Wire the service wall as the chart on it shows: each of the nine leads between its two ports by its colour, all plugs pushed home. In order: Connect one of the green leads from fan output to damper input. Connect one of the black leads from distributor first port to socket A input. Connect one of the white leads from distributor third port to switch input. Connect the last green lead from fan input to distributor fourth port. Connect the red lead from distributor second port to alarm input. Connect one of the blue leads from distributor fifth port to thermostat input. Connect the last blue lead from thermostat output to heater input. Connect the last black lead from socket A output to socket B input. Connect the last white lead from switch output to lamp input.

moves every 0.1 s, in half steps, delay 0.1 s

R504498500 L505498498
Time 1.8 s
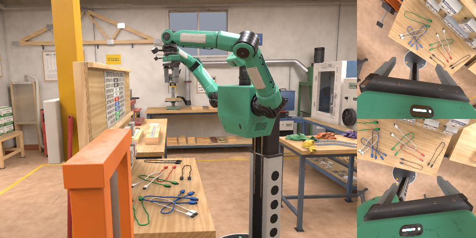C508 R486501723500600501457499590110e533472800 L492501603500600501458499591110e577461567

R505504498 L504504497
R504518497e497516496 L503518499e496520500
R503534499e497534496 L503536499e496538500
R503544499e496544498 L504546497e496548500
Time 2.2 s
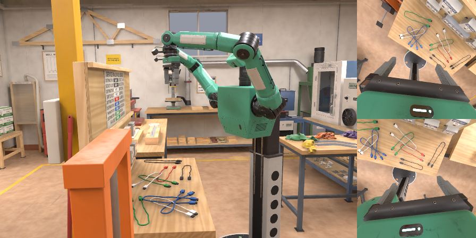C508 R486505723500600501457499590110e533473800 L492504603500600501458499591110e577462567

R503544499e496542498 L504544497e496546498
R504536497e497538496 L504536500e497542501
R505520498e499528493 L504522500e497532505
hold
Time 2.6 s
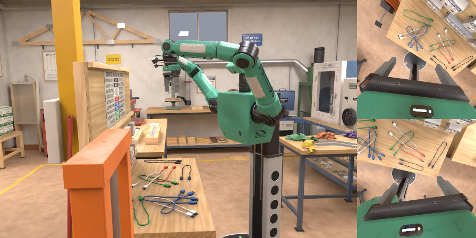C508 R485514723500600501457499590110e532483800 L492514603500600501458499591110e577472567

L505498498
hold
hold
hold
hold
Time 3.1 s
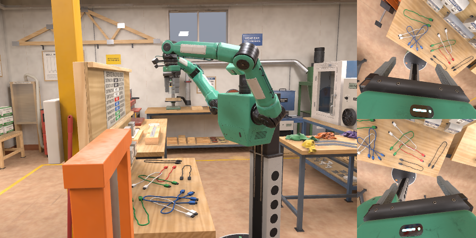C508 R486514723500600501457499590110e533484800 L492514603500600501458500591110e577473567

L502500505504500502500
L499504515510498503500
L497508523516496504500
L492510534522494505500
L490510546529494506500e492516485
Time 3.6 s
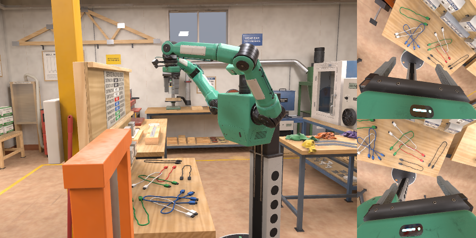C508 R486514723500600501457499590110e533484800 L491515606499600507456493590110e576475566

L489508557535490507500e493518483
L488502566542486506500e492526476
L489494573549484505500e492532471
L489484578556480504500e491534469
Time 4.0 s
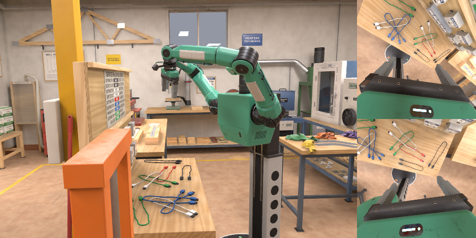C508 R486514723500600501457499590110e533484800 L488517618493595531451469581110e575479562

L488472579564476499500e493538465
L488456575568472495500
L488442568573468488500
L484428557579466482500
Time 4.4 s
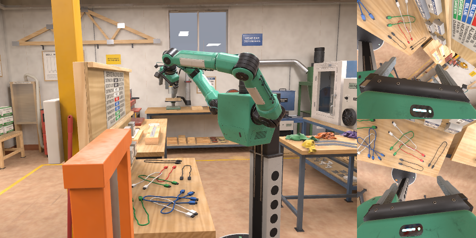C508 R486514723500600501457499590110e533484800 L484511635484573567438440551110e574486555

L482416540583464475500
L479408519585462470500e500554460
L474404493589460463500e506556458
L469408468591460455500
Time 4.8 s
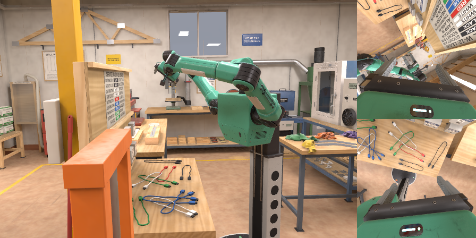C508 R486514723500600501457499590110e533484800 L479494644471528592421439494110e573497547

L464420443593462447500
L459436418594462440500
L456458401593464438500
L458484389590466434500
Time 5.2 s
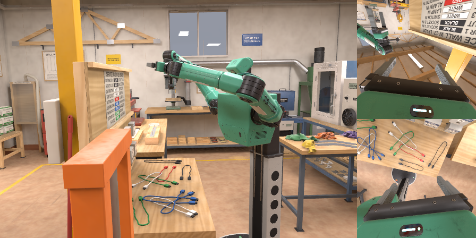C508 R486514723500600501457499590110e533484800 L471478633446484582417495445110e576509538

L462514381590468430500
L472540380587470428500e523564469
L481568384583470426500e524562472
L492594393581472425500e524562474
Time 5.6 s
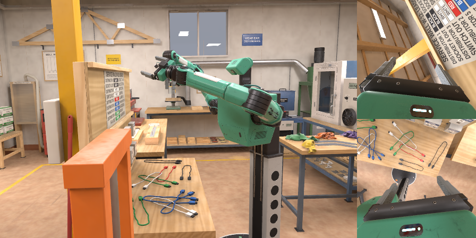C508 R486514723500600501457499590110e533484800 L462480608417475550449570450110e580522531

L506618406577472425500e525560477
L519642420573474423500e529560479
L532668433572476418500e527566482
L540688449569476419500e529572483
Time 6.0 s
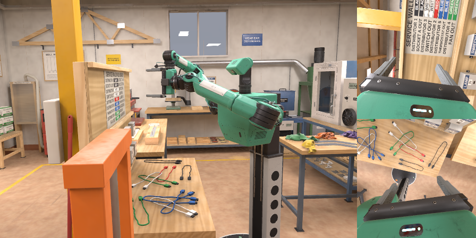C508 R486514723500600501457499590110e533484800 L463505588403506524506600498110e587535525

L543690464561478426500e526568489
L546678476550480434500e522568493
L546664485544482441500e520562497
L549648492539482446500e521556498
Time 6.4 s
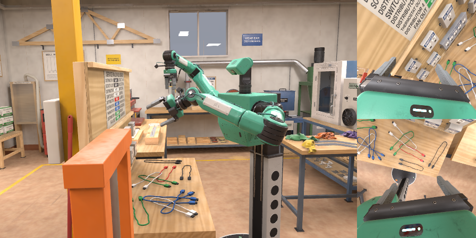C508 R486514723500600501457499590110e533484800 L472545579415548521552572545110e593550523

L554630496533484449500e518548500
L555616502528486454500e521546499
L554600505526486459500e517540502
L551586506521488464500e517536502
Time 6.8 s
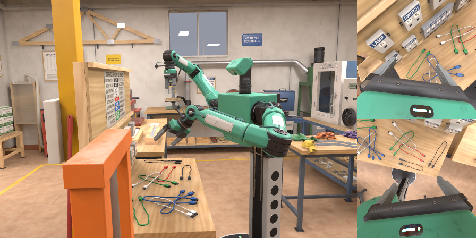C508 R486514723500600501457499590110e533484800 L483575578434570528565535568110e598561522

L549570505518490469500e514528503
L542556506514490473500e512524502
L533542506511492479500
L527530505508496484500
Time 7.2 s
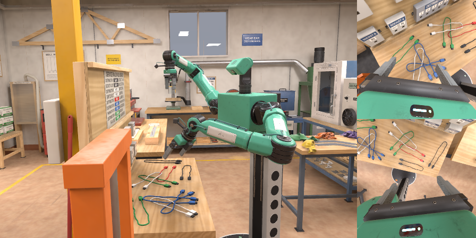C508 R486514723500600501457499590110e533484800 L493591579449580533564509576110e602568523

L519518503505498491500
L509508500502498496500
hold
L502498501
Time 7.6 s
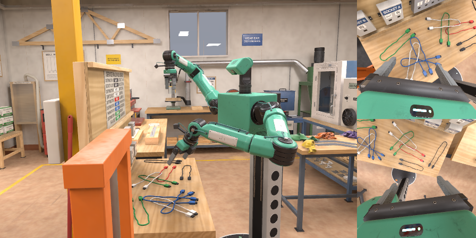C508 R486514723500600501457499590110e533484800 L497596580455582536562500578110e604569523

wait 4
L504496500
hold
hold
hold
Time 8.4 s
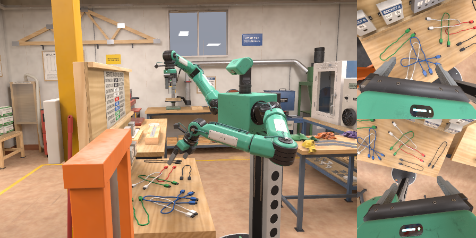C508 R486514723500600501457499590110e533484800 L497596580455582536562500578110e604569523

R515498501
R526498502
R530498502
R529498501
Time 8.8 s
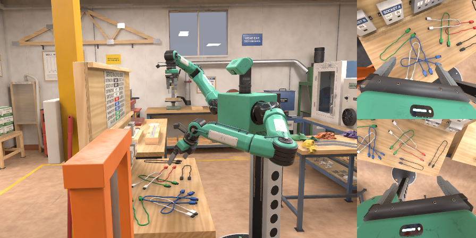C508 R489514723499600501457499590110e534485801 L497596580455582536562500578110e604569523

R518498500
hold
R502500501
hold
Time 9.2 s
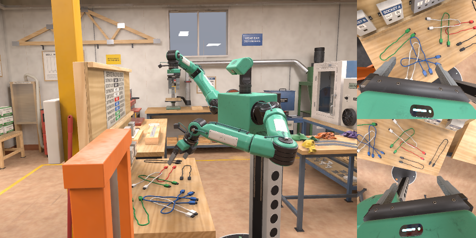C508 R492514723499600501457499590110e535485802 L497596580455582536562500578110e604569523

hold
hold
R506498501
R506496501
hold
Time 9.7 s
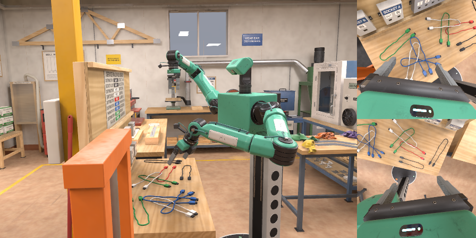C508 R492514723500600501457499590110e535485802 L497596580455582536562500578110e604569523

hold
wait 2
R504500500497502501500
R504502497494506499500
R504502493488512498500e504506506
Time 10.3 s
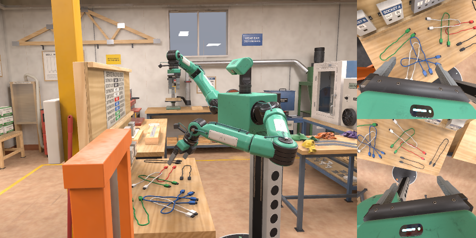C508 R492514723499600499458501591110e535485802 L497596580455582536562500578110e604569523

R504502488481518497500e508510511
R504504484476522494500e508516515
R503502481471528492500e508522520
R503500477465534489500e510526525
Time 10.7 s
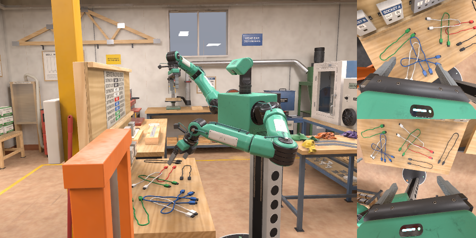C508 R492515720502599484472516595110e537488805 L497596580455582536562500578110e604569523

R503496472461538484500e509532527
R500490469456542480500e509536527
R498484465450546474500e509542530
R494474463447548468500e509548531
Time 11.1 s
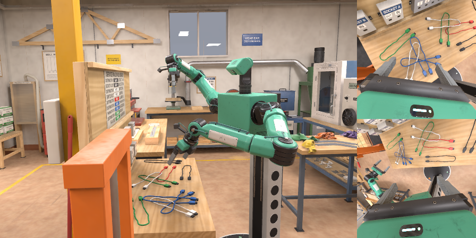C508 R492514714505589454504546589110e539495811 L497596580455582536562500578110e604569523

R491466464442550459500e505554530
R487456464440550451500e501558530
R482446468438550441500e497562528
R475438474435548430500e493566523
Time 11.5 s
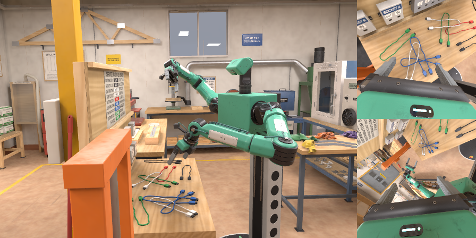C508 R489506706505559419552568552110e541506818 L497596580455582536562500578110e604569523

R467432481432544422500e487570520
R458430490429538414500
R449432498430532405500
R439440505429524398500e469574504
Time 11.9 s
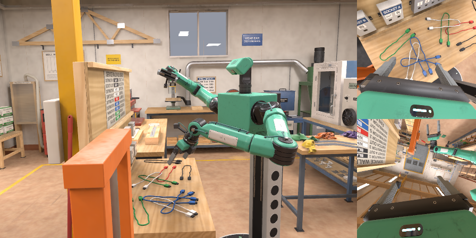C508 R480492703496510401594534499110e539521822 L497596580455582536562500578110e604569523

R430450509430516392500e459574497
R423464510430510387500e454572492
R418482507430504383500e452564489
R417502500430498383500
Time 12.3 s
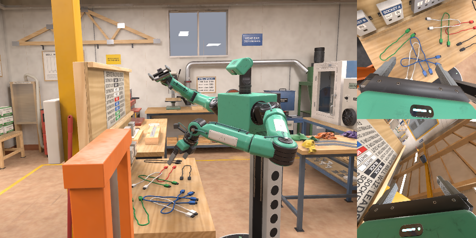C508 R464483705474469409586450493110e532536822 L497596580455582536562500578110e604569523

R417522486434492383500
R422544473437490382500e432548465
R431562460441490382500e435534460 Le497498501
R446576447447492385500e434524457
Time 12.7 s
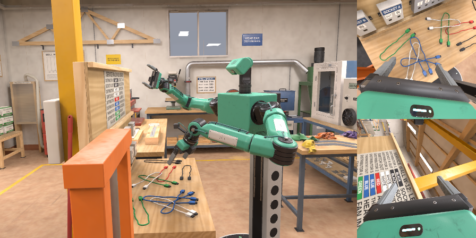C508 R445489701446463425515407534110e520547817 L497596580455582536562500578110e604569523

R464590434454494389500e433518452
R479602426459498391500e435504451
R497608427466502395500e439498448
R513610430474508401500e442490447
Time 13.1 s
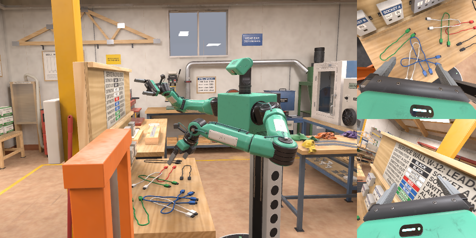C508 R437510687428491431447443563110e506550807 L497596580455582536562500578110e604569522

R528612436482514408500e444482447
R541604447489518416500e447474446
R550600460496524424500e453470447 Le497504501
R554594474503528432500e459466448
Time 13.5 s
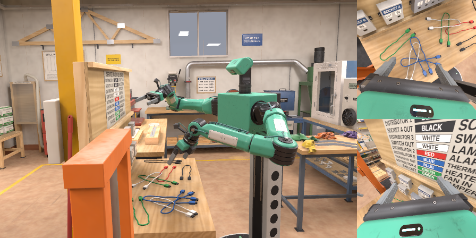C508 R443534674428532438434494575110e495546797 L497596580455582536562500578110e604569522

R557584486508530441500e465460450
R555574502512534450500e469462455
R553562511514536460500e473462457
R549552518515534467500e479464462
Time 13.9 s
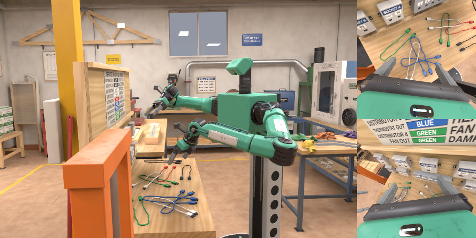C508 R455552672435563458456514589110e488538787 L497596580455582536562500578110e604569522

R544540525516532474500e484462465
R539532529517530480500e487464464
R534524531516528486500e489472469
R528518528514526489500e491474470
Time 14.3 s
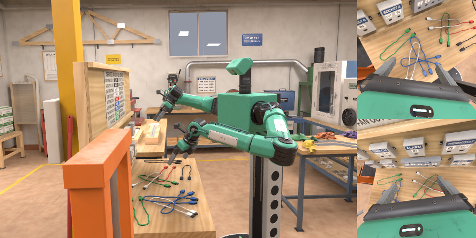C508 R464560677441578481480509598110e484531779 L497596580455582536562500578110e604569523

R523510525513522493500e492478476
R518506523511516497500e496482482
R514504516508512497500e496488487
R509502509e498492490
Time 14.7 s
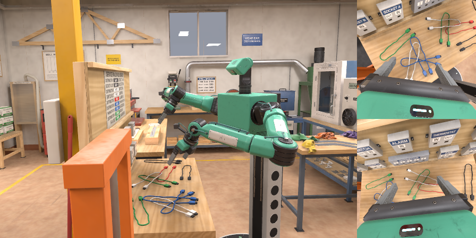C508 R468563682442582496495501600110e483526775 L497596580455582536562500578110e604569523

R504500505503502499500
hold
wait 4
R501498503
hold
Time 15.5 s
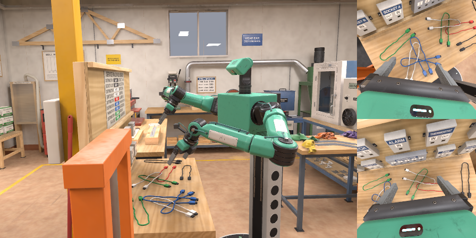C508 R469563683443582499497500600110e483524774 L497596580455582536562500578110e604569522

hold
hold
B501505499
B505515497
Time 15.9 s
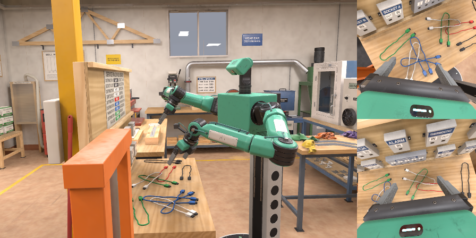C508 R468563683443582499497500600110e483524774 L497596580455582536562500578110e604569522

B509529494
R504498488 B512541492
B515550491
B517556490
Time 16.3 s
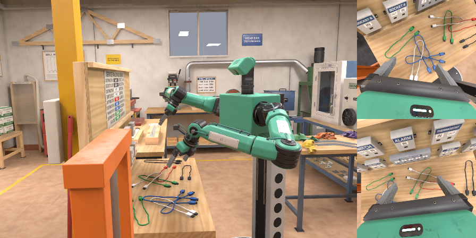C508 R470564672443582499499500600110e486524764 L497596568456582536564500577110e603569511

B517558489
B517557489
B515551491
B513542492
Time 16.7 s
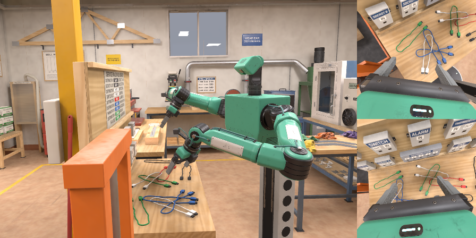C508 R474563650443582502502500600110e493525743 L497596546457582538566500575110e601569486

B509530494
B505516497
hold
hold
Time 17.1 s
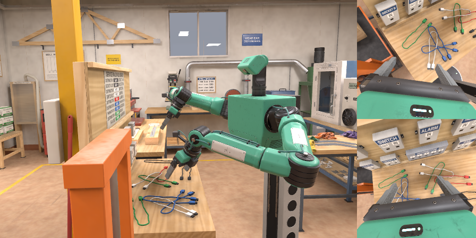C508 R475563640443582503504499600110e496525732 L497596536457582539567500574110e600569473

hold
hold
hold
hold
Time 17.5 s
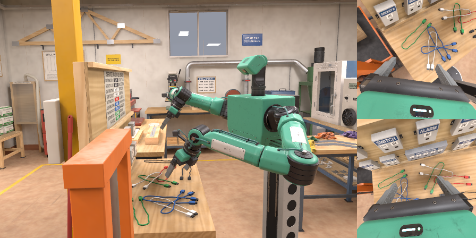C508 R475563641443582502503500600110e496524732 L497596537457582538567500574110e600569473

hold
hold
hold
hold
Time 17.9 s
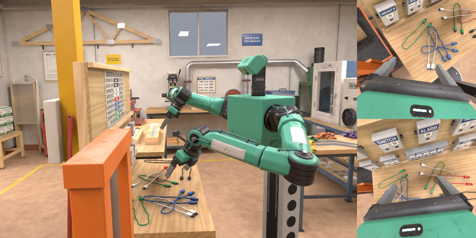C508 R475563641443582502504500600110e496524732 L497596537457582538567500574110e600569472

R500500500500504500460 L495504511500502500460
R496500498500510500460 L485508524500506500460
R493502496500518500460 L472516537500510500460
R489502495500524500460 L461524550500512500462
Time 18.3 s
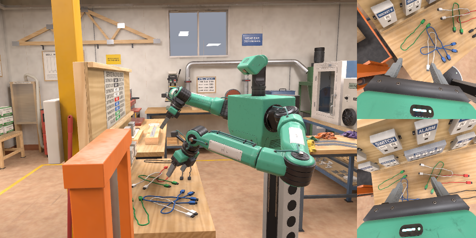C508 R474564641443582505509500600070e495524730 L495597540458582540569500572070e597570474

R488504494500530500500e486478461 L453530566500516500500
R486506493500534500500e489466456 L448532575500518500500
R486512493499536502500e491464452 L445532575499518502500
R488518494499536502500e491468452 L445534575499518502500
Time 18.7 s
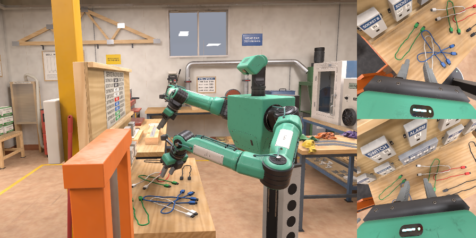C508 R471565639446582518531500595038e492520723 L484604554464582545578500563038e583575481

R488522494500536500500e491472452 L445532575499520502500
R488528494500536500500e492476451 L445534575500520500500
R487536491500536500500e492478451 L444534574500518500500
R487540491500536500500e491484448 L445534575499518502500
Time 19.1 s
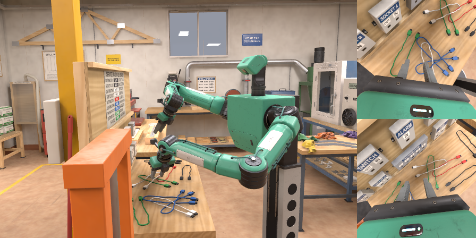C508 R468571638453582532556500583038e491514713 L471612570471582550586500551038e567579493

R488544492500534500500e485502450 L445532575499518502500
R488550492499534502500e481522454 L446534574500518500500
R489558490499536502500e478534455 L446538574500518500500
R488564489500536500500e479540453 L451546569499516502500
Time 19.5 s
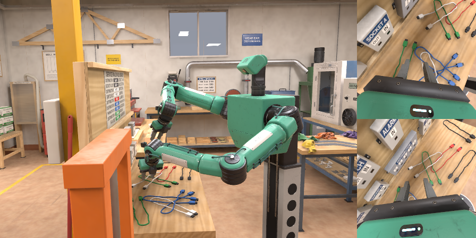C508 R464582636463582544576500565038e488513703 L458620586479582553592499538038e552581509

R488568489500534500500 L459558562499514502500
R490570488500534500500 L467570551499510502500
R494566490499530502500 L479570536
R494556490499524502500 L491564522501502503500
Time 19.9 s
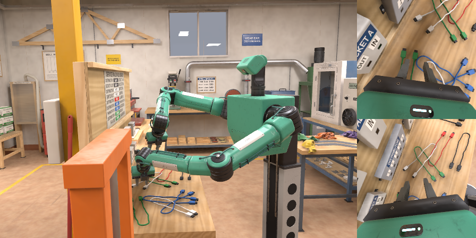C508 R461598633476582552590499543038e484522693 L449634599484582555596500529038e543585527

R496540494500518500500 L499548511
R500526496500512500500 L502530505
L502514501
R501500498
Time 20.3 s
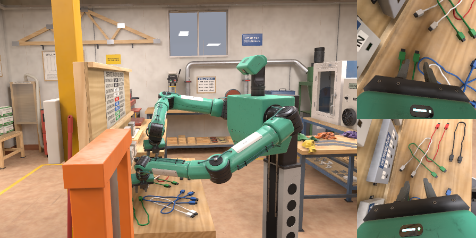C508 R460606632482582555595500531038e482529689 L448643601484582555596500528038e542590534

hold
R503498499
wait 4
R504496497 L503496499
hold
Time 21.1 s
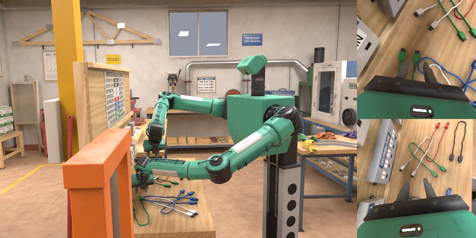C508 R460606632482582555595500532038e482530689 L448644601483582555596501528038e542590534

hold
hold
R503498499 L500506509498500499493
L496516521
L491526536
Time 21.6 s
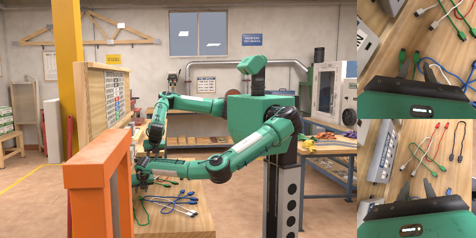C508 R460606632482582555595500532038e482530689 L448644602484582555596500528032e542590535

L487534543498500499500
L490536542
L493532530
L497526519
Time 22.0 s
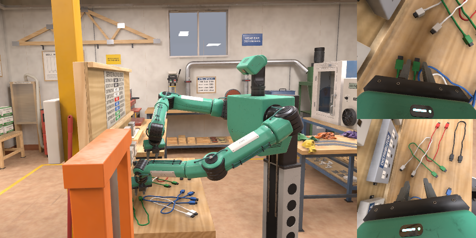C508 R460606632482582555595500532038e482530689 L445651610485583554596500528031e539591547

L501520507
L506512492e497498505
L509502478
L510496471
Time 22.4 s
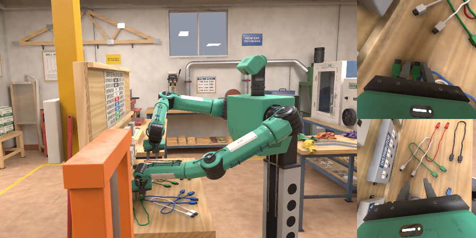C508 R460606632482582555595500532038e482530689 L445657612485583554596500528031e539592551

L510498476
L507498486
hold
hold
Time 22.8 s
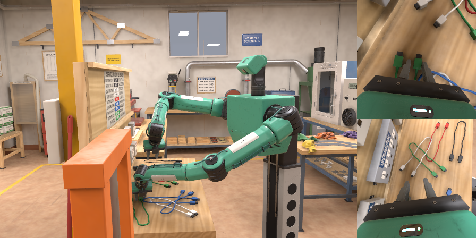C508 R460606632482582555595500532038e482530689 L446657608484583554596500528031e540592546

L504498497500500500469
hold
hold
hold
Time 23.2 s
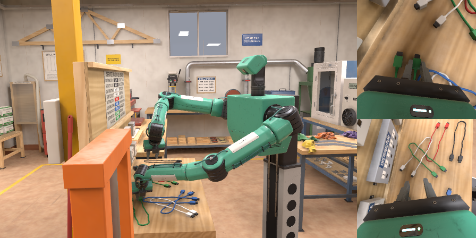C508 R460606632482582555595500532038e482530689 L446657608484583554596500528021e540592546

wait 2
L504486500
L507472499
L523462498
L544462498
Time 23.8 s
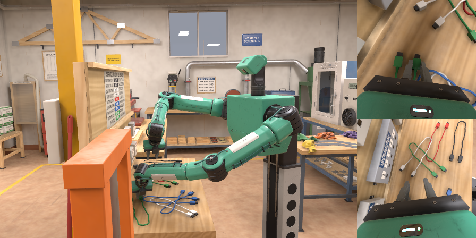C508 R460606632482582555595500532038e482530689 L446654608484583554596500528021e540592544

L570474495
L590488495503500499500e539518424
L598496497
R502498496 L598496497
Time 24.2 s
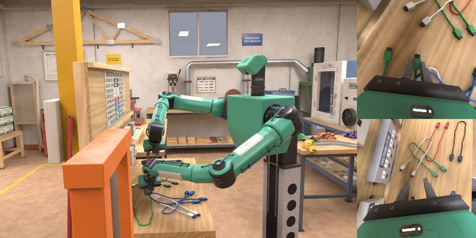C508 R460606632482582555595500532038e482530689 L459649607484583554596500529021e547594529

R495506488e498504481 L598498497
R487516477e498506465 L594498497
R478528459e496522451 L582498497
R468540445500502500500e496536437 L569498497
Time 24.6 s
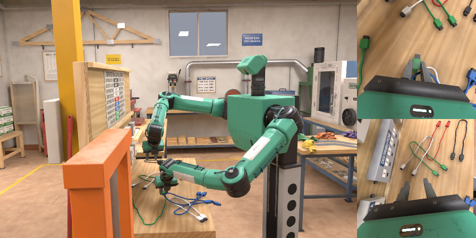C508 R459608630482582555595500531038e482530685 L480649607484582554596500529021e557598515

R460550434e499544423 L551500497
R453554426497500501500e504548414 L534500500502502501500
R452556423e509556408 L516498499
R452558423e516560400 L506496501500500500500
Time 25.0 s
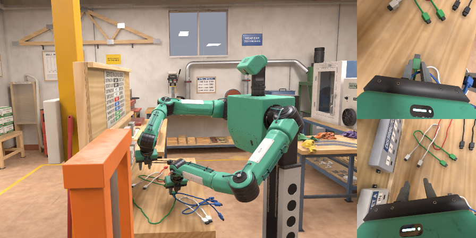C508 R450618616483582555595499530038e481538670 L491649606484582555596500528021e563599509

R454560427e525564398 L502498501
R456564432e534572398
R467568447e539572412
R480566465499500502500e539566428
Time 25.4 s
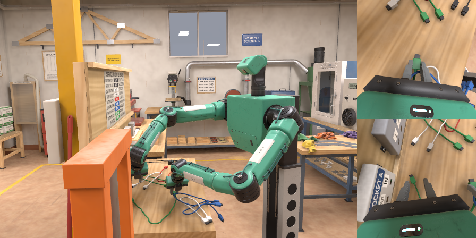C508 R439632601484582555595499530038e486552649 L492649606484582555596500528021e564600509

R490552484
R496534494
R500516500
R501504503
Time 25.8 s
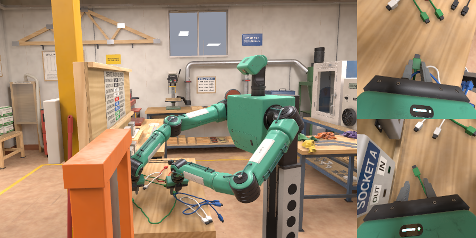C508 R436643595484582555596499530038e492562638 L492648606484582555596500528021e564599509

hold
hold
hold
hold
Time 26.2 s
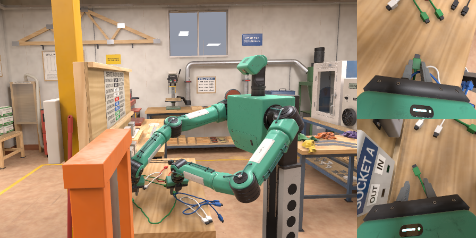C508 R436644595483582555595500530038e492563638 L492648606484582555596500528021e564599509

hold
R503496504 L501500503
hold
R503498504
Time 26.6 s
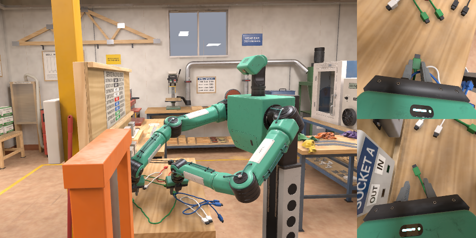C508 R436644596483582554595500530038e492563638 L492649606484582555596500528021e564600509

hold
hold
hold
hold
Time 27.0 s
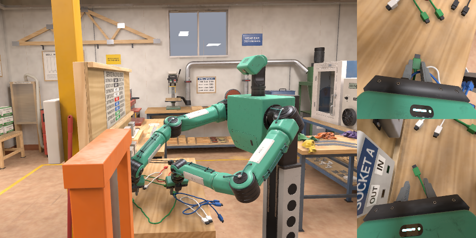C508 R436644596483582554595500530038e492563639 L492649606484582555596500528021e564600510

hold
hold
R503498504
R503500508500496500500
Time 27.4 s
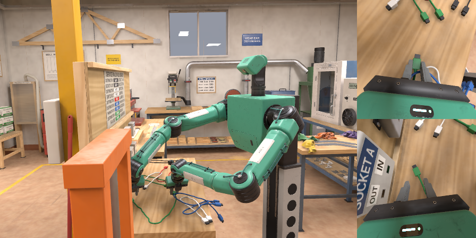C508 R436644596483582554595500530038e492563639 L492649606484582555596500528021e564600510

R501504512500490500500
R500512518497484501500
R499516524499480502500
R498518526500476500500
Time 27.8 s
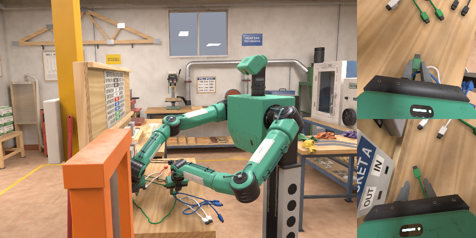C508 R436646598478582552592500538038e490562643 L492649606484582555596500528021e564600510

R501518525500476500500
R499518524500482500500
R497520519500488500500e497504510
R494520515
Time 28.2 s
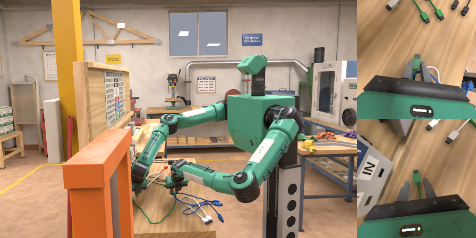C508 R435651603470582549585500552038e487561651 L492649607484582555596500528021e564600509

R496516512
R496516512
R496514512
R498508508
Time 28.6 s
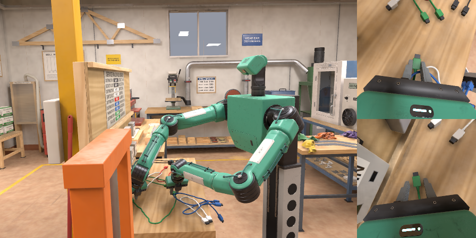C508 R433655606470582548585500553038e487562652 L492649606484582555596500528021e564600509

hold
hold
R502496501500500500462
hold
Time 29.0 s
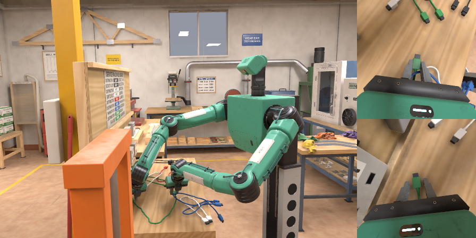C508 R433656606470582548585500553038e487563652 L492649606484582555596500528021e564600509

hold
hold
R502496501 L501496498
R502482501 L504490488500494500500
R506468505500498500500 L507482472500488500500
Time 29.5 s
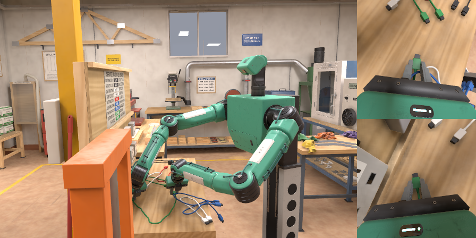C508 R433656606470582548585500553021e487563652 L491649606484582555596500528021e564600509

R522454518500492500500 L510472454500482500500
R541448534500486500500 L511462438500474500500
R557446552500480500500e478438578 L510454433500468500500
R568450560500476500500e482432578 L508454437500464500500
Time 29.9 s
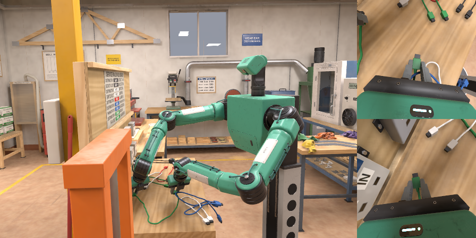C508 R437647610467582546581500558021e483555661 L493643597476582552591500541021e570598502

R566450556501470498500 L503456445500462500500
R559450546503466499500 L499462454500462500500
R544454527503464499500 L492464467500462500500
R531460514501464498500 L490470477500462500500
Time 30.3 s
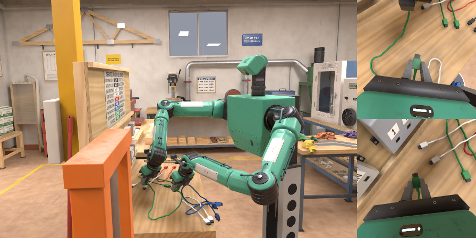C508 R450636620457582537566501575021e480541678 L494634585463582544576500565021e577595494

R520464501500464500500 L488470485500464500500
R513466493500462500500e504466522 L487472486500464500500
R508466488500462500500e505466516 L487472486500462500500
R509466487500462500500 L487472486500462500500
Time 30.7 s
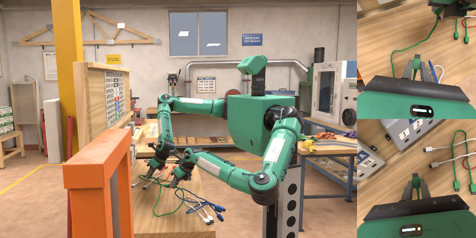C508 R455629621448582525543500590021e481533686 L491628580452582532556500583021e577595494

R511468488500462500500 L489472486500462500500
R509468487500462500500e504492536 L489472487500462500500
R511468488500462500500e503508547 L489472487498462499500
R511468488500462500500e505500543 L489472486498462499500
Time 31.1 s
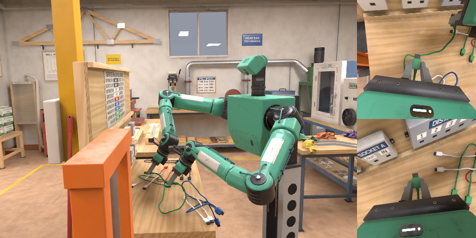C508 R457622618444582509516500599021e482528692 L488622577445582518530499596021e574596497

R510468489500462500500e508484533 L489470486500462500500
R511466488500462500500e509478530 L490470484499464502500
R512468486500462500500e510478528 L492472485499464502500
R512468486498464499500 L492474485498462499500
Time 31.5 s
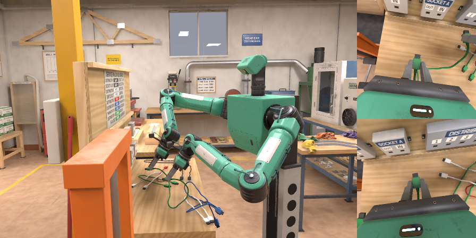C508 R459615615443582493487500599021e484525700 L485616574443582501502499600021e569596502

R514468487498462499500 L491472486498462499500e467490526
R513466489500462500500 L491470486500462500500e467488526
R515468488500462500500 L494470486500462500500
R514468487500464500500 L495472484500462500500
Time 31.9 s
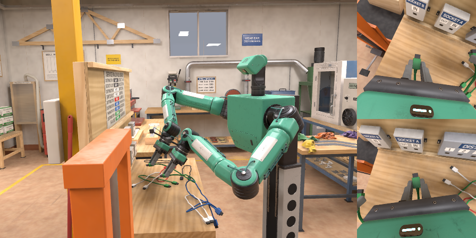C508 R461608612448582477460500592021e487521708 L483610570445582485474500596021e562595507

R513470489499468502500 L492472485500462500500
R512474490500472500500e511480519 L494472486500464500500
R511480492500478500500 L495474488500468500500
R507486495500486500500 L497478487500472500500e475476514
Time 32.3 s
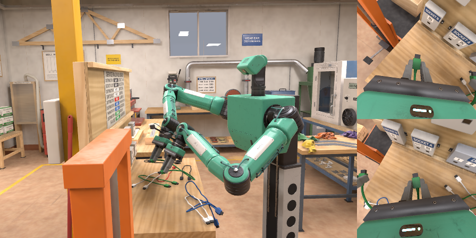C508 R463602610454582465439500579021e489517713 L481605567451582470448500585021e556593513

L498484490498478499500e479468502
R503496499500498500500 L499488493498486499500e485474499
L501494498500494500500e494488499
L503496499
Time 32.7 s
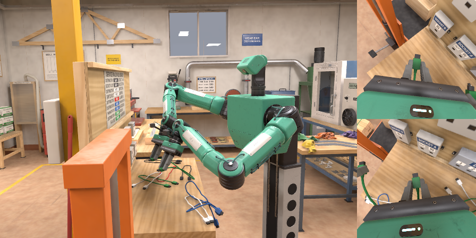C508 R464601609457582462434500575021e490516714 L480601565457582462434500575021e551588515

hold
hold
hold
hold
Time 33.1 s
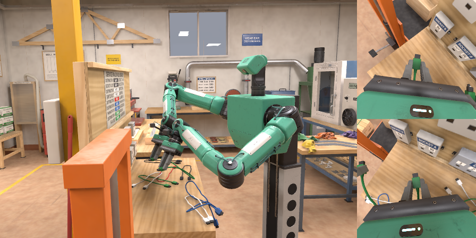C508 R464601609457582462434500575021e490516714 L480601565457582462434500575021e551588515

R502498496 L504498497
R503500495
hold
hold
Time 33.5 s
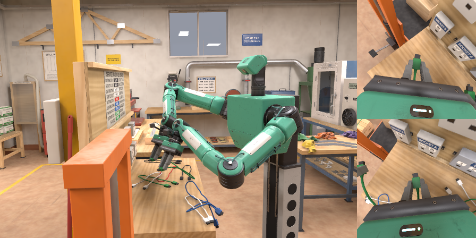C508 R464601609457582462434500575021e490516714 L480601565457582462434500575021e551588515

hold
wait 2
B500499499
B500495492
B500488480
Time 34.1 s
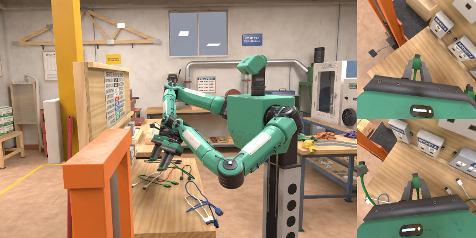C508 R464601609457582462434500575021e490516714 L479601566457582462434500575021e551588515

R502498505 B499480468
B498472457
B497466447
B497460438
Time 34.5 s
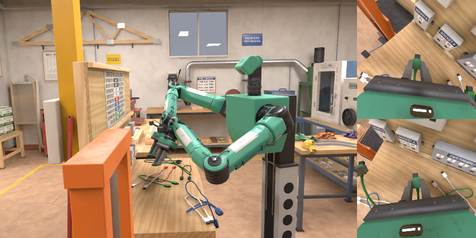C508 R459601635453582467443500582021e495516733 L470601590453582467442500582021e539588529

B497456431
B496453426
B495452423
B495452423
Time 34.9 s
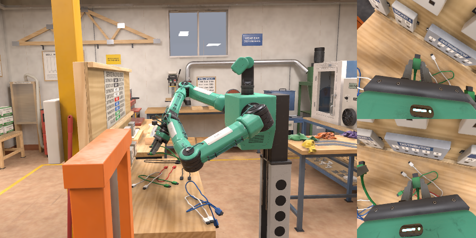C508 R459601688447582477461500592021e514516774 L460601641448582477461500592021e515588565

B496453425
B496454428
B496458433
B497463441
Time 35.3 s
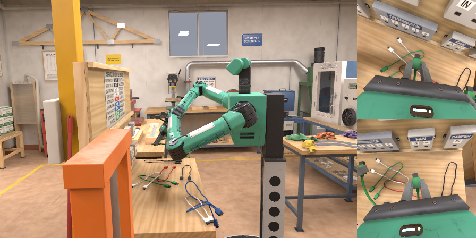C508 R471601742443582489482500598021e544516814 L462601696444582489482501598021e498588610

B498469450
B499476461
B499483473
B500491485
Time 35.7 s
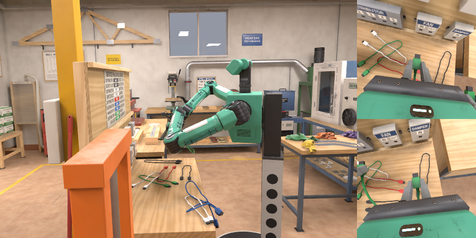C508 R484601773442582497496500600021e568516836 L469601729443582497496501600021e493588642

hold
hold
hold
hold
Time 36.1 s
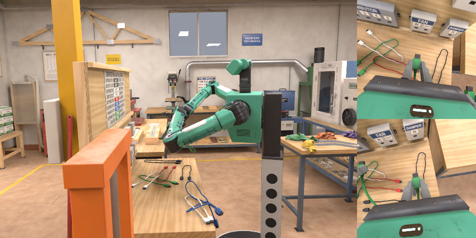C508 R485601776443582499497500600021e573516840 L469601732443582498497500600021e492588648

hold
L503498499
hold
hold
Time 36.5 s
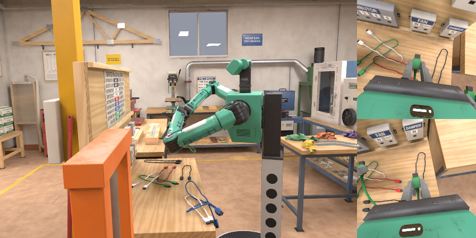C508 R486601777442582498498500600021e573516840 L470601733443582498497500600021e492588648

R490504502 L493506501e494488495
R476512508 L485518508e489478495
R458522516 L471532512e493486496
R442528524e474546498 L460542516
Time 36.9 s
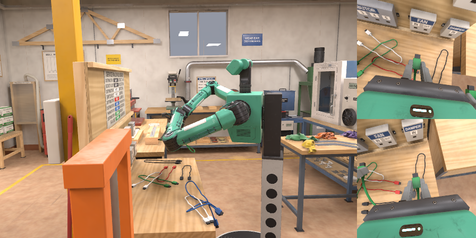C508 R482603778443582498497500600021e572517839 L467604734443582498497500600021e491585647

R429534529 L449554521
R420540533 L442562524
R415542535 L439566523
R417540534e452532471 L435564521
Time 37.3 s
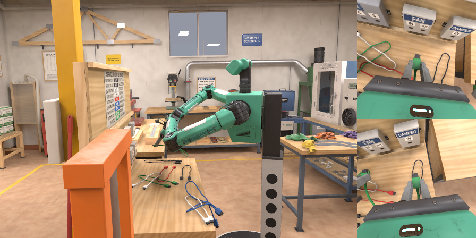C508 R466612785443582498497500600021e565526837 L455617739443582498497501600021e492587649

R426534530e457530471 L434564515
R438528524e461526471 L434560511e512520520
R458520516 L436554505e511516522
R475510510 L440542503
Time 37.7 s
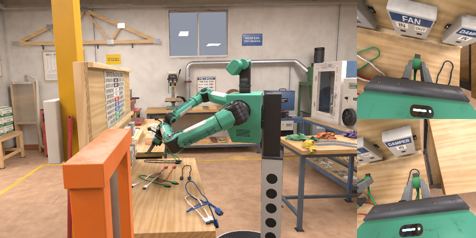C508 R450620792443582499497500600021e556532832 L441631742443582498497501600021e494590653

R488504505 L451522499
L463508497
L477498497
L488496498
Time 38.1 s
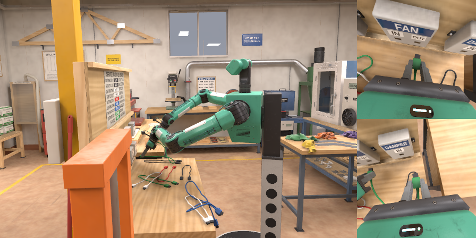C508 R448621793443582499498500600021e554533830 L430636742443582498497501600021e495591656

hold
hold
L503498499501500498500
hold
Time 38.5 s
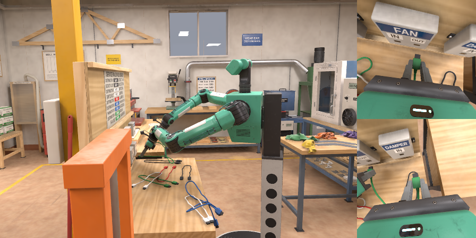C508 R448621793443582499498500600021e554533830 L429636742443582498497500600021e495590657

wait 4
L503496499
hold
hold
hold
R504496497
hold
R503498499 L498498495
R503498499 L487498486499502502500
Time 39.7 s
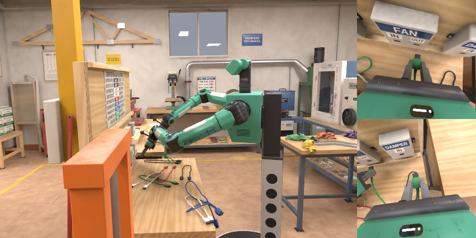C508 R448621793443582499497500600021e554533830 L429635742444583498497500600021e495590657

L477500484
L477498488
L482498495
L490498497
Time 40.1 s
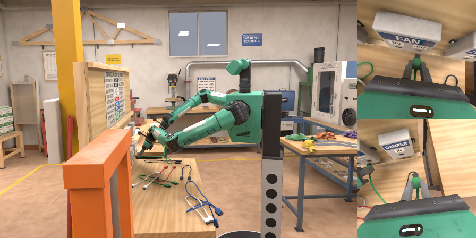C508 R448621793443582499498500600021e554533830 L425636740443582499498500600021e494589656

L496498498
hold
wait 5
L499498497
L496496498
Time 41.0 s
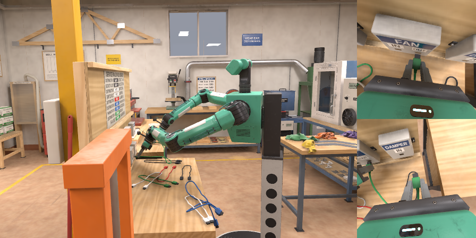C508 R448621793443582499498500600021e554533830 L424636740443582499498500600021e494589657

L492496498
L490498497
L490498497
L490498497
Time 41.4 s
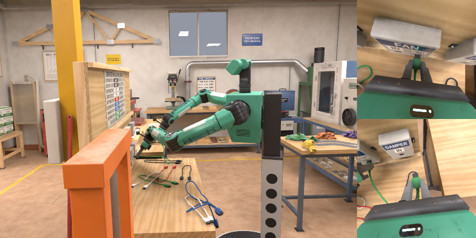C508 R448621793443582499498500600021e554533830 L422636740443582499498500600021e494588657

hold
hold
hold
hold
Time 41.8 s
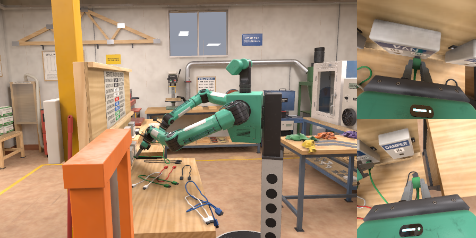C508 R448621793443582499498500600021e554533830 L421636740443582498498501600021e494588658

L490498497
L486498497
L482498495
L479498496
hold
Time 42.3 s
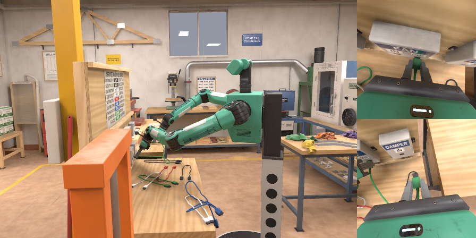C508 R448620793443582499498500600021e554533830 L420636740444583498498501600021e494588659

hold
L495498497
L502498496
hold
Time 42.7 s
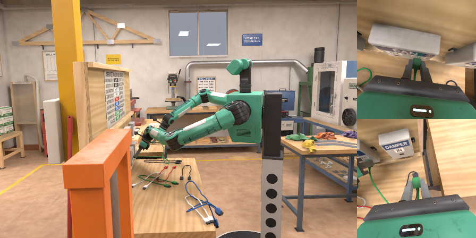C508 R448621793443582499498500600021e554533830 L419636740444583498498501600021e494587659

hold
hold
hold
hold
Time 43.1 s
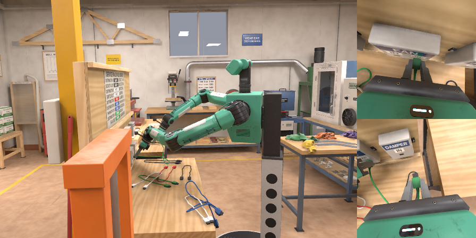C508 R448621793443582499498500600021e554533830 L419636740443582499498500600021e494588659

hold
L502498496500500500517
hold
hold
hold
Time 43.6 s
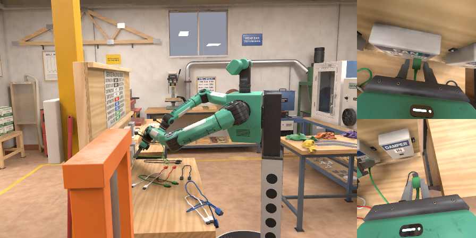C508 R448621793443582499498500600021e554533830 L419636740443582498498500600038e494588659

L504494500
L512484499e495490502
R503498495 L521470499
R502500483 L533454497
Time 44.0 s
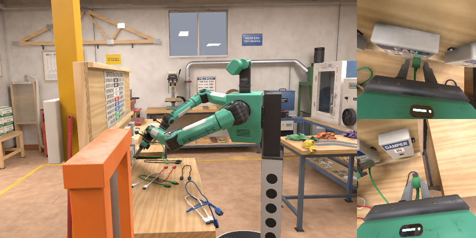C508 R448621793443582499498500600021e554533830 L421634740443582498498501600038e493587658

R501504467 L547444500
R498512447 L562438498
R488522440e459518461 L572442492
R467538442e447528446 L579462473
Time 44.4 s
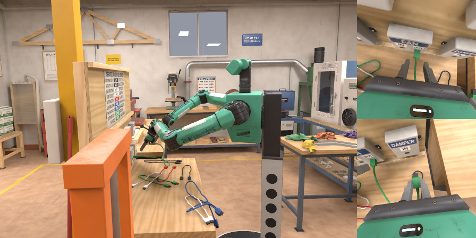C508 R447623785443582499497500600021e552534828 L431622740443582499498500600038e492586654

R447548455499500497500 L577484454500498500500
R439550471 L565502448e503518445
R439538487 L548512450
R451520495 L533514463
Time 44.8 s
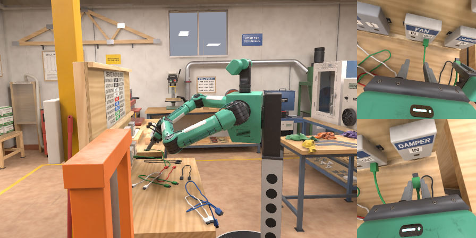C508 R436633777444583499498500600021e541542816 L446619731443582499498500600038e492588644

R465506498 L523508478
R479500501 L513502489
R491496500
hold
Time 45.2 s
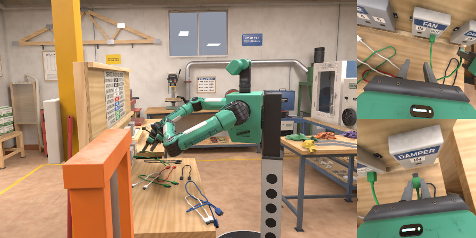C508 R428635777444583499498500600021e537548810 L450621727443582499498500600038e493591638

R502498501
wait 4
L502498501
R504496502
hold
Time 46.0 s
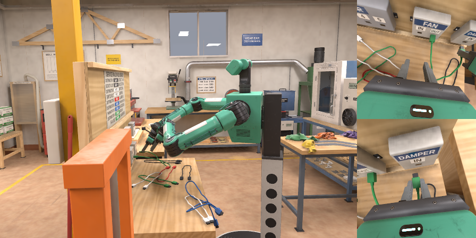C508 R428635777444583499498500600021e537548809 L450621727443582498498500600038e493591638

hold
hold
hold
R495498511500502500500
R485496520
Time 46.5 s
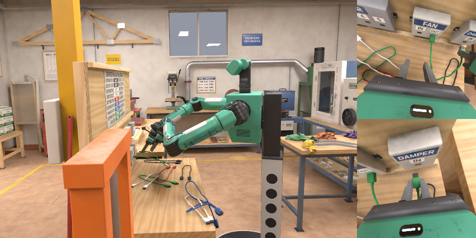C508 R428635777444583499498500600021e537548810 L450621727443582498498500600038e493591638

R484496514
R485498503
R489496499
R495496497
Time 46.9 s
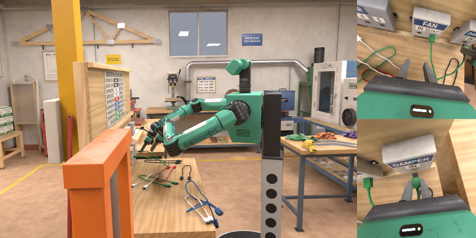C508 R424635780444583499499500600021e536551808 L450621727443582498498500600038e493591638

hold
hold
hold
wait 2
R500498500
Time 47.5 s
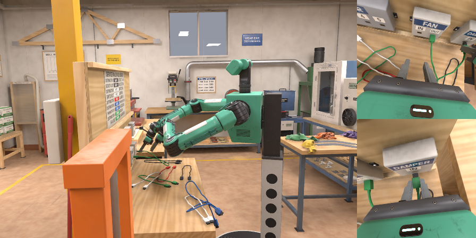C508 R423635780444583499499500600021e535551807 L450621727443582498498500600038e493591638

R497498501
R494498499
R492498498
R490498497e490510479
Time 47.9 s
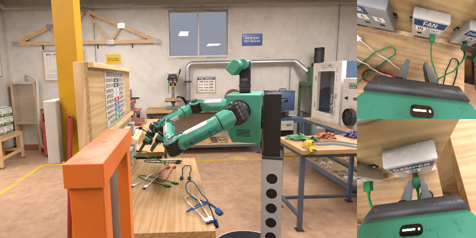C508 R422635780444583499499500600021e535552806 L450621727443582498498500600038e493591638

R489496499
R492498498
hold
hold
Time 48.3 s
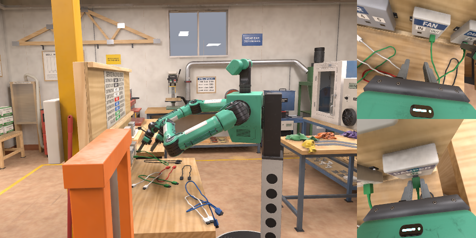C508 R420635780444583499499500600021e534553804 L450621727443582498498500600038e493591638

R494498499
R488498498
R485496499
R482498500
R485498499
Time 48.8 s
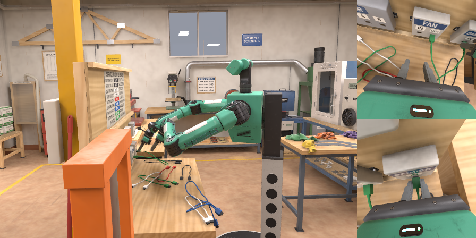C508 R420635780445584499499500600021e533554802 L450621727443582498498500600038e493591638

hold
R496498498
R503498499
R504498500
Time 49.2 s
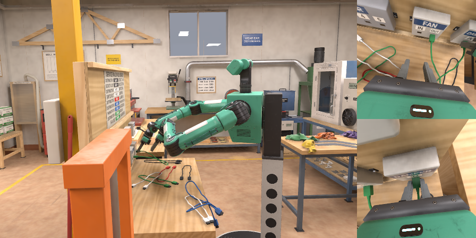C508 R419635780445584499498500600021e533554802 L450621727443582498498500600038e493591638

hold
hold
hold
R503498499500500500517 L512498499
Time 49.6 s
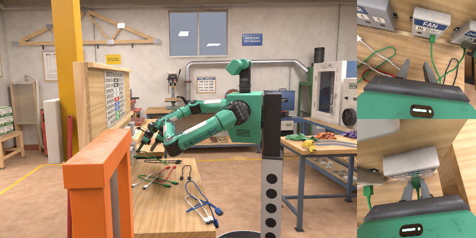C508 R419635780444583499498500600021e533554803 L450621727443582498498500600038e493591638

R504496497 L522498500
R510486498 L527498500
R521472499 L524498501
R533456501 L516498499
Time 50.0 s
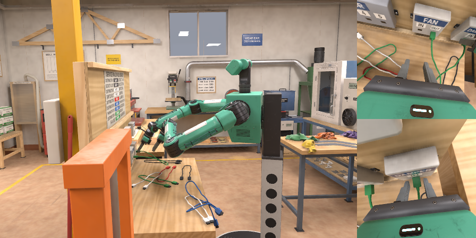C508 R420634780444583499499500600038e534553804 L453621727443582498497500600038e493592638

R545446501e518448534 L507498499e502502501
R557438502 Le499496502
R569438502
R584456503501500498500
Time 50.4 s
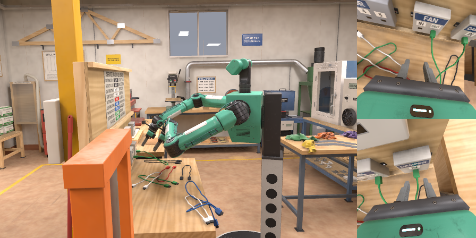C508 R430622780444583499498500600038e539541813 L455621727443582498498500600038e494592638

R593478503
R587498502e539480543
R573512502e529490531
R552514500e520500522
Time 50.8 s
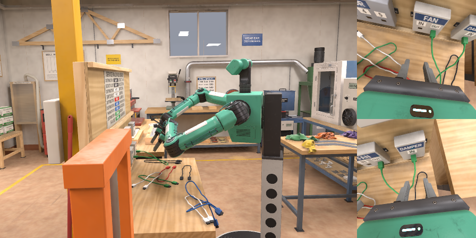C508 R448618781444583499498500600038e549532824 L455621727443582498498500600038e494592638

R535512498e511504513
R519506498
hold
hold
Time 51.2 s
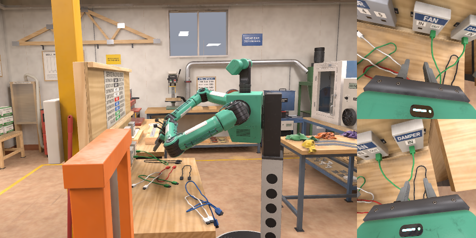C508 R454620781444583499499500600038e552531828 L455621727443582498498500600038e494591638

hold
hold
hold
R501498498
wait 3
B500500503
B500501511
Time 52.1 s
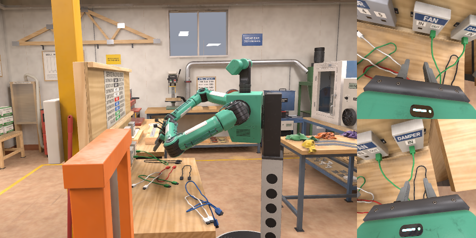C508 R453621781444583499498500600038e552531828 L455621727443582498497500600038e494591638

R502498496 B500503523
L500498496502500501500 B500505536
B500507547
B501508557
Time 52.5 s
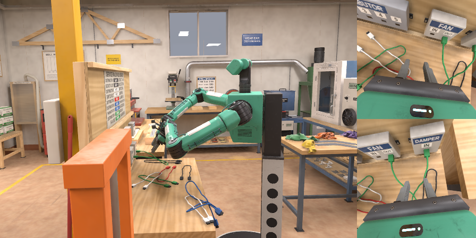C508 R446621765445583494490500599038e543531822 L452621712443582494489500599038e497592629

B501508565
B500509571
B500510575
B500510577
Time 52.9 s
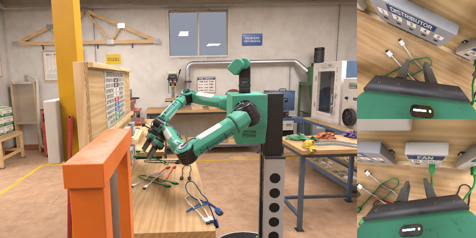C508 R434621726447583483471500596038e519531802 L450621675445582483470500595038e510592603

B500510577
B500510574
B500509570
B500508563
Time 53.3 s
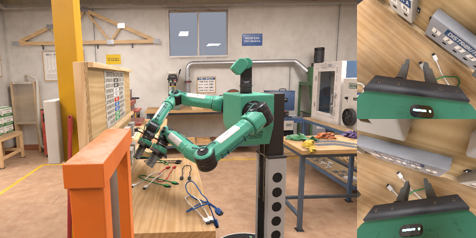C508 R430621679452583472450500586038e496531772 L457621633451582471449500586038e532592577

B500507555
B500506544
B500504533
B500503520
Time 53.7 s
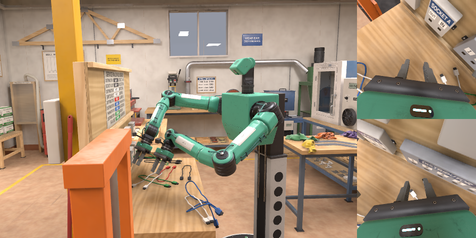C508 R434620648457583465437500578038e483531747 L468621606456582464437499577038e552592561

hold
hold
R504498502 B500500500
R512492502 L505498498501504498500
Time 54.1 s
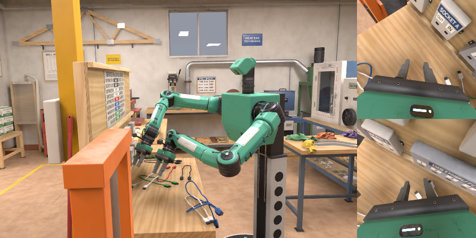C508 R435620643458583464435500576038e481531742 L469621603456582463435500576038e557592558

R527484500 L509500491504510497500
R547476500 L516500486505518496500
R566472498503500499500 L520502483504524493500
R583474496505500494500e505470491 L523502481505528491500
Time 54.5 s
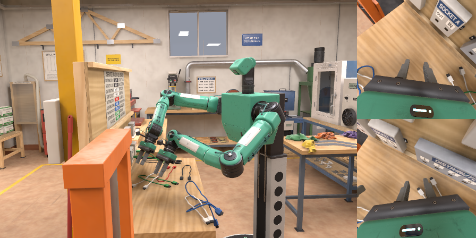C508 R442617643458583464435500576038e482529744 L472621601456584469442500582038e560591555

R594480492507500490500 L527504478505532491500
R599490486512500486500 L529504474505534489500
R603502479515500483500 L529504474505534489500
R601512473517502480500e499492436 L526502475505534489500
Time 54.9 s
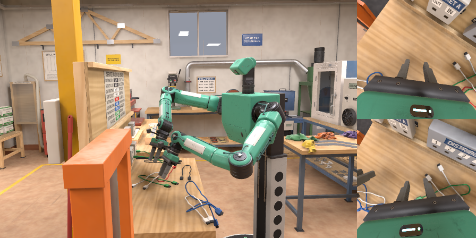C508 R462614640465589470435500576038e483524741 L477622596456588483464500593038e568590546

R601520473520500479500e500496426 L528504476504534488500
R600524473521500477500e500506426 L528504476502534488500
R600524473519500476500e501516424 L531502475500534487500
R598522472519500476500e503516429 L531502475500534487500
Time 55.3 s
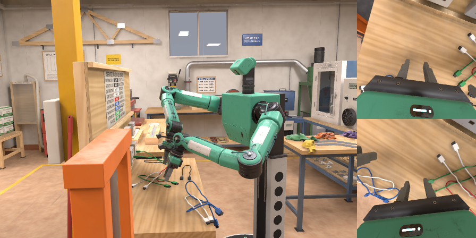C508 R483619634479596483436500577038e483523727 L483623590461592496489500599038e575587538

R596522475518500478500 L530502477500534487500
R585520479517502480500 L528504476499534488500
R571514480514502482500 L529502474499534488500
R551510488508500488500 L531502475497534487500
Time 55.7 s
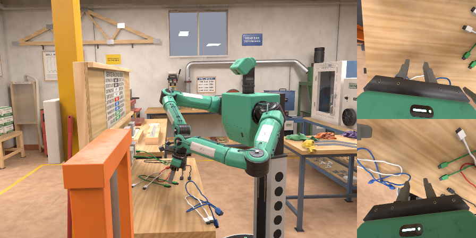C508 R502623628495600496436500577038e484526712 L489624585470595504515500599038e581583533

R535506493504500493500 L530502477496534487500
R518502500503500495500 L528502476495534488500
L529502474495532488500e511480488
L532502474495532488500
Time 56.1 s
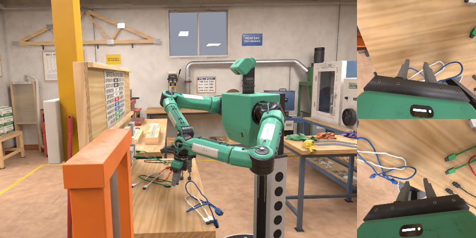C508 R508625626500600500436500577038e484530707 L495625579481598508539500592038e585580530

L530502473492534489500
L530502473492534489500
L530502473492534489500
L530502473491534491500
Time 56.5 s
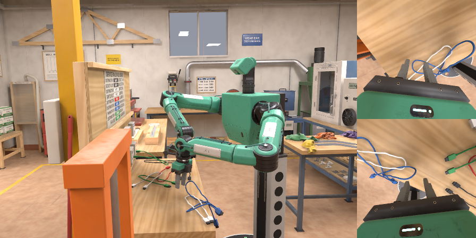C508 R508625626501600500436500577038e484530707 L502626572491599507561500579038e588576527

L527502473491532491500
L526500475490528493500
L522500480492526494500
L515500488495518497500
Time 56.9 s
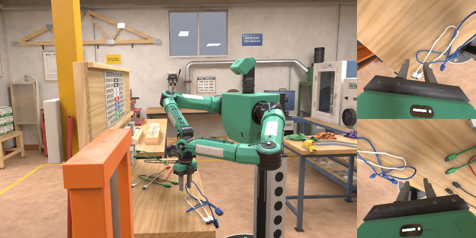C508 R508625626501600500436500577038e484530707 L507627566498600502578500563038e591574526

L511500492496512498500
hold
hold
hold
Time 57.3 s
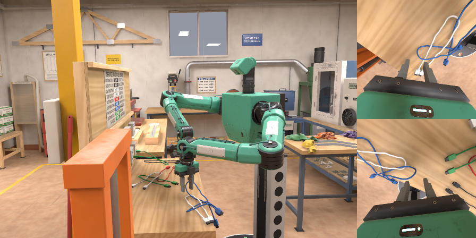C508 R508625626501600500436500577038e484530707 L509627565500600500582500557038e592573525

hold
hold
hold
R501500503
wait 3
R501500503499504502484 L501510503500498500484
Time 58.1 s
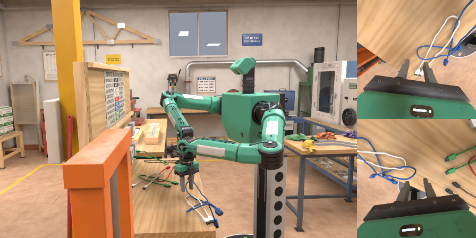C508 R508625626501600500436500577038e484530707 L509627565500600500582500557038e592573525

R502504501499510502500 L501524503500494500500
R503508499500518500500e503502490 L503542504498488499500
R501512498500524500500 L503556504498486499500
R501512498500526500500 L503566504500484500500
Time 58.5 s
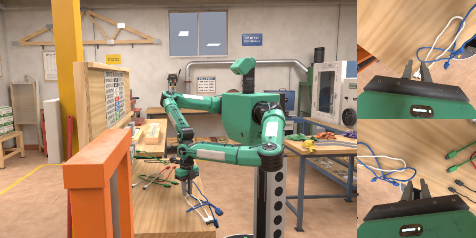C508 R508626626500600500444500583022e485530706 L509634565500600500579500562022e592575526

R501514498500528500500 L501568503500484500500e497524510
R503514499500530500500 L502564505500490500500
R503516499500530500500 L502554505499496502500
R503518499500530500500 L501544503
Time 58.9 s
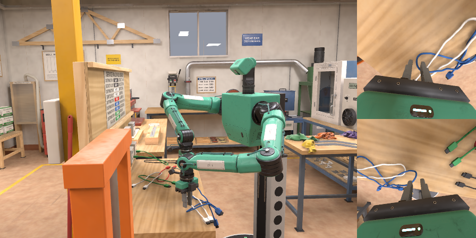C508 R508630625500600500464500593022e485531704 L509649565501600500573500568022e592581528

R503522499499528502500 L502534501
R500534500499518502500 L501526503
R500546500500508500500e502530483 L501518503
R502548501e502532483 L501508503
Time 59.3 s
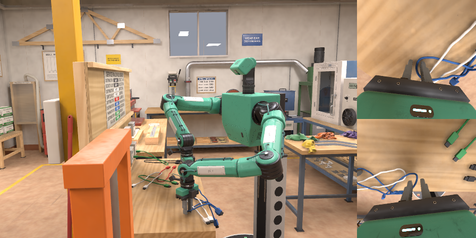C508 R508636624500600500480500598022e485535702 L509656565500600500573500569022e592584529

R502542501e501532489
R501532503e501522494
R503524504
R501510503
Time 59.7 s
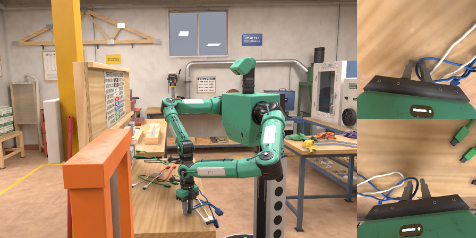C508 R508645624500600500480500598022e485541700 L509657565500600500573500569022e592585529

hold
hold
R501498503498500499478 L501498503500500500478
hold
hold
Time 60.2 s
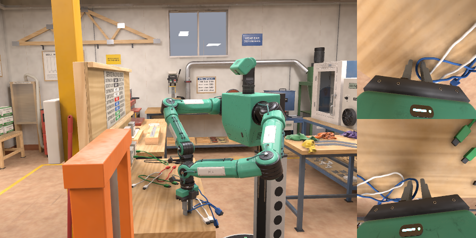C508 R508646624500600500480500598018e485541700 L509657565500600500573500569016e592585529

hold
hold
hold
hold
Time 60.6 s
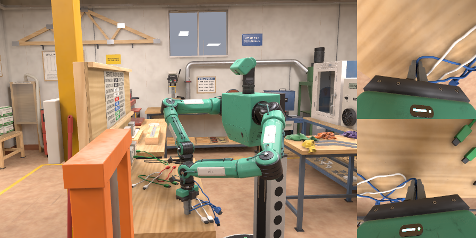C508 R508646624500600500480500598005e485542700 L509657565500600500573500569005e592585529

hold
R490492497500496500500 L489488499
R477482493500492500500 L477480497
R465474489499488502500 L465470493500502500500
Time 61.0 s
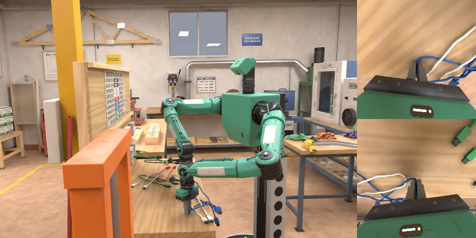C508 R508646624500600500479500598005e485541700 L508656565500600500573500569005e592585529

R455470486501484503500 L457466491500504500500
R447472481502480501500 L451466490500506500500
R439478478500478500500e501502498 L447470489499506502500
R433492477500476500500e503514490 L442478486497508501500
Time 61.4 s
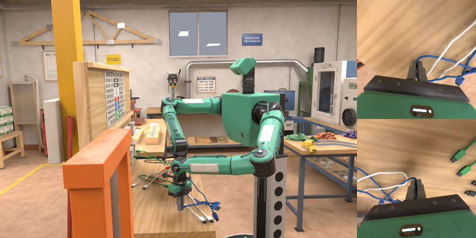C508 R498640620500600500468500595005e485540701 L499650563500600500575500566005e585583531

R428500474499474502500e504526484 L438486481497512501500
R426506473499474502500e506530480 L437494479500514500500
R423506474499474502500 L435498478499514502500
R423508474499474502500 L433500477499514502500
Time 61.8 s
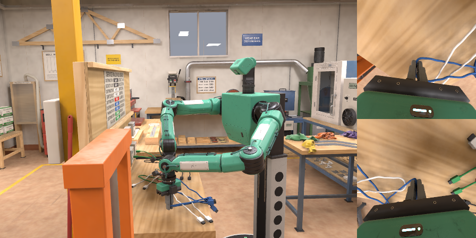C508 R483640615500600500450500587005e486544698 L486648558501600500580499560005e575581536

R426508473497474501500 L435498478499516502500
R430506475499474502500e517536462 L437498479499516502500
R438506477499476502500e521530455 L439498480497514501500
R453504482499482502500 L452498484497512501500
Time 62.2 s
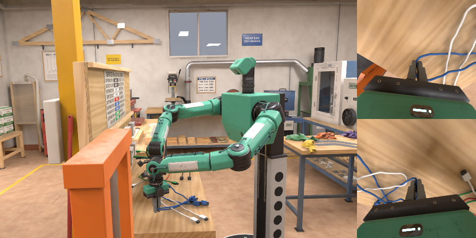C508 R466642609500600500435500576005e488551692 L472648553500600501586499550005e563580544

R469500491499488502500 L469498491499508502500
R487498495 L486498497499504502500
hold
hold
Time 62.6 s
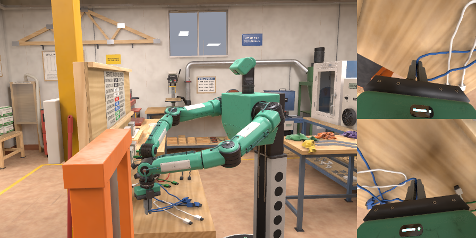C508 R458643606500600500428500569005e491555687 L464649550500600500589500545005e556578551

hold
hold
hold
hold
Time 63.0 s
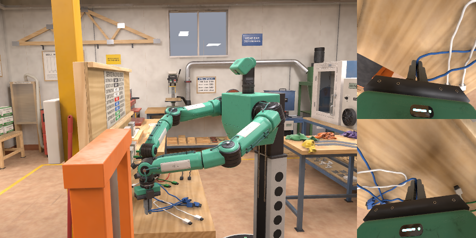C508 R458643606500600500428500569005e491555687 L464649550500600500589500545005e556578551

hold
hold
R503492504500500500508
R505484503 L502496501
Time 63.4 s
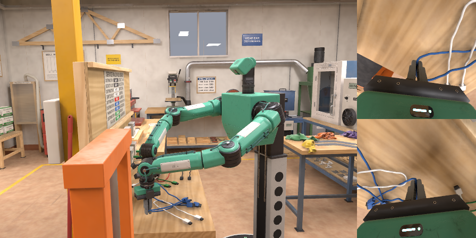C508 R458643606500600500428500569005e491555687 L464649550500600500589500545005e556578551

R507474504500498500508
R508466502
R510458503500500500500
R514450503
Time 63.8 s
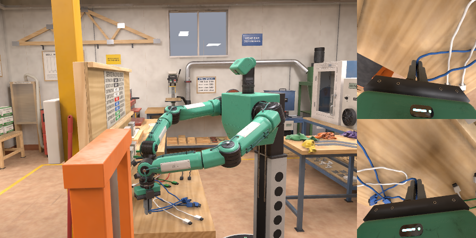C508 R459639606500600500427500568006e490552688 L464648550500600500589500545005e556578550

R518440505e495464506
R521432507e495458509
R525422508e495454513
R529416508e497450514
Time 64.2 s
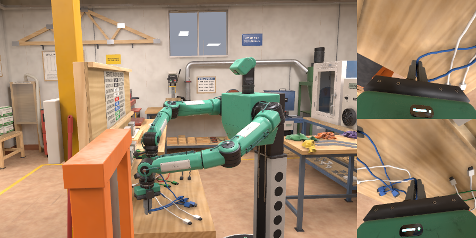C508 R463626606499600500427500569006e488543692 L464649550500600500589500545005e556578550

R532414512e498448517
R535414516e498452521
R537414519e499450524
R541416526e500450527
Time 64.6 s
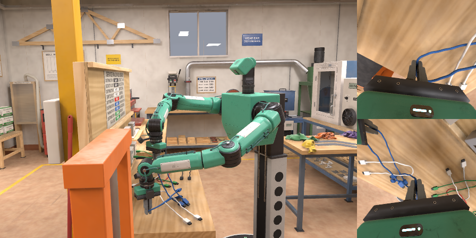C508 R469608607499600499427500569006e487531697 L464648550500600500589500545005e556578550

R541418530e501452530
R541420534e501454532
R539428534e502460530
R534434534e503464524
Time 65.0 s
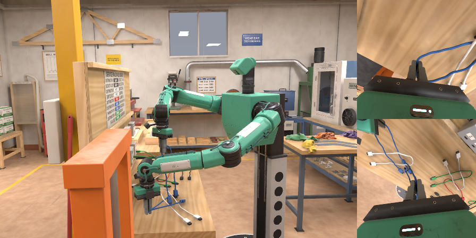C508 R477591613499600499427500569006e487519705 L464649550500600500589500545005e556578550

R529444531
R527452527
R521462524503500499500
R516468522
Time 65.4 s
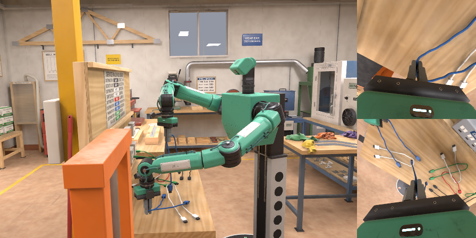C508 R484579619500600499427500569006e488511711 L464648550500600500589500545005e556578551

R513478518
R510484512
R505490507
hold
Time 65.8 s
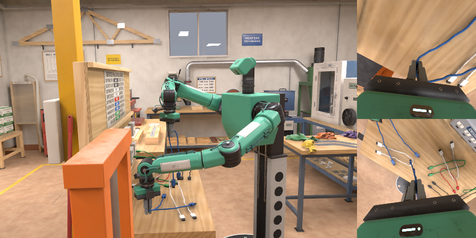C508 R487574622500600500427500569006e489508714 L464648550500600500589500545005e556578551

hold
hold
hold
hold
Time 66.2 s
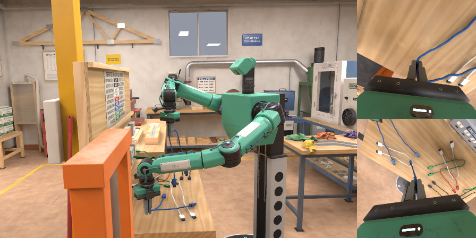C508 R487573622500600500427500569006e489508715 L464648550500600500589500545005e556578551

hold
hold
hold
hold
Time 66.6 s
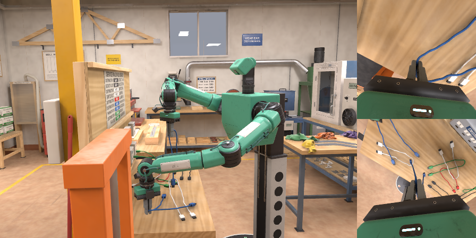C508 R487573622500600500427500569006e489508715 L464648550500600500589500545005e556578551

hold
hold
hold
hold
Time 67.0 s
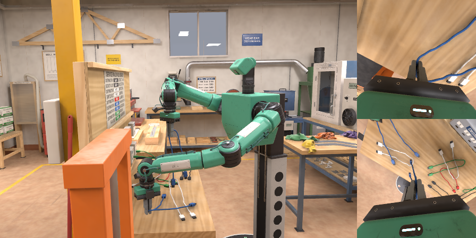C508 R487574622500600500427500569006e489508715 L464648550500600500589500545005e556578551

hold
hold
hold
hold
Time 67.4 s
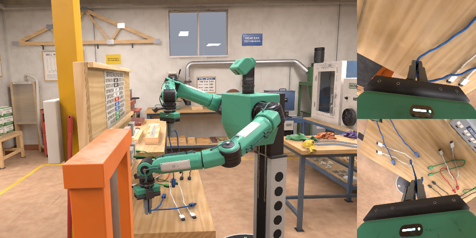C508 R487574622500600500427500569006e489508715 L464648550500600500589500545005e556578551

hold
hold
hold
hold
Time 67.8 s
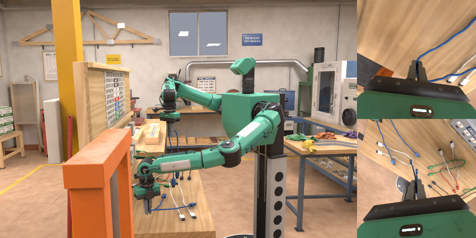C508 R487574622500600500427500569006e489508715 L464648550500600500589500545005e556578551

hold
hold
hold
hold
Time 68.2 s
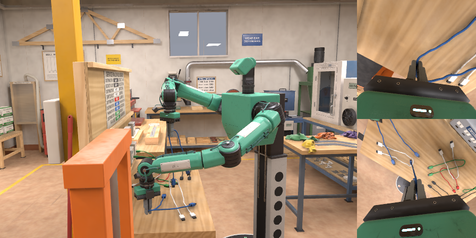C508 R487574622500600500427500569006e489508715 L464648550500600500589500545005e556578551

hold
hold
hold
hold
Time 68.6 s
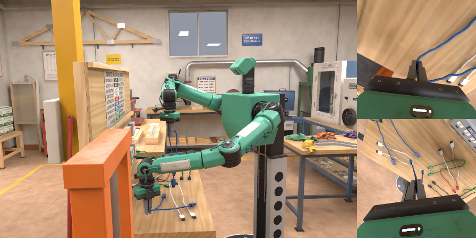C508 R487573622500600500427500569006e489508715 L464648550500600500589500545005e556578551

hold
hold
hold
hold
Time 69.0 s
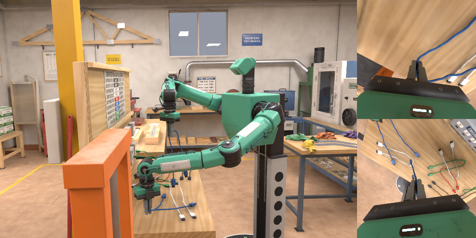C508 R487574622500600500427500569006e489508715 L464648550500600500589500545005e556578551

hold
hold
hold
hold
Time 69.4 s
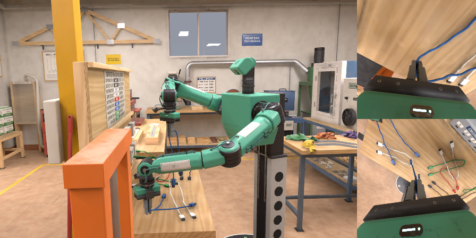C508 R487574622500600500427500569006e489508715 L464648550500600500589500545005e556578551

hold
hold
hold
hold
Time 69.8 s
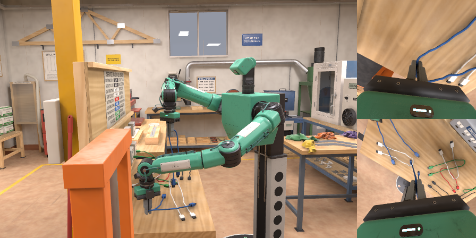C508 R487574622500600500427500569006e489508715 L464648550500600500589500545005e556578551

hold
hold
hold
hold
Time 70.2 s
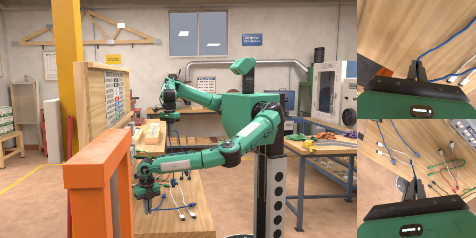C508 R487574622500600500427500569006e489508715 L464648550500600500589500545005e556578551

hold
hold
hold
hold
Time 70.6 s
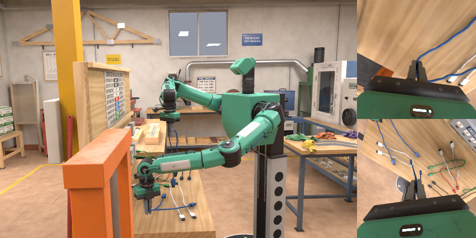C508 R487574622500600500427500569006e489508715 L464648550500600500589500545005e556578551

hold
hold
hold
hold
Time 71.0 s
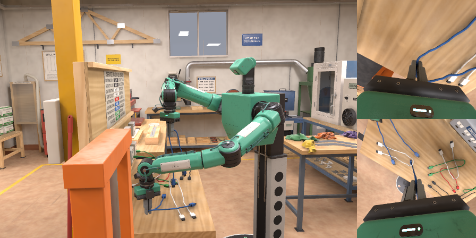C508 R487574622500600500427500569006e489508715 L464648550500600500589500545005e556578551

hold
hold
hold
hold
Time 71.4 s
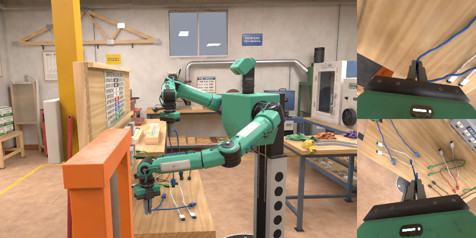C508 R487574622500600500427500569006e489508715 L464648550500600500589500545005e556578551

hold
hold
hold
hold
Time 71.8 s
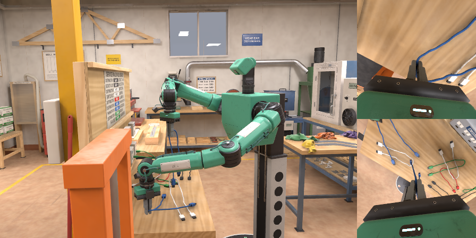C508 R487574622500600500427500569006e489508715 L464648550500600500589500545005e556578551

hold
hold
hold
hold
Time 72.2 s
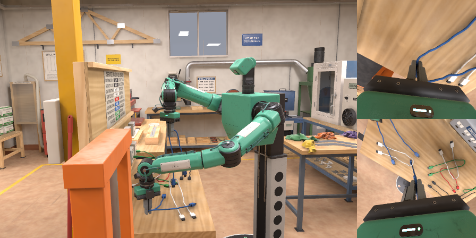C508 R487574622500600500427500569006e489508715 L464648550500600500589500545005e556578551

hold
hold
hold
hold
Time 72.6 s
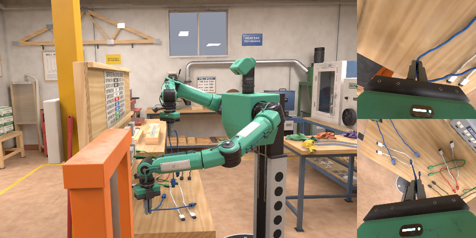C508 R487574622500600500427500569006e489508715 L464648550500600500589500545005e556578551

hold
hold
hold
hold
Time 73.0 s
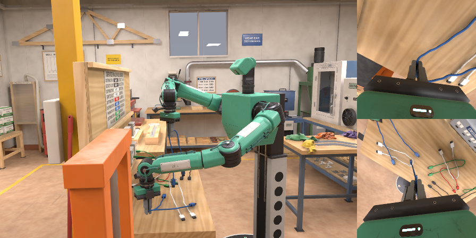C508 R487574622500600500427500569006e489508715 L464648550500600500589500545005e556578551

hold
hold
hold
hold
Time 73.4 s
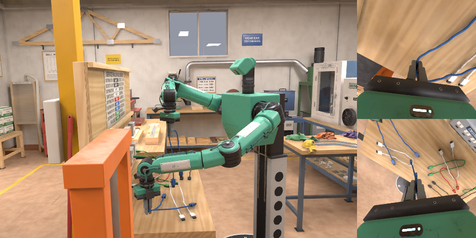C508 R487574622500600500427500569006e489508715 L464648550500600500589500545005e556578551

hold
hold
hold
hold
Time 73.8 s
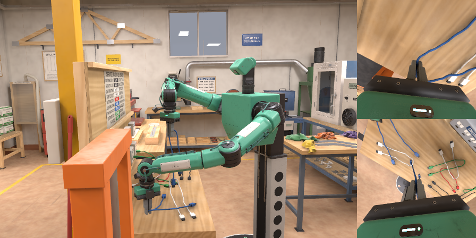C508 R487574622500600500427500569006e489508715 L464648550500600500589500545005e556578551

hold
hold
hold
hold
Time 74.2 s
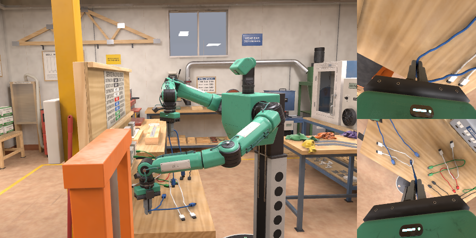C508 R487574622500600500427500569006e489508715 L464648550500600500589500545005e556578551

hold
hold
hold
hold
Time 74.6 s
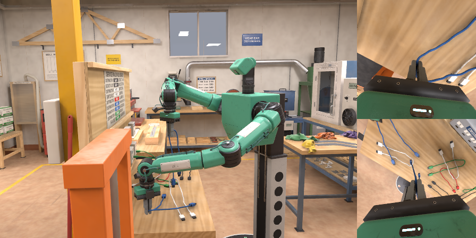C508 R487574622500600500427500569006e489508715 L464648550500600500589500545005e556578551

hold
hold
hold
hold
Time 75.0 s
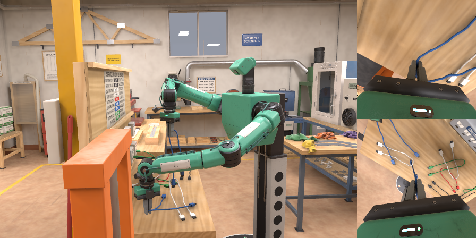C508 R487574622500600500427500569006e489508715 L464648550500600500589500545005e556578551

hold
hold
hold
hold
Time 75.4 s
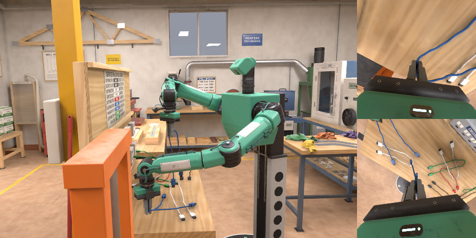C508 R487574622500600500427500569006e489508715 L464648550500600500589500545005e556578551

hold
hold
hold
hold
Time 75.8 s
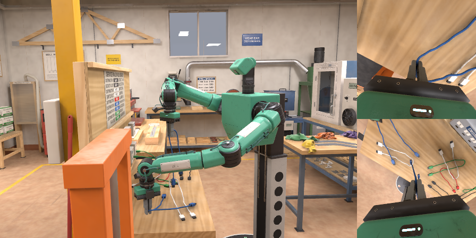C508 R487574622500600500427500569006e489508715 L464648550500600500589500545005e556578551

hold
hold
hold
hold
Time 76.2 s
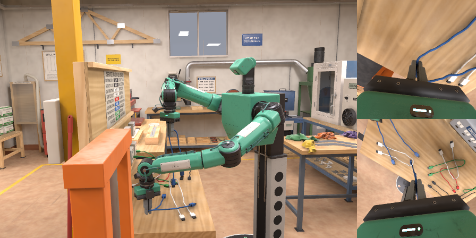C508 R487574622500600500427500569006e489508715 L464648550500600500589500545005e556578551

hold
hold
hold
hold
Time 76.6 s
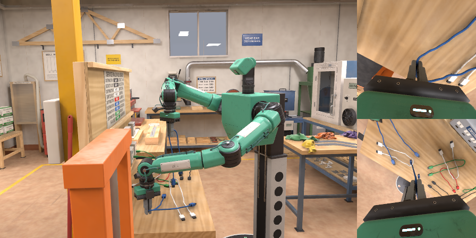C508 R487574622500600500427500569006e489508715 L464648550500600500589500545005e556578551

hold
hold
hold
hold
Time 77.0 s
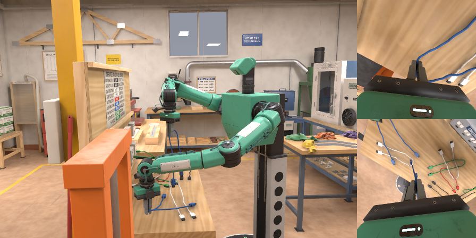C508 R487574622500600500427500569006e489508715 L464648550500600500589500545005e556578551

hold
hold
hold
hold
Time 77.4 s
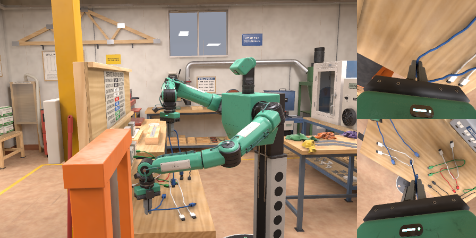C508 R487574622500600500427500569006e489508715 L464648550500600500589500545005e556578551

hold
hold
hold
hold
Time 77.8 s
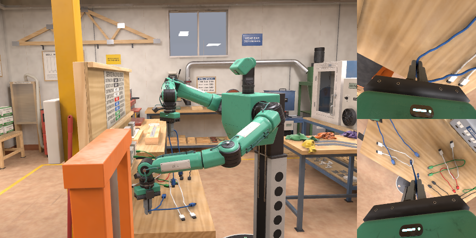C508 R487574622500600500427500569006e489508715 L464648550500600500589500545005e556578551

hold
hold
hold
hold
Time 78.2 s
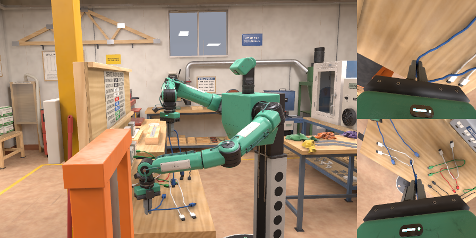C508 R487574622500600500427500569006e489508715 L464648550500600500589500545005e556578551

hold
hold
hold
hold
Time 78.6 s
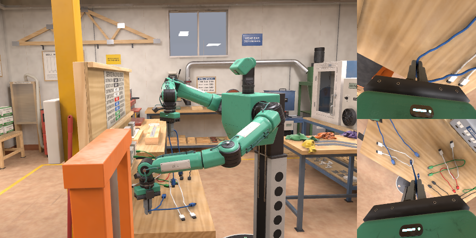C508 R487574622500600500427500569006e489508715 L464648550500600500589500545005e556578551

hold
hold
hold
hold
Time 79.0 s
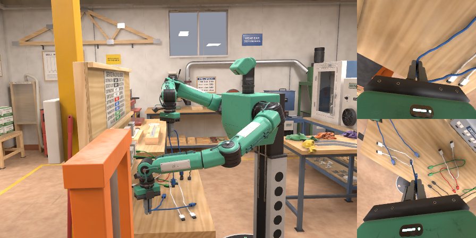C508 R487574622500600500427500569006e489508715 L464648550500600500589500545005e556578551

hold
hold
hold
hold
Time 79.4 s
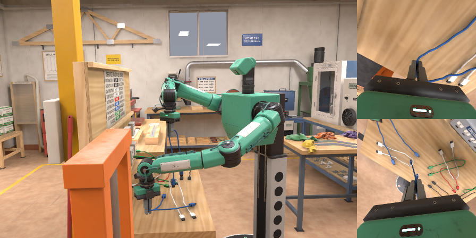C508 R487574622500600500427500569006e489508715 L464648550500600500589500545005e556578551

hold
hold
hold
hold
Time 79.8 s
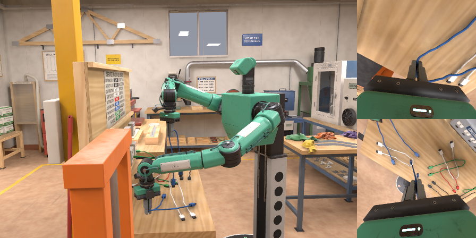C508 R487574622500600500427500569006e489508715 L464648550500600500589500545005e556578551

hold
hold
hold
hold
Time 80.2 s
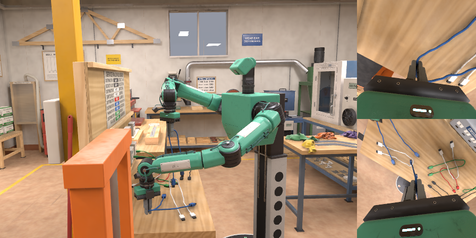C508 R487574622500600500427500569006e489508715 L464648550500600500589500545005e556578551

hold
hold
hold
R505498507497502501500 L503490504500500500508
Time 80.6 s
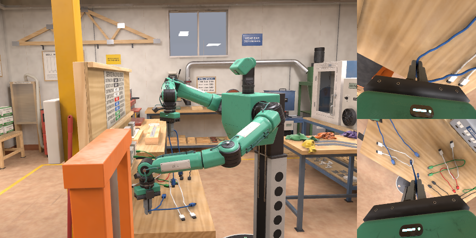C508 R487574622500600500427500569006e489508715 L464648550500600500589500545005e556578551

R507498513496506503500 L503482504500498500500
R511498519495508504500 L504470505500496500508
R512498524495510504500 L504462505500494500500
R514500530492514507500e501486532 L504452505500494500500e496476494
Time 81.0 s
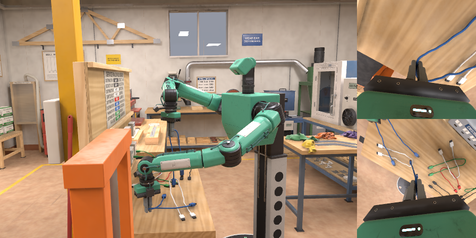C508 R488574624498600498430500571006e489507718 L464645550500600500589500546006e556577549

R517500536491518509500 L505444507500492500500
R521498542492520512500 L506432505500488500500
R523500548491524513500 L506424505502486501500
R526500554490528515500 L507416504502484501500
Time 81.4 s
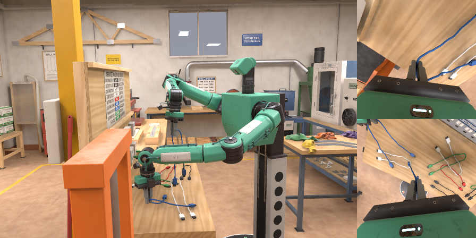C508 R491574631491599493439500579006e489503726 L465634551500600500585500552006e557572546

R528500559489530517500 L506410501504480502500
R529500562490530520500 L505404498505476503500
R529502562492530520500e520466535 L504406497505474503500e497460492
R528506555493528519500e521468520 L503410495504472505500
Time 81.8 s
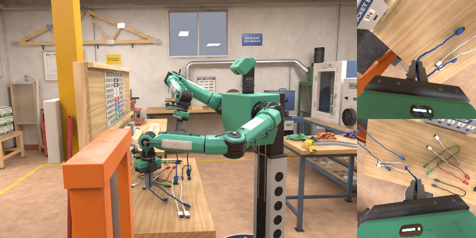C508 R497574643476596488458500591006e492497737 L465615551498600502577500564006e559565542

R526510545495528518500 L502414492504472505500
R524516532496526516500 L502422488506470505500
R521520520497522514500 L499428484507466508500
R519526503498518512500 L498436481506466510500
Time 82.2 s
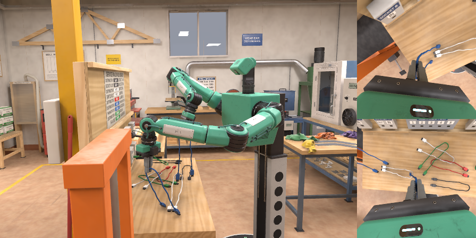C508 R502577652461591491477500597006e496491738 L465597549493600505561500579006e560558540

R519532489498516512500 L498442481506466510500
R517538475500512509500 L499448479504466509500
R516542461499508506500 L500454478503468511500
R512550446500506504500 L500462478503470511500
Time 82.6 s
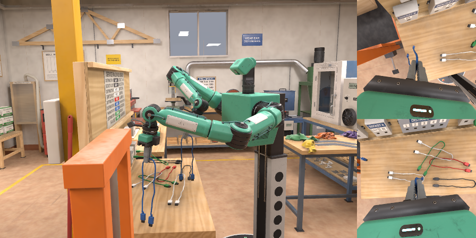C508 R506584650452588495489500599006e497490726 L465585544485599507539500592006e562554537

R512554434e498536404 L501472480503472508500e509488491
R510556424e501540406 L501478485501476507500
R509558421497500501500e502548409 L501480485501480507500
R509558421e504554414 L502484488502484505500
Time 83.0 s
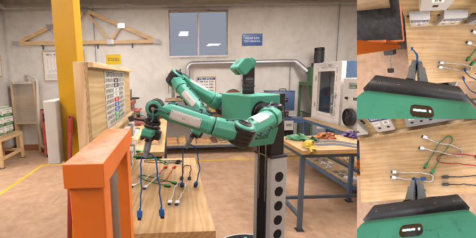C508 R508596636450587497492499600006e497497705 L464578540477597504518500598006e566552535

R509560421e509556417 L502488492500486504500
R508564423 L502490496498490504500
R507568425 L501490498499494502500
R506568427 L502494501500496500500
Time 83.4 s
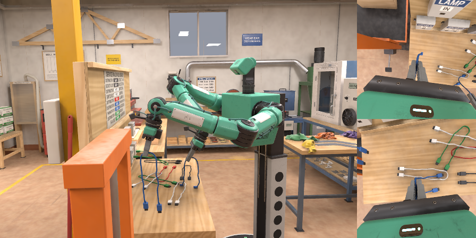C508 R509609618450587497493500600006e499509686 L464576537473596502508500600006e567552534

R507570429e503598445
R507574434e497620458
R507576438498498499500e499630468
R505574442e504628475 L500496504
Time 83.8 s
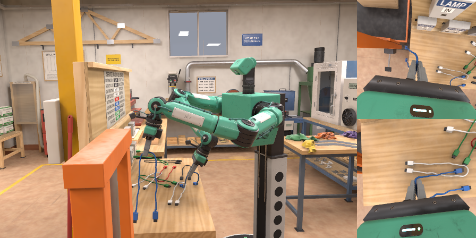C508 R511625602450587497493499600006e500529674 L465576536473596501506500600006e567552534

R504572448e512626481
R505568455e519618485
R506562463e523596487
R502552470e523580490
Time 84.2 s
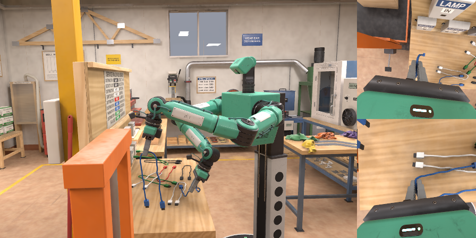C508 R512642591451587497492499600006e503555669 L464576536473596501506500600006e567551534

R502542474e522564491
R500534482e520546492
R502526488
R501514494
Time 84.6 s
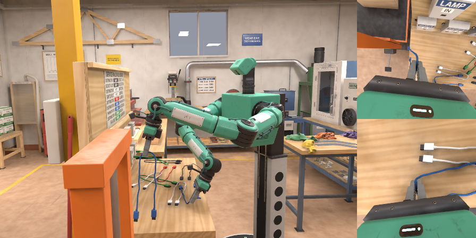C508 R512652585450587497492499600006e508568666 L464576536473596501506500600006e567552534

R501504498497500501508
hold
R500498504
hold
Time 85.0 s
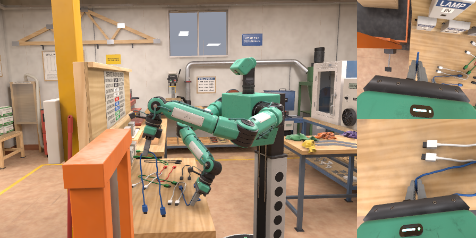C508 R512654583450586496492500600006e509570666 L464576536473596501506500600006e567551534

hold
hold
hold
hold
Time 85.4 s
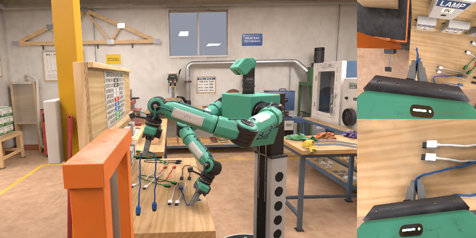C508 R512654584450587496492500600006e509570666 L464576536473596501506500600006e567552534

L503496504
hold
hold
L502498505
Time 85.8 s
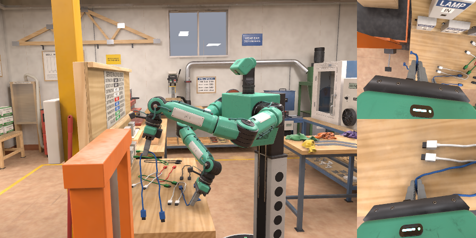C508 R512654584450587496492500600006e509570666 L464576536473596501506500600006e567552534

R502502501 L502502510
R501506498e507520499 L503506515
R501506498 L504512522
R502502501500500500524 L503518529
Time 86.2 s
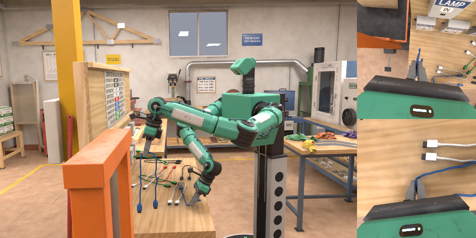C508 R512655583450587496492500600007e509572666 L465577538473596501506500600006e567552534

L504526536
R504496502498500499523 L504532545
R510484503 L506536555
R515468506500500500500 L505540564502500501500
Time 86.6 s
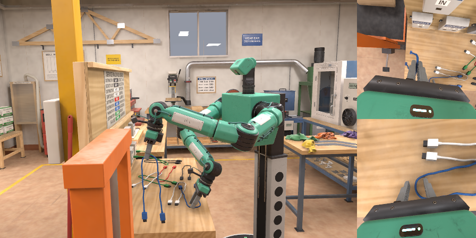C508 R512655583450587496492500600038e510572666 L465583545473596501506500600006e568556534

R522448514 L505548573
R524436528 L507554578
R504442558499498502500e458462537 L508556585e491530513
R476456586501496503500e441460562 L507558587
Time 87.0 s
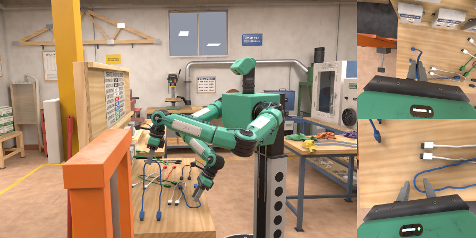C508 R516645586450587496492500600038e506568668 L466593559473596502506500600006e567563535

R460464599501496503500e437466578 L505560586
R457470601501498503500e442468582 L506562584
R457472601501498503500 L507564582
R457474601501496503500 L508566581
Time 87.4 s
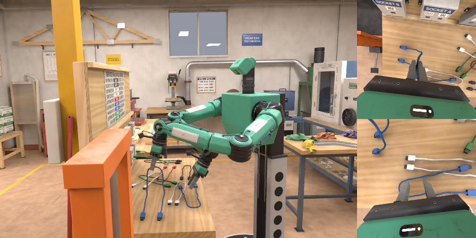C508 R510637605449586494489501599038e494559683 L467607577473596502506500600006e565570539

R457472601e457470597 L507568578
R457472601501498503500e462466600 L506572575
R458472600501498503500e468464601 L506574571
R458474600501498503500e475468606 L506576566
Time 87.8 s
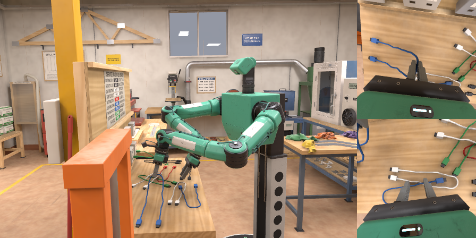C508 R500631626447585492486501599038e484553704 L468622594473596502506500600006e561578545

R458472600501496503500e480464609 L506576559
R458472600e487466613 L506574555
R458472600501498503500e495468619 L507570548
R459470598501498503500e503468621 L504558540
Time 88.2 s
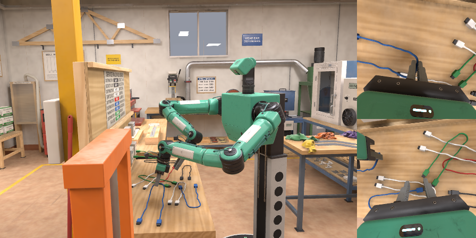C508 R491626647446584491484500599038e480545728 L469639607473596502506500600006e559587552

R460474599501496503500e513472624 L505554534
R458470595e522472624 L503542529
R462474586499498502500e528478611 L504534522
R469478574499498502500e530482594 L502528517
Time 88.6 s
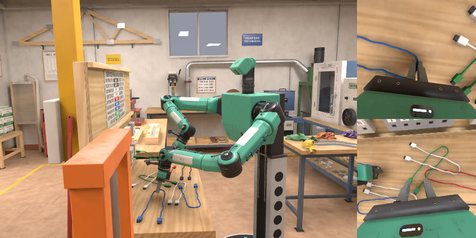C508 R481619668445583489481500598038e482539754 L469651614473596502506500600006e558593558

R480484553 L502518510
R487488534 L504512505
R494494515502500501500 L504506502
L503500499500500500520
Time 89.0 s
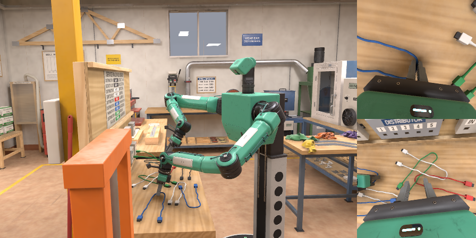C508 R476616681444582488480501598038e488536771 L469656617473596502506500600006e558595560

hold
hold
hold
L502496501
L502484501
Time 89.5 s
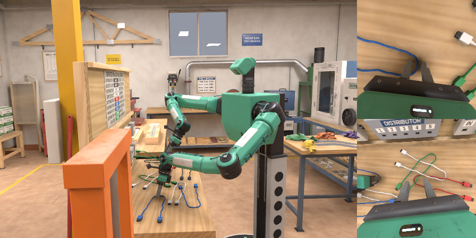C508 R476616681444582489480500598038e488536771 L469656617473596502506500600026e557595560

L503466499
L503448499
L503436499
L503444499
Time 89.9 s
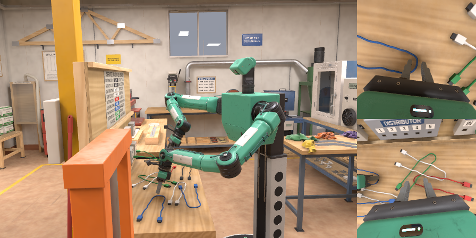C508 R476616681444582489480500598038e488536771 L469650617473596502506500600026e557593559

L501462498
L502480501
L502492501
hold
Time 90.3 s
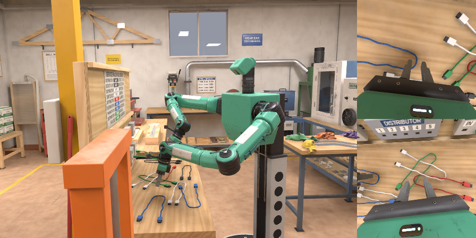C508 R476616681444582489480500598038e488536771 L469641617473596502506500600026e556590558

hold
L503498499
hold
L504498497
R504498497 L503500495
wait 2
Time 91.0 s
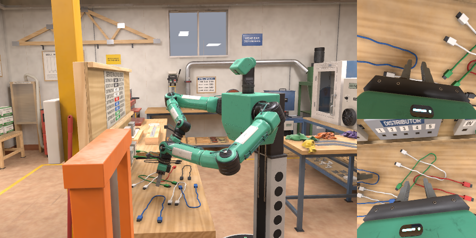C508 R476616681444582489480500598038e488536771 L469641617473596502506500600026e556590558

hold
L502486501500500500512e495488497
L502472501
L503452499
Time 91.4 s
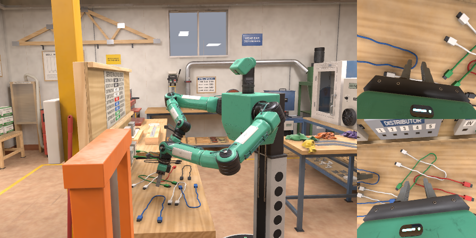C508 R476616681444582489480500598038e488536771 L469641617473596502506500600034e556589557

L504440500
L503434499
L503438499
L503452499
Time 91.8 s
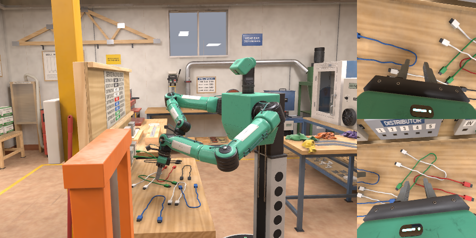C508 R476616681444582489480500598038e488536771 L469629617473596502506500600038e554584556

L503468499
L503484499
hold
hold
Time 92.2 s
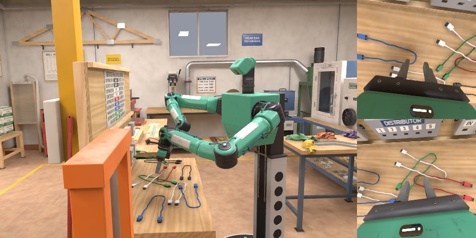C508 R476616681444582489480500598038e488536771 L469622617473596502506500600038e553581555

hold
B497496500
B491489500
B484481500
L504494509 B477474500
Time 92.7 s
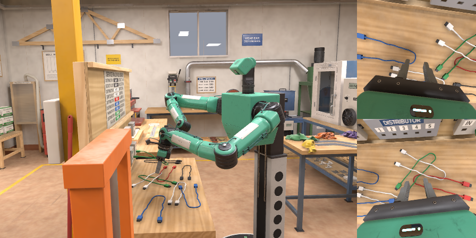C508 R476616683444582489480500598038e489536773 L470622618473596502506500600038e554581558

B471467500
B467461501
B463456501
B460453500
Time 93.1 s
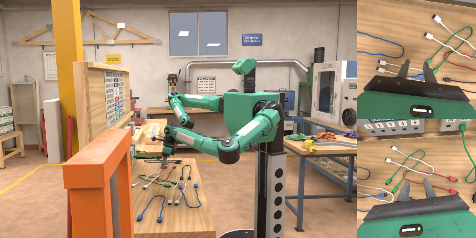C508 R483616700444582489480500598038e495536790 L477622636473596502506500600038e560581575

B457450500
B456448500
B456448500
B457449500
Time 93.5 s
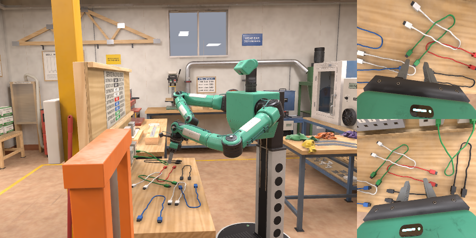C508 R492616727444582489480500598038e504536817 L486622662473596502506500600038e569581601

B458451501
B461455500
B465460500
B471465500
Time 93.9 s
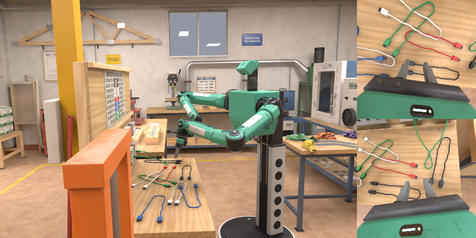C508 R501616753444582488480500598038e513536843 L495622689473596501506500600038e579581627

B476471500
B482479500
L502500496 B488486500
hold
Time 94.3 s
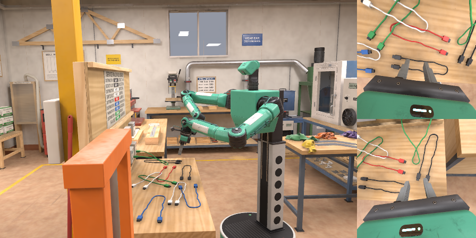C508 R507616769444582488480500598038e519536858 L500622705473596501506500600038e584581643

hold
hold
hold
hold
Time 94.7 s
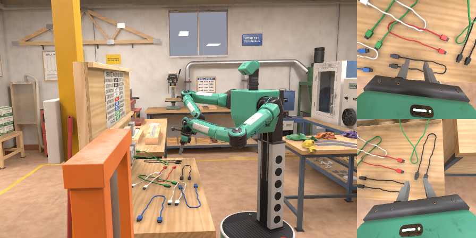C508 R507616770444582489480500598038e519536860 L501622706473596502506500600038e585581645

hold
hold
hold
R502502488500494500500 L507500495499494502500
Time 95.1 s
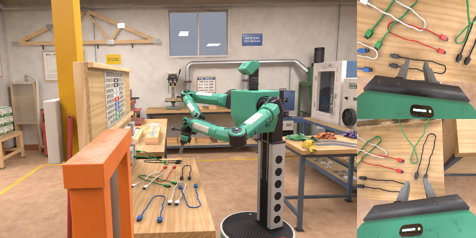C508 R507616771444582488480500598038e519536860 L501622706473596501506500600038e585581645

R502506474500488500500 L514498489501488503500
R500512457500482500500 L523500482500482504500
R497518440500474500500 L529502474499474506500
R496522428500468500500e484506453 L535502471501468507500
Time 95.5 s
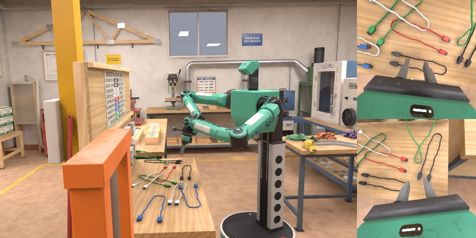C508 R507618765445582484472500596038e518537857 L504622704471596499498500600038e587582643

R496522421499464502500e484502444 L537502467501464507500
R497522418499462502500 L540502466498464508500
R499520419500462500500 L540502466498464508500
R498518420500462500500 L541502465496462507500
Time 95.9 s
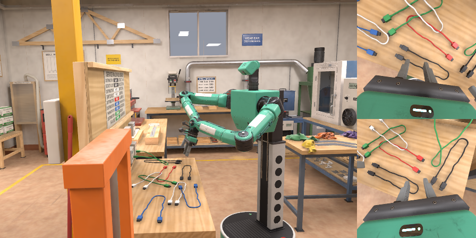C508 R506623749451582471448500586038e514538846 L511623697467594491472500596038e593585638

R497514422498462499500e491500448 L541502465496462507500
R496512424498462499500e493494444 L540502466496464507500
R498508425500462500500e494490443 L540502466496464507500
R498504425500462500500e495488444 L542502466495462506500
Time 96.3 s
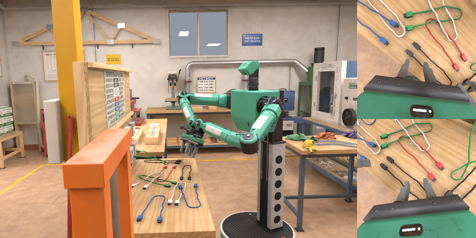C508 R505627732461582458426500568038e512538835 L520624690466592479447500585038e600589634

R498500425497462501500e498482438 L542504466495462504500
R499498428498462499500e501476433 L542504467495464504500
R499494432500462500500e503472432 L542500467493464505500
R500492430500464500500e503488441 L544502467493462505500
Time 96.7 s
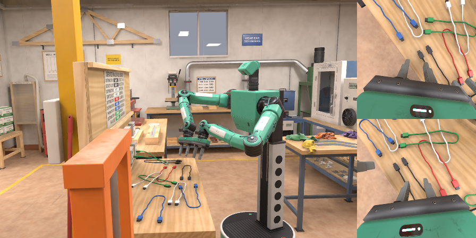C508 R504628715475582449410500544038e512534822 L528624682469589467426499567038e605591632

R500494430500464500500e502506443 L544502467494462504500e511492488
R499514428497464501500e503526438 L543502468492464503500e504472479
R499538432497466501500 L543500468492464503500e500462478
R500558448500478500500 L543502468492462503500e499460479
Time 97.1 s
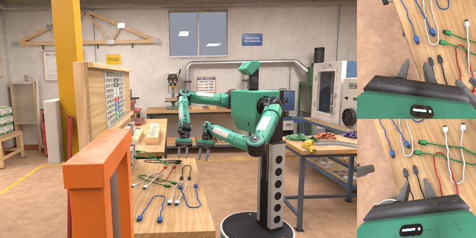C508 R503628699490582444402500518038e513534809 L537625675477586455410499544038e607589629

R501564467500490500500 L543502468493464501500e501460480
R502554483 L541502474493468501500e499464484
R503536495 L537500476493472501500e497462485
R502516501499500502500 L526498484496478500500e495466488
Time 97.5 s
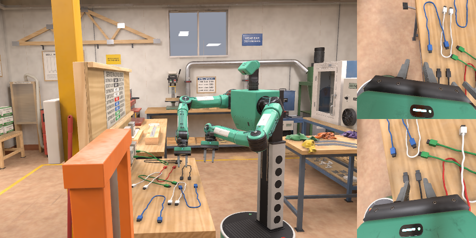C508 R503641691496582443400500508038e513546801 L546626668489583446402500519038e608581625

L516498490498486499500e495476493
L509498496e496488498
L504498500500498500500
hold
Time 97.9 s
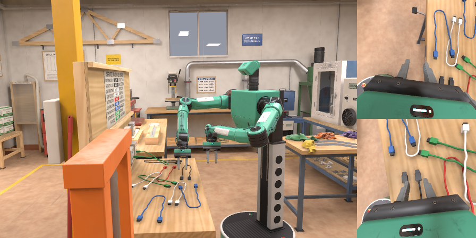C508 R503644690496582443400500507038e514548800 L550626665496582443400500508038e608576623

hold
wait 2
R503498504 L499498506
R502498505
L500498504
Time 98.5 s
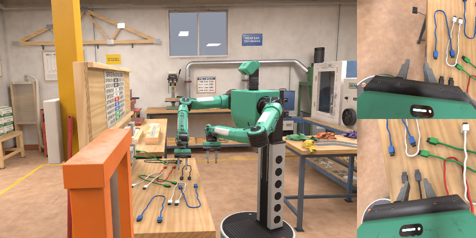C508 R503643690496582443400500507038e513548800 L550626665496582443400500507038e607576623

hold
hold
R501508498
R499520493
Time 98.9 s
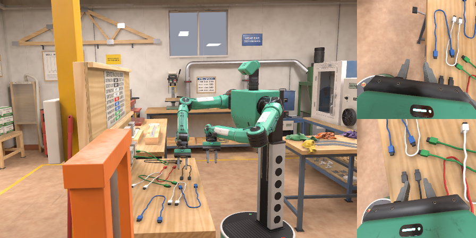C508 R502644691496582443400500507038e513548800 L550626666496582443400500507038e607576623

R495534488
R494540486
R497536485
R499526484
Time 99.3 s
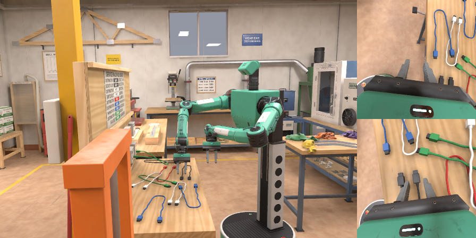C508 R501652688496582443400500507038e514555797 L550626666496582443400500507038e607576623

R501518485
R501516489
hold
hold
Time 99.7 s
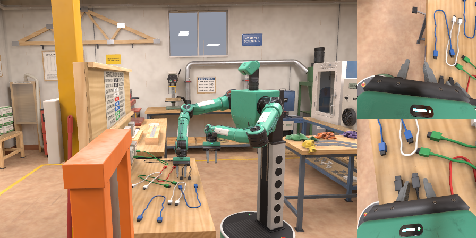C508 R501656685496582443400500508038e516561794 L550626666496582443400500507038e607576623

hold
R503498504500500500462
hold
hold
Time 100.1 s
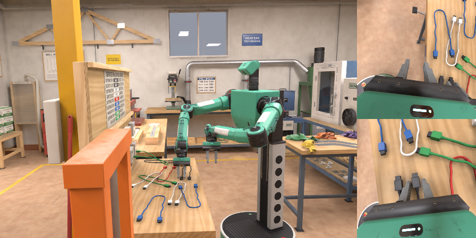C508 R501656685496582443400500507022e516561794 L550626666496582443400500507038e607576623

hold
R504496502 L500498504
R501482503e499488497 L492500512e481486506
R495468506500502500500e497476501 L479502519e465472511
R471462517500512500500e494472512 L465504529e448462523
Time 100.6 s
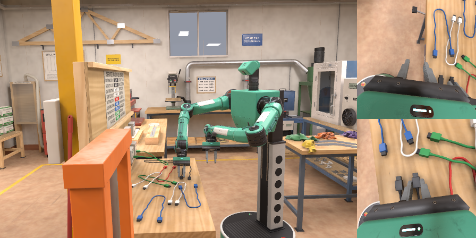C508 R501654685496582443400500508021e516559794 L549627667496582443400500507038e606575624

R445466532500522500500e492476520 L450508540e434460536
R421478545500530500500e493480523 L436510550e421452549
R405492553500534500500e494490520 L428512557e419464562
R401496552499538502500e494508524 L424512560e429490567
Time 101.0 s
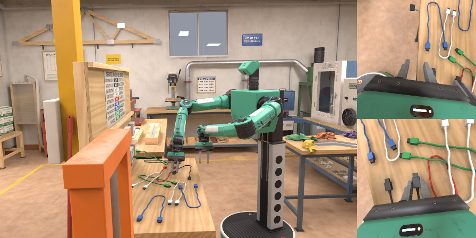C508 R487649692486582445403500525021e514553797 L537629676496582443400500507038e592566631

R397494555499538502500e494520529 L426514561e437504571
R399496556500538500500 L430520558
R402496555500538500500 L432526553
R413498547500534500500 L448538541
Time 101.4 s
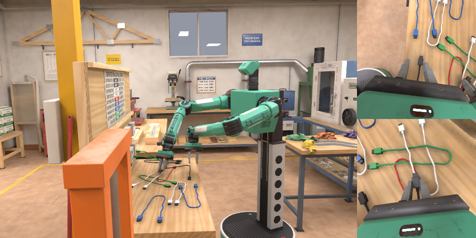C508 R464648703471582451414500551021e513554803 L520634688496582443400500507038e578566646

R425498540499530502500 L468546526
R446496531499522502500 L487542511
R468494519502514501500e503508490 L498528504
R486496511502508501500e504502488 L503514499502500501500
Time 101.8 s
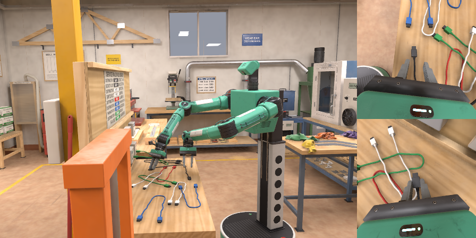C508 R450648712462582457426501567021e513556804 L514642693496582443400500507038e573571656

L503504499
hold
hold
hold
hold
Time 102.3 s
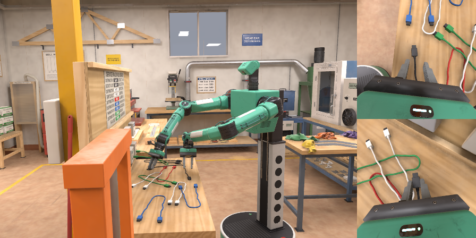C508 R448648712461582458427500569021e513555803 L514644693496582443400500507038e573572656

hold
R505496498 L504498497
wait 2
L503498499
hold
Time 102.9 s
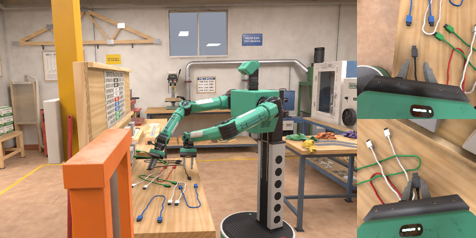C508 R448648712461582458427500569021e513555803 L514644692496582443400500507038e573572656

hold
L502502496500496500500
L503508490500492500500
L505516482498484499500e499508506
L507524477498480499500e502512505
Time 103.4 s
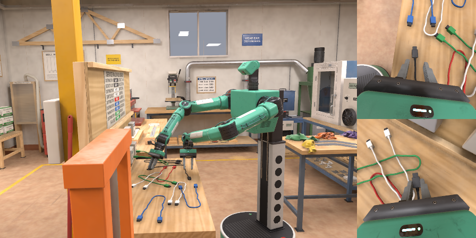C508 R448648712461582458427500569021e513555803 L514645691499582443400500503038e574573656

L507528474498478499500
L506530471497478501500
L507528474499486502500
L507526479
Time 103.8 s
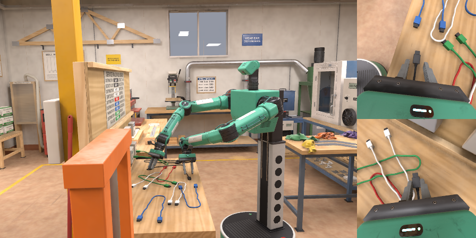C508 R448648712461582458427500569021e513555803 L515652685508581442401500487038e574577657

R504496500 L505520482
L504516488500500500500
L503508495
hold
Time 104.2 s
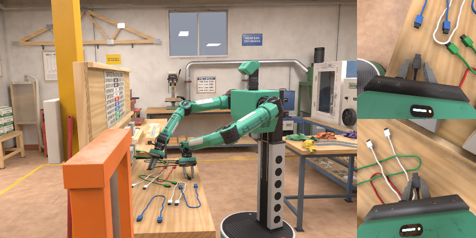C508 R448648712461582458427500569021e513555803 L516656681509581443401500486038e576579655

hold
L502498501500500500462
hold
hold
hold
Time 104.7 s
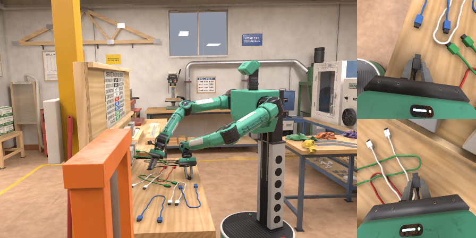C508 R448648712461582458427500569021e513555803 L516656681509581443401500486021e576579656

L502490501
L502476501
L501456498500506500500e497472487
L498438495500516500500e498458479
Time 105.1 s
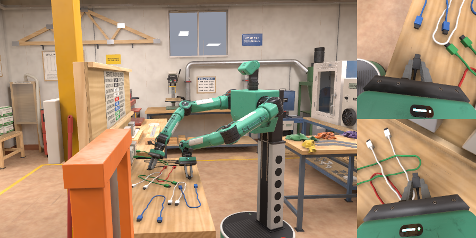C508 R448648712461582458427500569021e513555803 L516654681509581443401500486021e576578655

L495428488500526500500
L493430487500534500500
R508490502500502500500 L492438485500536500500
R518480505500506500500e498496512 L491448486500538500500
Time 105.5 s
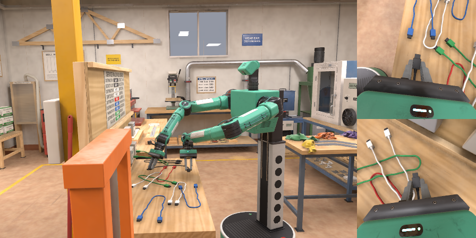C508 R448648712461582458427500569021e513555803 L514640680498582442400500504021e577569648

R531462509500510500500e493482521 L490456488498538499500
R545446514500518500500 L490460488498538499500
R559432517500524500500 L492462489500538500500
R573428520500530500500 L493464487502538501500e524468467
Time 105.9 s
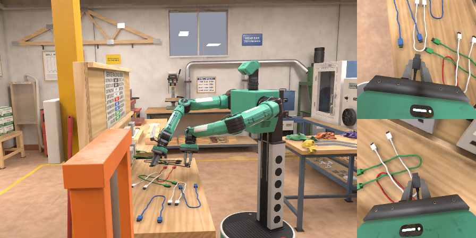C508 R454641713457582461433500574021e512548808 L512631677482581445405501532021e581561641

R579426521501532498500 L493466487500538500500e522464471
R585430523501534498500 L492466489500538500500
R586434524503536499500 L491466491500538500500
R589436523503538499500e507452495 L491466491500538500500
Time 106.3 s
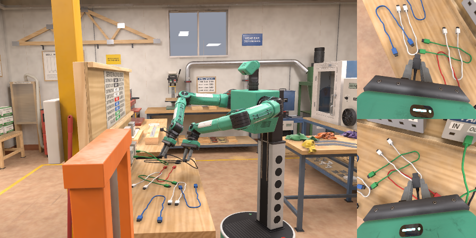C508 R470625717450582472452501588021e512535813 L510624674467582453418500558021e587553634

R589434523501538498500e509450487 L491466491500538500500
R589434523502536501500e511454483 L492466489502538501500
R585438523503534499500e512460477 L493464492502538501500
R575446521503532499500e511466479 L493466492500538500500
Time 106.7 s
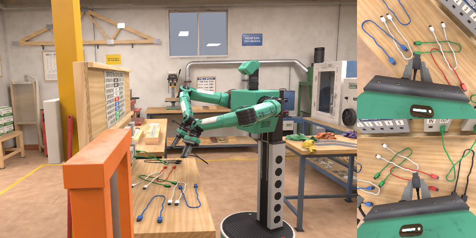C508 R489611722444582486477501597021e514524812 L507617672455582464438500579021e594548627

R561456518501526498500e509472482 L493464492500538500500
R544472511501518498500 L495466493500538500500
R525482508501510498500 L494464495500538500500
R511492505 L495468493500538500500
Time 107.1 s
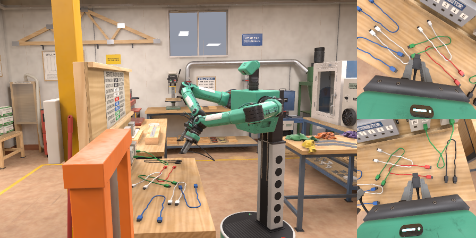C508 R502601725443582497496501600021e516517809 L506609670446582479463500593021e602544621

L495468493500536500500
L496470495500532500500e522482489
L497476496500526500500
L499482497500518500500
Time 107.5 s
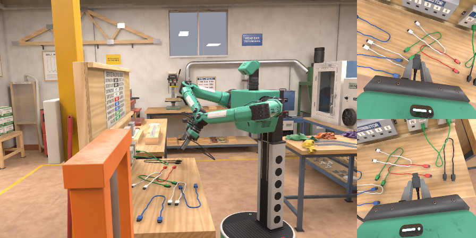C508 R503601725443582499498500600021e516517809 L504603668443582494489500599021e608540617

L500490500500510500500
L501494503
hold
hold
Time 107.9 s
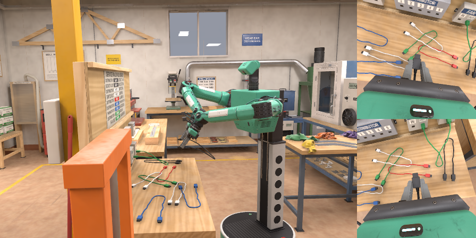C508 R503601725443582498498500600021e516517809 L504601668442582499498500600021e610539616

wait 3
R501500503 L502500505
R500500504
hold
hold
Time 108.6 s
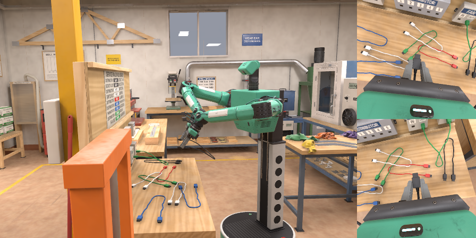C508 R503601725443582499498500600021e516517809 L504601668442582499498500600021e610539617

hold
B502502500
B507507500
B514515500
B521523500
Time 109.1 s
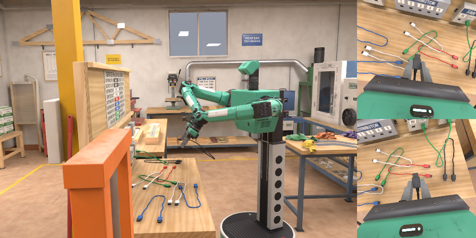C508 R502601725443582498498501600021e515517807 L503601667442582499498500600021e609539615

B528531500
B534537501
L504498497500502500500 B539542501
B543546501
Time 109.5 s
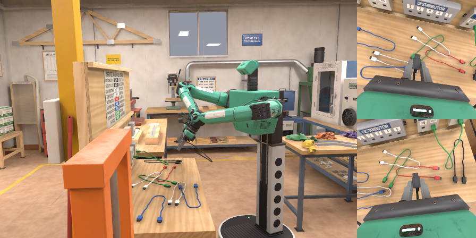C508 R496601708443582498498500600021e509517791 L497601651443582499498500600021e603539599

B545548501
L502498501 B545549501
B544549501
B543547501
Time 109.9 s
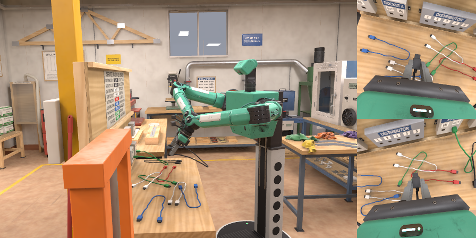C508 R485601681443582498497500600021e499517765 L487601624443582499498500600021e594539573

B541544500
B536539500
B530533501
B524526501
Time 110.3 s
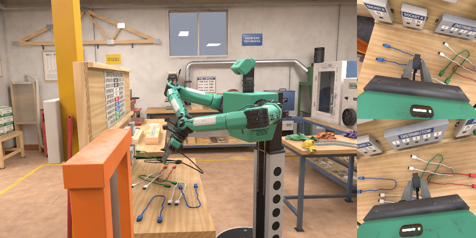C508 R476601657443582498497500600021e489517741 L478601599443582499498500600021e584539549

B517518500
B509510500
hold
hold
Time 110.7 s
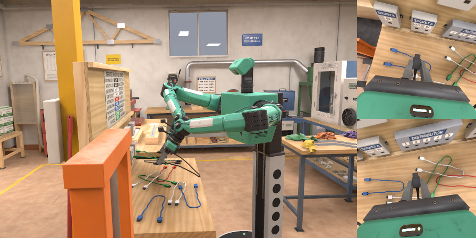C508 R472601646443582498497500600021e485517730 L474601589443582499498500600021e581539538

hold
hold
hold
hold
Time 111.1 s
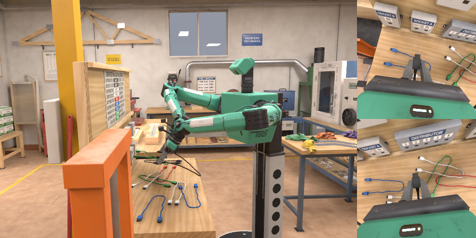C508 R472601647443582498497500600021e485517730 L474601589442582499498500600021e581539538

R494506499 L494504504
R484516496 L484514501
R471532487 L470528498
R461544480 L456540493
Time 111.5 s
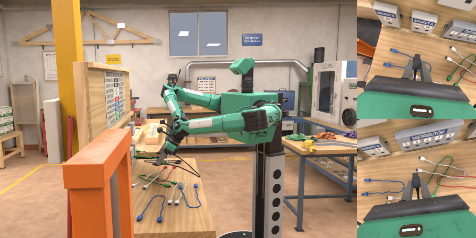C508 R471603646443582498497500600021e485519729 L472603589443582499498500600021e579540539

R450554474e495542470 L447550489
R443560471e497546467 L443554489
R439564473e497556467 L448550491
R438566477499500502500e498560470 L456540493
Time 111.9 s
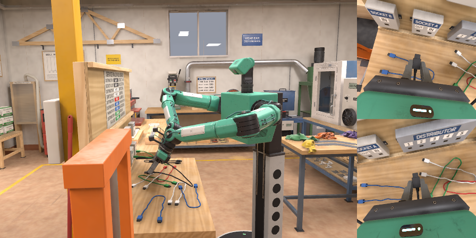C508 R460615640443582499497500600021e484527724 L461614586443582499498500600021e571546543

R434564484e499556475 L471526496
R434560488e501554476 L482518500
R433552495 L491508500
R439542500
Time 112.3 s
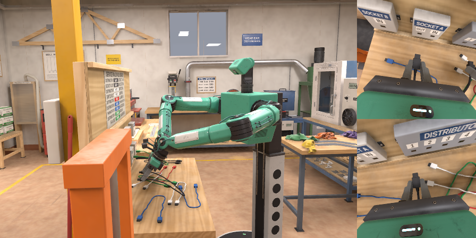C508 R445629636443582499498500600021e484539718 L454621584443582499498500600021e566550547

R450526501
R462508500
R477500502
R488496501
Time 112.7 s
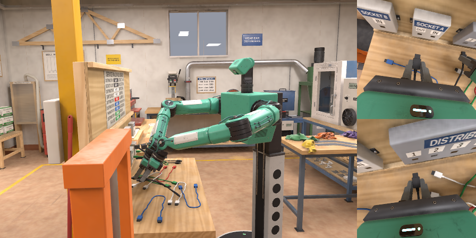C508 R434636636443582499498500600021e484546716 L453621584443582499498500600021e566550548

R496496503
hold
hold
R501498503
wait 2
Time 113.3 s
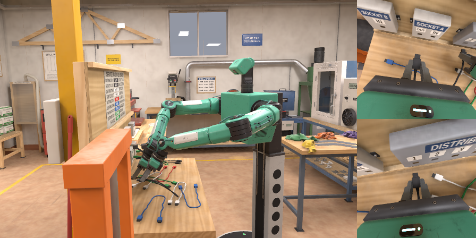C508 R432636636443582499498500600021e484546716 L453621584443582499498500600021e566550548

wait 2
R501496503
R490494506
R477492510e500502496
R475494510
R479496505
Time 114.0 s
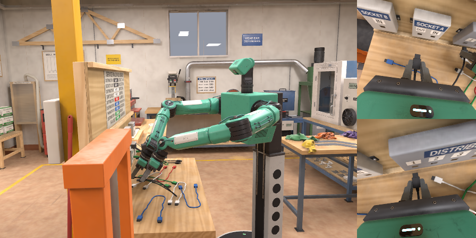C508 R429635637443582499498500600021e484546716 L453621584443582499498500600021e566550548

R490498502
R495498502
hold
hold
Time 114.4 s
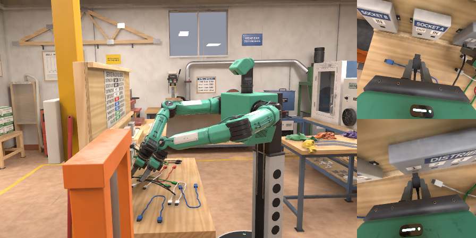C508 R426635637443582499498500600021e484546716 L453621584443582499498500600021e566550547

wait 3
R501496503
R498496504
R494496504
R490498502
R490498502
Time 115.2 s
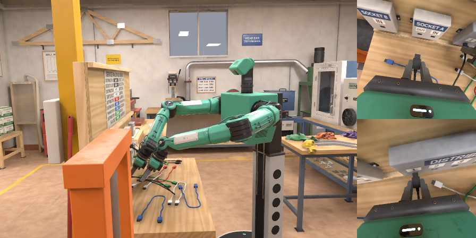C508 R425635637443582499497500600021e484547716 L453621584443582499498500600021e566550547

R490498502
hold
hold
hold
hold
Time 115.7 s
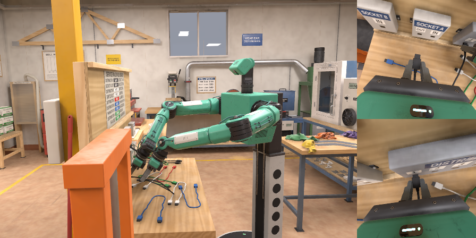C508 R424635637443582499498499600021e484548716 L453621584443582499498500600021e566550548

R490498502
R486498502
R488498501
hold
hold
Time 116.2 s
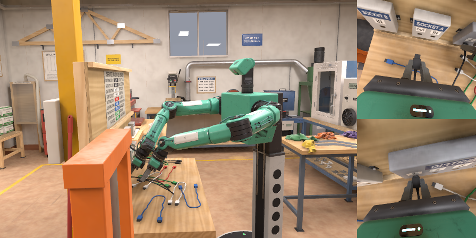C508 R423635637444583499498499600021e484548715 L453621584442582499498500600021e566550548

R484498501
R479498501
hold
hold
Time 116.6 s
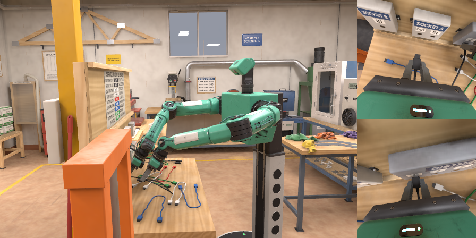C508 R422635637444583499498499600021e484549715 L453621584443582499498500600021e565550548

R496498500
R502498501
hold
hold
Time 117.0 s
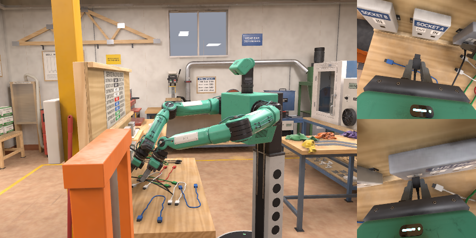C508 R422635637443582499498499600021e484548715 L453621584443582499498500600021e565550548

hold
R502498501
R502498501500500500517
L503498513
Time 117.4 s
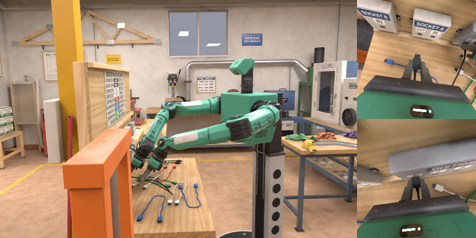C508 R422635637443582499498499600021e484548715 L453621584443582499498500600021e566550547

L503502524
R508490502 L498508544e477504519
R516478504 L492514559500498500500e461508532
R527462505e498470508 L473528561e453520543
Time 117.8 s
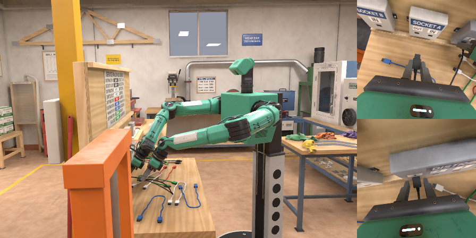C508 R422634637443582499498499600038e484548715 L453622589443582499498500600021e564551549

R539450507e498458508 L455546549e447534554
R554440505 L443552532
R567440505 L441550514
R576450519 L446532504
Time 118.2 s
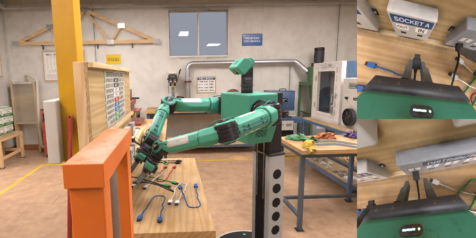C508 R430625637443582499498500600038e483539719 L444631599443582498497500600021e553556559

R579472539e497464537 L458514499
R570494552 L471500499
R556510553500500500500 L486498502
R540516545 L496498500
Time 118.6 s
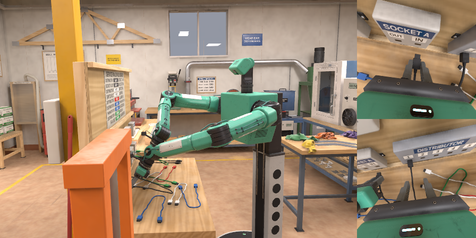C508 R446618644442582498497500600038e483530727 L434636599443582498497500600021e547561567

R525512531 L500498500
R514506516
hold
hold
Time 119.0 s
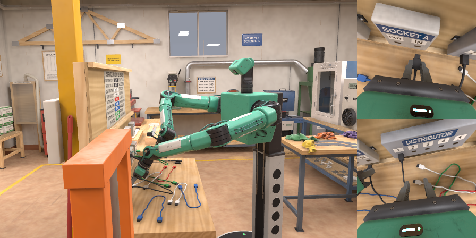C508 R451621650442582498497500600038e482531733 L433636599443582498497500600021e547561568

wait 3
R503498499 L503496499
hold
hold
L503498499
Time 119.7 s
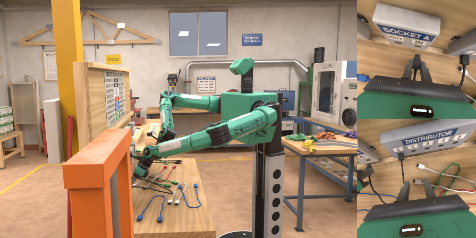C508 R452621650443582499498500600038e482531733 L433636599443582498497500600021e547561568

hold
L500498500
L495496497
L489494495
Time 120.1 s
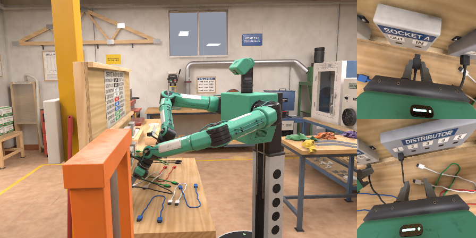C508 R452621650443582499498500600038e482531733 L433636598443582498497500600021e547561568

L487496495
L488496498
L491496500
R502498501 L495496502
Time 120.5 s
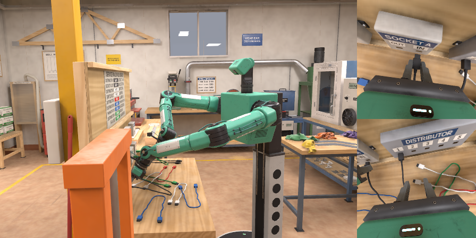C508 R451621650443582499498500600038e482531733 L429636597443582498497500600021e545562570

hold
hold
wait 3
L502498501
L499498502
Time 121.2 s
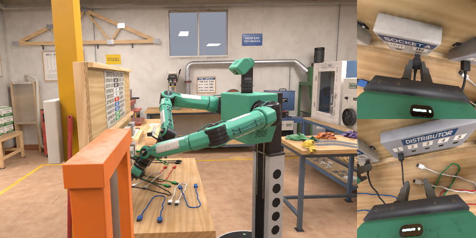C508 R451621650443582499498500600038e482531733 L429636597443582498497500600021e545562571

L494498504
L492496503
L490496502e487502520
L490496502e487502520
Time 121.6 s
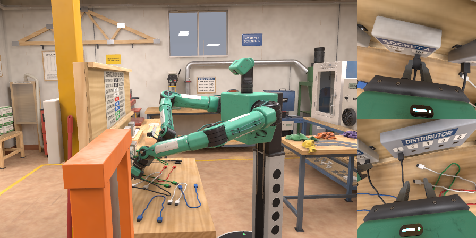C508 R451621650443582499498500600038e482531733 L427636598443582498497500600021e544562573

Le492504516
hold
hold
hold
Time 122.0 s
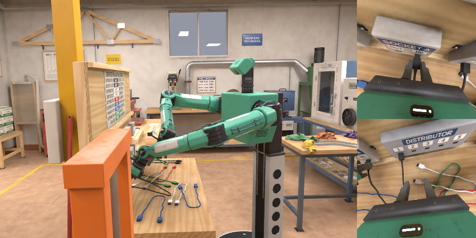C508 R452621650443582499497500600038e482531732 L427636598444583498496500600021e543562574

L500498500
L511498501
L517498502
L519496503
L511496501
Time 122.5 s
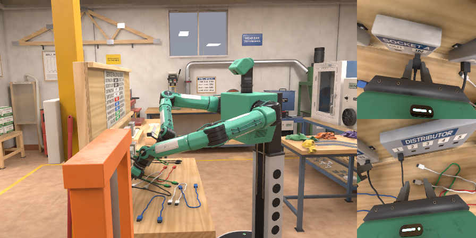C508 R451621650443582499498500600038e482531733 L428636598443582498497500600021e544561572

L502496501
L499498502
hold
hold
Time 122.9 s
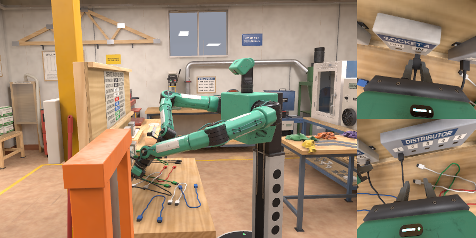C508 R451621650443582499498500600038e482531733 L429635598443582498497500600021e545561571

hold
hold
L499498502
L496500500
L493500501
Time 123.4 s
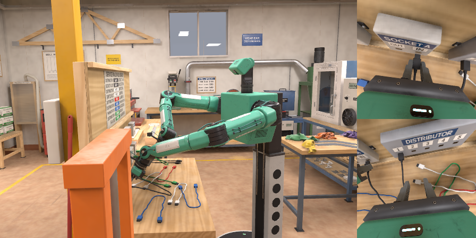C508 R452621650443582499497500600038e482531733 L429636598443582498497500600021e544561571

L492498503
L490496502
L488496501
L488496501
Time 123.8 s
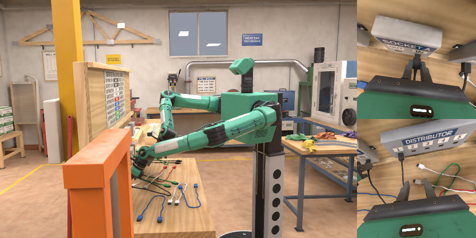C508 R452621650443582499497500600038e482531732 L427636598444583498497500600021e543562573

hold
hold
hold
L499496502
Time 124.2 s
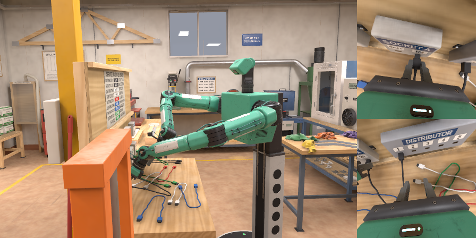C508 R452621650443582499497500600038e482531732 L427636597444583498497500600021e543563574

L508496502
L515496501
L519496503
L512494502
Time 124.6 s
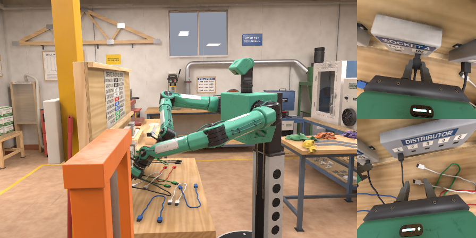C508 R451621650443582499498500600038e482531733 L428636598443582498497500600021e544562572

L502496501
hold
hold
hold
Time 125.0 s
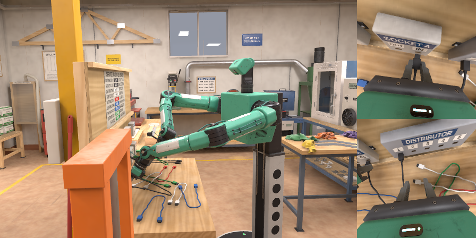C508 R451621650443582499498500600038e482531733 L429636598443582498497500600021e545562571

hold
hold
L500498500500500491500
L497500501500500487500
L494500504499500488500
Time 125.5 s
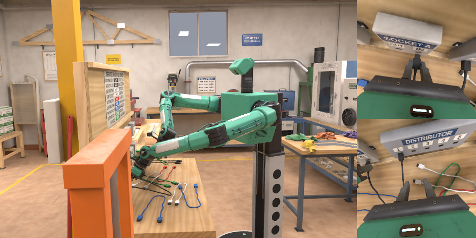C508 R452621650443582499497500600038e482531733 L429636597445583498497500600021e544562572

L492498503
L490496502e487502525
L490496502e488502523
hold
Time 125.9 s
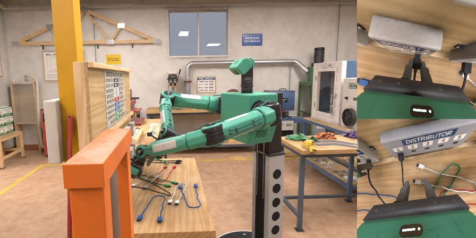C508 R452621650443582499497500600038e482531732 L427636598450587498497500600021e541562577

L491496500500500504500
hold
hold
L500496500
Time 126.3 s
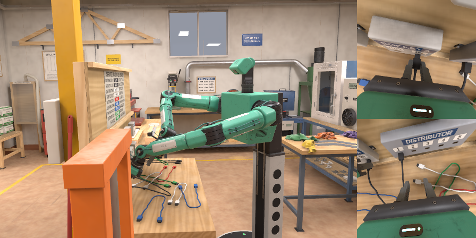C508 R452621650443582499497500600038e482531732 L427636598450587499498500600021e541562577

L508496502
L517498502
L520496501
hold
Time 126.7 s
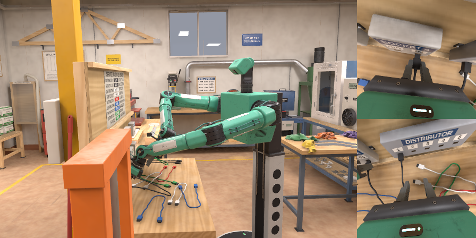C508 R451621650443582499498500600038e482531733 L428636598449586498497500600021e542561575

L502496501
hold
hold
hold
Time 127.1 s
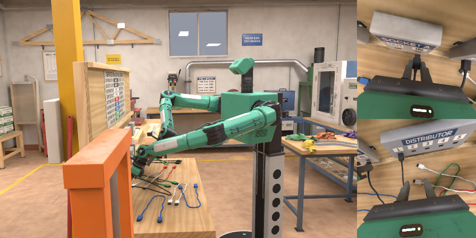C508 R451621650443582499498500600038e482531733 L429636598449586498497500600021e543561574

hold
hold
L500496500
L496496498
L494498499
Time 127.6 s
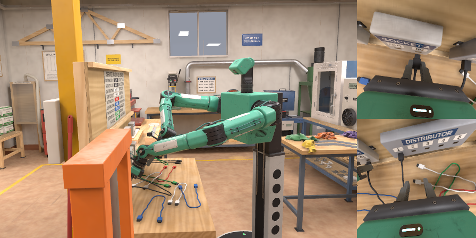C508 R451621650443582499497500600038e482531732 L429636598449586498497500600021e543561574

L493498501
L490496502
L490496502
L490496502
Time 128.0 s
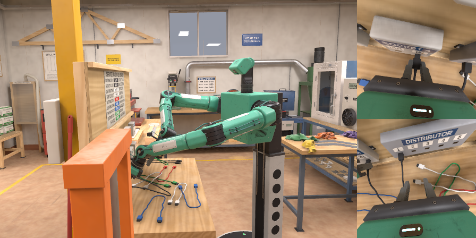C508 R452621650443582499497500600038e482531732 L427636597450586498497500600021e541562576

hold
hold
L499496502
L508496502
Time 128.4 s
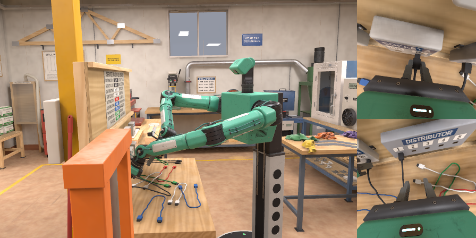C508 R452621650443582499497500600038e482531732 L427636597450587498497500600021e541562577

L515496501
L520496501
L512496502
L502496501
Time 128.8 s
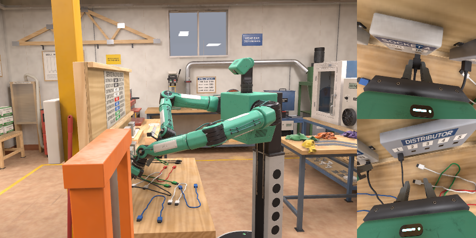C508 R451621650443582499498500600038e482531733 L429636598449586498497500600021e543561574

L499498502
hold
hold
hold
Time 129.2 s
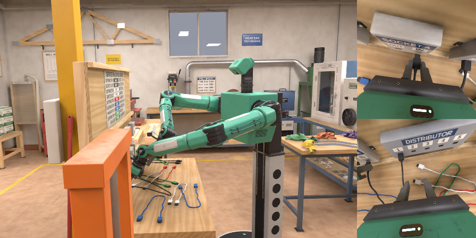C508 R451621650443582499498500600038e482531733 L429636598449586498497500600021e543561574

hold
L501496503501500507500e500500500
L495496504502500514500e502502496
L494496504501500512500
L493498501
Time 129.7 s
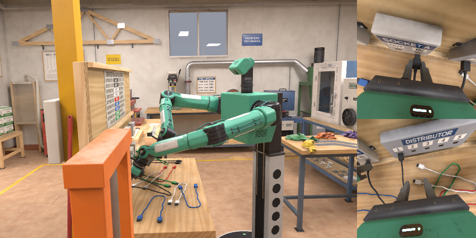C508 R451621650443582499497500600038e482531732 L428636598444583499497500600021e544561573

L490498502
L490498502
hold
L497498501
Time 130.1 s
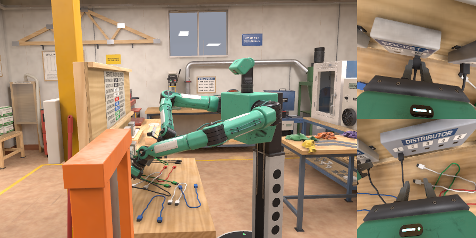C508 R452621650443582499497500600038e482531732 L426636598443582499497499600021e543562574

hold
hold
L495498502
L488498501
L485498499
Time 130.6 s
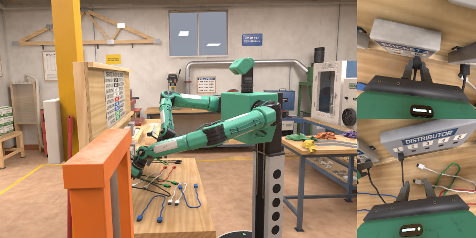C508 R452621650443582499497500600038e482531732 L426636598443582499497500600021e542562575

L483498498
L485498499
hold
L498498499
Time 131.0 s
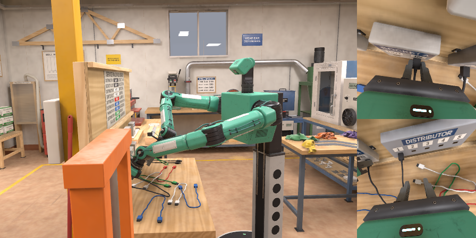C508 R452621650443582499498500600038e482531732 L424636598444583499497499600021e541563577

L503498499
L504498500
hold
hold
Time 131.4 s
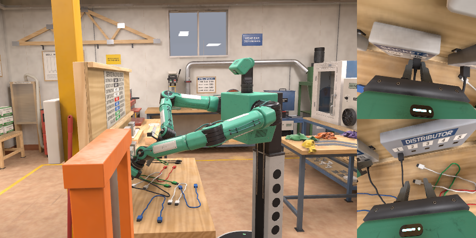C508 R451621650443582499498500600038e482531732 L424636598443582499497500600021e542563576

R506484501 L504498502500500500517
R509468500e504478502 L504496500
R512446502e505466507 L511486501
R519432503e506464510 L518474500
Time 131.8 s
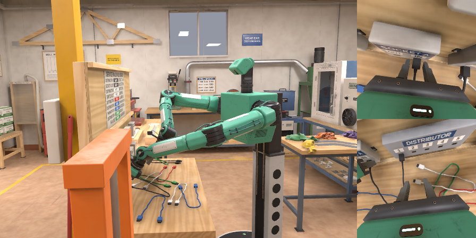C508 R452618650443582498498500600038e482528733 L424636598443582499497499600038e542563576

R520424501e508460511 L529460501
R520430501e509462509 L540448500
R513446500 L549436501
R509464500 L558432501e531452453
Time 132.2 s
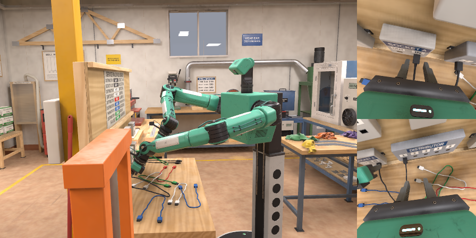C508 R456603650443582498497500600038e484519736 L430628598443582499497500600038e546557569

R505482503 L562428503
L564426502
R502498501 L566426503
L564430502e539458464
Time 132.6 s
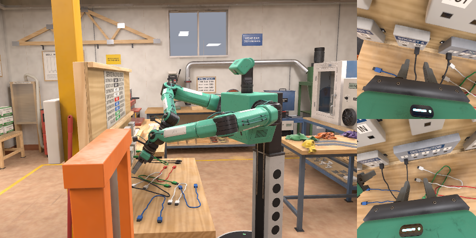C508 R457598651443582498498500600038e485517737 L442613598442582499497500600038e554546557

L557442502
L551454502
L539468502
L529482501
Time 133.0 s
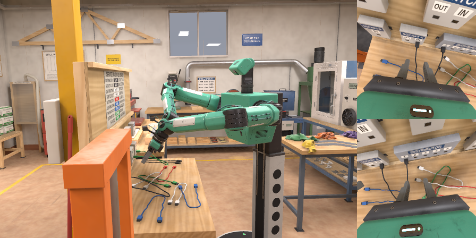C508 R457598650443582499498500600038e485517737 L454600598442582499497499600038e563539550

L516494504
hold
hold
hold
hold
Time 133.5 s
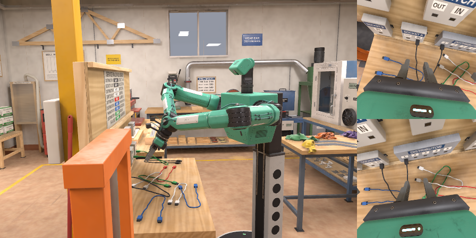C508 R457598650443582499498500600038e485517737 L458598598443582499497499600038e565537548

B500500499
B500502491
B501506475
B502510459
B503512446
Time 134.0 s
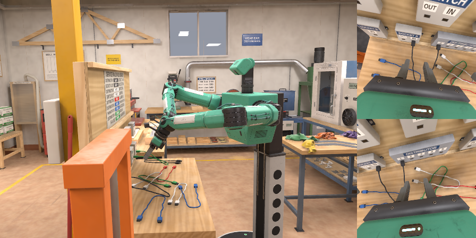C508 R455598657443582501503500600038e487517740 L454598605443582502502499600038e561537549

B504514437
B504515433
B504515436
B503513444
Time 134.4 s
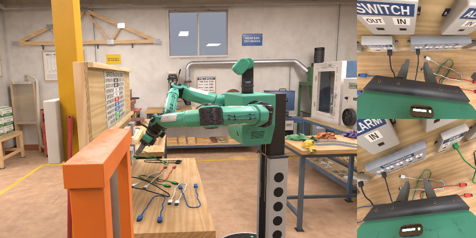C508 R452599682444582512521500598038e498517757 L441599631444582513521499598038e537537556

L503496499 B502510456
B501506471
hold
hold
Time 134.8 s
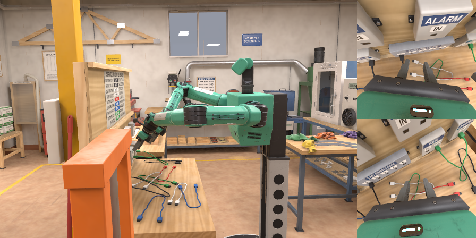C508 R452598697446582518532500595038e508517768 L436598648446582519532499595038e520537563

hold
R502498501
hold
hold
R504510505497498496500 L509488500
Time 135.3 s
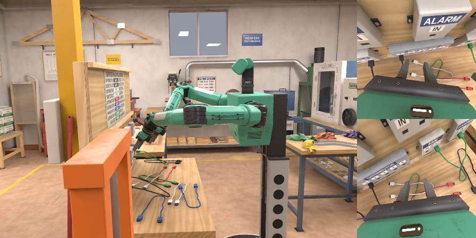C508 R452598697446582518532500595038e509517769 L436598648446582519532499595038e519537564

R509524509497496492500 L519474498
R511542517497492485500 L530460491
R514556521493490478500 L540450480
R516570526491488473500e500544534 L545448460
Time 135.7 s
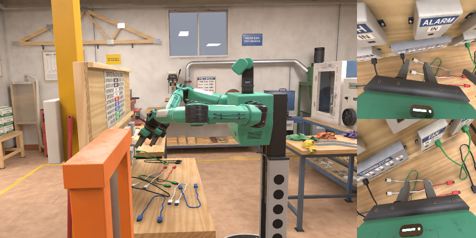C508 R454605700452587514528500596038e508520772 L440592646446582519532499595038e521535561

R518580530492486471500e501548532 L548448446
R520582531493484470500e501556530 L544460441
R520582531494484468500e501556525 L535470446
R519580532494484468500e500556518 L523480460
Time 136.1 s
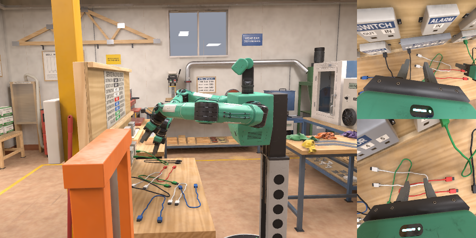C508 R457623706472596505517500598038e509530779 L450583635446582519532499595038e531531550

R519580532496486469500e500560513 L516488474
R517570529496488473500e499552506 L508494488
R515558523498490479500
R511540517499492484500
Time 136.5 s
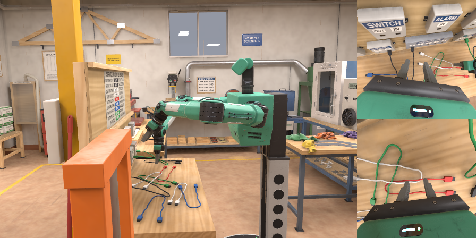C508 R461640712493600500507500600038e509542782 L452581630446582519532499595038e536531545

R510526512499494488500
R505510507
hold
R502498501
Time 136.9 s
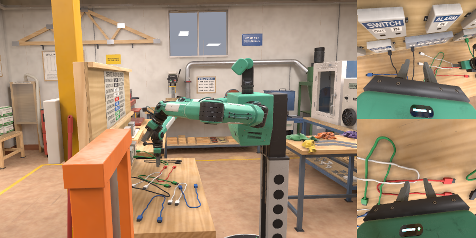C508 R462645714500600500504500600038e509547783 L452581630446582519532499595038e536531545

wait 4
R501498503 L503498504
hold
hold
hold
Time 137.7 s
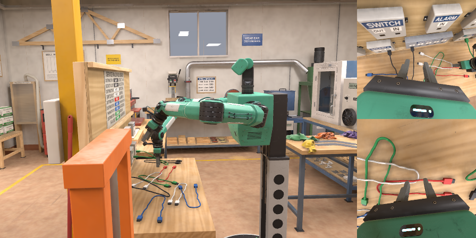C508 R462645715500600500504500600038e509547783 L452581630446582519532499595038e536531545

R503508504500502500484
R503522508500506500500
R501536512500508500500
R502542510500506500500
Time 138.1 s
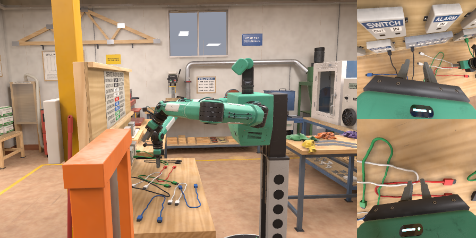C508 R462648716500600500507500600022e509548783 L452581630446582519532499595038e536531545

R502536505500504500500
R501526503e497516489
R502518501e497510489
R503514499e497510489
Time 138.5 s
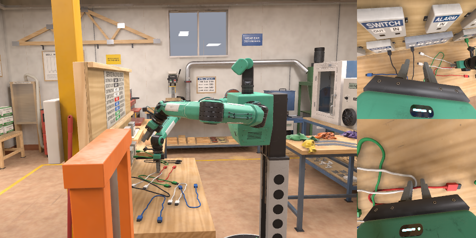C508 R462656717500600500509500600022e509553782 L452581630446582519532499595038e536531545

hold
R504502502
hold
R502498501500500500478
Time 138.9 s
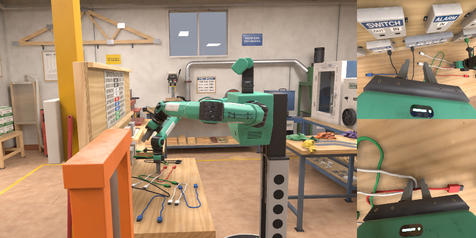C508 R462657717500600500509500600022e509554781 L452581630446582519532499595038e536530545

hold
hold
hold
hold
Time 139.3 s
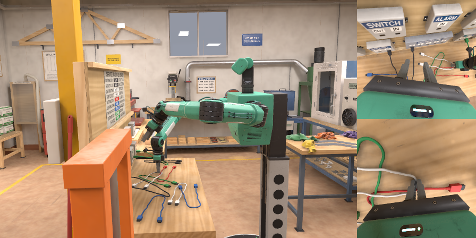C508 R462657717500600500509500600006e509554781 L452581630446582519532499595038e536530545

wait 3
R502492501500500500508
R503486499
R502476496500500500508
R503468495
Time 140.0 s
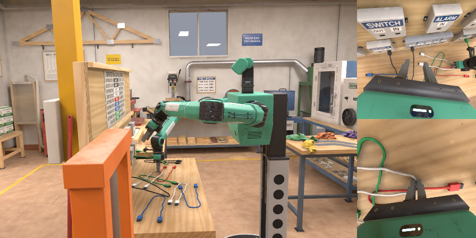C508 R462656717500600500509500600006e509553781 L452581630446582519532499595038e536530545

R502456492
R501448489
R499440484e497468496
R499432479e495464488
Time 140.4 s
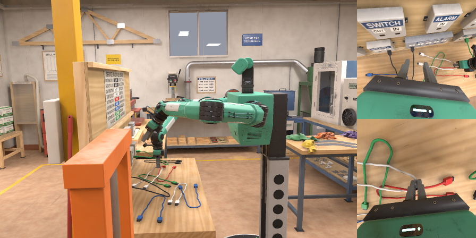C508 R462646714500600500509500600006e509549782 L452581630446582519532499595038e536530545

R500422473e497460489
R500416469e495462484
R500414462e496462482
R500414457e493464474
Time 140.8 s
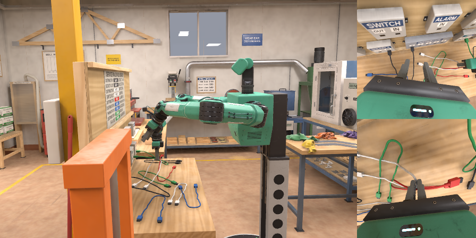C508 R461629708500600500509500600006e508540781 L452581630446582519532499595038e536531545

R497414453e493462470
R497416449e491466461
R498414447e493462461
R497414449e494462459
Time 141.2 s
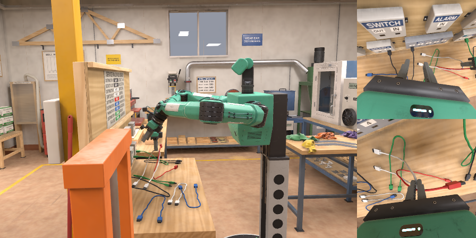C508 R460611697500600500509500600006e507531775 L452581630446582519532499595038e536531545

R498414452e496464460
R500416457
R500422462
R499430468
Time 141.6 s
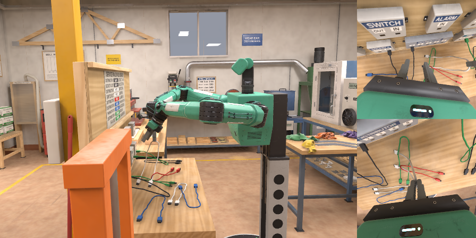C508 R459593687500600500509500600006e506522766 L452581630446582519532499595038e536531545

R499438475
R500446482e501478476
R502452488e503478481
R501458494e503482486
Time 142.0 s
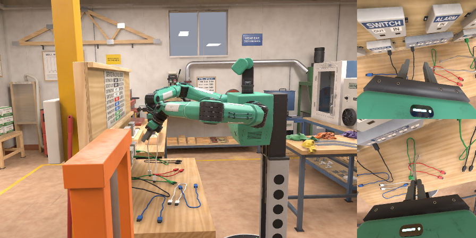C508 R459580681500600500509500600006e507517761 L452581630446582519532499595038e536531545

R503468499
R502478501
R502488501
hold
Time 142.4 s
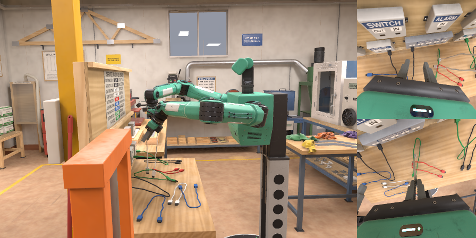C508 R459575680500600500509500600006e508513760 L452581630446582519532499595038e536530545

hold
hold
hold
R503498504
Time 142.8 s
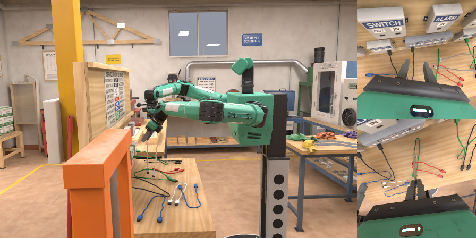C508 R459575680500600500509500600006e508513759 L452581630446582519532499595038e536530545

R504498505
hold
R503498504
hold
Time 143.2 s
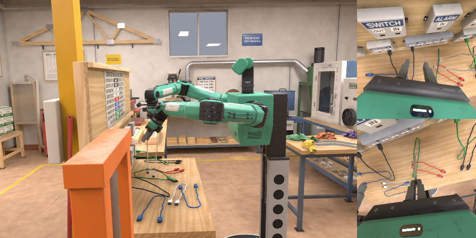C508 R459575681500600500509500600006e508513760 L452581630446582519532499595038e536530545

hold
hold
R504498502500496500490 L504500509500504504462
R504498502500490500500 L507502517501510507500
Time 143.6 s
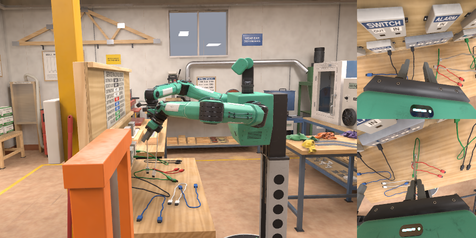C508 R459575681500600500509500600006e508513760 L452581630446582519532499595038e536530545

R504498502500482500500 L509506527503516511500
R504496502500476500500 L511510535508522515500
R502496501500472500500 L514512543510526521500e504524493
R502498501499468502500 L516514548511528522500e503524495
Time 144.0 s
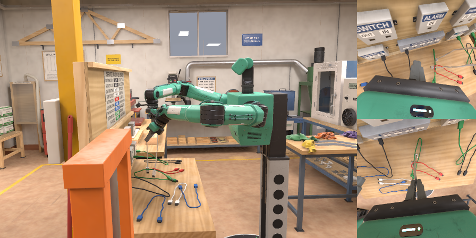C508 R459575681501600500494500600005e507514760 L453583636441575530545500589000e537534544

R503498504499466502500 L516514551512530520500
R503498504500466500500 L519514550515530519500
R501496503500470500500 L519512550515530519500
R504498502500476500500e498502495 L520512549515530519500
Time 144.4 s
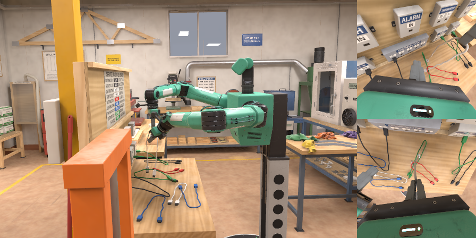C508 R459575681500600500470500595005e507516760 L457586647440563549563500578000e538539542

R504498502500482500500 L520512549518532518500
R504498502500488500500 L522514549519532516500
R504498502500494500500 L522514549520530515500e488510510
Re499502497 L523512552520530515500e479486519
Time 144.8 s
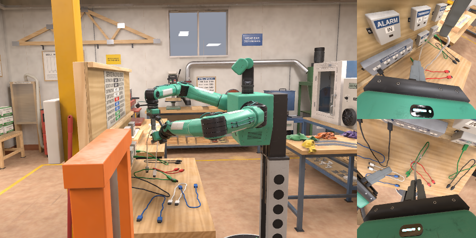C508 R459575681500600500459500591005e507516760 L460590657446548570579500561000e538546541

L521512547519528512500
L518510539515522510500
R501496503 L512504524512514508500
L512504520507512504500
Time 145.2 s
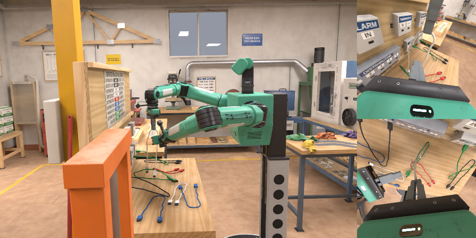C508 R459575681500600500458500591005e507516760 L464592666457533584589500545000e533538547

L505502521
L495502527
L487504538
L483502550
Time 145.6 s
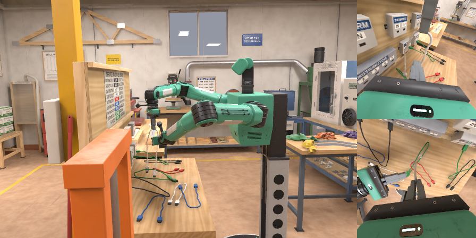C508 R459575681500600500458500591005e507516760 L463593670460531586591500542000e529533552

L481504555
L481504555
L481504553
L483504550
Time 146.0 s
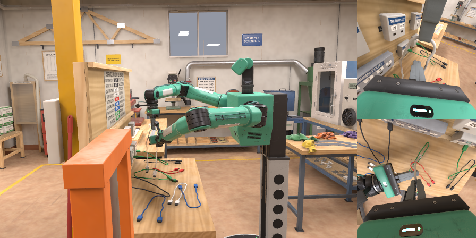C508 R459575681500600500458500591005e507516760 L458594682461531586591500542000e523541558

L487502538
R504494502 L493504528
R504484502 L499514515
R504472502 L502528505
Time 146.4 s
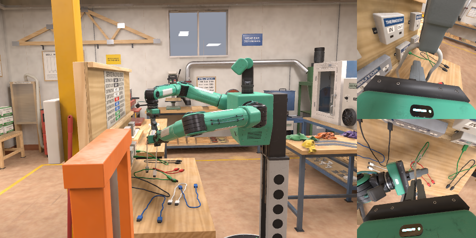C508 R459574681500600500458500591005e507515760 L455596689460531586591500542000e519547564

R502460501 L504548502502500501500
R502454501 L506568501
R504452500 L505580503
R504452500 L504584502
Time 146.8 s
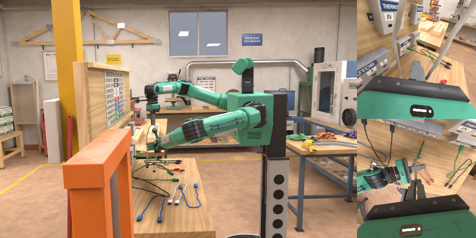C508 R459566681500600500458500591005e508513760 L455608689460531587591500541000e518555566

R502452501 L504584502
R502454501e506480488 L503584499
R504460502 L504584497
R504466502 L508580488e496530521
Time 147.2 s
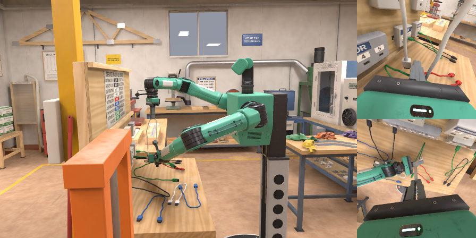C508 R459557681500600500458500591005e509508759 L455626689461530587591500541000e518565570

R504476502 L524548458e510508485
L534502430e524478449
L539482421
L535478432
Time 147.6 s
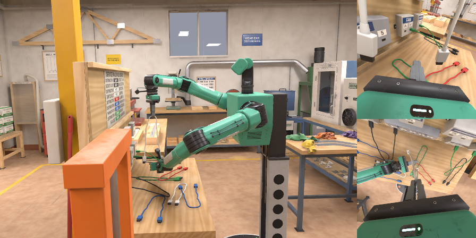C508 R459553681500600500458500591005e510506758 L460634678460531586591500542000e521568565

L527484453
R500498504 L516488472
L508492488
hold
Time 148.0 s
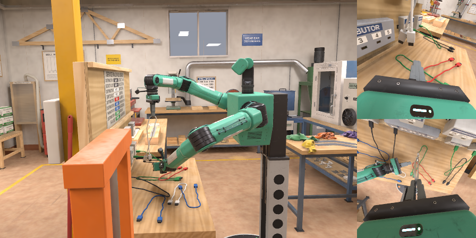C508 R459553681500600500458500591005e510506758 L464631669460531586591500542000e526563556

hold
L504498502
hold
hold
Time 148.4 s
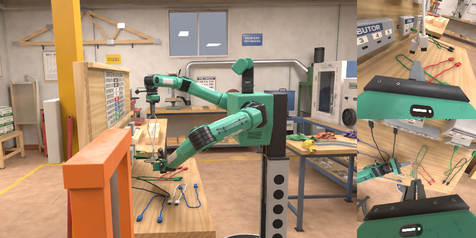C508 R459553681500600500458500591005e510506758 L464631668460531586591500542000e526562556

hold
hold
hold
R504498502
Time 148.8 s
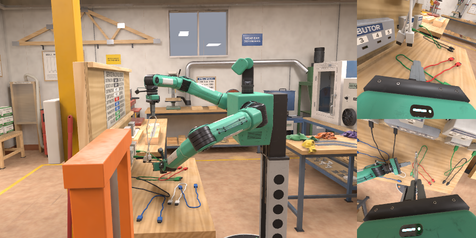C508 R459553681500600500458500591005e510506758 L464631668460531586591500542000e526562555

hold
hold
hold
hold
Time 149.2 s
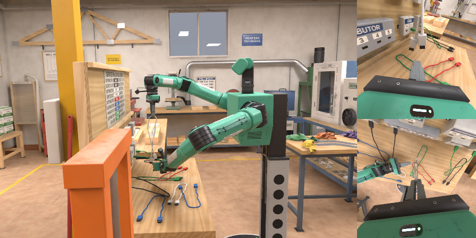C508 R459553681500600500458500591005e510506758 L464631668460531586591500542000e526562555

hold
hold
hold
hold
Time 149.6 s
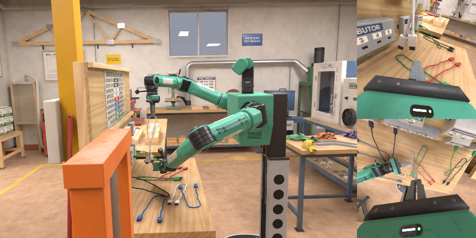C508 R459553681500600500458500591005e510506758 L464631668460531586591500542000e526562555

hold
hold
hold
hold
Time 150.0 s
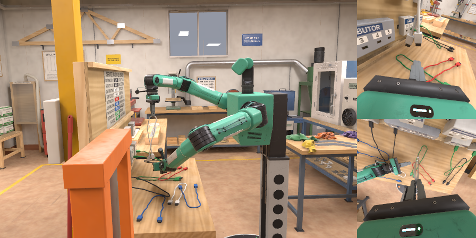C508 R459553681500600500458500591005e510506758 L464631668460531586591500542000e526562556

hold
hold
hold
hold
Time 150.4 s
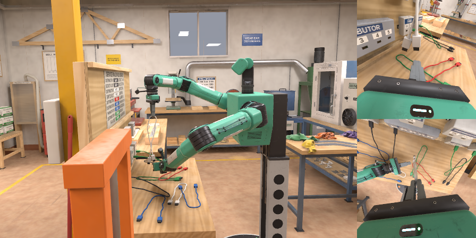C508 R459553681500600500458500591005e510506758 L464631668460531586591500542000e526562556

hold
hold
hold
hold
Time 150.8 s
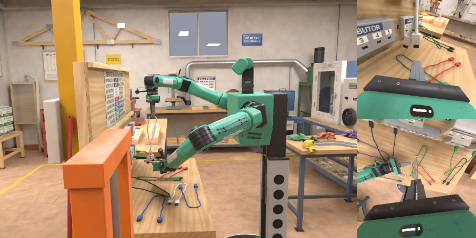C508 R459553681500600500458500591005e510506758 L464631668460531586591500542000e526562555

hold
hold
hold
hold
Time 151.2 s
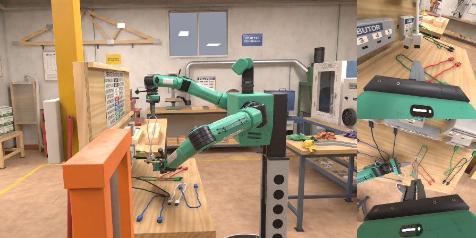C508 R459553681500600500458500591005e510506758 L464631668460531586591500542000e526562555

hold
hold
hold
hold
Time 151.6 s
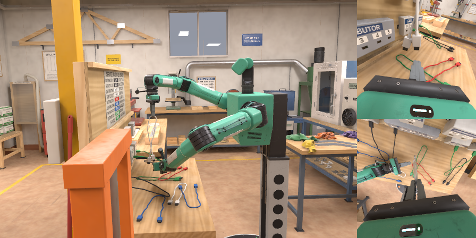C508 R459553681500600500458500591005e510506758 L464631668460531586591500542000e526562555

hold
hold
hold
hold
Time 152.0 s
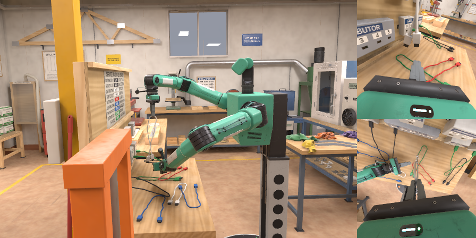C508 R459553681500600500458500591005e510506758 L464631668460531586591500542000e526562555

hold
hold
hold
hold
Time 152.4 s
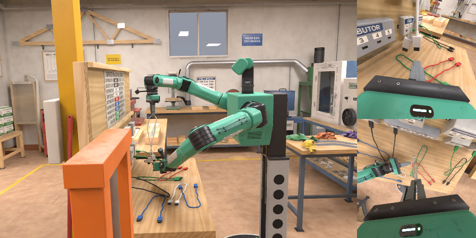C508 R459553681500600500458500591005e510506758 L464631668460531586591500542000e526562555

hold
hold
hold
hold
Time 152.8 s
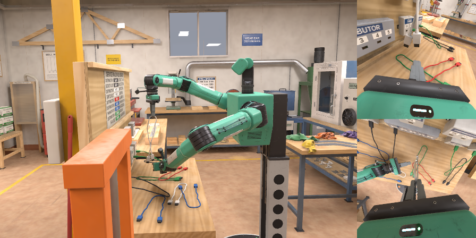C508 R459553681500600500458500591005e510506758 L464631668460531586591500542000e526562555

hold
hold
hold
hold
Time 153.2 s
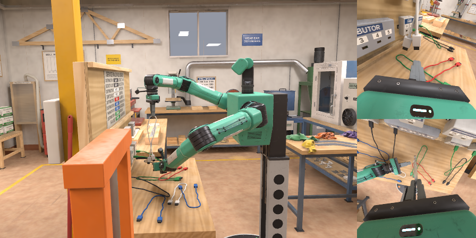C508 R459553681500600500458500591005e510506758 L464631668460531586591500542000e526562555

hold
hold
hold
hold
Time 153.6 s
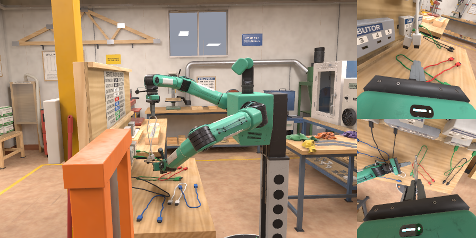C508 R459553681500600500458500591005e510506758 L464631668460531586591500542000e526562555

hold
hold
hold
hold
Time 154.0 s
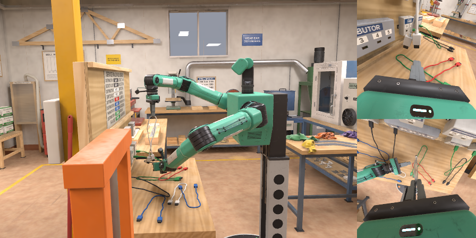C508 R459553681500600500458500591005e510506758 L464631668460531586591500542000e526562555

hold
hold
R502500505500502500508
R501502507500506500500
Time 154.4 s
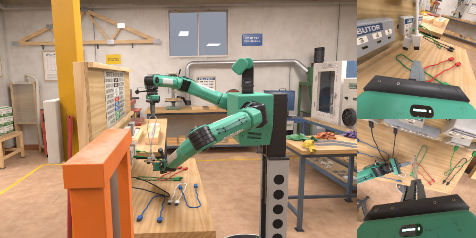C508 R459553681500600500458500591005e510506758 L464631668460531586591500542000e526562555

R499504511500510500508
R499504515499514502500
R497506519499518502500
R496510521500522500500
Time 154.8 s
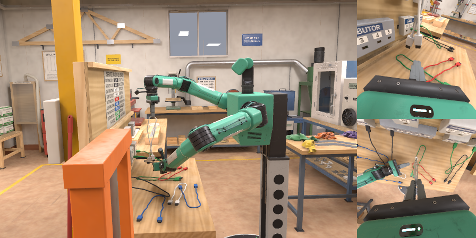C508 R458555683500600500467500594006e510507760 L464631668460531587591500542000e526562556

R494512524500526500500
R493514528500528500500
R492516532500532500500e502504514
R492518532500536500500e502504517
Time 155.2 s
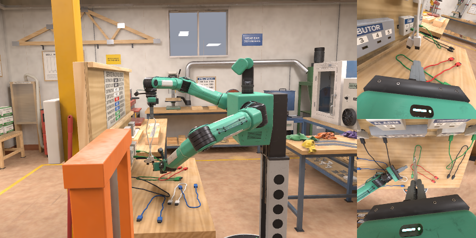C508 R456558688500600500486500599006e510508763 L464631668460531586591500542000e526562555

R492516534500538500500e503506520
R491518536500538500500e502508519
R491520536500538500500e502508517
R491520536499538502500
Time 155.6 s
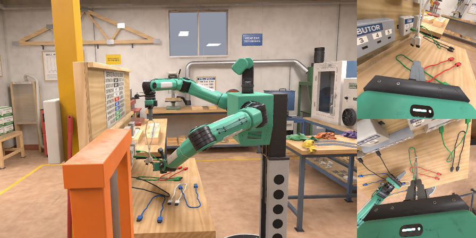C508 R454562695500600500514500599006e511508768 L464631668460531586591500542000e526562556

R492518534499538502500
R492518534500538500500
R491518536500538500500
R491518536500538500500
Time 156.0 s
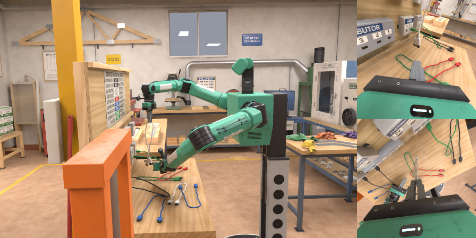C508 R451567703500600500542500591006e512510773 L464631668460531586591500542000e526562555

R492518537500538500500
R493520535500538500500e503504513
R498522535500536500500
R506526537502532501500
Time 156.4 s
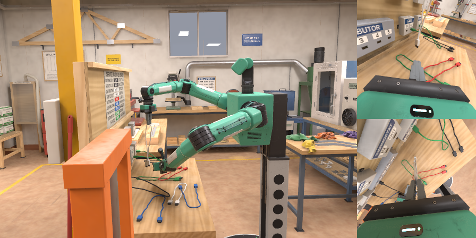C508 R449572710500600500566500575006e513511777 L464631668460531586591500542000e526562555

R514532539502528501500
R520536540500524500500
R527538539500520500500
R536542539500518500500
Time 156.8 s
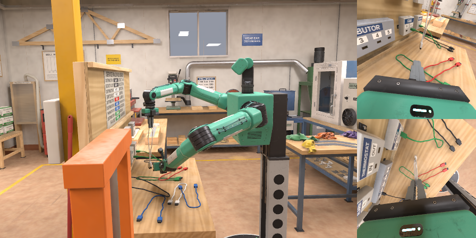C508 R452579718500600500580500560006e516513784 L464631668460531586591500542000e526562556

R546546542500514500500e520514544
R554550544500510500500e524514549
R563554544e529518553
R567556544498502499500e531522554
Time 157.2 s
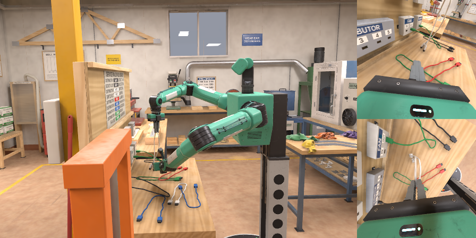C508 R462590727500600500585500553006e521515795 L464631668460531586591500542000e526562556

R571558546
R572556544
R575560543
R573562542
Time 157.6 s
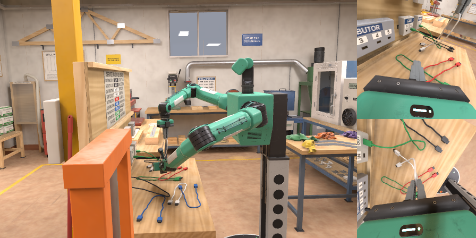C508 R477603737500600499585501552006e529520807 L464631669460531586591500542000e526562556

R570566543e534528540
R568566542
R566568538e535546541
R564574537e537560542
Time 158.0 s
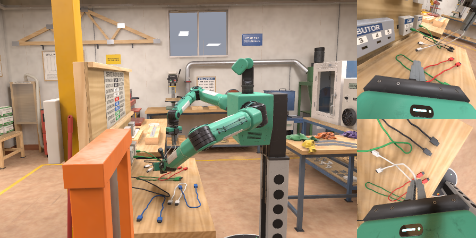C508 R492618746500600500585500552006e537527817 L464631669460531586591500542000e526562556

R559574535
R558574532e531552527
R552574529e530554525
R551574528
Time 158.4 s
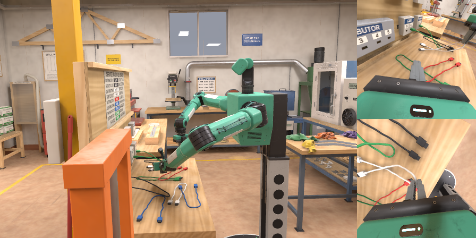C508 R504634753500600500585500552006e546538825 L464631669460531586591500542000e526562556

R544566525
R536558521500500500508e525544513
R532550516
R528542516
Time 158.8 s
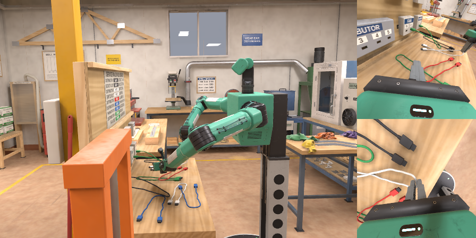C508 R513649759500600500585500552006e552548830 L464631669460531586591500542000e526562556

R521530511
R518524509
R512516506
R507510504
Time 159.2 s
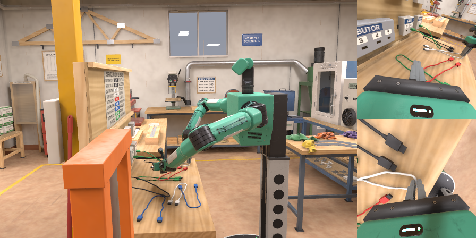C508 R517656761500600500585500552007e555552831 L464631669460531586591500542000e526562556

R504504500500500500508
R504502500500500500519
R503500499
hold
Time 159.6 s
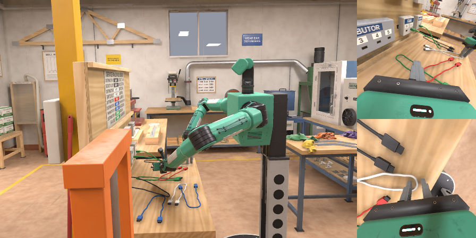C508 R518657762500600500585500552026e555553831 L464631669460531586591500542000e526562556

hold
R503496499
R503484499
R503468499
R501452498
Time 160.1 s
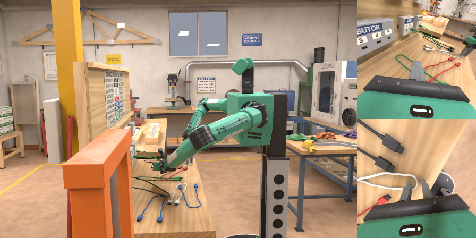C508 R518655762500600500585500552026e556552831 L464631669460531586591500542000e526562556

R503442499
R503450499
R503464499e505486503
R500482500e496488498
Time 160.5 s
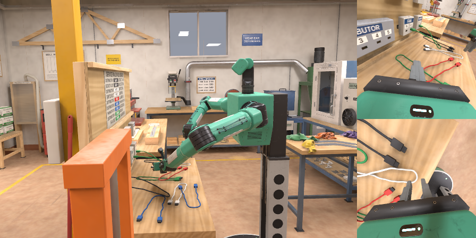C508 R518644762500600500585500552026e560549834 L464631669460531586591500542000e526562556

hold
R503498499
hold
hold
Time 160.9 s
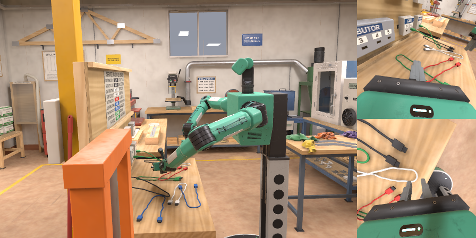C508 R518643762500600500585500552026e560548834 L464631669460531586591500542000e526562556

hold
R502498496
R501498494
hold
hold
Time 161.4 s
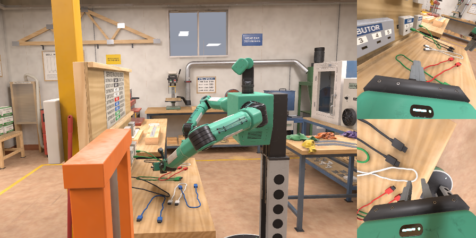C508 R518643761500600500585500552026e560548834 L464631669460531586591500542000e526562556

hold
R503484499500500500512 L503484499500500500538
R503470499 L503468499
R503452499 L503450499
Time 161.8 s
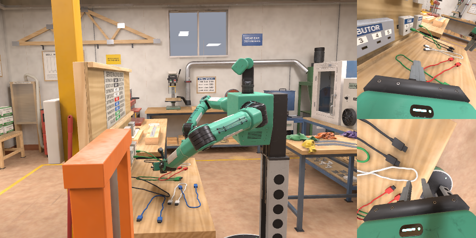C508 R518642761500600500585500552037e560547834 L464630669460531586591500542006e526561555

R503438499 L504442500
R502432501 L503448499
R503436499 L503464499
R503450499 L503482499
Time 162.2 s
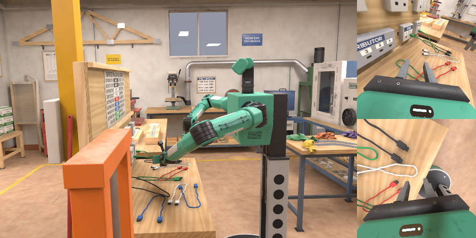C508 R518630761500600500585500552038e565545836 L464619669460531586591500542038e528555553

R501466498
R501484498
L502498501
R503498499
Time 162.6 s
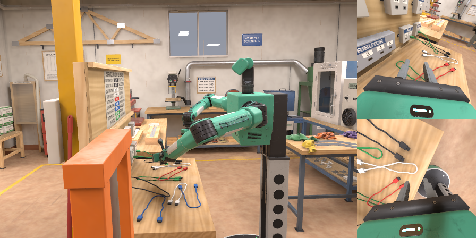C508 R518622761500600500585500552038e567543836 L464617668460531586591500542038e528554552

hold
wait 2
L504498497
hold
hold
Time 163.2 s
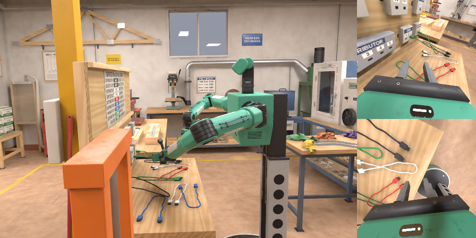C508 R518622761500600500585500552038e567543836 L464617669460531586591500542038e528554552

hold
L501498498 B500497500
B500488500
B500476500
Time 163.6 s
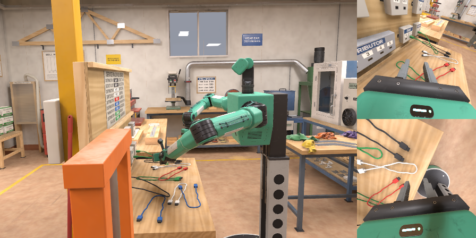C508 R518622762500600500585500552038e567543837 L464617669460531587591500542038e528554553

B500463500
B500452500
B500444501
B500439501
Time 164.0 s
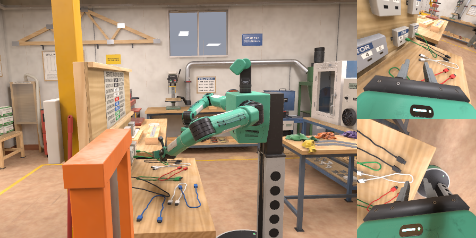C508 R517622779500600500585500552038e566543851 L464617686460531587591500542038e527554568

B499437501
L503498499 B499438501
R503498499 B500441501
B500447500
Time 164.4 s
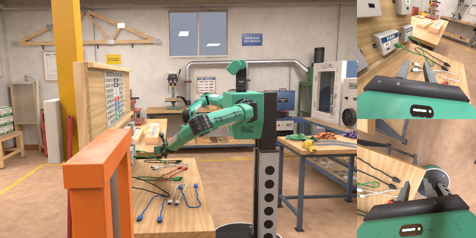C508 R517622806500600500585500552038e565543878 L463617713460531586591500542038e528554594

B500455500
B500466500
B500479500
hold
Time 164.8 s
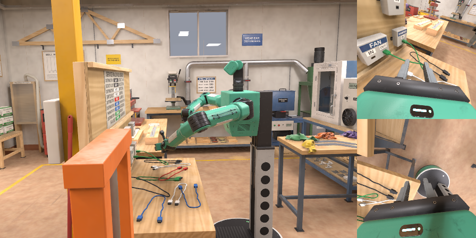C508 R516623824500600499585500552038e564543897 L463617731460531586591500542038e527554613

hold
hold
hold
hold
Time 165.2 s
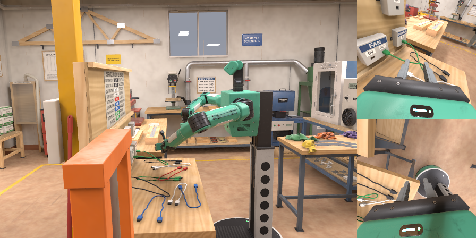C508 R516622823500600500585500553038e564543899 L463617730460531586591500542038e527553615

hold
hold
hold
hold
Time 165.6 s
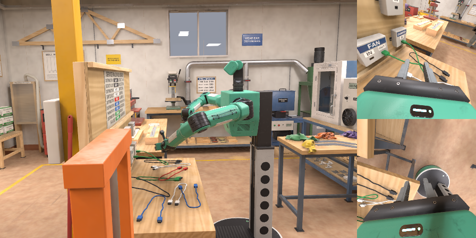C508 R516622824500600500585500552038e565543900 L463617731460531586591500542038e527554615

hold
R493496501501496503500 L504500497498496499500
R481494502504490505500 L506502496498490499500
R474492502506488505500 L511506497496488498500
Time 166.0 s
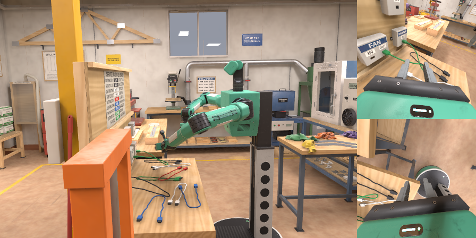C508 R515622825499600500584501554038e564543899 L463617731458532585590500544038e528555615

R470490501505488507500 L510508489496488498500
R470490502504486506500 L507506486496486498500
R461490505504482509500 L510508485496482495500
R444486505507476513500 L509512478494474495500
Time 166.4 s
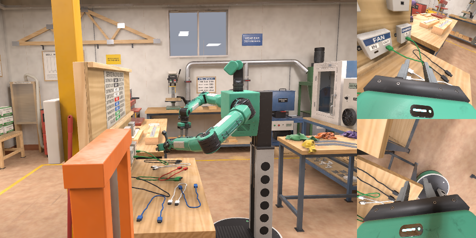C508 R508620825495600503578502563038e561542898 L465619729451536580585500552038e540580610

R429482502509470518500 L510514471492466494500
R426482496509468518500e463488481 L512516468490464493500
R428480488506470519500e464484482 L513516471490464493500
R427480480506470519500e463488481 L513516475491464491500
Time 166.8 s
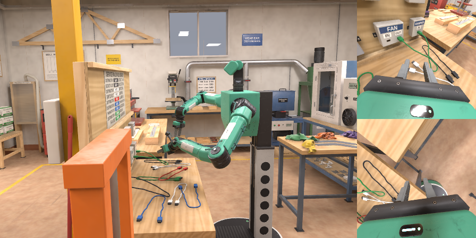C508 R493617825482598507562506578038e555541895 L467623723436544563571500571038e554600612

R426480473505470521500e460490477 L514514478494464490500
R428482465503470520500 L513514484494466490500
R428480456502470519500 L513512489494466490500
R427480449501470521500 L510508494493466487500
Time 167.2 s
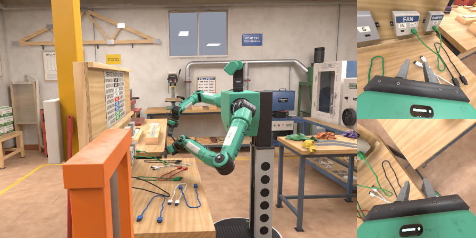C508 R476613819467594504541511590038e547538891 L469627718426552542550500587038e560612618

R428478443499470520500 L508506497495466488500
R430478435499470520500e451492464 L505504503495466488500
R430478426497470519500e448490457 L505504507496466487500
R429478419496470521500e447496455 L504502513497466487500
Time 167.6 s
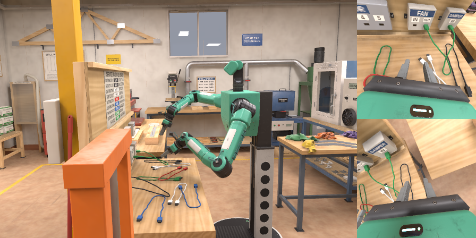C508 R460609806454589494518515597038e538537884 L470628717423561521526500597038e559620628

R434480419494472520500e452504457 L502500517497468487500
R444482426494476517500e457504457 L500498522497468487500
R457486440494482512500 L498496526500466487500
R471488456495486509500 L497492532500466487500
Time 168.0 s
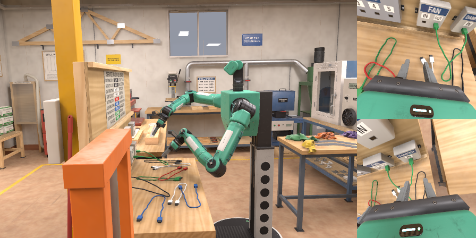C508 R446606790446582482496520598038e527537875 L470629721427568501501500600038e553625644

R484490474497492505500 L497490537500466487500
L496490538502466488500
L496490538502466488500
L496492538504466488500
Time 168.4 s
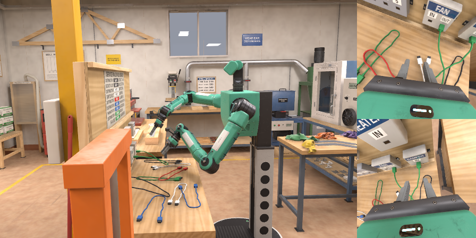C508 R443605785444580478491521597038e524537871 L469627729436575484476500597038e546627664

L492504537505466489500
L488528532505468489500
L485548524505474491500e497496550
R502498496 L486564509503486495500
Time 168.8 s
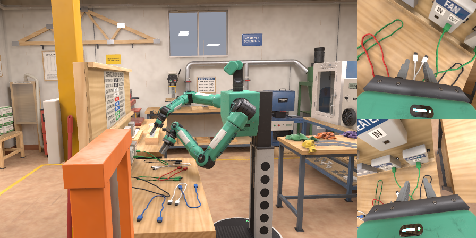C508 R443605785444580478491521597038e524537872 L466631737448581472453500588038e542626682

L489560499502494496500
L494546495
L497524496
L499510497
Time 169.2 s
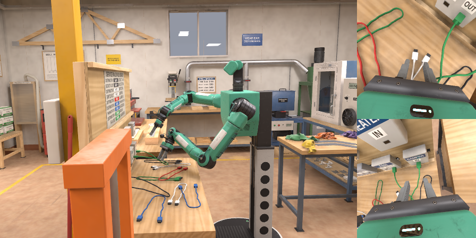C508 R443605785444580478491521597038e524537871 L464643737451582470448500586038e544627685

L501500498
hold
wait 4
L502498496
hold
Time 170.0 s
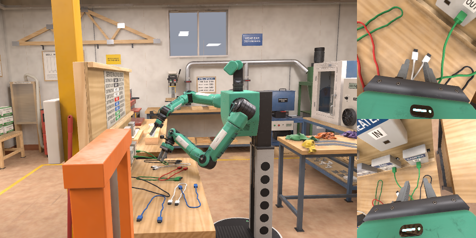C508 R443605785444580478491521597038e524537871 L464644737451582470449500586038e544627685

hold
hold
L497510492501500498494
L490524484503498495500
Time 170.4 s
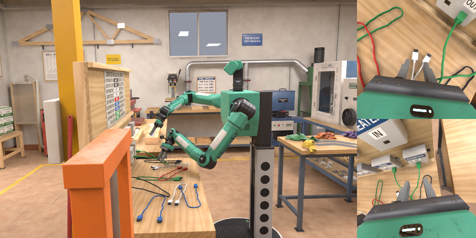C508 R443605785444580478491521597038e524537871 L464644737451582471449500586035e544627684

L486534479504496493500
L485538477504496493500
L487534482503498495500
L490524488
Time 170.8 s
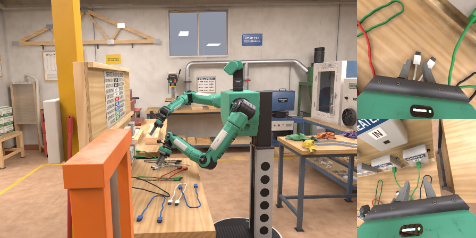C508 R442605785444580478491521597038e524537871 L460652733456585471447501584032e545628683

R503498499 L493520492
R504498497 L493518492500500500468e495496493
R506504488502500501500 L494510495
R512514477504498500500 L499500497
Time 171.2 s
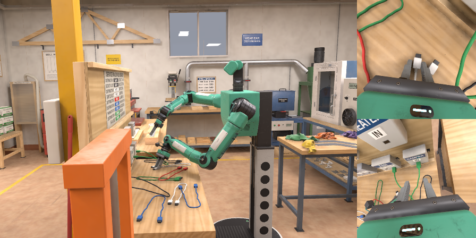C508 R443605785444580478491521597038e524537871 L458656731457586471446501584021e545628682

R519524463506498501500 L502488496
R524534449506500501500 L505474496
R530542437509500500500e459516448 L518462487
R535548428511500501500e454518436 L534462473499500502500
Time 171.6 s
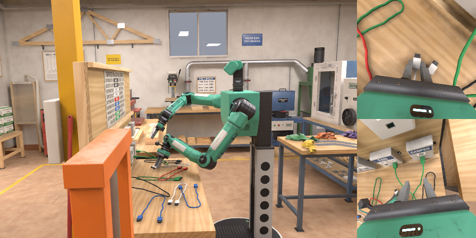C508 R446611776444581481490517598038e520540867 L458653731457586471447501585021e544627682

R538548423511500501500e454524431 L553476453498500504500
R539550424511498501500e458530429 L568492443498500504500e544528441
R538550425511498501500e460530425 L574498439498500504500e550532438
R538554427511500501500e464534421 L577502438498498504500e553530437
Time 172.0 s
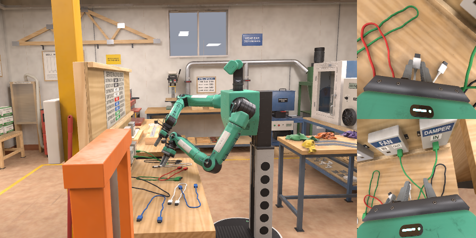C508 R454623760444582487489509599038e511544853 L471649721454584471447500585021e551630673

R532552429509500500500e467536420 L574498439498498504500e555516436
R531560435509498500500e474540424 L573500441498500504500
R524560454506498501500e484542440 L563500447
R516558472e492540460 L552500457499498502500
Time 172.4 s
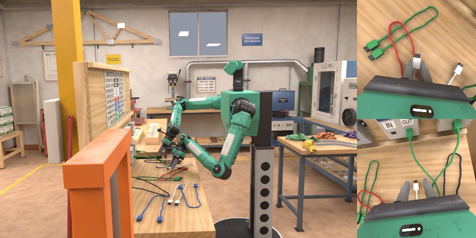C508 R461635746444582492489502599038e504552836 L486648709452583470447500585021e563635658

R508546488 L538498470
R504530497500500500500 L525498482497500501500
R502514501 L514498491
L505500498
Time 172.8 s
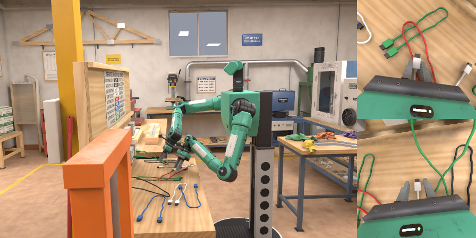C508 R462644743444583493489501599038e503559830 L493648703451582469447500585021e571636651

hold
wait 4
R501498503 L501498503
hold
hold
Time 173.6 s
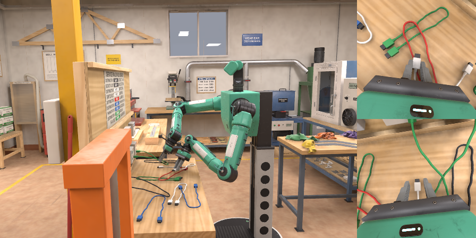C508 R462644743444583493489501599038e503559830 L493649703451582469447500585021e571636651

hold
hold
hold
R513496500502502501500 L507500490
R527496500502506501500 L511500479
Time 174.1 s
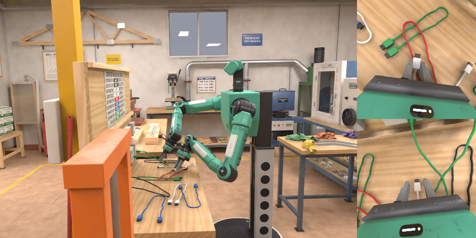C508 R462644744444582493489501599038e503559830 L493649703451582469447500585021e571636651

R541494499502510501500 L516498468
R550494499502512501500 L521498464
R543496500502508501500e498504490 L518500469
R530496499502506501500e498502490 L511498479
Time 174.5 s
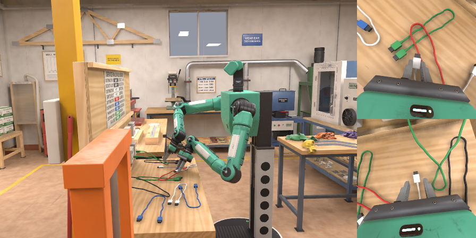C508 R471644743443582498496500600038e503561829 L497649696451582469447500585021e575636645

R515496501e499502493 L505498489
Re499500497
L502498501
hold
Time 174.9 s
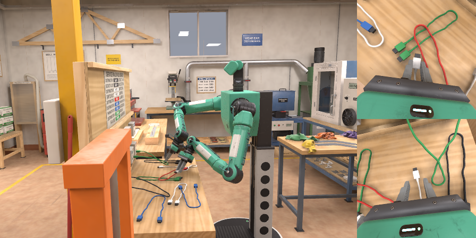C508 R473643743443582500498499600038e503561828 L497649694452582469447500585021e577635642

hold
hold
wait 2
R496510500500498500500
R488520501498494499500
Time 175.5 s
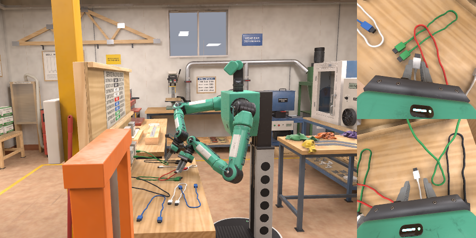C508 R473643743443582500498499600038e502560828 L497649694451582469447500585021e577635642

R481532502498490499500
R474536502500488500500
R478534500e502514496
R483528498e500512491
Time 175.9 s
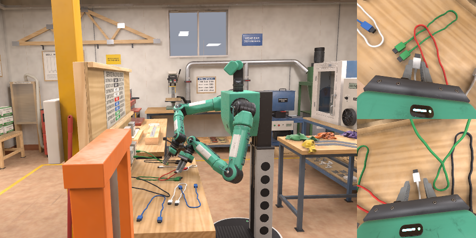C508 R469650744444582496492499600038e503564829 L497649694451582469447500585021e577635642

R488522498e500512491
R489516499e501512494
Re501506498
R500500500
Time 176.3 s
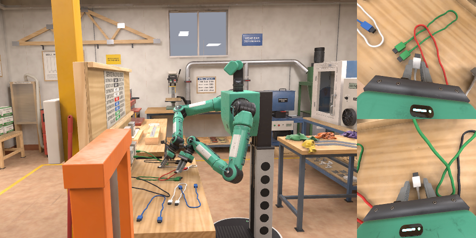C508 R465655743443582495491499600038e503566827 L497649694451582469447500585021e577635642

R502498501
R502498501499500502463
hold
hold
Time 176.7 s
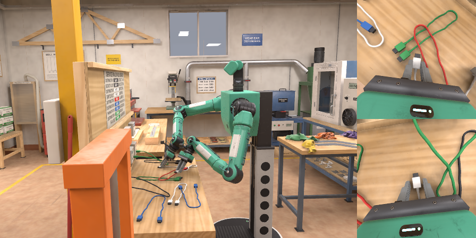C508 R465656743443582495491499600023e503566827 L497649694451582469447500585021e577635642

hold
R502490501 L500492500500502500500
R502476501 L493480501500506500500
R501454503500502500500e496470507 L484462501500510500500
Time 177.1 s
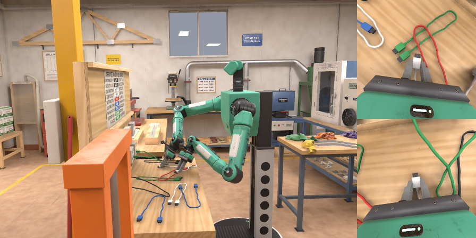C508 R465654743443582495491499600021e503566827 L497648694451582470448500585021e577635642

R503432504500504500500e495454511 L477446502500516500500
R501412507500510500500e495448511 L468430501500524500500
R500400509501514498500e495446509 L459418501500530500500e441468479
R500392509500518500500e496442507 L454412501500532500500e437462479
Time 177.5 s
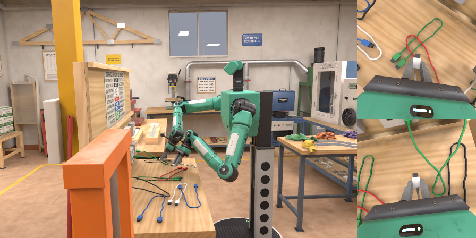C508 R465639744443582498496500600021e503558830 L491635694447582477461500592021e570632641

R499390511500520500500e498442504 L452412502502534501500
R500390513500522500500 L453412503500534500500
R502390514500522500500e502442501 L453412503499534502500
R502392514502522501500e502442496 L453414505499536502500
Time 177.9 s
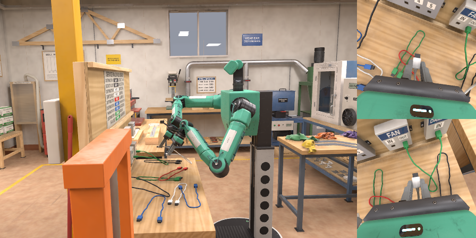C508 R464615746443582506511500599021e502545832 L480617694444582491484500599021e557623636

R501390512502520501500e504444497 L451414504500536500500
R500396509500520500500e505444496 L452412502502534501500
R501410512500518500500 L455414504502534501500
R502428510502514501500 L458420503500532500500
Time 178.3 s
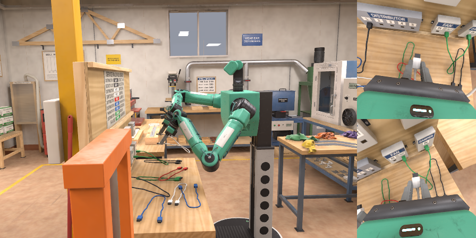C508 R464593749445582514526500597021e503532831 L469598695443582507511500599021e544613634

R501450507502510501500 L462432503499528502500
R501470503500506500500 L473446504499522502500
L483462502500514500500e480470492
L491476500500508500500e489474487
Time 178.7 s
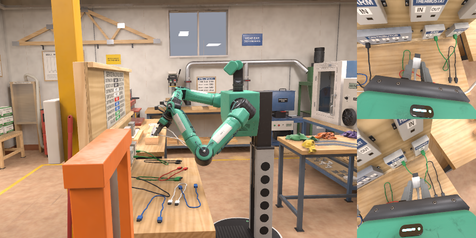C508 R464584750446582518532500595021e504527831 L462585696445582517530500596021e535604634

hold
R504498502
hold
hold
hold
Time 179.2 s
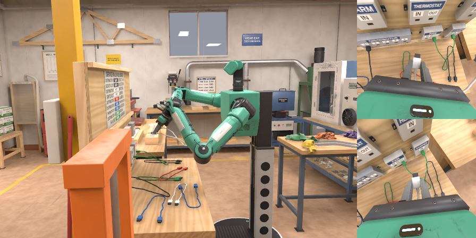C508 R464584750446582518532500595021e504527831 L461584695446582518532500595021e534600633

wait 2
B500501501
B501505510
B502513526
B504521543
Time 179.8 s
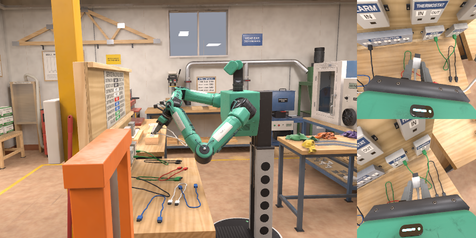C508 R464584746445582517530500595021e503527829 L462583692445582517530500596021e535600631

B505528556
L503500490 B505532564
B504533566
B504531563
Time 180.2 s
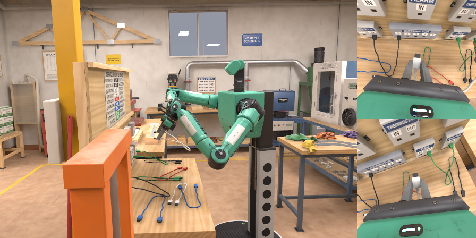C508 R464584705444582508513500599021e490527798 L471584651443582508513500599021e552600608

B504527556
B504521543
B502513527
hold
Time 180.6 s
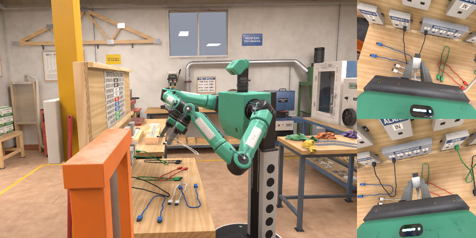C508 R471583672443582499498499600021e481527765 L486584620443582499498499600021e574600587

hold
hold
hold
hold
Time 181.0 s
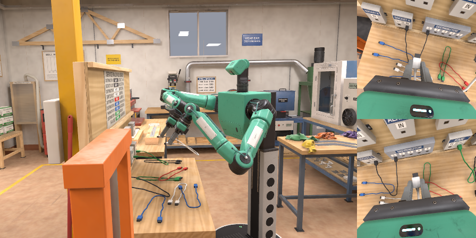C508 R471584672443582498497500600021e481527762 L487583620443582498497500600021e577600586

hold
hold
hold
hold
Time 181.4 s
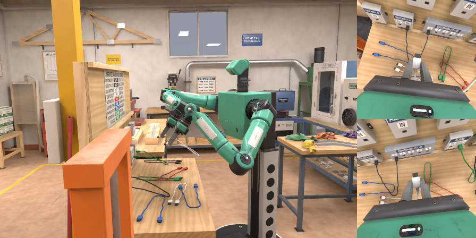C508 R471584671443582499497500600021e481527761 L487584619443582498497500600021e577600585

R501498503
R502498501
R500504500 L496498503
R494514499 L485496503
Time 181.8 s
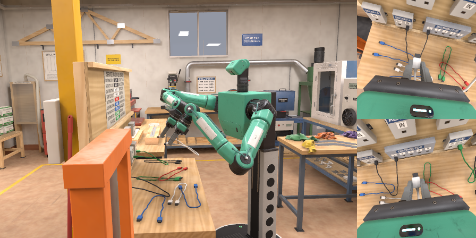C508 R471584671443582498497500600021e481527761 L487584619443582498497500600021e577600585

R486530497 L467496503
R477548493 L446496504
R468564488 L429496506
R462576487e497542485 L415494508
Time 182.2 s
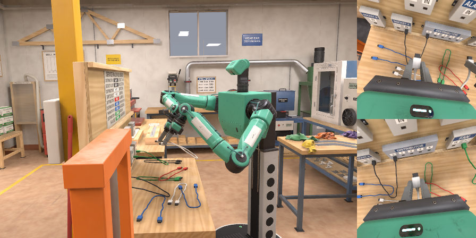C508 R467592670443582499497500600021e480531760 L478583619443582499497500600021e572599588

R458582485e498546483 L406494508
R458584485e498550481 L404498507
R458584485e501552480 L407510506499502502500e469480520
R454584485e501552480 L412528504498502499500e453480539
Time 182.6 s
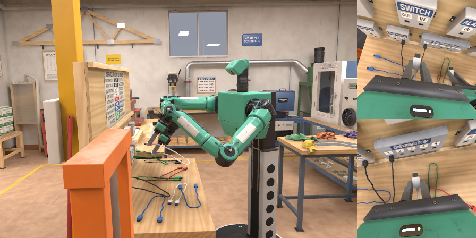C508 R458610666443582499498499600021e480541757 L457584620443582499497500600021e560593594

R448580487497500501500e503552481 L420540502e455486544
R439572491e505550482 L428544504499502497500
R435566496e506544485 L443536502499502497500
R436554498e506538485 L456518502
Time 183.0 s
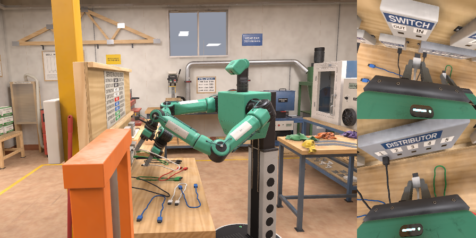C508 R445628664443582499498500600021e480551753 L440593620445584499499500600021e552589602

R442536499e506530485 L470504501
R453516500e505518487 L484498501
R466504500 L493498501
R482498500
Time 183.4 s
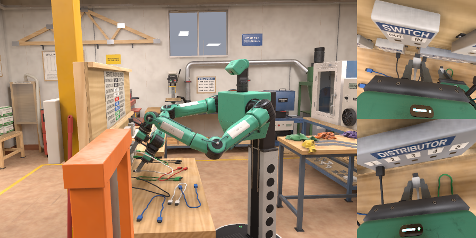C508 R433635664443582499498500600021e481557750 L434594620446584499499500600021e547586606

R493496501
hold
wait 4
R503498499 L504496500
hold
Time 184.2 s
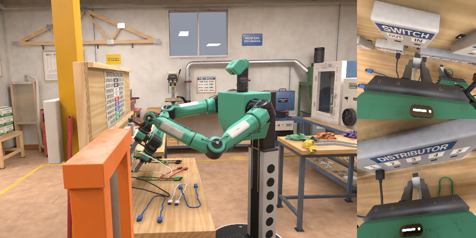C508 R431635664443582499498500600021e481557750 L434594620445584499499500600021e547585606

hold
hold
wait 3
R491494504 L493496496
R479492510 L483496494498500499500
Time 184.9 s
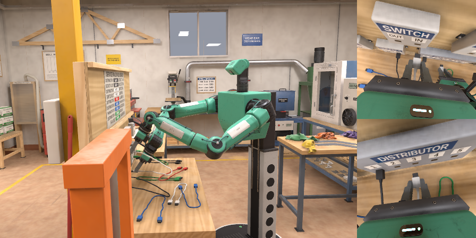C508 R431635664443582499498500600021e482557750 L434594620445584499499500600021e547586606

R478494509 L479496496
R482498504 L482496500
R488498501 L489498499
R496496500 L496496500
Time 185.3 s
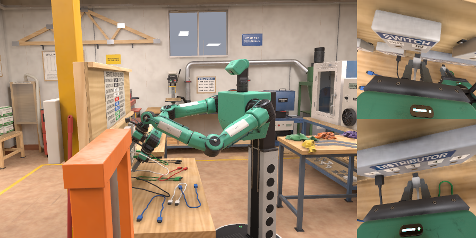C508 R427635665443582499498500600021e482557750 L429594619446584499499501600021e544582608

hold
hold
R502498501
hold
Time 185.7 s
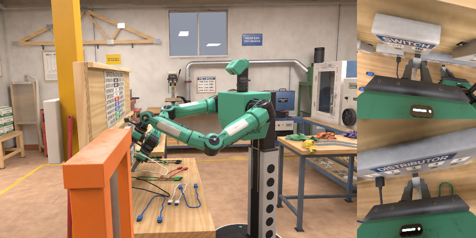C508 R426634665443582499498500600021e482557750 L429594619446584499499501600021e544582608

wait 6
R499498502 L500498500
R497498501 L497498501
R493498501 L495496502
R490496502 L493498501
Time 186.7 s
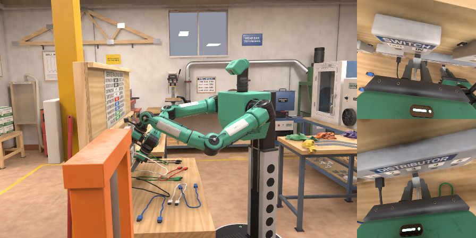C508 R425635665443582499498500600021e482558750 L428594619446584499499501600021e543581609

R490496502 L491498500
R490498502 L490498502
R488498501
R488498501499500502500
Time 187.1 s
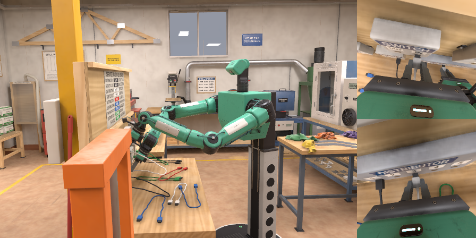C508 R424634665444583499498500600021e482558749 L426594619446584499499501600021e542580610

hold
hold
L493498501
L488498501
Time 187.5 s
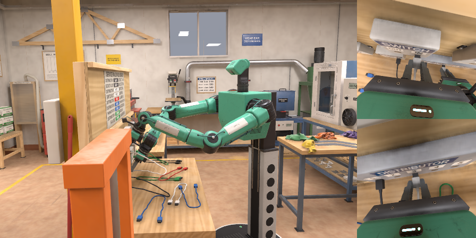C508 R424634665444583499498500600021e482558749 L426594619446584499499501600021e542579610

hold
L493498501
hold
hold
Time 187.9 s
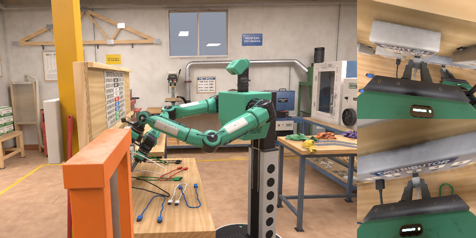C508 R424634665444583499498500600021e482558748 L425594619447585499499501600021e541578611

R499498502
R508498502e499494502
R514500503
R517500502
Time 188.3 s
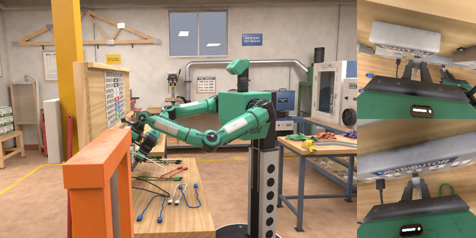C508 R424634665443582499498500600021e482558749 L425594619447585499499501600021e541578611

R508498502
R499498502
hold
hold
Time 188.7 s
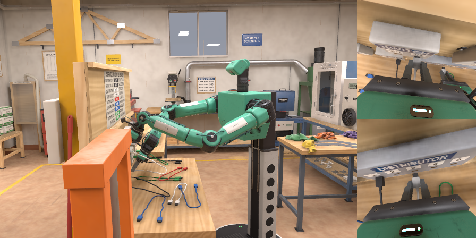C508 R426634665443582499498500600021e481557750 L425594619447585499499501600021e541578611

hold
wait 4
R499500502
hold
hold
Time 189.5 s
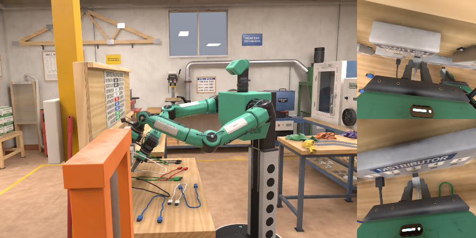C508 R426635665443582499498500600021e482557749 L425594619447585499499501600021e541578611

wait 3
R497500501
R495500502
R492500503
R488498501
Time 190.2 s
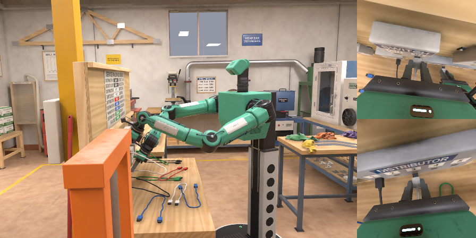C508 R425635665443582499498500600021e482558749 L425594619447585499499501600021e541578611

R488498501
R488498501
hold
hold
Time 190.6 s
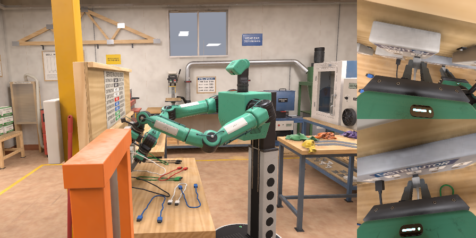C508 R423635665444583499498500600021e482558749 L425594619447585499499501600021e541578611

hold
hold
R490498502 L490498502
R486498502 L486498502
R482498500 L484498501
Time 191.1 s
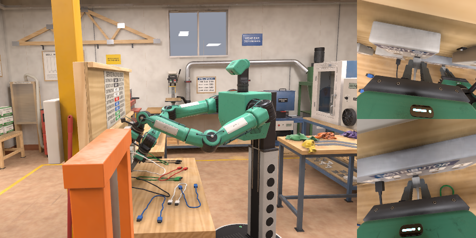C508 R422635665444583499498500600021e482558748 L425594619447585499499501600021e541578611

R479498501 L490498502
L499498502
L506498501
R495498502
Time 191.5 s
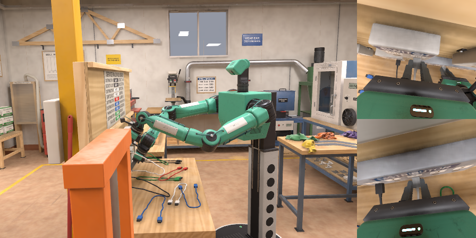C508 R421635665444583499498500600021e482559747 L424594619446584498499501600021e540578612

R501498503
R501498503
hold
hold
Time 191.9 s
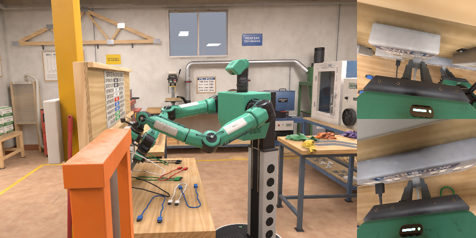C508 R421635665443582499498500600021e482558748 L424594619446584499499501600021e541579611

R501498503499500502517 L506496501500500500517
hold
hold
L502498501
R508492502 L506492501
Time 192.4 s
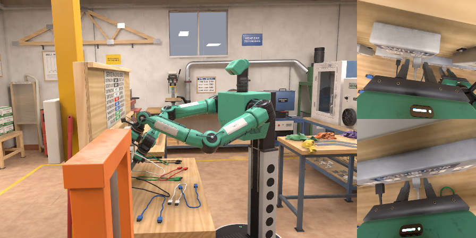C508 R421635665443582499498501600038e482558749 L424594619446584498499501600038e541579611

R515482501 L514478503
R527464500e496478503 L529462501
R539448502e495468511 L544446502
R555438503e494464512 L563440501
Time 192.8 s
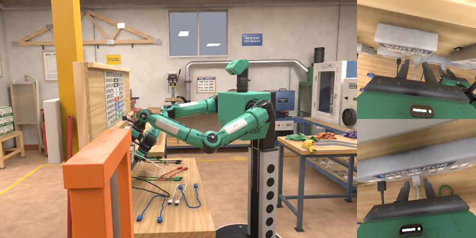C508 R424631665443582498498501600038e481556750 L427590619446584498499501600038e542579609

R569436506501500498500e494462515 L582442502
R575454516502504492500 L596452502
R573490533501510480500 L602462503502500501500
R559524546499514470500 L597476503
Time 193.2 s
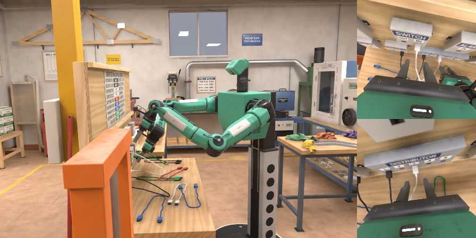C508 R437619666444583499499501600038e480547755 L443578619445584498499501600038e549582601

R543544552500516466500 L588492505501500503500
R532554552498516465500e499532533 L570502504501500503500
R530558551497516467500 L550506503501500503500
R528554550497516467500 L529504501
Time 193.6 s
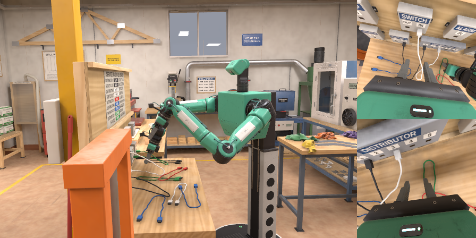C508 R447627676465594503510500599038e479552764 L462575620443582499498501600038e558589594

R529554549495514466500 L512502502
R526550545493514470500
R525544540495512475500
R518532530497510480500
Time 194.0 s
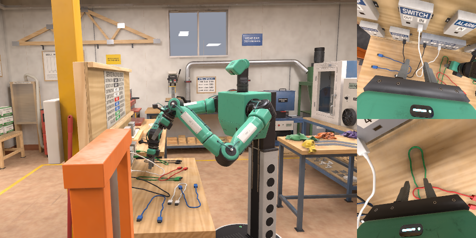C508 R453639686488599502521500598038e480560773 L465576620443582499498500600038e561591593

R514522521497508485500
R510512512497504492500
Re500498500
hold
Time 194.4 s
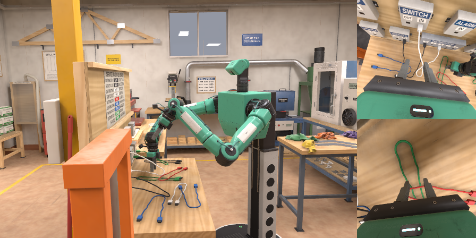C508 R456645691500600500527500596038e481565777 L465576620443582499498500600038e561591593

R503496499500500500500
hold
hold
R503510504500500500482
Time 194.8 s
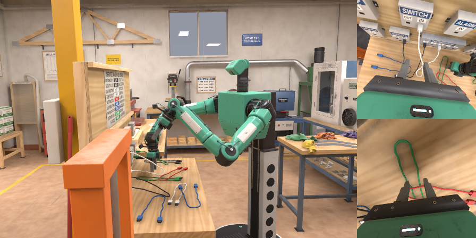C508 R456645691500600500527500596038e481564777 L465576620443582499498500600038e561591593

R504522506
R504534506
R504540506
R504536505
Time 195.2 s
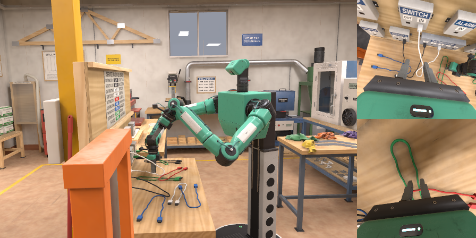C508 R456651692500600500527500596020e481566777 L465576620443582499498500600038e560591593

R501526503
R502520501
R502514501
R502506501
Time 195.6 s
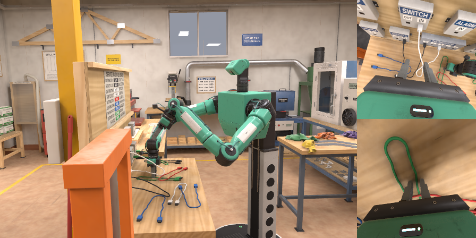C508 R456657693500600500527500596020e482570776 L465576620443582499498500600038e560591593

hold
hold
R502498501500500500480
hold
hold
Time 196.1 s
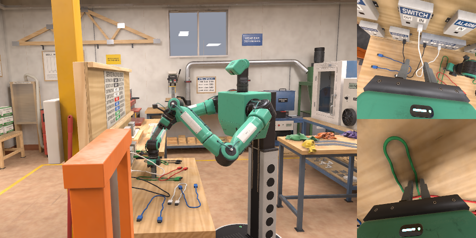C508 R456658693500600500527500596010e482571776 L465576620443582499498500600038e560591593

hold
hold
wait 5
R503498499
hold
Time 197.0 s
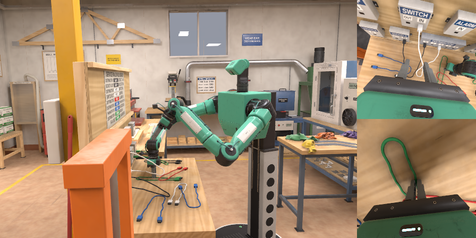C508 R456658693500600500527500596005e482571776 L465576620443582499498500600038e560591593

hold
hold
R511492497
R520488492
R532490485
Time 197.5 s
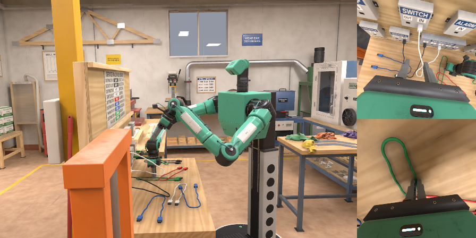C508 R457657692500600500527500596005e482571776 L465576620443582499498500600038e561591593

R539496482e498496486
R536498483
R524498488500500500521
R513500496
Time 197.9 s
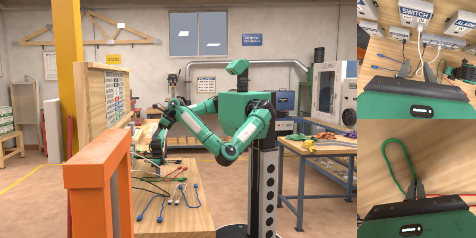C508 R464656689500600500527500596005e482570774 L465576620443582499498500600038e560591593

hold
hold
R502496501
R502484501
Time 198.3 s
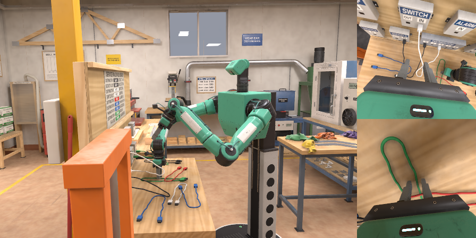C508 R465656688500600500527500596026e482570774 L465576620443582499498500600038e560591593

R502470501
R502456501
R502448501
R502454501
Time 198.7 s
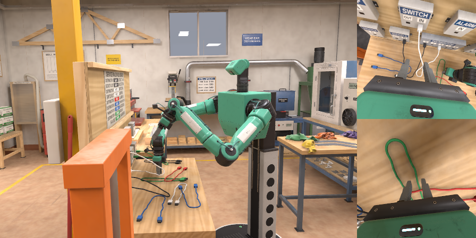C508 R465649688500600500527500596026e481568775 L465576620443582499498500600038e560591593

R502468501
R502484501
R502492501
hold
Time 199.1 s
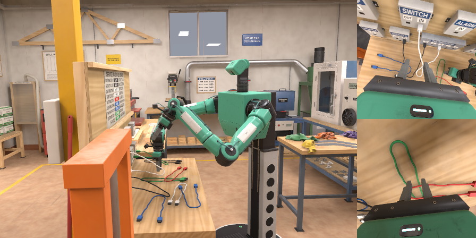C508 R465644688500600500527500596026e481564776 L465576620443582499498500600038e560591593

hold
R502484501500500500512 L504488502
R500466500500498500500 L504474502
R497444501500494500500e495466502 L502456501
R495434502500488500500 L502446501
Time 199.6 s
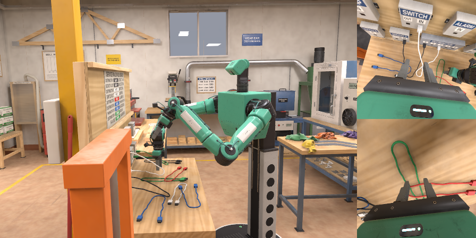C508 R465640688500600500526500596038e480563777 L465574620443582499498500600038e560590593

R488444501500476500500 L504442502e479460496
R483468498500468500500 L504446502e487454486
R479492498500464500500 L502456501e492458485
R479506496500462500500 L502470501e497470487
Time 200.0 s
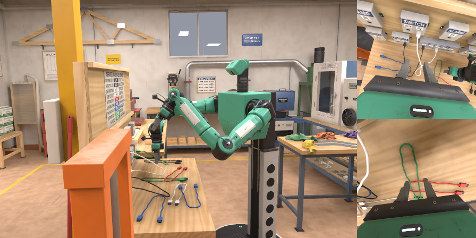C508 R462630688500600500511500599038e480556777 L465563620443582499498501600038e556582591

R480514499500462500500 L503486499e499484493
R479514498499464502500 L503494499
R479512498499464502500
R480512499500464500500
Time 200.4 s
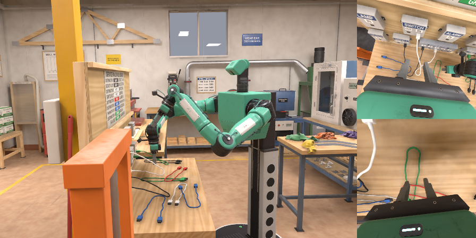C508 R457632687500600500482500598038e480557775 L465559620443582499498500600038e555577589

R480512499500464500500
R479512498499464502500
R479512498499464502500
R479512498499464502500e500504482
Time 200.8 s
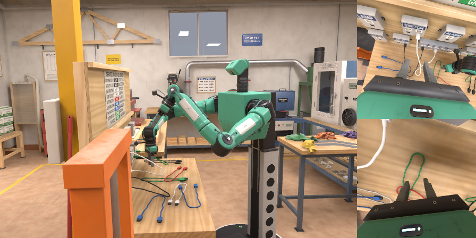C508 R452635687500600500456500590038e480559773 L465559620443582499498500600038e555577589

R480512499502462501500
R479510501502462501500
R479512498499464502500
R479512498499464502500
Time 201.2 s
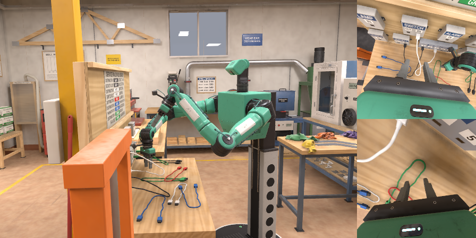C508 R447638686500600500433500574038e480560770 L465559620443582499498500600038e555577589

R480512499500464500500
R479512498500464500500
R479512498499464502500
R479512498499464502500e502504479
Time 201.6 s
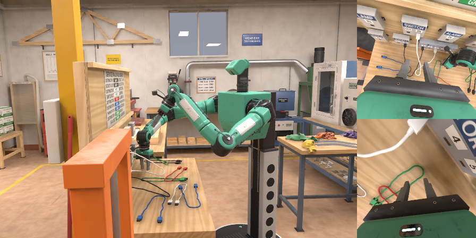C508 R442642686500600500415500553038e480562767 L465559620443582499498500600038e555577589

R482510500500468500500
R485506499500472500500
R489504499499480502500
R493502501499488502500
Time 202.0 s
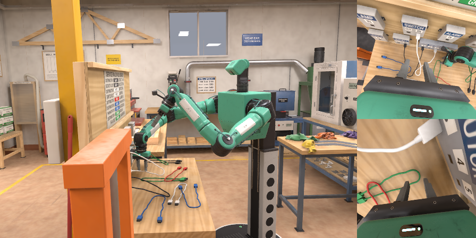C508 R438644685500600500405500531038e480563764 L465559620443582499498500600038e555577589

R499500502500494500500
hold
hold
R501510503500496500484
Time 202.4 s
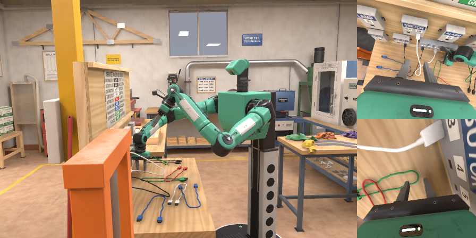C508 R437645685500600500403500525038e481564764 L465559620443582499498500600038e555577589

R499522506499492502500
R498536508499490502500
R497540510500490500500
R499536506500492500500
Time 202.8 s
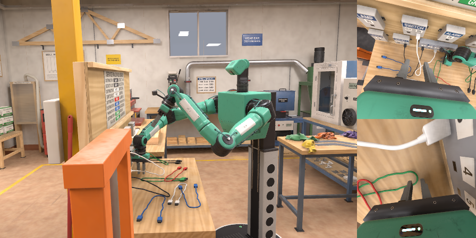C508 R436649686500600500402500520022e481566763 L465559620443582499498500600038e555577589

R501526503
R503518499
R504514500
R502508501
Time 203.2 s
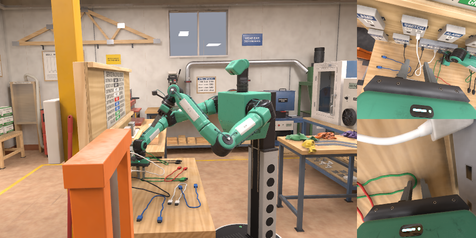C508 R436656687500600500401500517022e482570762 L465559620443582499498500600038e555577589

hold
hold
R504496502500500500478
hold
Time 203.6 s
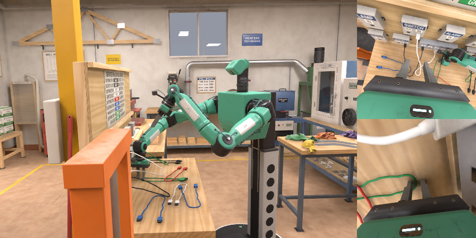C508 R436658687500600500401500517022e482571762 L465559620443582499498500600038e555577589

hold
R502498501
hold
hold
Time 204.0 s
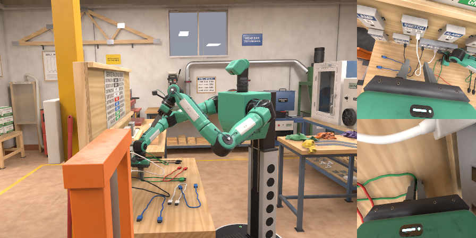C508 R436657687500600500401500517005e482571762 L465559620443582499498500600038e555577589

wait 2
R502492501500500500508
R504484500
R507474499500500500508e496484498
R512468499
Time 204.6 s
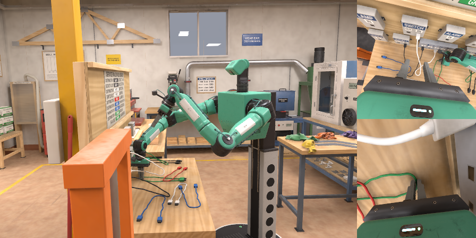C508 R436656687500600500401500517006e482570762 L465559620443582499498500600038e555577589

R518458500
R522452500
R528444499
R533434497
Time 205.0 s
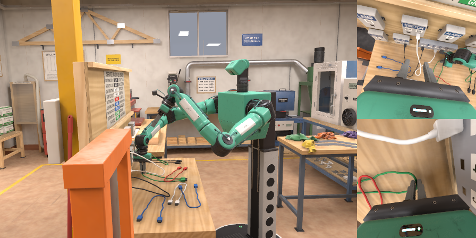C508 R440647686500600500401500517006e481565765 L465559620443582499498500600038e555577589

R539426495e494460512
R546422494
R556420493
R562422494
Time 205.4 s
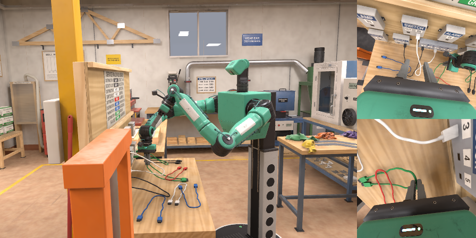C508 R448631685500600500401500517006e479557770 L465559620443582499498500600038e555577589

R565424491
R570428491e498462504
R573430490
R577430490
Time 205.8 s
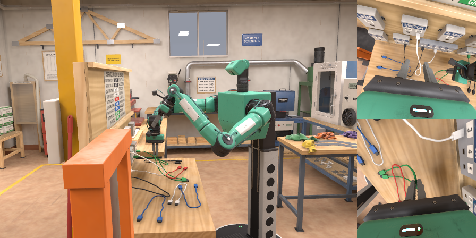C508 R462615682499600499401500517006e479548773 L465559620443582499498500600038e555577589

R578430488
R575432489503500499500
R569430488
R564428490e502462488
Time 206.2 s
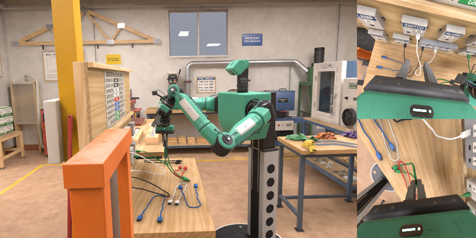C508 R478600680499600500401500517006e479541773 L465559620443582499498500600038e555577589

R555432494e504458484
R546436494
R538444497
R529450497
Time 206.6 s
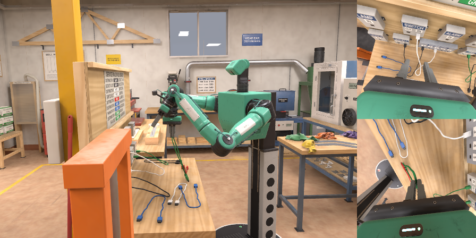C508 R489586678500600500401500517006e480532770 L465559620443582499498500600038e555577589

R521456498
R514460498
R507468499
R504478502
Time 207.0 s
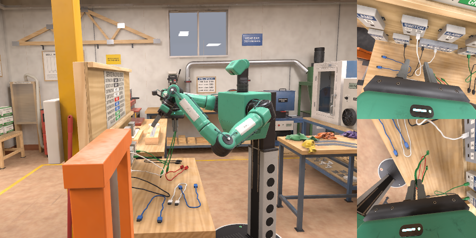C508 R493577677500600500401500517006e480528769 L465559620443582499498500600038e555577589

hold
R502494501
hold
hold
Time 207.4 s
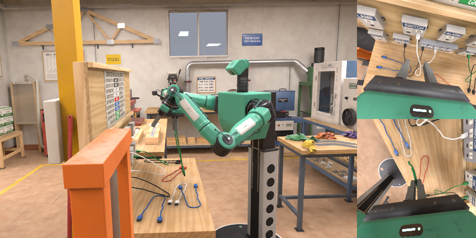C508 R493575677500600500401500517006e481527768 L465559620443582499498500600038e555577589

hold
hold
hold
hold
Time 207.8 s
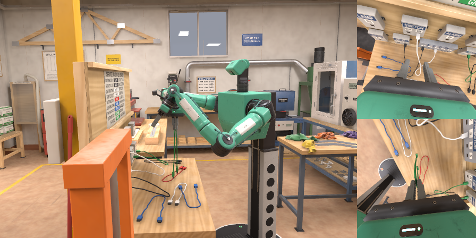C508 R493575677500600500401500517006e481527768 L465559620443582499498500600038e555577589

hold
hold
hold
hold
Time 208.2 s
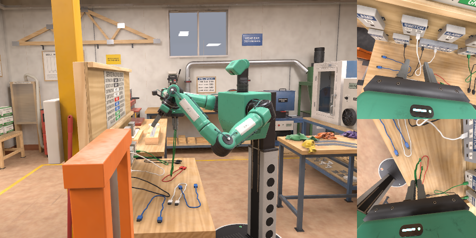C508 R493575677500600500401500517006e481527768 L465559620443582499498500600038e555577589

hold
hold
hold
hold
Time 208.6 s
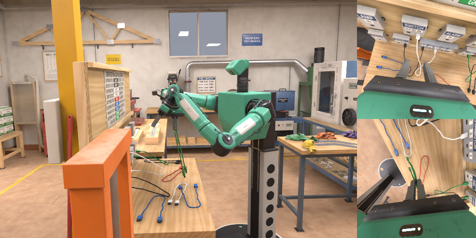C508 R493575677500600500401500517006e481527768 L465559620443582499498500600038e555577589

hold
hold
hold
hold
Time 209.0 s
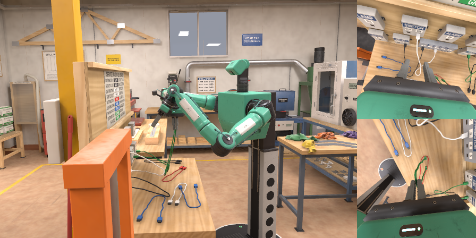C508 R493575677500600500401500517006e481527768 L465559620443582499498500600038e555577589

hold
hold
hold
hold
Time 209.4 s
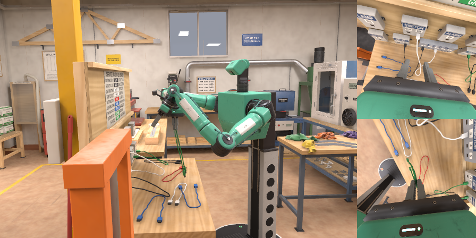C508 R493575677500600500401500517006e481527768 L465559620443582499498500600038e555577589

hold
hold
hold
hold
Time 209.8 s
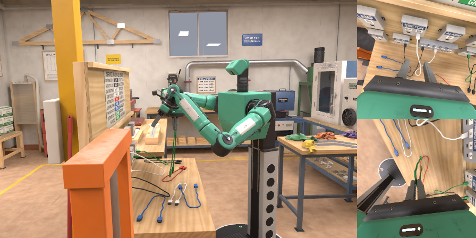C508 R493575677500600500401500517006e481527768 L465559620443582499498500600038e555577589

hold
hold
hold
hold
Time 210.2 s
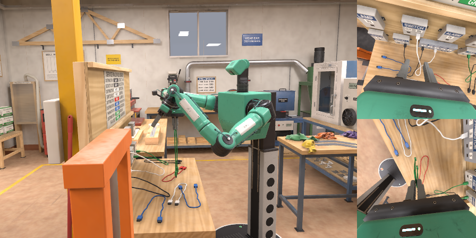C508 R493575677500600500401500517006e481527768 L465559620443582499498500600038e555577589

hold
hold
hold
hold
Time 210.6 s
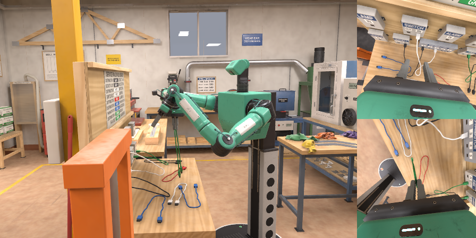C508 R493575677500600500401500517006e481527768 L465559620443582499498500600038e555577589

hold
hold
hold
hold
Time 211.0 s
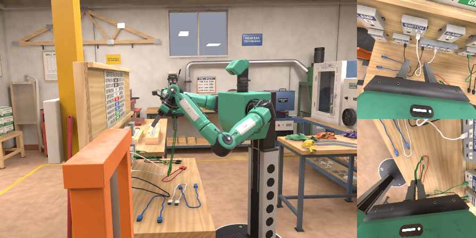C508 R493575677500600500401500517006e481527768 L465559620443582499498500600038e555577589

hold
hold
hold
hold
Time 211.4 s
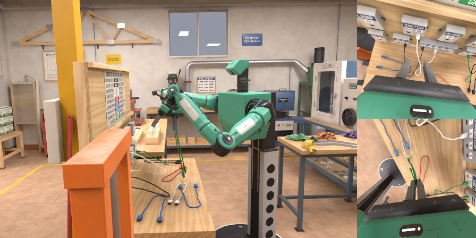C508 R493575677500600500401500517006e481527768 L465559620443582499498500600038e555577589

hold
hold
hold
hold
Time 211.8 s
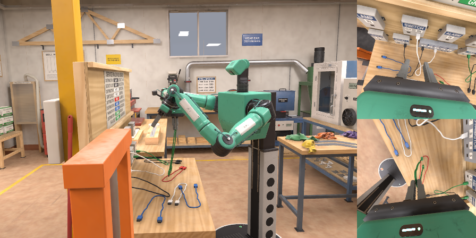C508 R493575677500600500401500517006e481527768 L465559620443582499498500600038e555577589

hold
hold
hold
hold
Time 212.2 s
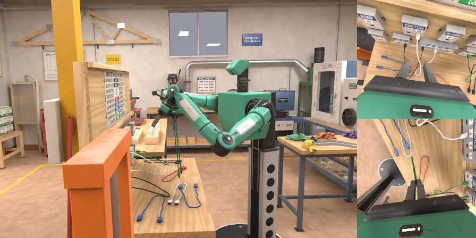C508 R493575677500600500401500517006e481527768 L465559620443582499498500600038e555577589

hold
hold
hold
hold
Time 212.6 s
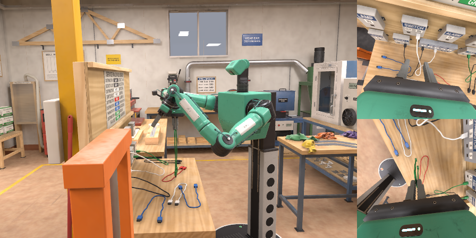C508 R493575677500600500401500517006e481527768 L465559620443582499498500600038e555577589

hold
hold
hold
hold
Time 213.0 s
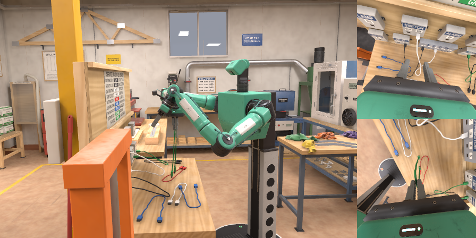C508 R493575677500600500401500517006e481527768 L465559620443582499498500600038e555577589

hold
hold
hold
hold
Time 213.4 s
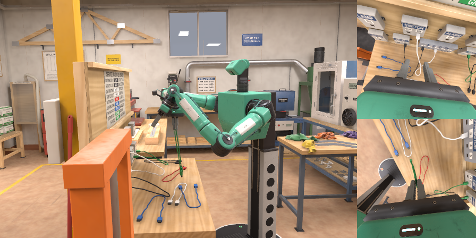C508 R493575677500600500401500517006e481527768 L465559620443582499498500600038e555577589

hold
hold
hold
hold
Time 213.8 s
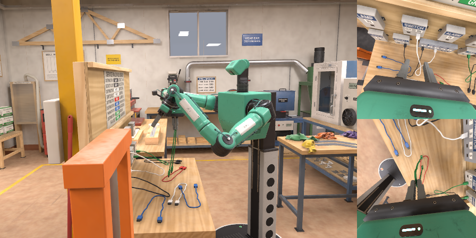C508 R493575677500600500401500517006e481527768 L465559620443582499498500600038e555577589

hold
hold
hold
hold
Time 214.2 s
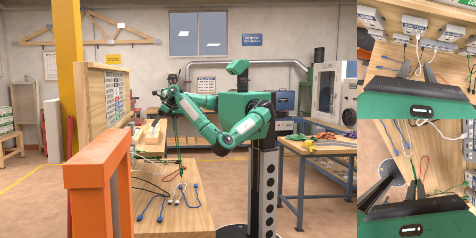C508 R493575677500600500401500517006e481527768 L465559620443582499498500600038e555577589

hold
hold
hold
hold
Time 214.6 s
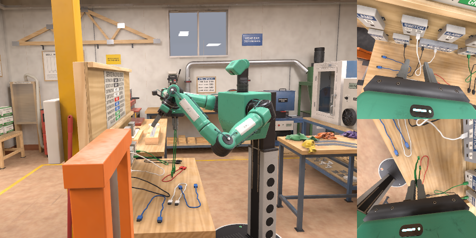C508 R493575677500600500401500517006e481527768 L465559620443582499498500600038e555577589

hold
hold
hold
hold
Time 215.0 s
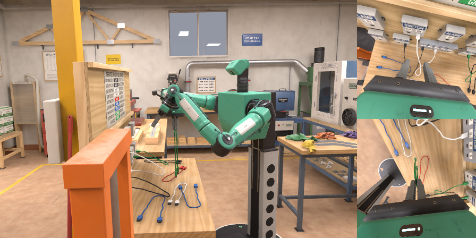C508 R493575677500600500401500517006e481527768 L465559620443582499498500600038e555577589

hold
hold
hold
hold
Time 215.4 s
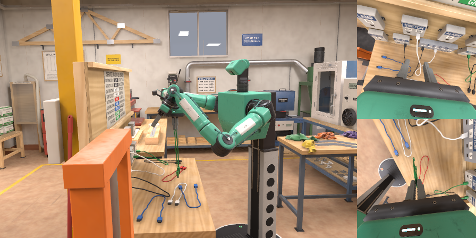C508 R493575677500600500401500517006e481527768 L465559620443582499498500600038e555577589

hold
hold
hold
hold
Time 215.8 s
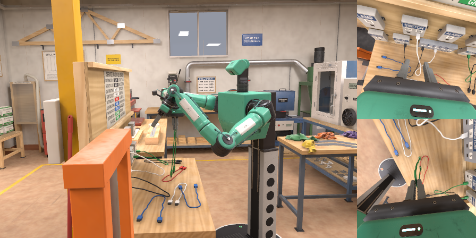C508 R493575677500600500401500517006e481527768 L465559620443582499498500600038e555577589

hold
hold
hold
hold
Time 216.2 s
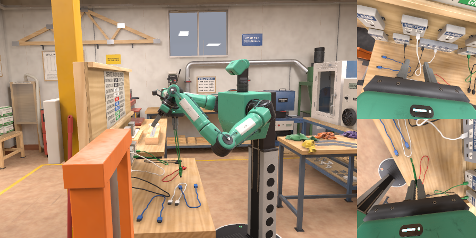C508 R493575677500600500401500517006e481527768 L465559620443582499498500600038e555577589

hold
hold
hold
R501498503499502502500
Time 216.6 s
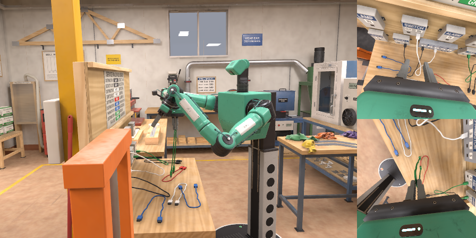C508 R493575677500600500401500517006e481527768 L465559620443582499498500600038e555577589

R498498504499506502500
R493498505500510500500
R490498506500514500500
R487500507500518500500
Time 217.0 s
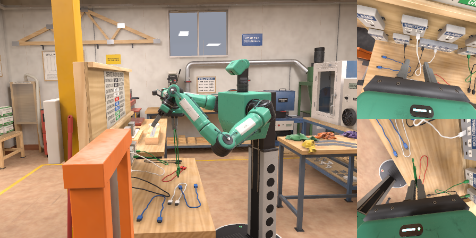C508 R492575678500600500403500523006e481526769 L465559620443582499498500600038e555577589

R486500506500522500500
R482498509500524500500
R479498510500528500500e501496507
R477498510500532500500e502492510
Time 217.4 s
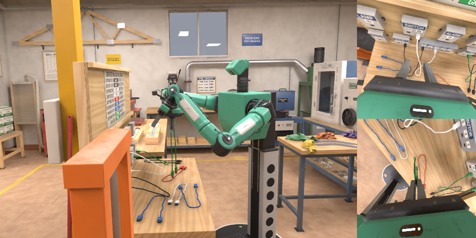C508 R488575679500600500408500539006e481527771 L465559620443582499498500600038e555577589

R474498511499536502500
R474498511499538502500
R472498510500538500500
R471498512500536500500
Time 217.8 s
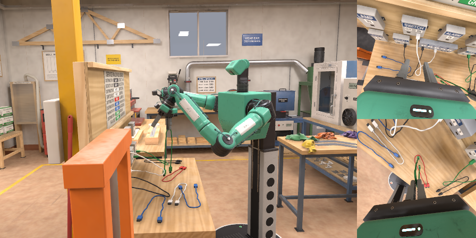C508 R482575681499600500422500562006e481525773 L465559620443582499498500600038e555577589

R473500513500536500500
R473500513500538500500
R472498510500538500500
R472498510499538502500
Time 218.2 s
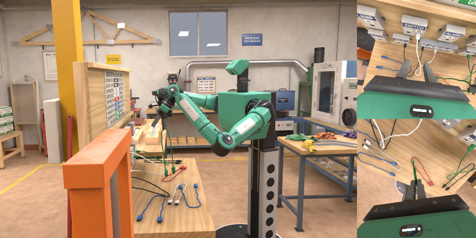C508 R475575684500600500442500581006e481526776 L465559620443582499498500600038e555577589

R472498510499538502500
R474498511500538500500e501496503
R473498513500536500500e501494503
R471498512500536500500
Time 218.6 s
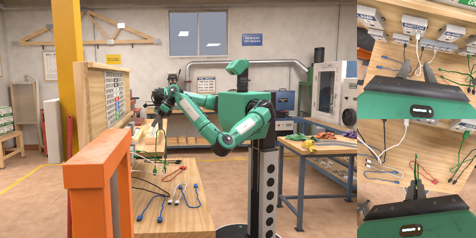C508 R469576686500600500467500595006e481525777 L465559620443582499498500600038e555577589

R472498510499538502500
R472498510499538502500
R472498510500538500500
R474498511500538500500
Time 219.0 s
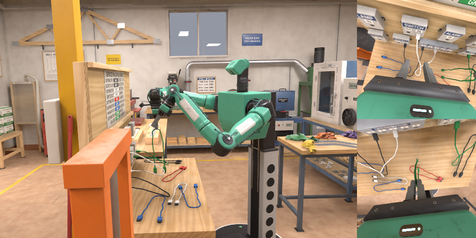C508 R462576688499600500495500600006e481525779 L465559620443582499498500600038e556577589

R474498511500536500500
R471498512499536502500e501496498
R473500513500538500500
R474498511500538500500
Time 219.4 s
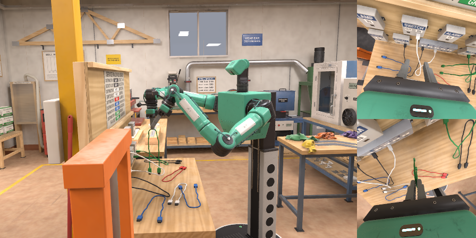C508 R455576691499600500523500597006e481525780 L465559620443582499498500600038e555577589

R474500511500536500500
R478504516499534502500
R485510520499532502500
R494516524500530500500
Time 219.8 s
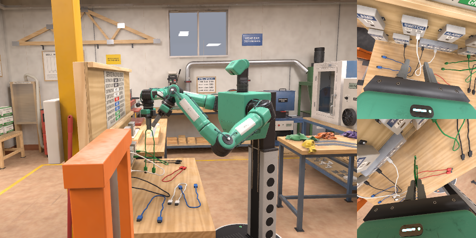C508 R450577694499600500548500588006e482525781 L465559620443582499498500600038e555577589

R501520528500526500500
R510526532500520500500e503506529
R519532537500516500500
R529538544500514500500
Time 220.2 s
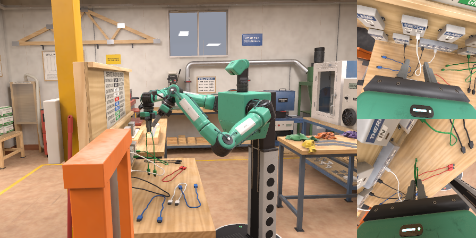C508 R450582700499600500563500577006e482526786 L465559620443582499498500600038e555577589

R536544548500510500500
R544552554500506500500
R551556558
R557556559501502498500
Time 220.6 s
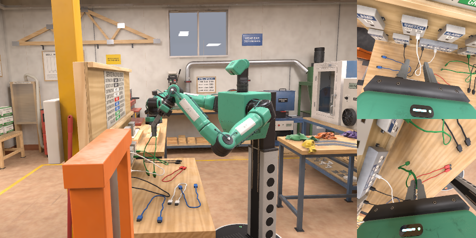C508 R458593711499600500568501573006e484531798 L465559620443582499498500600038e555577589

R559558560e519524559
R557560559e521524556
R557562559500500500500e523528559
R556564558e524530550
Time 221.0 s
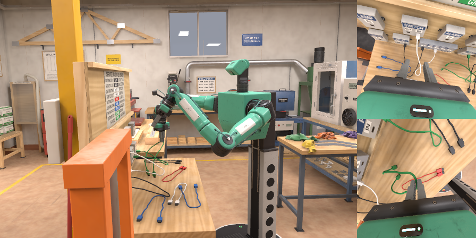C508 R471606723499600500569500573006e488536812 L465559620443582499498500600038e555577589

R555566555e524530546
R554570553e524530546
R550570551
R547574549
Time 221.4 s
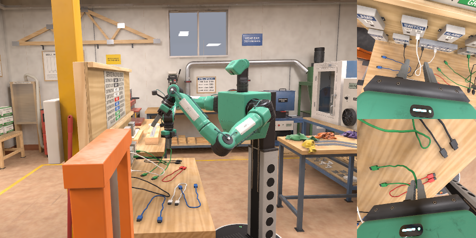C508 R482621735499600500569500573006e494542823 L465559620443582499498500600038e555577589

R544574545
R540574541
R537574537498500499500
R534568531
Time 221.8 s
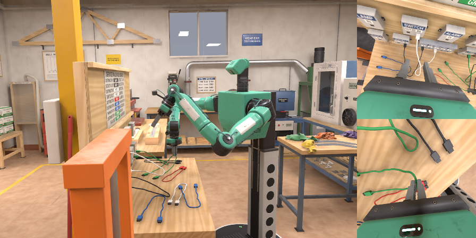C508 R491638745499600500569500573006e499550831 L465559620443582499498500600038e556577589

R531560527e508520506
R525550522
R519542519
R517534515
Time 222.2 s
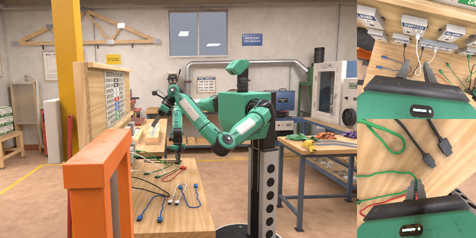C508 R496651751500600499569501573006e502554834 L465559620443582499498500600038e555577589

R512526511
R508518506
R507512504
hold
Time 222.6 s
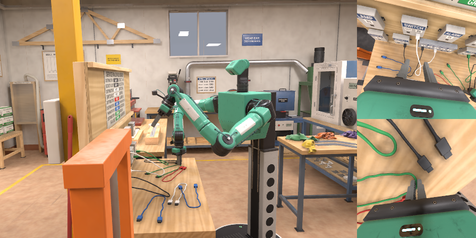C508 R498656753500600499569501573006e503557835 L465559620443582499498500600038e555577589

R504500502500500500520
hold
hold
R501498498
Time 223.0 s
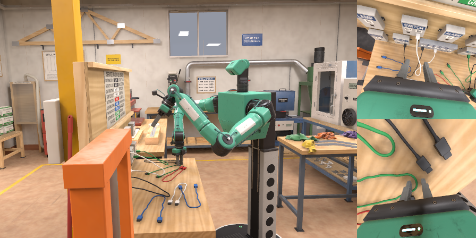C508 R499657753500600499569501573026e504558835 L465559620443582499498500600038e555577589

R501496498
R503484499
R503468499
R503452499
R503442499e504472509
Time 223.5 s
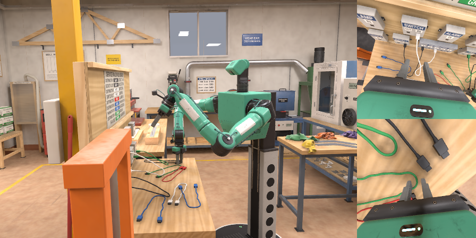C508 R499652753500600499569501573026e504556836 L465559620443582499498500600038e555577589

R502450501e505478507
R503464499e503486504
R503482499e501494503
hold
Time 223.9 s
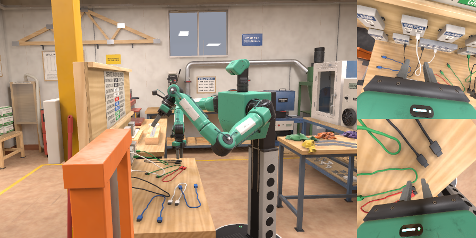C508 R499643753500600499569501573026e506552838 L465559620443582499498500600038e555577589

hold
R503498499
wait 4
R502498496
hold
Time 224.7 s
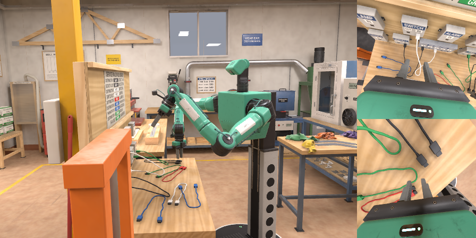C508 R499643753500600499569501573026e506552838 L465559620443582499498500600038e555577589

R503498499
hold
R502492501502500501512
R503480499
R503460499
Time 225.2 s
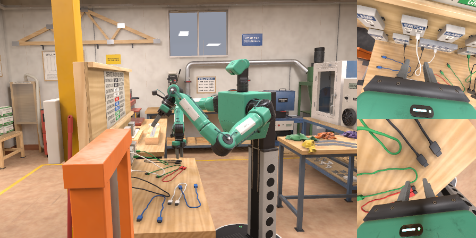C508 R499642753500600500569500573038e506552838 L465559620443582499498500600038e555577589

R503442499
R503432499
R504432500
R502442501
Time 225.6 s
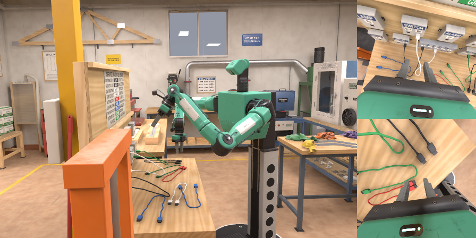C508 R499630753499600500569501573038e508548841 L465559620443582499498500600038e555577589

R501460498
R503476499
hold
hold
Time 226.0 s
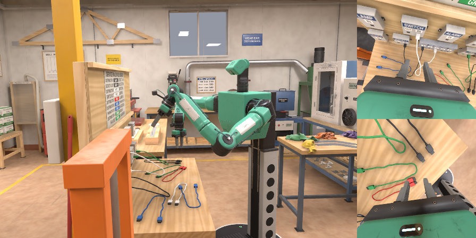C508 R499622753500600500569500573038e510546842 L465559620443582499498500600038e555577589

hold
hold
B500499500
B497492500
B493479500
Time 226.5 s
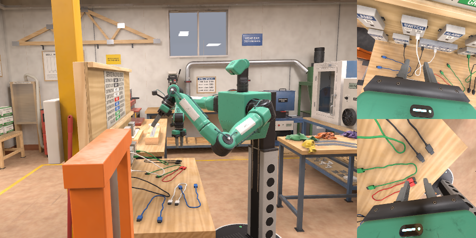C508 R499622753500600500569500573038e510546843 L465559620443582499498500600038e555577590

B488464500
B484454500
B482448499
B483449499
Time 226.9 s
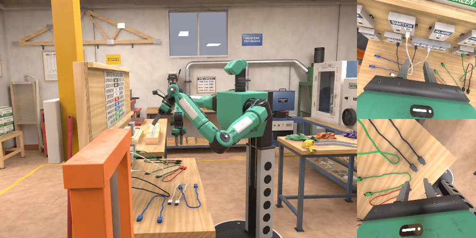C508 R498622771500600500569500573038e509546857 L464559638443582499499500600038e555577604

L503500495502500501500 B485455500
B488466500
B493480499
hold
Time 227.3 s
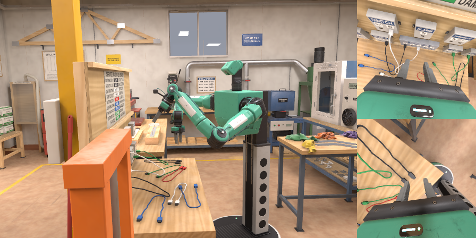C508 R497623790500600500569500573038e508546877 L463558657443582499499500600038e554577624

hold
hold
hold
hold
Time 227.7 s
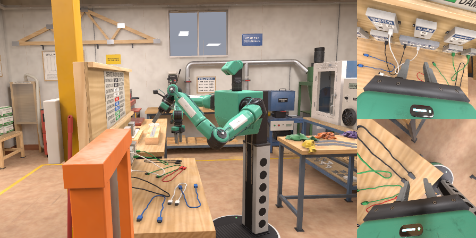C508 R497622789500600500569500573038e508546879 L463559656443582500499499600038e554577626

hold
hold
hold
hold
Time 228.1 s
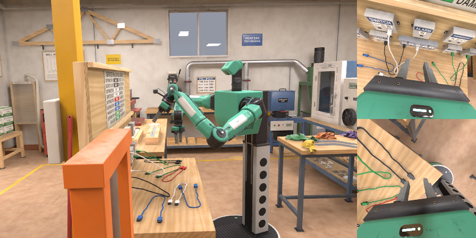C508 R497622790500600500569500572038e508546880 L463559658442582499499500600038e553577626

hold
R499498497502496501500 L505508507500496500500
R494500495503490504500 L507522517500492500500
R486500488504482506500 L509540527500486500500
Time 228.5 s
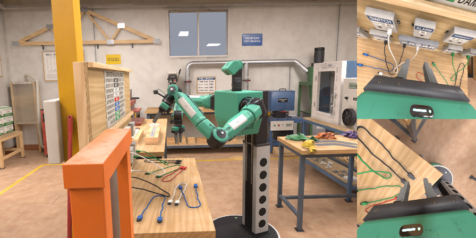C508 R497622790499600501567500574038e508546879 L463560658443582498497500600038e553578626

R479500485505478507500 L509554536500480500500
R473500482506472510500 L511568544500474500500
R470502480508468511500 L514576552500470500500
R471502478507466513500 L515580555500470500500
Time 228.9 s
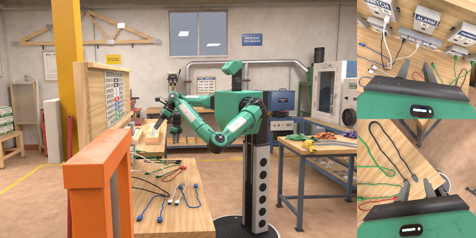C508 R491623786493600504553500585038e504546875 L465573667444582489481500598038e553585631

R469502477507466513500 L515580555500470500500
R470502475504468513500 L515580553500470500500
R470500475504468513500e479494476 L517580554500470500500
R470500475504466513500e481494479 L516580556500470500500
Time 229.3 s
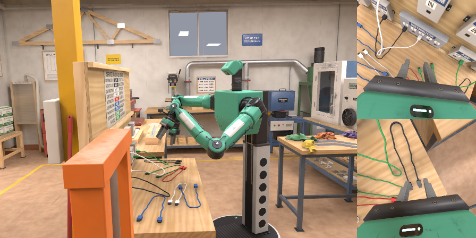C508 R484624782482598505530500595038e498546868 L467591679448582476459500591038e553596640

R468500475502466514500e485496481 L515580555500470500500
R470502475502466514500e489498487 L515580553500470500500
R470500475500466513500e491498486 L517580554502470501500
R471500474500468513500e491500486 L516584551502472501500
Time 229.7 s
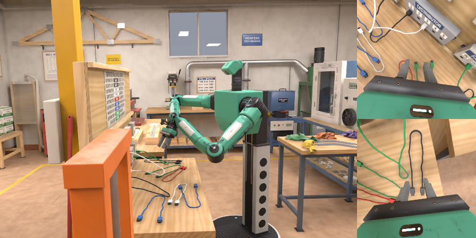C508 R477625776472596501504500600038e495545864 L470609691454582465439500579038e553605651

R469500473499468515500e493500492 L512584547500474500500
R469500473497466514500 L506590532500480500500
R471500474497466514500 L501592521500484500500
R472500472497468514500 L499584506e518522518
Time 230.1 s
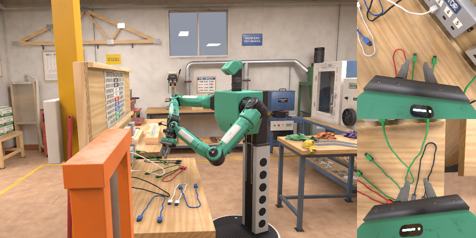C508 R469625771463593492479500598038e494545863 L472628700461582457426500567038e555614663

R471498469495468513500 L496570498502496501500e513514505
R471500469494466512500 L496552494
R472500472494466512500 L498532495
R473500475494468512500 L500512496
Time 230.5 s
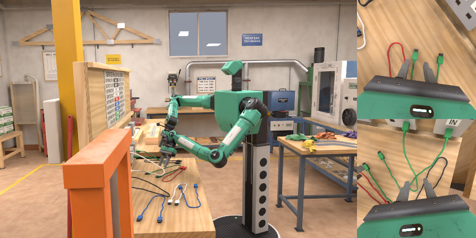C508 R463626765458588479456500590038e494545863 L470642699463582456424500565038e559618665

R473500473492468512500
R479498476493470510500e499498502 L503498499
R481498479494476508500e499494497
R487498482495482506500
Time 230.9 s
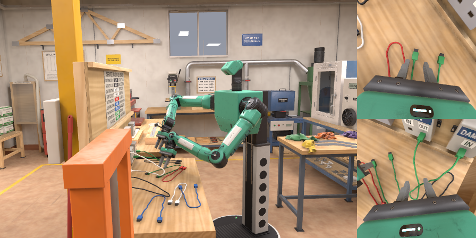C508 R457626760458584465436500577038e495546863 L470644699463582456424500565038e560618665

R492498489495488504500
hold
hold
hold
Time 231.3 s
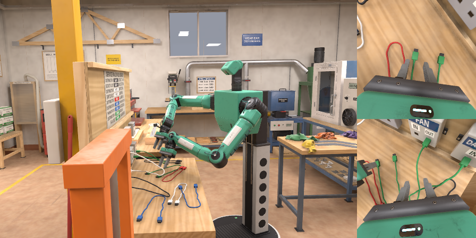C508 R455626758458582460431500572038e495545864 L470644699463582457424500565038e560618665

L499508493
L496520487497500501500
L495534479495502502500
L492542476
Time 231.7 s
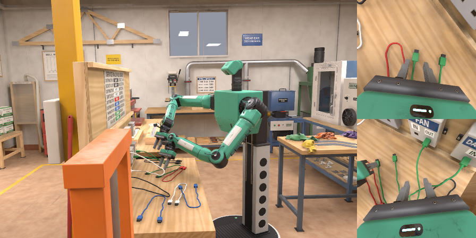C508 R455626758458582460431500572038e495545864 L469647698462581455424500565038e560619665

L490538477
L489528483499500502500
L491520486
R502498496 L494516490500500500462
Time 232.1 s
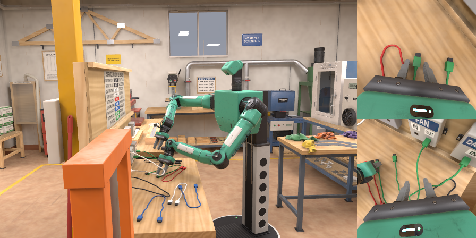C508 R455626758458582460431500572038e495545864 L467655693462580454424501565038e562620664

R502502483
R504506466 L501498498
R502510443500498500500 L503486499
R503512420 L509470496
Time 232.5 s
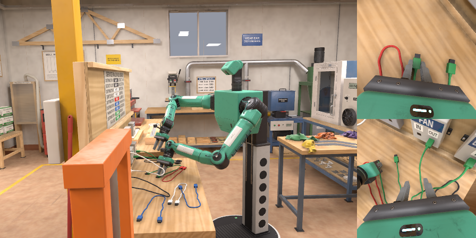C508 R455627753458582460431500572038e493546860 L466656692462580454424501565021e562620664

R503516403499498502500e455516409 L529462483e508498471
R503520394e456520398 L554464469e527504453
R501524393497498501500e463526398 L578478457503500499500e549514444
R503530398e472532402 L590492452e566518442
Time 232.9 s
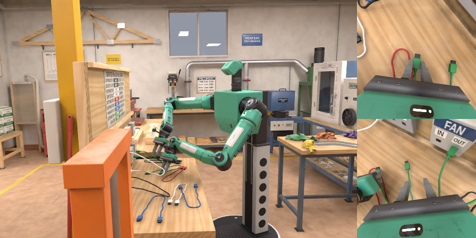C508 R454632732459581459430500571038e484550842 L474649688461580455425501566021e565620658

R500542417e481538414 L588498455503500499500e567516444
R495550439499500502500e490540432 L577498461e558510453
R493544465e496534455 L556498470501498498500
R496532487e499524475 L537498481
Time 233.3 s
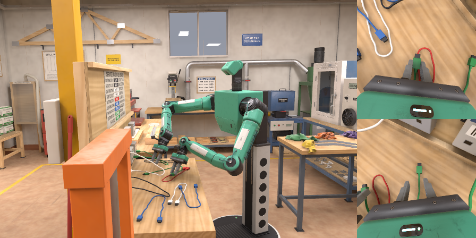C508 R453642715459581458430501571038e479557824 L491648679462581457425500566021e579623646

R498516499 L520500492
R502504501
hold
hold
hold
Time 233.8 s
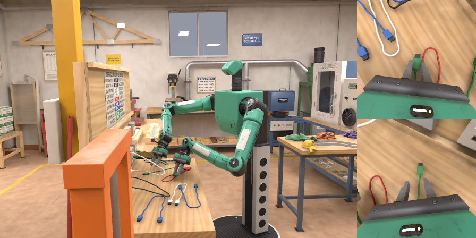C508 R453645715459581458430501571038e479560821 L494648677463582456424500565021e583624643

hold
R503498504
hold
hold
hold
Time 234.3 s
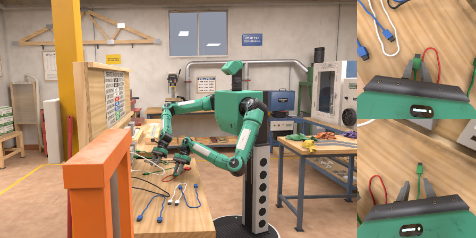C508 R453645715459581458430501571038e479560822 L494648678463582456424500565021e583624643

R496502498499504502500
R489508495499510502500
R482514491499516502500
R474516489501520503500
R470520489501522503500
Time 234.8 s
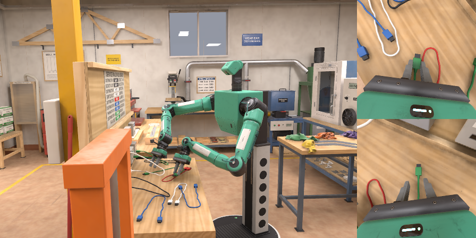C508 R450647714455580460435501576038e479563819 L494648678463582456424500565021e583624643

R471522487501522503500
R475524487500516500500
R481524488500506500500e501512471
R487520491
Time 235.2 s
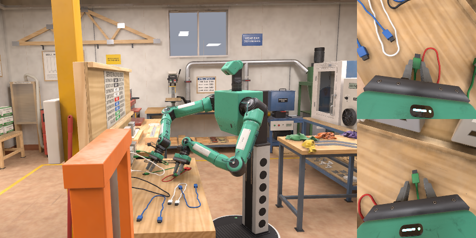C508 R444652711449580468446500584038e480569812 L494648677463582456424500565021e583624643

R490516493
hold
hold
R502498501
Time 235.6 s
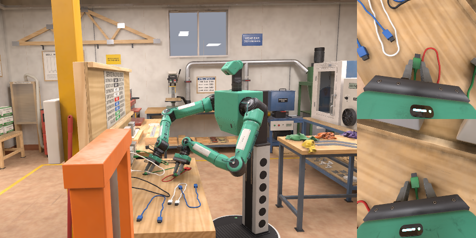C508 R441656710449580468447499585038e480570809 L494648677462582456424500565021e583624643

R502498501500500500462
hold
hold
hold
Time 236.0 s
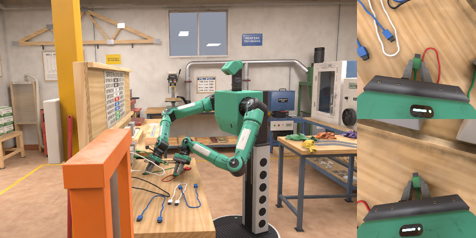C508 R441656710449580468447500585021e480570809 L494648677462582456424500565021e583624643

R502492501 L500490500500504500500
R502478501 L496476500500508500500
R510458503500502500500 L488454498500514500500
R522440509500506500500e494468512 L479434496500522500500
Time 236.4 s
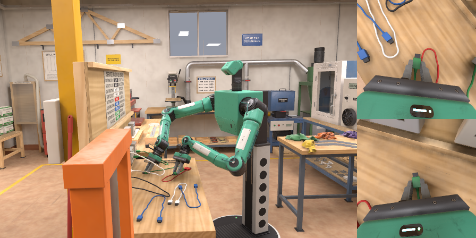C508 R441653710449580468447500585021e480569810 L493645677461582458427500568021e582623642

R534426517500510500500e493462521 L473422495500528500500
R546418524500514500500e494462520 L467420494500534500500
R552414531501520498500e495460522 L464422495500538500500
R551412537501526498500e497464519 L464426495502538501500
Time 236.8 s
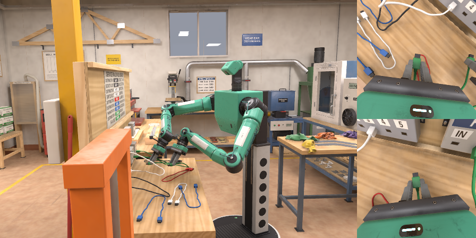C508 R449637714446580472454500589021e479562815 L486629676453582468444501583021e577616636

R550414542504528497500e497462519 L466430496502538501500
R550414544503530499500e497460514 L464434495500538500500
R546416546501534498500e498462512 L462440496500538500500
R541420551502536496500e499464511 L454444497499538502500
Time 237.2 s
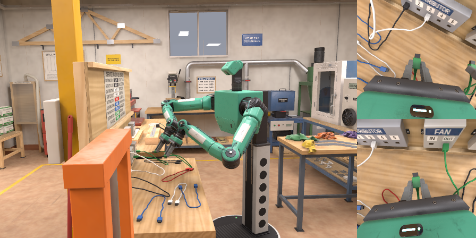C508 R460619722443581484474500597021e478553819 L478615675446582483470500595021e572607630

R519450541502532496500 L444466500499536502500
R483494525501526498500 L427494505500532500500
R452536511501518498500 L418528507502524501500
R436562498 L419558508
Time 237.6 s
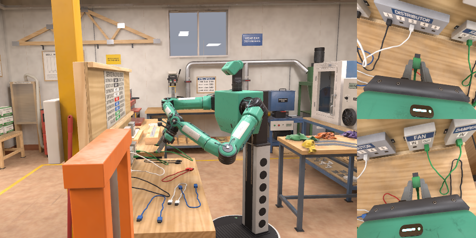C508 R460612730443582497495500600021e478549821 L464610675443582497495500600021e567600628

R430572491e500532487 L425576511
R429572493499500502500 L427578510
R428564496 L427574505
R430558500 L429568502497500501500
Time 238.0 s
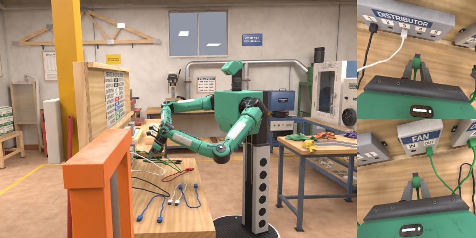C508 R444628729443582499498499600021e478556818 L447626677443582499498499600021e560602636

R437542499 L436552501
R448522500e500510487 L448530500
R464506500e499500488 L464512500
R482498500 L480502499
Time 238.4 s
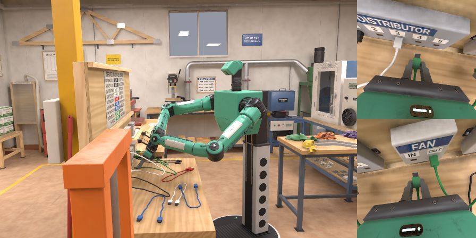C508 R431636729442582499497500600021e479561816 L433636677443582498498501600021e553601646

R494498499 L493498501
hold
hold
hold
R490496502501500498500 L493496496
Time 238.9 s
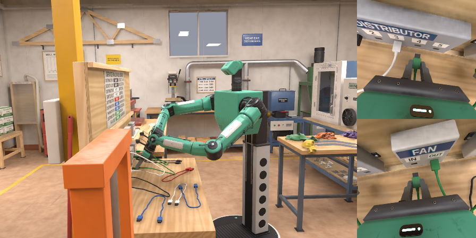C508 R429636729442582499497500600021e479560816 L431636677443582498498501600021e550600648

R476494503 L484494492498500499500
R474494502501500498500 L480492494
R479496501 L483496498
R488496501 L489498499
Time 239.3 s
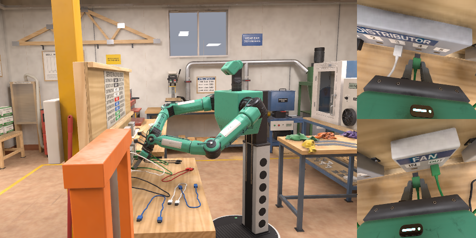C508 R425636729444583499497499600021e478560815 L428636676443582498498501600021e548598650

R496498500 L496496500
R500498500
hold
hold
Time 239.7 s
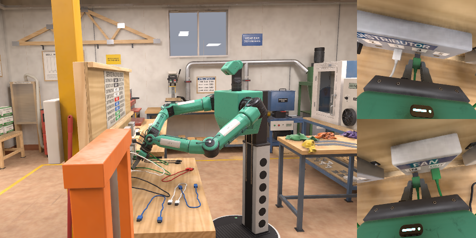C508 R423636729444583499497499600021e478560814 L426635676443582498498501600021e547597651

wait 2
R503496499
R501496498 L500498500
R496496498 L496498500
R494498499 L493498501
R491498500 L491498500
R491498500 L491498500
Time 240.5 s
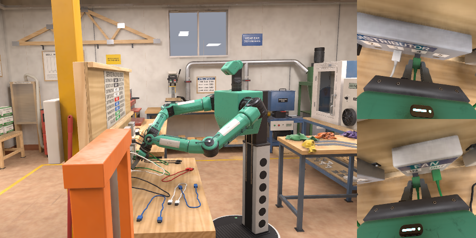C508 R422635729444583499497499600021e478560814 L425636676443582498498501600021e546596652

R491498500 L494498499
hold
hold
hold
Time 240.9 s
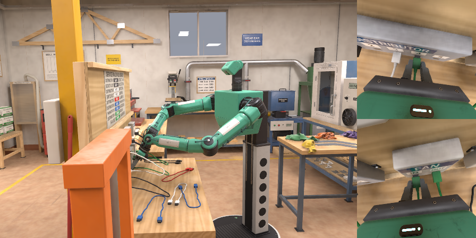C508 R421635729444583499497499600021e478561813 L424636676443582498498501600021e545595653

R491498500
R487498500
R487498500
hold
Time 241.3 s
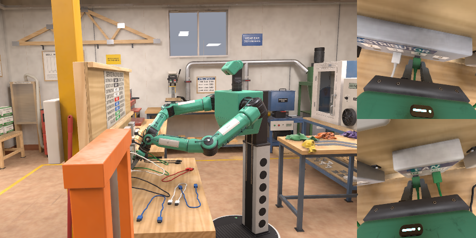C508 R421635729444583500497499600021e478561813 L424636676443582498498501600021e544595653

hold
R484498501 L493498501
R479498501 L487498500
R479498501 L485498499
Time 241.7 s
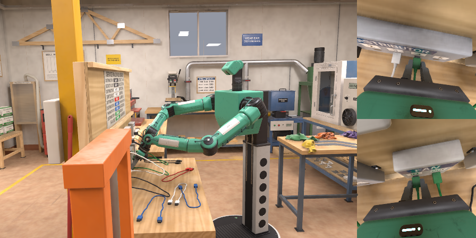C508 R420635729445583500497499600021e478561813 L424636676444583498498501600021e544595654

L483498498
R493498501e499494497 L483498498
R500498500 L491498500
L498498499
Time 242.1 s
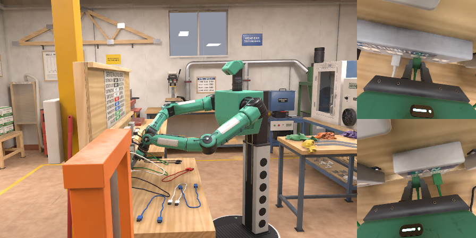C508 R419635729444583499497499600021e478560812 L422635675444583498498501600021e543593655

L503498499
L504498500
hold
hold
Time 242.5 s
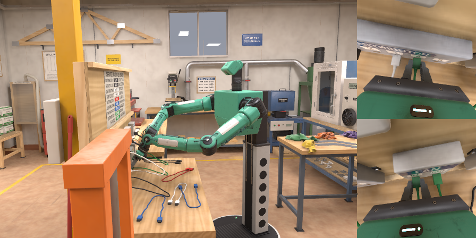C508 R419635729444583499497499600021e478560813 L422636675443582498498501600021e543594654

R499498502499500502517 L502498501500500500517
hold
R499498502500500500500
hold
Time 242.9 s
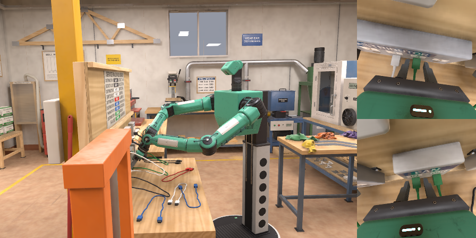C508 R419635729443582499497499600038e478560813 L422636676443582498498501600038e543594654

R504494500 L505496498e497492496
R513484500 L514484498
R522470500 L522470500
R536452500 L538454501
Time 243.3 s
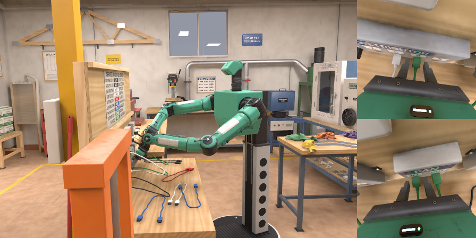C508 R421634729444583499497499600038e478559814 L424634675443582498498501600038e544594652

R551438502 L550440499
R567432505e499466520 L567434501501502498500
R574436518e501464530 L579440500501506494500
R558454550e507474553 L580472498500514487500
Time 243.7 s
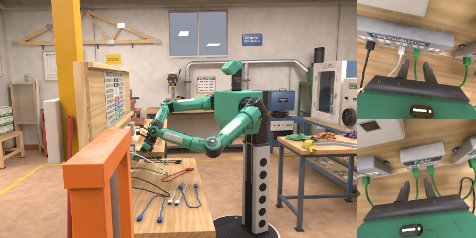C508 R432621730443582499497499600038e478553818 L435621676444583498499501600038e549595644

R533474584500500500500e516484587 L574510500500522478500
R510490607e524494598 L563534501499528472500
R499500612e529496596 L554542501496530473500
R492504611500500500500e536494597 L549544496496528473500
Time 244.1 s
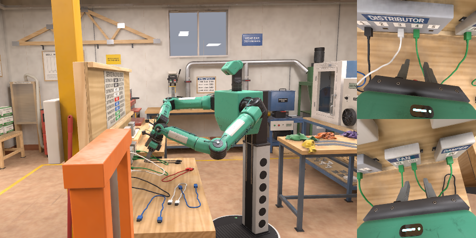C508 R438616748443582499497500600038e481549835 L450624676458591506516501599038e555595636

R492504608 L551544493496528473500
R492504606 L551544493493528474500
R493502605 L550542494490528475500
R493502596499500502500e547494571 L550542494490528477500
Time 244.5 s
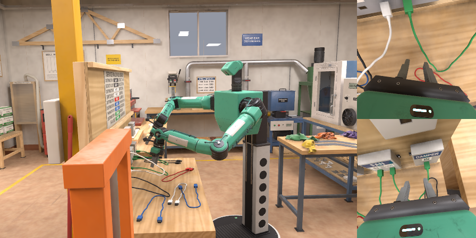C508 R436617772443582498497500600038e490548857 L460634675478597508536500593038e557596634

R495502580e543494560 L548542493490526477500
R495500558 L545538492489524478500
R499502538 L539532493491520482500
R500500518 L529522492493516487500
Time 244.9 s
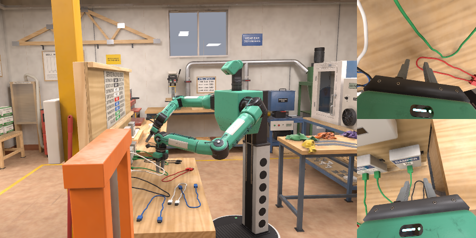C508 R434618788442582498496500600038e500548871 L470642674495600503553500585038e557595634

L519512494495510493500
L511504497
hold
L503498499500500500500
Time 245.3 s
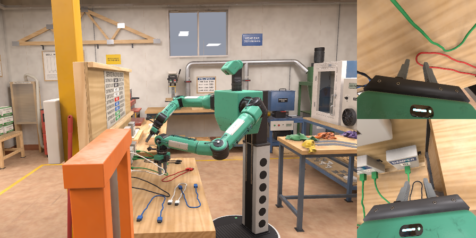C508 R434618789443582498497500600038e502548872 L473645673500600500558500581038e557595634

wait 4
R504496497
hold
hold
hold
L504510497500502500484
L505522498500506500500
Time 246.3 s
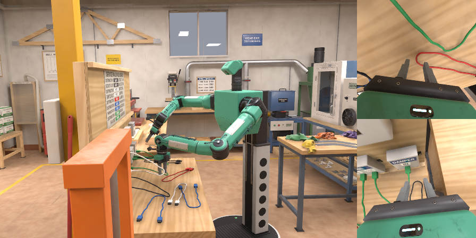C508 R434618789443582498497500600038e501548872 L473645673500600500558500581038e557595634

L508536497500508500500
L506542496500506500500
L506538496500504500500
L504526500
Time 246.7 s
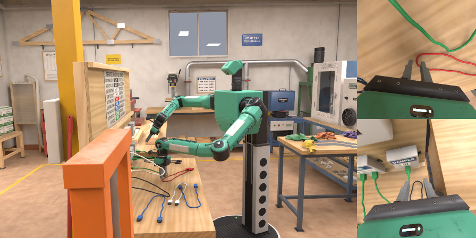C508 R434618789443582498497500600038e501548872 L474652672500600500562500578022e558598635

L503518499
L503514499
L503508499
hold
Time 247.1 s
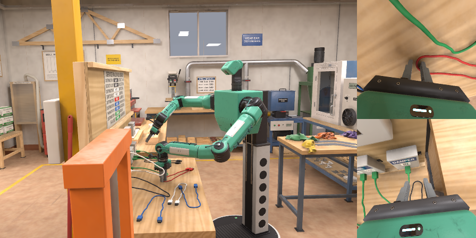C508 R434618789443582498497500600038e501548872 L474657672501600500563500578022e559599636

hold
L503498499500500500478
hold
hold
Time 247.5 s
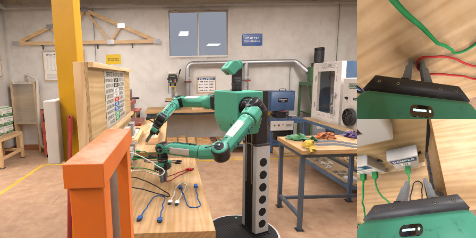C508 R434618789443582498497500600038e501548872 L474658672501600500563500578009e559599636

hold
hold
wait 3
L502492501499500502508
L504484502
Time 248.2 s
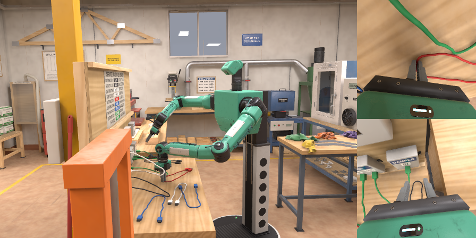C508 R434618789443582498497500600038e501548872 L474658672501600500563500578005e559599636

L507474504500500500508
L510466507
L512456511
L515448514
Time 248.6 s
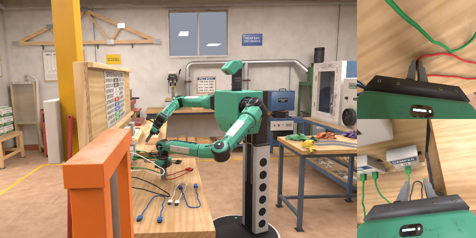C508 R434618789443582498497500600038e501548872 L475653673500600500563500578006e559598635

L521438520
L525432526e492480489
L528424533
L534418538
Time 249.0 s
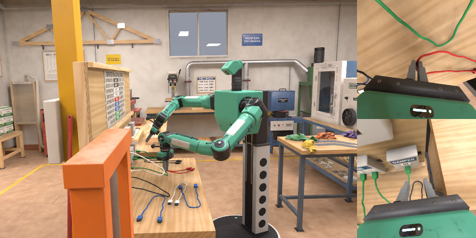C508 R434618789443582498497500600038e501548872 L479641678500600500563500578006e559595633

L540416545e483456485
L544418550e475426474
L548420552e473412475
L550422555e472414484
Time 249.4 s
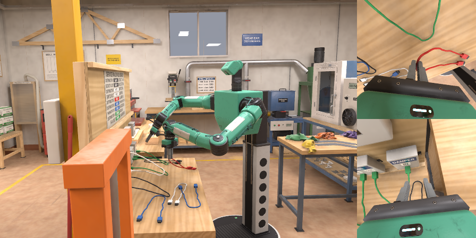C508 R434618789443582498497500600038e501548872 L486623688499600499563501578006e555586629

L552424561e473418491
L554426561e470420502
L552424561e469416509
L548424556e473414509
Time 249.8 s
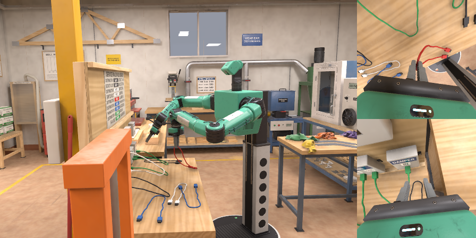C508 R434618789443582498497500600038e501548872 L497607700500600499563501578006e549568627

L545426552501498498500e474418516
L542426549501494498500e476434521
L539434547501490498500e477432522
L533440544500486500500e482434522
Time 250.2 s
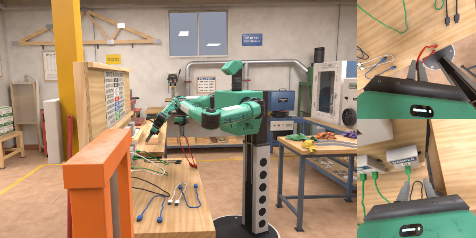C508 R434618789443582498497500600038e501548872 L506591712500600500561500579006e544551630

L530446542500482500500e482450527
L525454540502480501500e483466529
L517462538502476501500
L511468535500472500500
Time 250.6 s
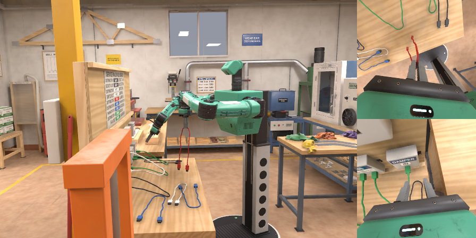C508 R434618789443582498497500600038e501548872 L512580721500600500551500586006e540539635

L510480537501468498500
L506490541500464500500
L499496542502462501500
L490500542502462501500
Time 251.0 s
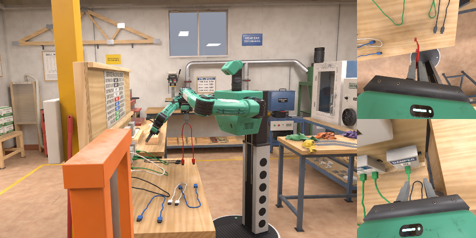C508 R434618789443582498497500600038e501548872 L513575730500600500529500596006e536535642

L478502538500464500500
L468504535500466500500
L462506530502468501500
L460510520501470503500
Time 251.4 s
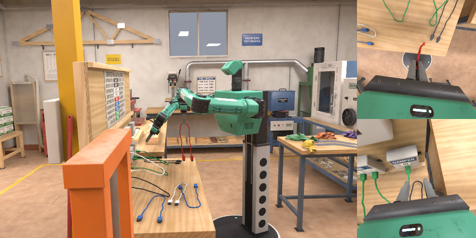C508 R434618789443582498497500600038e501548872 L508576739501600500501500600006e532534651

L462516508499474502500
L466522496500478500500
L469528486502482501500
L473534475501484503500
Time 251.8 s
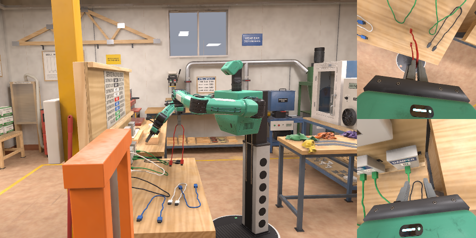C508 R434618789443582498497500600038e501548872 L499580741501600500481500598006e530535655

L481538459499488502500
L491542448500494500500e515518463
L503548437500496500500
L513554426
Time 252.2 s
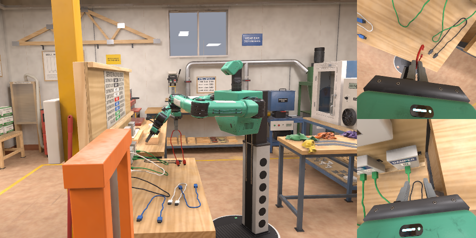C508 R434618789443582498497500600038e501548872 L494588734500600500473500596006e532540650

L520556422
L525558421
L525560421
R503498499 L525562421500500500500
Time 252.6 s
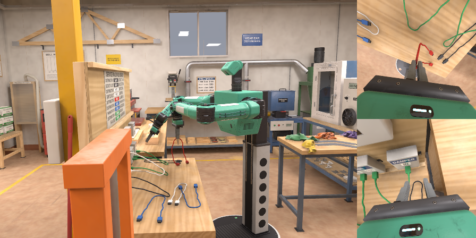C508 R434618789443582498497500600038e501548872 L498601717500600500472500596006e540547635

L524564422e550546442
L523566424e553546444
L524570427
L522572430
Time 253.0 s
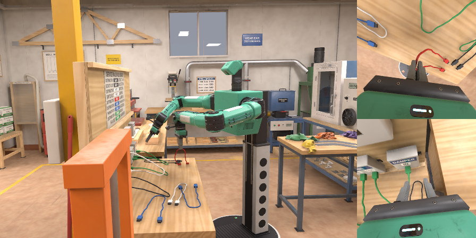C508 R434618789443582498497500600038e501548872 L503615701500600500472500596006e551556622

L521574432
L520574436
L519576442
L518574448e538530479
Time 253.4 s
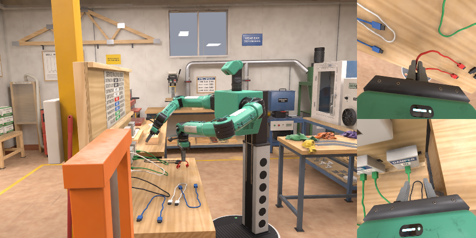C508 R434618789443582498497500600038e501548872 L507631686500600500472500596006e562564613

L514568455e532522482
L513562462e523520490
L510552467
L511544474
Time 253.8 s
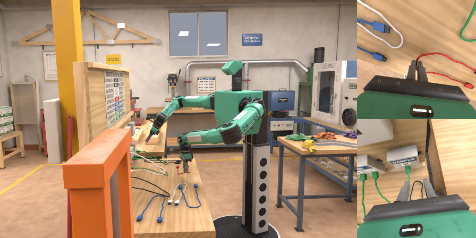C508 R434618789443582498497500600038e501548872 L510647676500600500472500596006e569569610

L508534480
L506526485
L504518488
L504512493
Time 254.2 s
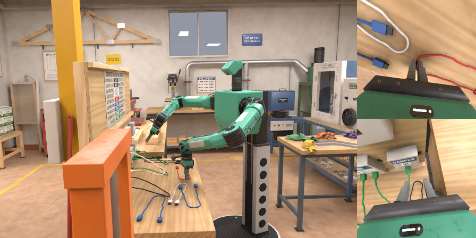C508 R434618789443582498497500600038e501548872 L511655672500600500472500596006e572573609

L504506497
L503500499500500500520
hold
hold
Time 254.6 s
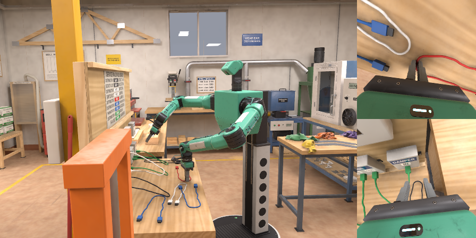C508 R434618789443582498497500600038e501548872 L512657671500600500472500596014e573573608

hold
hold
L503486499
L503470499
L503452499
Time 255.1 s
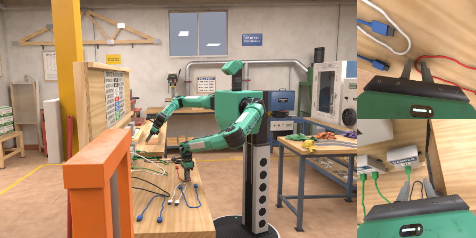C508 R434618789443582498497500600038e501548872 L512656671500600500472500596026e573573608

L503442499
L502448501e500472491
L503464499
L503482499
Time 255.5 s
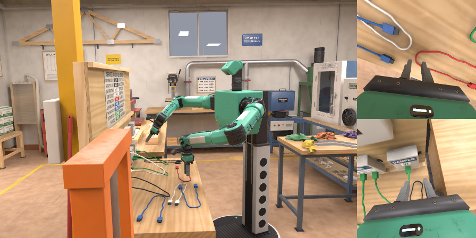C508 R434618789443582498497500600038e501548872 L512645671500600500472500596026e574568606

hold
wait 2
L502498501
R507494499 L502492501500500500512
R516488499 L503478499
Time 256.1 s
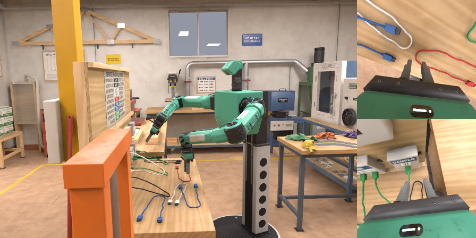C508 R434618789443582498497500600038e501548872 L512643671500600500472500596026e573567606

R529478501 L503460499
R541468503 L503440499
R551456502 L503422499
R556446500 L503408499e500452491
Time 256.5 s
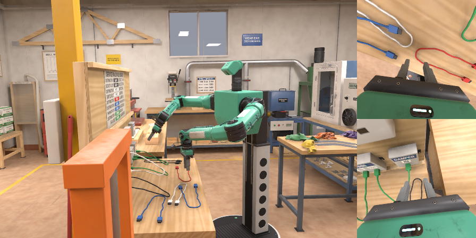C508 R440614789443582498497500600038e504547875 L511635671500600500472500596038e574563605

R555444502 L503400499
R546448501 L503398499
R531458500e508482506 L503408499
R521470499 L502420501
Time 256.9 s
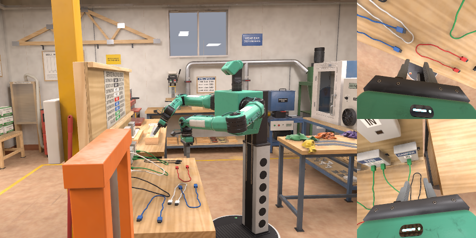C508 R450602789442582498497500600038e507545879 L512615671500600500472500596038e574553603

R511482501 L502438501
R506492501 L503456499
L503474499
hold
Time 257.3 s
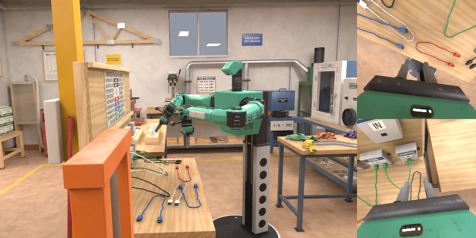C508 R453598789443582498497500600038e508543879 L512601671500600500472500596038e574547603

hold
hold
hold
hold
B500504497
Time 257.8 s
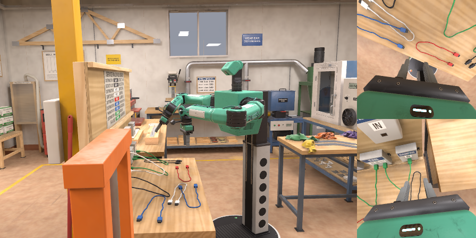C508 R453598789443582498497500600038e508543879 L511600671500600500472500596038e574547603

B500512491
L504498497 B500520484
B501528477
B501536472
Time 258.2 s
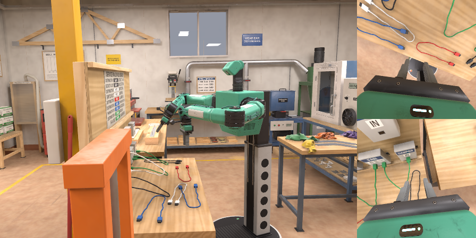C508 R456599790443582500500500600038e513543878 L511600669501600500475500597038e572547600

B501544466
B502550461
B503556456
B503561452
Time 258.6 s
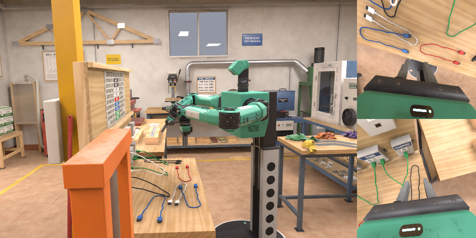C508 R467598788443582506511500599038e532543870 L508599662500600500486500599038e562547588

B503565449
B503568447
B504570445
B504571444
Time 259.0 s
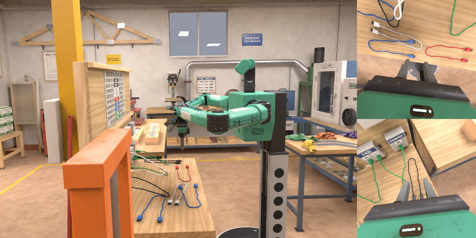C508 R483598783444582515526500597038e558543855 L504600653500600500501500600038e546547572

B504571444
B504570446
B504568447
B503565449
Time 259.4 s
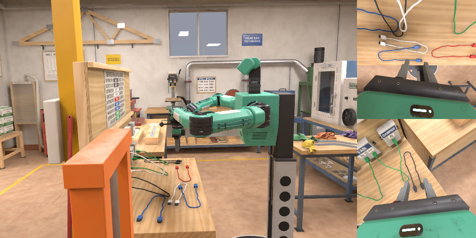C508 R497598775448582524542500591038e584543834 L497600643500600500518500598038e525547557

B502561452
B502555457
B502550461
B502543466
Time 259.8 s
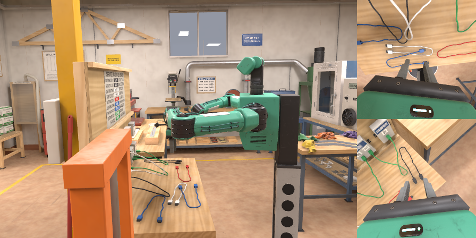C508 R509598767451582531554500584038e604543813 L490600636500600500531500595038e505547547

B501536472
B501528478
B501520484
B500511491
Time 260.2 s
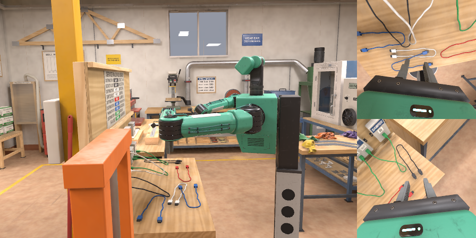C508 R515598762454582535560500580038e614543798 L486600633500600500539500592038e493547542

hold
hold
hold
hold
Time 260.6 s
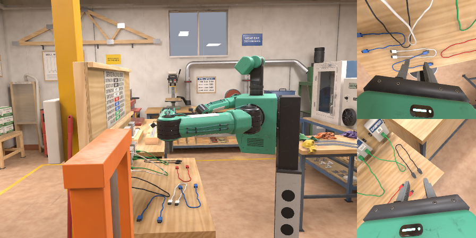C508 R516598762454582535561500579038e616543796 L485599633500600500540500592038e490547541

hold
R508502506500506500500 L503502508501504503500
R517510520500512500500 L505506525502510505500
R529520535500518500500 L507514548504518509500
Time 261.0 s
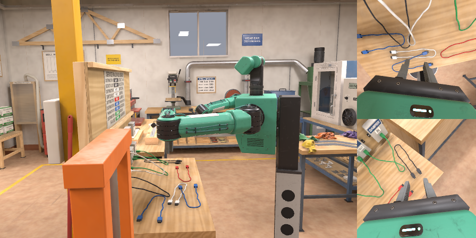C508 R517599763456582536564500577038e616543796 L485600635499600500541500591038e490547542

R536528543500526500500 L506520566508524511500
R542536544500532500500 L509524579509528514500
R543538538500536500500 L508524585511532514500
R542540528500538500500 L508526590512534515500e487514565
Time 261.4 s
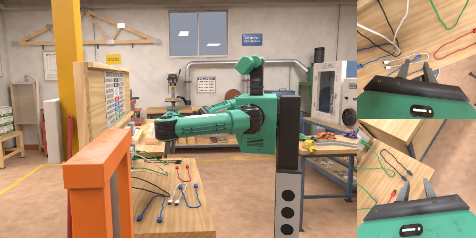C508 R525606772464582544578500563038e622545796 L487605650491599506558500582038e487550553

R538540517500538500500 L510526590512532515500e489512569
R534538504501538498500 L511524589513532514500
R530538493501538498500 L511524589516534513500
R526538480500536500500e453512496 L511524591517534511500
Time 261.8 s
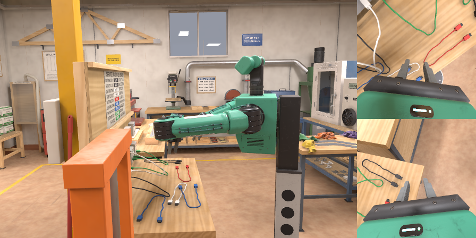C508 R532615776478582553592500538038e621548796 L488611670484597518576500565038e484553567

R524538472500536500500e448512496 L511526591517532511500
R520534465501534498500e442514495 L511524591517532511500
R515530463501528498500e443516493 L513524592518534509500
R508520466500520500500 L513522592519534507500e507528551
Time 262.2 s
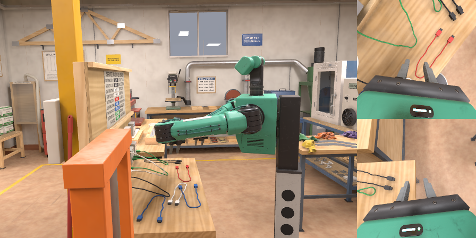C508 R537623770493582557599500513038e611551795 L490616690483593533590500544038e485559580

R506510476500514500500 L514524591520534506500e510530550
R505504487 L516526591520532506500e513532554
L514532591520532506500e516538556
L512546585516528504500
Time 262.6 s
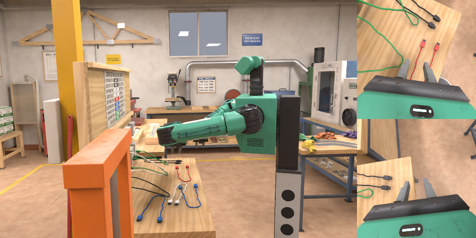C508 R538626766497582557600500505038e604552794 L493623711490587548598500521038e487565592

L511562575515524501500
L507572553511516501500
L501570532506508501500
L501554516
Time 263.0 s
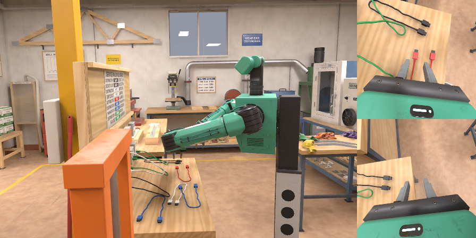C508 R538626766497582557600500505038e604552794 L495637726497582556600500505038e492575602

L500536504
L500516500
hold
L501498498
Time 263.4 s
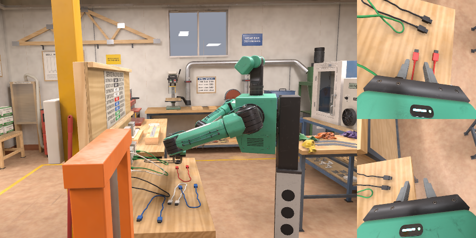C508 R538626766497582557600500505038e604552794 L495644727497582557600500505038e494581605

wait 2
L501508503e503500508
L498520508502500501500e508510515
L496532516e514518521
L497542519504498502500e518524525
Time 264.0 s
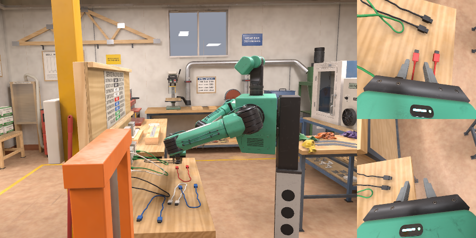C508 R538626766497582557600500505038e604552794 L495646729497582557600500505038e495581607

L499538520
L498528517
L499518515
L502516510
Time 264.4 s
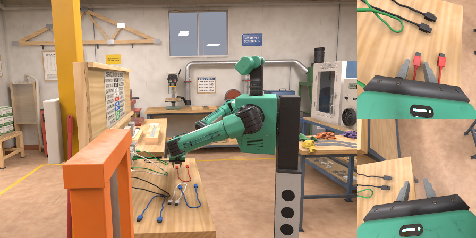C508 R538626766497582557600500505038e604552794 L494654733496581559600501506038e498585611

L503508504
hold
hold
L501496498500500500462
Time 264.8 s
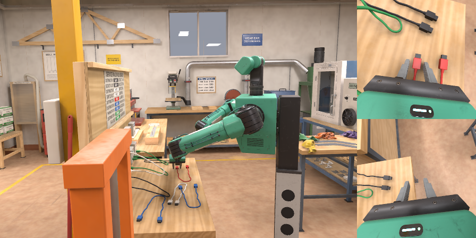C508 R538626766497582557600500505038e604552794 L494657735496581559600501506038e500587613

hold
hold
hold
R497498492 L502492496
R491500482 L502480496
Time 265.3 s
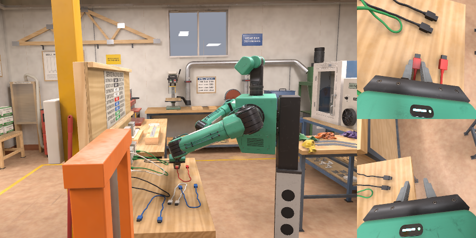C508 R538626766497582557600500505038e604552794 L494657735496581558600501506021e500587614

R481504468 L494466490500498500500
R470508453502502501500 L480456478500492500500
R460512439 L462456465501486498500
R453514426503500499500 L443464448501480498500
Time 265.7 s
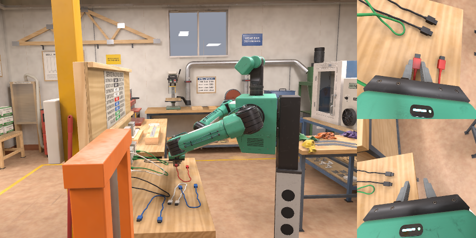C508 R533627760497582557600500504038e595554792 L492650733494581558600501508021e498584611

R449516420503500499500 L433470438498474499500e477480452
R448514417 L428474434498472499500e477478452
R451518421502502501500 L427474436500472500500e482482452
R452526423 L431476437500474500500e485486454
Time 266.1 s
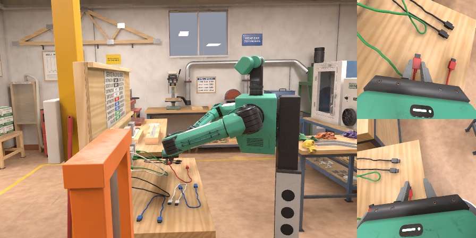C508 R522631744498581559600499504038e575560783 L478644721485581556597500526021e492580600

R459536436502500501500 L436476440498476499500
R472546454 L445480449498480499500
R484544474 L458482463500484500500
R495534488e486516484 L473488473500488500500
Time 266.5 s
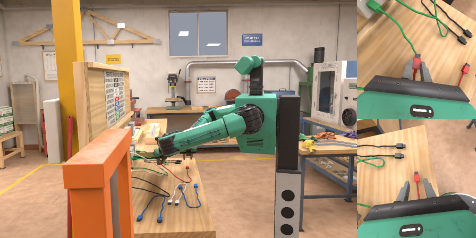C508 R513639730499580560600499503038e561567772 L463639709476582552590500543021e489577590

R502520496 L486492484
R503508499 L495496493499498502500
hold
hold
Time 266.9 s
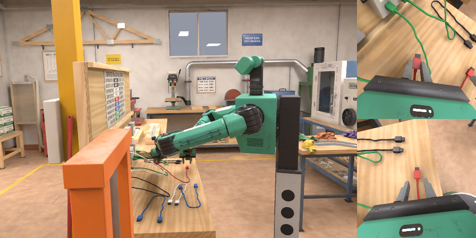C508 R512645729498580560600500503038e560569770 L459638705472582550588500548021e489576587

R501496498502500501500
hold
R501498498
R501502503500502500500
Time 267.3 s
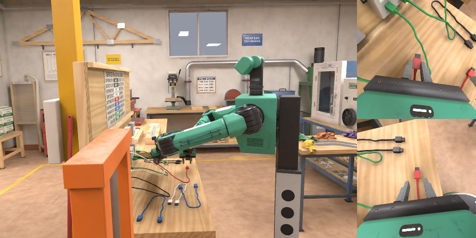C508 R512645729498580560600500503038e559569770 L459638705472582550588500548021e489576588

R503508508498506499500
R502518514497512501500
R502528521497516501500
R503534524497514501500
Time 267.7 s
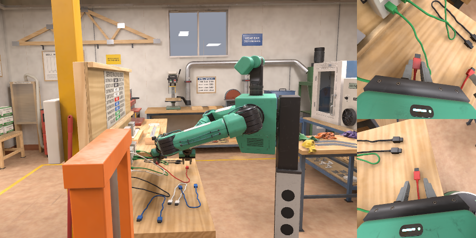C508 R512647731501580559600500499038e560571770 L459638705472582550588500548021e489576588

R504530522499508502500
R504524518500504500500
R503520513
R501512507
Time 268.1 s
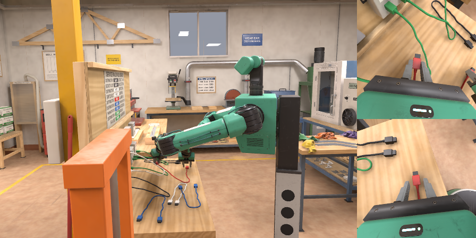C508 R513654736505581558600500491038e563574771 L459638705472582550588500548021e489576588

R501504503
hold
R503498499
R503498499500500500462
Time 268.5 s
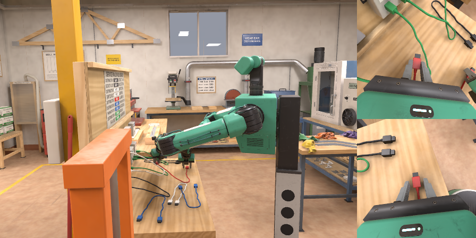C508 R513656737505581558600500491038e564575772 L459638705472582550588500548021e489576588

hold
hold
hold
R501490498e496490500 L501498489500498500500
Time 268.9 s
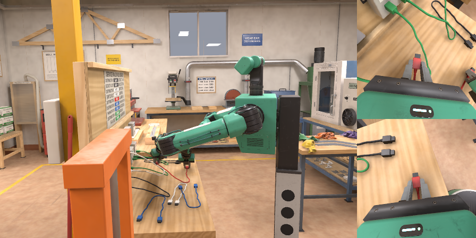C508 R513656738505581558600500491021e564575772 L459638705472582550588500548021e489576588

R501474498e495484502 L498496477500496500500
R499456506500494500500e504472513 L496494455501492498500
R500440518500484500500 L492492433500488500500
R496430525500474500500 L492486415500484500500
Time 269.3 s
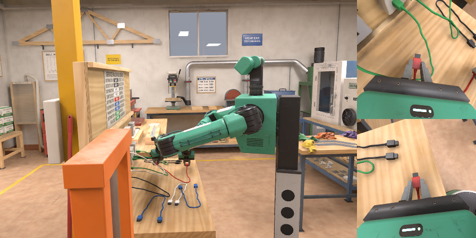C508 R513649739503581558600500495021e564571773 L458637699470582549585500552021e488576583

R492430525500466500500 L494478402500480500500e499490419
R484434514502462501500 L499468398500474500500e501482415
R477440493502462501500 L504456401500470500500e505482421
R470444471500462500500 L509446408500466500500e505480433
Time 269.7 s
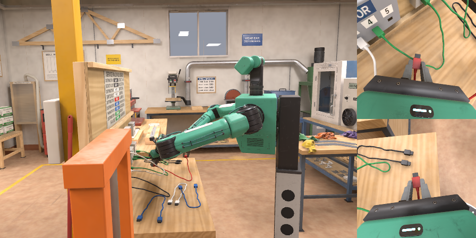C508 R510635743488581557598500520021e570561780 L458632678462582544576500566021e488574566

R466446458500462500500 L515438418499464497500
R465448450500462500500e477470488 L521430425499464497500
R463450445500462500500e475470487 L522426430500464500500
R462450442500462500500e472468484 L524426431500464500500
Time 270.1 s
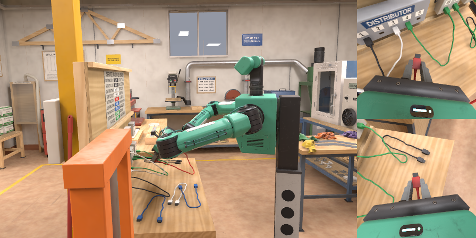C508 R502624734473581551588500547021e568554779 L461618661453582533556499583021e490569552

R463450441500462500500 L524426431498462499500
R465450441500462500500 L523428433498462499500
R464450443500462500500 L521430437498462499500
R464448443500462500500e480470485 L515430440498462499500e500486496
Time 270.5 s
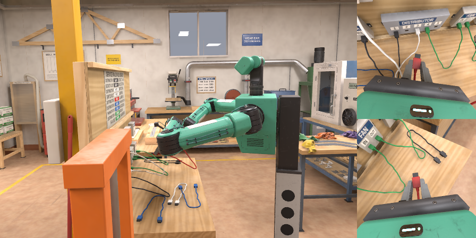C508 R494613721459581542572500570021e562548776 L466603646446582518531499595021e491563545

R464450443498462499500e483468485 L511434445498464499500e498466490
R465450441498460499500e483470485 L492450462500466500500e494460504
R465448441500460500500e483472485 L463468488500468500500e489478526
R464452443500462500500e483476485 L443496518498476499500e484500548
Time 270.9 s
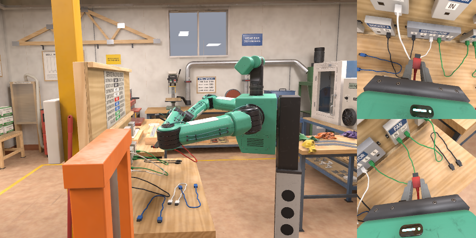C508 R485603708450582528548500588021e558541773 L465591636443582504505499600021e490556543

R461450444499462502500e484476483 L431522543e485510555
R459452448499462502500e486478484 L431546552e489522553
R452450453500462500500 L437562548e492532550
R437454465498464499500 L448576536e497536537
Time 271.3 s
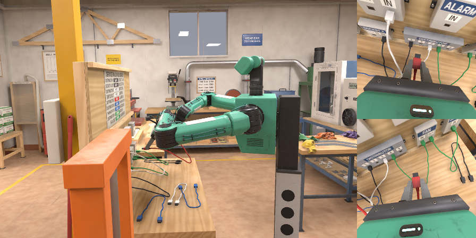C508 R476593697444582513522500598021e555535769 L450598645443582498497500600021e487558553

R419460483498466499500 L459590522e501540528
R414472505500472500500 L471598512e505546521
R419486526499484502500 L478602504502500501500e508550515
R438498533499494502500 L481600502e510548512
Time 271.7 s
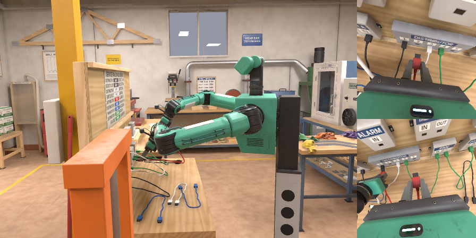C508 R458585695443582500499500600021e551532765 L441617649443582498497500600021e488566559

R460500529 L483594502e509542514
R479500519 L479572501500502500500
L471540499
R502498501 L472514497
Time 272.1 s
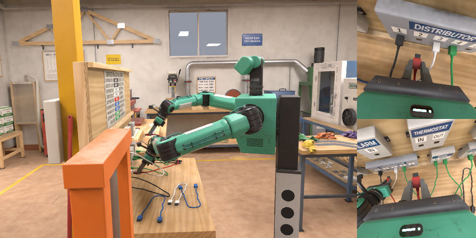C508 R450586701443582499498500600021e550534764 L436635649443582498497500600021e489575561

L483504498
L493500501
hold
R502498501500498500500
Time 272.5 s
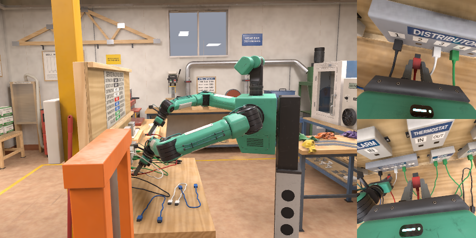C508 R450586700443582499498500600021e550534764 L432637649443582499497500600021e489576562

hold
R503498499
L499496497
L489494495
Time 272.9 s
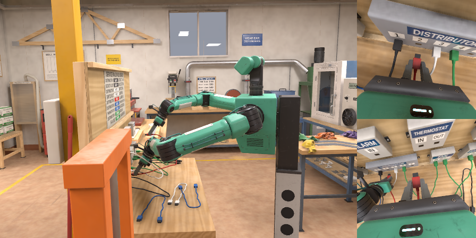C508 R450586701443582498497500600021e550534764 L432636649443582499497500600021e489576562

L479492493498500499500
L476494494
L481496497
L489496499499500502500
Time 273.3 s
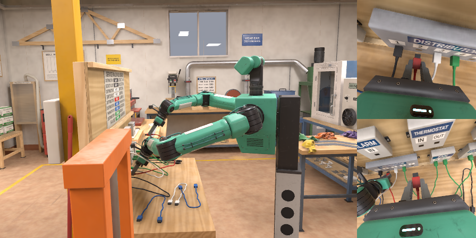C508 R450586701443582498497500600021e550534764 L428636648444583498497501600021e489575563

L496496500
hold
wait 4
L498498499
L496498500
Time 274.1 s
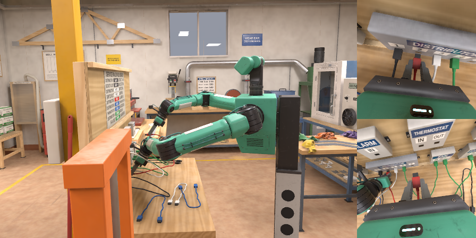C508 R450586701443582498497500600021e550534764 L427636648443582498497501600021e489575564

L493498501
L491498500
L489498499
L488498498
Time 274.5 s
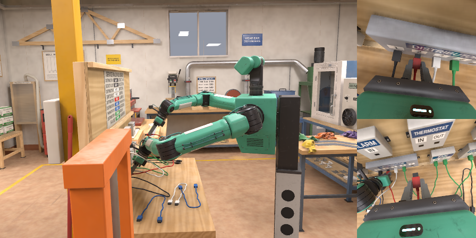C508 R450586701443582498497500600021e550534764 L425636648443582497497501600021e489575564

L490498497
hold
L496498498
hold
hold
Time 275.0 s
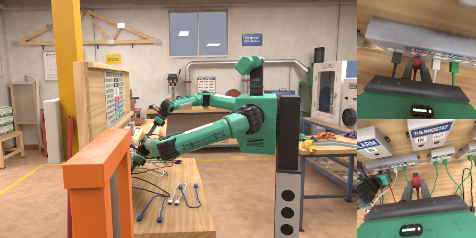C508 R450586701443582498497500600021e550534764 L424636648444583498497501600021e489575565

L494498499
L488498498
L484498496
L481498497
L479498496
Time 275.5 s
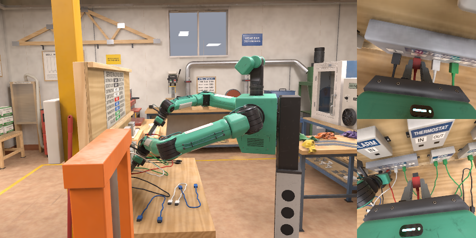C508 R451586701442582498497500600021e550534764 L423635648444583498497501600021e489575565

hold
L493498496
L499498497
L502498496e499498502
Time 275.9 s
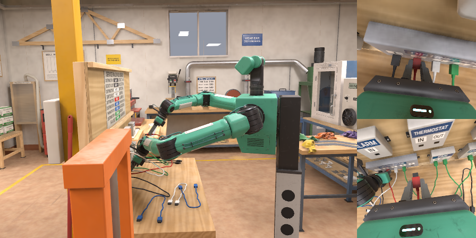C508 R451586701443582498497500600021e550534764 L422636648444583497497501600021e489575566

Le498496504
hold
hold
L502498496500500500517
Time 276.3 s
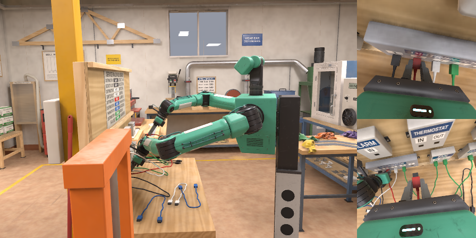C508 R450586701443582498497500600021e550534764 L422636648444583498497501600021e488574565

hold
hold
hold
hold
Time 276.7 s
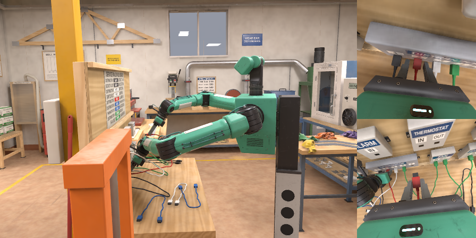C508 R450586700443582498497500600021e550534764 L422636647444583498497501600038e488574565

L506490501
L515480501
L527460500
L538444500
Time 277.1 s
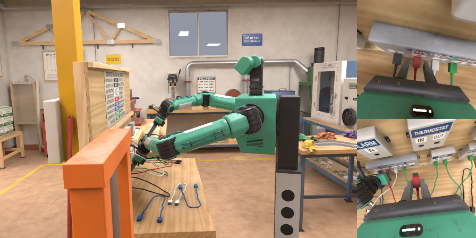C508 R450586701443582498497500600021e550534764 L424633648444583498497501600038e488573564

L547426500e494470486
L551416502e493462487
L551408502e494462490
L552406500e494462495
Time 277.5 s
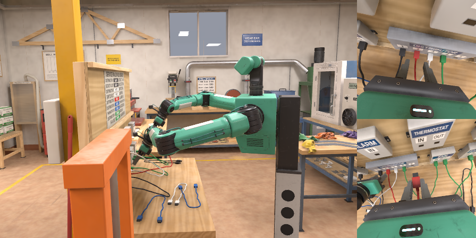C508 R450586701443582498497500600021e550534764 L434617648443582498498501600038e487567560

L552404500e494460495
L552404500e494460499
R504496493 L552404495e496462495
R504496479 L554406487e497460492
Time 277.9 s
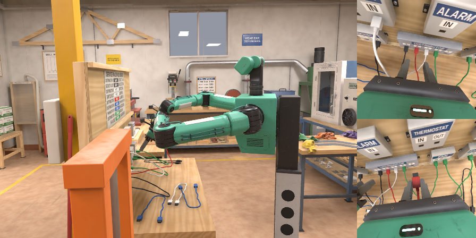C508 R450586700443582498497500600021e550534764 L444596648443582498498501600038e486559558

R503494459 L553410476e500462482
R504492439 L555414463e503462477
R505490421 L554424447e508466459
R506488409 L553434433e516452443
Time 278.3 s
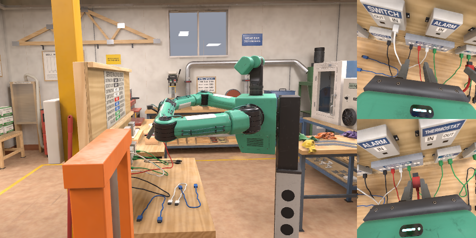C508 R451585691443582498497500600021e547533760 L456578642443582498498501600038e486550554

R504490401 L548452419500500500500e525450425
R498494400 L547470409e533472409
R480514416 L540490408500498500500e537498411
R455530439 L530502419500498500500e537510424
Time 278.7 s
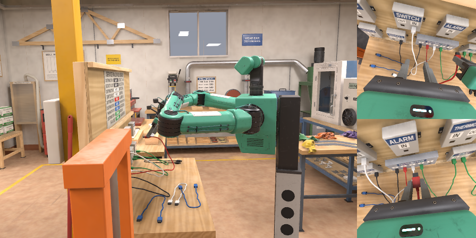C508 R450584670443582498497500600021e538531747 L466569625443582499498500600038e492542538

R440542467 L522508439e532510438
R438546490 L516508461e524506458
R445532503 L510502480500500500500
R457516505
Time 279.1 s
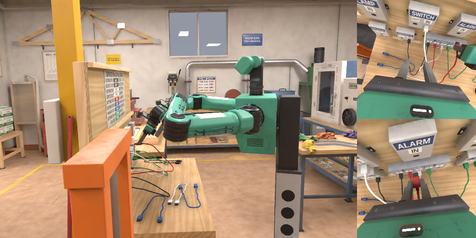C508 R437593663443582499497500600021e530537734 L470571613443582498497500600038e499543524

R471502503 L504498500
R486498502
R495498502
hold
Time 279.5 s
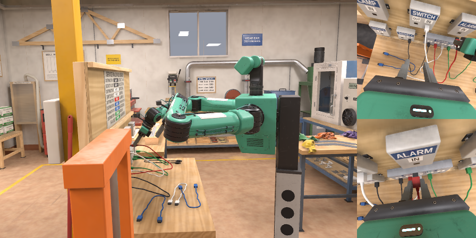C508 R431594663443582498497500600021e528540729 L470571612443582499497500600038e500543523

hold
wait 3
R504498505 L503498504
R505498507
L504498505
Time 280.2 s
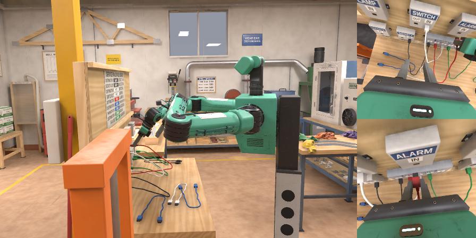C508 R431595664443582498497500600021e528540729 L470571612443582499497500600038e500543523

hold
hold
R495494506
R487490511499502502500 L502496501
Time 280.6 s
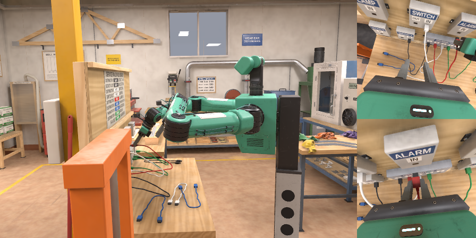C508 R431595664443582498497500600021e529540730 L470571613443582499497500600038e499543523

R484492510
R484494505
R488496501
R496496500
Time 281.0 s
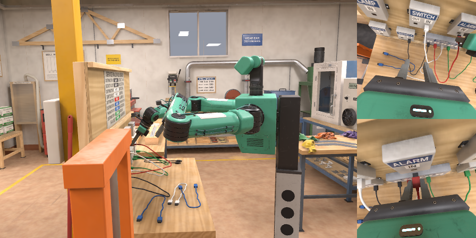C508 R427594666442582499498500600021e528541728 L470571613443582499497500600038e499543523

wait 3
L504498502
hold
hold
R500498500
R496498498
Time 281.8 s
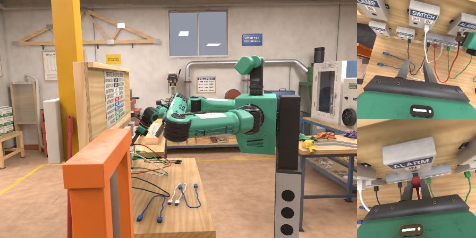C508 R426594666442582499498500600021e528541728 L470571613443582499497500600038e499543523

R494498499
R491498500
R490498502
R493496501
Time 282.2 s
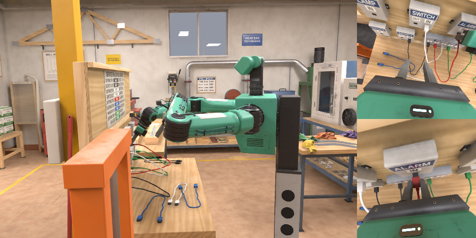C508 R424594665442582499498500600021e527541726 L470571613443582499497500600038e499543523

R495498502
hold
hold
hold
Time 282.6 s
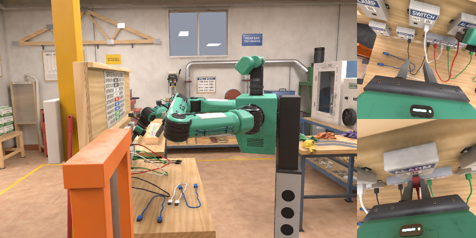C508 R423594665443582499498500600021e527542724 L470571613443582499497500600038e499543523

R495498502
R488498501
R486498502
R484498501e497498485
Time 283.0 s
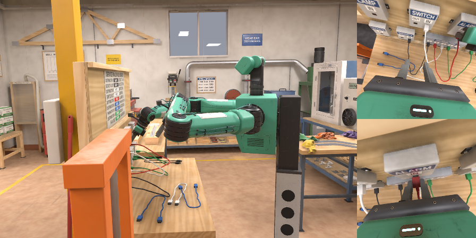C508 R423594665443582499498500600021e526542723 L471571613443582499497500600038e499543523

R484498501
hold
R499498502
R504498502
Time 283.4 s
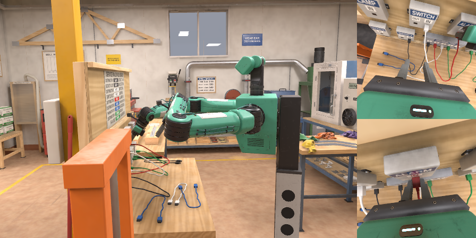C508 R422594665443582499498500600021e526541722 L470571613443582499497500600038e499543523

R506498501
hold
hold
R504496500500498500517
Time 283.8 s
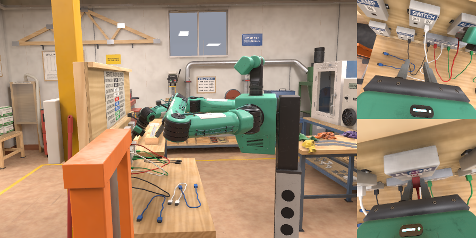C508 R422594665442581499498500600021e526541723 L470571613443582499497500600038e499543523

hold
hold
hold
hold
R510488503
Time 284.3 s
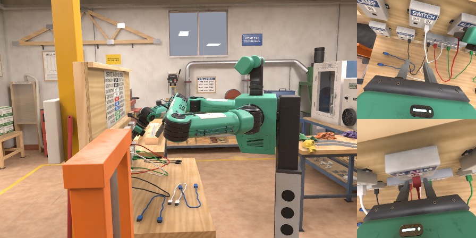C508 R422593665442582498497500600038e526541724 L470571613443582499497500600038e499543523

R521476504
R534458504
R546446503
R559438503
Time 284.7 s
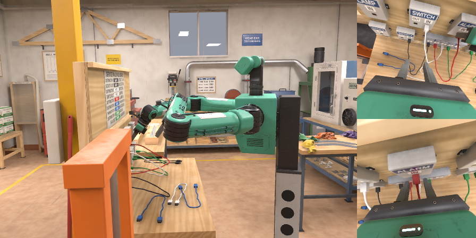C508 R425589665442581498497500600038e528538727 L470571613443582499497500600038e499543523

R571440503e522456541
R583456505
R592478505
R586500504
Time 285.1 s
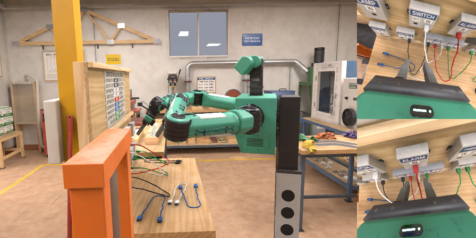C508 R439577665442581498497500600038e533529737 L470571613443582499497500600038e499543523

R572512504
R553516502
R535512502
R517504502
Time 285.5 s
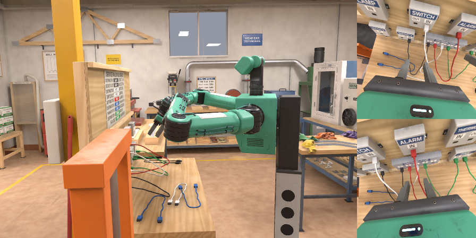C508 R455579666442581498497500600038e537529745 L470571613443582499497500600038e499543523

hold
R504498500
Re498494495
hold
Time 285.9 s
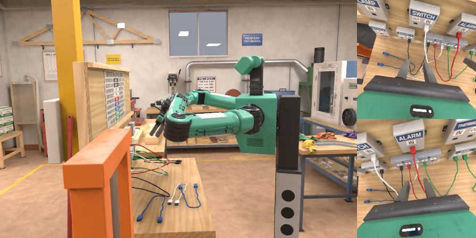C508 R456579666442581498497500600038e537529746 L470571613443582499497500600038e499543523

hold
hold
B500498505
B499494513
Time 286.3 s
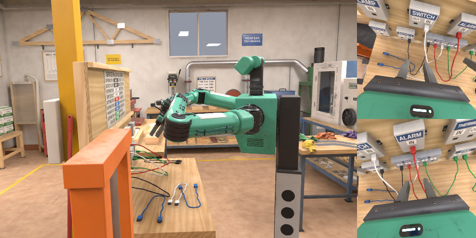C508 R456579666442581498497500600038e537528745 L470571613443582499497500600038e499543523

B498490523
B497486532
B497483540
B497479548
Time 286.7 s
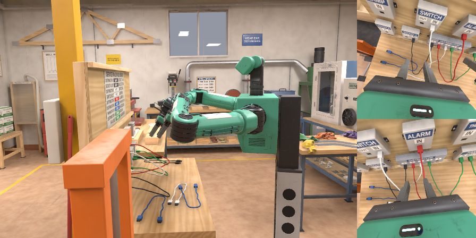C508 R456579659442581494491500600038e532528743 L473571607443582495491500600038e508543520

B497476557
B496473564
B496470569
B496468573
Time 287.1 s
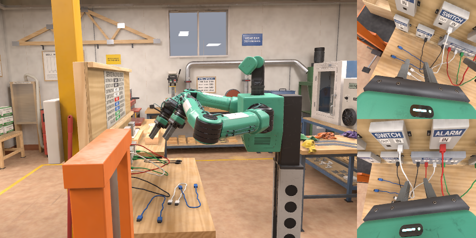C508 R458579641444581485474500597038e519528737 L484571592445582486475500597038e532543512

R503498504 B496466578
B496466580
B496465582
B496465582
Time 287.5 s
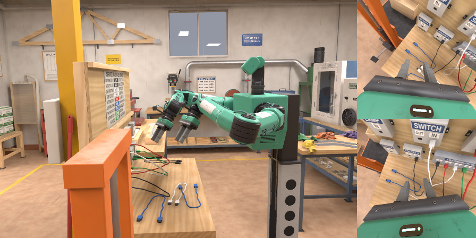C508 R466579617449581473453500588038e503528724 L502571575449582473453500588038e567543508

B496465580
B496465579
B496467576
B496469572
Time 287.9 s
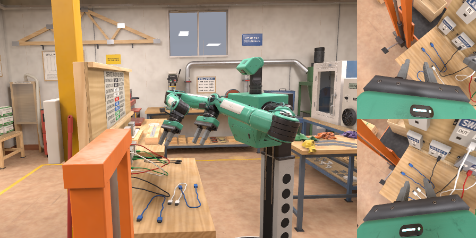C508 R479579594457581461433500574038e490528707 L524571563457582462433500574038e604543513

B496472566
B496474560
B497477554
B497480546
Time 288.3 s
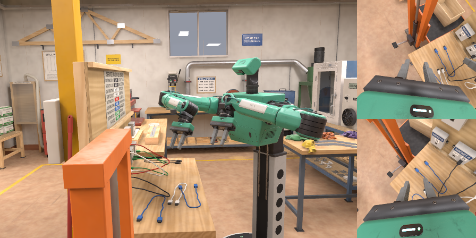C508 R495579578466581453420500559038e482528691 L545571556466582454420500559038e633543524

B497484537
B498488528
B499492519
B499496509
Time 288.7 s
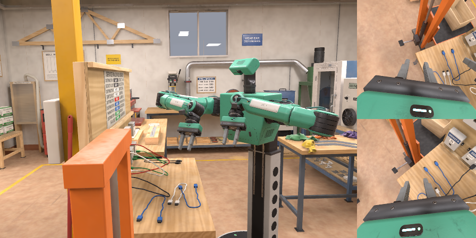C508 R505579571471581450413500550038e479528681 L557571555471582450413500550038e649543533

hold
hold
R500498509500494500500 L495496509500506500500
R497500519500488500500 L489496517500512500500
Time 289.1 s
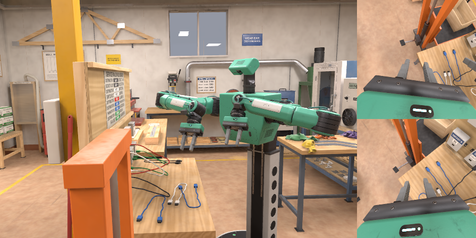C508 R506579570472581449412500548038e479528680 L559571555472582450412500548038e651543535

R496504529500480500500 L482496527500518500500
R496506538498474499500 L475494535500526500500
R492506546498468499500 L470494541498532499500
R492506550500462500500 L468492544498536499500
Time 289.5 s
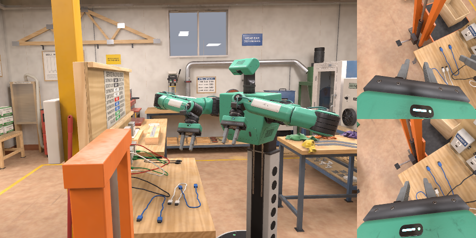C508 R506581575479581446407500536038e475530687 L555570559466582454420500560038e649543535

R494508551500462500500 L467492546500536500500
R496508552500462500500e478512565 L467492546502538501500
R494508551500462500500 L465494545500538500500
R494506551500462500500 L467494546500536500500e479498501
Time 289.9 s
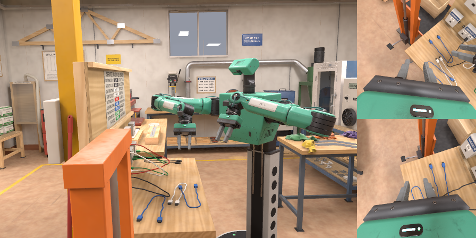C508 R504583585495581442400500508038e469534702 L548569568455582465439500579038e645544535

R494508551501462498500 L467494546499536502500
R493508553501462498500 L469492547499538502500
R495508554500460500500 L470492545500538500500
R496508552500460500500 L470494545500538500500
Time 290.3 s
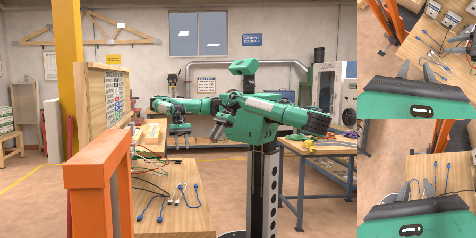C508 R502585596512581443402500480038e466538715 L541568578447582478463500593038e641544535

R496510552500462500500 L470498545500536500500
R493508553500462500500 L470502545500536500500
R492508554500462500500e499518538 L470506545502538501500
R493506553500462500500e499514533 L473512544502538501500
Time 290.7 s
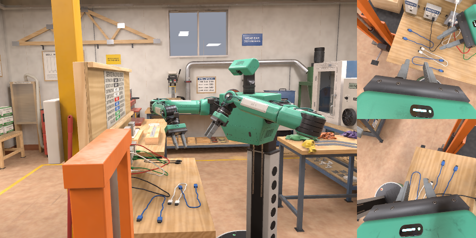C508 R501587607528581449412500452038e465544726 L533568587443582494490501599038e635545535

R495508554500460500500e499514529 L473518544500538500500
R495510554500460500500 L473524544500536500500
R492508554500462500500 L471526543499536502500
R493506553500462500500 L474530543499536502500
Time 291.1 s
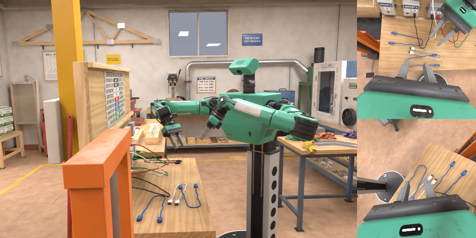C508 R499589619541581459429500429038e465547733 L527572596444582510518500598038e629549536

R496508552502462501500 L476538542500538500500
R498508551502462501500 L476542542500538500500e465526511
R498508548500462500500 L474548541500536500500e465526511
R498510548500462500500 L474552541500536500500
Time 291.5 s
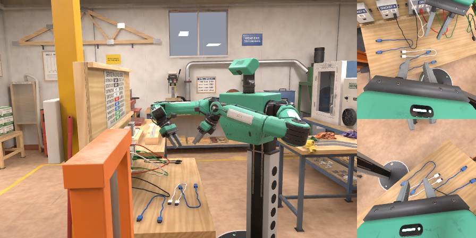C508 R498591630551582472452500412038e465550738 L521580605449582525545500589038e621554538

R501508546500460500500 L475556539500536500500
R503508542500460500500e499498497 L475558539502536501500
R504508540499462502500e499496493 L478560538500538500500
R504508540501462503500 L478560538499538502500
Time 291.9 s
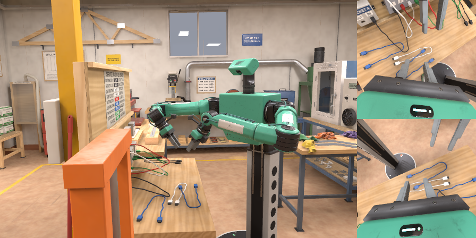C508 R497593640557581488480500402038e465551739 L514593614458582539567500574038e613562542

R505508539502462501500 L478558538499536502500
R507508535500462500500 L478560538500536500500
R510508532500462500500 L478558538500536500500
R510508532502462501500 L476560537500536500500e451530538
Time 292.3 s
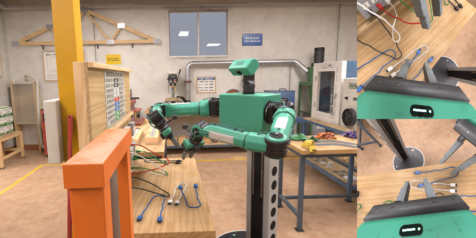C508 R498595648558582504508500400038e465552738 L509606622470582549585500552038e604570548

R510508532502462501500 L478564538499536502500e452530541
R511508531500462500500 L478568538499536502500e452534545
R511508531500462500500 L482580536500532500500e455542549
R509508530500462500500 L484586535500524500500e462544548
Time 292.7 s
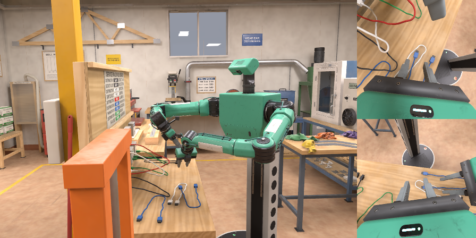C508 R500597655554582521536500407038e465552736 L504620630485582555596500527038e593577556

R509508530500462500500 L490586529499514502500e475542539
R509508530499462502500 L496574521499506502500
R509508530501462503500e498484486 L501552512
R508508529502462501500e497470487 L503534508
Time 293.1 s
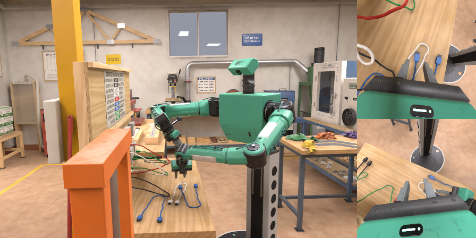C508 R501600661546582535561499421038e465553734 L501639636492582557599500514038e588586565

R509506527500462500500e498464486 L501516503e496506507
R509508527500462500500e499460484 L502504501e495506504
R506506528500462500500e500462482
R506506528500462500500e501462485
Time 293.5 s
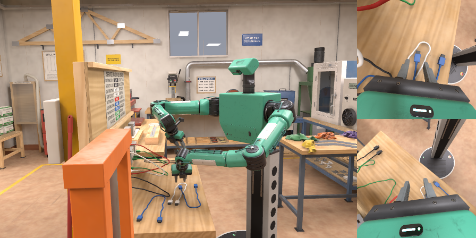C508 R502602668534582547581500441038e464545732 L500644638492582557599500514038e588588566

R508508529500462500500e501468489
R508508529499462502500e502480488
R507506526499462502500e502474488
R507508526500462500500e502472488
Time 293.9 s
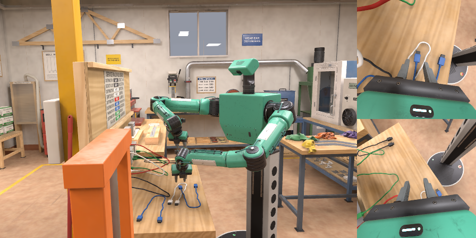C508 R503604674519582554594500467038e465539730 L501643638492582557599500514038e588588566

R506508523500466500500
R504504518500472500500
R504504513500480500500
R504502509500486500500
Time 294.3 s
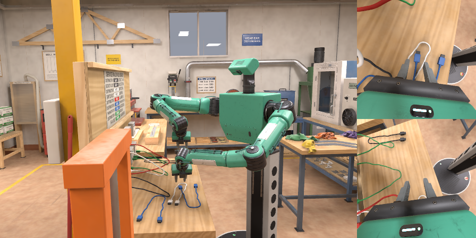C508 R504606679505582557600500492038e465535729 L501643638492582557599500514038e588588566

hold
hold
hold
hold
L503498499
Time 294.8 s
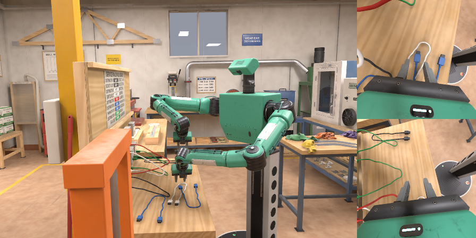C508 R504606680501582557600500498038e465536728 L501643638492582557599500514038e588588566

R505498498 L504498497
R506498496 L506498496
hold
hold
hold
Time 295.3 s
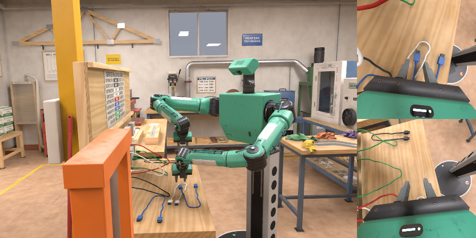C508 R505606679501582557600500498038e465536728 L501643637492582557599500514038e588588566

L502512505500502500490
L503524513
L504536518
L504540522499500502500
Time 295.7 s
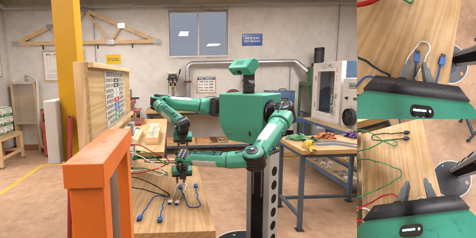C508 R505606679501582557600500498038e465536728 L501646638492582557599500513028e588590567

L504536522
L502526517
L500520513
L500516513
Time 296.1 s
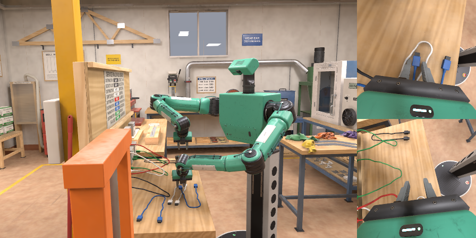C508 R505606679501582557600500498038e465536728 L501654643492582556599500513028e587594571

L500508509
hold
hold
L504498497500500500472
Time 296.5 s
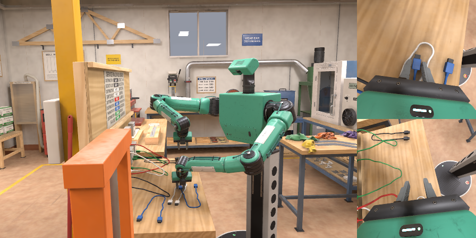C508 R505606679501582557600500498038e465536728 L501657645492582556599501513028e586596572

hold
hold
hold
L504496502
L502484501
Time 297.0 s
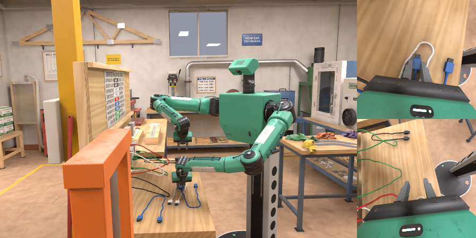C508 R505606679501582557600500498038e465536728 L501657644492582556599500513021e587596572

R504500497 L498470495500498500500
R508506488 L483458480500492500500e492474489
R516516474502500501500 L465454464500484500500
R525530456 L445460445500476500500
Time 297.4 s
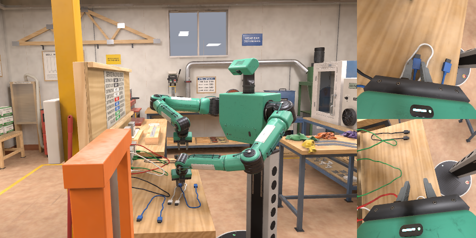C508 R505607678501582557600500498038e465536726 L499651643491582556599500516021e586593571

R531540440502500501500 L431470429502472501500
R538548427e513530401 L425474423502470501500e482478504
R541554420502500501500e518536395 L425474423499468502500
R542556418502500501500e526540397 L426472426499468502500e473476513
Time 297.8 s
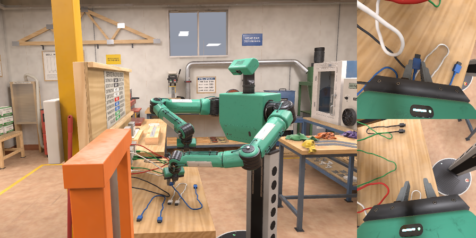C508 R511615666501581559600500498038e466541710 L485645629480582554594500535021e583588570

R542558418e532544399 L428476427499468502500e471484517
R541562420500500500500e537548407 L436480433500470500500e470484518
R538562423502500501500e539546415 L443478444500476500500
R530568441e536548435 L462486460497484501500
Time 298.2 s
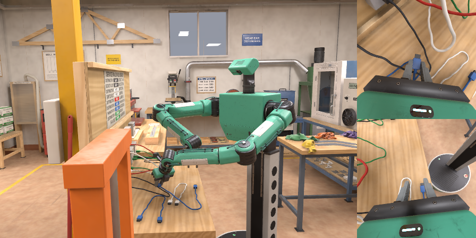C508 R519628648501580560600500498038e473550688 L469640613468582548583500555021e577583573

R522566462 L477490475499488502500
R511552483 L490490488
R505538496
R501518498
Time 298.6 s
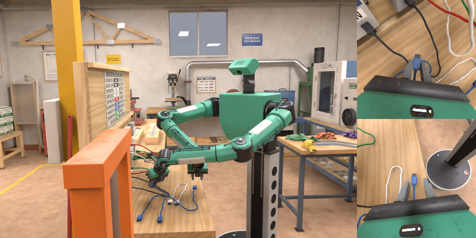C508 R524642639501579561600501498038e480560677 L463638606464582545578500563021e574580575

L502498501
hold
hold
hold
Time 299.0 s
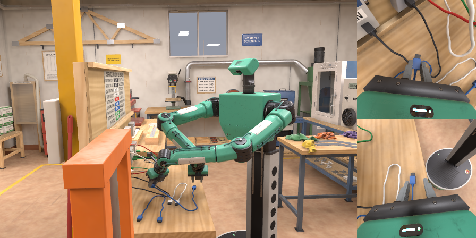C508 R524645639501579561600501498038e480561677 L462638606464582545578500563021e574580575

hold
hold
R501498503 L503498504
hold
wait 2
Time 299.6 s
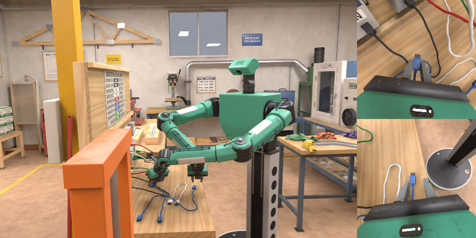C508 R523644639501580561600501498038e480561677 L462638606464582545578500563021e574580575

R496498498498504499500 L508498488
R490496493498510499500 L515498476
R484496487496514500500 L521496459
R481496484496514500500 L527498447
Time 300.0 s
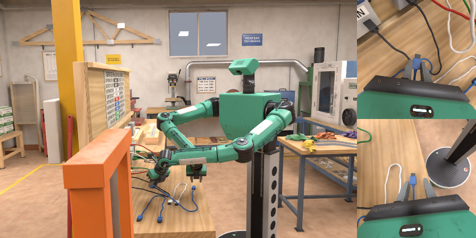C508 R522644638504580560600500493038e479561678 L464638603463582545578500563021e576581574

R482494486496512500500 L530498441
R489496490496510500500 L528498445
R496496495 L524496458
R500498500 L516498474
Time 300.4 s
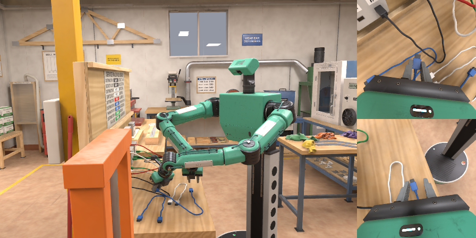C508 R518644635509582556599500485038e478561681 L470638591463582545578500563021e581581568

L508498488
L504498497498500499500
hold
hold
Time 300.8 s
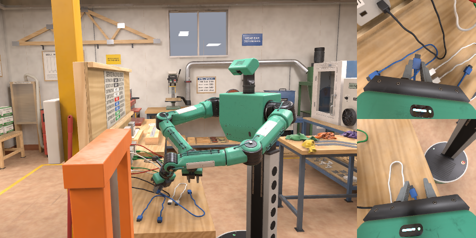C508 R518644635509582556599500485038e478561681 L471638588464582544578500563021e583581566

hold
R499498493500496500500 L502488492e493488501
R496498482500490500500 L501476480
R491498469500484500500e519496467 L500462466
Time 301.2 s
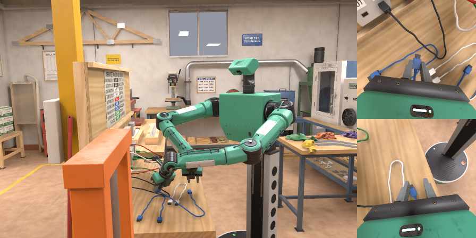C508 R518644634508582557599499487038e478561680 L471636587464582544578500563021e583580566

R486498457499478502500e526490455 L499456459
R484498453499476502500 L500462464
R486500457499478502500 L501474476
R490498468500484500500 L501484489
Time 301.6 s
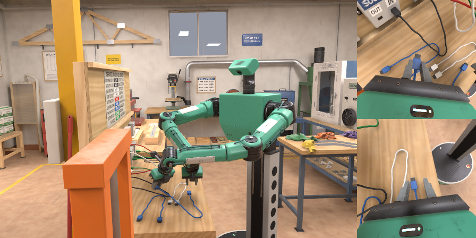C508 R515644625499582557600500503038e483560672 L470629579464582544578500563021e582576564

R494498481500488500500
R497498492
hold
hold
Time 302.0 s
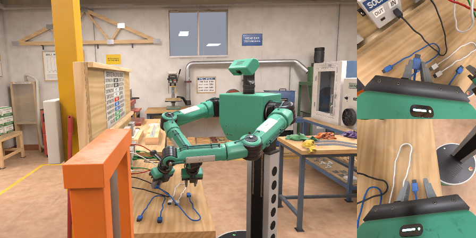C508 R513644621495582557600500510038e486560668 L470628578464582544578500563021e582575564

hold
R497510492
R493524483499502502500
R491534478
R490538477499502502500
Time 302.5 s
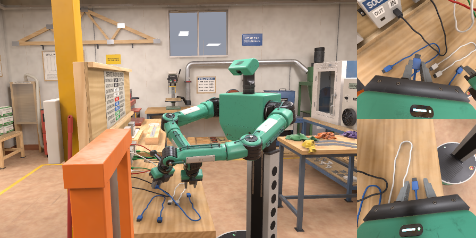C508 R512646619495582557600500509038e487562667 L470628578464582544578500563021e582575564

R494532490
R498524508
R499520515e501508503
R501518516
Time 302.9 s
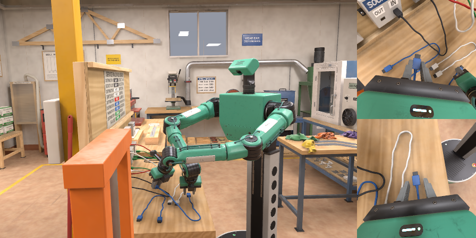C508 R511653616495582557600501508038e490566665 L470628578464582544578500563021e582575564

R502510510
R500504504
hold
R501498503500502500462
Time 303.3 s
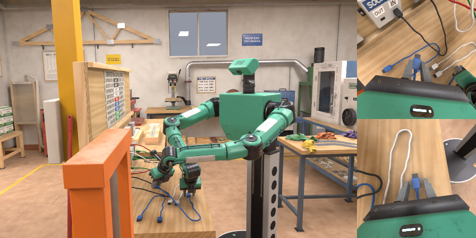C508 R511656618494582557600501509038e489567666 L470628578464582544578500563021e582575564

hold
hold
hold
R502490501
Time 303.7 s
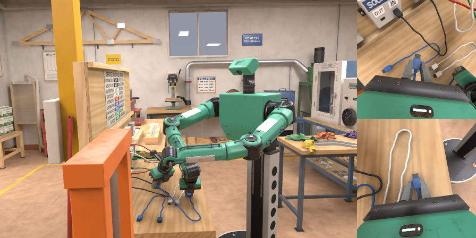C508 R511656618495582557600501508021e489567666 L470628578464582544578500563021e582575564

R502476501
R496456507500504500500
R488436519500514500500
R478422529500524500500e463454537
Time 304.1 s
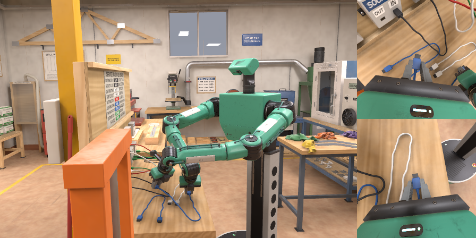C508 R510651619496582557600501507021e488565667 L470628578464582544578500563021e582575564

R470414536501532498500
R468410540501536498500 L507492499500498500500
R467410542501538498500 L516484490500496500500
R468412540502538501500e464456565 L531472480500492500500
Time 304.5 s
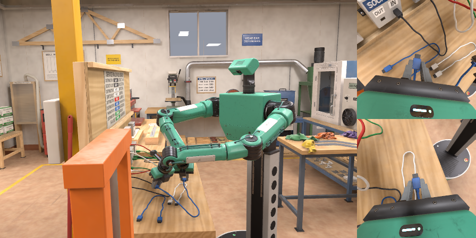C508 R504634625508583556599500485021e478555679 L470627578464582544577500563021e583575564

R470416536502538501500 L545460469500486500500
R475424530501538498500 L560448459500480500500
R481436524501538498500 L569438454502476501500e575476442
R485450517500538500500 L568436459502472501500
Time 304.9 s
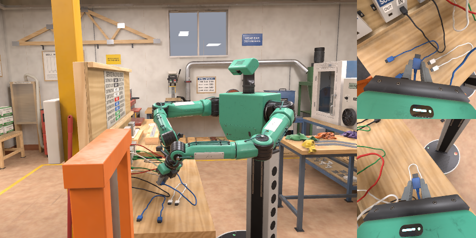C508 R497616633524582551590500457021e471546694 L479620572459582540570501571021e595572554

R490460511500538500500 L566440469501468498500
R495472506500538500500e493486528 L556450484501466498500
R499480502500536500500 L544458498500464500500
R502486496500536500500 L536468509500462500500
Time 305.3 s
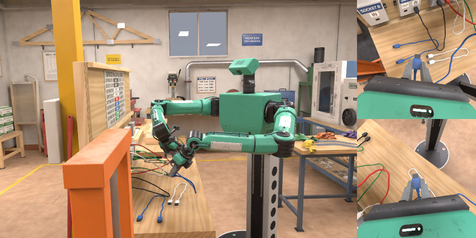C508 R495607635538582542575500433021e468542703 L493607565451582529552500586021e612566543

R503488495501538498500 L530472516500462500500
R501490494501538498500 L527474518501464498500e521478490
R500490496500538500500 L527474518502464501500e515478492
R503490495499538502500 L526474520500464500500
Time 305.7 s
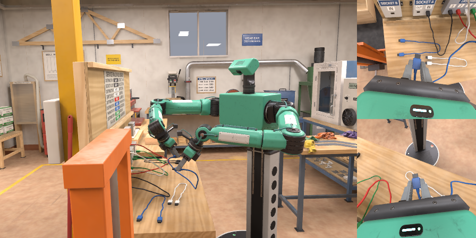C508 R495605634548582531553500415021e466542709 L499601567445582514526500597021e620562540

R503488495500538500500 L528476519501462498500
R501488494500538500500e496498525 L528476519501462498500
R499490493500538500500e497492528 L528476519500464500500
R499490493498538499500 L528476519500464500500
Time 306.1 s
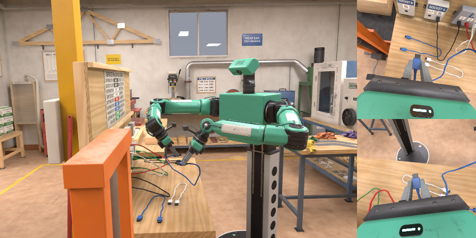C508 R495603633555582516527500404021e465542715 L505596571443582499498500600021e622558539

R501488494498538499500 L530476520500462500500
R501488494500538500500 L528474519500462500500
R501488494500538500500 L531476518500462500500
R497488492500538500500e500490527 L531476518501462498500
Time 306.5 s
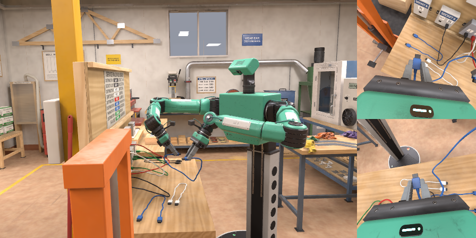C508 R494601631557582500499500400021e465541723 L511591575445582483470500595021e620556539

R497488492500536500500 L531476518501462498500
R498490495500536500500 L528476519500466500500
R498490495500538500500 L526478516500470500500
R498488495499538502500 L522482514500476500500
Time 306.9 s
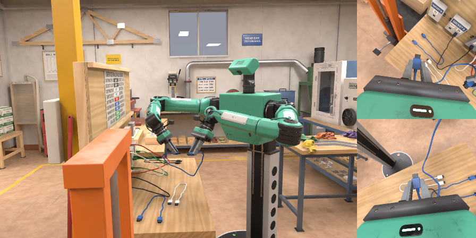C508 R494599629555582484472500404021e465539730 L517586578452582469445500584021e615554540

R496488494499538502500 L516488508500482500500
R497490492500538500500e502488521 L511494505500490500500
R497490492500538500500e503482520
R496488494500538500500
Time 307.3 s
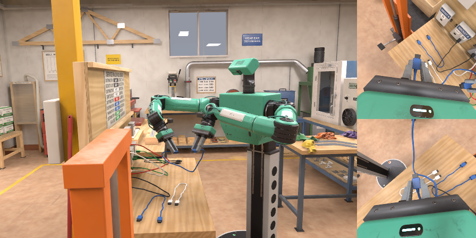C508 R492597628548582469445500416021e465537736 L520584580456582462434500575021e612552541

R496488495500538500500
R496488495500536500500
R498490495500536500500
R496488495500538500500e505474512
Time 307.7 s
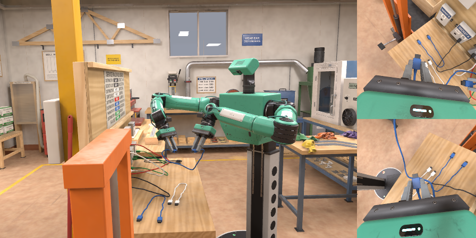C508 R491595626538582457424500435021e466534741 L520584581457582462434500575021e612552541

R496490495500538500500
R496488495499538502500
R496490495499538502500
R493488496500538500500
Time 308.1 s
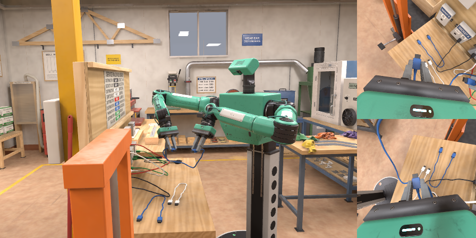C508 R490593625524582447409500459021e467528744 L520584581457582462434500575021e612552541

R495490497502538501500
R495490497502538501500
R495490497500538500500
R494490499500538500500e505474487
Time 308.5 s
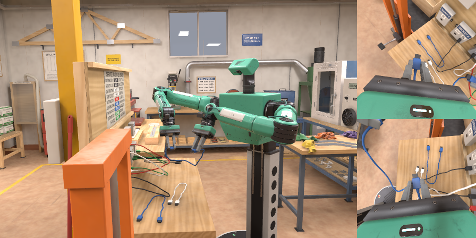C508 R488591624508582443401500486021e469523744 L520584581457582462434500575021e612552541

R494488499500538500500
R494488499500538500500
R496490498500538500500
R494488499502538501500
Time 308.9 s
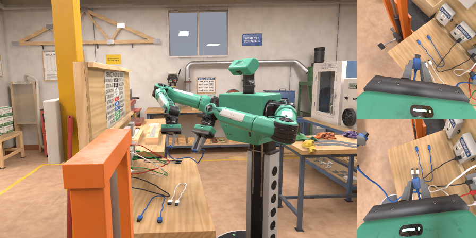C508 R486589624492582443401500514021e469518742 L520584581457582462434500575021e612552541

R494488499502538501500
R496490500500538500500
R495490502499538502500e502482470
R495490502499538502500
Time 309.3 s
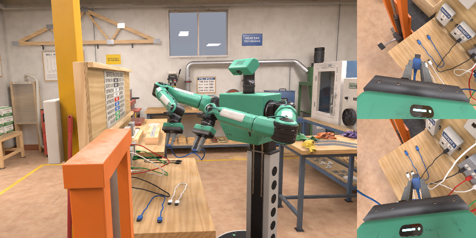C508 R484587623476582448409500541021e470516737 L520584581457582462434500575021e612552541

R495488502500538500500
R496490503500536500500
R496490503502532501500
R497492501502524501500
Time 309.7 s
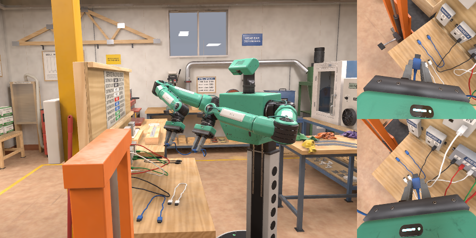C508 R483585623463582456424500565021e470512730 L520584581457582462434500575021e612552541

R499494502500516500500
R501496503500510500500
hold
hold
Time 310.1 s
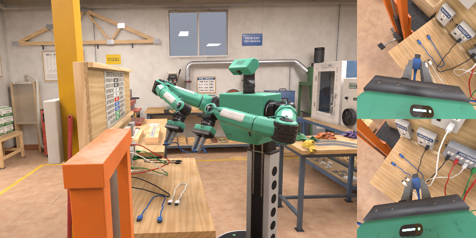C508 R482584624457582462434500575021e471511726 L520584580457582462434500575021e612552541

hold
hold
hold
B500500496
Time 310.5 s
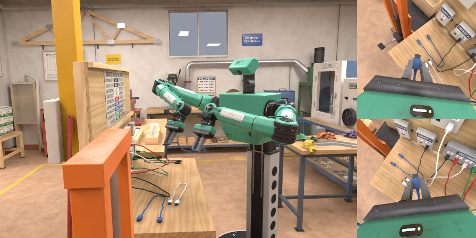C508 R482584624457582462434500575021e471511726 L520584581457582462434500575021e612552541

B500500486
B500500473
B500499461
B500499450
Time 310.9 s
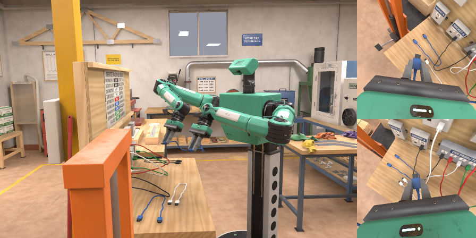C508 R479584631455582465438500579021e472511732 L514584586454582465438499579021e606552542

B500500441
B500500434
B500499428
B499499424
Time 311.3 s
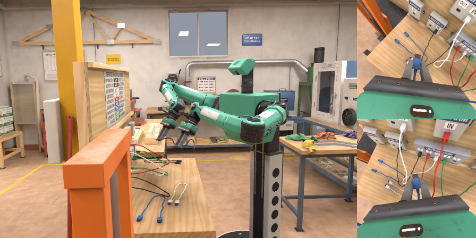C508 R469584658449582473453500589021e481511757 L496584607449582474454500589021e580552546

B499499422
B500500423
B500500426
B500499431
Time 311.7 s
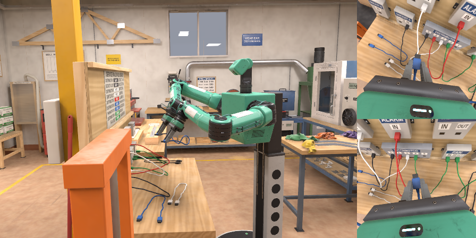C508 R465584694444582485475500597021e499511787 L479584639444582486476500597021e547552560

B500499437
B500500446
B500500456
B500499466
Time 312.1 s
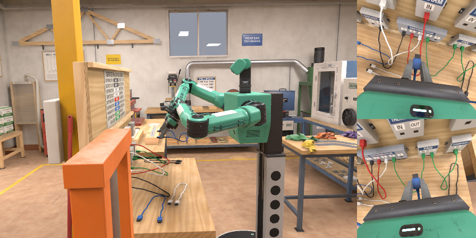C508 R468584722443582496493500600021e519511808 L472584665443582496493500600021e523552576

B500500479
B500500491
hold
hold
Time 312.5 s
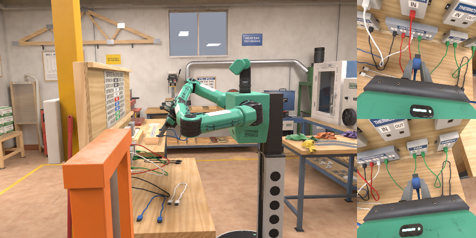C508 R470584730443582499498500600021e527511815 L470584673443582499499500600021e515552583

hold
hold
R489500508 L497510505
R476500517 L490524511
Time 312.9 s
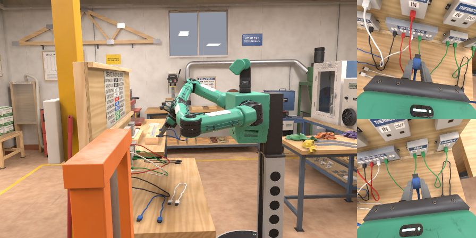C508 R469584730443582499498500600021e527511815 L470584673442582500499500600021e515552583

R457502527 L481542519
R441504535 L472554528
R434504540e502514510 L466570536
R440502539499498502500e503510508 L462578539
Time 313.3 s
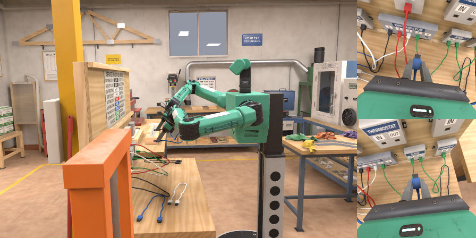C508 R459585736443582499498500600021e528514817 L465594677443582499498500600021e513557587

R456500529 L462582539500498500500
R473500518 L460582538e489540548
R487498507 L457582536e491540547
R497498501 L452580532e493536544
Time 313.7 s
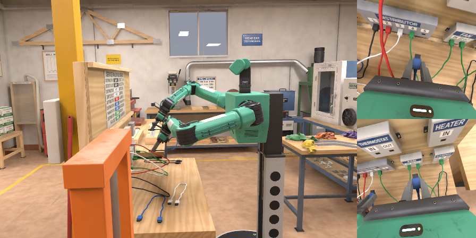C508 R449586742443582498497500600021e529515819 L456613686443582498497500600021e511566597

L447578524
L440574516
L436564507
L437552499
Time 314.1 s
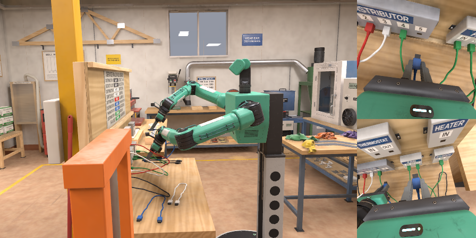C508 R449586742442582498497500600021e529516819 L443630691443582498497500600021e510574606

L445530497e497508528
L457512496e494498524
L473498495
L488498498
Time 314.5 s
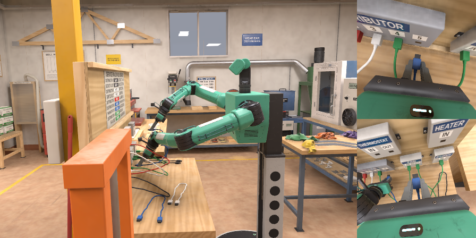C508 R449586742442582498497500600021e529516819 L432636691443582498497500600021e509576612

hold
hold
hold
hold
L492496494
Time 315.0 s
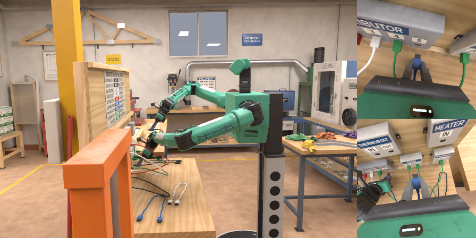C508 R449586742442582498497500600021e529516819 L431636691443582499497500600021e509576613

L480494490499498502500
L477494493
L481496497500500500500
L490496497
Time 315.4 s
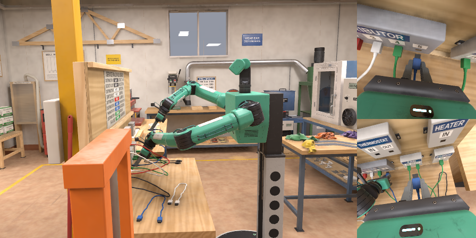C508 R449586742442582498497500600021e529516819 L427636690443582498497500600021e509576614

L496496498
hold
hold
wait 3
L499498497
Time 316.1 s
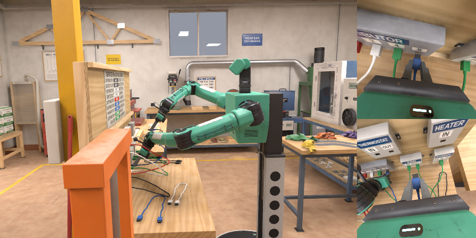C508 R449586742442582498497500600021e529516819 L425636689443582498497500600021e508575615

L496498498
L493498496
L492498498
L490498497
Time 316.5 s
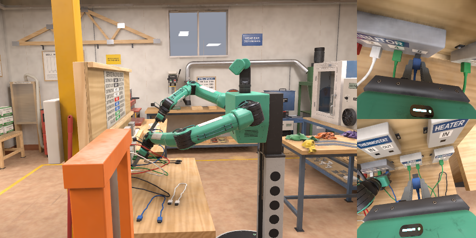C508 R449586742442582498497500600021e529516819 L424636689443582498497501600021e508575615

L489498499
L492498498
hold
hold
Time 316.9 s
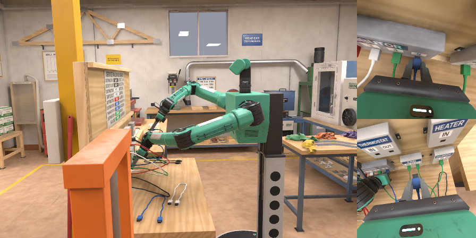C508 R449586742442582498497500600021e529516819 L423636689443582498497500600021e508575617

L493498496
L488498496
L484496496
L481496497
L481498497
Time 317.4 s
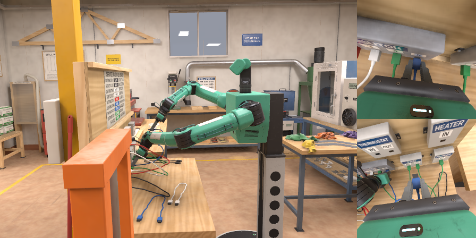C508 R450586742442582498497500600021e529516819 L422636689444583498497501600021e508575618

L490498497
L496498498
L502496496
L504496497
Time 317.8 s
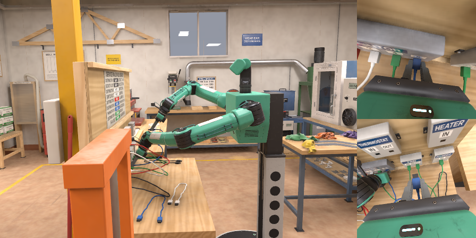C508 R449586742442582498497500600021e528516819 L421636689444583498497500600021e508575618

hold
hold
L503496499499500502517
hold
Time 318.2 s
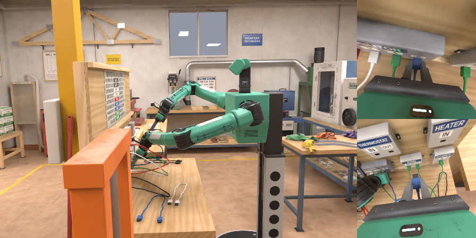C508 R449586742442582498497500600021e529516819 L421636689443582498497500600021e508576618

hold
hold
L506494496
L514482498e496486495
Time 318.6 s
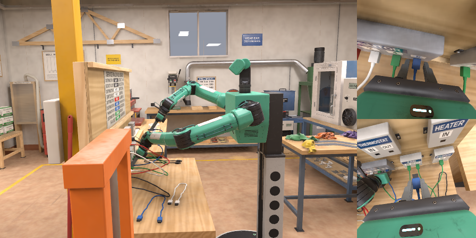C508 R449586742442582498497500600021e529516819 L421636689443582498497501600038e508575618

L525466499
L537450499
R503496490 L553440498
R504496479 L566434498
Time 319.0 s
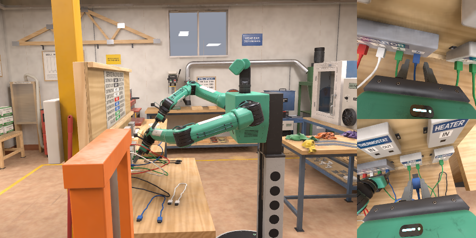C508 R449586742442582498497500600021e529516819 L427628690443582498497501600038e507572614

R504494462 L575438494
R504492444 L580442485e505478460
R504490426e461486440 L583448475e509476453
R506488411e457484426 L587452466e513480448
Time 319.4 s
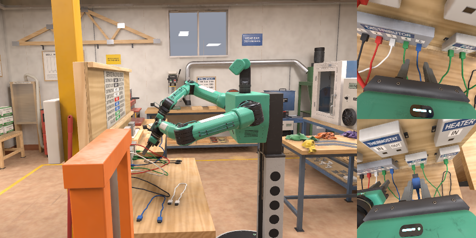C508 R450585733443582498497500600021e525515814 L443615688442582498497501600038e508567605

R502490404e454488418 L587456462e515484445
R496496403e455496414 L586456459e517484446
R478510417500500500500 L580454454e520480443
R454530440500502500500 L571450445
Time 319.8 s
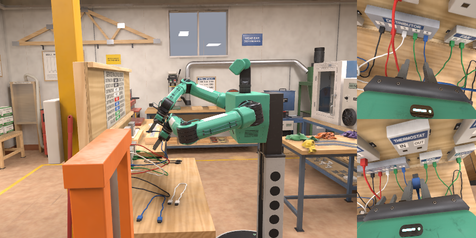C508 R448584713443582498497500600021e516511798 L462605680442581498497500600038e512563593

R440542469 L553446437
R438544490497502501500 L534442430501500498500
R443532502 L516442430
R455516504e488522480 L502448436
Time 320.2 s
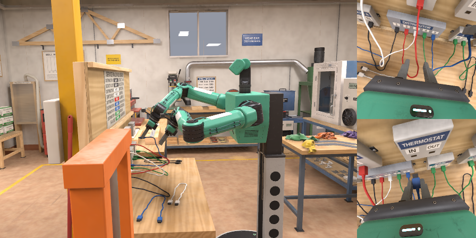C508 R436593707443582499499501600021e509518786 L471593666442582499497500600038e518558579

R470502502 L493460449
R484498501 L492474467
R494498504 L494484481
R498498504
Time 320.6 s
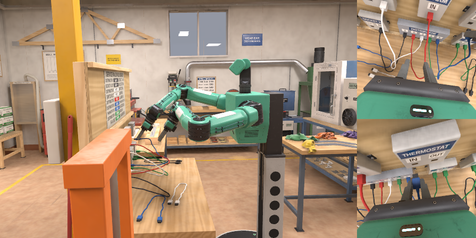C508 R429594707443582499499501600021e507521783 L470586656443582499497500600038e524554569

hold
hold
hold
hold
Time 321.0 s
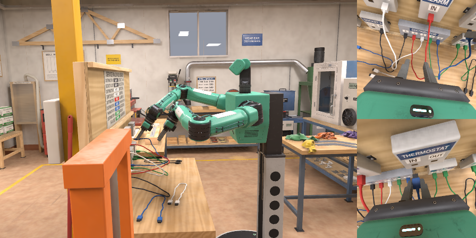C508 R429594707443582499499501600021e507521783 L469586656443582498497500600038e525553569

hold
R504498505 L501498503
hold
R503498504 L503498504
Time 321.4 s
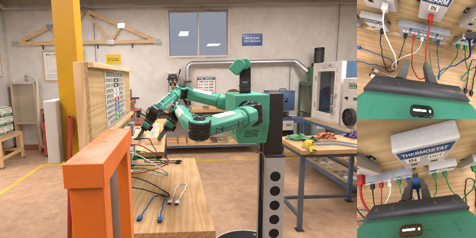C508 R429594707443582499499501600021e507521784 L469586656443582498497500600038e525553569

hold
hold
R492496503
R481492506
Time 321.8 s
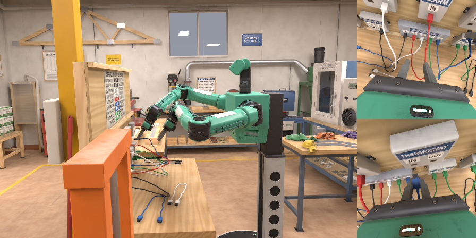C508 R429594707443582499499501600021e507521784 L469586656443582498497500600038e524553569

R478494504
R482496500
R491498500
R496496503
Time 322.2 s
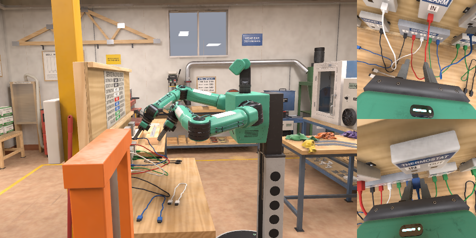C508 R424594708443582499499501600021e507522783 L469586656443582498497500600038e524553569

R499496502
hold
hold
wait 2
R500498500
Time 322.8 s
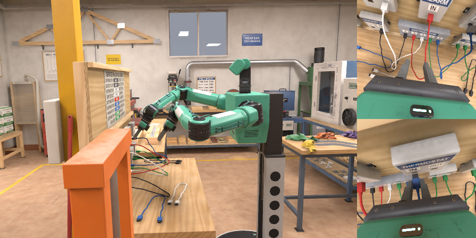C508 R424594708443582499499501600021e506523782 L469586656443582498497500600038e524553569

R498498499
R494498499
R491498500
R490498502
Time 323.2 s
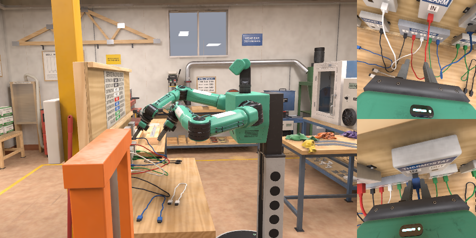C508 R422594708443582499499501600021e506523782 L469586656443582498497500600038e524553569

R490498502e496502487
R493498501
hold
hold
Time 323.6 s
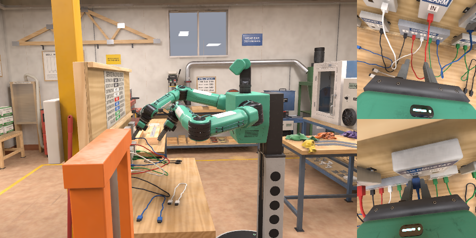C508 R421594708443582499499501600021e506523780 L469586656443582498497500600038e524553569

R493498501
R488498501
R484498501
R479498501
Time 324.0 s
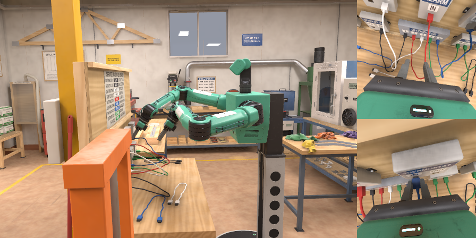C508 R421594708444583499499501600021e506523780 L470586656443582498497500600038e524553569

hold
hold
R497498501
R502498501
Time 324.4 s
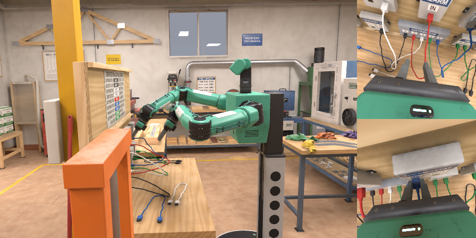C508 R419594708444583499499500600021e505524779 L470586656443582498497500600038e524554569

R504498502
hold
hold
R502498501500500500517
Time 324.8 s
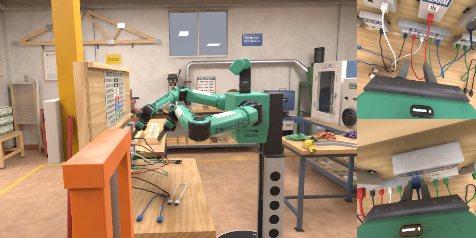C508 R419594708443582499499501600021e505524780 L469586656443582498497500600038e524553569

hold
hold
hold
R508492502
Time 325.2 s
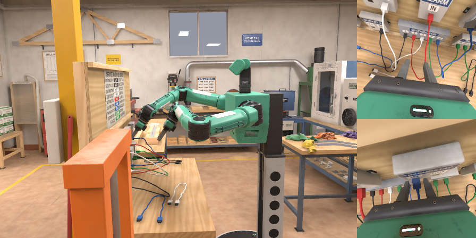C508 R419594708443582499499501600038e505524780 L469586656443582498497500600038e524553569

R515482501
R526466502
R539450502
R553440502e518458518
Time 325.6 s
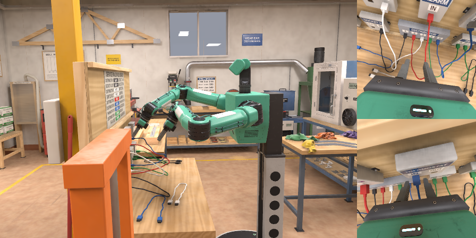C508 R423589708443582499499501600038e507521781 L469586656443582498497500600038e524553569

R566438503e522452523 Le500494500
R581448504e524458528
R592468505e524468532
R592490505
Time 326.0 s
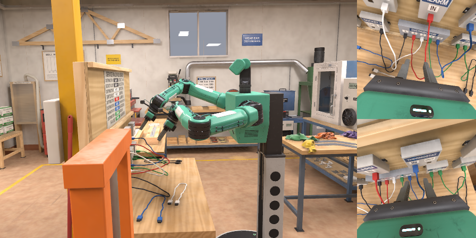C508 R438577708442582499499501600038e512511788 L469586656443582498497500600038e524552569

R580506505
R563514503
R544514502
R527508500
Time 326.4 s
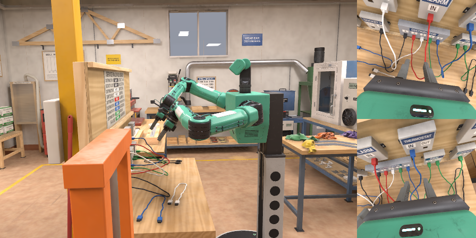C508 R453578709443582499499501600038e515508793 L469586656443582498497500600038e524553569

hold
hold
hold
B501503503
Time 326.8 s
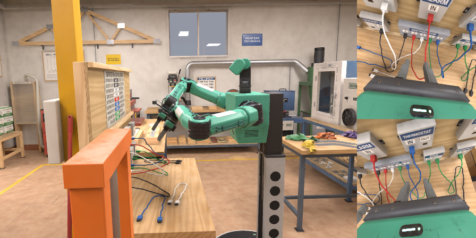C508 R455579708443582499499501600038e515509794 L469586656443582498497500600038e524553569

B502513513
R502498496502500501500 B504527526
R502498488 B506540539
B507550550
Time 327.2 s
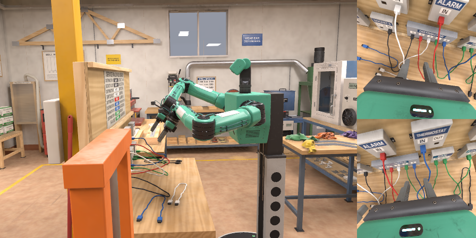C508 R454579694443582495494501600038e511509784 L471586642443582495492501600038e529553560

B507557557
B507560559
B507559558
B507554554
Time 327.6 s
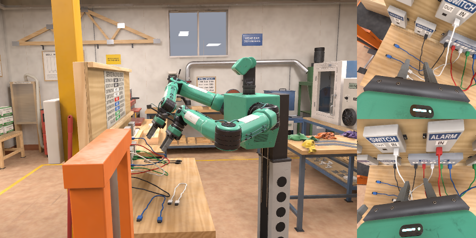C508 R454579639444582487477500597038e496508741 L480586591445582486475500597038e550553523

B506545546
B505533535
B503520521
hold
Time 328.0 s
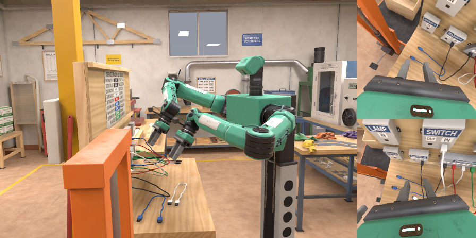C508 R461579600446582480465500594038e489508705 L492586556447582480463499593038e572552496

hold
hold
hold
hold
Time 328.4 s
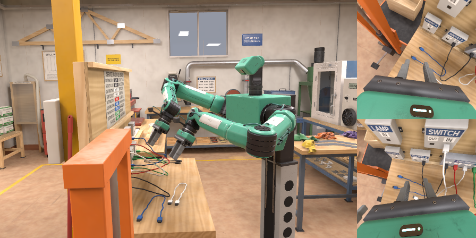C508 R461579602446582479465501594038e488509701 L492586557447582478463500593038e574552493

hold
hold
hold
hold
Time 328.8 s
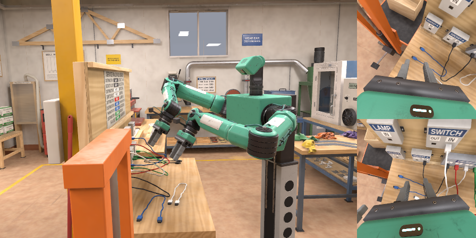C508 R461579600446582479465500593038e488509701 L493586556447582479463500593038e574553493

hold
R507506504500496500500 L501508494500494500500
R513514509500490500500 L501518485500488500500
R521526515500482500500 L500532478500480500500
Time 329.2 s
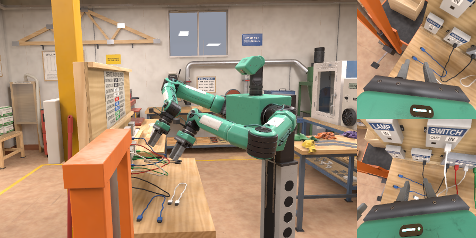C508 R462580601447582478463500593038e488509701 L492587555448582477460500592038e574553493

R527534521500476500500 L499544470500474500500
R534544526500470500500 L499554468500468500500
R537550528500466500500e497530546 L497558467499462502500
R541552530500464500500e499530546 L495558470499462502500
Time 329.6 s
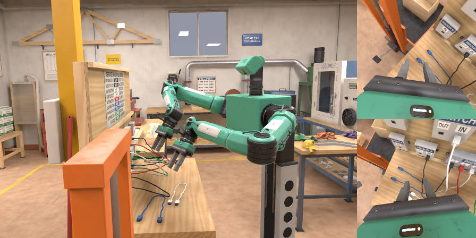C508 R468589605452582469446500584038e487514709 L492598548454582467442500581038e574558494

R542552528500464500500e499532546 L494556477500462500500
R542552528500464500500e499536545 L492552485500462500500
R541552530500464500500e502532544 L489548495500462500500
R543552531498466499500e505530543 L487544504500462500500
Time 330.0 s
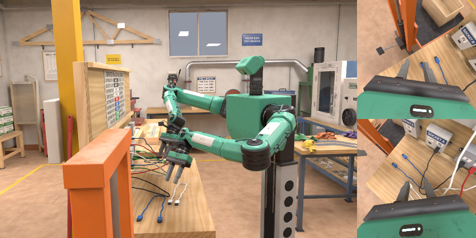C508 R477600611462582457425499566038e487520719 L490610543465582455421500561038e570565498

R543550531498466499500 L483540516500462500500
R541552530500464500500 L478534529500462500500e444526557
R541552530500464500500 L474530541500462500500e438522567
R543552531500464500500e505528530 L471528552500462500500e430504574
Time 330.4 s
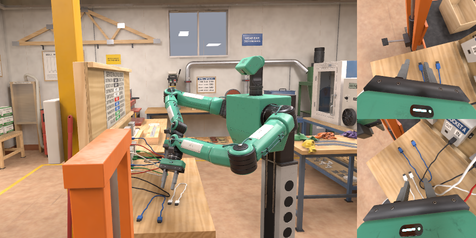C508 R485612618474582448410500544038e488526728 L485619548480582447407500536038e561571507

R543550529501466498500e506540532 L467528560500462500500e428484578
R536544525500470500500e506536528 L467542555499464502500e433476578
R531538523500474500500e505528521 L473564544499468502500e449496573
R524526515500482500500e503522515 L483574520500480500500e473520553
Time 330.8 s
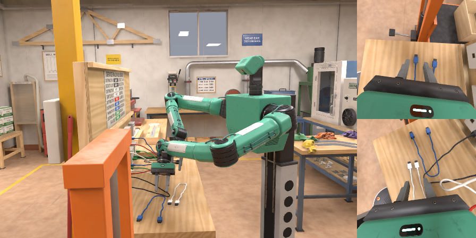C508 R493623624488582444402500521038e490534735 L478628559495582442400500509038e546570523

R517516506500488500500e502518510 L494576499502490501500e494536529
R512506502e501508503 L498558490e503530513
Re499500497 L502536492
L502516496
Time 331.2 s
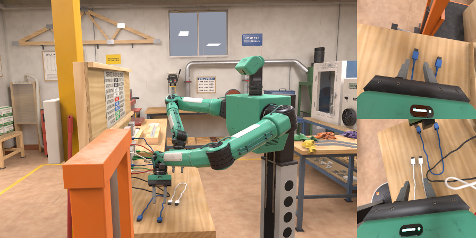C508 R496626625492582443401500513038e491538738 L476642560500582443400500501038e543575531

hold
hold
hold
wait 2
L504498497
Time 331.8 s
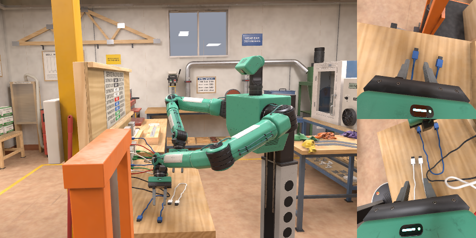C508 R496626626492582443401500514038e491538738 L476644560499582443400500501038e543576531

R503500495 L505498496
R504500493 L505498496
hold
hold
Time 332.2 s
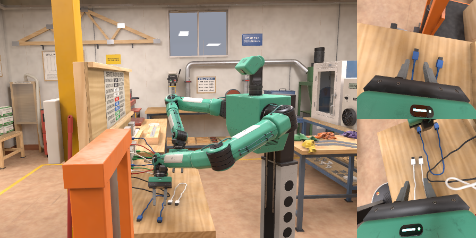C508 R496626625492582443401500514038e491538738 L476644559499582443400500501038e544576531

hold
L504508493
L506520485
L507534474501500498500
L507540470
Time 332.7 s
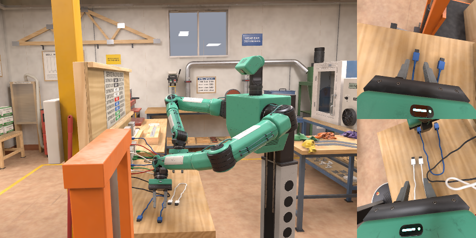C508 R496626625492582443401500514038e490538738 L476647557499582443400500502038e544577530

L506536471
L505530478500502500500
L502522483
L500516487
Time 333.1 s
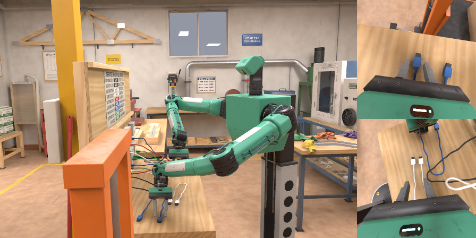C508 R496626625492582443401500514038e490538738 L477655552500582443400501502038e547581529

L502508492
hold
hold
L503498499500500500462
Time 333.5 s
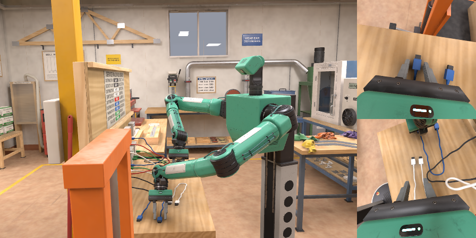C508 R496626625492582443401500514038e491538738 L477656550499582443400501502038e547582528

hold
hold
hold
R504496497 L503496499
R499488488 L504484500e494486499
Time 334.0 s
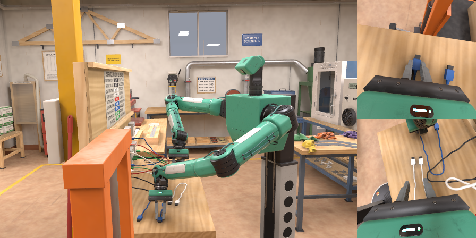C508 R496626625492582443401500514038e491538738 L477656550500582443400501502021e547582528

R492478476 L511468501e498482490
R483464460 L533462506e509486478
R477450443 L562468511e520492465
R470444426 L588480516e530500459
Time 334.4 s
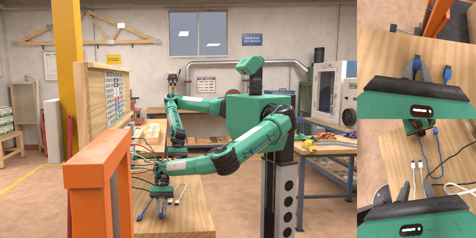C508 R493622620492582443401500514038e489534733 L480651551499582443400501502021e548579525

R463446418503500499500 L603492519500498500500e534508461
R457454413 L600498520
R452466410 L587500518
R446486412 L563498512498500499500
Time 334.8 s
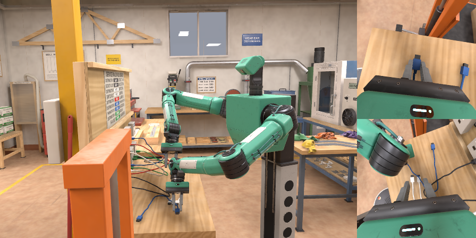C508 R485611603493582444401500514038e486524717 L499648555499582443400500502021e555580516

R442506412 L542498510
R443532419e485542416 L521500507
R443550428e488554419
R444562435e491566426
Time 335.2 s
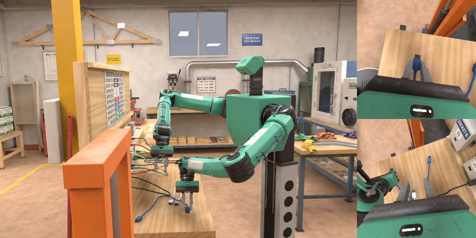C508 R473612584493583444401501513038e482528699 L509648557499582442400500502021e559582514

R447568441e495572430
R450576445500502500500e500582430
R455580448e506588436
R466578458e510586442
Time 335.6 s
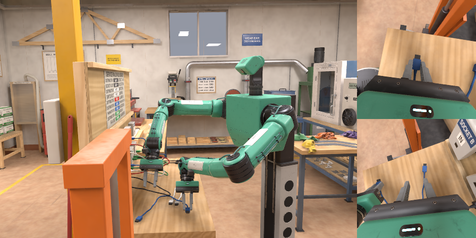C508 R461627570493583444401501514038e481542684 L509648557499582442400500502021e559582514

R478572468e513572453
R489554483e511554470
R496538494499500502500e508536480
R500518500
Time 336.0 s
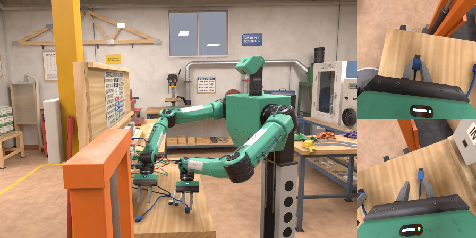C508 R455642563493583445401501514038e484557674 L509649557499582442400500502021e559582514

hold
hold
L502498501
hold
hold
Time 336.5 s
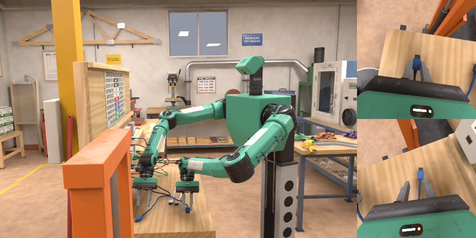C508 R455644562493583444401501514038e484558673 L509649557499582442400500502021e559582514

R502498501
hold
L501498503
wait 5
R500502500502504501500
R497508496503508499500
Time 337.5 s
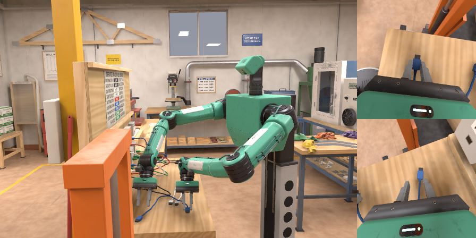C508 R454645562493583444401501514038e484558673 L509649557499582442400500502021e558582514

R494514490505514498500
R490520488510518498500
R489524486510520498500
R492526485508520497500
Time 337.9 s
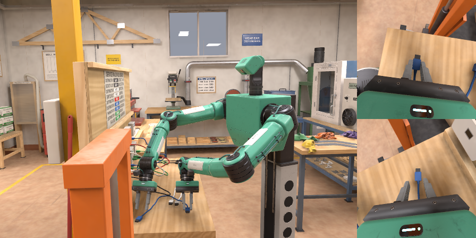C508 R452649560488586450403501525038e485558667 L509649557499582442400500502021e558582514

R494528486505514498500
R496526487
R497522487
R497516492
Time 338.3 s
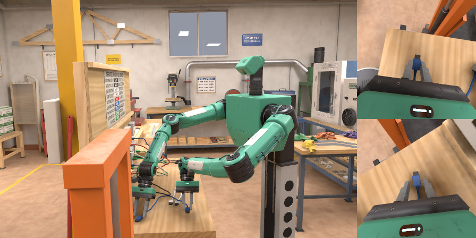C508 R451655556485587454406501533038e489563660 L509649557499582442400500502021e558582514

R502510496
hold
hold
R502498501500500500462
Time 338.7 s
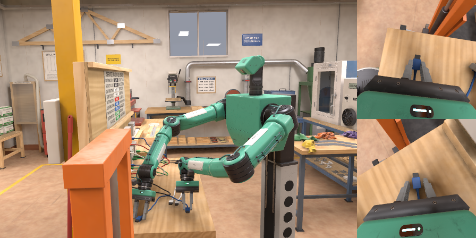C508 R450657556485587454406501533038e490565658 L509649557499582442400500502021e558582514

hold
hold
hold
R503496504 L502494501
R503484504 L503484495
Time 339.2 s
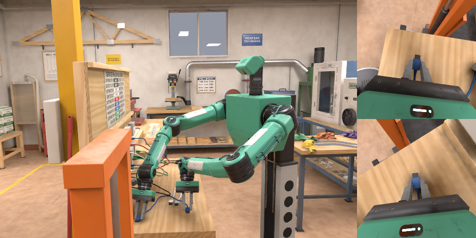C508 R450657555485588454406501533021e490565657 L509649557499582442400500502021e558582514

R502466505e494478504 L504468488500502500500
R504446518e484454519 L507446479500504500500e508466475
R509432534500502500500 L508428471500506500500e507436465
R511420553500504500500 L509410464500508500500e507410461
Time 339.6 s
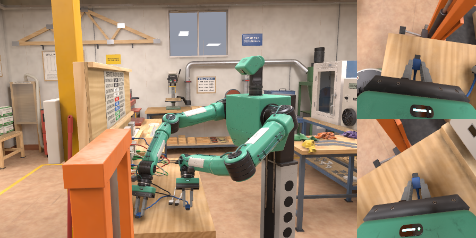C508 R451651557485587454406501533021e488559660 L509642555498582443400500504021e560578511

R514414564500504500500 L508400463498510499500e506390463
R513412570500504500500 L503396468498512499500e507378470
R513412570500504500500 L495394479500516500500e505376482
R513414570500506500500 L478398504500522500500e495390502
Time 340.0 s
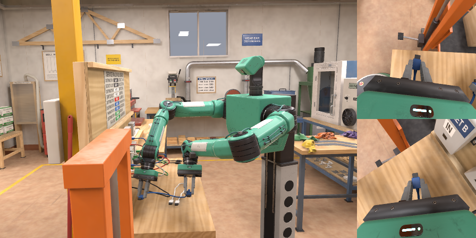C508 R453633569483587454407501536021e483540674 L510622547493582443401500512021e562555503

R515416571500506500500e499440576 L462406530500530500500e482422518
R513418574498508499500e504444579 L447422554500534500500e469450529
R513424579497512501500e509444579 L439438570500536500500e462468543
R514424582497516501500 L435444579500538500500e456468550
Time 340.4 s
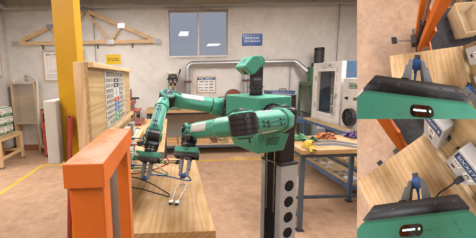C508 R456615584480587454409501541021e483525690 L503603552481582446405500532021e559537505

R518432583497520501500 L437450582500538500500
R519434586496524503500e517476594 L437452582500538500500
R517436590498526504500e519486595 L438454581500536500500
R516440591498528504500 L444456574499534502500
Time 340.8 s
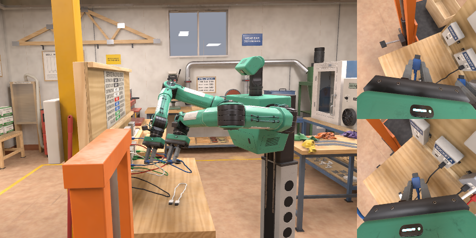C508 R459600601472585455415501553021e487514709 L488592569468582453418501557021e550530516

R517442590496528503500 L452464563501528503500
R517448581498526504500 L466472543502520501500
R514456568498522504500 L480482526500514500500
R511468548498516504500e524488541 L493490510
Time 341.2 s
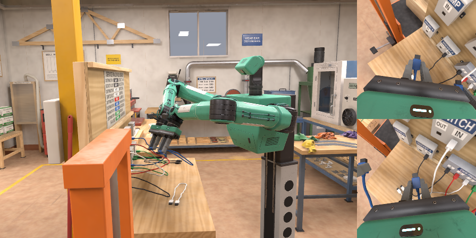C508 R462588620462583459428500569021e494510729 L477584583459582461432500573021e544527524

R507478530499510502500e515490523 L499496502
R504486513 L503498499502500501500
hold
hold
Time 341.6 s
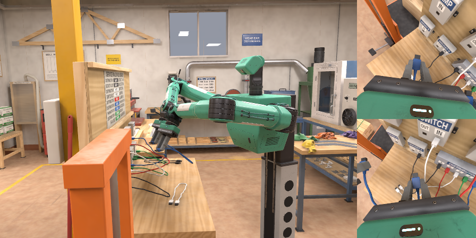C508 R463583628457582462434500575021e498508736 L476583584457582462434500575021e544526525

hold
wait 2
L504498497
L505498496
hold
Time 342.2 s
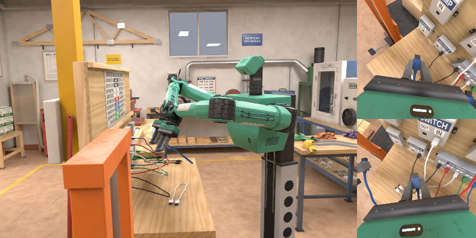C508 R463583628457582462434500575021e498508736 L476583584457582462434500575021e544527525

hold
hold
B500500497
B500497489
B500494477
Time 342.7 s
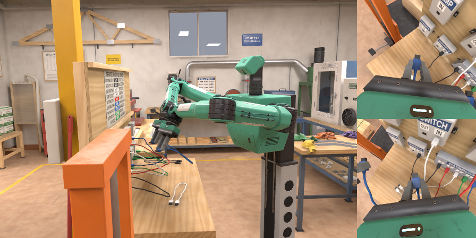C508 R463583628457582462434500575021e498508737 L476583584457582462434500575021e544527525

B500490464
B500488453
B500485443
B500483435
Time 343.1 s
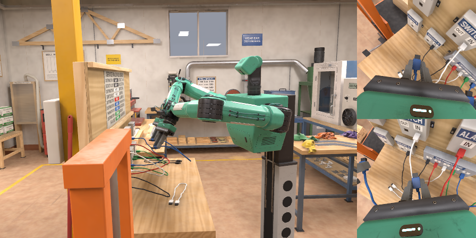C508 R461583647453582467442500581021e507508752 L469583602453582467442500581021e531527537

R504498502 B500481429
B500481425
L504498500 B500480422
B500480423
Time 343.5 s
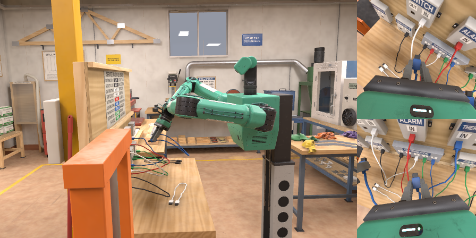C508 R463583688448582477460500592021e529508781 L461583642448582477460500592021e508527565

B500480426
B500481430
R503498495502502501500 B500483437
B499486445
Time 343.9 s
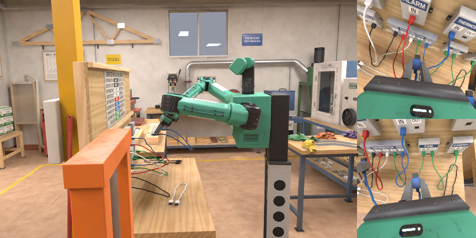C508 R474583730444582489481500598021e560508805 L463583686444582489481500598021e491527600

B500489455
R503496495 B500492467
B500494479
B500497491
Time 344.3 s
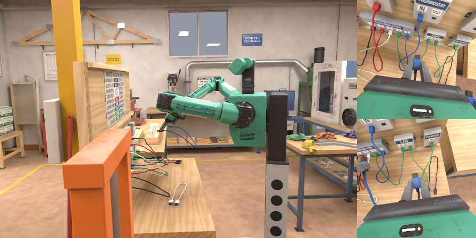C508 R486583754442582498496500600021e580508816 L469583712443582497495500600021e484527623

hold
hold
hold
hold
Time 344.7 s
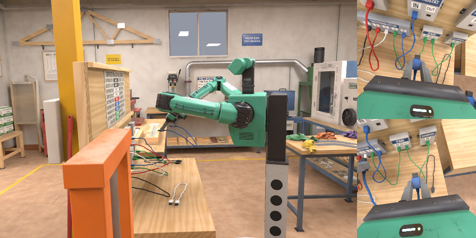C508 R488583757442582499498500600021e583508818 L469583715443582498497500600021e484527626

hold
R487498503 L490498502
R470496507 L475496505
R447496511 L457496509
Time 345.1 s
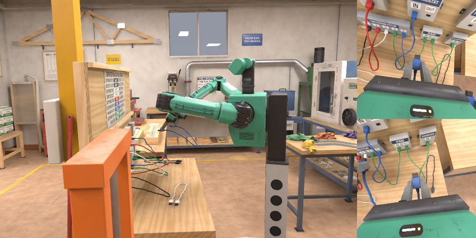C508 R487583757442582499498500600021e582508818 L468583715443582498497500600021e484527626

R427496519e458504481 L442498513
R411496524e450504474 L426504516
R403494527e445510472 L417512518
R399496527e440518469 L417528513502502501500
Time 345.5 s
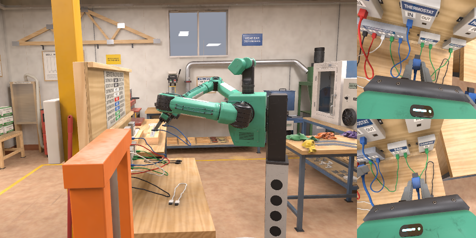C508 R472583762443582499497500600021e575509814 L456583718443582498496500600021e484528628

R397502526500500500500e432524465 L423540505
R400516520500500496500e426534460 L431544498
R405530514499500493500e420546454 L439538496
R413544507500500491500e421552448 L453524496
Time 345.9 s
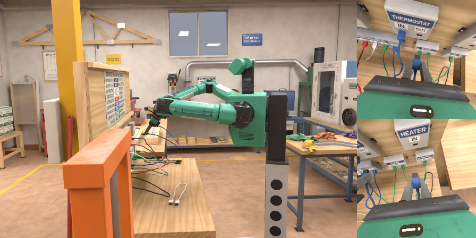C508 R449585768445583499497500600021e561513807 L439591720443582498497500600021e483534630

R425550502500500491500 L465506498
R441534497501500494500 L481498497
R454516497 L492496498
R472502497 L499496497
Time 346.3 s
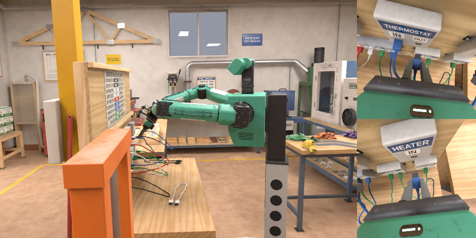C508 R432594769451587498497501600021e547523797 L430595720443582499497500600021e483537631

R488500498
hold
L501498498
R502496496501500498500
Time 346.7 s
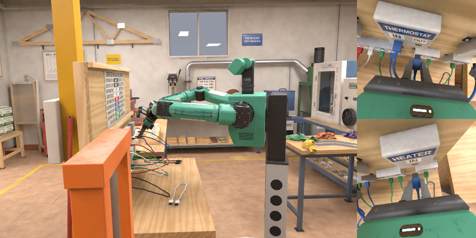C508 R428595769451587498497500600021e544526794 L430595720443582499497500600021e483537631

hold
hold
R503498499
hold
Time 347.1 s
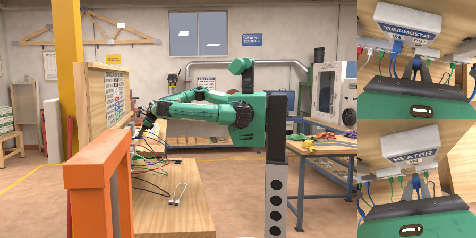C508 R428595769451587499497500600021e543526793 L429595720443582499497500600021e483537631

R504498500 L503498499
R505496503 L504498502
hold
hold
hold
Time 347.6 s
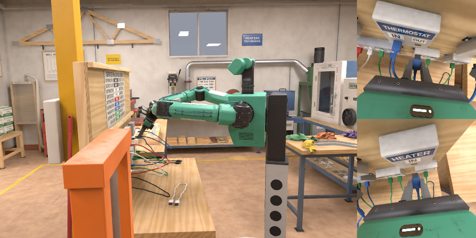C508 R428595770451587499497500600021e544526794 L430595720443582499497500600021e483537632

R495496502500502500500 L491496495498500499500
R487494507 L479494493
R482496504499502502500 L478494495
R484498501 L481496497
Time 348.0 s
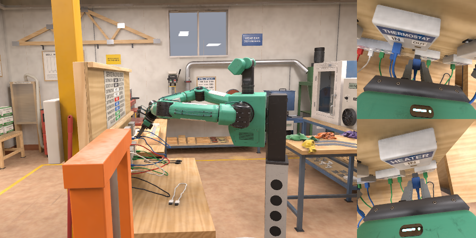C508 R427594771451587499498500600021e543527793 L427594720443582498497501600021e483537632

R490498497500500500500 L488498498
R496496498
L501496498
hold
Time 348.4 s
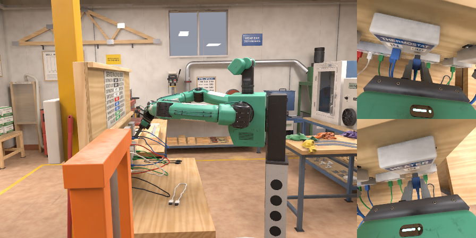C508 R424595771451587499499501600021e541528791 L424594720443582498497501600021e483538633

hold
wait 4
R502496496
hold
hold
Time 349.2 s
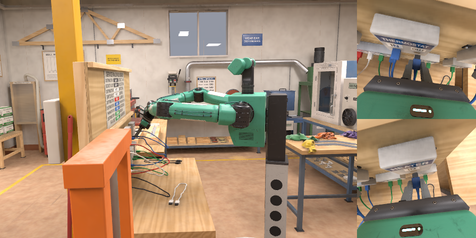C508 R424594771451587499499501600021e541528791 L424594720443582498497501600021e483538633

hold
R498498495 L500498496
R493500492 L495498493
R490500493 L492498494e502498505
R491498495e486506479 L491498495
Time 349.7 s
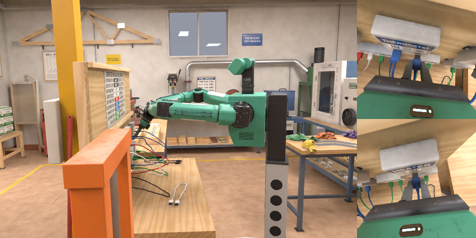C508 R422595770451587499499501600021e540529790 L423594719443582498497501600021e483538633

R490496497 L491496500
R486496497 L489500499
L488500498
L488502496
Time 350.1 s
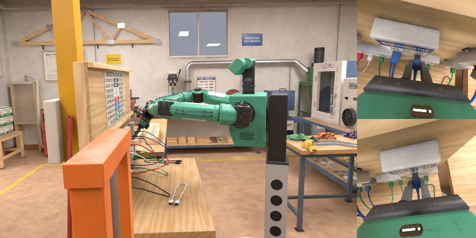C508 R422595770453588499498500600021e538529787 L422594720444583498497501600021e484537634

hold
hold
R496496498 L500502496
R507496499 L509502496
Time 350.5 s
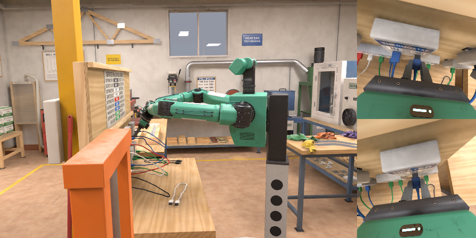C508 R422595770453588499498500600021e538530786 L422594719444583498497501600021e484538634

R514496498 L515500497
R519496498 L520496497
L514494498
R505494498 L505496498
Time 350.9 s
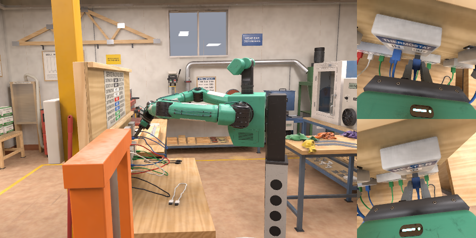C508 R423595770451587499499501600021e540528790 L424594719443582498497501600021e483537632

R499498497 L498498499
hold
hold
hold
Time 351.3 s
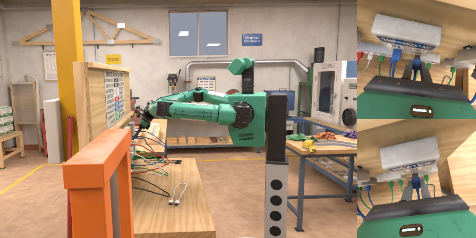C508 R423595770451587499499501600021e540528790 L424594719443582498497501600021e483537632

hold
hold
R501498498 L502498496
R498498499 L497498496
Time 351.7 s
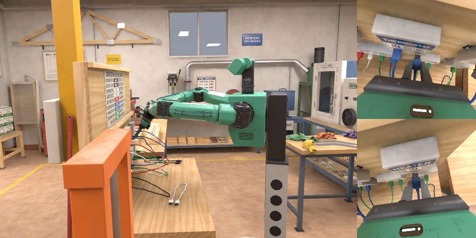C508 R424594770451587499499501600021e540528790 L424594719443582498497501600021e483537632

R496496500 L493498496
R492496498 L492496498
R490498497 L492496498
R490498497 L492498498
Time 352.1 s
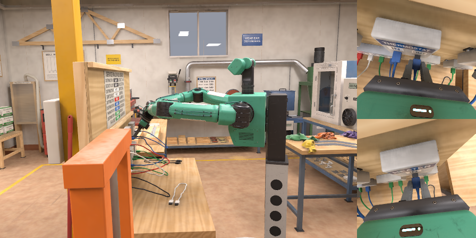C508 R422594770451587499499501600021e539529789 L422594719443582498497501600021e483538633

R490496497 L489498499
hold
L492496498
hold
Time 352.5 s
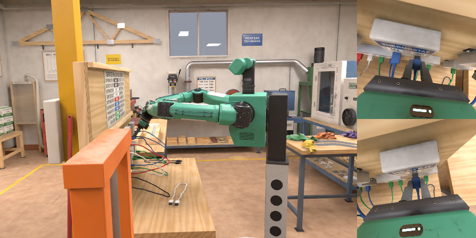C508 R422594770453588499498501600021e538530787 L422594719444583498497501600021e484538634

L496496498501502503500
L492496498
L486496497
hold
hold
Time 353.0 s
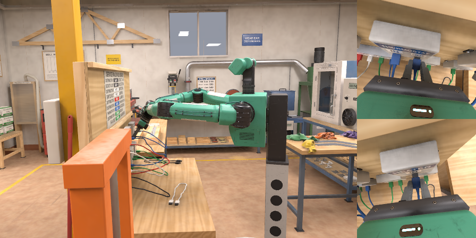C508 R422594770453588499498501600021e538530787 L421594719444583498498501600021e484538634

hold
R499498497
R510498498
R517498498
R519498498
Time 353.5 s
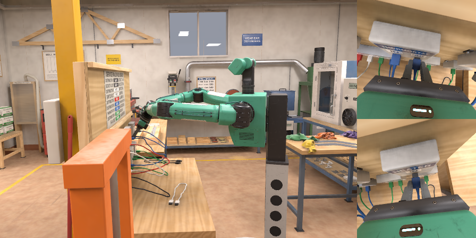C508 R423594770451587499499500600021e539529789 L420594719444583498498501600021e484538634

R509496500
R499498497
hold
hold
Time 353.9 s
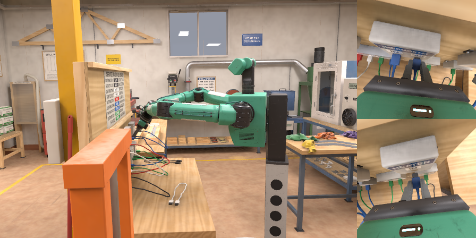C508 R424594770451587499499501600021e541528791 L420594719444583498498501600021e483538634

hold
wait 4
R500498500
hold
hold
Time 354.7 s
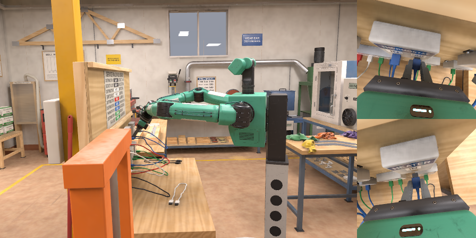C508 R424594770451587499499501600021e541528790 L420594719444583498498501600021e484538634

hold
R496498498
R494498499501500498500
R492500498
R490498497
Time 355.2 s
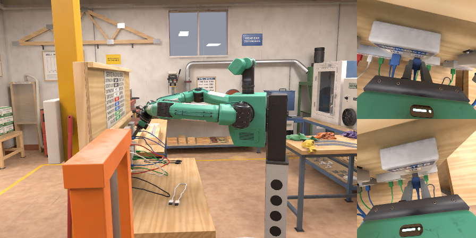C508 R423594770452587499499500600021e540529789 L420594719444583498498501600021e484538634

R488498496
R488498496
R488498498
hold
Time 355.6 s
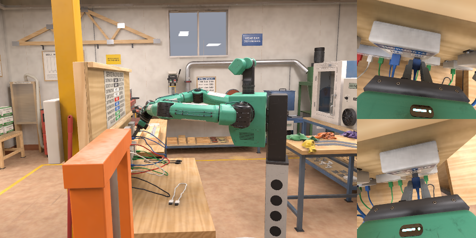C508 R422594770453588499498500600021e538530787 L420594719444583498498501600021e484539634

hold
R498498499e500498500
R507498499e507492508
R514498498e510492512
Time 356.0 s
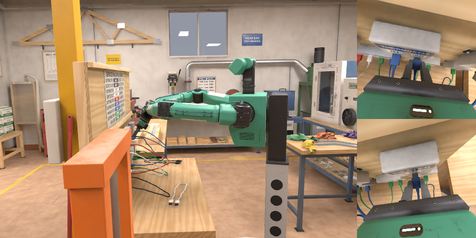C508 R422594770453588499499500600021e538530787 L420594719444583498498501600021e484538634

R519500498
R510498498
R501498498
hold
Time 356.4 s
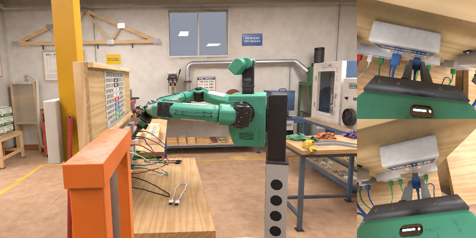C508 R424594770452587499499500600021e540528790 L420594719444583498498501600021e483538634

hold
hold
R500498500
hold
hold
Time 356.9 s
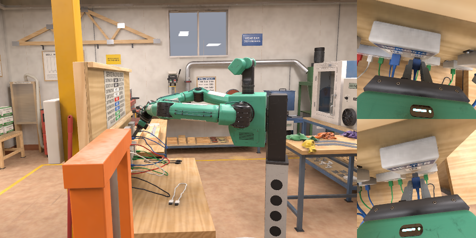C508 R424594770452588499499500600021e540528790 L420594719444583498498501600021e483538634

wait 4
R501500498
R496500498
R493500496
R490498497
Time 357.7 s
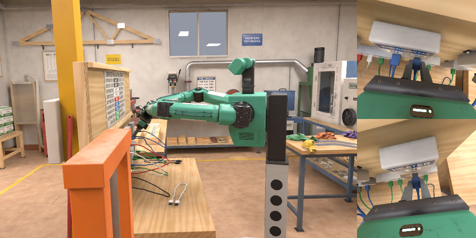C508 R423594770452588499499500600021e540528789 L420594719444583498498501600021e484538634

R490498497
R490498497
hold
hold
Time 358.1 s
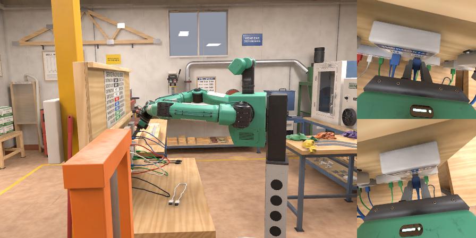C508 R421595770452588499499500600021e538530787 L420594719444583498498501600021e484538634

hold
R494498499 L488496498
R488496498 L483496498
R485496499
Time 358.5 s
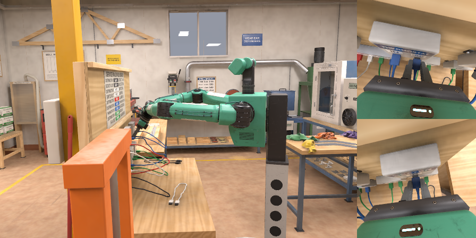C508 R421595770452588499499500600021e537530786 L420594719444583498498501600021e484538634

R481498497499500502500 L485496499
R483498498 L491496500
R489498499 L496496498
R498498499 L498496499
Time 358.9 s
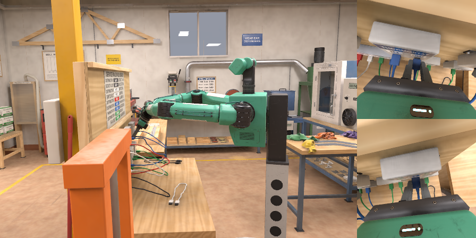C508 R419595770454589499499501600021e536532784 L420594719444583498497501600021e484539634

R505498498
hold
hold
L492496498
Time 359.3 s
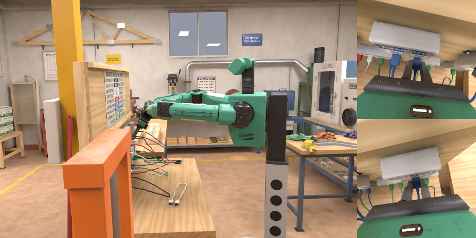C508 R419595770452588499499501600021e537531786 L420594719444583498497501600021e483538634

L488496498
L485496499
L485496499
L488496498
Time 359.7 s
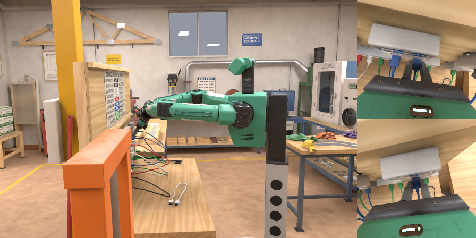C508 R419595770452588499499501600021e537531786 L419594719444583498497501600021e484539634

hold
R505496498 L496496498
L504496497e500494500
L505496498
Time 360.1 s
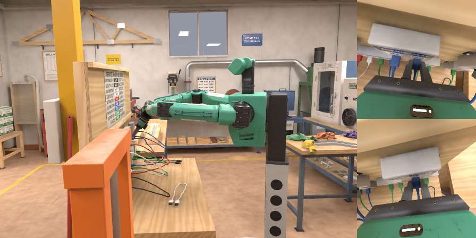C508 R419595770452588499499501600021e537531786 L419594719444583498498501600021e484539634

hold
hold
R505496498500500500517 L505496498500500500517
hold
hold
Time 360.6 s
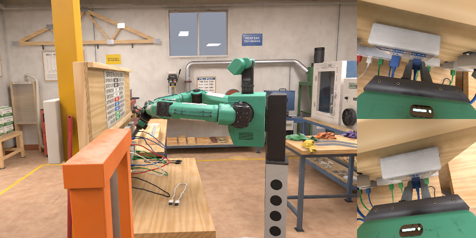C508 R419595770452588499499501600022e537531786 L419594719443582498498501600022e483537634

hold
R504496497 L503494499
R510484498 L512484499
R522466500 L525468499
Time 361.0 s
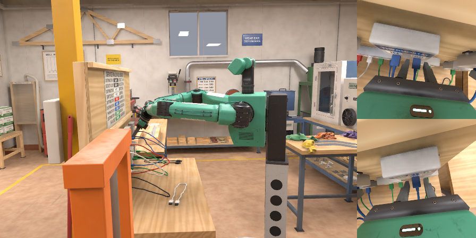C508 R420594770452588499499501600038e537531786 L420594719443582498498501600038e484537634

R540446500e523460521 L544450498
R558438501 L561440500
R578438502 L579442500
R594452506501500498500 L594452501e505466491
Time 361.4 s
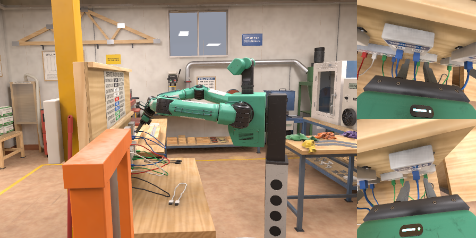C508 R427585770452588499499501600038e544521792 L428585719443582499498500600038e484532631

R604472513500500496500 L603462501e505468496
R603496522499502493500 L603472501e504476500
R596526536500504491500 L597488500e504488506
R585552544500504487500 L581500499500500500500e503496508
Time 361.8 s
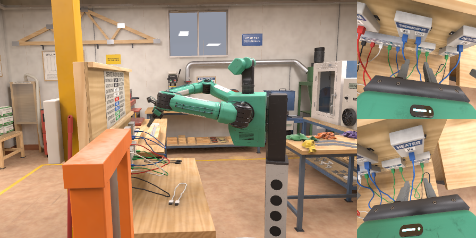C508 R448578773453588499499501600038e560513805 L449576720443582499498500600038e485525628

R574568549501504485500 L556506500
R566574550501506485500e529526531 L534506500
R562578550498506486500e523528525 L517504498
R556582545499506484500
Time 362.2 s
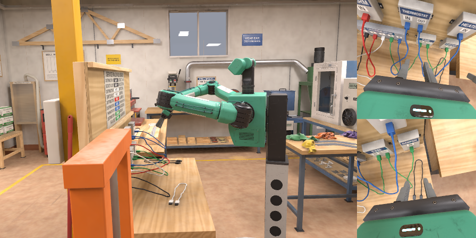C508 R464592783462592501503500600038e570516814 L462576720442582499498500600038e485524629

R547592535500508482500e501554516 L502498496
R534598522499508479500e483564507
R516606508498510477500e456564489
R497604492498510477500e439554471
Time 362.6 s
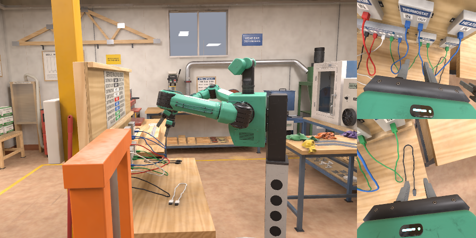C508 R474612792474597502509500600038e571526818 L462577720443582499498500600038e485524629

R483600480498510479500e424556456
R474594471498510479500e422560446
R470580467498508481500
R472562467498506486500
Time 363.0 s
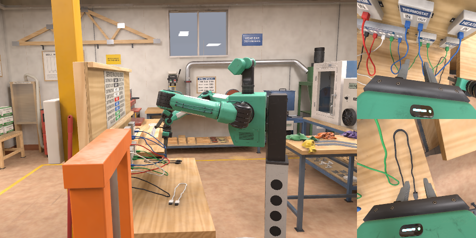C508 R471634789491600501516501599038e557538810 L462577720443582499498500600038e485524629

R477540475499504493500
R486522484500502496500
R496508491
hold
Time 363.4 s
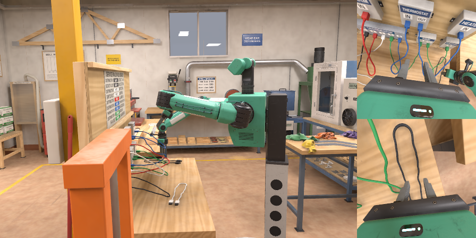C508 R466645784500600500519500598038e548547802 L462577720443582499498500600038e485524630

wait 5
L502498496
hold
hold
R501484498
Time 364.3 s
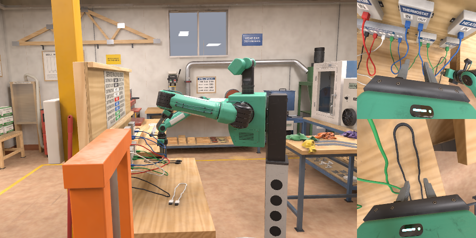C508 R466645784500600500519500598038e547547801 L462577720443582499498500600038e485524629

R501470498500502500500
R503454499500506500500
R504454500500510500500e500474500
R505490503500516500500
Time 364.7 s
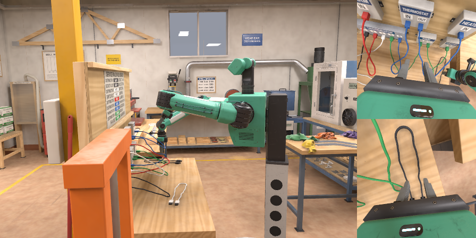C508 R466640784500600500521500598038e548544802 L462577720443582499498500600038e485524629

R507532504500518500500
R505544503500514500500
R502530501500510500500
R504514497
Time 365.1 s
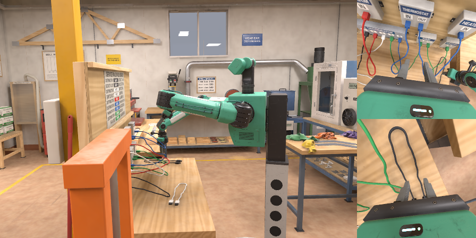C508 R466643785500600500532500595038e548545802 L462577720443582499498500600038e485524629

hold
R501496498
hold
hold
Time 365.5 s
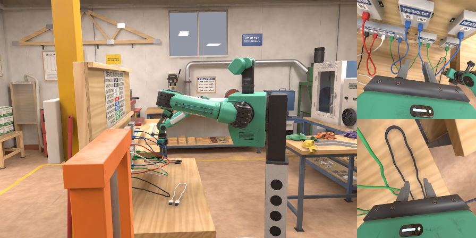C508 R467645785500600500534500594038e548546802 L462577720443582499498500600038e485524629

hold
R503508499500500500482
R503520504
R504534506
R505540507
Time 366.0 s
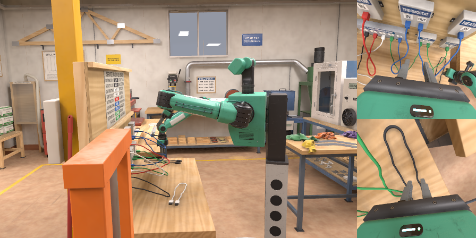C508 R467647785500600500534500594020e548548802 L462577720443582499498500600038e485524629

R504536505e491522486
R503526499e489516486
R500518496e489520487
R503514499
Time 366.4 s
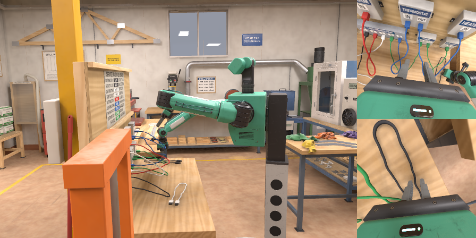C508 R467655787500600499534501594020e546552800 L462577720443582499498500600038e485524629

R503506499
hold
hold
R501496498500500500480
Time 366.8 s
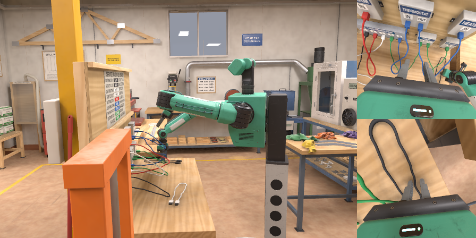C508 R467658787500600500534500594020e546554800 L462577720443582499498500600038e485524629

hold
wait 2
R504498497
hold
hold
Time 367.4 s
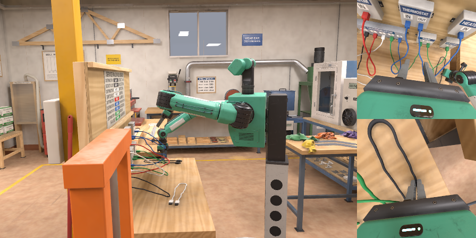C508 R467657787500600500534500594005e546554800 L462577720443582499498500600038e485524629

hold
R513492497
R528488499
R546488501
R561494500
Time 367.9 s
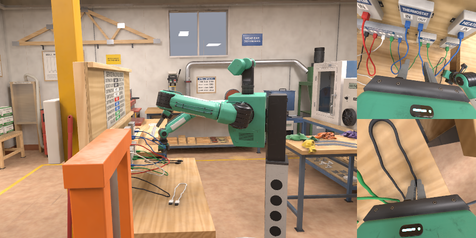C508 R470657787500600500534500594005e548552802 L462577720443582499498500600038e485524629

R567498501e542498540
R565498500501500498500e543504535
R550498499e530504525
R532498499500500500521e514498512
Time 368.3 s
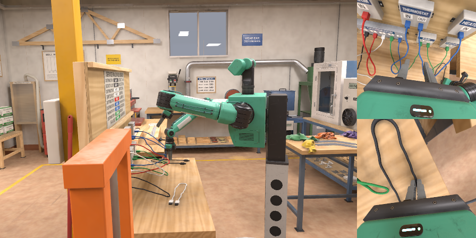C508 R483656787500600500534500594005e558550811 L462577720443582499498500600038e485524629

R519502498
hold
hold
R501496498
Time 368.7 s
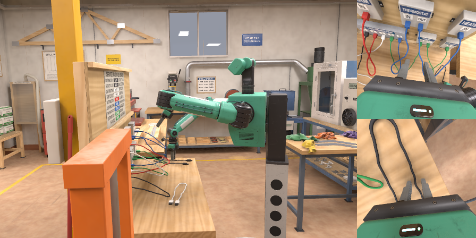C508 R487656787500600500534500594026e560549813 L462577720443582499498500600038e485524629

R501484498
R501470498
R502456496
R502448496
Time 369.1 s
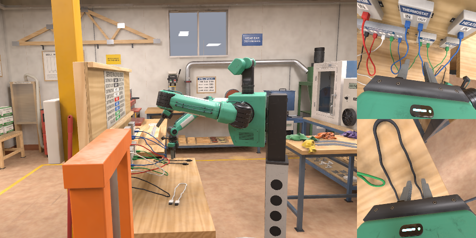C508 R487652787500600500534500594026e561548814 L462577720443582499498500600038e485524629

R501452498
R503466499
R501482498
hold
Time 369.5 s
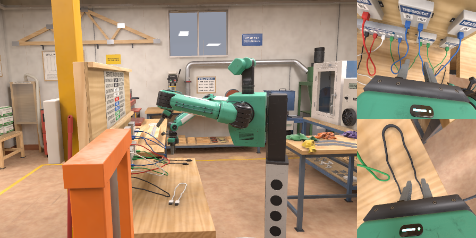C508 R487644787500600500534500594026e564543815 L462577720443582499498500600038e485524629

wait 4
R502496496
hold
hold
hold
R502484496500500500512e494488495
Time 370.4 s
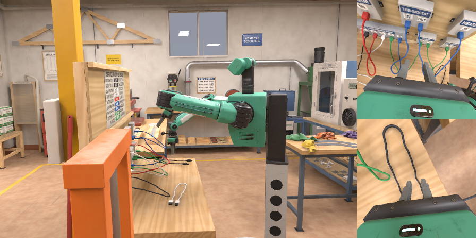C508 R487644787500600500534500594026e564543815 L462577720443582499498500600038e485524629

R502468496e499480497
R501446498
R503428499
R504412497
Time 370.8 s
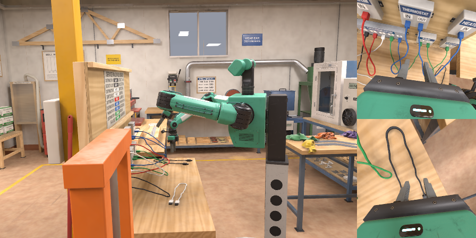C508 R487638787500600500534500594038e565539816 L462577720443582499498500600038e485525629

R503402499e512458504
R501396498e511452501
R500396496e510454498
R502398496e511458497 L502502496
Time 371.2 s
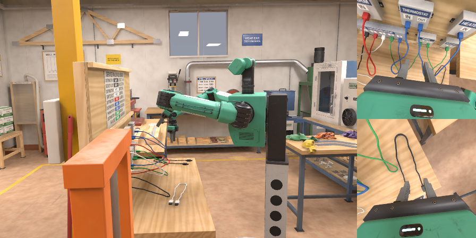C508 R487617787500600500534501594038e569529818 L462576720443582499498500600038e485524629

R501396498
R501396498
R502398496
R502410496503500499500
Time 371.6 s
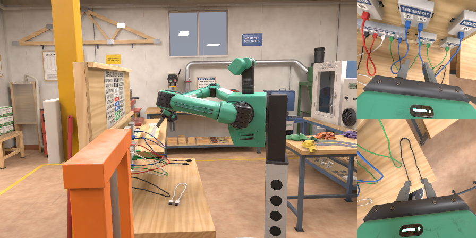C508 R487595787500600499534501594038e573521818 L462577720443582499498500600038e485524629

R502426496e499468488
R502446496
R502464496
R501482498
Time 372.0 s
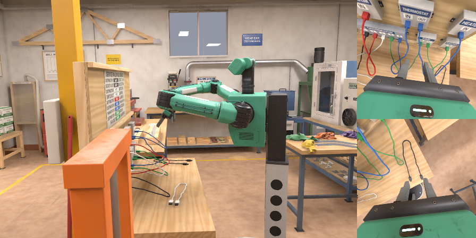C508 R487579787500600500534500594038e575514816 L462577720443582499498500600038e485524629

hold
hold
hold
hold
B499502509
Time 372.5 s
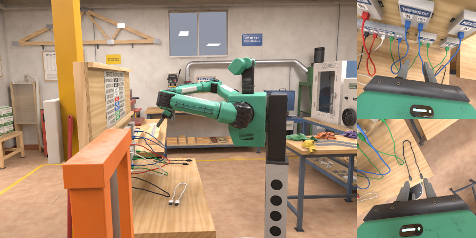C508 R487577787500600500534500594038e575513816 L462577720443582499498500600038e485524629

B498506525
B497511541
R499494488 B495514554
B494516563
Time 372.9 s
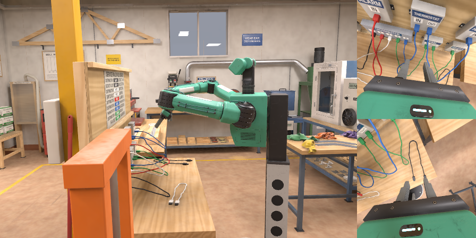C508 R479578776500600500528500596038e565513810 L459577708443582494491501600038e488524618

B494517566
B494516563
B495513555
B496510543
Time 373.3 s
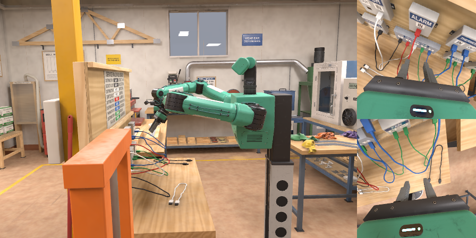C508 R462577739500600501509499600038e540513790 L455577668445582484472500596038e500524587

B498507527
B499503512
hold
hold
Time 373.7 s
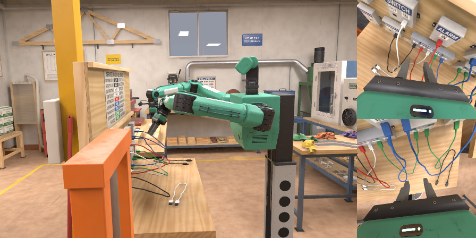C508 R456577722500600501500499600038e529513780 L456577651446582480464500593038e508524573

hold
hold
hold
hold
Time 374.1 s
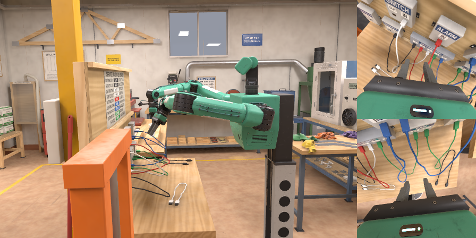C508 R456577723500600500500500600038e529513780 L456577652447582479464500593038e508524574

hold
R507504513500496500500 L505490489
R515510528500492500500 L509482478
R523518548500484500500 L514472464
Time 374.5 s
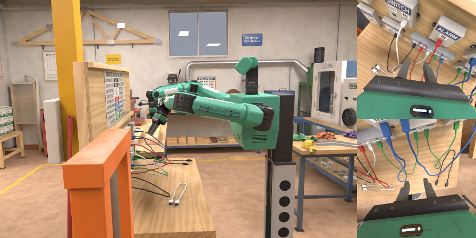C508 R457578724500600500499500600038e530514781 L456576651447582479464500593038e508524573

R529524567500478500500 L516462452
R534530583500476500500e545526552 L520452440
R536534591500472500500e551528553 L522448435
R536538593500470500500e554534553 L520452439
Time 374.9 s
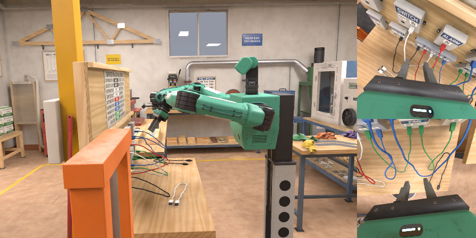C508 R462583738500600500485500599038e538519791 L459569641446582479464500593038e512520563

R533542593500470500500e552536547 L516460447
R525548592500468500500e547536540 L510472463
R518556588500466500500e536534530 L508482475
R507564582502464501500e523534521 L506490488
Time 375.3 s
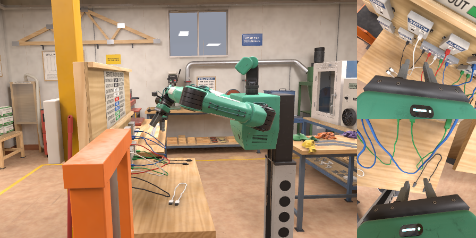C508 R469593758500600499462500593038e551526802 L462560631446582479464500593038e517517553

R497570575502462501500e508532511 L503496495
R488576568500462500500e495530502
R477580558500462500500e480526492
R465584547502462501500e464524482
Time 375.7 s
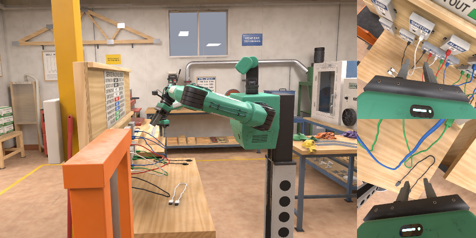C508 R469609775500600499438501579038e554533805 L463559629446582479464500593038e517516552

R457586536501462503500
R450588528501464503500
R446586522501466503500
R450578515499470502500
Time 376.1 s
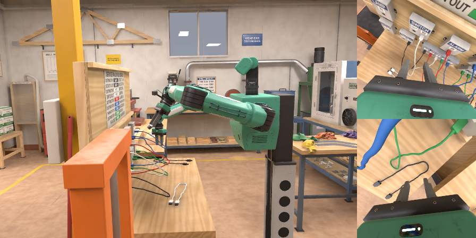C508 R460628785500600500419500558038e545540801 L463559629446582479464500593038e518517552

R456566511499474502500e444538455
R468546506501480503500e454532463
R479528501502488501500e470524471
R489512499502494501500
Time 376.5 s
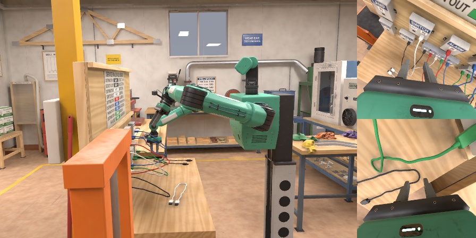C508 R450643788501600499409501541038e535548793 L462559629446582479464500593038e518516552

hold
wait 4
R502496496
L503498495
hold
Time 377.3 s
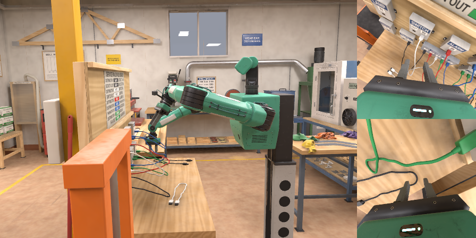C508 R448645788500600500408500539038e533550791 L463559629446582479464500593038e517516552

hold
hold
R504506502500500500484 L503498499
R506520505
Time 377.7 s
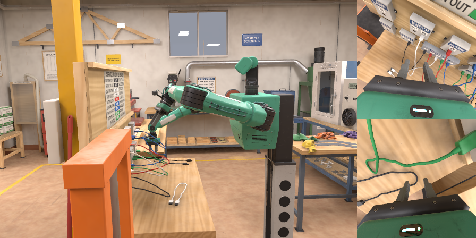C508 R448645788500600500408500539038e533550791 L463559629446582479464500593038e518516551

R507534508
R504540509
R504534505
R502524501
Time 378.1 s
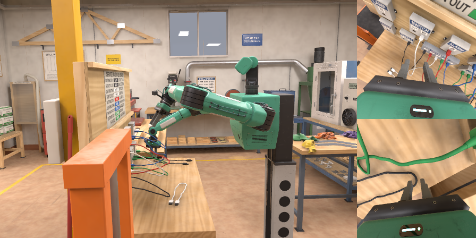C508 R449653791501600500408501539022e532554790 L463559629446582479464500593038e518516552

R501518498
R502514496
R504506497
R503500499
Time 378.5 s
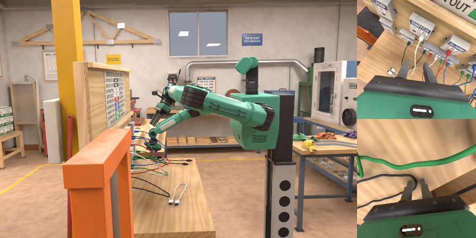C508 R449657790501600500408501539022e531557789 L463559629446582479464500593038e518516552

R503496499
R504496497499500502478
hold
hold
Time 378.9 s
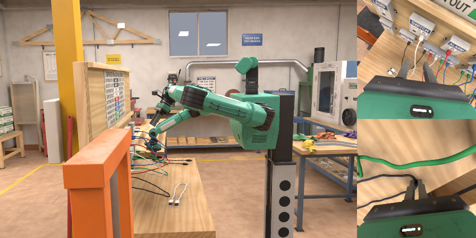C508 R449657791500600500408500539006e531557789 L463559629446582479464500593038e518516552

hold
hold
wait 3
R503490499500500500508
R504482497
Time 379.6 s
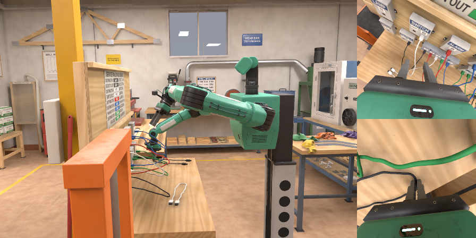C508 R449657791500600500408500539006e532557789 L463559629446582479464500593038e518516552

R506474496500500500508e497486501
R512466495e504478506
R517456493
R522448491
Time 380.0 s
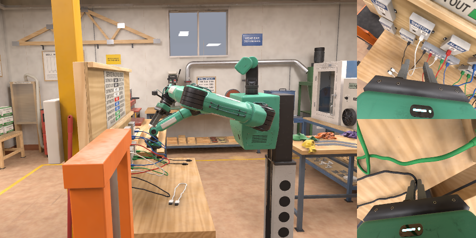C508 R451652790500600499408500539006e533553791 L462559629446582479464500593038e518516552

R526442489
R531434487
R540424484501500498500e536460525
R546420481e540460527
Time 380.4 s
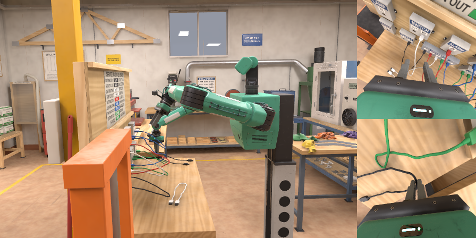C508 R456639788500600500408500539006e540546797 L463559629446582479464500593038e518516552

R552418477e548464529
R558420476e554470530
R566424473e557476529
R568424472
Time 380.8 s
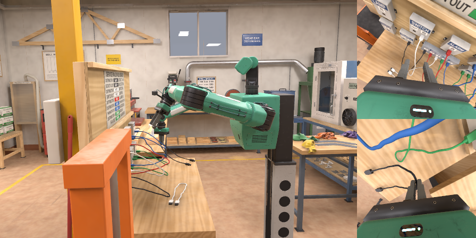C508 R467622783499600500408500539006e552538805 L463559629447582479464500593038e518516552

R571426471
R572430470
R573430468
R572428470
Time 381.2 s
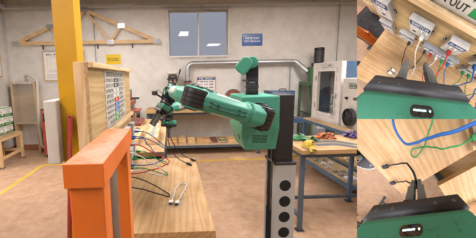C508 R482607777499600500408500539006e566536811 L463559629447582479464500593038e518516552

R566426473
R558426476501500498500
R549430478
R544434480
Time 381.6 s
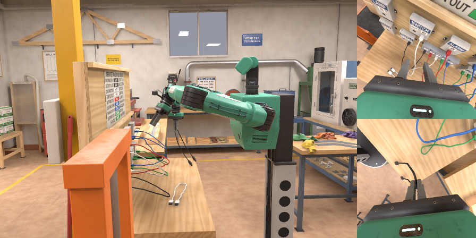C508 R495591772499600500408499539006e577537814 L463559629446582479464500593038e518516552

R535440484
R527446487
R519452489
R512458495
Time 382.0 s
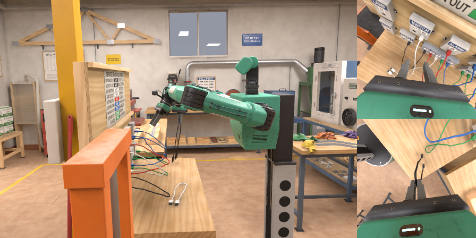C508 R502579769500600500408500539006e581537815 L463559629446582479464500593038e518516552

R506468496e496486498
R504478497
R504486497
hold
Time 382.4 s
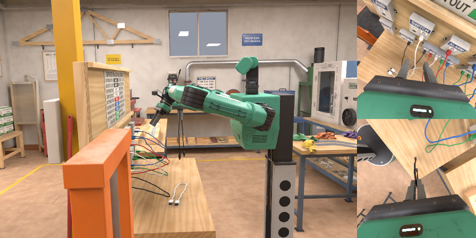C508 R502574768500600500408500539006e581536815 L463559629446582479464500593038e518516552

hold
hold
hold
hold
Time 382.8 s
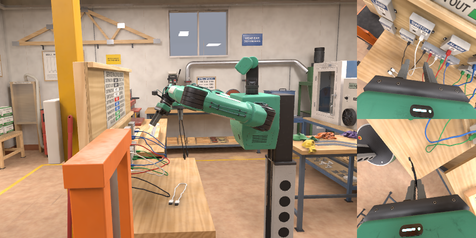C508 R502573768500600500408500539006e581535815 L463559629446582479464500593038e518516552

B500503500
B498510500
B497519500
B495529500
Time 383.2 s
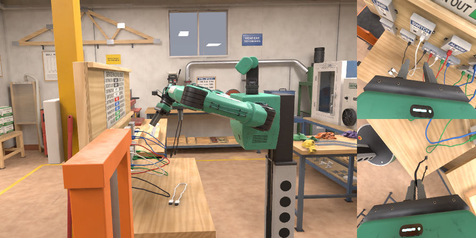C508 R503574767500600499408501539006e581535813 L463559627447582479464501593038e518516550

B494538501
B492546501
R502496496 B491553500
B490559500
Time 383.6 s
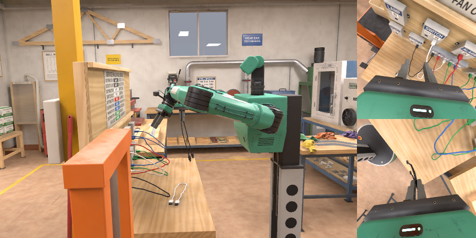C508 R506573748500600500408500539006e583535798 L466559609447582479464500593038e521516534

B490563500
B490566500
B489568500
B489569501
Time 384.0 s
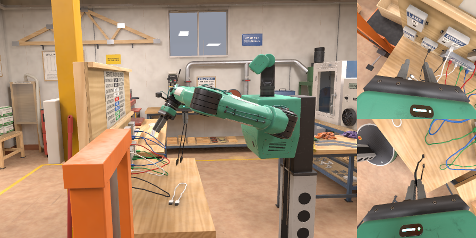C508 R511573721500600500408500539006e589535771 L472559581446582479464500593038e526516507

B489567501
B489564500
B490561500
B491555501
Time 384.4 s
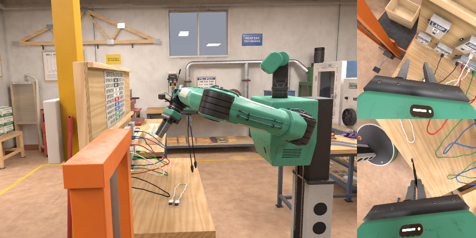C508 R517573692500600500408500539006e594535742 L477559552447582479464500593038e532516479

B492548501
B493541500
B495532500
B496523500
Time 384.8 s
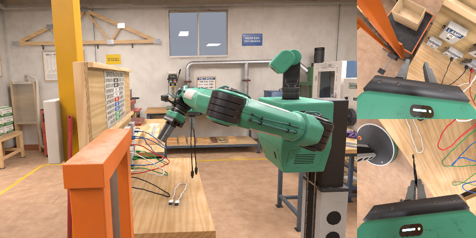C508 R520573672500600500408500539006e598535721 L481559532447582479464500593038e536516457

B498513500
hold
hold
hold
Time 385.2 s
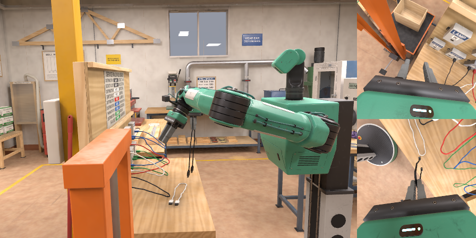C508 R521573667500600500408500539006e599535715 L482559528447582479464500593038e537516451

hold
L505496494
R501496489502502501500 L507486499
R497498487500506500500 L511474510
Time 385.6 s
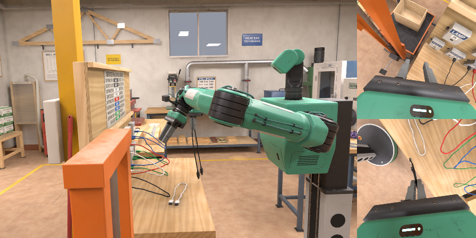C508 R521573667500600500408500539006e599535715 L482559528447582479464500593038e537516451

R492498485500510500500 L517456520
R490498479500514500500 L524440528
R488498471500518500500 L528426533
R483498464500520500500 L531418536e507446539
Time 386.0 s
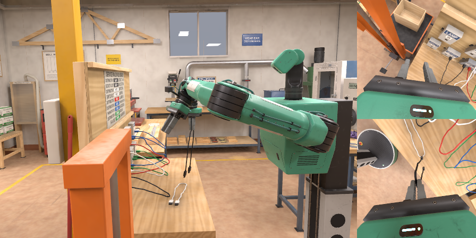C508 R519574664500600500412500547006e596534714 L486549534447582479464500593038e537512455

R479498458500524500500 L532414539e520422544
R479498453500528500500 L534416540e525422544
R476498447499532502500 L532424534e529428540
R474498442499534502500 L525436526e527442534
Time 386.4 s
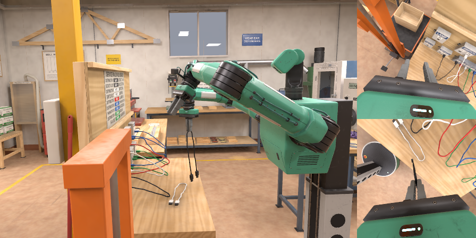C508 R514574655501600500422501563006e588529711 L492531542447582479464500593038e541497463

R473498439500536500500 L518452518e516464526
R473498439500538500500 L512470511
R473500439500538500500 L505486503
R477500439500536500500
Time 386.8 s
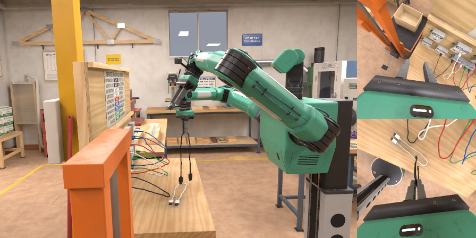C508 R507574642501600500442500582006e577523705 L495522547447582479464500593038e545488468

R477498439499536502500e451474464 L504498497
R479498440499536502500e454474463
R481498441500538500500e453476460
R481498441500538500500
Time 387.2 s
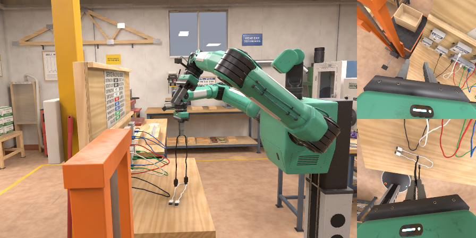C508 R502574630500600500467500594006e567518698 L495522547447582479464500593038e545488469

R480498438499536502500
R482500439499536502500
R481500441500536500500
R481498441500536500500e458482451
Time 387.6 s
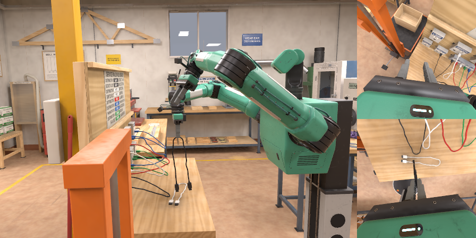C508 R497575617500600500494500600006e558514689 L495522547447582479464500593038e545488469

R482498439500538500500e459478448
R482498439500538500500
R481498441501536503500
R481500441501536503500
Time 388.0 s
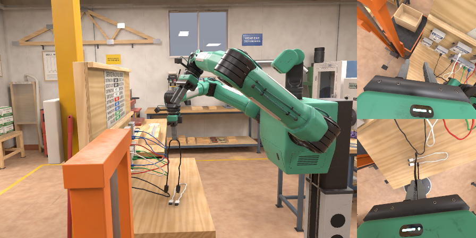C508 R492575604501600500522500597006e549509679 L495522546447582479464500593038e545488469

R479500440500538500500
R477498439500538500500
R473498439499536502500e467488438
R470498440499536502500
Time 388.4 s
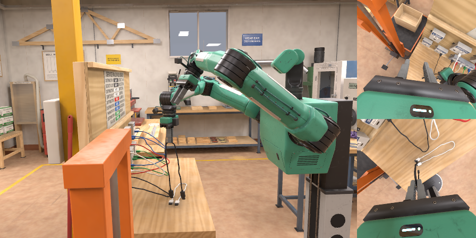C508 R487575591500600500549500587006e542507667 L495522547447582479464500593038e545488469

R468498441499536502500
R464500439500536500500
R455500439500536500500
R450500440499536502500 L503498499
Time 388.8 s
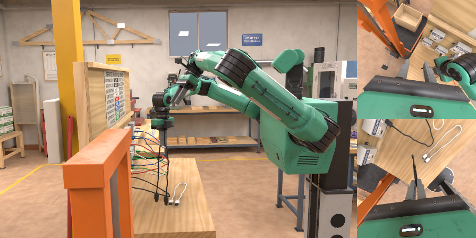C508 R479575578501600500570500571006e535506653 L495522546447582479464500593038e545488469

R451502443499536502500e473506421
R456506446499534502500
R464510452501532503500
R474514464501526503500
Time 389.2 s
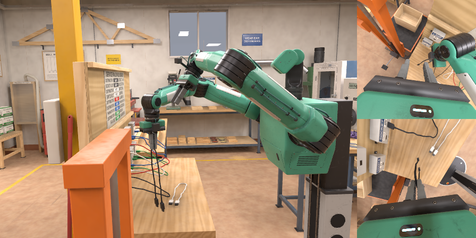C508 R468577566500600500587500550006e530507637 L495522546447582479464500593038e545488469

R486510479499516502500
hold
hold
hold
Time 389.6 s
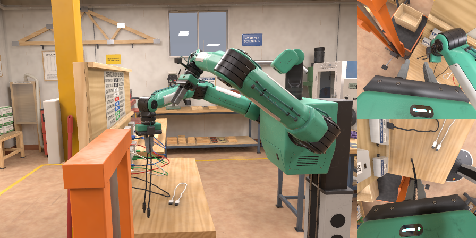C508 R465579563500600500591500541006e528509631 L495522546447582479464500593038e545488469

hold
hold
R503500499
hold
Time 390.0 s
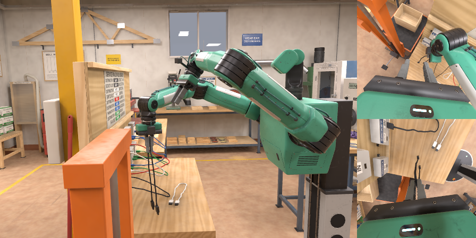C508 R465579563500600500591501541006e528509631 L495522546447582479464500593038e545488469

hold
R504498502
hold
hold
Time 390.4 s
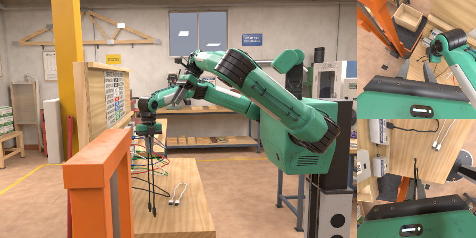C508 R465579563500600500591501541006e528509631 L495522546447582479464500593038e545488469

R502510492500508500500
R504526484500516500500
R514536485500516500500
R528540494500512500500
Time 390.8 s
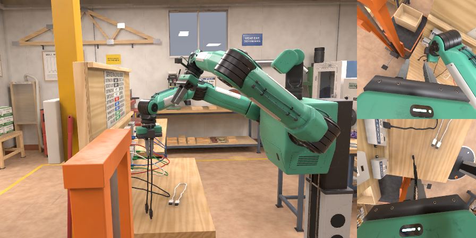C508 R465583561500600500594500534006e527511630 L495522546447582479464500593038e545488469

R545544505500510500500e501504516
R559550512e503500524
R571552519500502500500
R578554522
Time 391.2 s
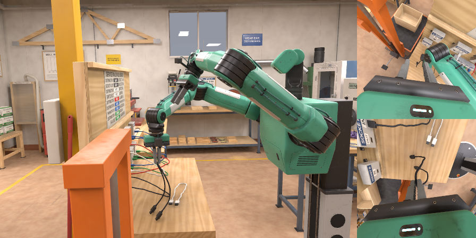C508 R475593562500600500596500529006e527511633 L495522546447582479464500593038e545488469

R579554525
R579556525
R579560525e505506525
R578560522
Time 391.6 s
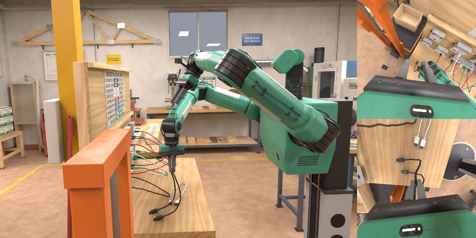C508 R492606567499600500596501529006e529512642 L495522546447582479464500593038e545488469

R577562521501502498500
R575566521
R570568521
R568570521e491540513
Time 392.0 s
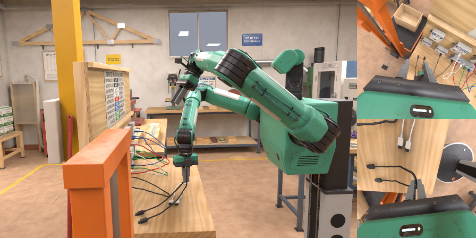C508 R508620571500600500596500528006e529514646 L495522546447582479464500593038e545488469

R565572518e488574528
R563572517e491604545
R559570517e498618553
R555568515e505618547
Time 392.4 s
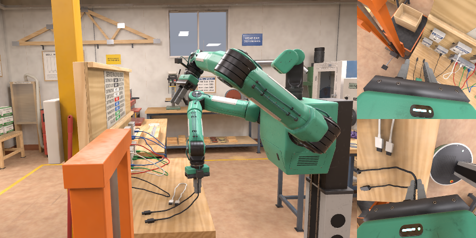C508 R522636576500600500596500528006e528528652 L495522546447582479464500593038e545488469

R548562511e511612539 Le497504501
R542554510499498502500e516596531
R536544509e514568521
R532538508500500500500e513554518
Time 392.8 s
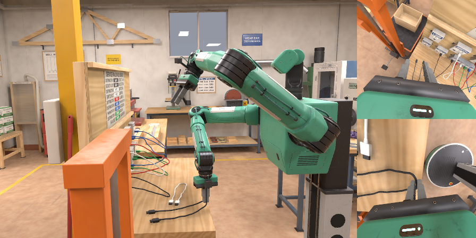C508 R531649579500600500596500529006e530551661 L495522547447582479464500593038e545488469

R527528505e511544513
R521522504e511538513
R514516503e511532510
R510510503e510526507
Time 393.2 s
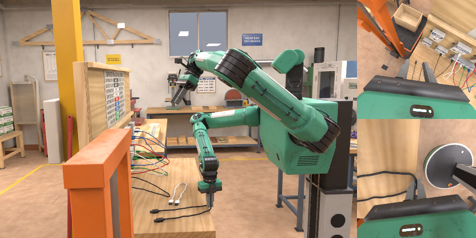C508 R536655580500600500596500528006e532562664 L495522546447582479464500593038e545488469

R506504501
R504500500500500500520
hold
hold
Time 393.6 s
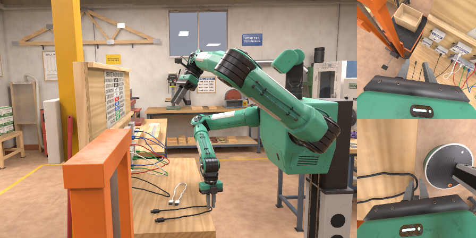C508 R537657580500600500596500528025e534565665 L495522547447582479464500593038e545488469

hold
R501496498
R503486499
R503470499
R503452499
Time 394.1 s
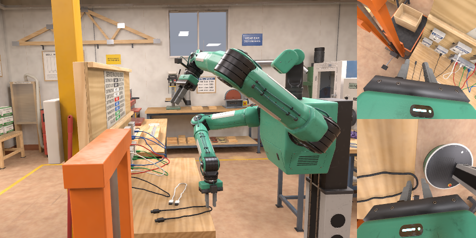C508 R537655580500600500596500528026e534564665 L495522546447582479464500593038e545488469

R503442499
R503450499
R503466499
R501482498e497484501
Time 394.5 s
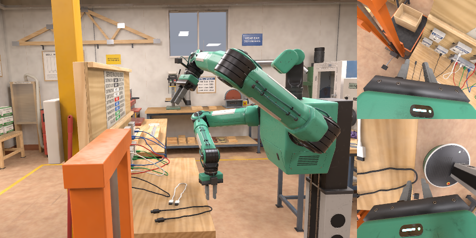C508 R537644580500600500596500528026e534559667 L495522547446582479464500593038e545488469

hold
R503498499
hold
R503496499500500500512
R501486498
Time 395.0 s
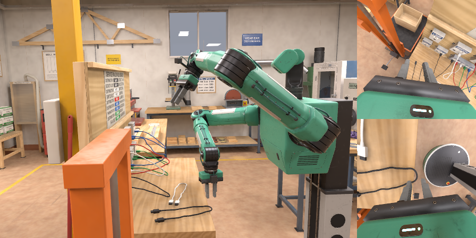C508 R537643580500600500596500528026e534557667 L495522546447582479464500593038e545488469

R501472498
R502452501
R502438501
R503432499e501456507
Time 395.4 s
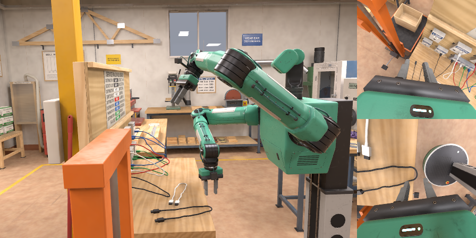C508 R537637580500600500596500528038e534554668 L495522546447582479464500593038e545488469

R503436499
R503450499
R503468499
R503484499
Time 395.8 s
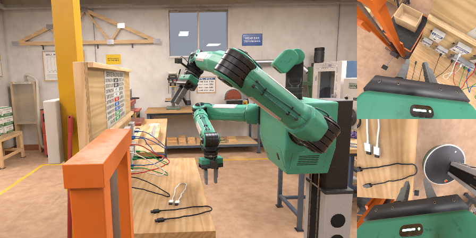C508 R537624580500600500596500528038e534546670 L495522546447582479464500593038e545488469

hold
hold
hold
B500495504
B501484511
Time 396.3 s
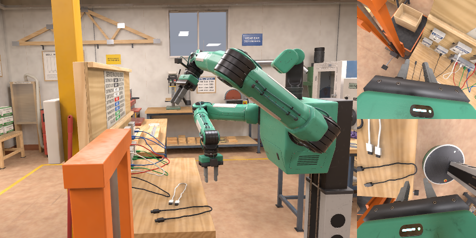C508 R537622580500600500596500528038e535545670 L495522547447582479464500593038e545488469

B502472518
B502461525
B503452531
B504444535
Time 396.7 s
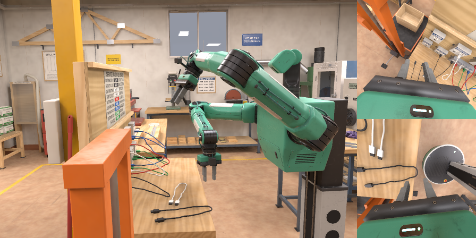C508 R535622585500600500594500533038e528545675 L495522549448582477459500591038e549488475

B505439539
B505436542
B506434543
B506434542
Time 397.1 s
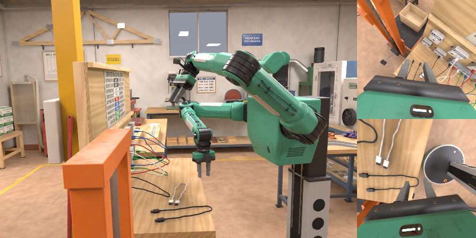C508 R529622599500600500590500544038e511545687 L493522559451582471449500586038e555488491

B505438540
R501498498 B504443536
B503450532
B503460526
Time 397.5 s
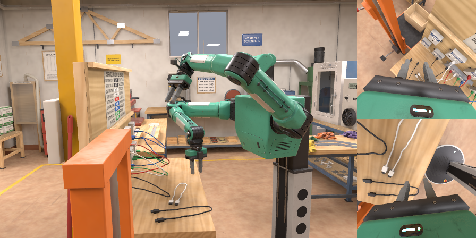C508 R520622613500600499584500554038e493545698 L489522569455582465439500579038e560488508

B502470519
B501481512
hold
hold
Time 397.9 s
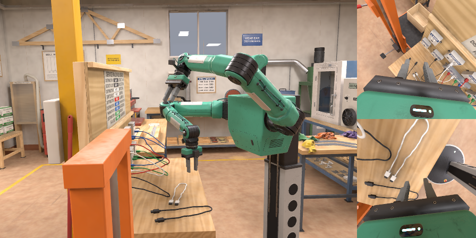C508 R516622619500600499581500559038e483545702 L487522573457582462434500575038e562488516

hold
hold
hold
hold
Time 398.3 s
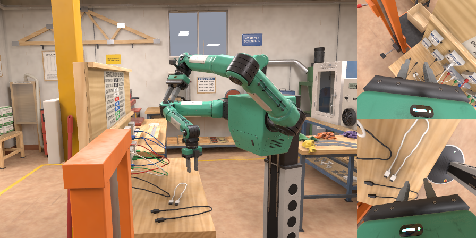C508 R516622618500600500581500559038e483545702 L488522572457582462434500575038e561488517

hold
hold
L504500497
R498498495502496501500 L497512496500502500500
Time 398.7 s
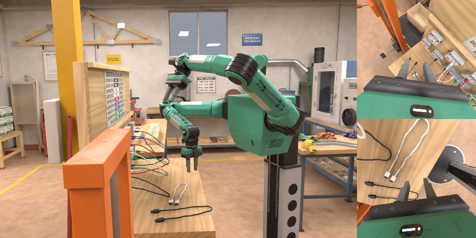C508 R516622619500600500581500559038e483545702 L488522573457582462434500575038e561488517

R493500487504490505500 L488528494500504500500
R484502478508482506500 L474548489500508500500
R478502468509476509500 L465566484500510500500
R473502461511472510500 L458580481500512500500
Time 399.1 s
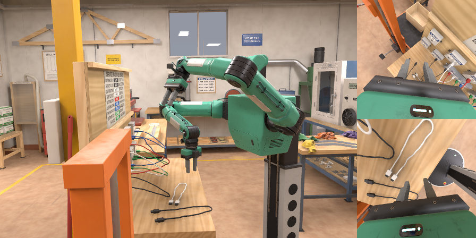C508 R514623616498600503576500565038e482544697 L484528572456582463437500577038e559492515

R469502459511468513500 L454588481502512501500e478552482
R469502459511466514500 L451592482502514501500e480552483
R470502458510466516500 L453592482499514502500e479556485
R468502457510466516500 L453592482499514502500e478560486
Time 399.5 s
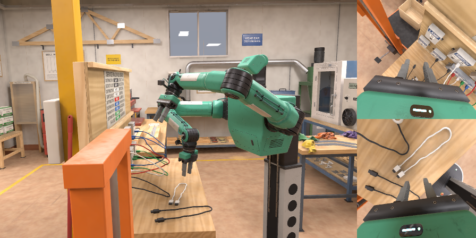C508 R507623608488599509559500581038e481542685 L474547568453582468444500583038e555502511

R468502457510466516500 L451592482500514500500e479560489
R467502456507466517500 L449594481500514500500e480560492
R467500456504466518500 L451592482501514503500e480560494
R467500456504468518500 L453592482501514503500e482560495
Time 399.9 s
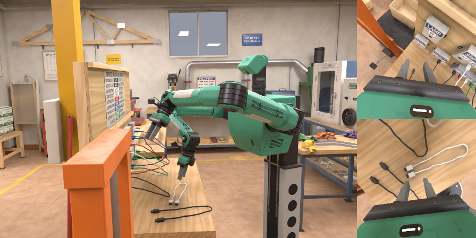C508 R499624598473596511537499593038e481539672 L463568563450582473453501588038e551514509

R469500455504468518500 L453592482500514500500e479564501
R469502455502466517500 L450592483500514500500e480564503
R467502454500466518500 L450590483499514502500e480564508
R467502454500466518500 L455580486499512502500e484554510
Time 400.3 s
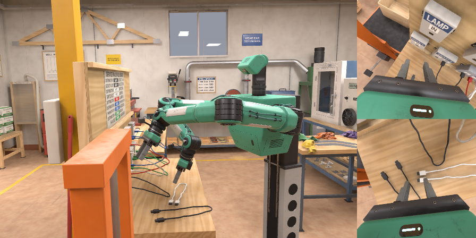C508 R492625588459591506512499599038e483537664 L452588559447582478462500592038e547527509

R467504454500468518500 L463570488502510501500e486548511
R466524453498468517500 L473548491502508501500
R464546457496470516500e505528473 L485530494499506502500
R468564470496480512500e504538475 L494512499
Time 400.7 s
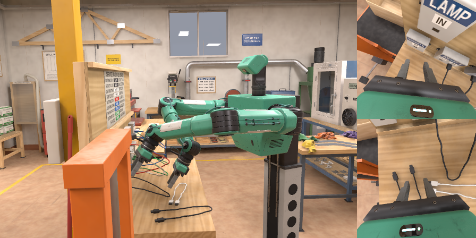C508 R484628578448585494488499599038e484537658 L444604556446582483469500595038e544537510

R477568484497490505500
R488556494 L502498501
R494538499
R497518501 L502496501
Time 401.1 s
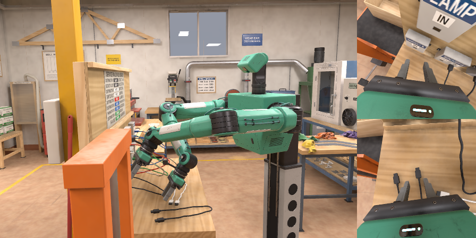C508 R478641573444582488478500598038e485546654 L443606556445582483470500595038e544537511

hold
hold
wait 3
R501498503 L500498504
hold
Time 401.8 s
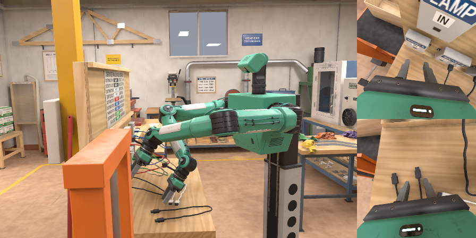C508 R478644573444582487478500598038e485548654 L442606556445582483470500595038e544537511

R501498503
hold
hold
R495506502
R487518503
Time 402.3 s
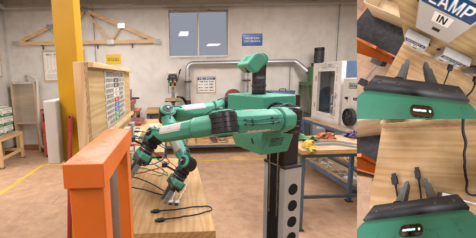C508 R478644573444582487478500598038e485548654 L442606556445582483470500595038e543537511

R478532504
R472538501
R473536500
R481528497 L504496502
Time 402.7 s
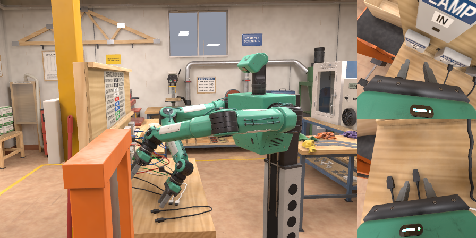C508 R473650574444582488478500598038e485552655 L442606556445582483470500595038e543537511

R486520497 L514488503
R490514497500500500462 L529478501
R496508500 L547468500
R500500500 L565462500
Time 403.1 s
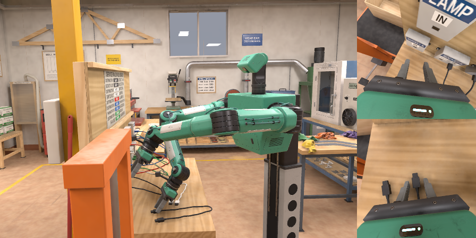C508 R469655573444582488478500598035e485556654 L445604556445582483470500595038e545536509

R502486501 L585466501501500498500
R503474504499498502500 L598478498
R501464516499492502500e489468521 L605500498e543494457
R499462533500484500500 L600522498e541500460
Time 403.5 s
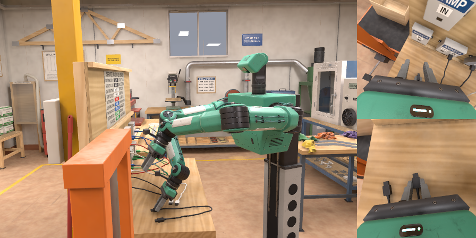C508 R469653573444582487478500597021e485555655 L462598556445582483470500596038e553531499

R498472548501476498500 L584550498501498498500e526524471
R496488561501470498500e486490585 L565572500e515538479
R495498563500468500500e486510601 L549594501e503552490
R495500563498468499500 L534602500e496558498
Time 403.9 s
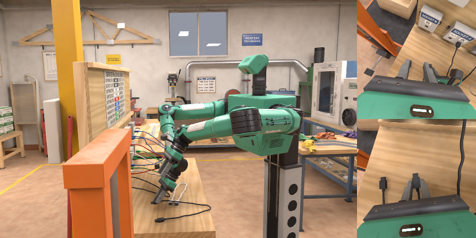C508 R468648582447582478462499592021e482548668 L480607556445582483470499595038e560535492

R497498555498472499500e498502582 L522602500
R499498545500476500500e502512575 L516602499
R501498532500482500500e503510555 L508592497
R498496521500490500500 L502576496
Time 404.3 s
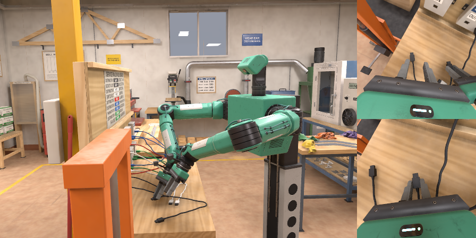C508 R467648594453582467443500582021e481550687 L485630555446582483470500595038e559548492

R502498510500496500500 L499554497
L496534498
R502498501 L498514499
hold
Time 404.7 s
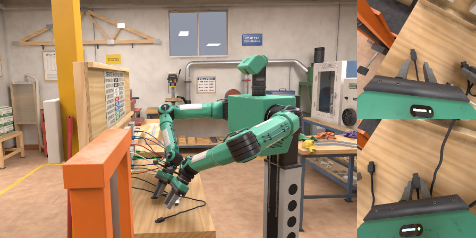C508 R467648597455582465439500579021e481550692 L484642555446582483469500595038e558556494

hold
L502498501
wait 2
L501502498500496500500
L499506497500490500500
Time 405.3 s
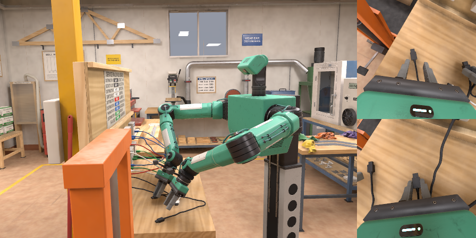C508 R467648597454582465439500579021e481550692 L484643555446582483469500595038e558557494

L495510497500484500500e484510519
L491514495500478500500
L492518494500474500500
L492520494500472500500
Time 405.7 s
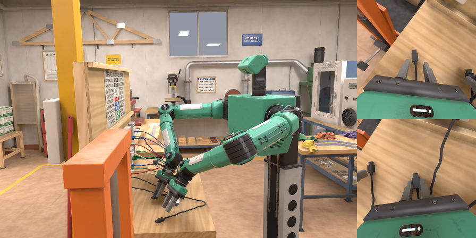C508 R467648597454582465439500579021e481550692 L483646554449582476457500590038e556559497

L492520494500472500500
L492520494500474500500
L489524490500484500500e488516519
L488526489500492500500
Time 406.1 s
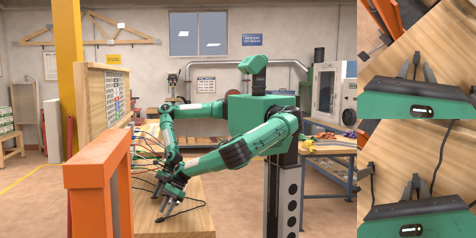C508 R467648597454582465439500579021e481550692 L480651552455583466440500580038e552565501

L488524489
L490518493
L496508495
hold
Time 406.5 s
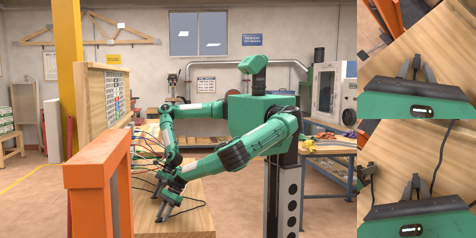C508 R467648597454582465439500579021e481550692 L478656550456583465438500579038e551567504

hold
L504498502500500500462
hold
L502498501
hold
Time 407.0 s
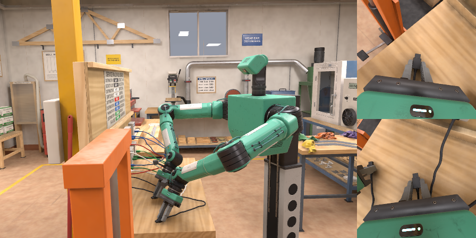C508 R467648597454582465439500579021e481550692 L478656550456583465438500579021e551568504

R503496499 L503496499
R504484500500502500500 L503484499
R504466500500506500500 L501468498500502500500
R506442501502516501500 L501446498500504500500e502466488
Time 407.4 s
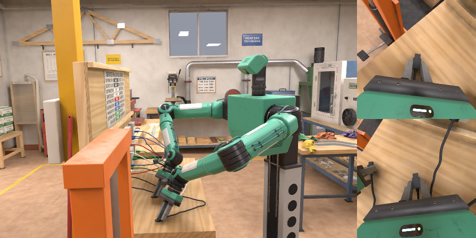C508 R467646597454582465440500580021e481549692 L478654550456583465439500579021e552567503

R512424499502524501500 L500428496500508500500e506452480
R513410497500530500500 L499412488500518500500e516442470
R514406498500534500500 L498406483500526500500e527438460
R514406498502538501500 L495402479499530502500e536438456
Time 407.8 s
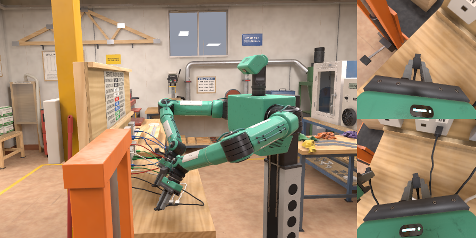C508 R469629597449582475456500590021e481541691 L477638548452583470447500585021e554557498

R513412497502538501500 L496408478500534500500e540440458
R505424494502538501500e499478479 L496414478500536500500e543442461
R497438489500536500500e503470459 L493418478500536500500e542448466
R472478476500530500500e502484447 L482430477500534500500e534458473
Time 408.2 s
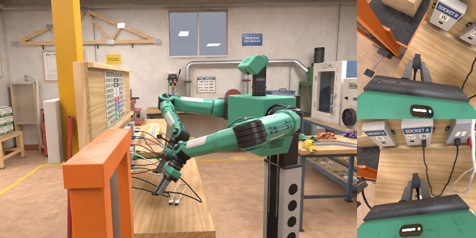C508 R471612596444582490483500599021e482533686 L476619543446582483470500595021e562544489

R449516464500522500500e500512444 L469446473501534503500e525468482
R435554464500512500500e497542449 L446486470502530501500
R429566468499504502500 L429516472500522500500
R426574478 L431538480500512500500
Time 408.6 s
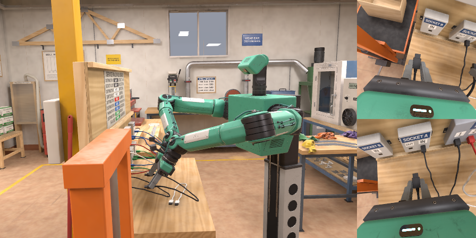C508 R459617589443582499498499600021e482533675 L467612537443582497493499600021e568537485

R425570484 L445540489499506502500
R425562493e500548482 L464532495
R428552499e503538486 L479522496
R438534502e502530488 L492510498
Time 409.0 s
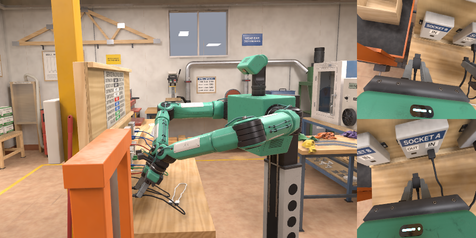C508 R442632585443582499498499600021e481544670 L456620534443582499497499600021e562543489

R452516502e502520492 L499502502
R470504502e501514494
R486498502e501506494
R496498500
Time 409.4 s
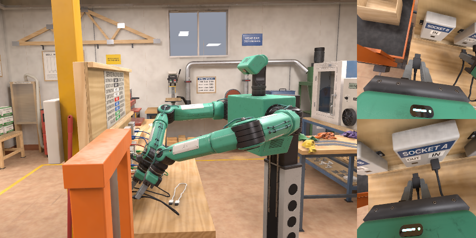C508 R433635586443582499497500600021e482548668 L455621534443582499497500600021e561544490

hold
hold
hold
R491494504
R481492506501500498500
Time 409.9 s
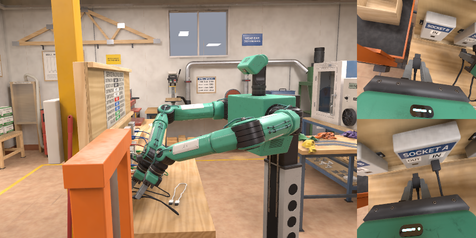C508 R433635585442582499497500600021e482548668 L455621534443582499497499600021e561544490

R478494504
R482498500
R489498499
hold
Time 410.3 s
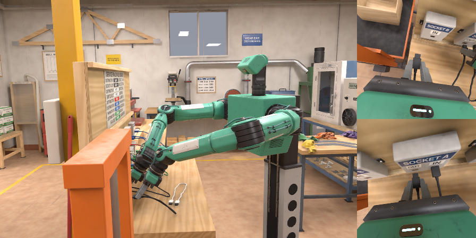C508 R428635586443582499497499600021e482549668 L455621534443582499497500600021e561544490

R501498503
R501498503
hold
hold
hold
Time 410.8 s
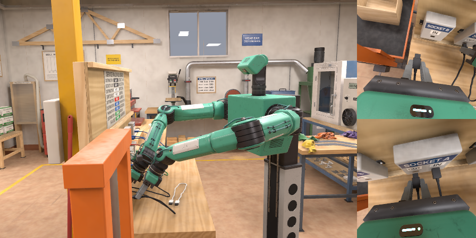C508 R427635586443582499497499600021e482549667 L455621534443582499497500600021e561544490

R500498504
R496498507
R493498505
R490498502
R490498502
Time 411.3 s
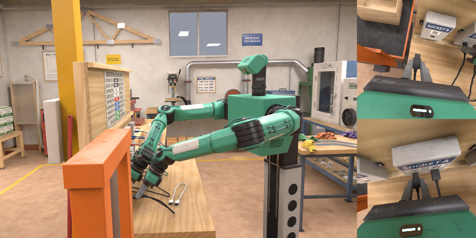C508 R426635587443582499497499600021e482549668 L455621534443582499497500600021e561544490

R490498502
R492498503499500502500
hold
hold
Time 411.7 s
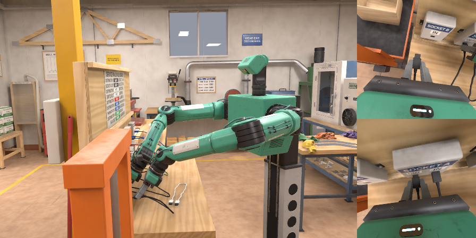C508 R425635586443582499497499600021e482550667 L455621534443582499497499600021e561544490

hold
R493496501
R487496500
R484498501
R481498502
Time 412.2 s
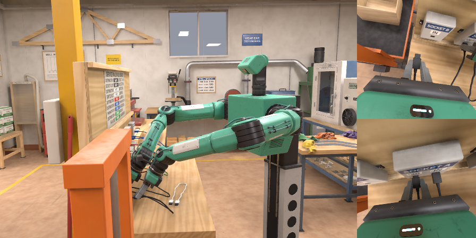C508 R424635586444583499497499600021e482550667 L455621534443582499497500600021e561544490

R481498502
hold
R496498503
R502498501e501494494
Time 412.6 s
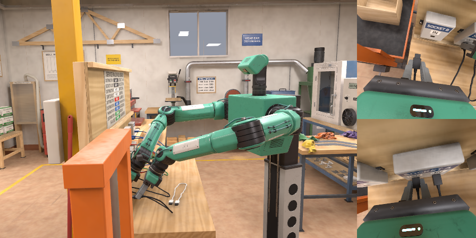C508 R423635586444583499497499600021e482551667 L455621534443582499497499600021e561544490

R504496502e501496498
Re501502498
hold
hold
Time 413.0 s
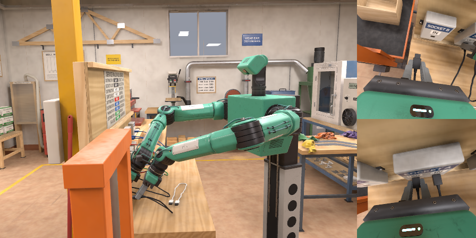C508 R423635586443582499497499600021e482550667 L455621534443582499497499600021e561544490

R502496501500500500517 L502500514
R504496502 L501504530
R510486503 L496512547e470508527
R519476503 L488520559e460512538
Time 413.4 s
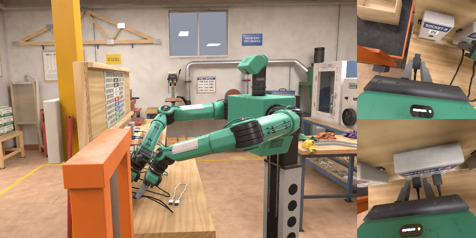C508 R423635586443582499497499600038e482550667 L455622537443582499497499600021e560544491

R530458502 L469536556e452530550
R543448504 L450550544e447540560
R558440505 L441552523
R572440508 L442546508
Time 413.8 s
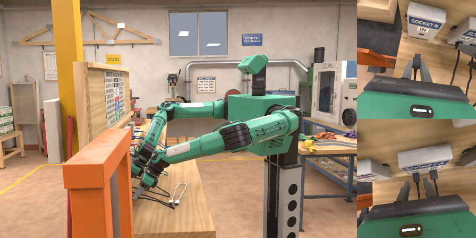C508 R429627586443582499497500600038e481544670 L448630548443582499497500600021e551549501

R580456523e500466531 L453528500
R580478541e500474536 L462508499
R568500551e500488540 L476498499
R550512551 L489498499
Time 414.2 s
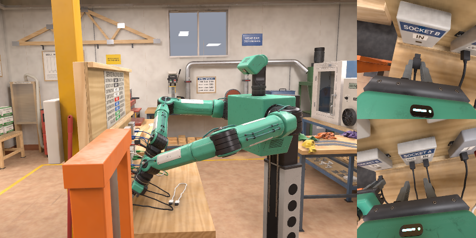C508 R445618591443582498497500600038e481536677 L436637548443582499497499600021e544555510

R533516542
R522510527500500500500
R514506512 L503498499
hold
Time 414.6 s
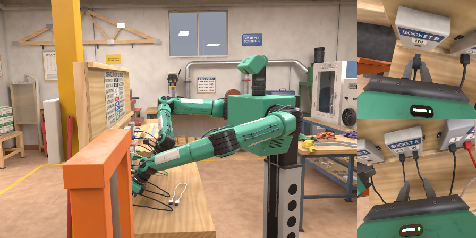C508 R453620599443582498497500600038e481536685 L435637548443582499497500600021e544556511

hold
hold
R502498501 L495496497
L488492494
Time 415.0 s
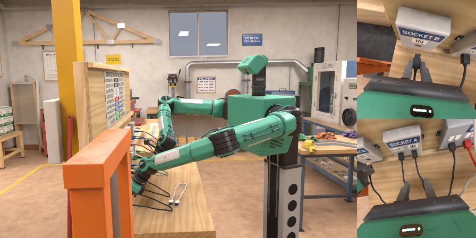C508 R453621600443582498497500600038e481536685 L435637548443582499497500600021e544556511

L484494496
L485496499
L490498502
L496496500
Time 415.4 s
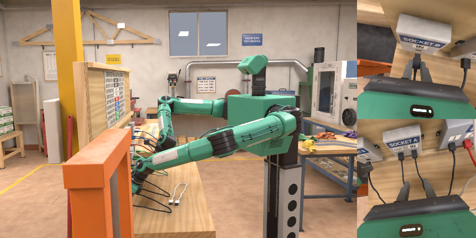C508 R453621600443582498497500600038e481536685 L431636547443582499497500600021e542557514

hold
hold
hold
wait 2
L500496500
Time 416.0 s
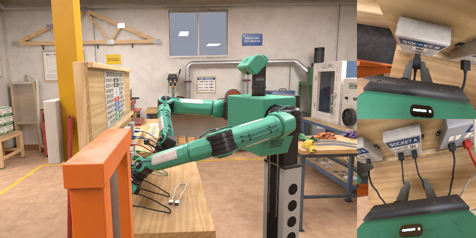C508 R453621600443582498497500600038e481536685 L430636547443582499497500600021e542557514

L497496501
L495496502
L493498501
L491498500
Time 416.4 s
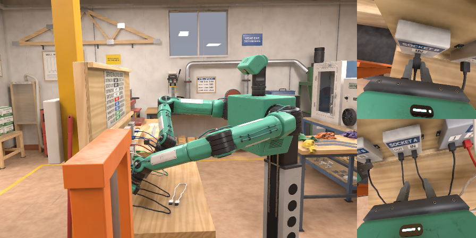C508 R453621600443582498497500600038e481536685 L429636547443582499497500600021e541558515

L489496499
hold
L496498500499500502500
hold
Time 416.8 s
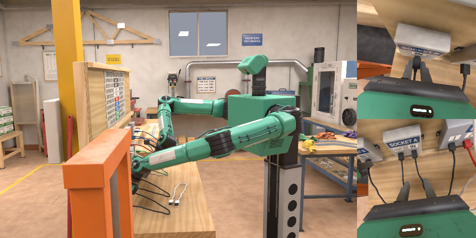C508 R453621600443582498497500600038e481536685 L427636547443582499497500600021e540559517

hold
L494498499
L488498501
L484498501
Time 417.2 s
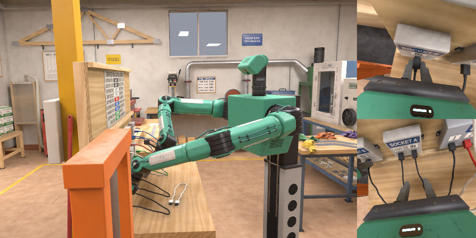C508 R453621600443582498497500600038e481537685 L427636547444583499497500600021e540559518

L482498500
L487498500
hold
L496498500
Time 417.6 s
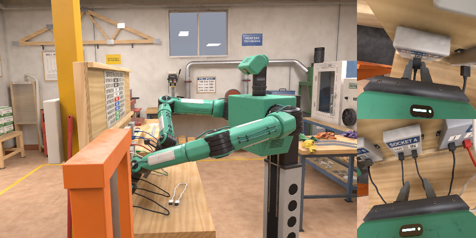C508 R453621600443582498497500600038e481537685 L426636547444583499498500600021e539560519

L502498501e500496500
L504498502
L504498502
hold
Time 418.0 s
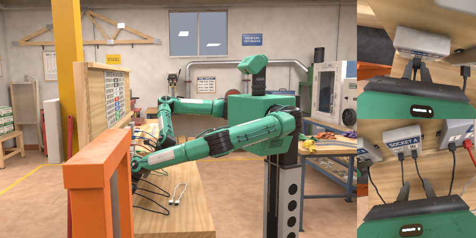C508 R453621600443582498497500600038e481536685 L426636547443582498497500600021e539558519

hold
R511488501 L502498501500500500517
R520478501 L504496502
R530464502 L511486501
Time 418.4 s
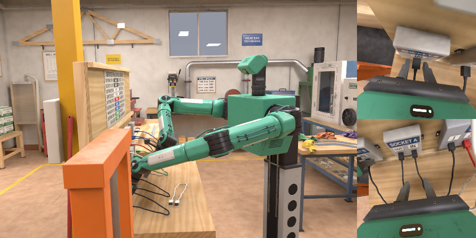C508 R454619600443582498497500600038e481536685 L425636547443582498497500600038e539558519

R544452502 L521474499
R555440503e505464498 L534458500
R560434502e507456495 L549448501
R556438500 L565444500
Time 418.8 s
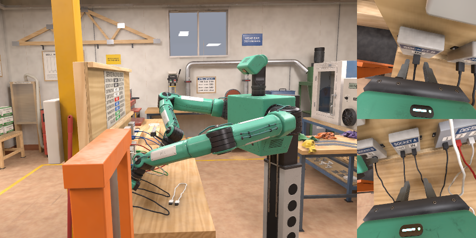C508 R463609600443582498497500600038e482530687 L430630547443582498497500600038e542554514

R546448501 L579448500
R533464501e502490501 L587452502e543456443
R522476500e503488495 L591452502e545456447
R512490502 L591452502e549462449
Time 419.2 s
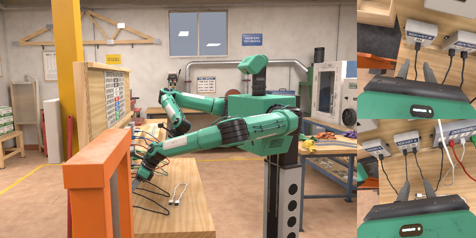C508 R472599600443582498497500600038e483524687 L447618548442582498497500600038e550544501

L591450502e548462455
R502498501 L589446503
L584444503
L573448502
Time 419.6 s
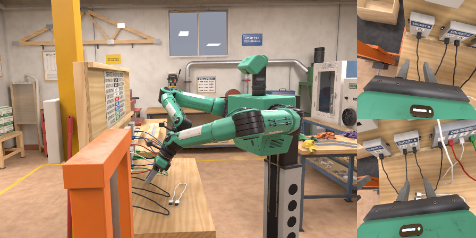C508 R473598600443582498497500600038e484523686 L466607548442582499497500600038e562535491

L557454502
L529468501
L502480501
L495490502
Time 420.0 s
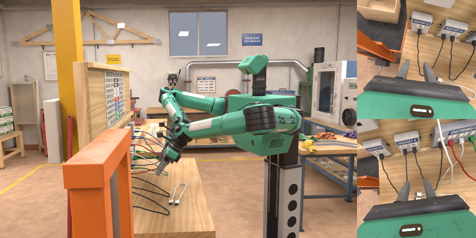C508 R473598600443582498497500600038e484523686 L475599548443582499497500600038e569530485

hold
hold
hold
hold
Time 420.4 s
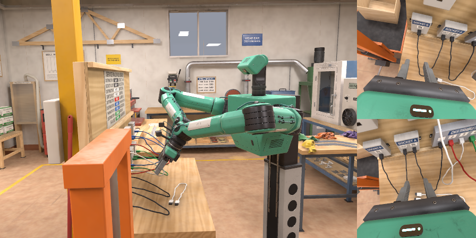C508 R473598600443582498497500600038e484523686 L474598548443582499497500600038e569530486

B500499500
B497492500
B492479499
B487464499
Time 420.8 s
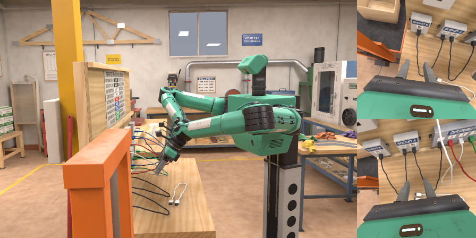C508 R473598602443582499497500600038e484523688 L474599549443582499497499600038e569530487

B483454499
B481449498
B481449498
B483454499
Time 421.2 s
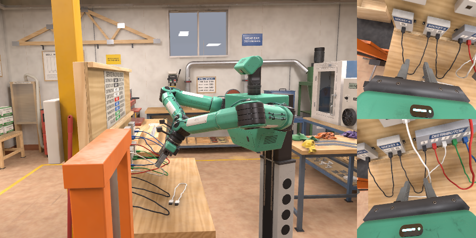C508 R472598626443582498498501600038e483522708 L473598574443582499498500600038e568530507

B487464499
B492478499
hold
hold
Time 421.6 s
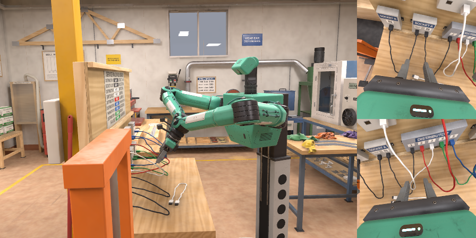C508 R472598640443582498498501600038e483523724 L473598588443582499498500600038e567530523

hold
hold
hold
hold
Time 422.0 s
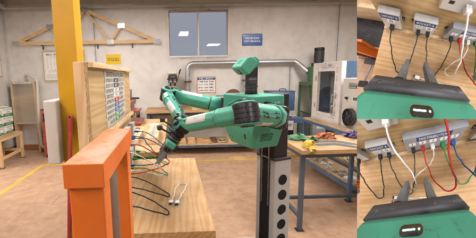C508 R472598638443582499498500600038e483523725 L473598586443582499498500600038e567530523

hold
hold
R502498496500496500500 L506504496500496500500
R501498494500488500500 L513510493500490500500
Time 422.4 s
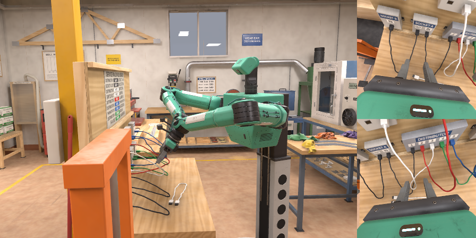C508 R472598639443582498497500600038e483523725 L473598587443582499498500600038e567530524

R499498488500480500500 L520518488500482500500
R500498482500474500500 L526526484500476500500
R500498478500470500500 L531534480500470500500
R499500475500466500500e501502512 L534538477499466502500
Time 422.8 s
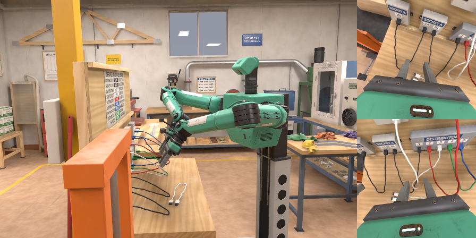C508 R472598636444582489481500598038e483523727 L477603584444582491483500599038e568532523

R499500470499464502500e501500507 L536538478499464502500
R500500466499462502500 L536536483500464500500
R498500461498462499500 L533534488500464500500e484518510
R496502455498464499500 L530534493500464500500
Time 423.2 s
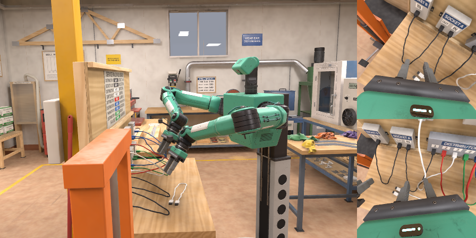C508 R471599629448582475455500590038e483523728 L485612579448582476457499590038e567537522

R497502449500464500500 L529530501500464500500
R498504443500464500500 L529530508500464500500
R496506437498464499500e497510471 L526524516498466499500
R496506433498462499500e498508461 L524522524498466499500e460520534
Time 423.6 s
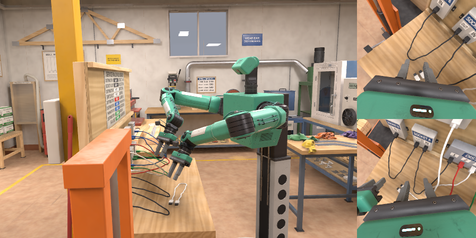C508 R470600617458582462433500574038e483525726 L491619580456582463435500576038e562542526

R495506427499462502500e497512453 L522518532500464500500e456520538
R494506420499464502500e497516445 L520516540500464500500e455524544
R495508414500464500500e498524438 L516512548500464500500
R495510410498464499500e501526433 L515510555500464500500
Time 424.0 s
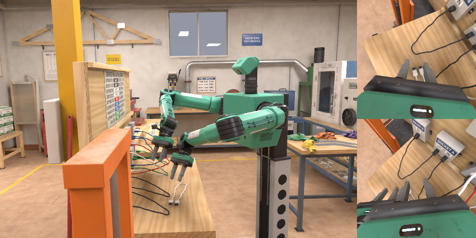C508 R468602600469582452415500553038e482527716 L495623587468582453417500556038e553547534

R493510404498464499500 L512508560500464500500
R491510403499464502500 L512514560500466500500
R494510411499466502500 L511534553500468500500
R496508426497472501500 L510558541500470500500e473550553
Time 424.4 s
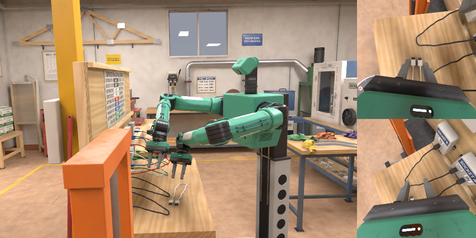C508 R466605580484582445404500529038e483533701 L497626599481582446405500532038e544554547

R498504447498480499500 L505570521500480500500
R501502467500488500500 L502566501500492500500
R503500486 L501550494
R505498496499498502500 L500532496
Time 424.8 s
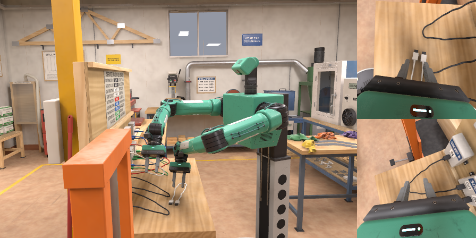C508 R465606569491582444401500516038e485541691 L497640602489582444402501520038e540564554

L501516498
hold
hold
R502498501
hold
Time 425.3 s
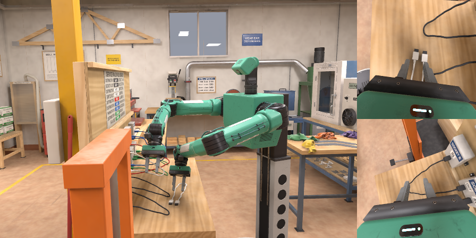C508 R465606569491582443401500515038e485542690 L497644602488582444402500521038e541567554

hold
L505510507500498500484
L507522513
L509534514503500499500e497518514
L508540511
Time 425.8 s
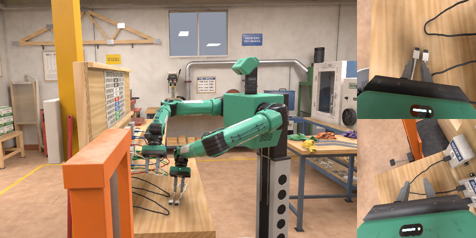C508 R465606569491582443401500515038e485542690 L498646603489582444402500520022e541569556

L504534502
L500524491
L500518487
L499516488500500500516
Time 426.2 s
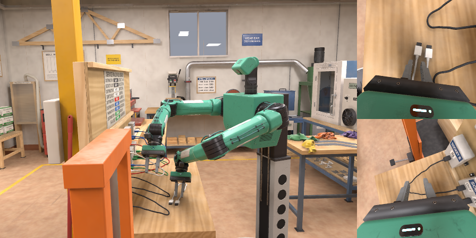C508 R465606569491582443401500515038e485542690 L498654603489583445402501520022e541572557

L494510495
L487502503
L486498506
L489498503
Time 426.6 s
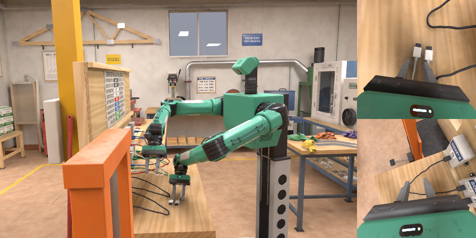C508 R465606569491582443401500515038e485542690 L497656602489583445402501520038e541574557

L500496500
L512496499
L517496498
L517496498
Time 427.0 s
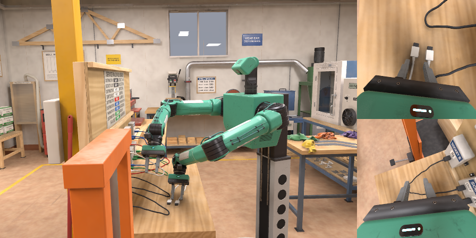C508 R465606569491582443401500515038e485542690 L496656602489583445402501520038e541574557

L512496499
L504498500
hold
hold
L502500492500500500496e499492497
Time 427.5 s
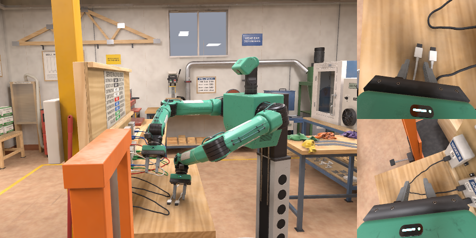C508 R465606569491582443401500515038e485542690 L498656601489583445402501520038e542574556

L502502483
L499500475
L498500470
L497500471
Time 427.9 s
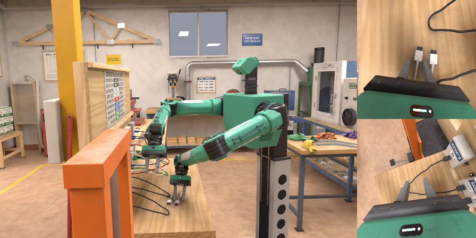C508 R465606569491582443401500515038e485542690 L498656598489583445402501520034e543572554

L497500480
L498500490
L501498498
hold
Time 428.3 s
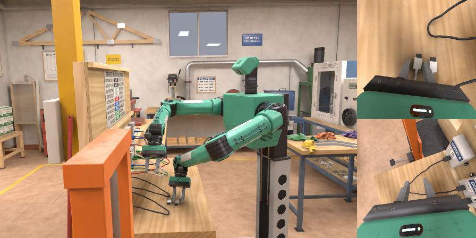C508 R465606569491582443401500515038e485542690 L497657594489583445402501520034e544572551

L502498501497500501466
hold
L502498501500500500500
hold
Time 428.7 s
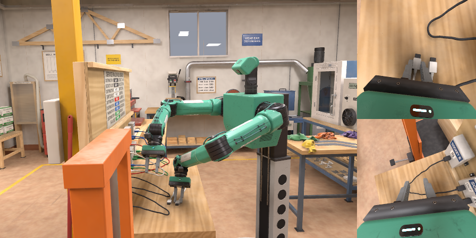C508 R465606569491582443401500515038e485542690 L497656593489582444402501520021e544572551

hold
hold
R508506511 L504484502
R517516524e495498518 L508468497
R529528544 L531462487
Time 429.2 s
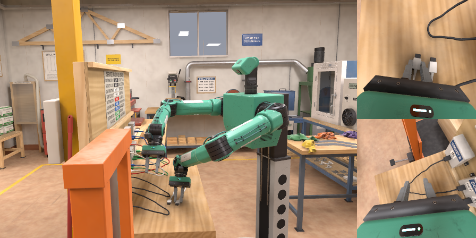C508 R465607570491582443401500515038e485542691 L497655593489582444402501520021e544571551

R537536559 L558466474
R546548569501500498500 L582478463e535482446
R549554575 L592490457
R552556578503502499500 L591498459
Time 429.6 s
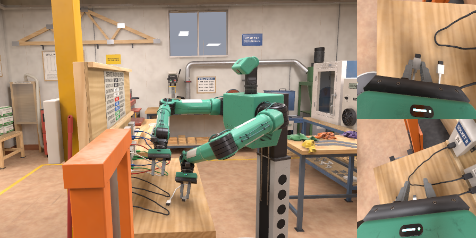C508 R472615581491582443401500515038e482541701 L508649589488582445402500520021e550567542

R551556580e493510553 L579498464
R550560578 L558500474497500501500
R547564571 L538500483
R535568554 L519498494
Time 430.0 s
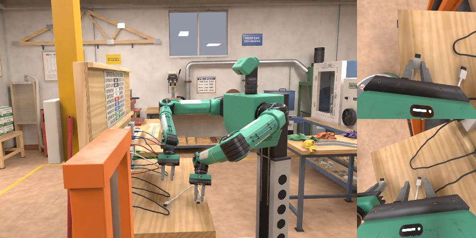C508 R483627597491582444401500516038e481544713 L525649581488582444402500520021e559567532

R524566537 L508498497
R512552520
R507536508
R504516502
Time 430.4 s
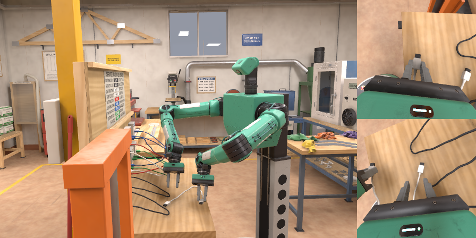C508 R488641606491582444401500516038e481554719 L527648580488582444402500520021e560567530

hold
R502498501
hold
hold
R500502496500504500500
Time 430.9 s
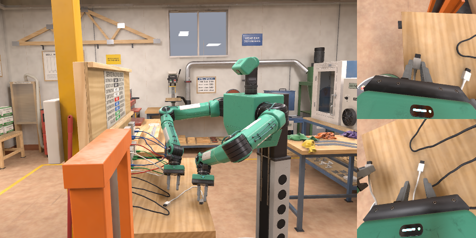C508 R489643606491583444401500516038e481556719 L527649580488582444402500520021e560567530

R497504492500510500500
R494508486500516500500
R491510482499522502500e505528478
R489514478499526502500e507532474
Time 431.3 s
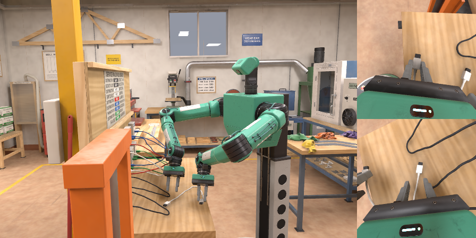C508 R487645604486583445403500525038e481559717 L527649580488582444402500520021e560567530

R488514476499528502500e508536471
R490516477499528502500
R491514478499526502500
R491516482500520500500
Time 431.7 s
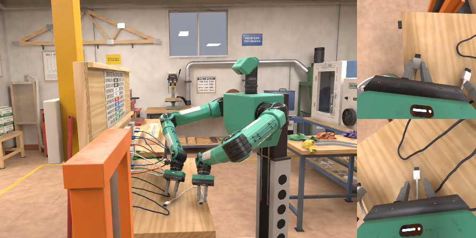C508 R484649599474582449410499544038e483566711 L527649580488582444402500520021e560567531

R492516485500512500500
R493516487499506502500
R494516490
R496516491
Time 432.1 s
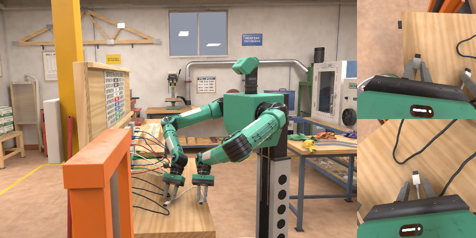C508 R483653595470582451414499551038e485572707 L527649580488582444402500520021e560567531

R496514491
R498508495
hold
hold
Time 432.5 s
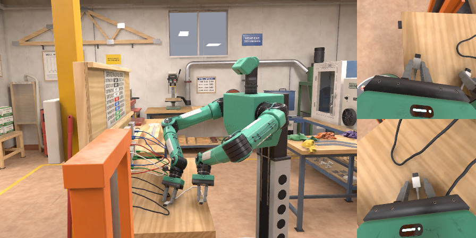C508 R481655593470582451414499551038e486574705 L527649580488582444402500520021e560567531

R502498501500500500462
hold
hold
hold
R501496503
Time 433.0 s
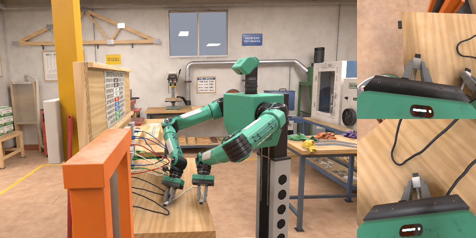C508 R481656593470582451414499551021e486574704 L527649580488582444402500520021e560567530

R501484503 L500490491500502500500
R501468507e493478505 L498482477500508500500
R493452523500504500500e487466520 L495470457500514500500e529458465
R484442544500510500500e486464540 L492458442500518500500e543446455
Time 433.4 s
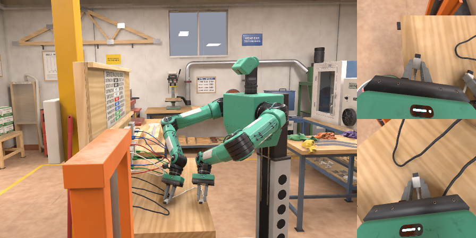C508 R481651594470582451414499552021e485572705 L527646576486582444403500524021e562565528

R474436563500516500500e486462558 L482444434500526500500e557438451
R471432573500522500500e488460563 L472436436500532500500e562434453
R475424561500530500500e491462547 L462432447500534500500e558436462
R482416545500536500500e493462526 L457432462500536500500e544444471
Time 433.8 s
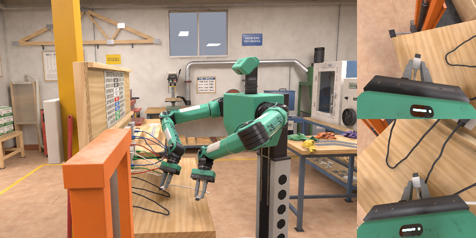C508 R476637608463582456422499563021e482563717 L522634562475582449410500544021e573552518

R487416525501536498500e495462502 L451436477497536501500e533450479
R492418512501538498500e497464485 L446440486499536502500e525458490
R496418503500538500500e497466471 L444440491500536500500e520458492
R500418500502538501500e498462465 L444438496500536500500
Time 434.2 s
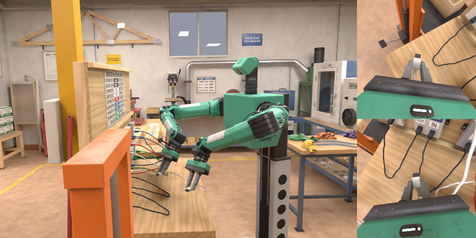C508 R473619612453582467443500582021e481555719 L510621557462582457425500566021e582540513

R502418501502536501500 L445438498500536500500
R500420500500538500500 L445438497499536502500
R496420498500538500500 L445438497499536502500
R492418498500536500500e505458460 L445440497500536500500e512468499
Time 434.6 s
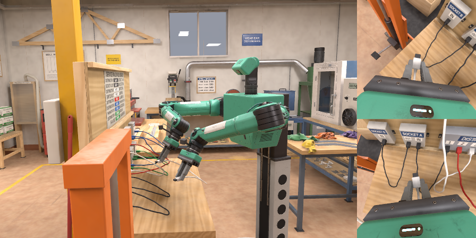C508 R472602612446582482468500595021e481547712 L498608556452582469446500584021e586533512

R481418497499536502500e507456461 L445440498500538500500e509470500
R467422494499536502500e507462461 L445438498500538500500e502472505
R439444487500526500500e507476470 L442440499500536500500
R415470481500514500500e506488471 L434440502500536500500
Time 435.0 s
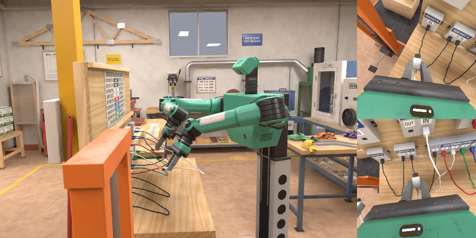C508 R467585610443582496494500600021e482538704 L486596555445582483471500596021e588526512

R404504485 L425442506500534500500
R404528491 L417444509499530502500
R411546497 L409462514499522502500
R423548501 L402482519499512502500
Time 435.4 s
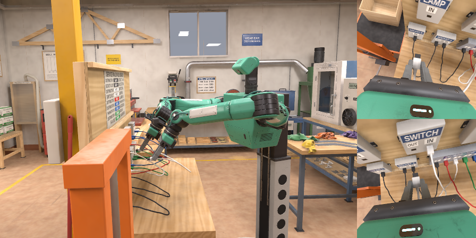C508 R446588607443582499498500600021e482539700 L468584555443582497494500600021e583522516

R440536503e500522491 L405512519e416514549
R453518503e502510492 L410534512e417522552
R472504501 L422548507499498502500
R487500503 L433550504500498504500
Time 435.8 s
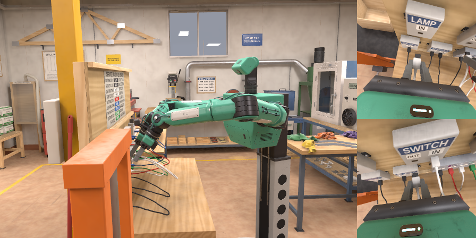C508 R434594607443582499498500600021e483543699 L448588558443582499497500600021e567525525

R497498501 L447536502
L460516500499498502500
L475504501
R503498504 L487500503
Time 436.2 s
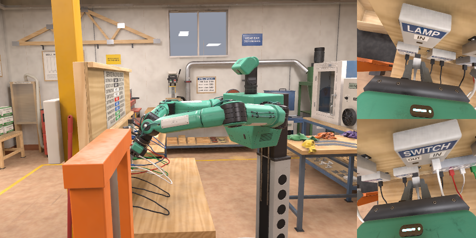C508 R432594606443582498497500600021e483543699 L436595558442581498496499600021e557532532

hold
hold
hold
hold
hold
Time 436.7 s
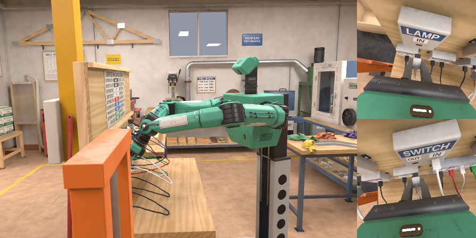C508 R433594607443582498497500600021e483543699 L435595558442581498496500600021e555532533

R503498504
L503498504
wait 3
R490492506 L494496499
R480488508 L485494499
R478492507 L480494499498502499500
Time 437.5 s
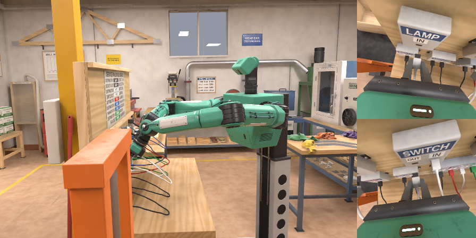C508 R432594607443582499497500600021e482543699 L435595558442581498496499600021e555533534

R482496504 L481496502
R488498501 L488496501500500500500
R495496502 L496496503
hold
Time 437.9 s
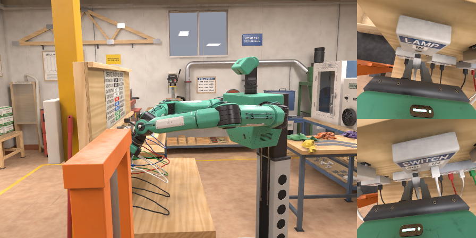C508 R427593608443582499497500600021e483543699 L430595557442582498497500600021e552534537

hold
hold
hold
hold
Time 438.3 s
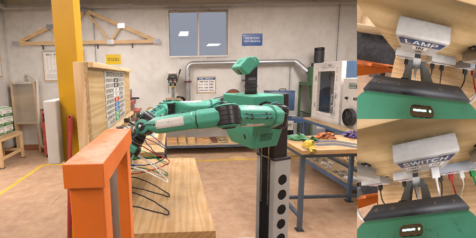C508 R427593608443582498497500600021e483543699 L430595557442581498496500600021e552534537

hold
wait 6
R499498502 L499498502
R496498500 L495498502
R493498501 L490498502e486502518
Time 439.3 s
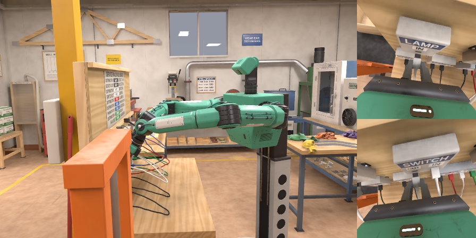C508 R427593608443582499497500600021e483543699 L430595557442581498497500600021e551534537

R490498502 L490498502e486502518
R489498503 L490496502
R490496502 L490496502
hold
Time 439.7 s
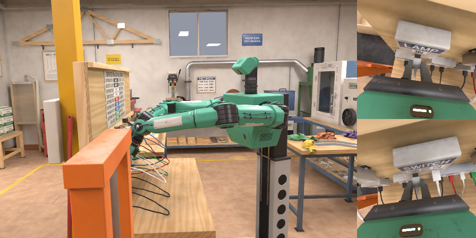C508 R425593608443582499497500600021e483544698 L428595557442582498497500600021e549534539

hold
hold
hold
R490498502
R486498502
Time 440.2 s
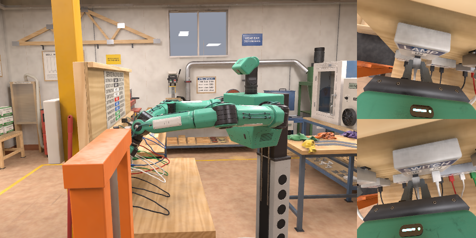C508 R424593608444583499497500600021e483544697 L427595557442582498497500600021e549535540

hold
hold
hold
R486498502 L495498502
R481498502 L488498501
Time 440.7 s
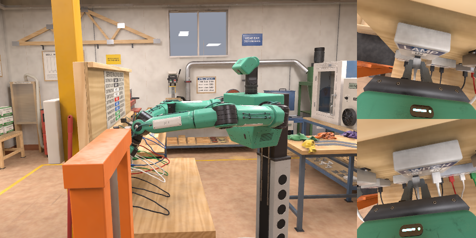C508 R424593608444583499497500600021e483544697 L427595557442582498497500600021e549535540

L484498501
L481498502
R496498500500500504500
R504498502
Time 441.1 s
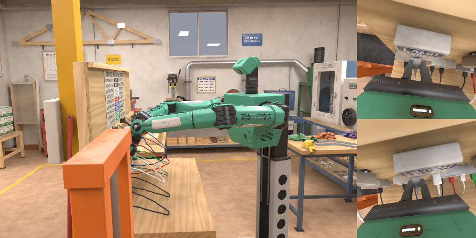C508 R422593608444583499498499600021e483544696 L425595557443582498497500600021e547536542

L499498502
L504498500
L506498501
hold
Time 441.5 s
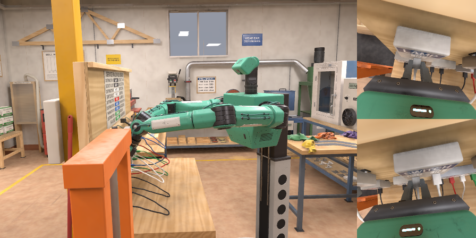C508 R422593608443582499498499600021e483544697 L425595557442582498497500600021e548535541

hold
R498496504
R494496504
R490496502
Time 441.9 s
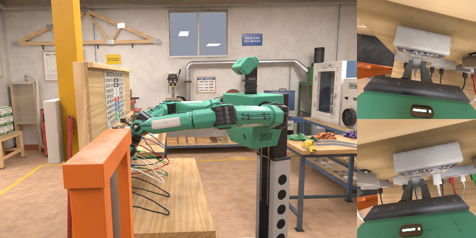C508 R422593608443582499497499600021e483544697 L425595557442581498497500600021e548535541

R487498503
R487498503
hold
R496498503
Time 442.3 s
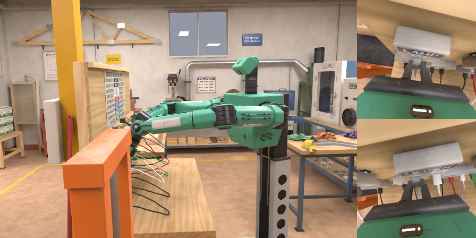C508 R422593608444583499498499600021e483544696 L425595557441581498497500600021e548535541

R503498504e500496500
R505498503
hold
hold
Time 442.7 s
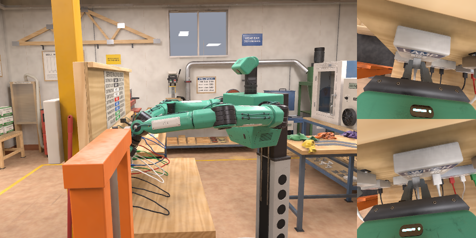C508 R422593608443582499497500600021e483543697 L425595557442581498497500600021e548535541

R504496502500500500517 L505498503500500500517
hold
hold
hold
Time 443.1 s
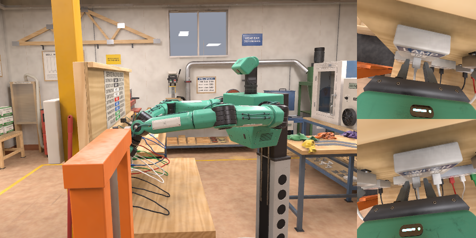C508 R423593608443582499497500600038e483543697 L426595557442581498497500600038e548535540

R506494501 L506490501
R514482503 L515478501
R529464504 L530462502
R546448503 L550446503
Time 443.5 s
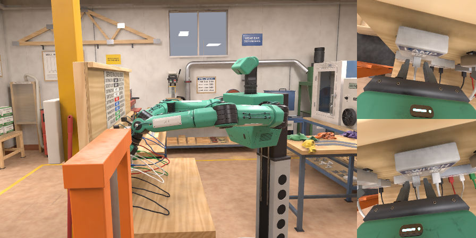C508 R424591608443582499497500600038e483542697 L427592557442581498497500600038e549534539

R563442503 L568438503e543456464
R580444505e501466512 L586442504
R594454506 L597456503
R600464507 L607474501499500497500
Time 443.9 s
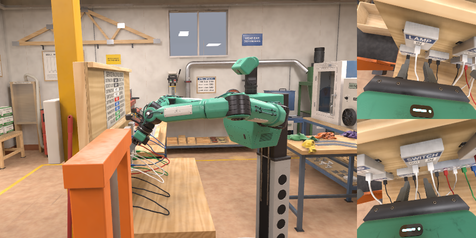C508 R439579608442582498497500600038e483536701 L443580558441581498497500600038e560524530

R603482506 L609502502
R605502505e501496494 L605528502e568502456
R605520505 L599550504e563512461
R603530506 L595560504e556520466
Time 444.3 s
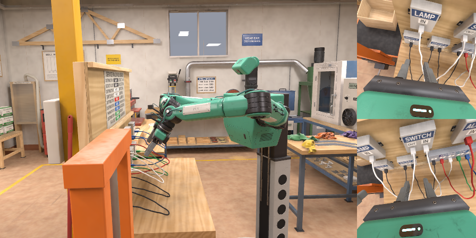C508 R461577609442582498497500600038e483533702 L465582558442581498496500600038e577521519

R596532507 L588562505501502498500
R587526506 L577556504501502498500
R570516504 L561546504
R549508505 L540532505
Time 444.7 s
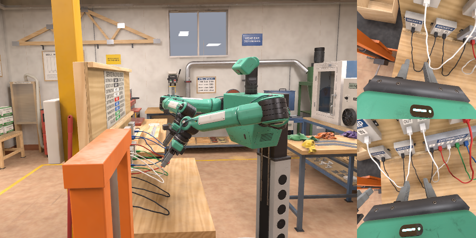C508 R481583609442582498497500600038e483535698 L483595558442581499497500600038e589526512

R527504505 L522518505
hold
R503498504
L502498501
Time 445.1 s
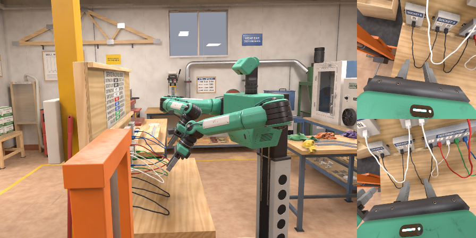C508 R485583609443582499498500600038e484537696 L487598559442582499497500600038e593529510

R504498502
hold
hold
hold
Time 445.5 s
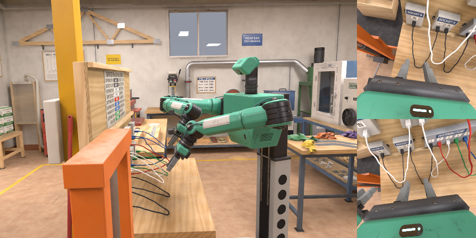C508 R486583609443582499497500600038e484536696 L487598558442582499497500600038e593529510

hold
hold
hold
hold
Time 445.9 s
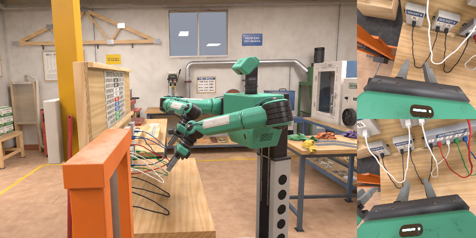C508 R485583609443582499498500600038e484536696 L487598558442582499497500600038e593529510

hold
hold
hold
hold
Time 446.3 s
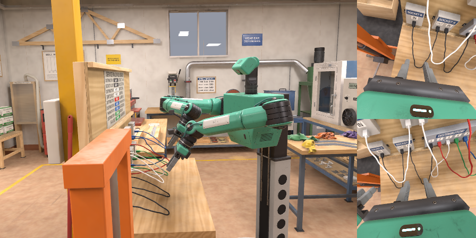C508 R485583609443582499498500600038e484537696 L487598558442582499497500600038e593529510

done
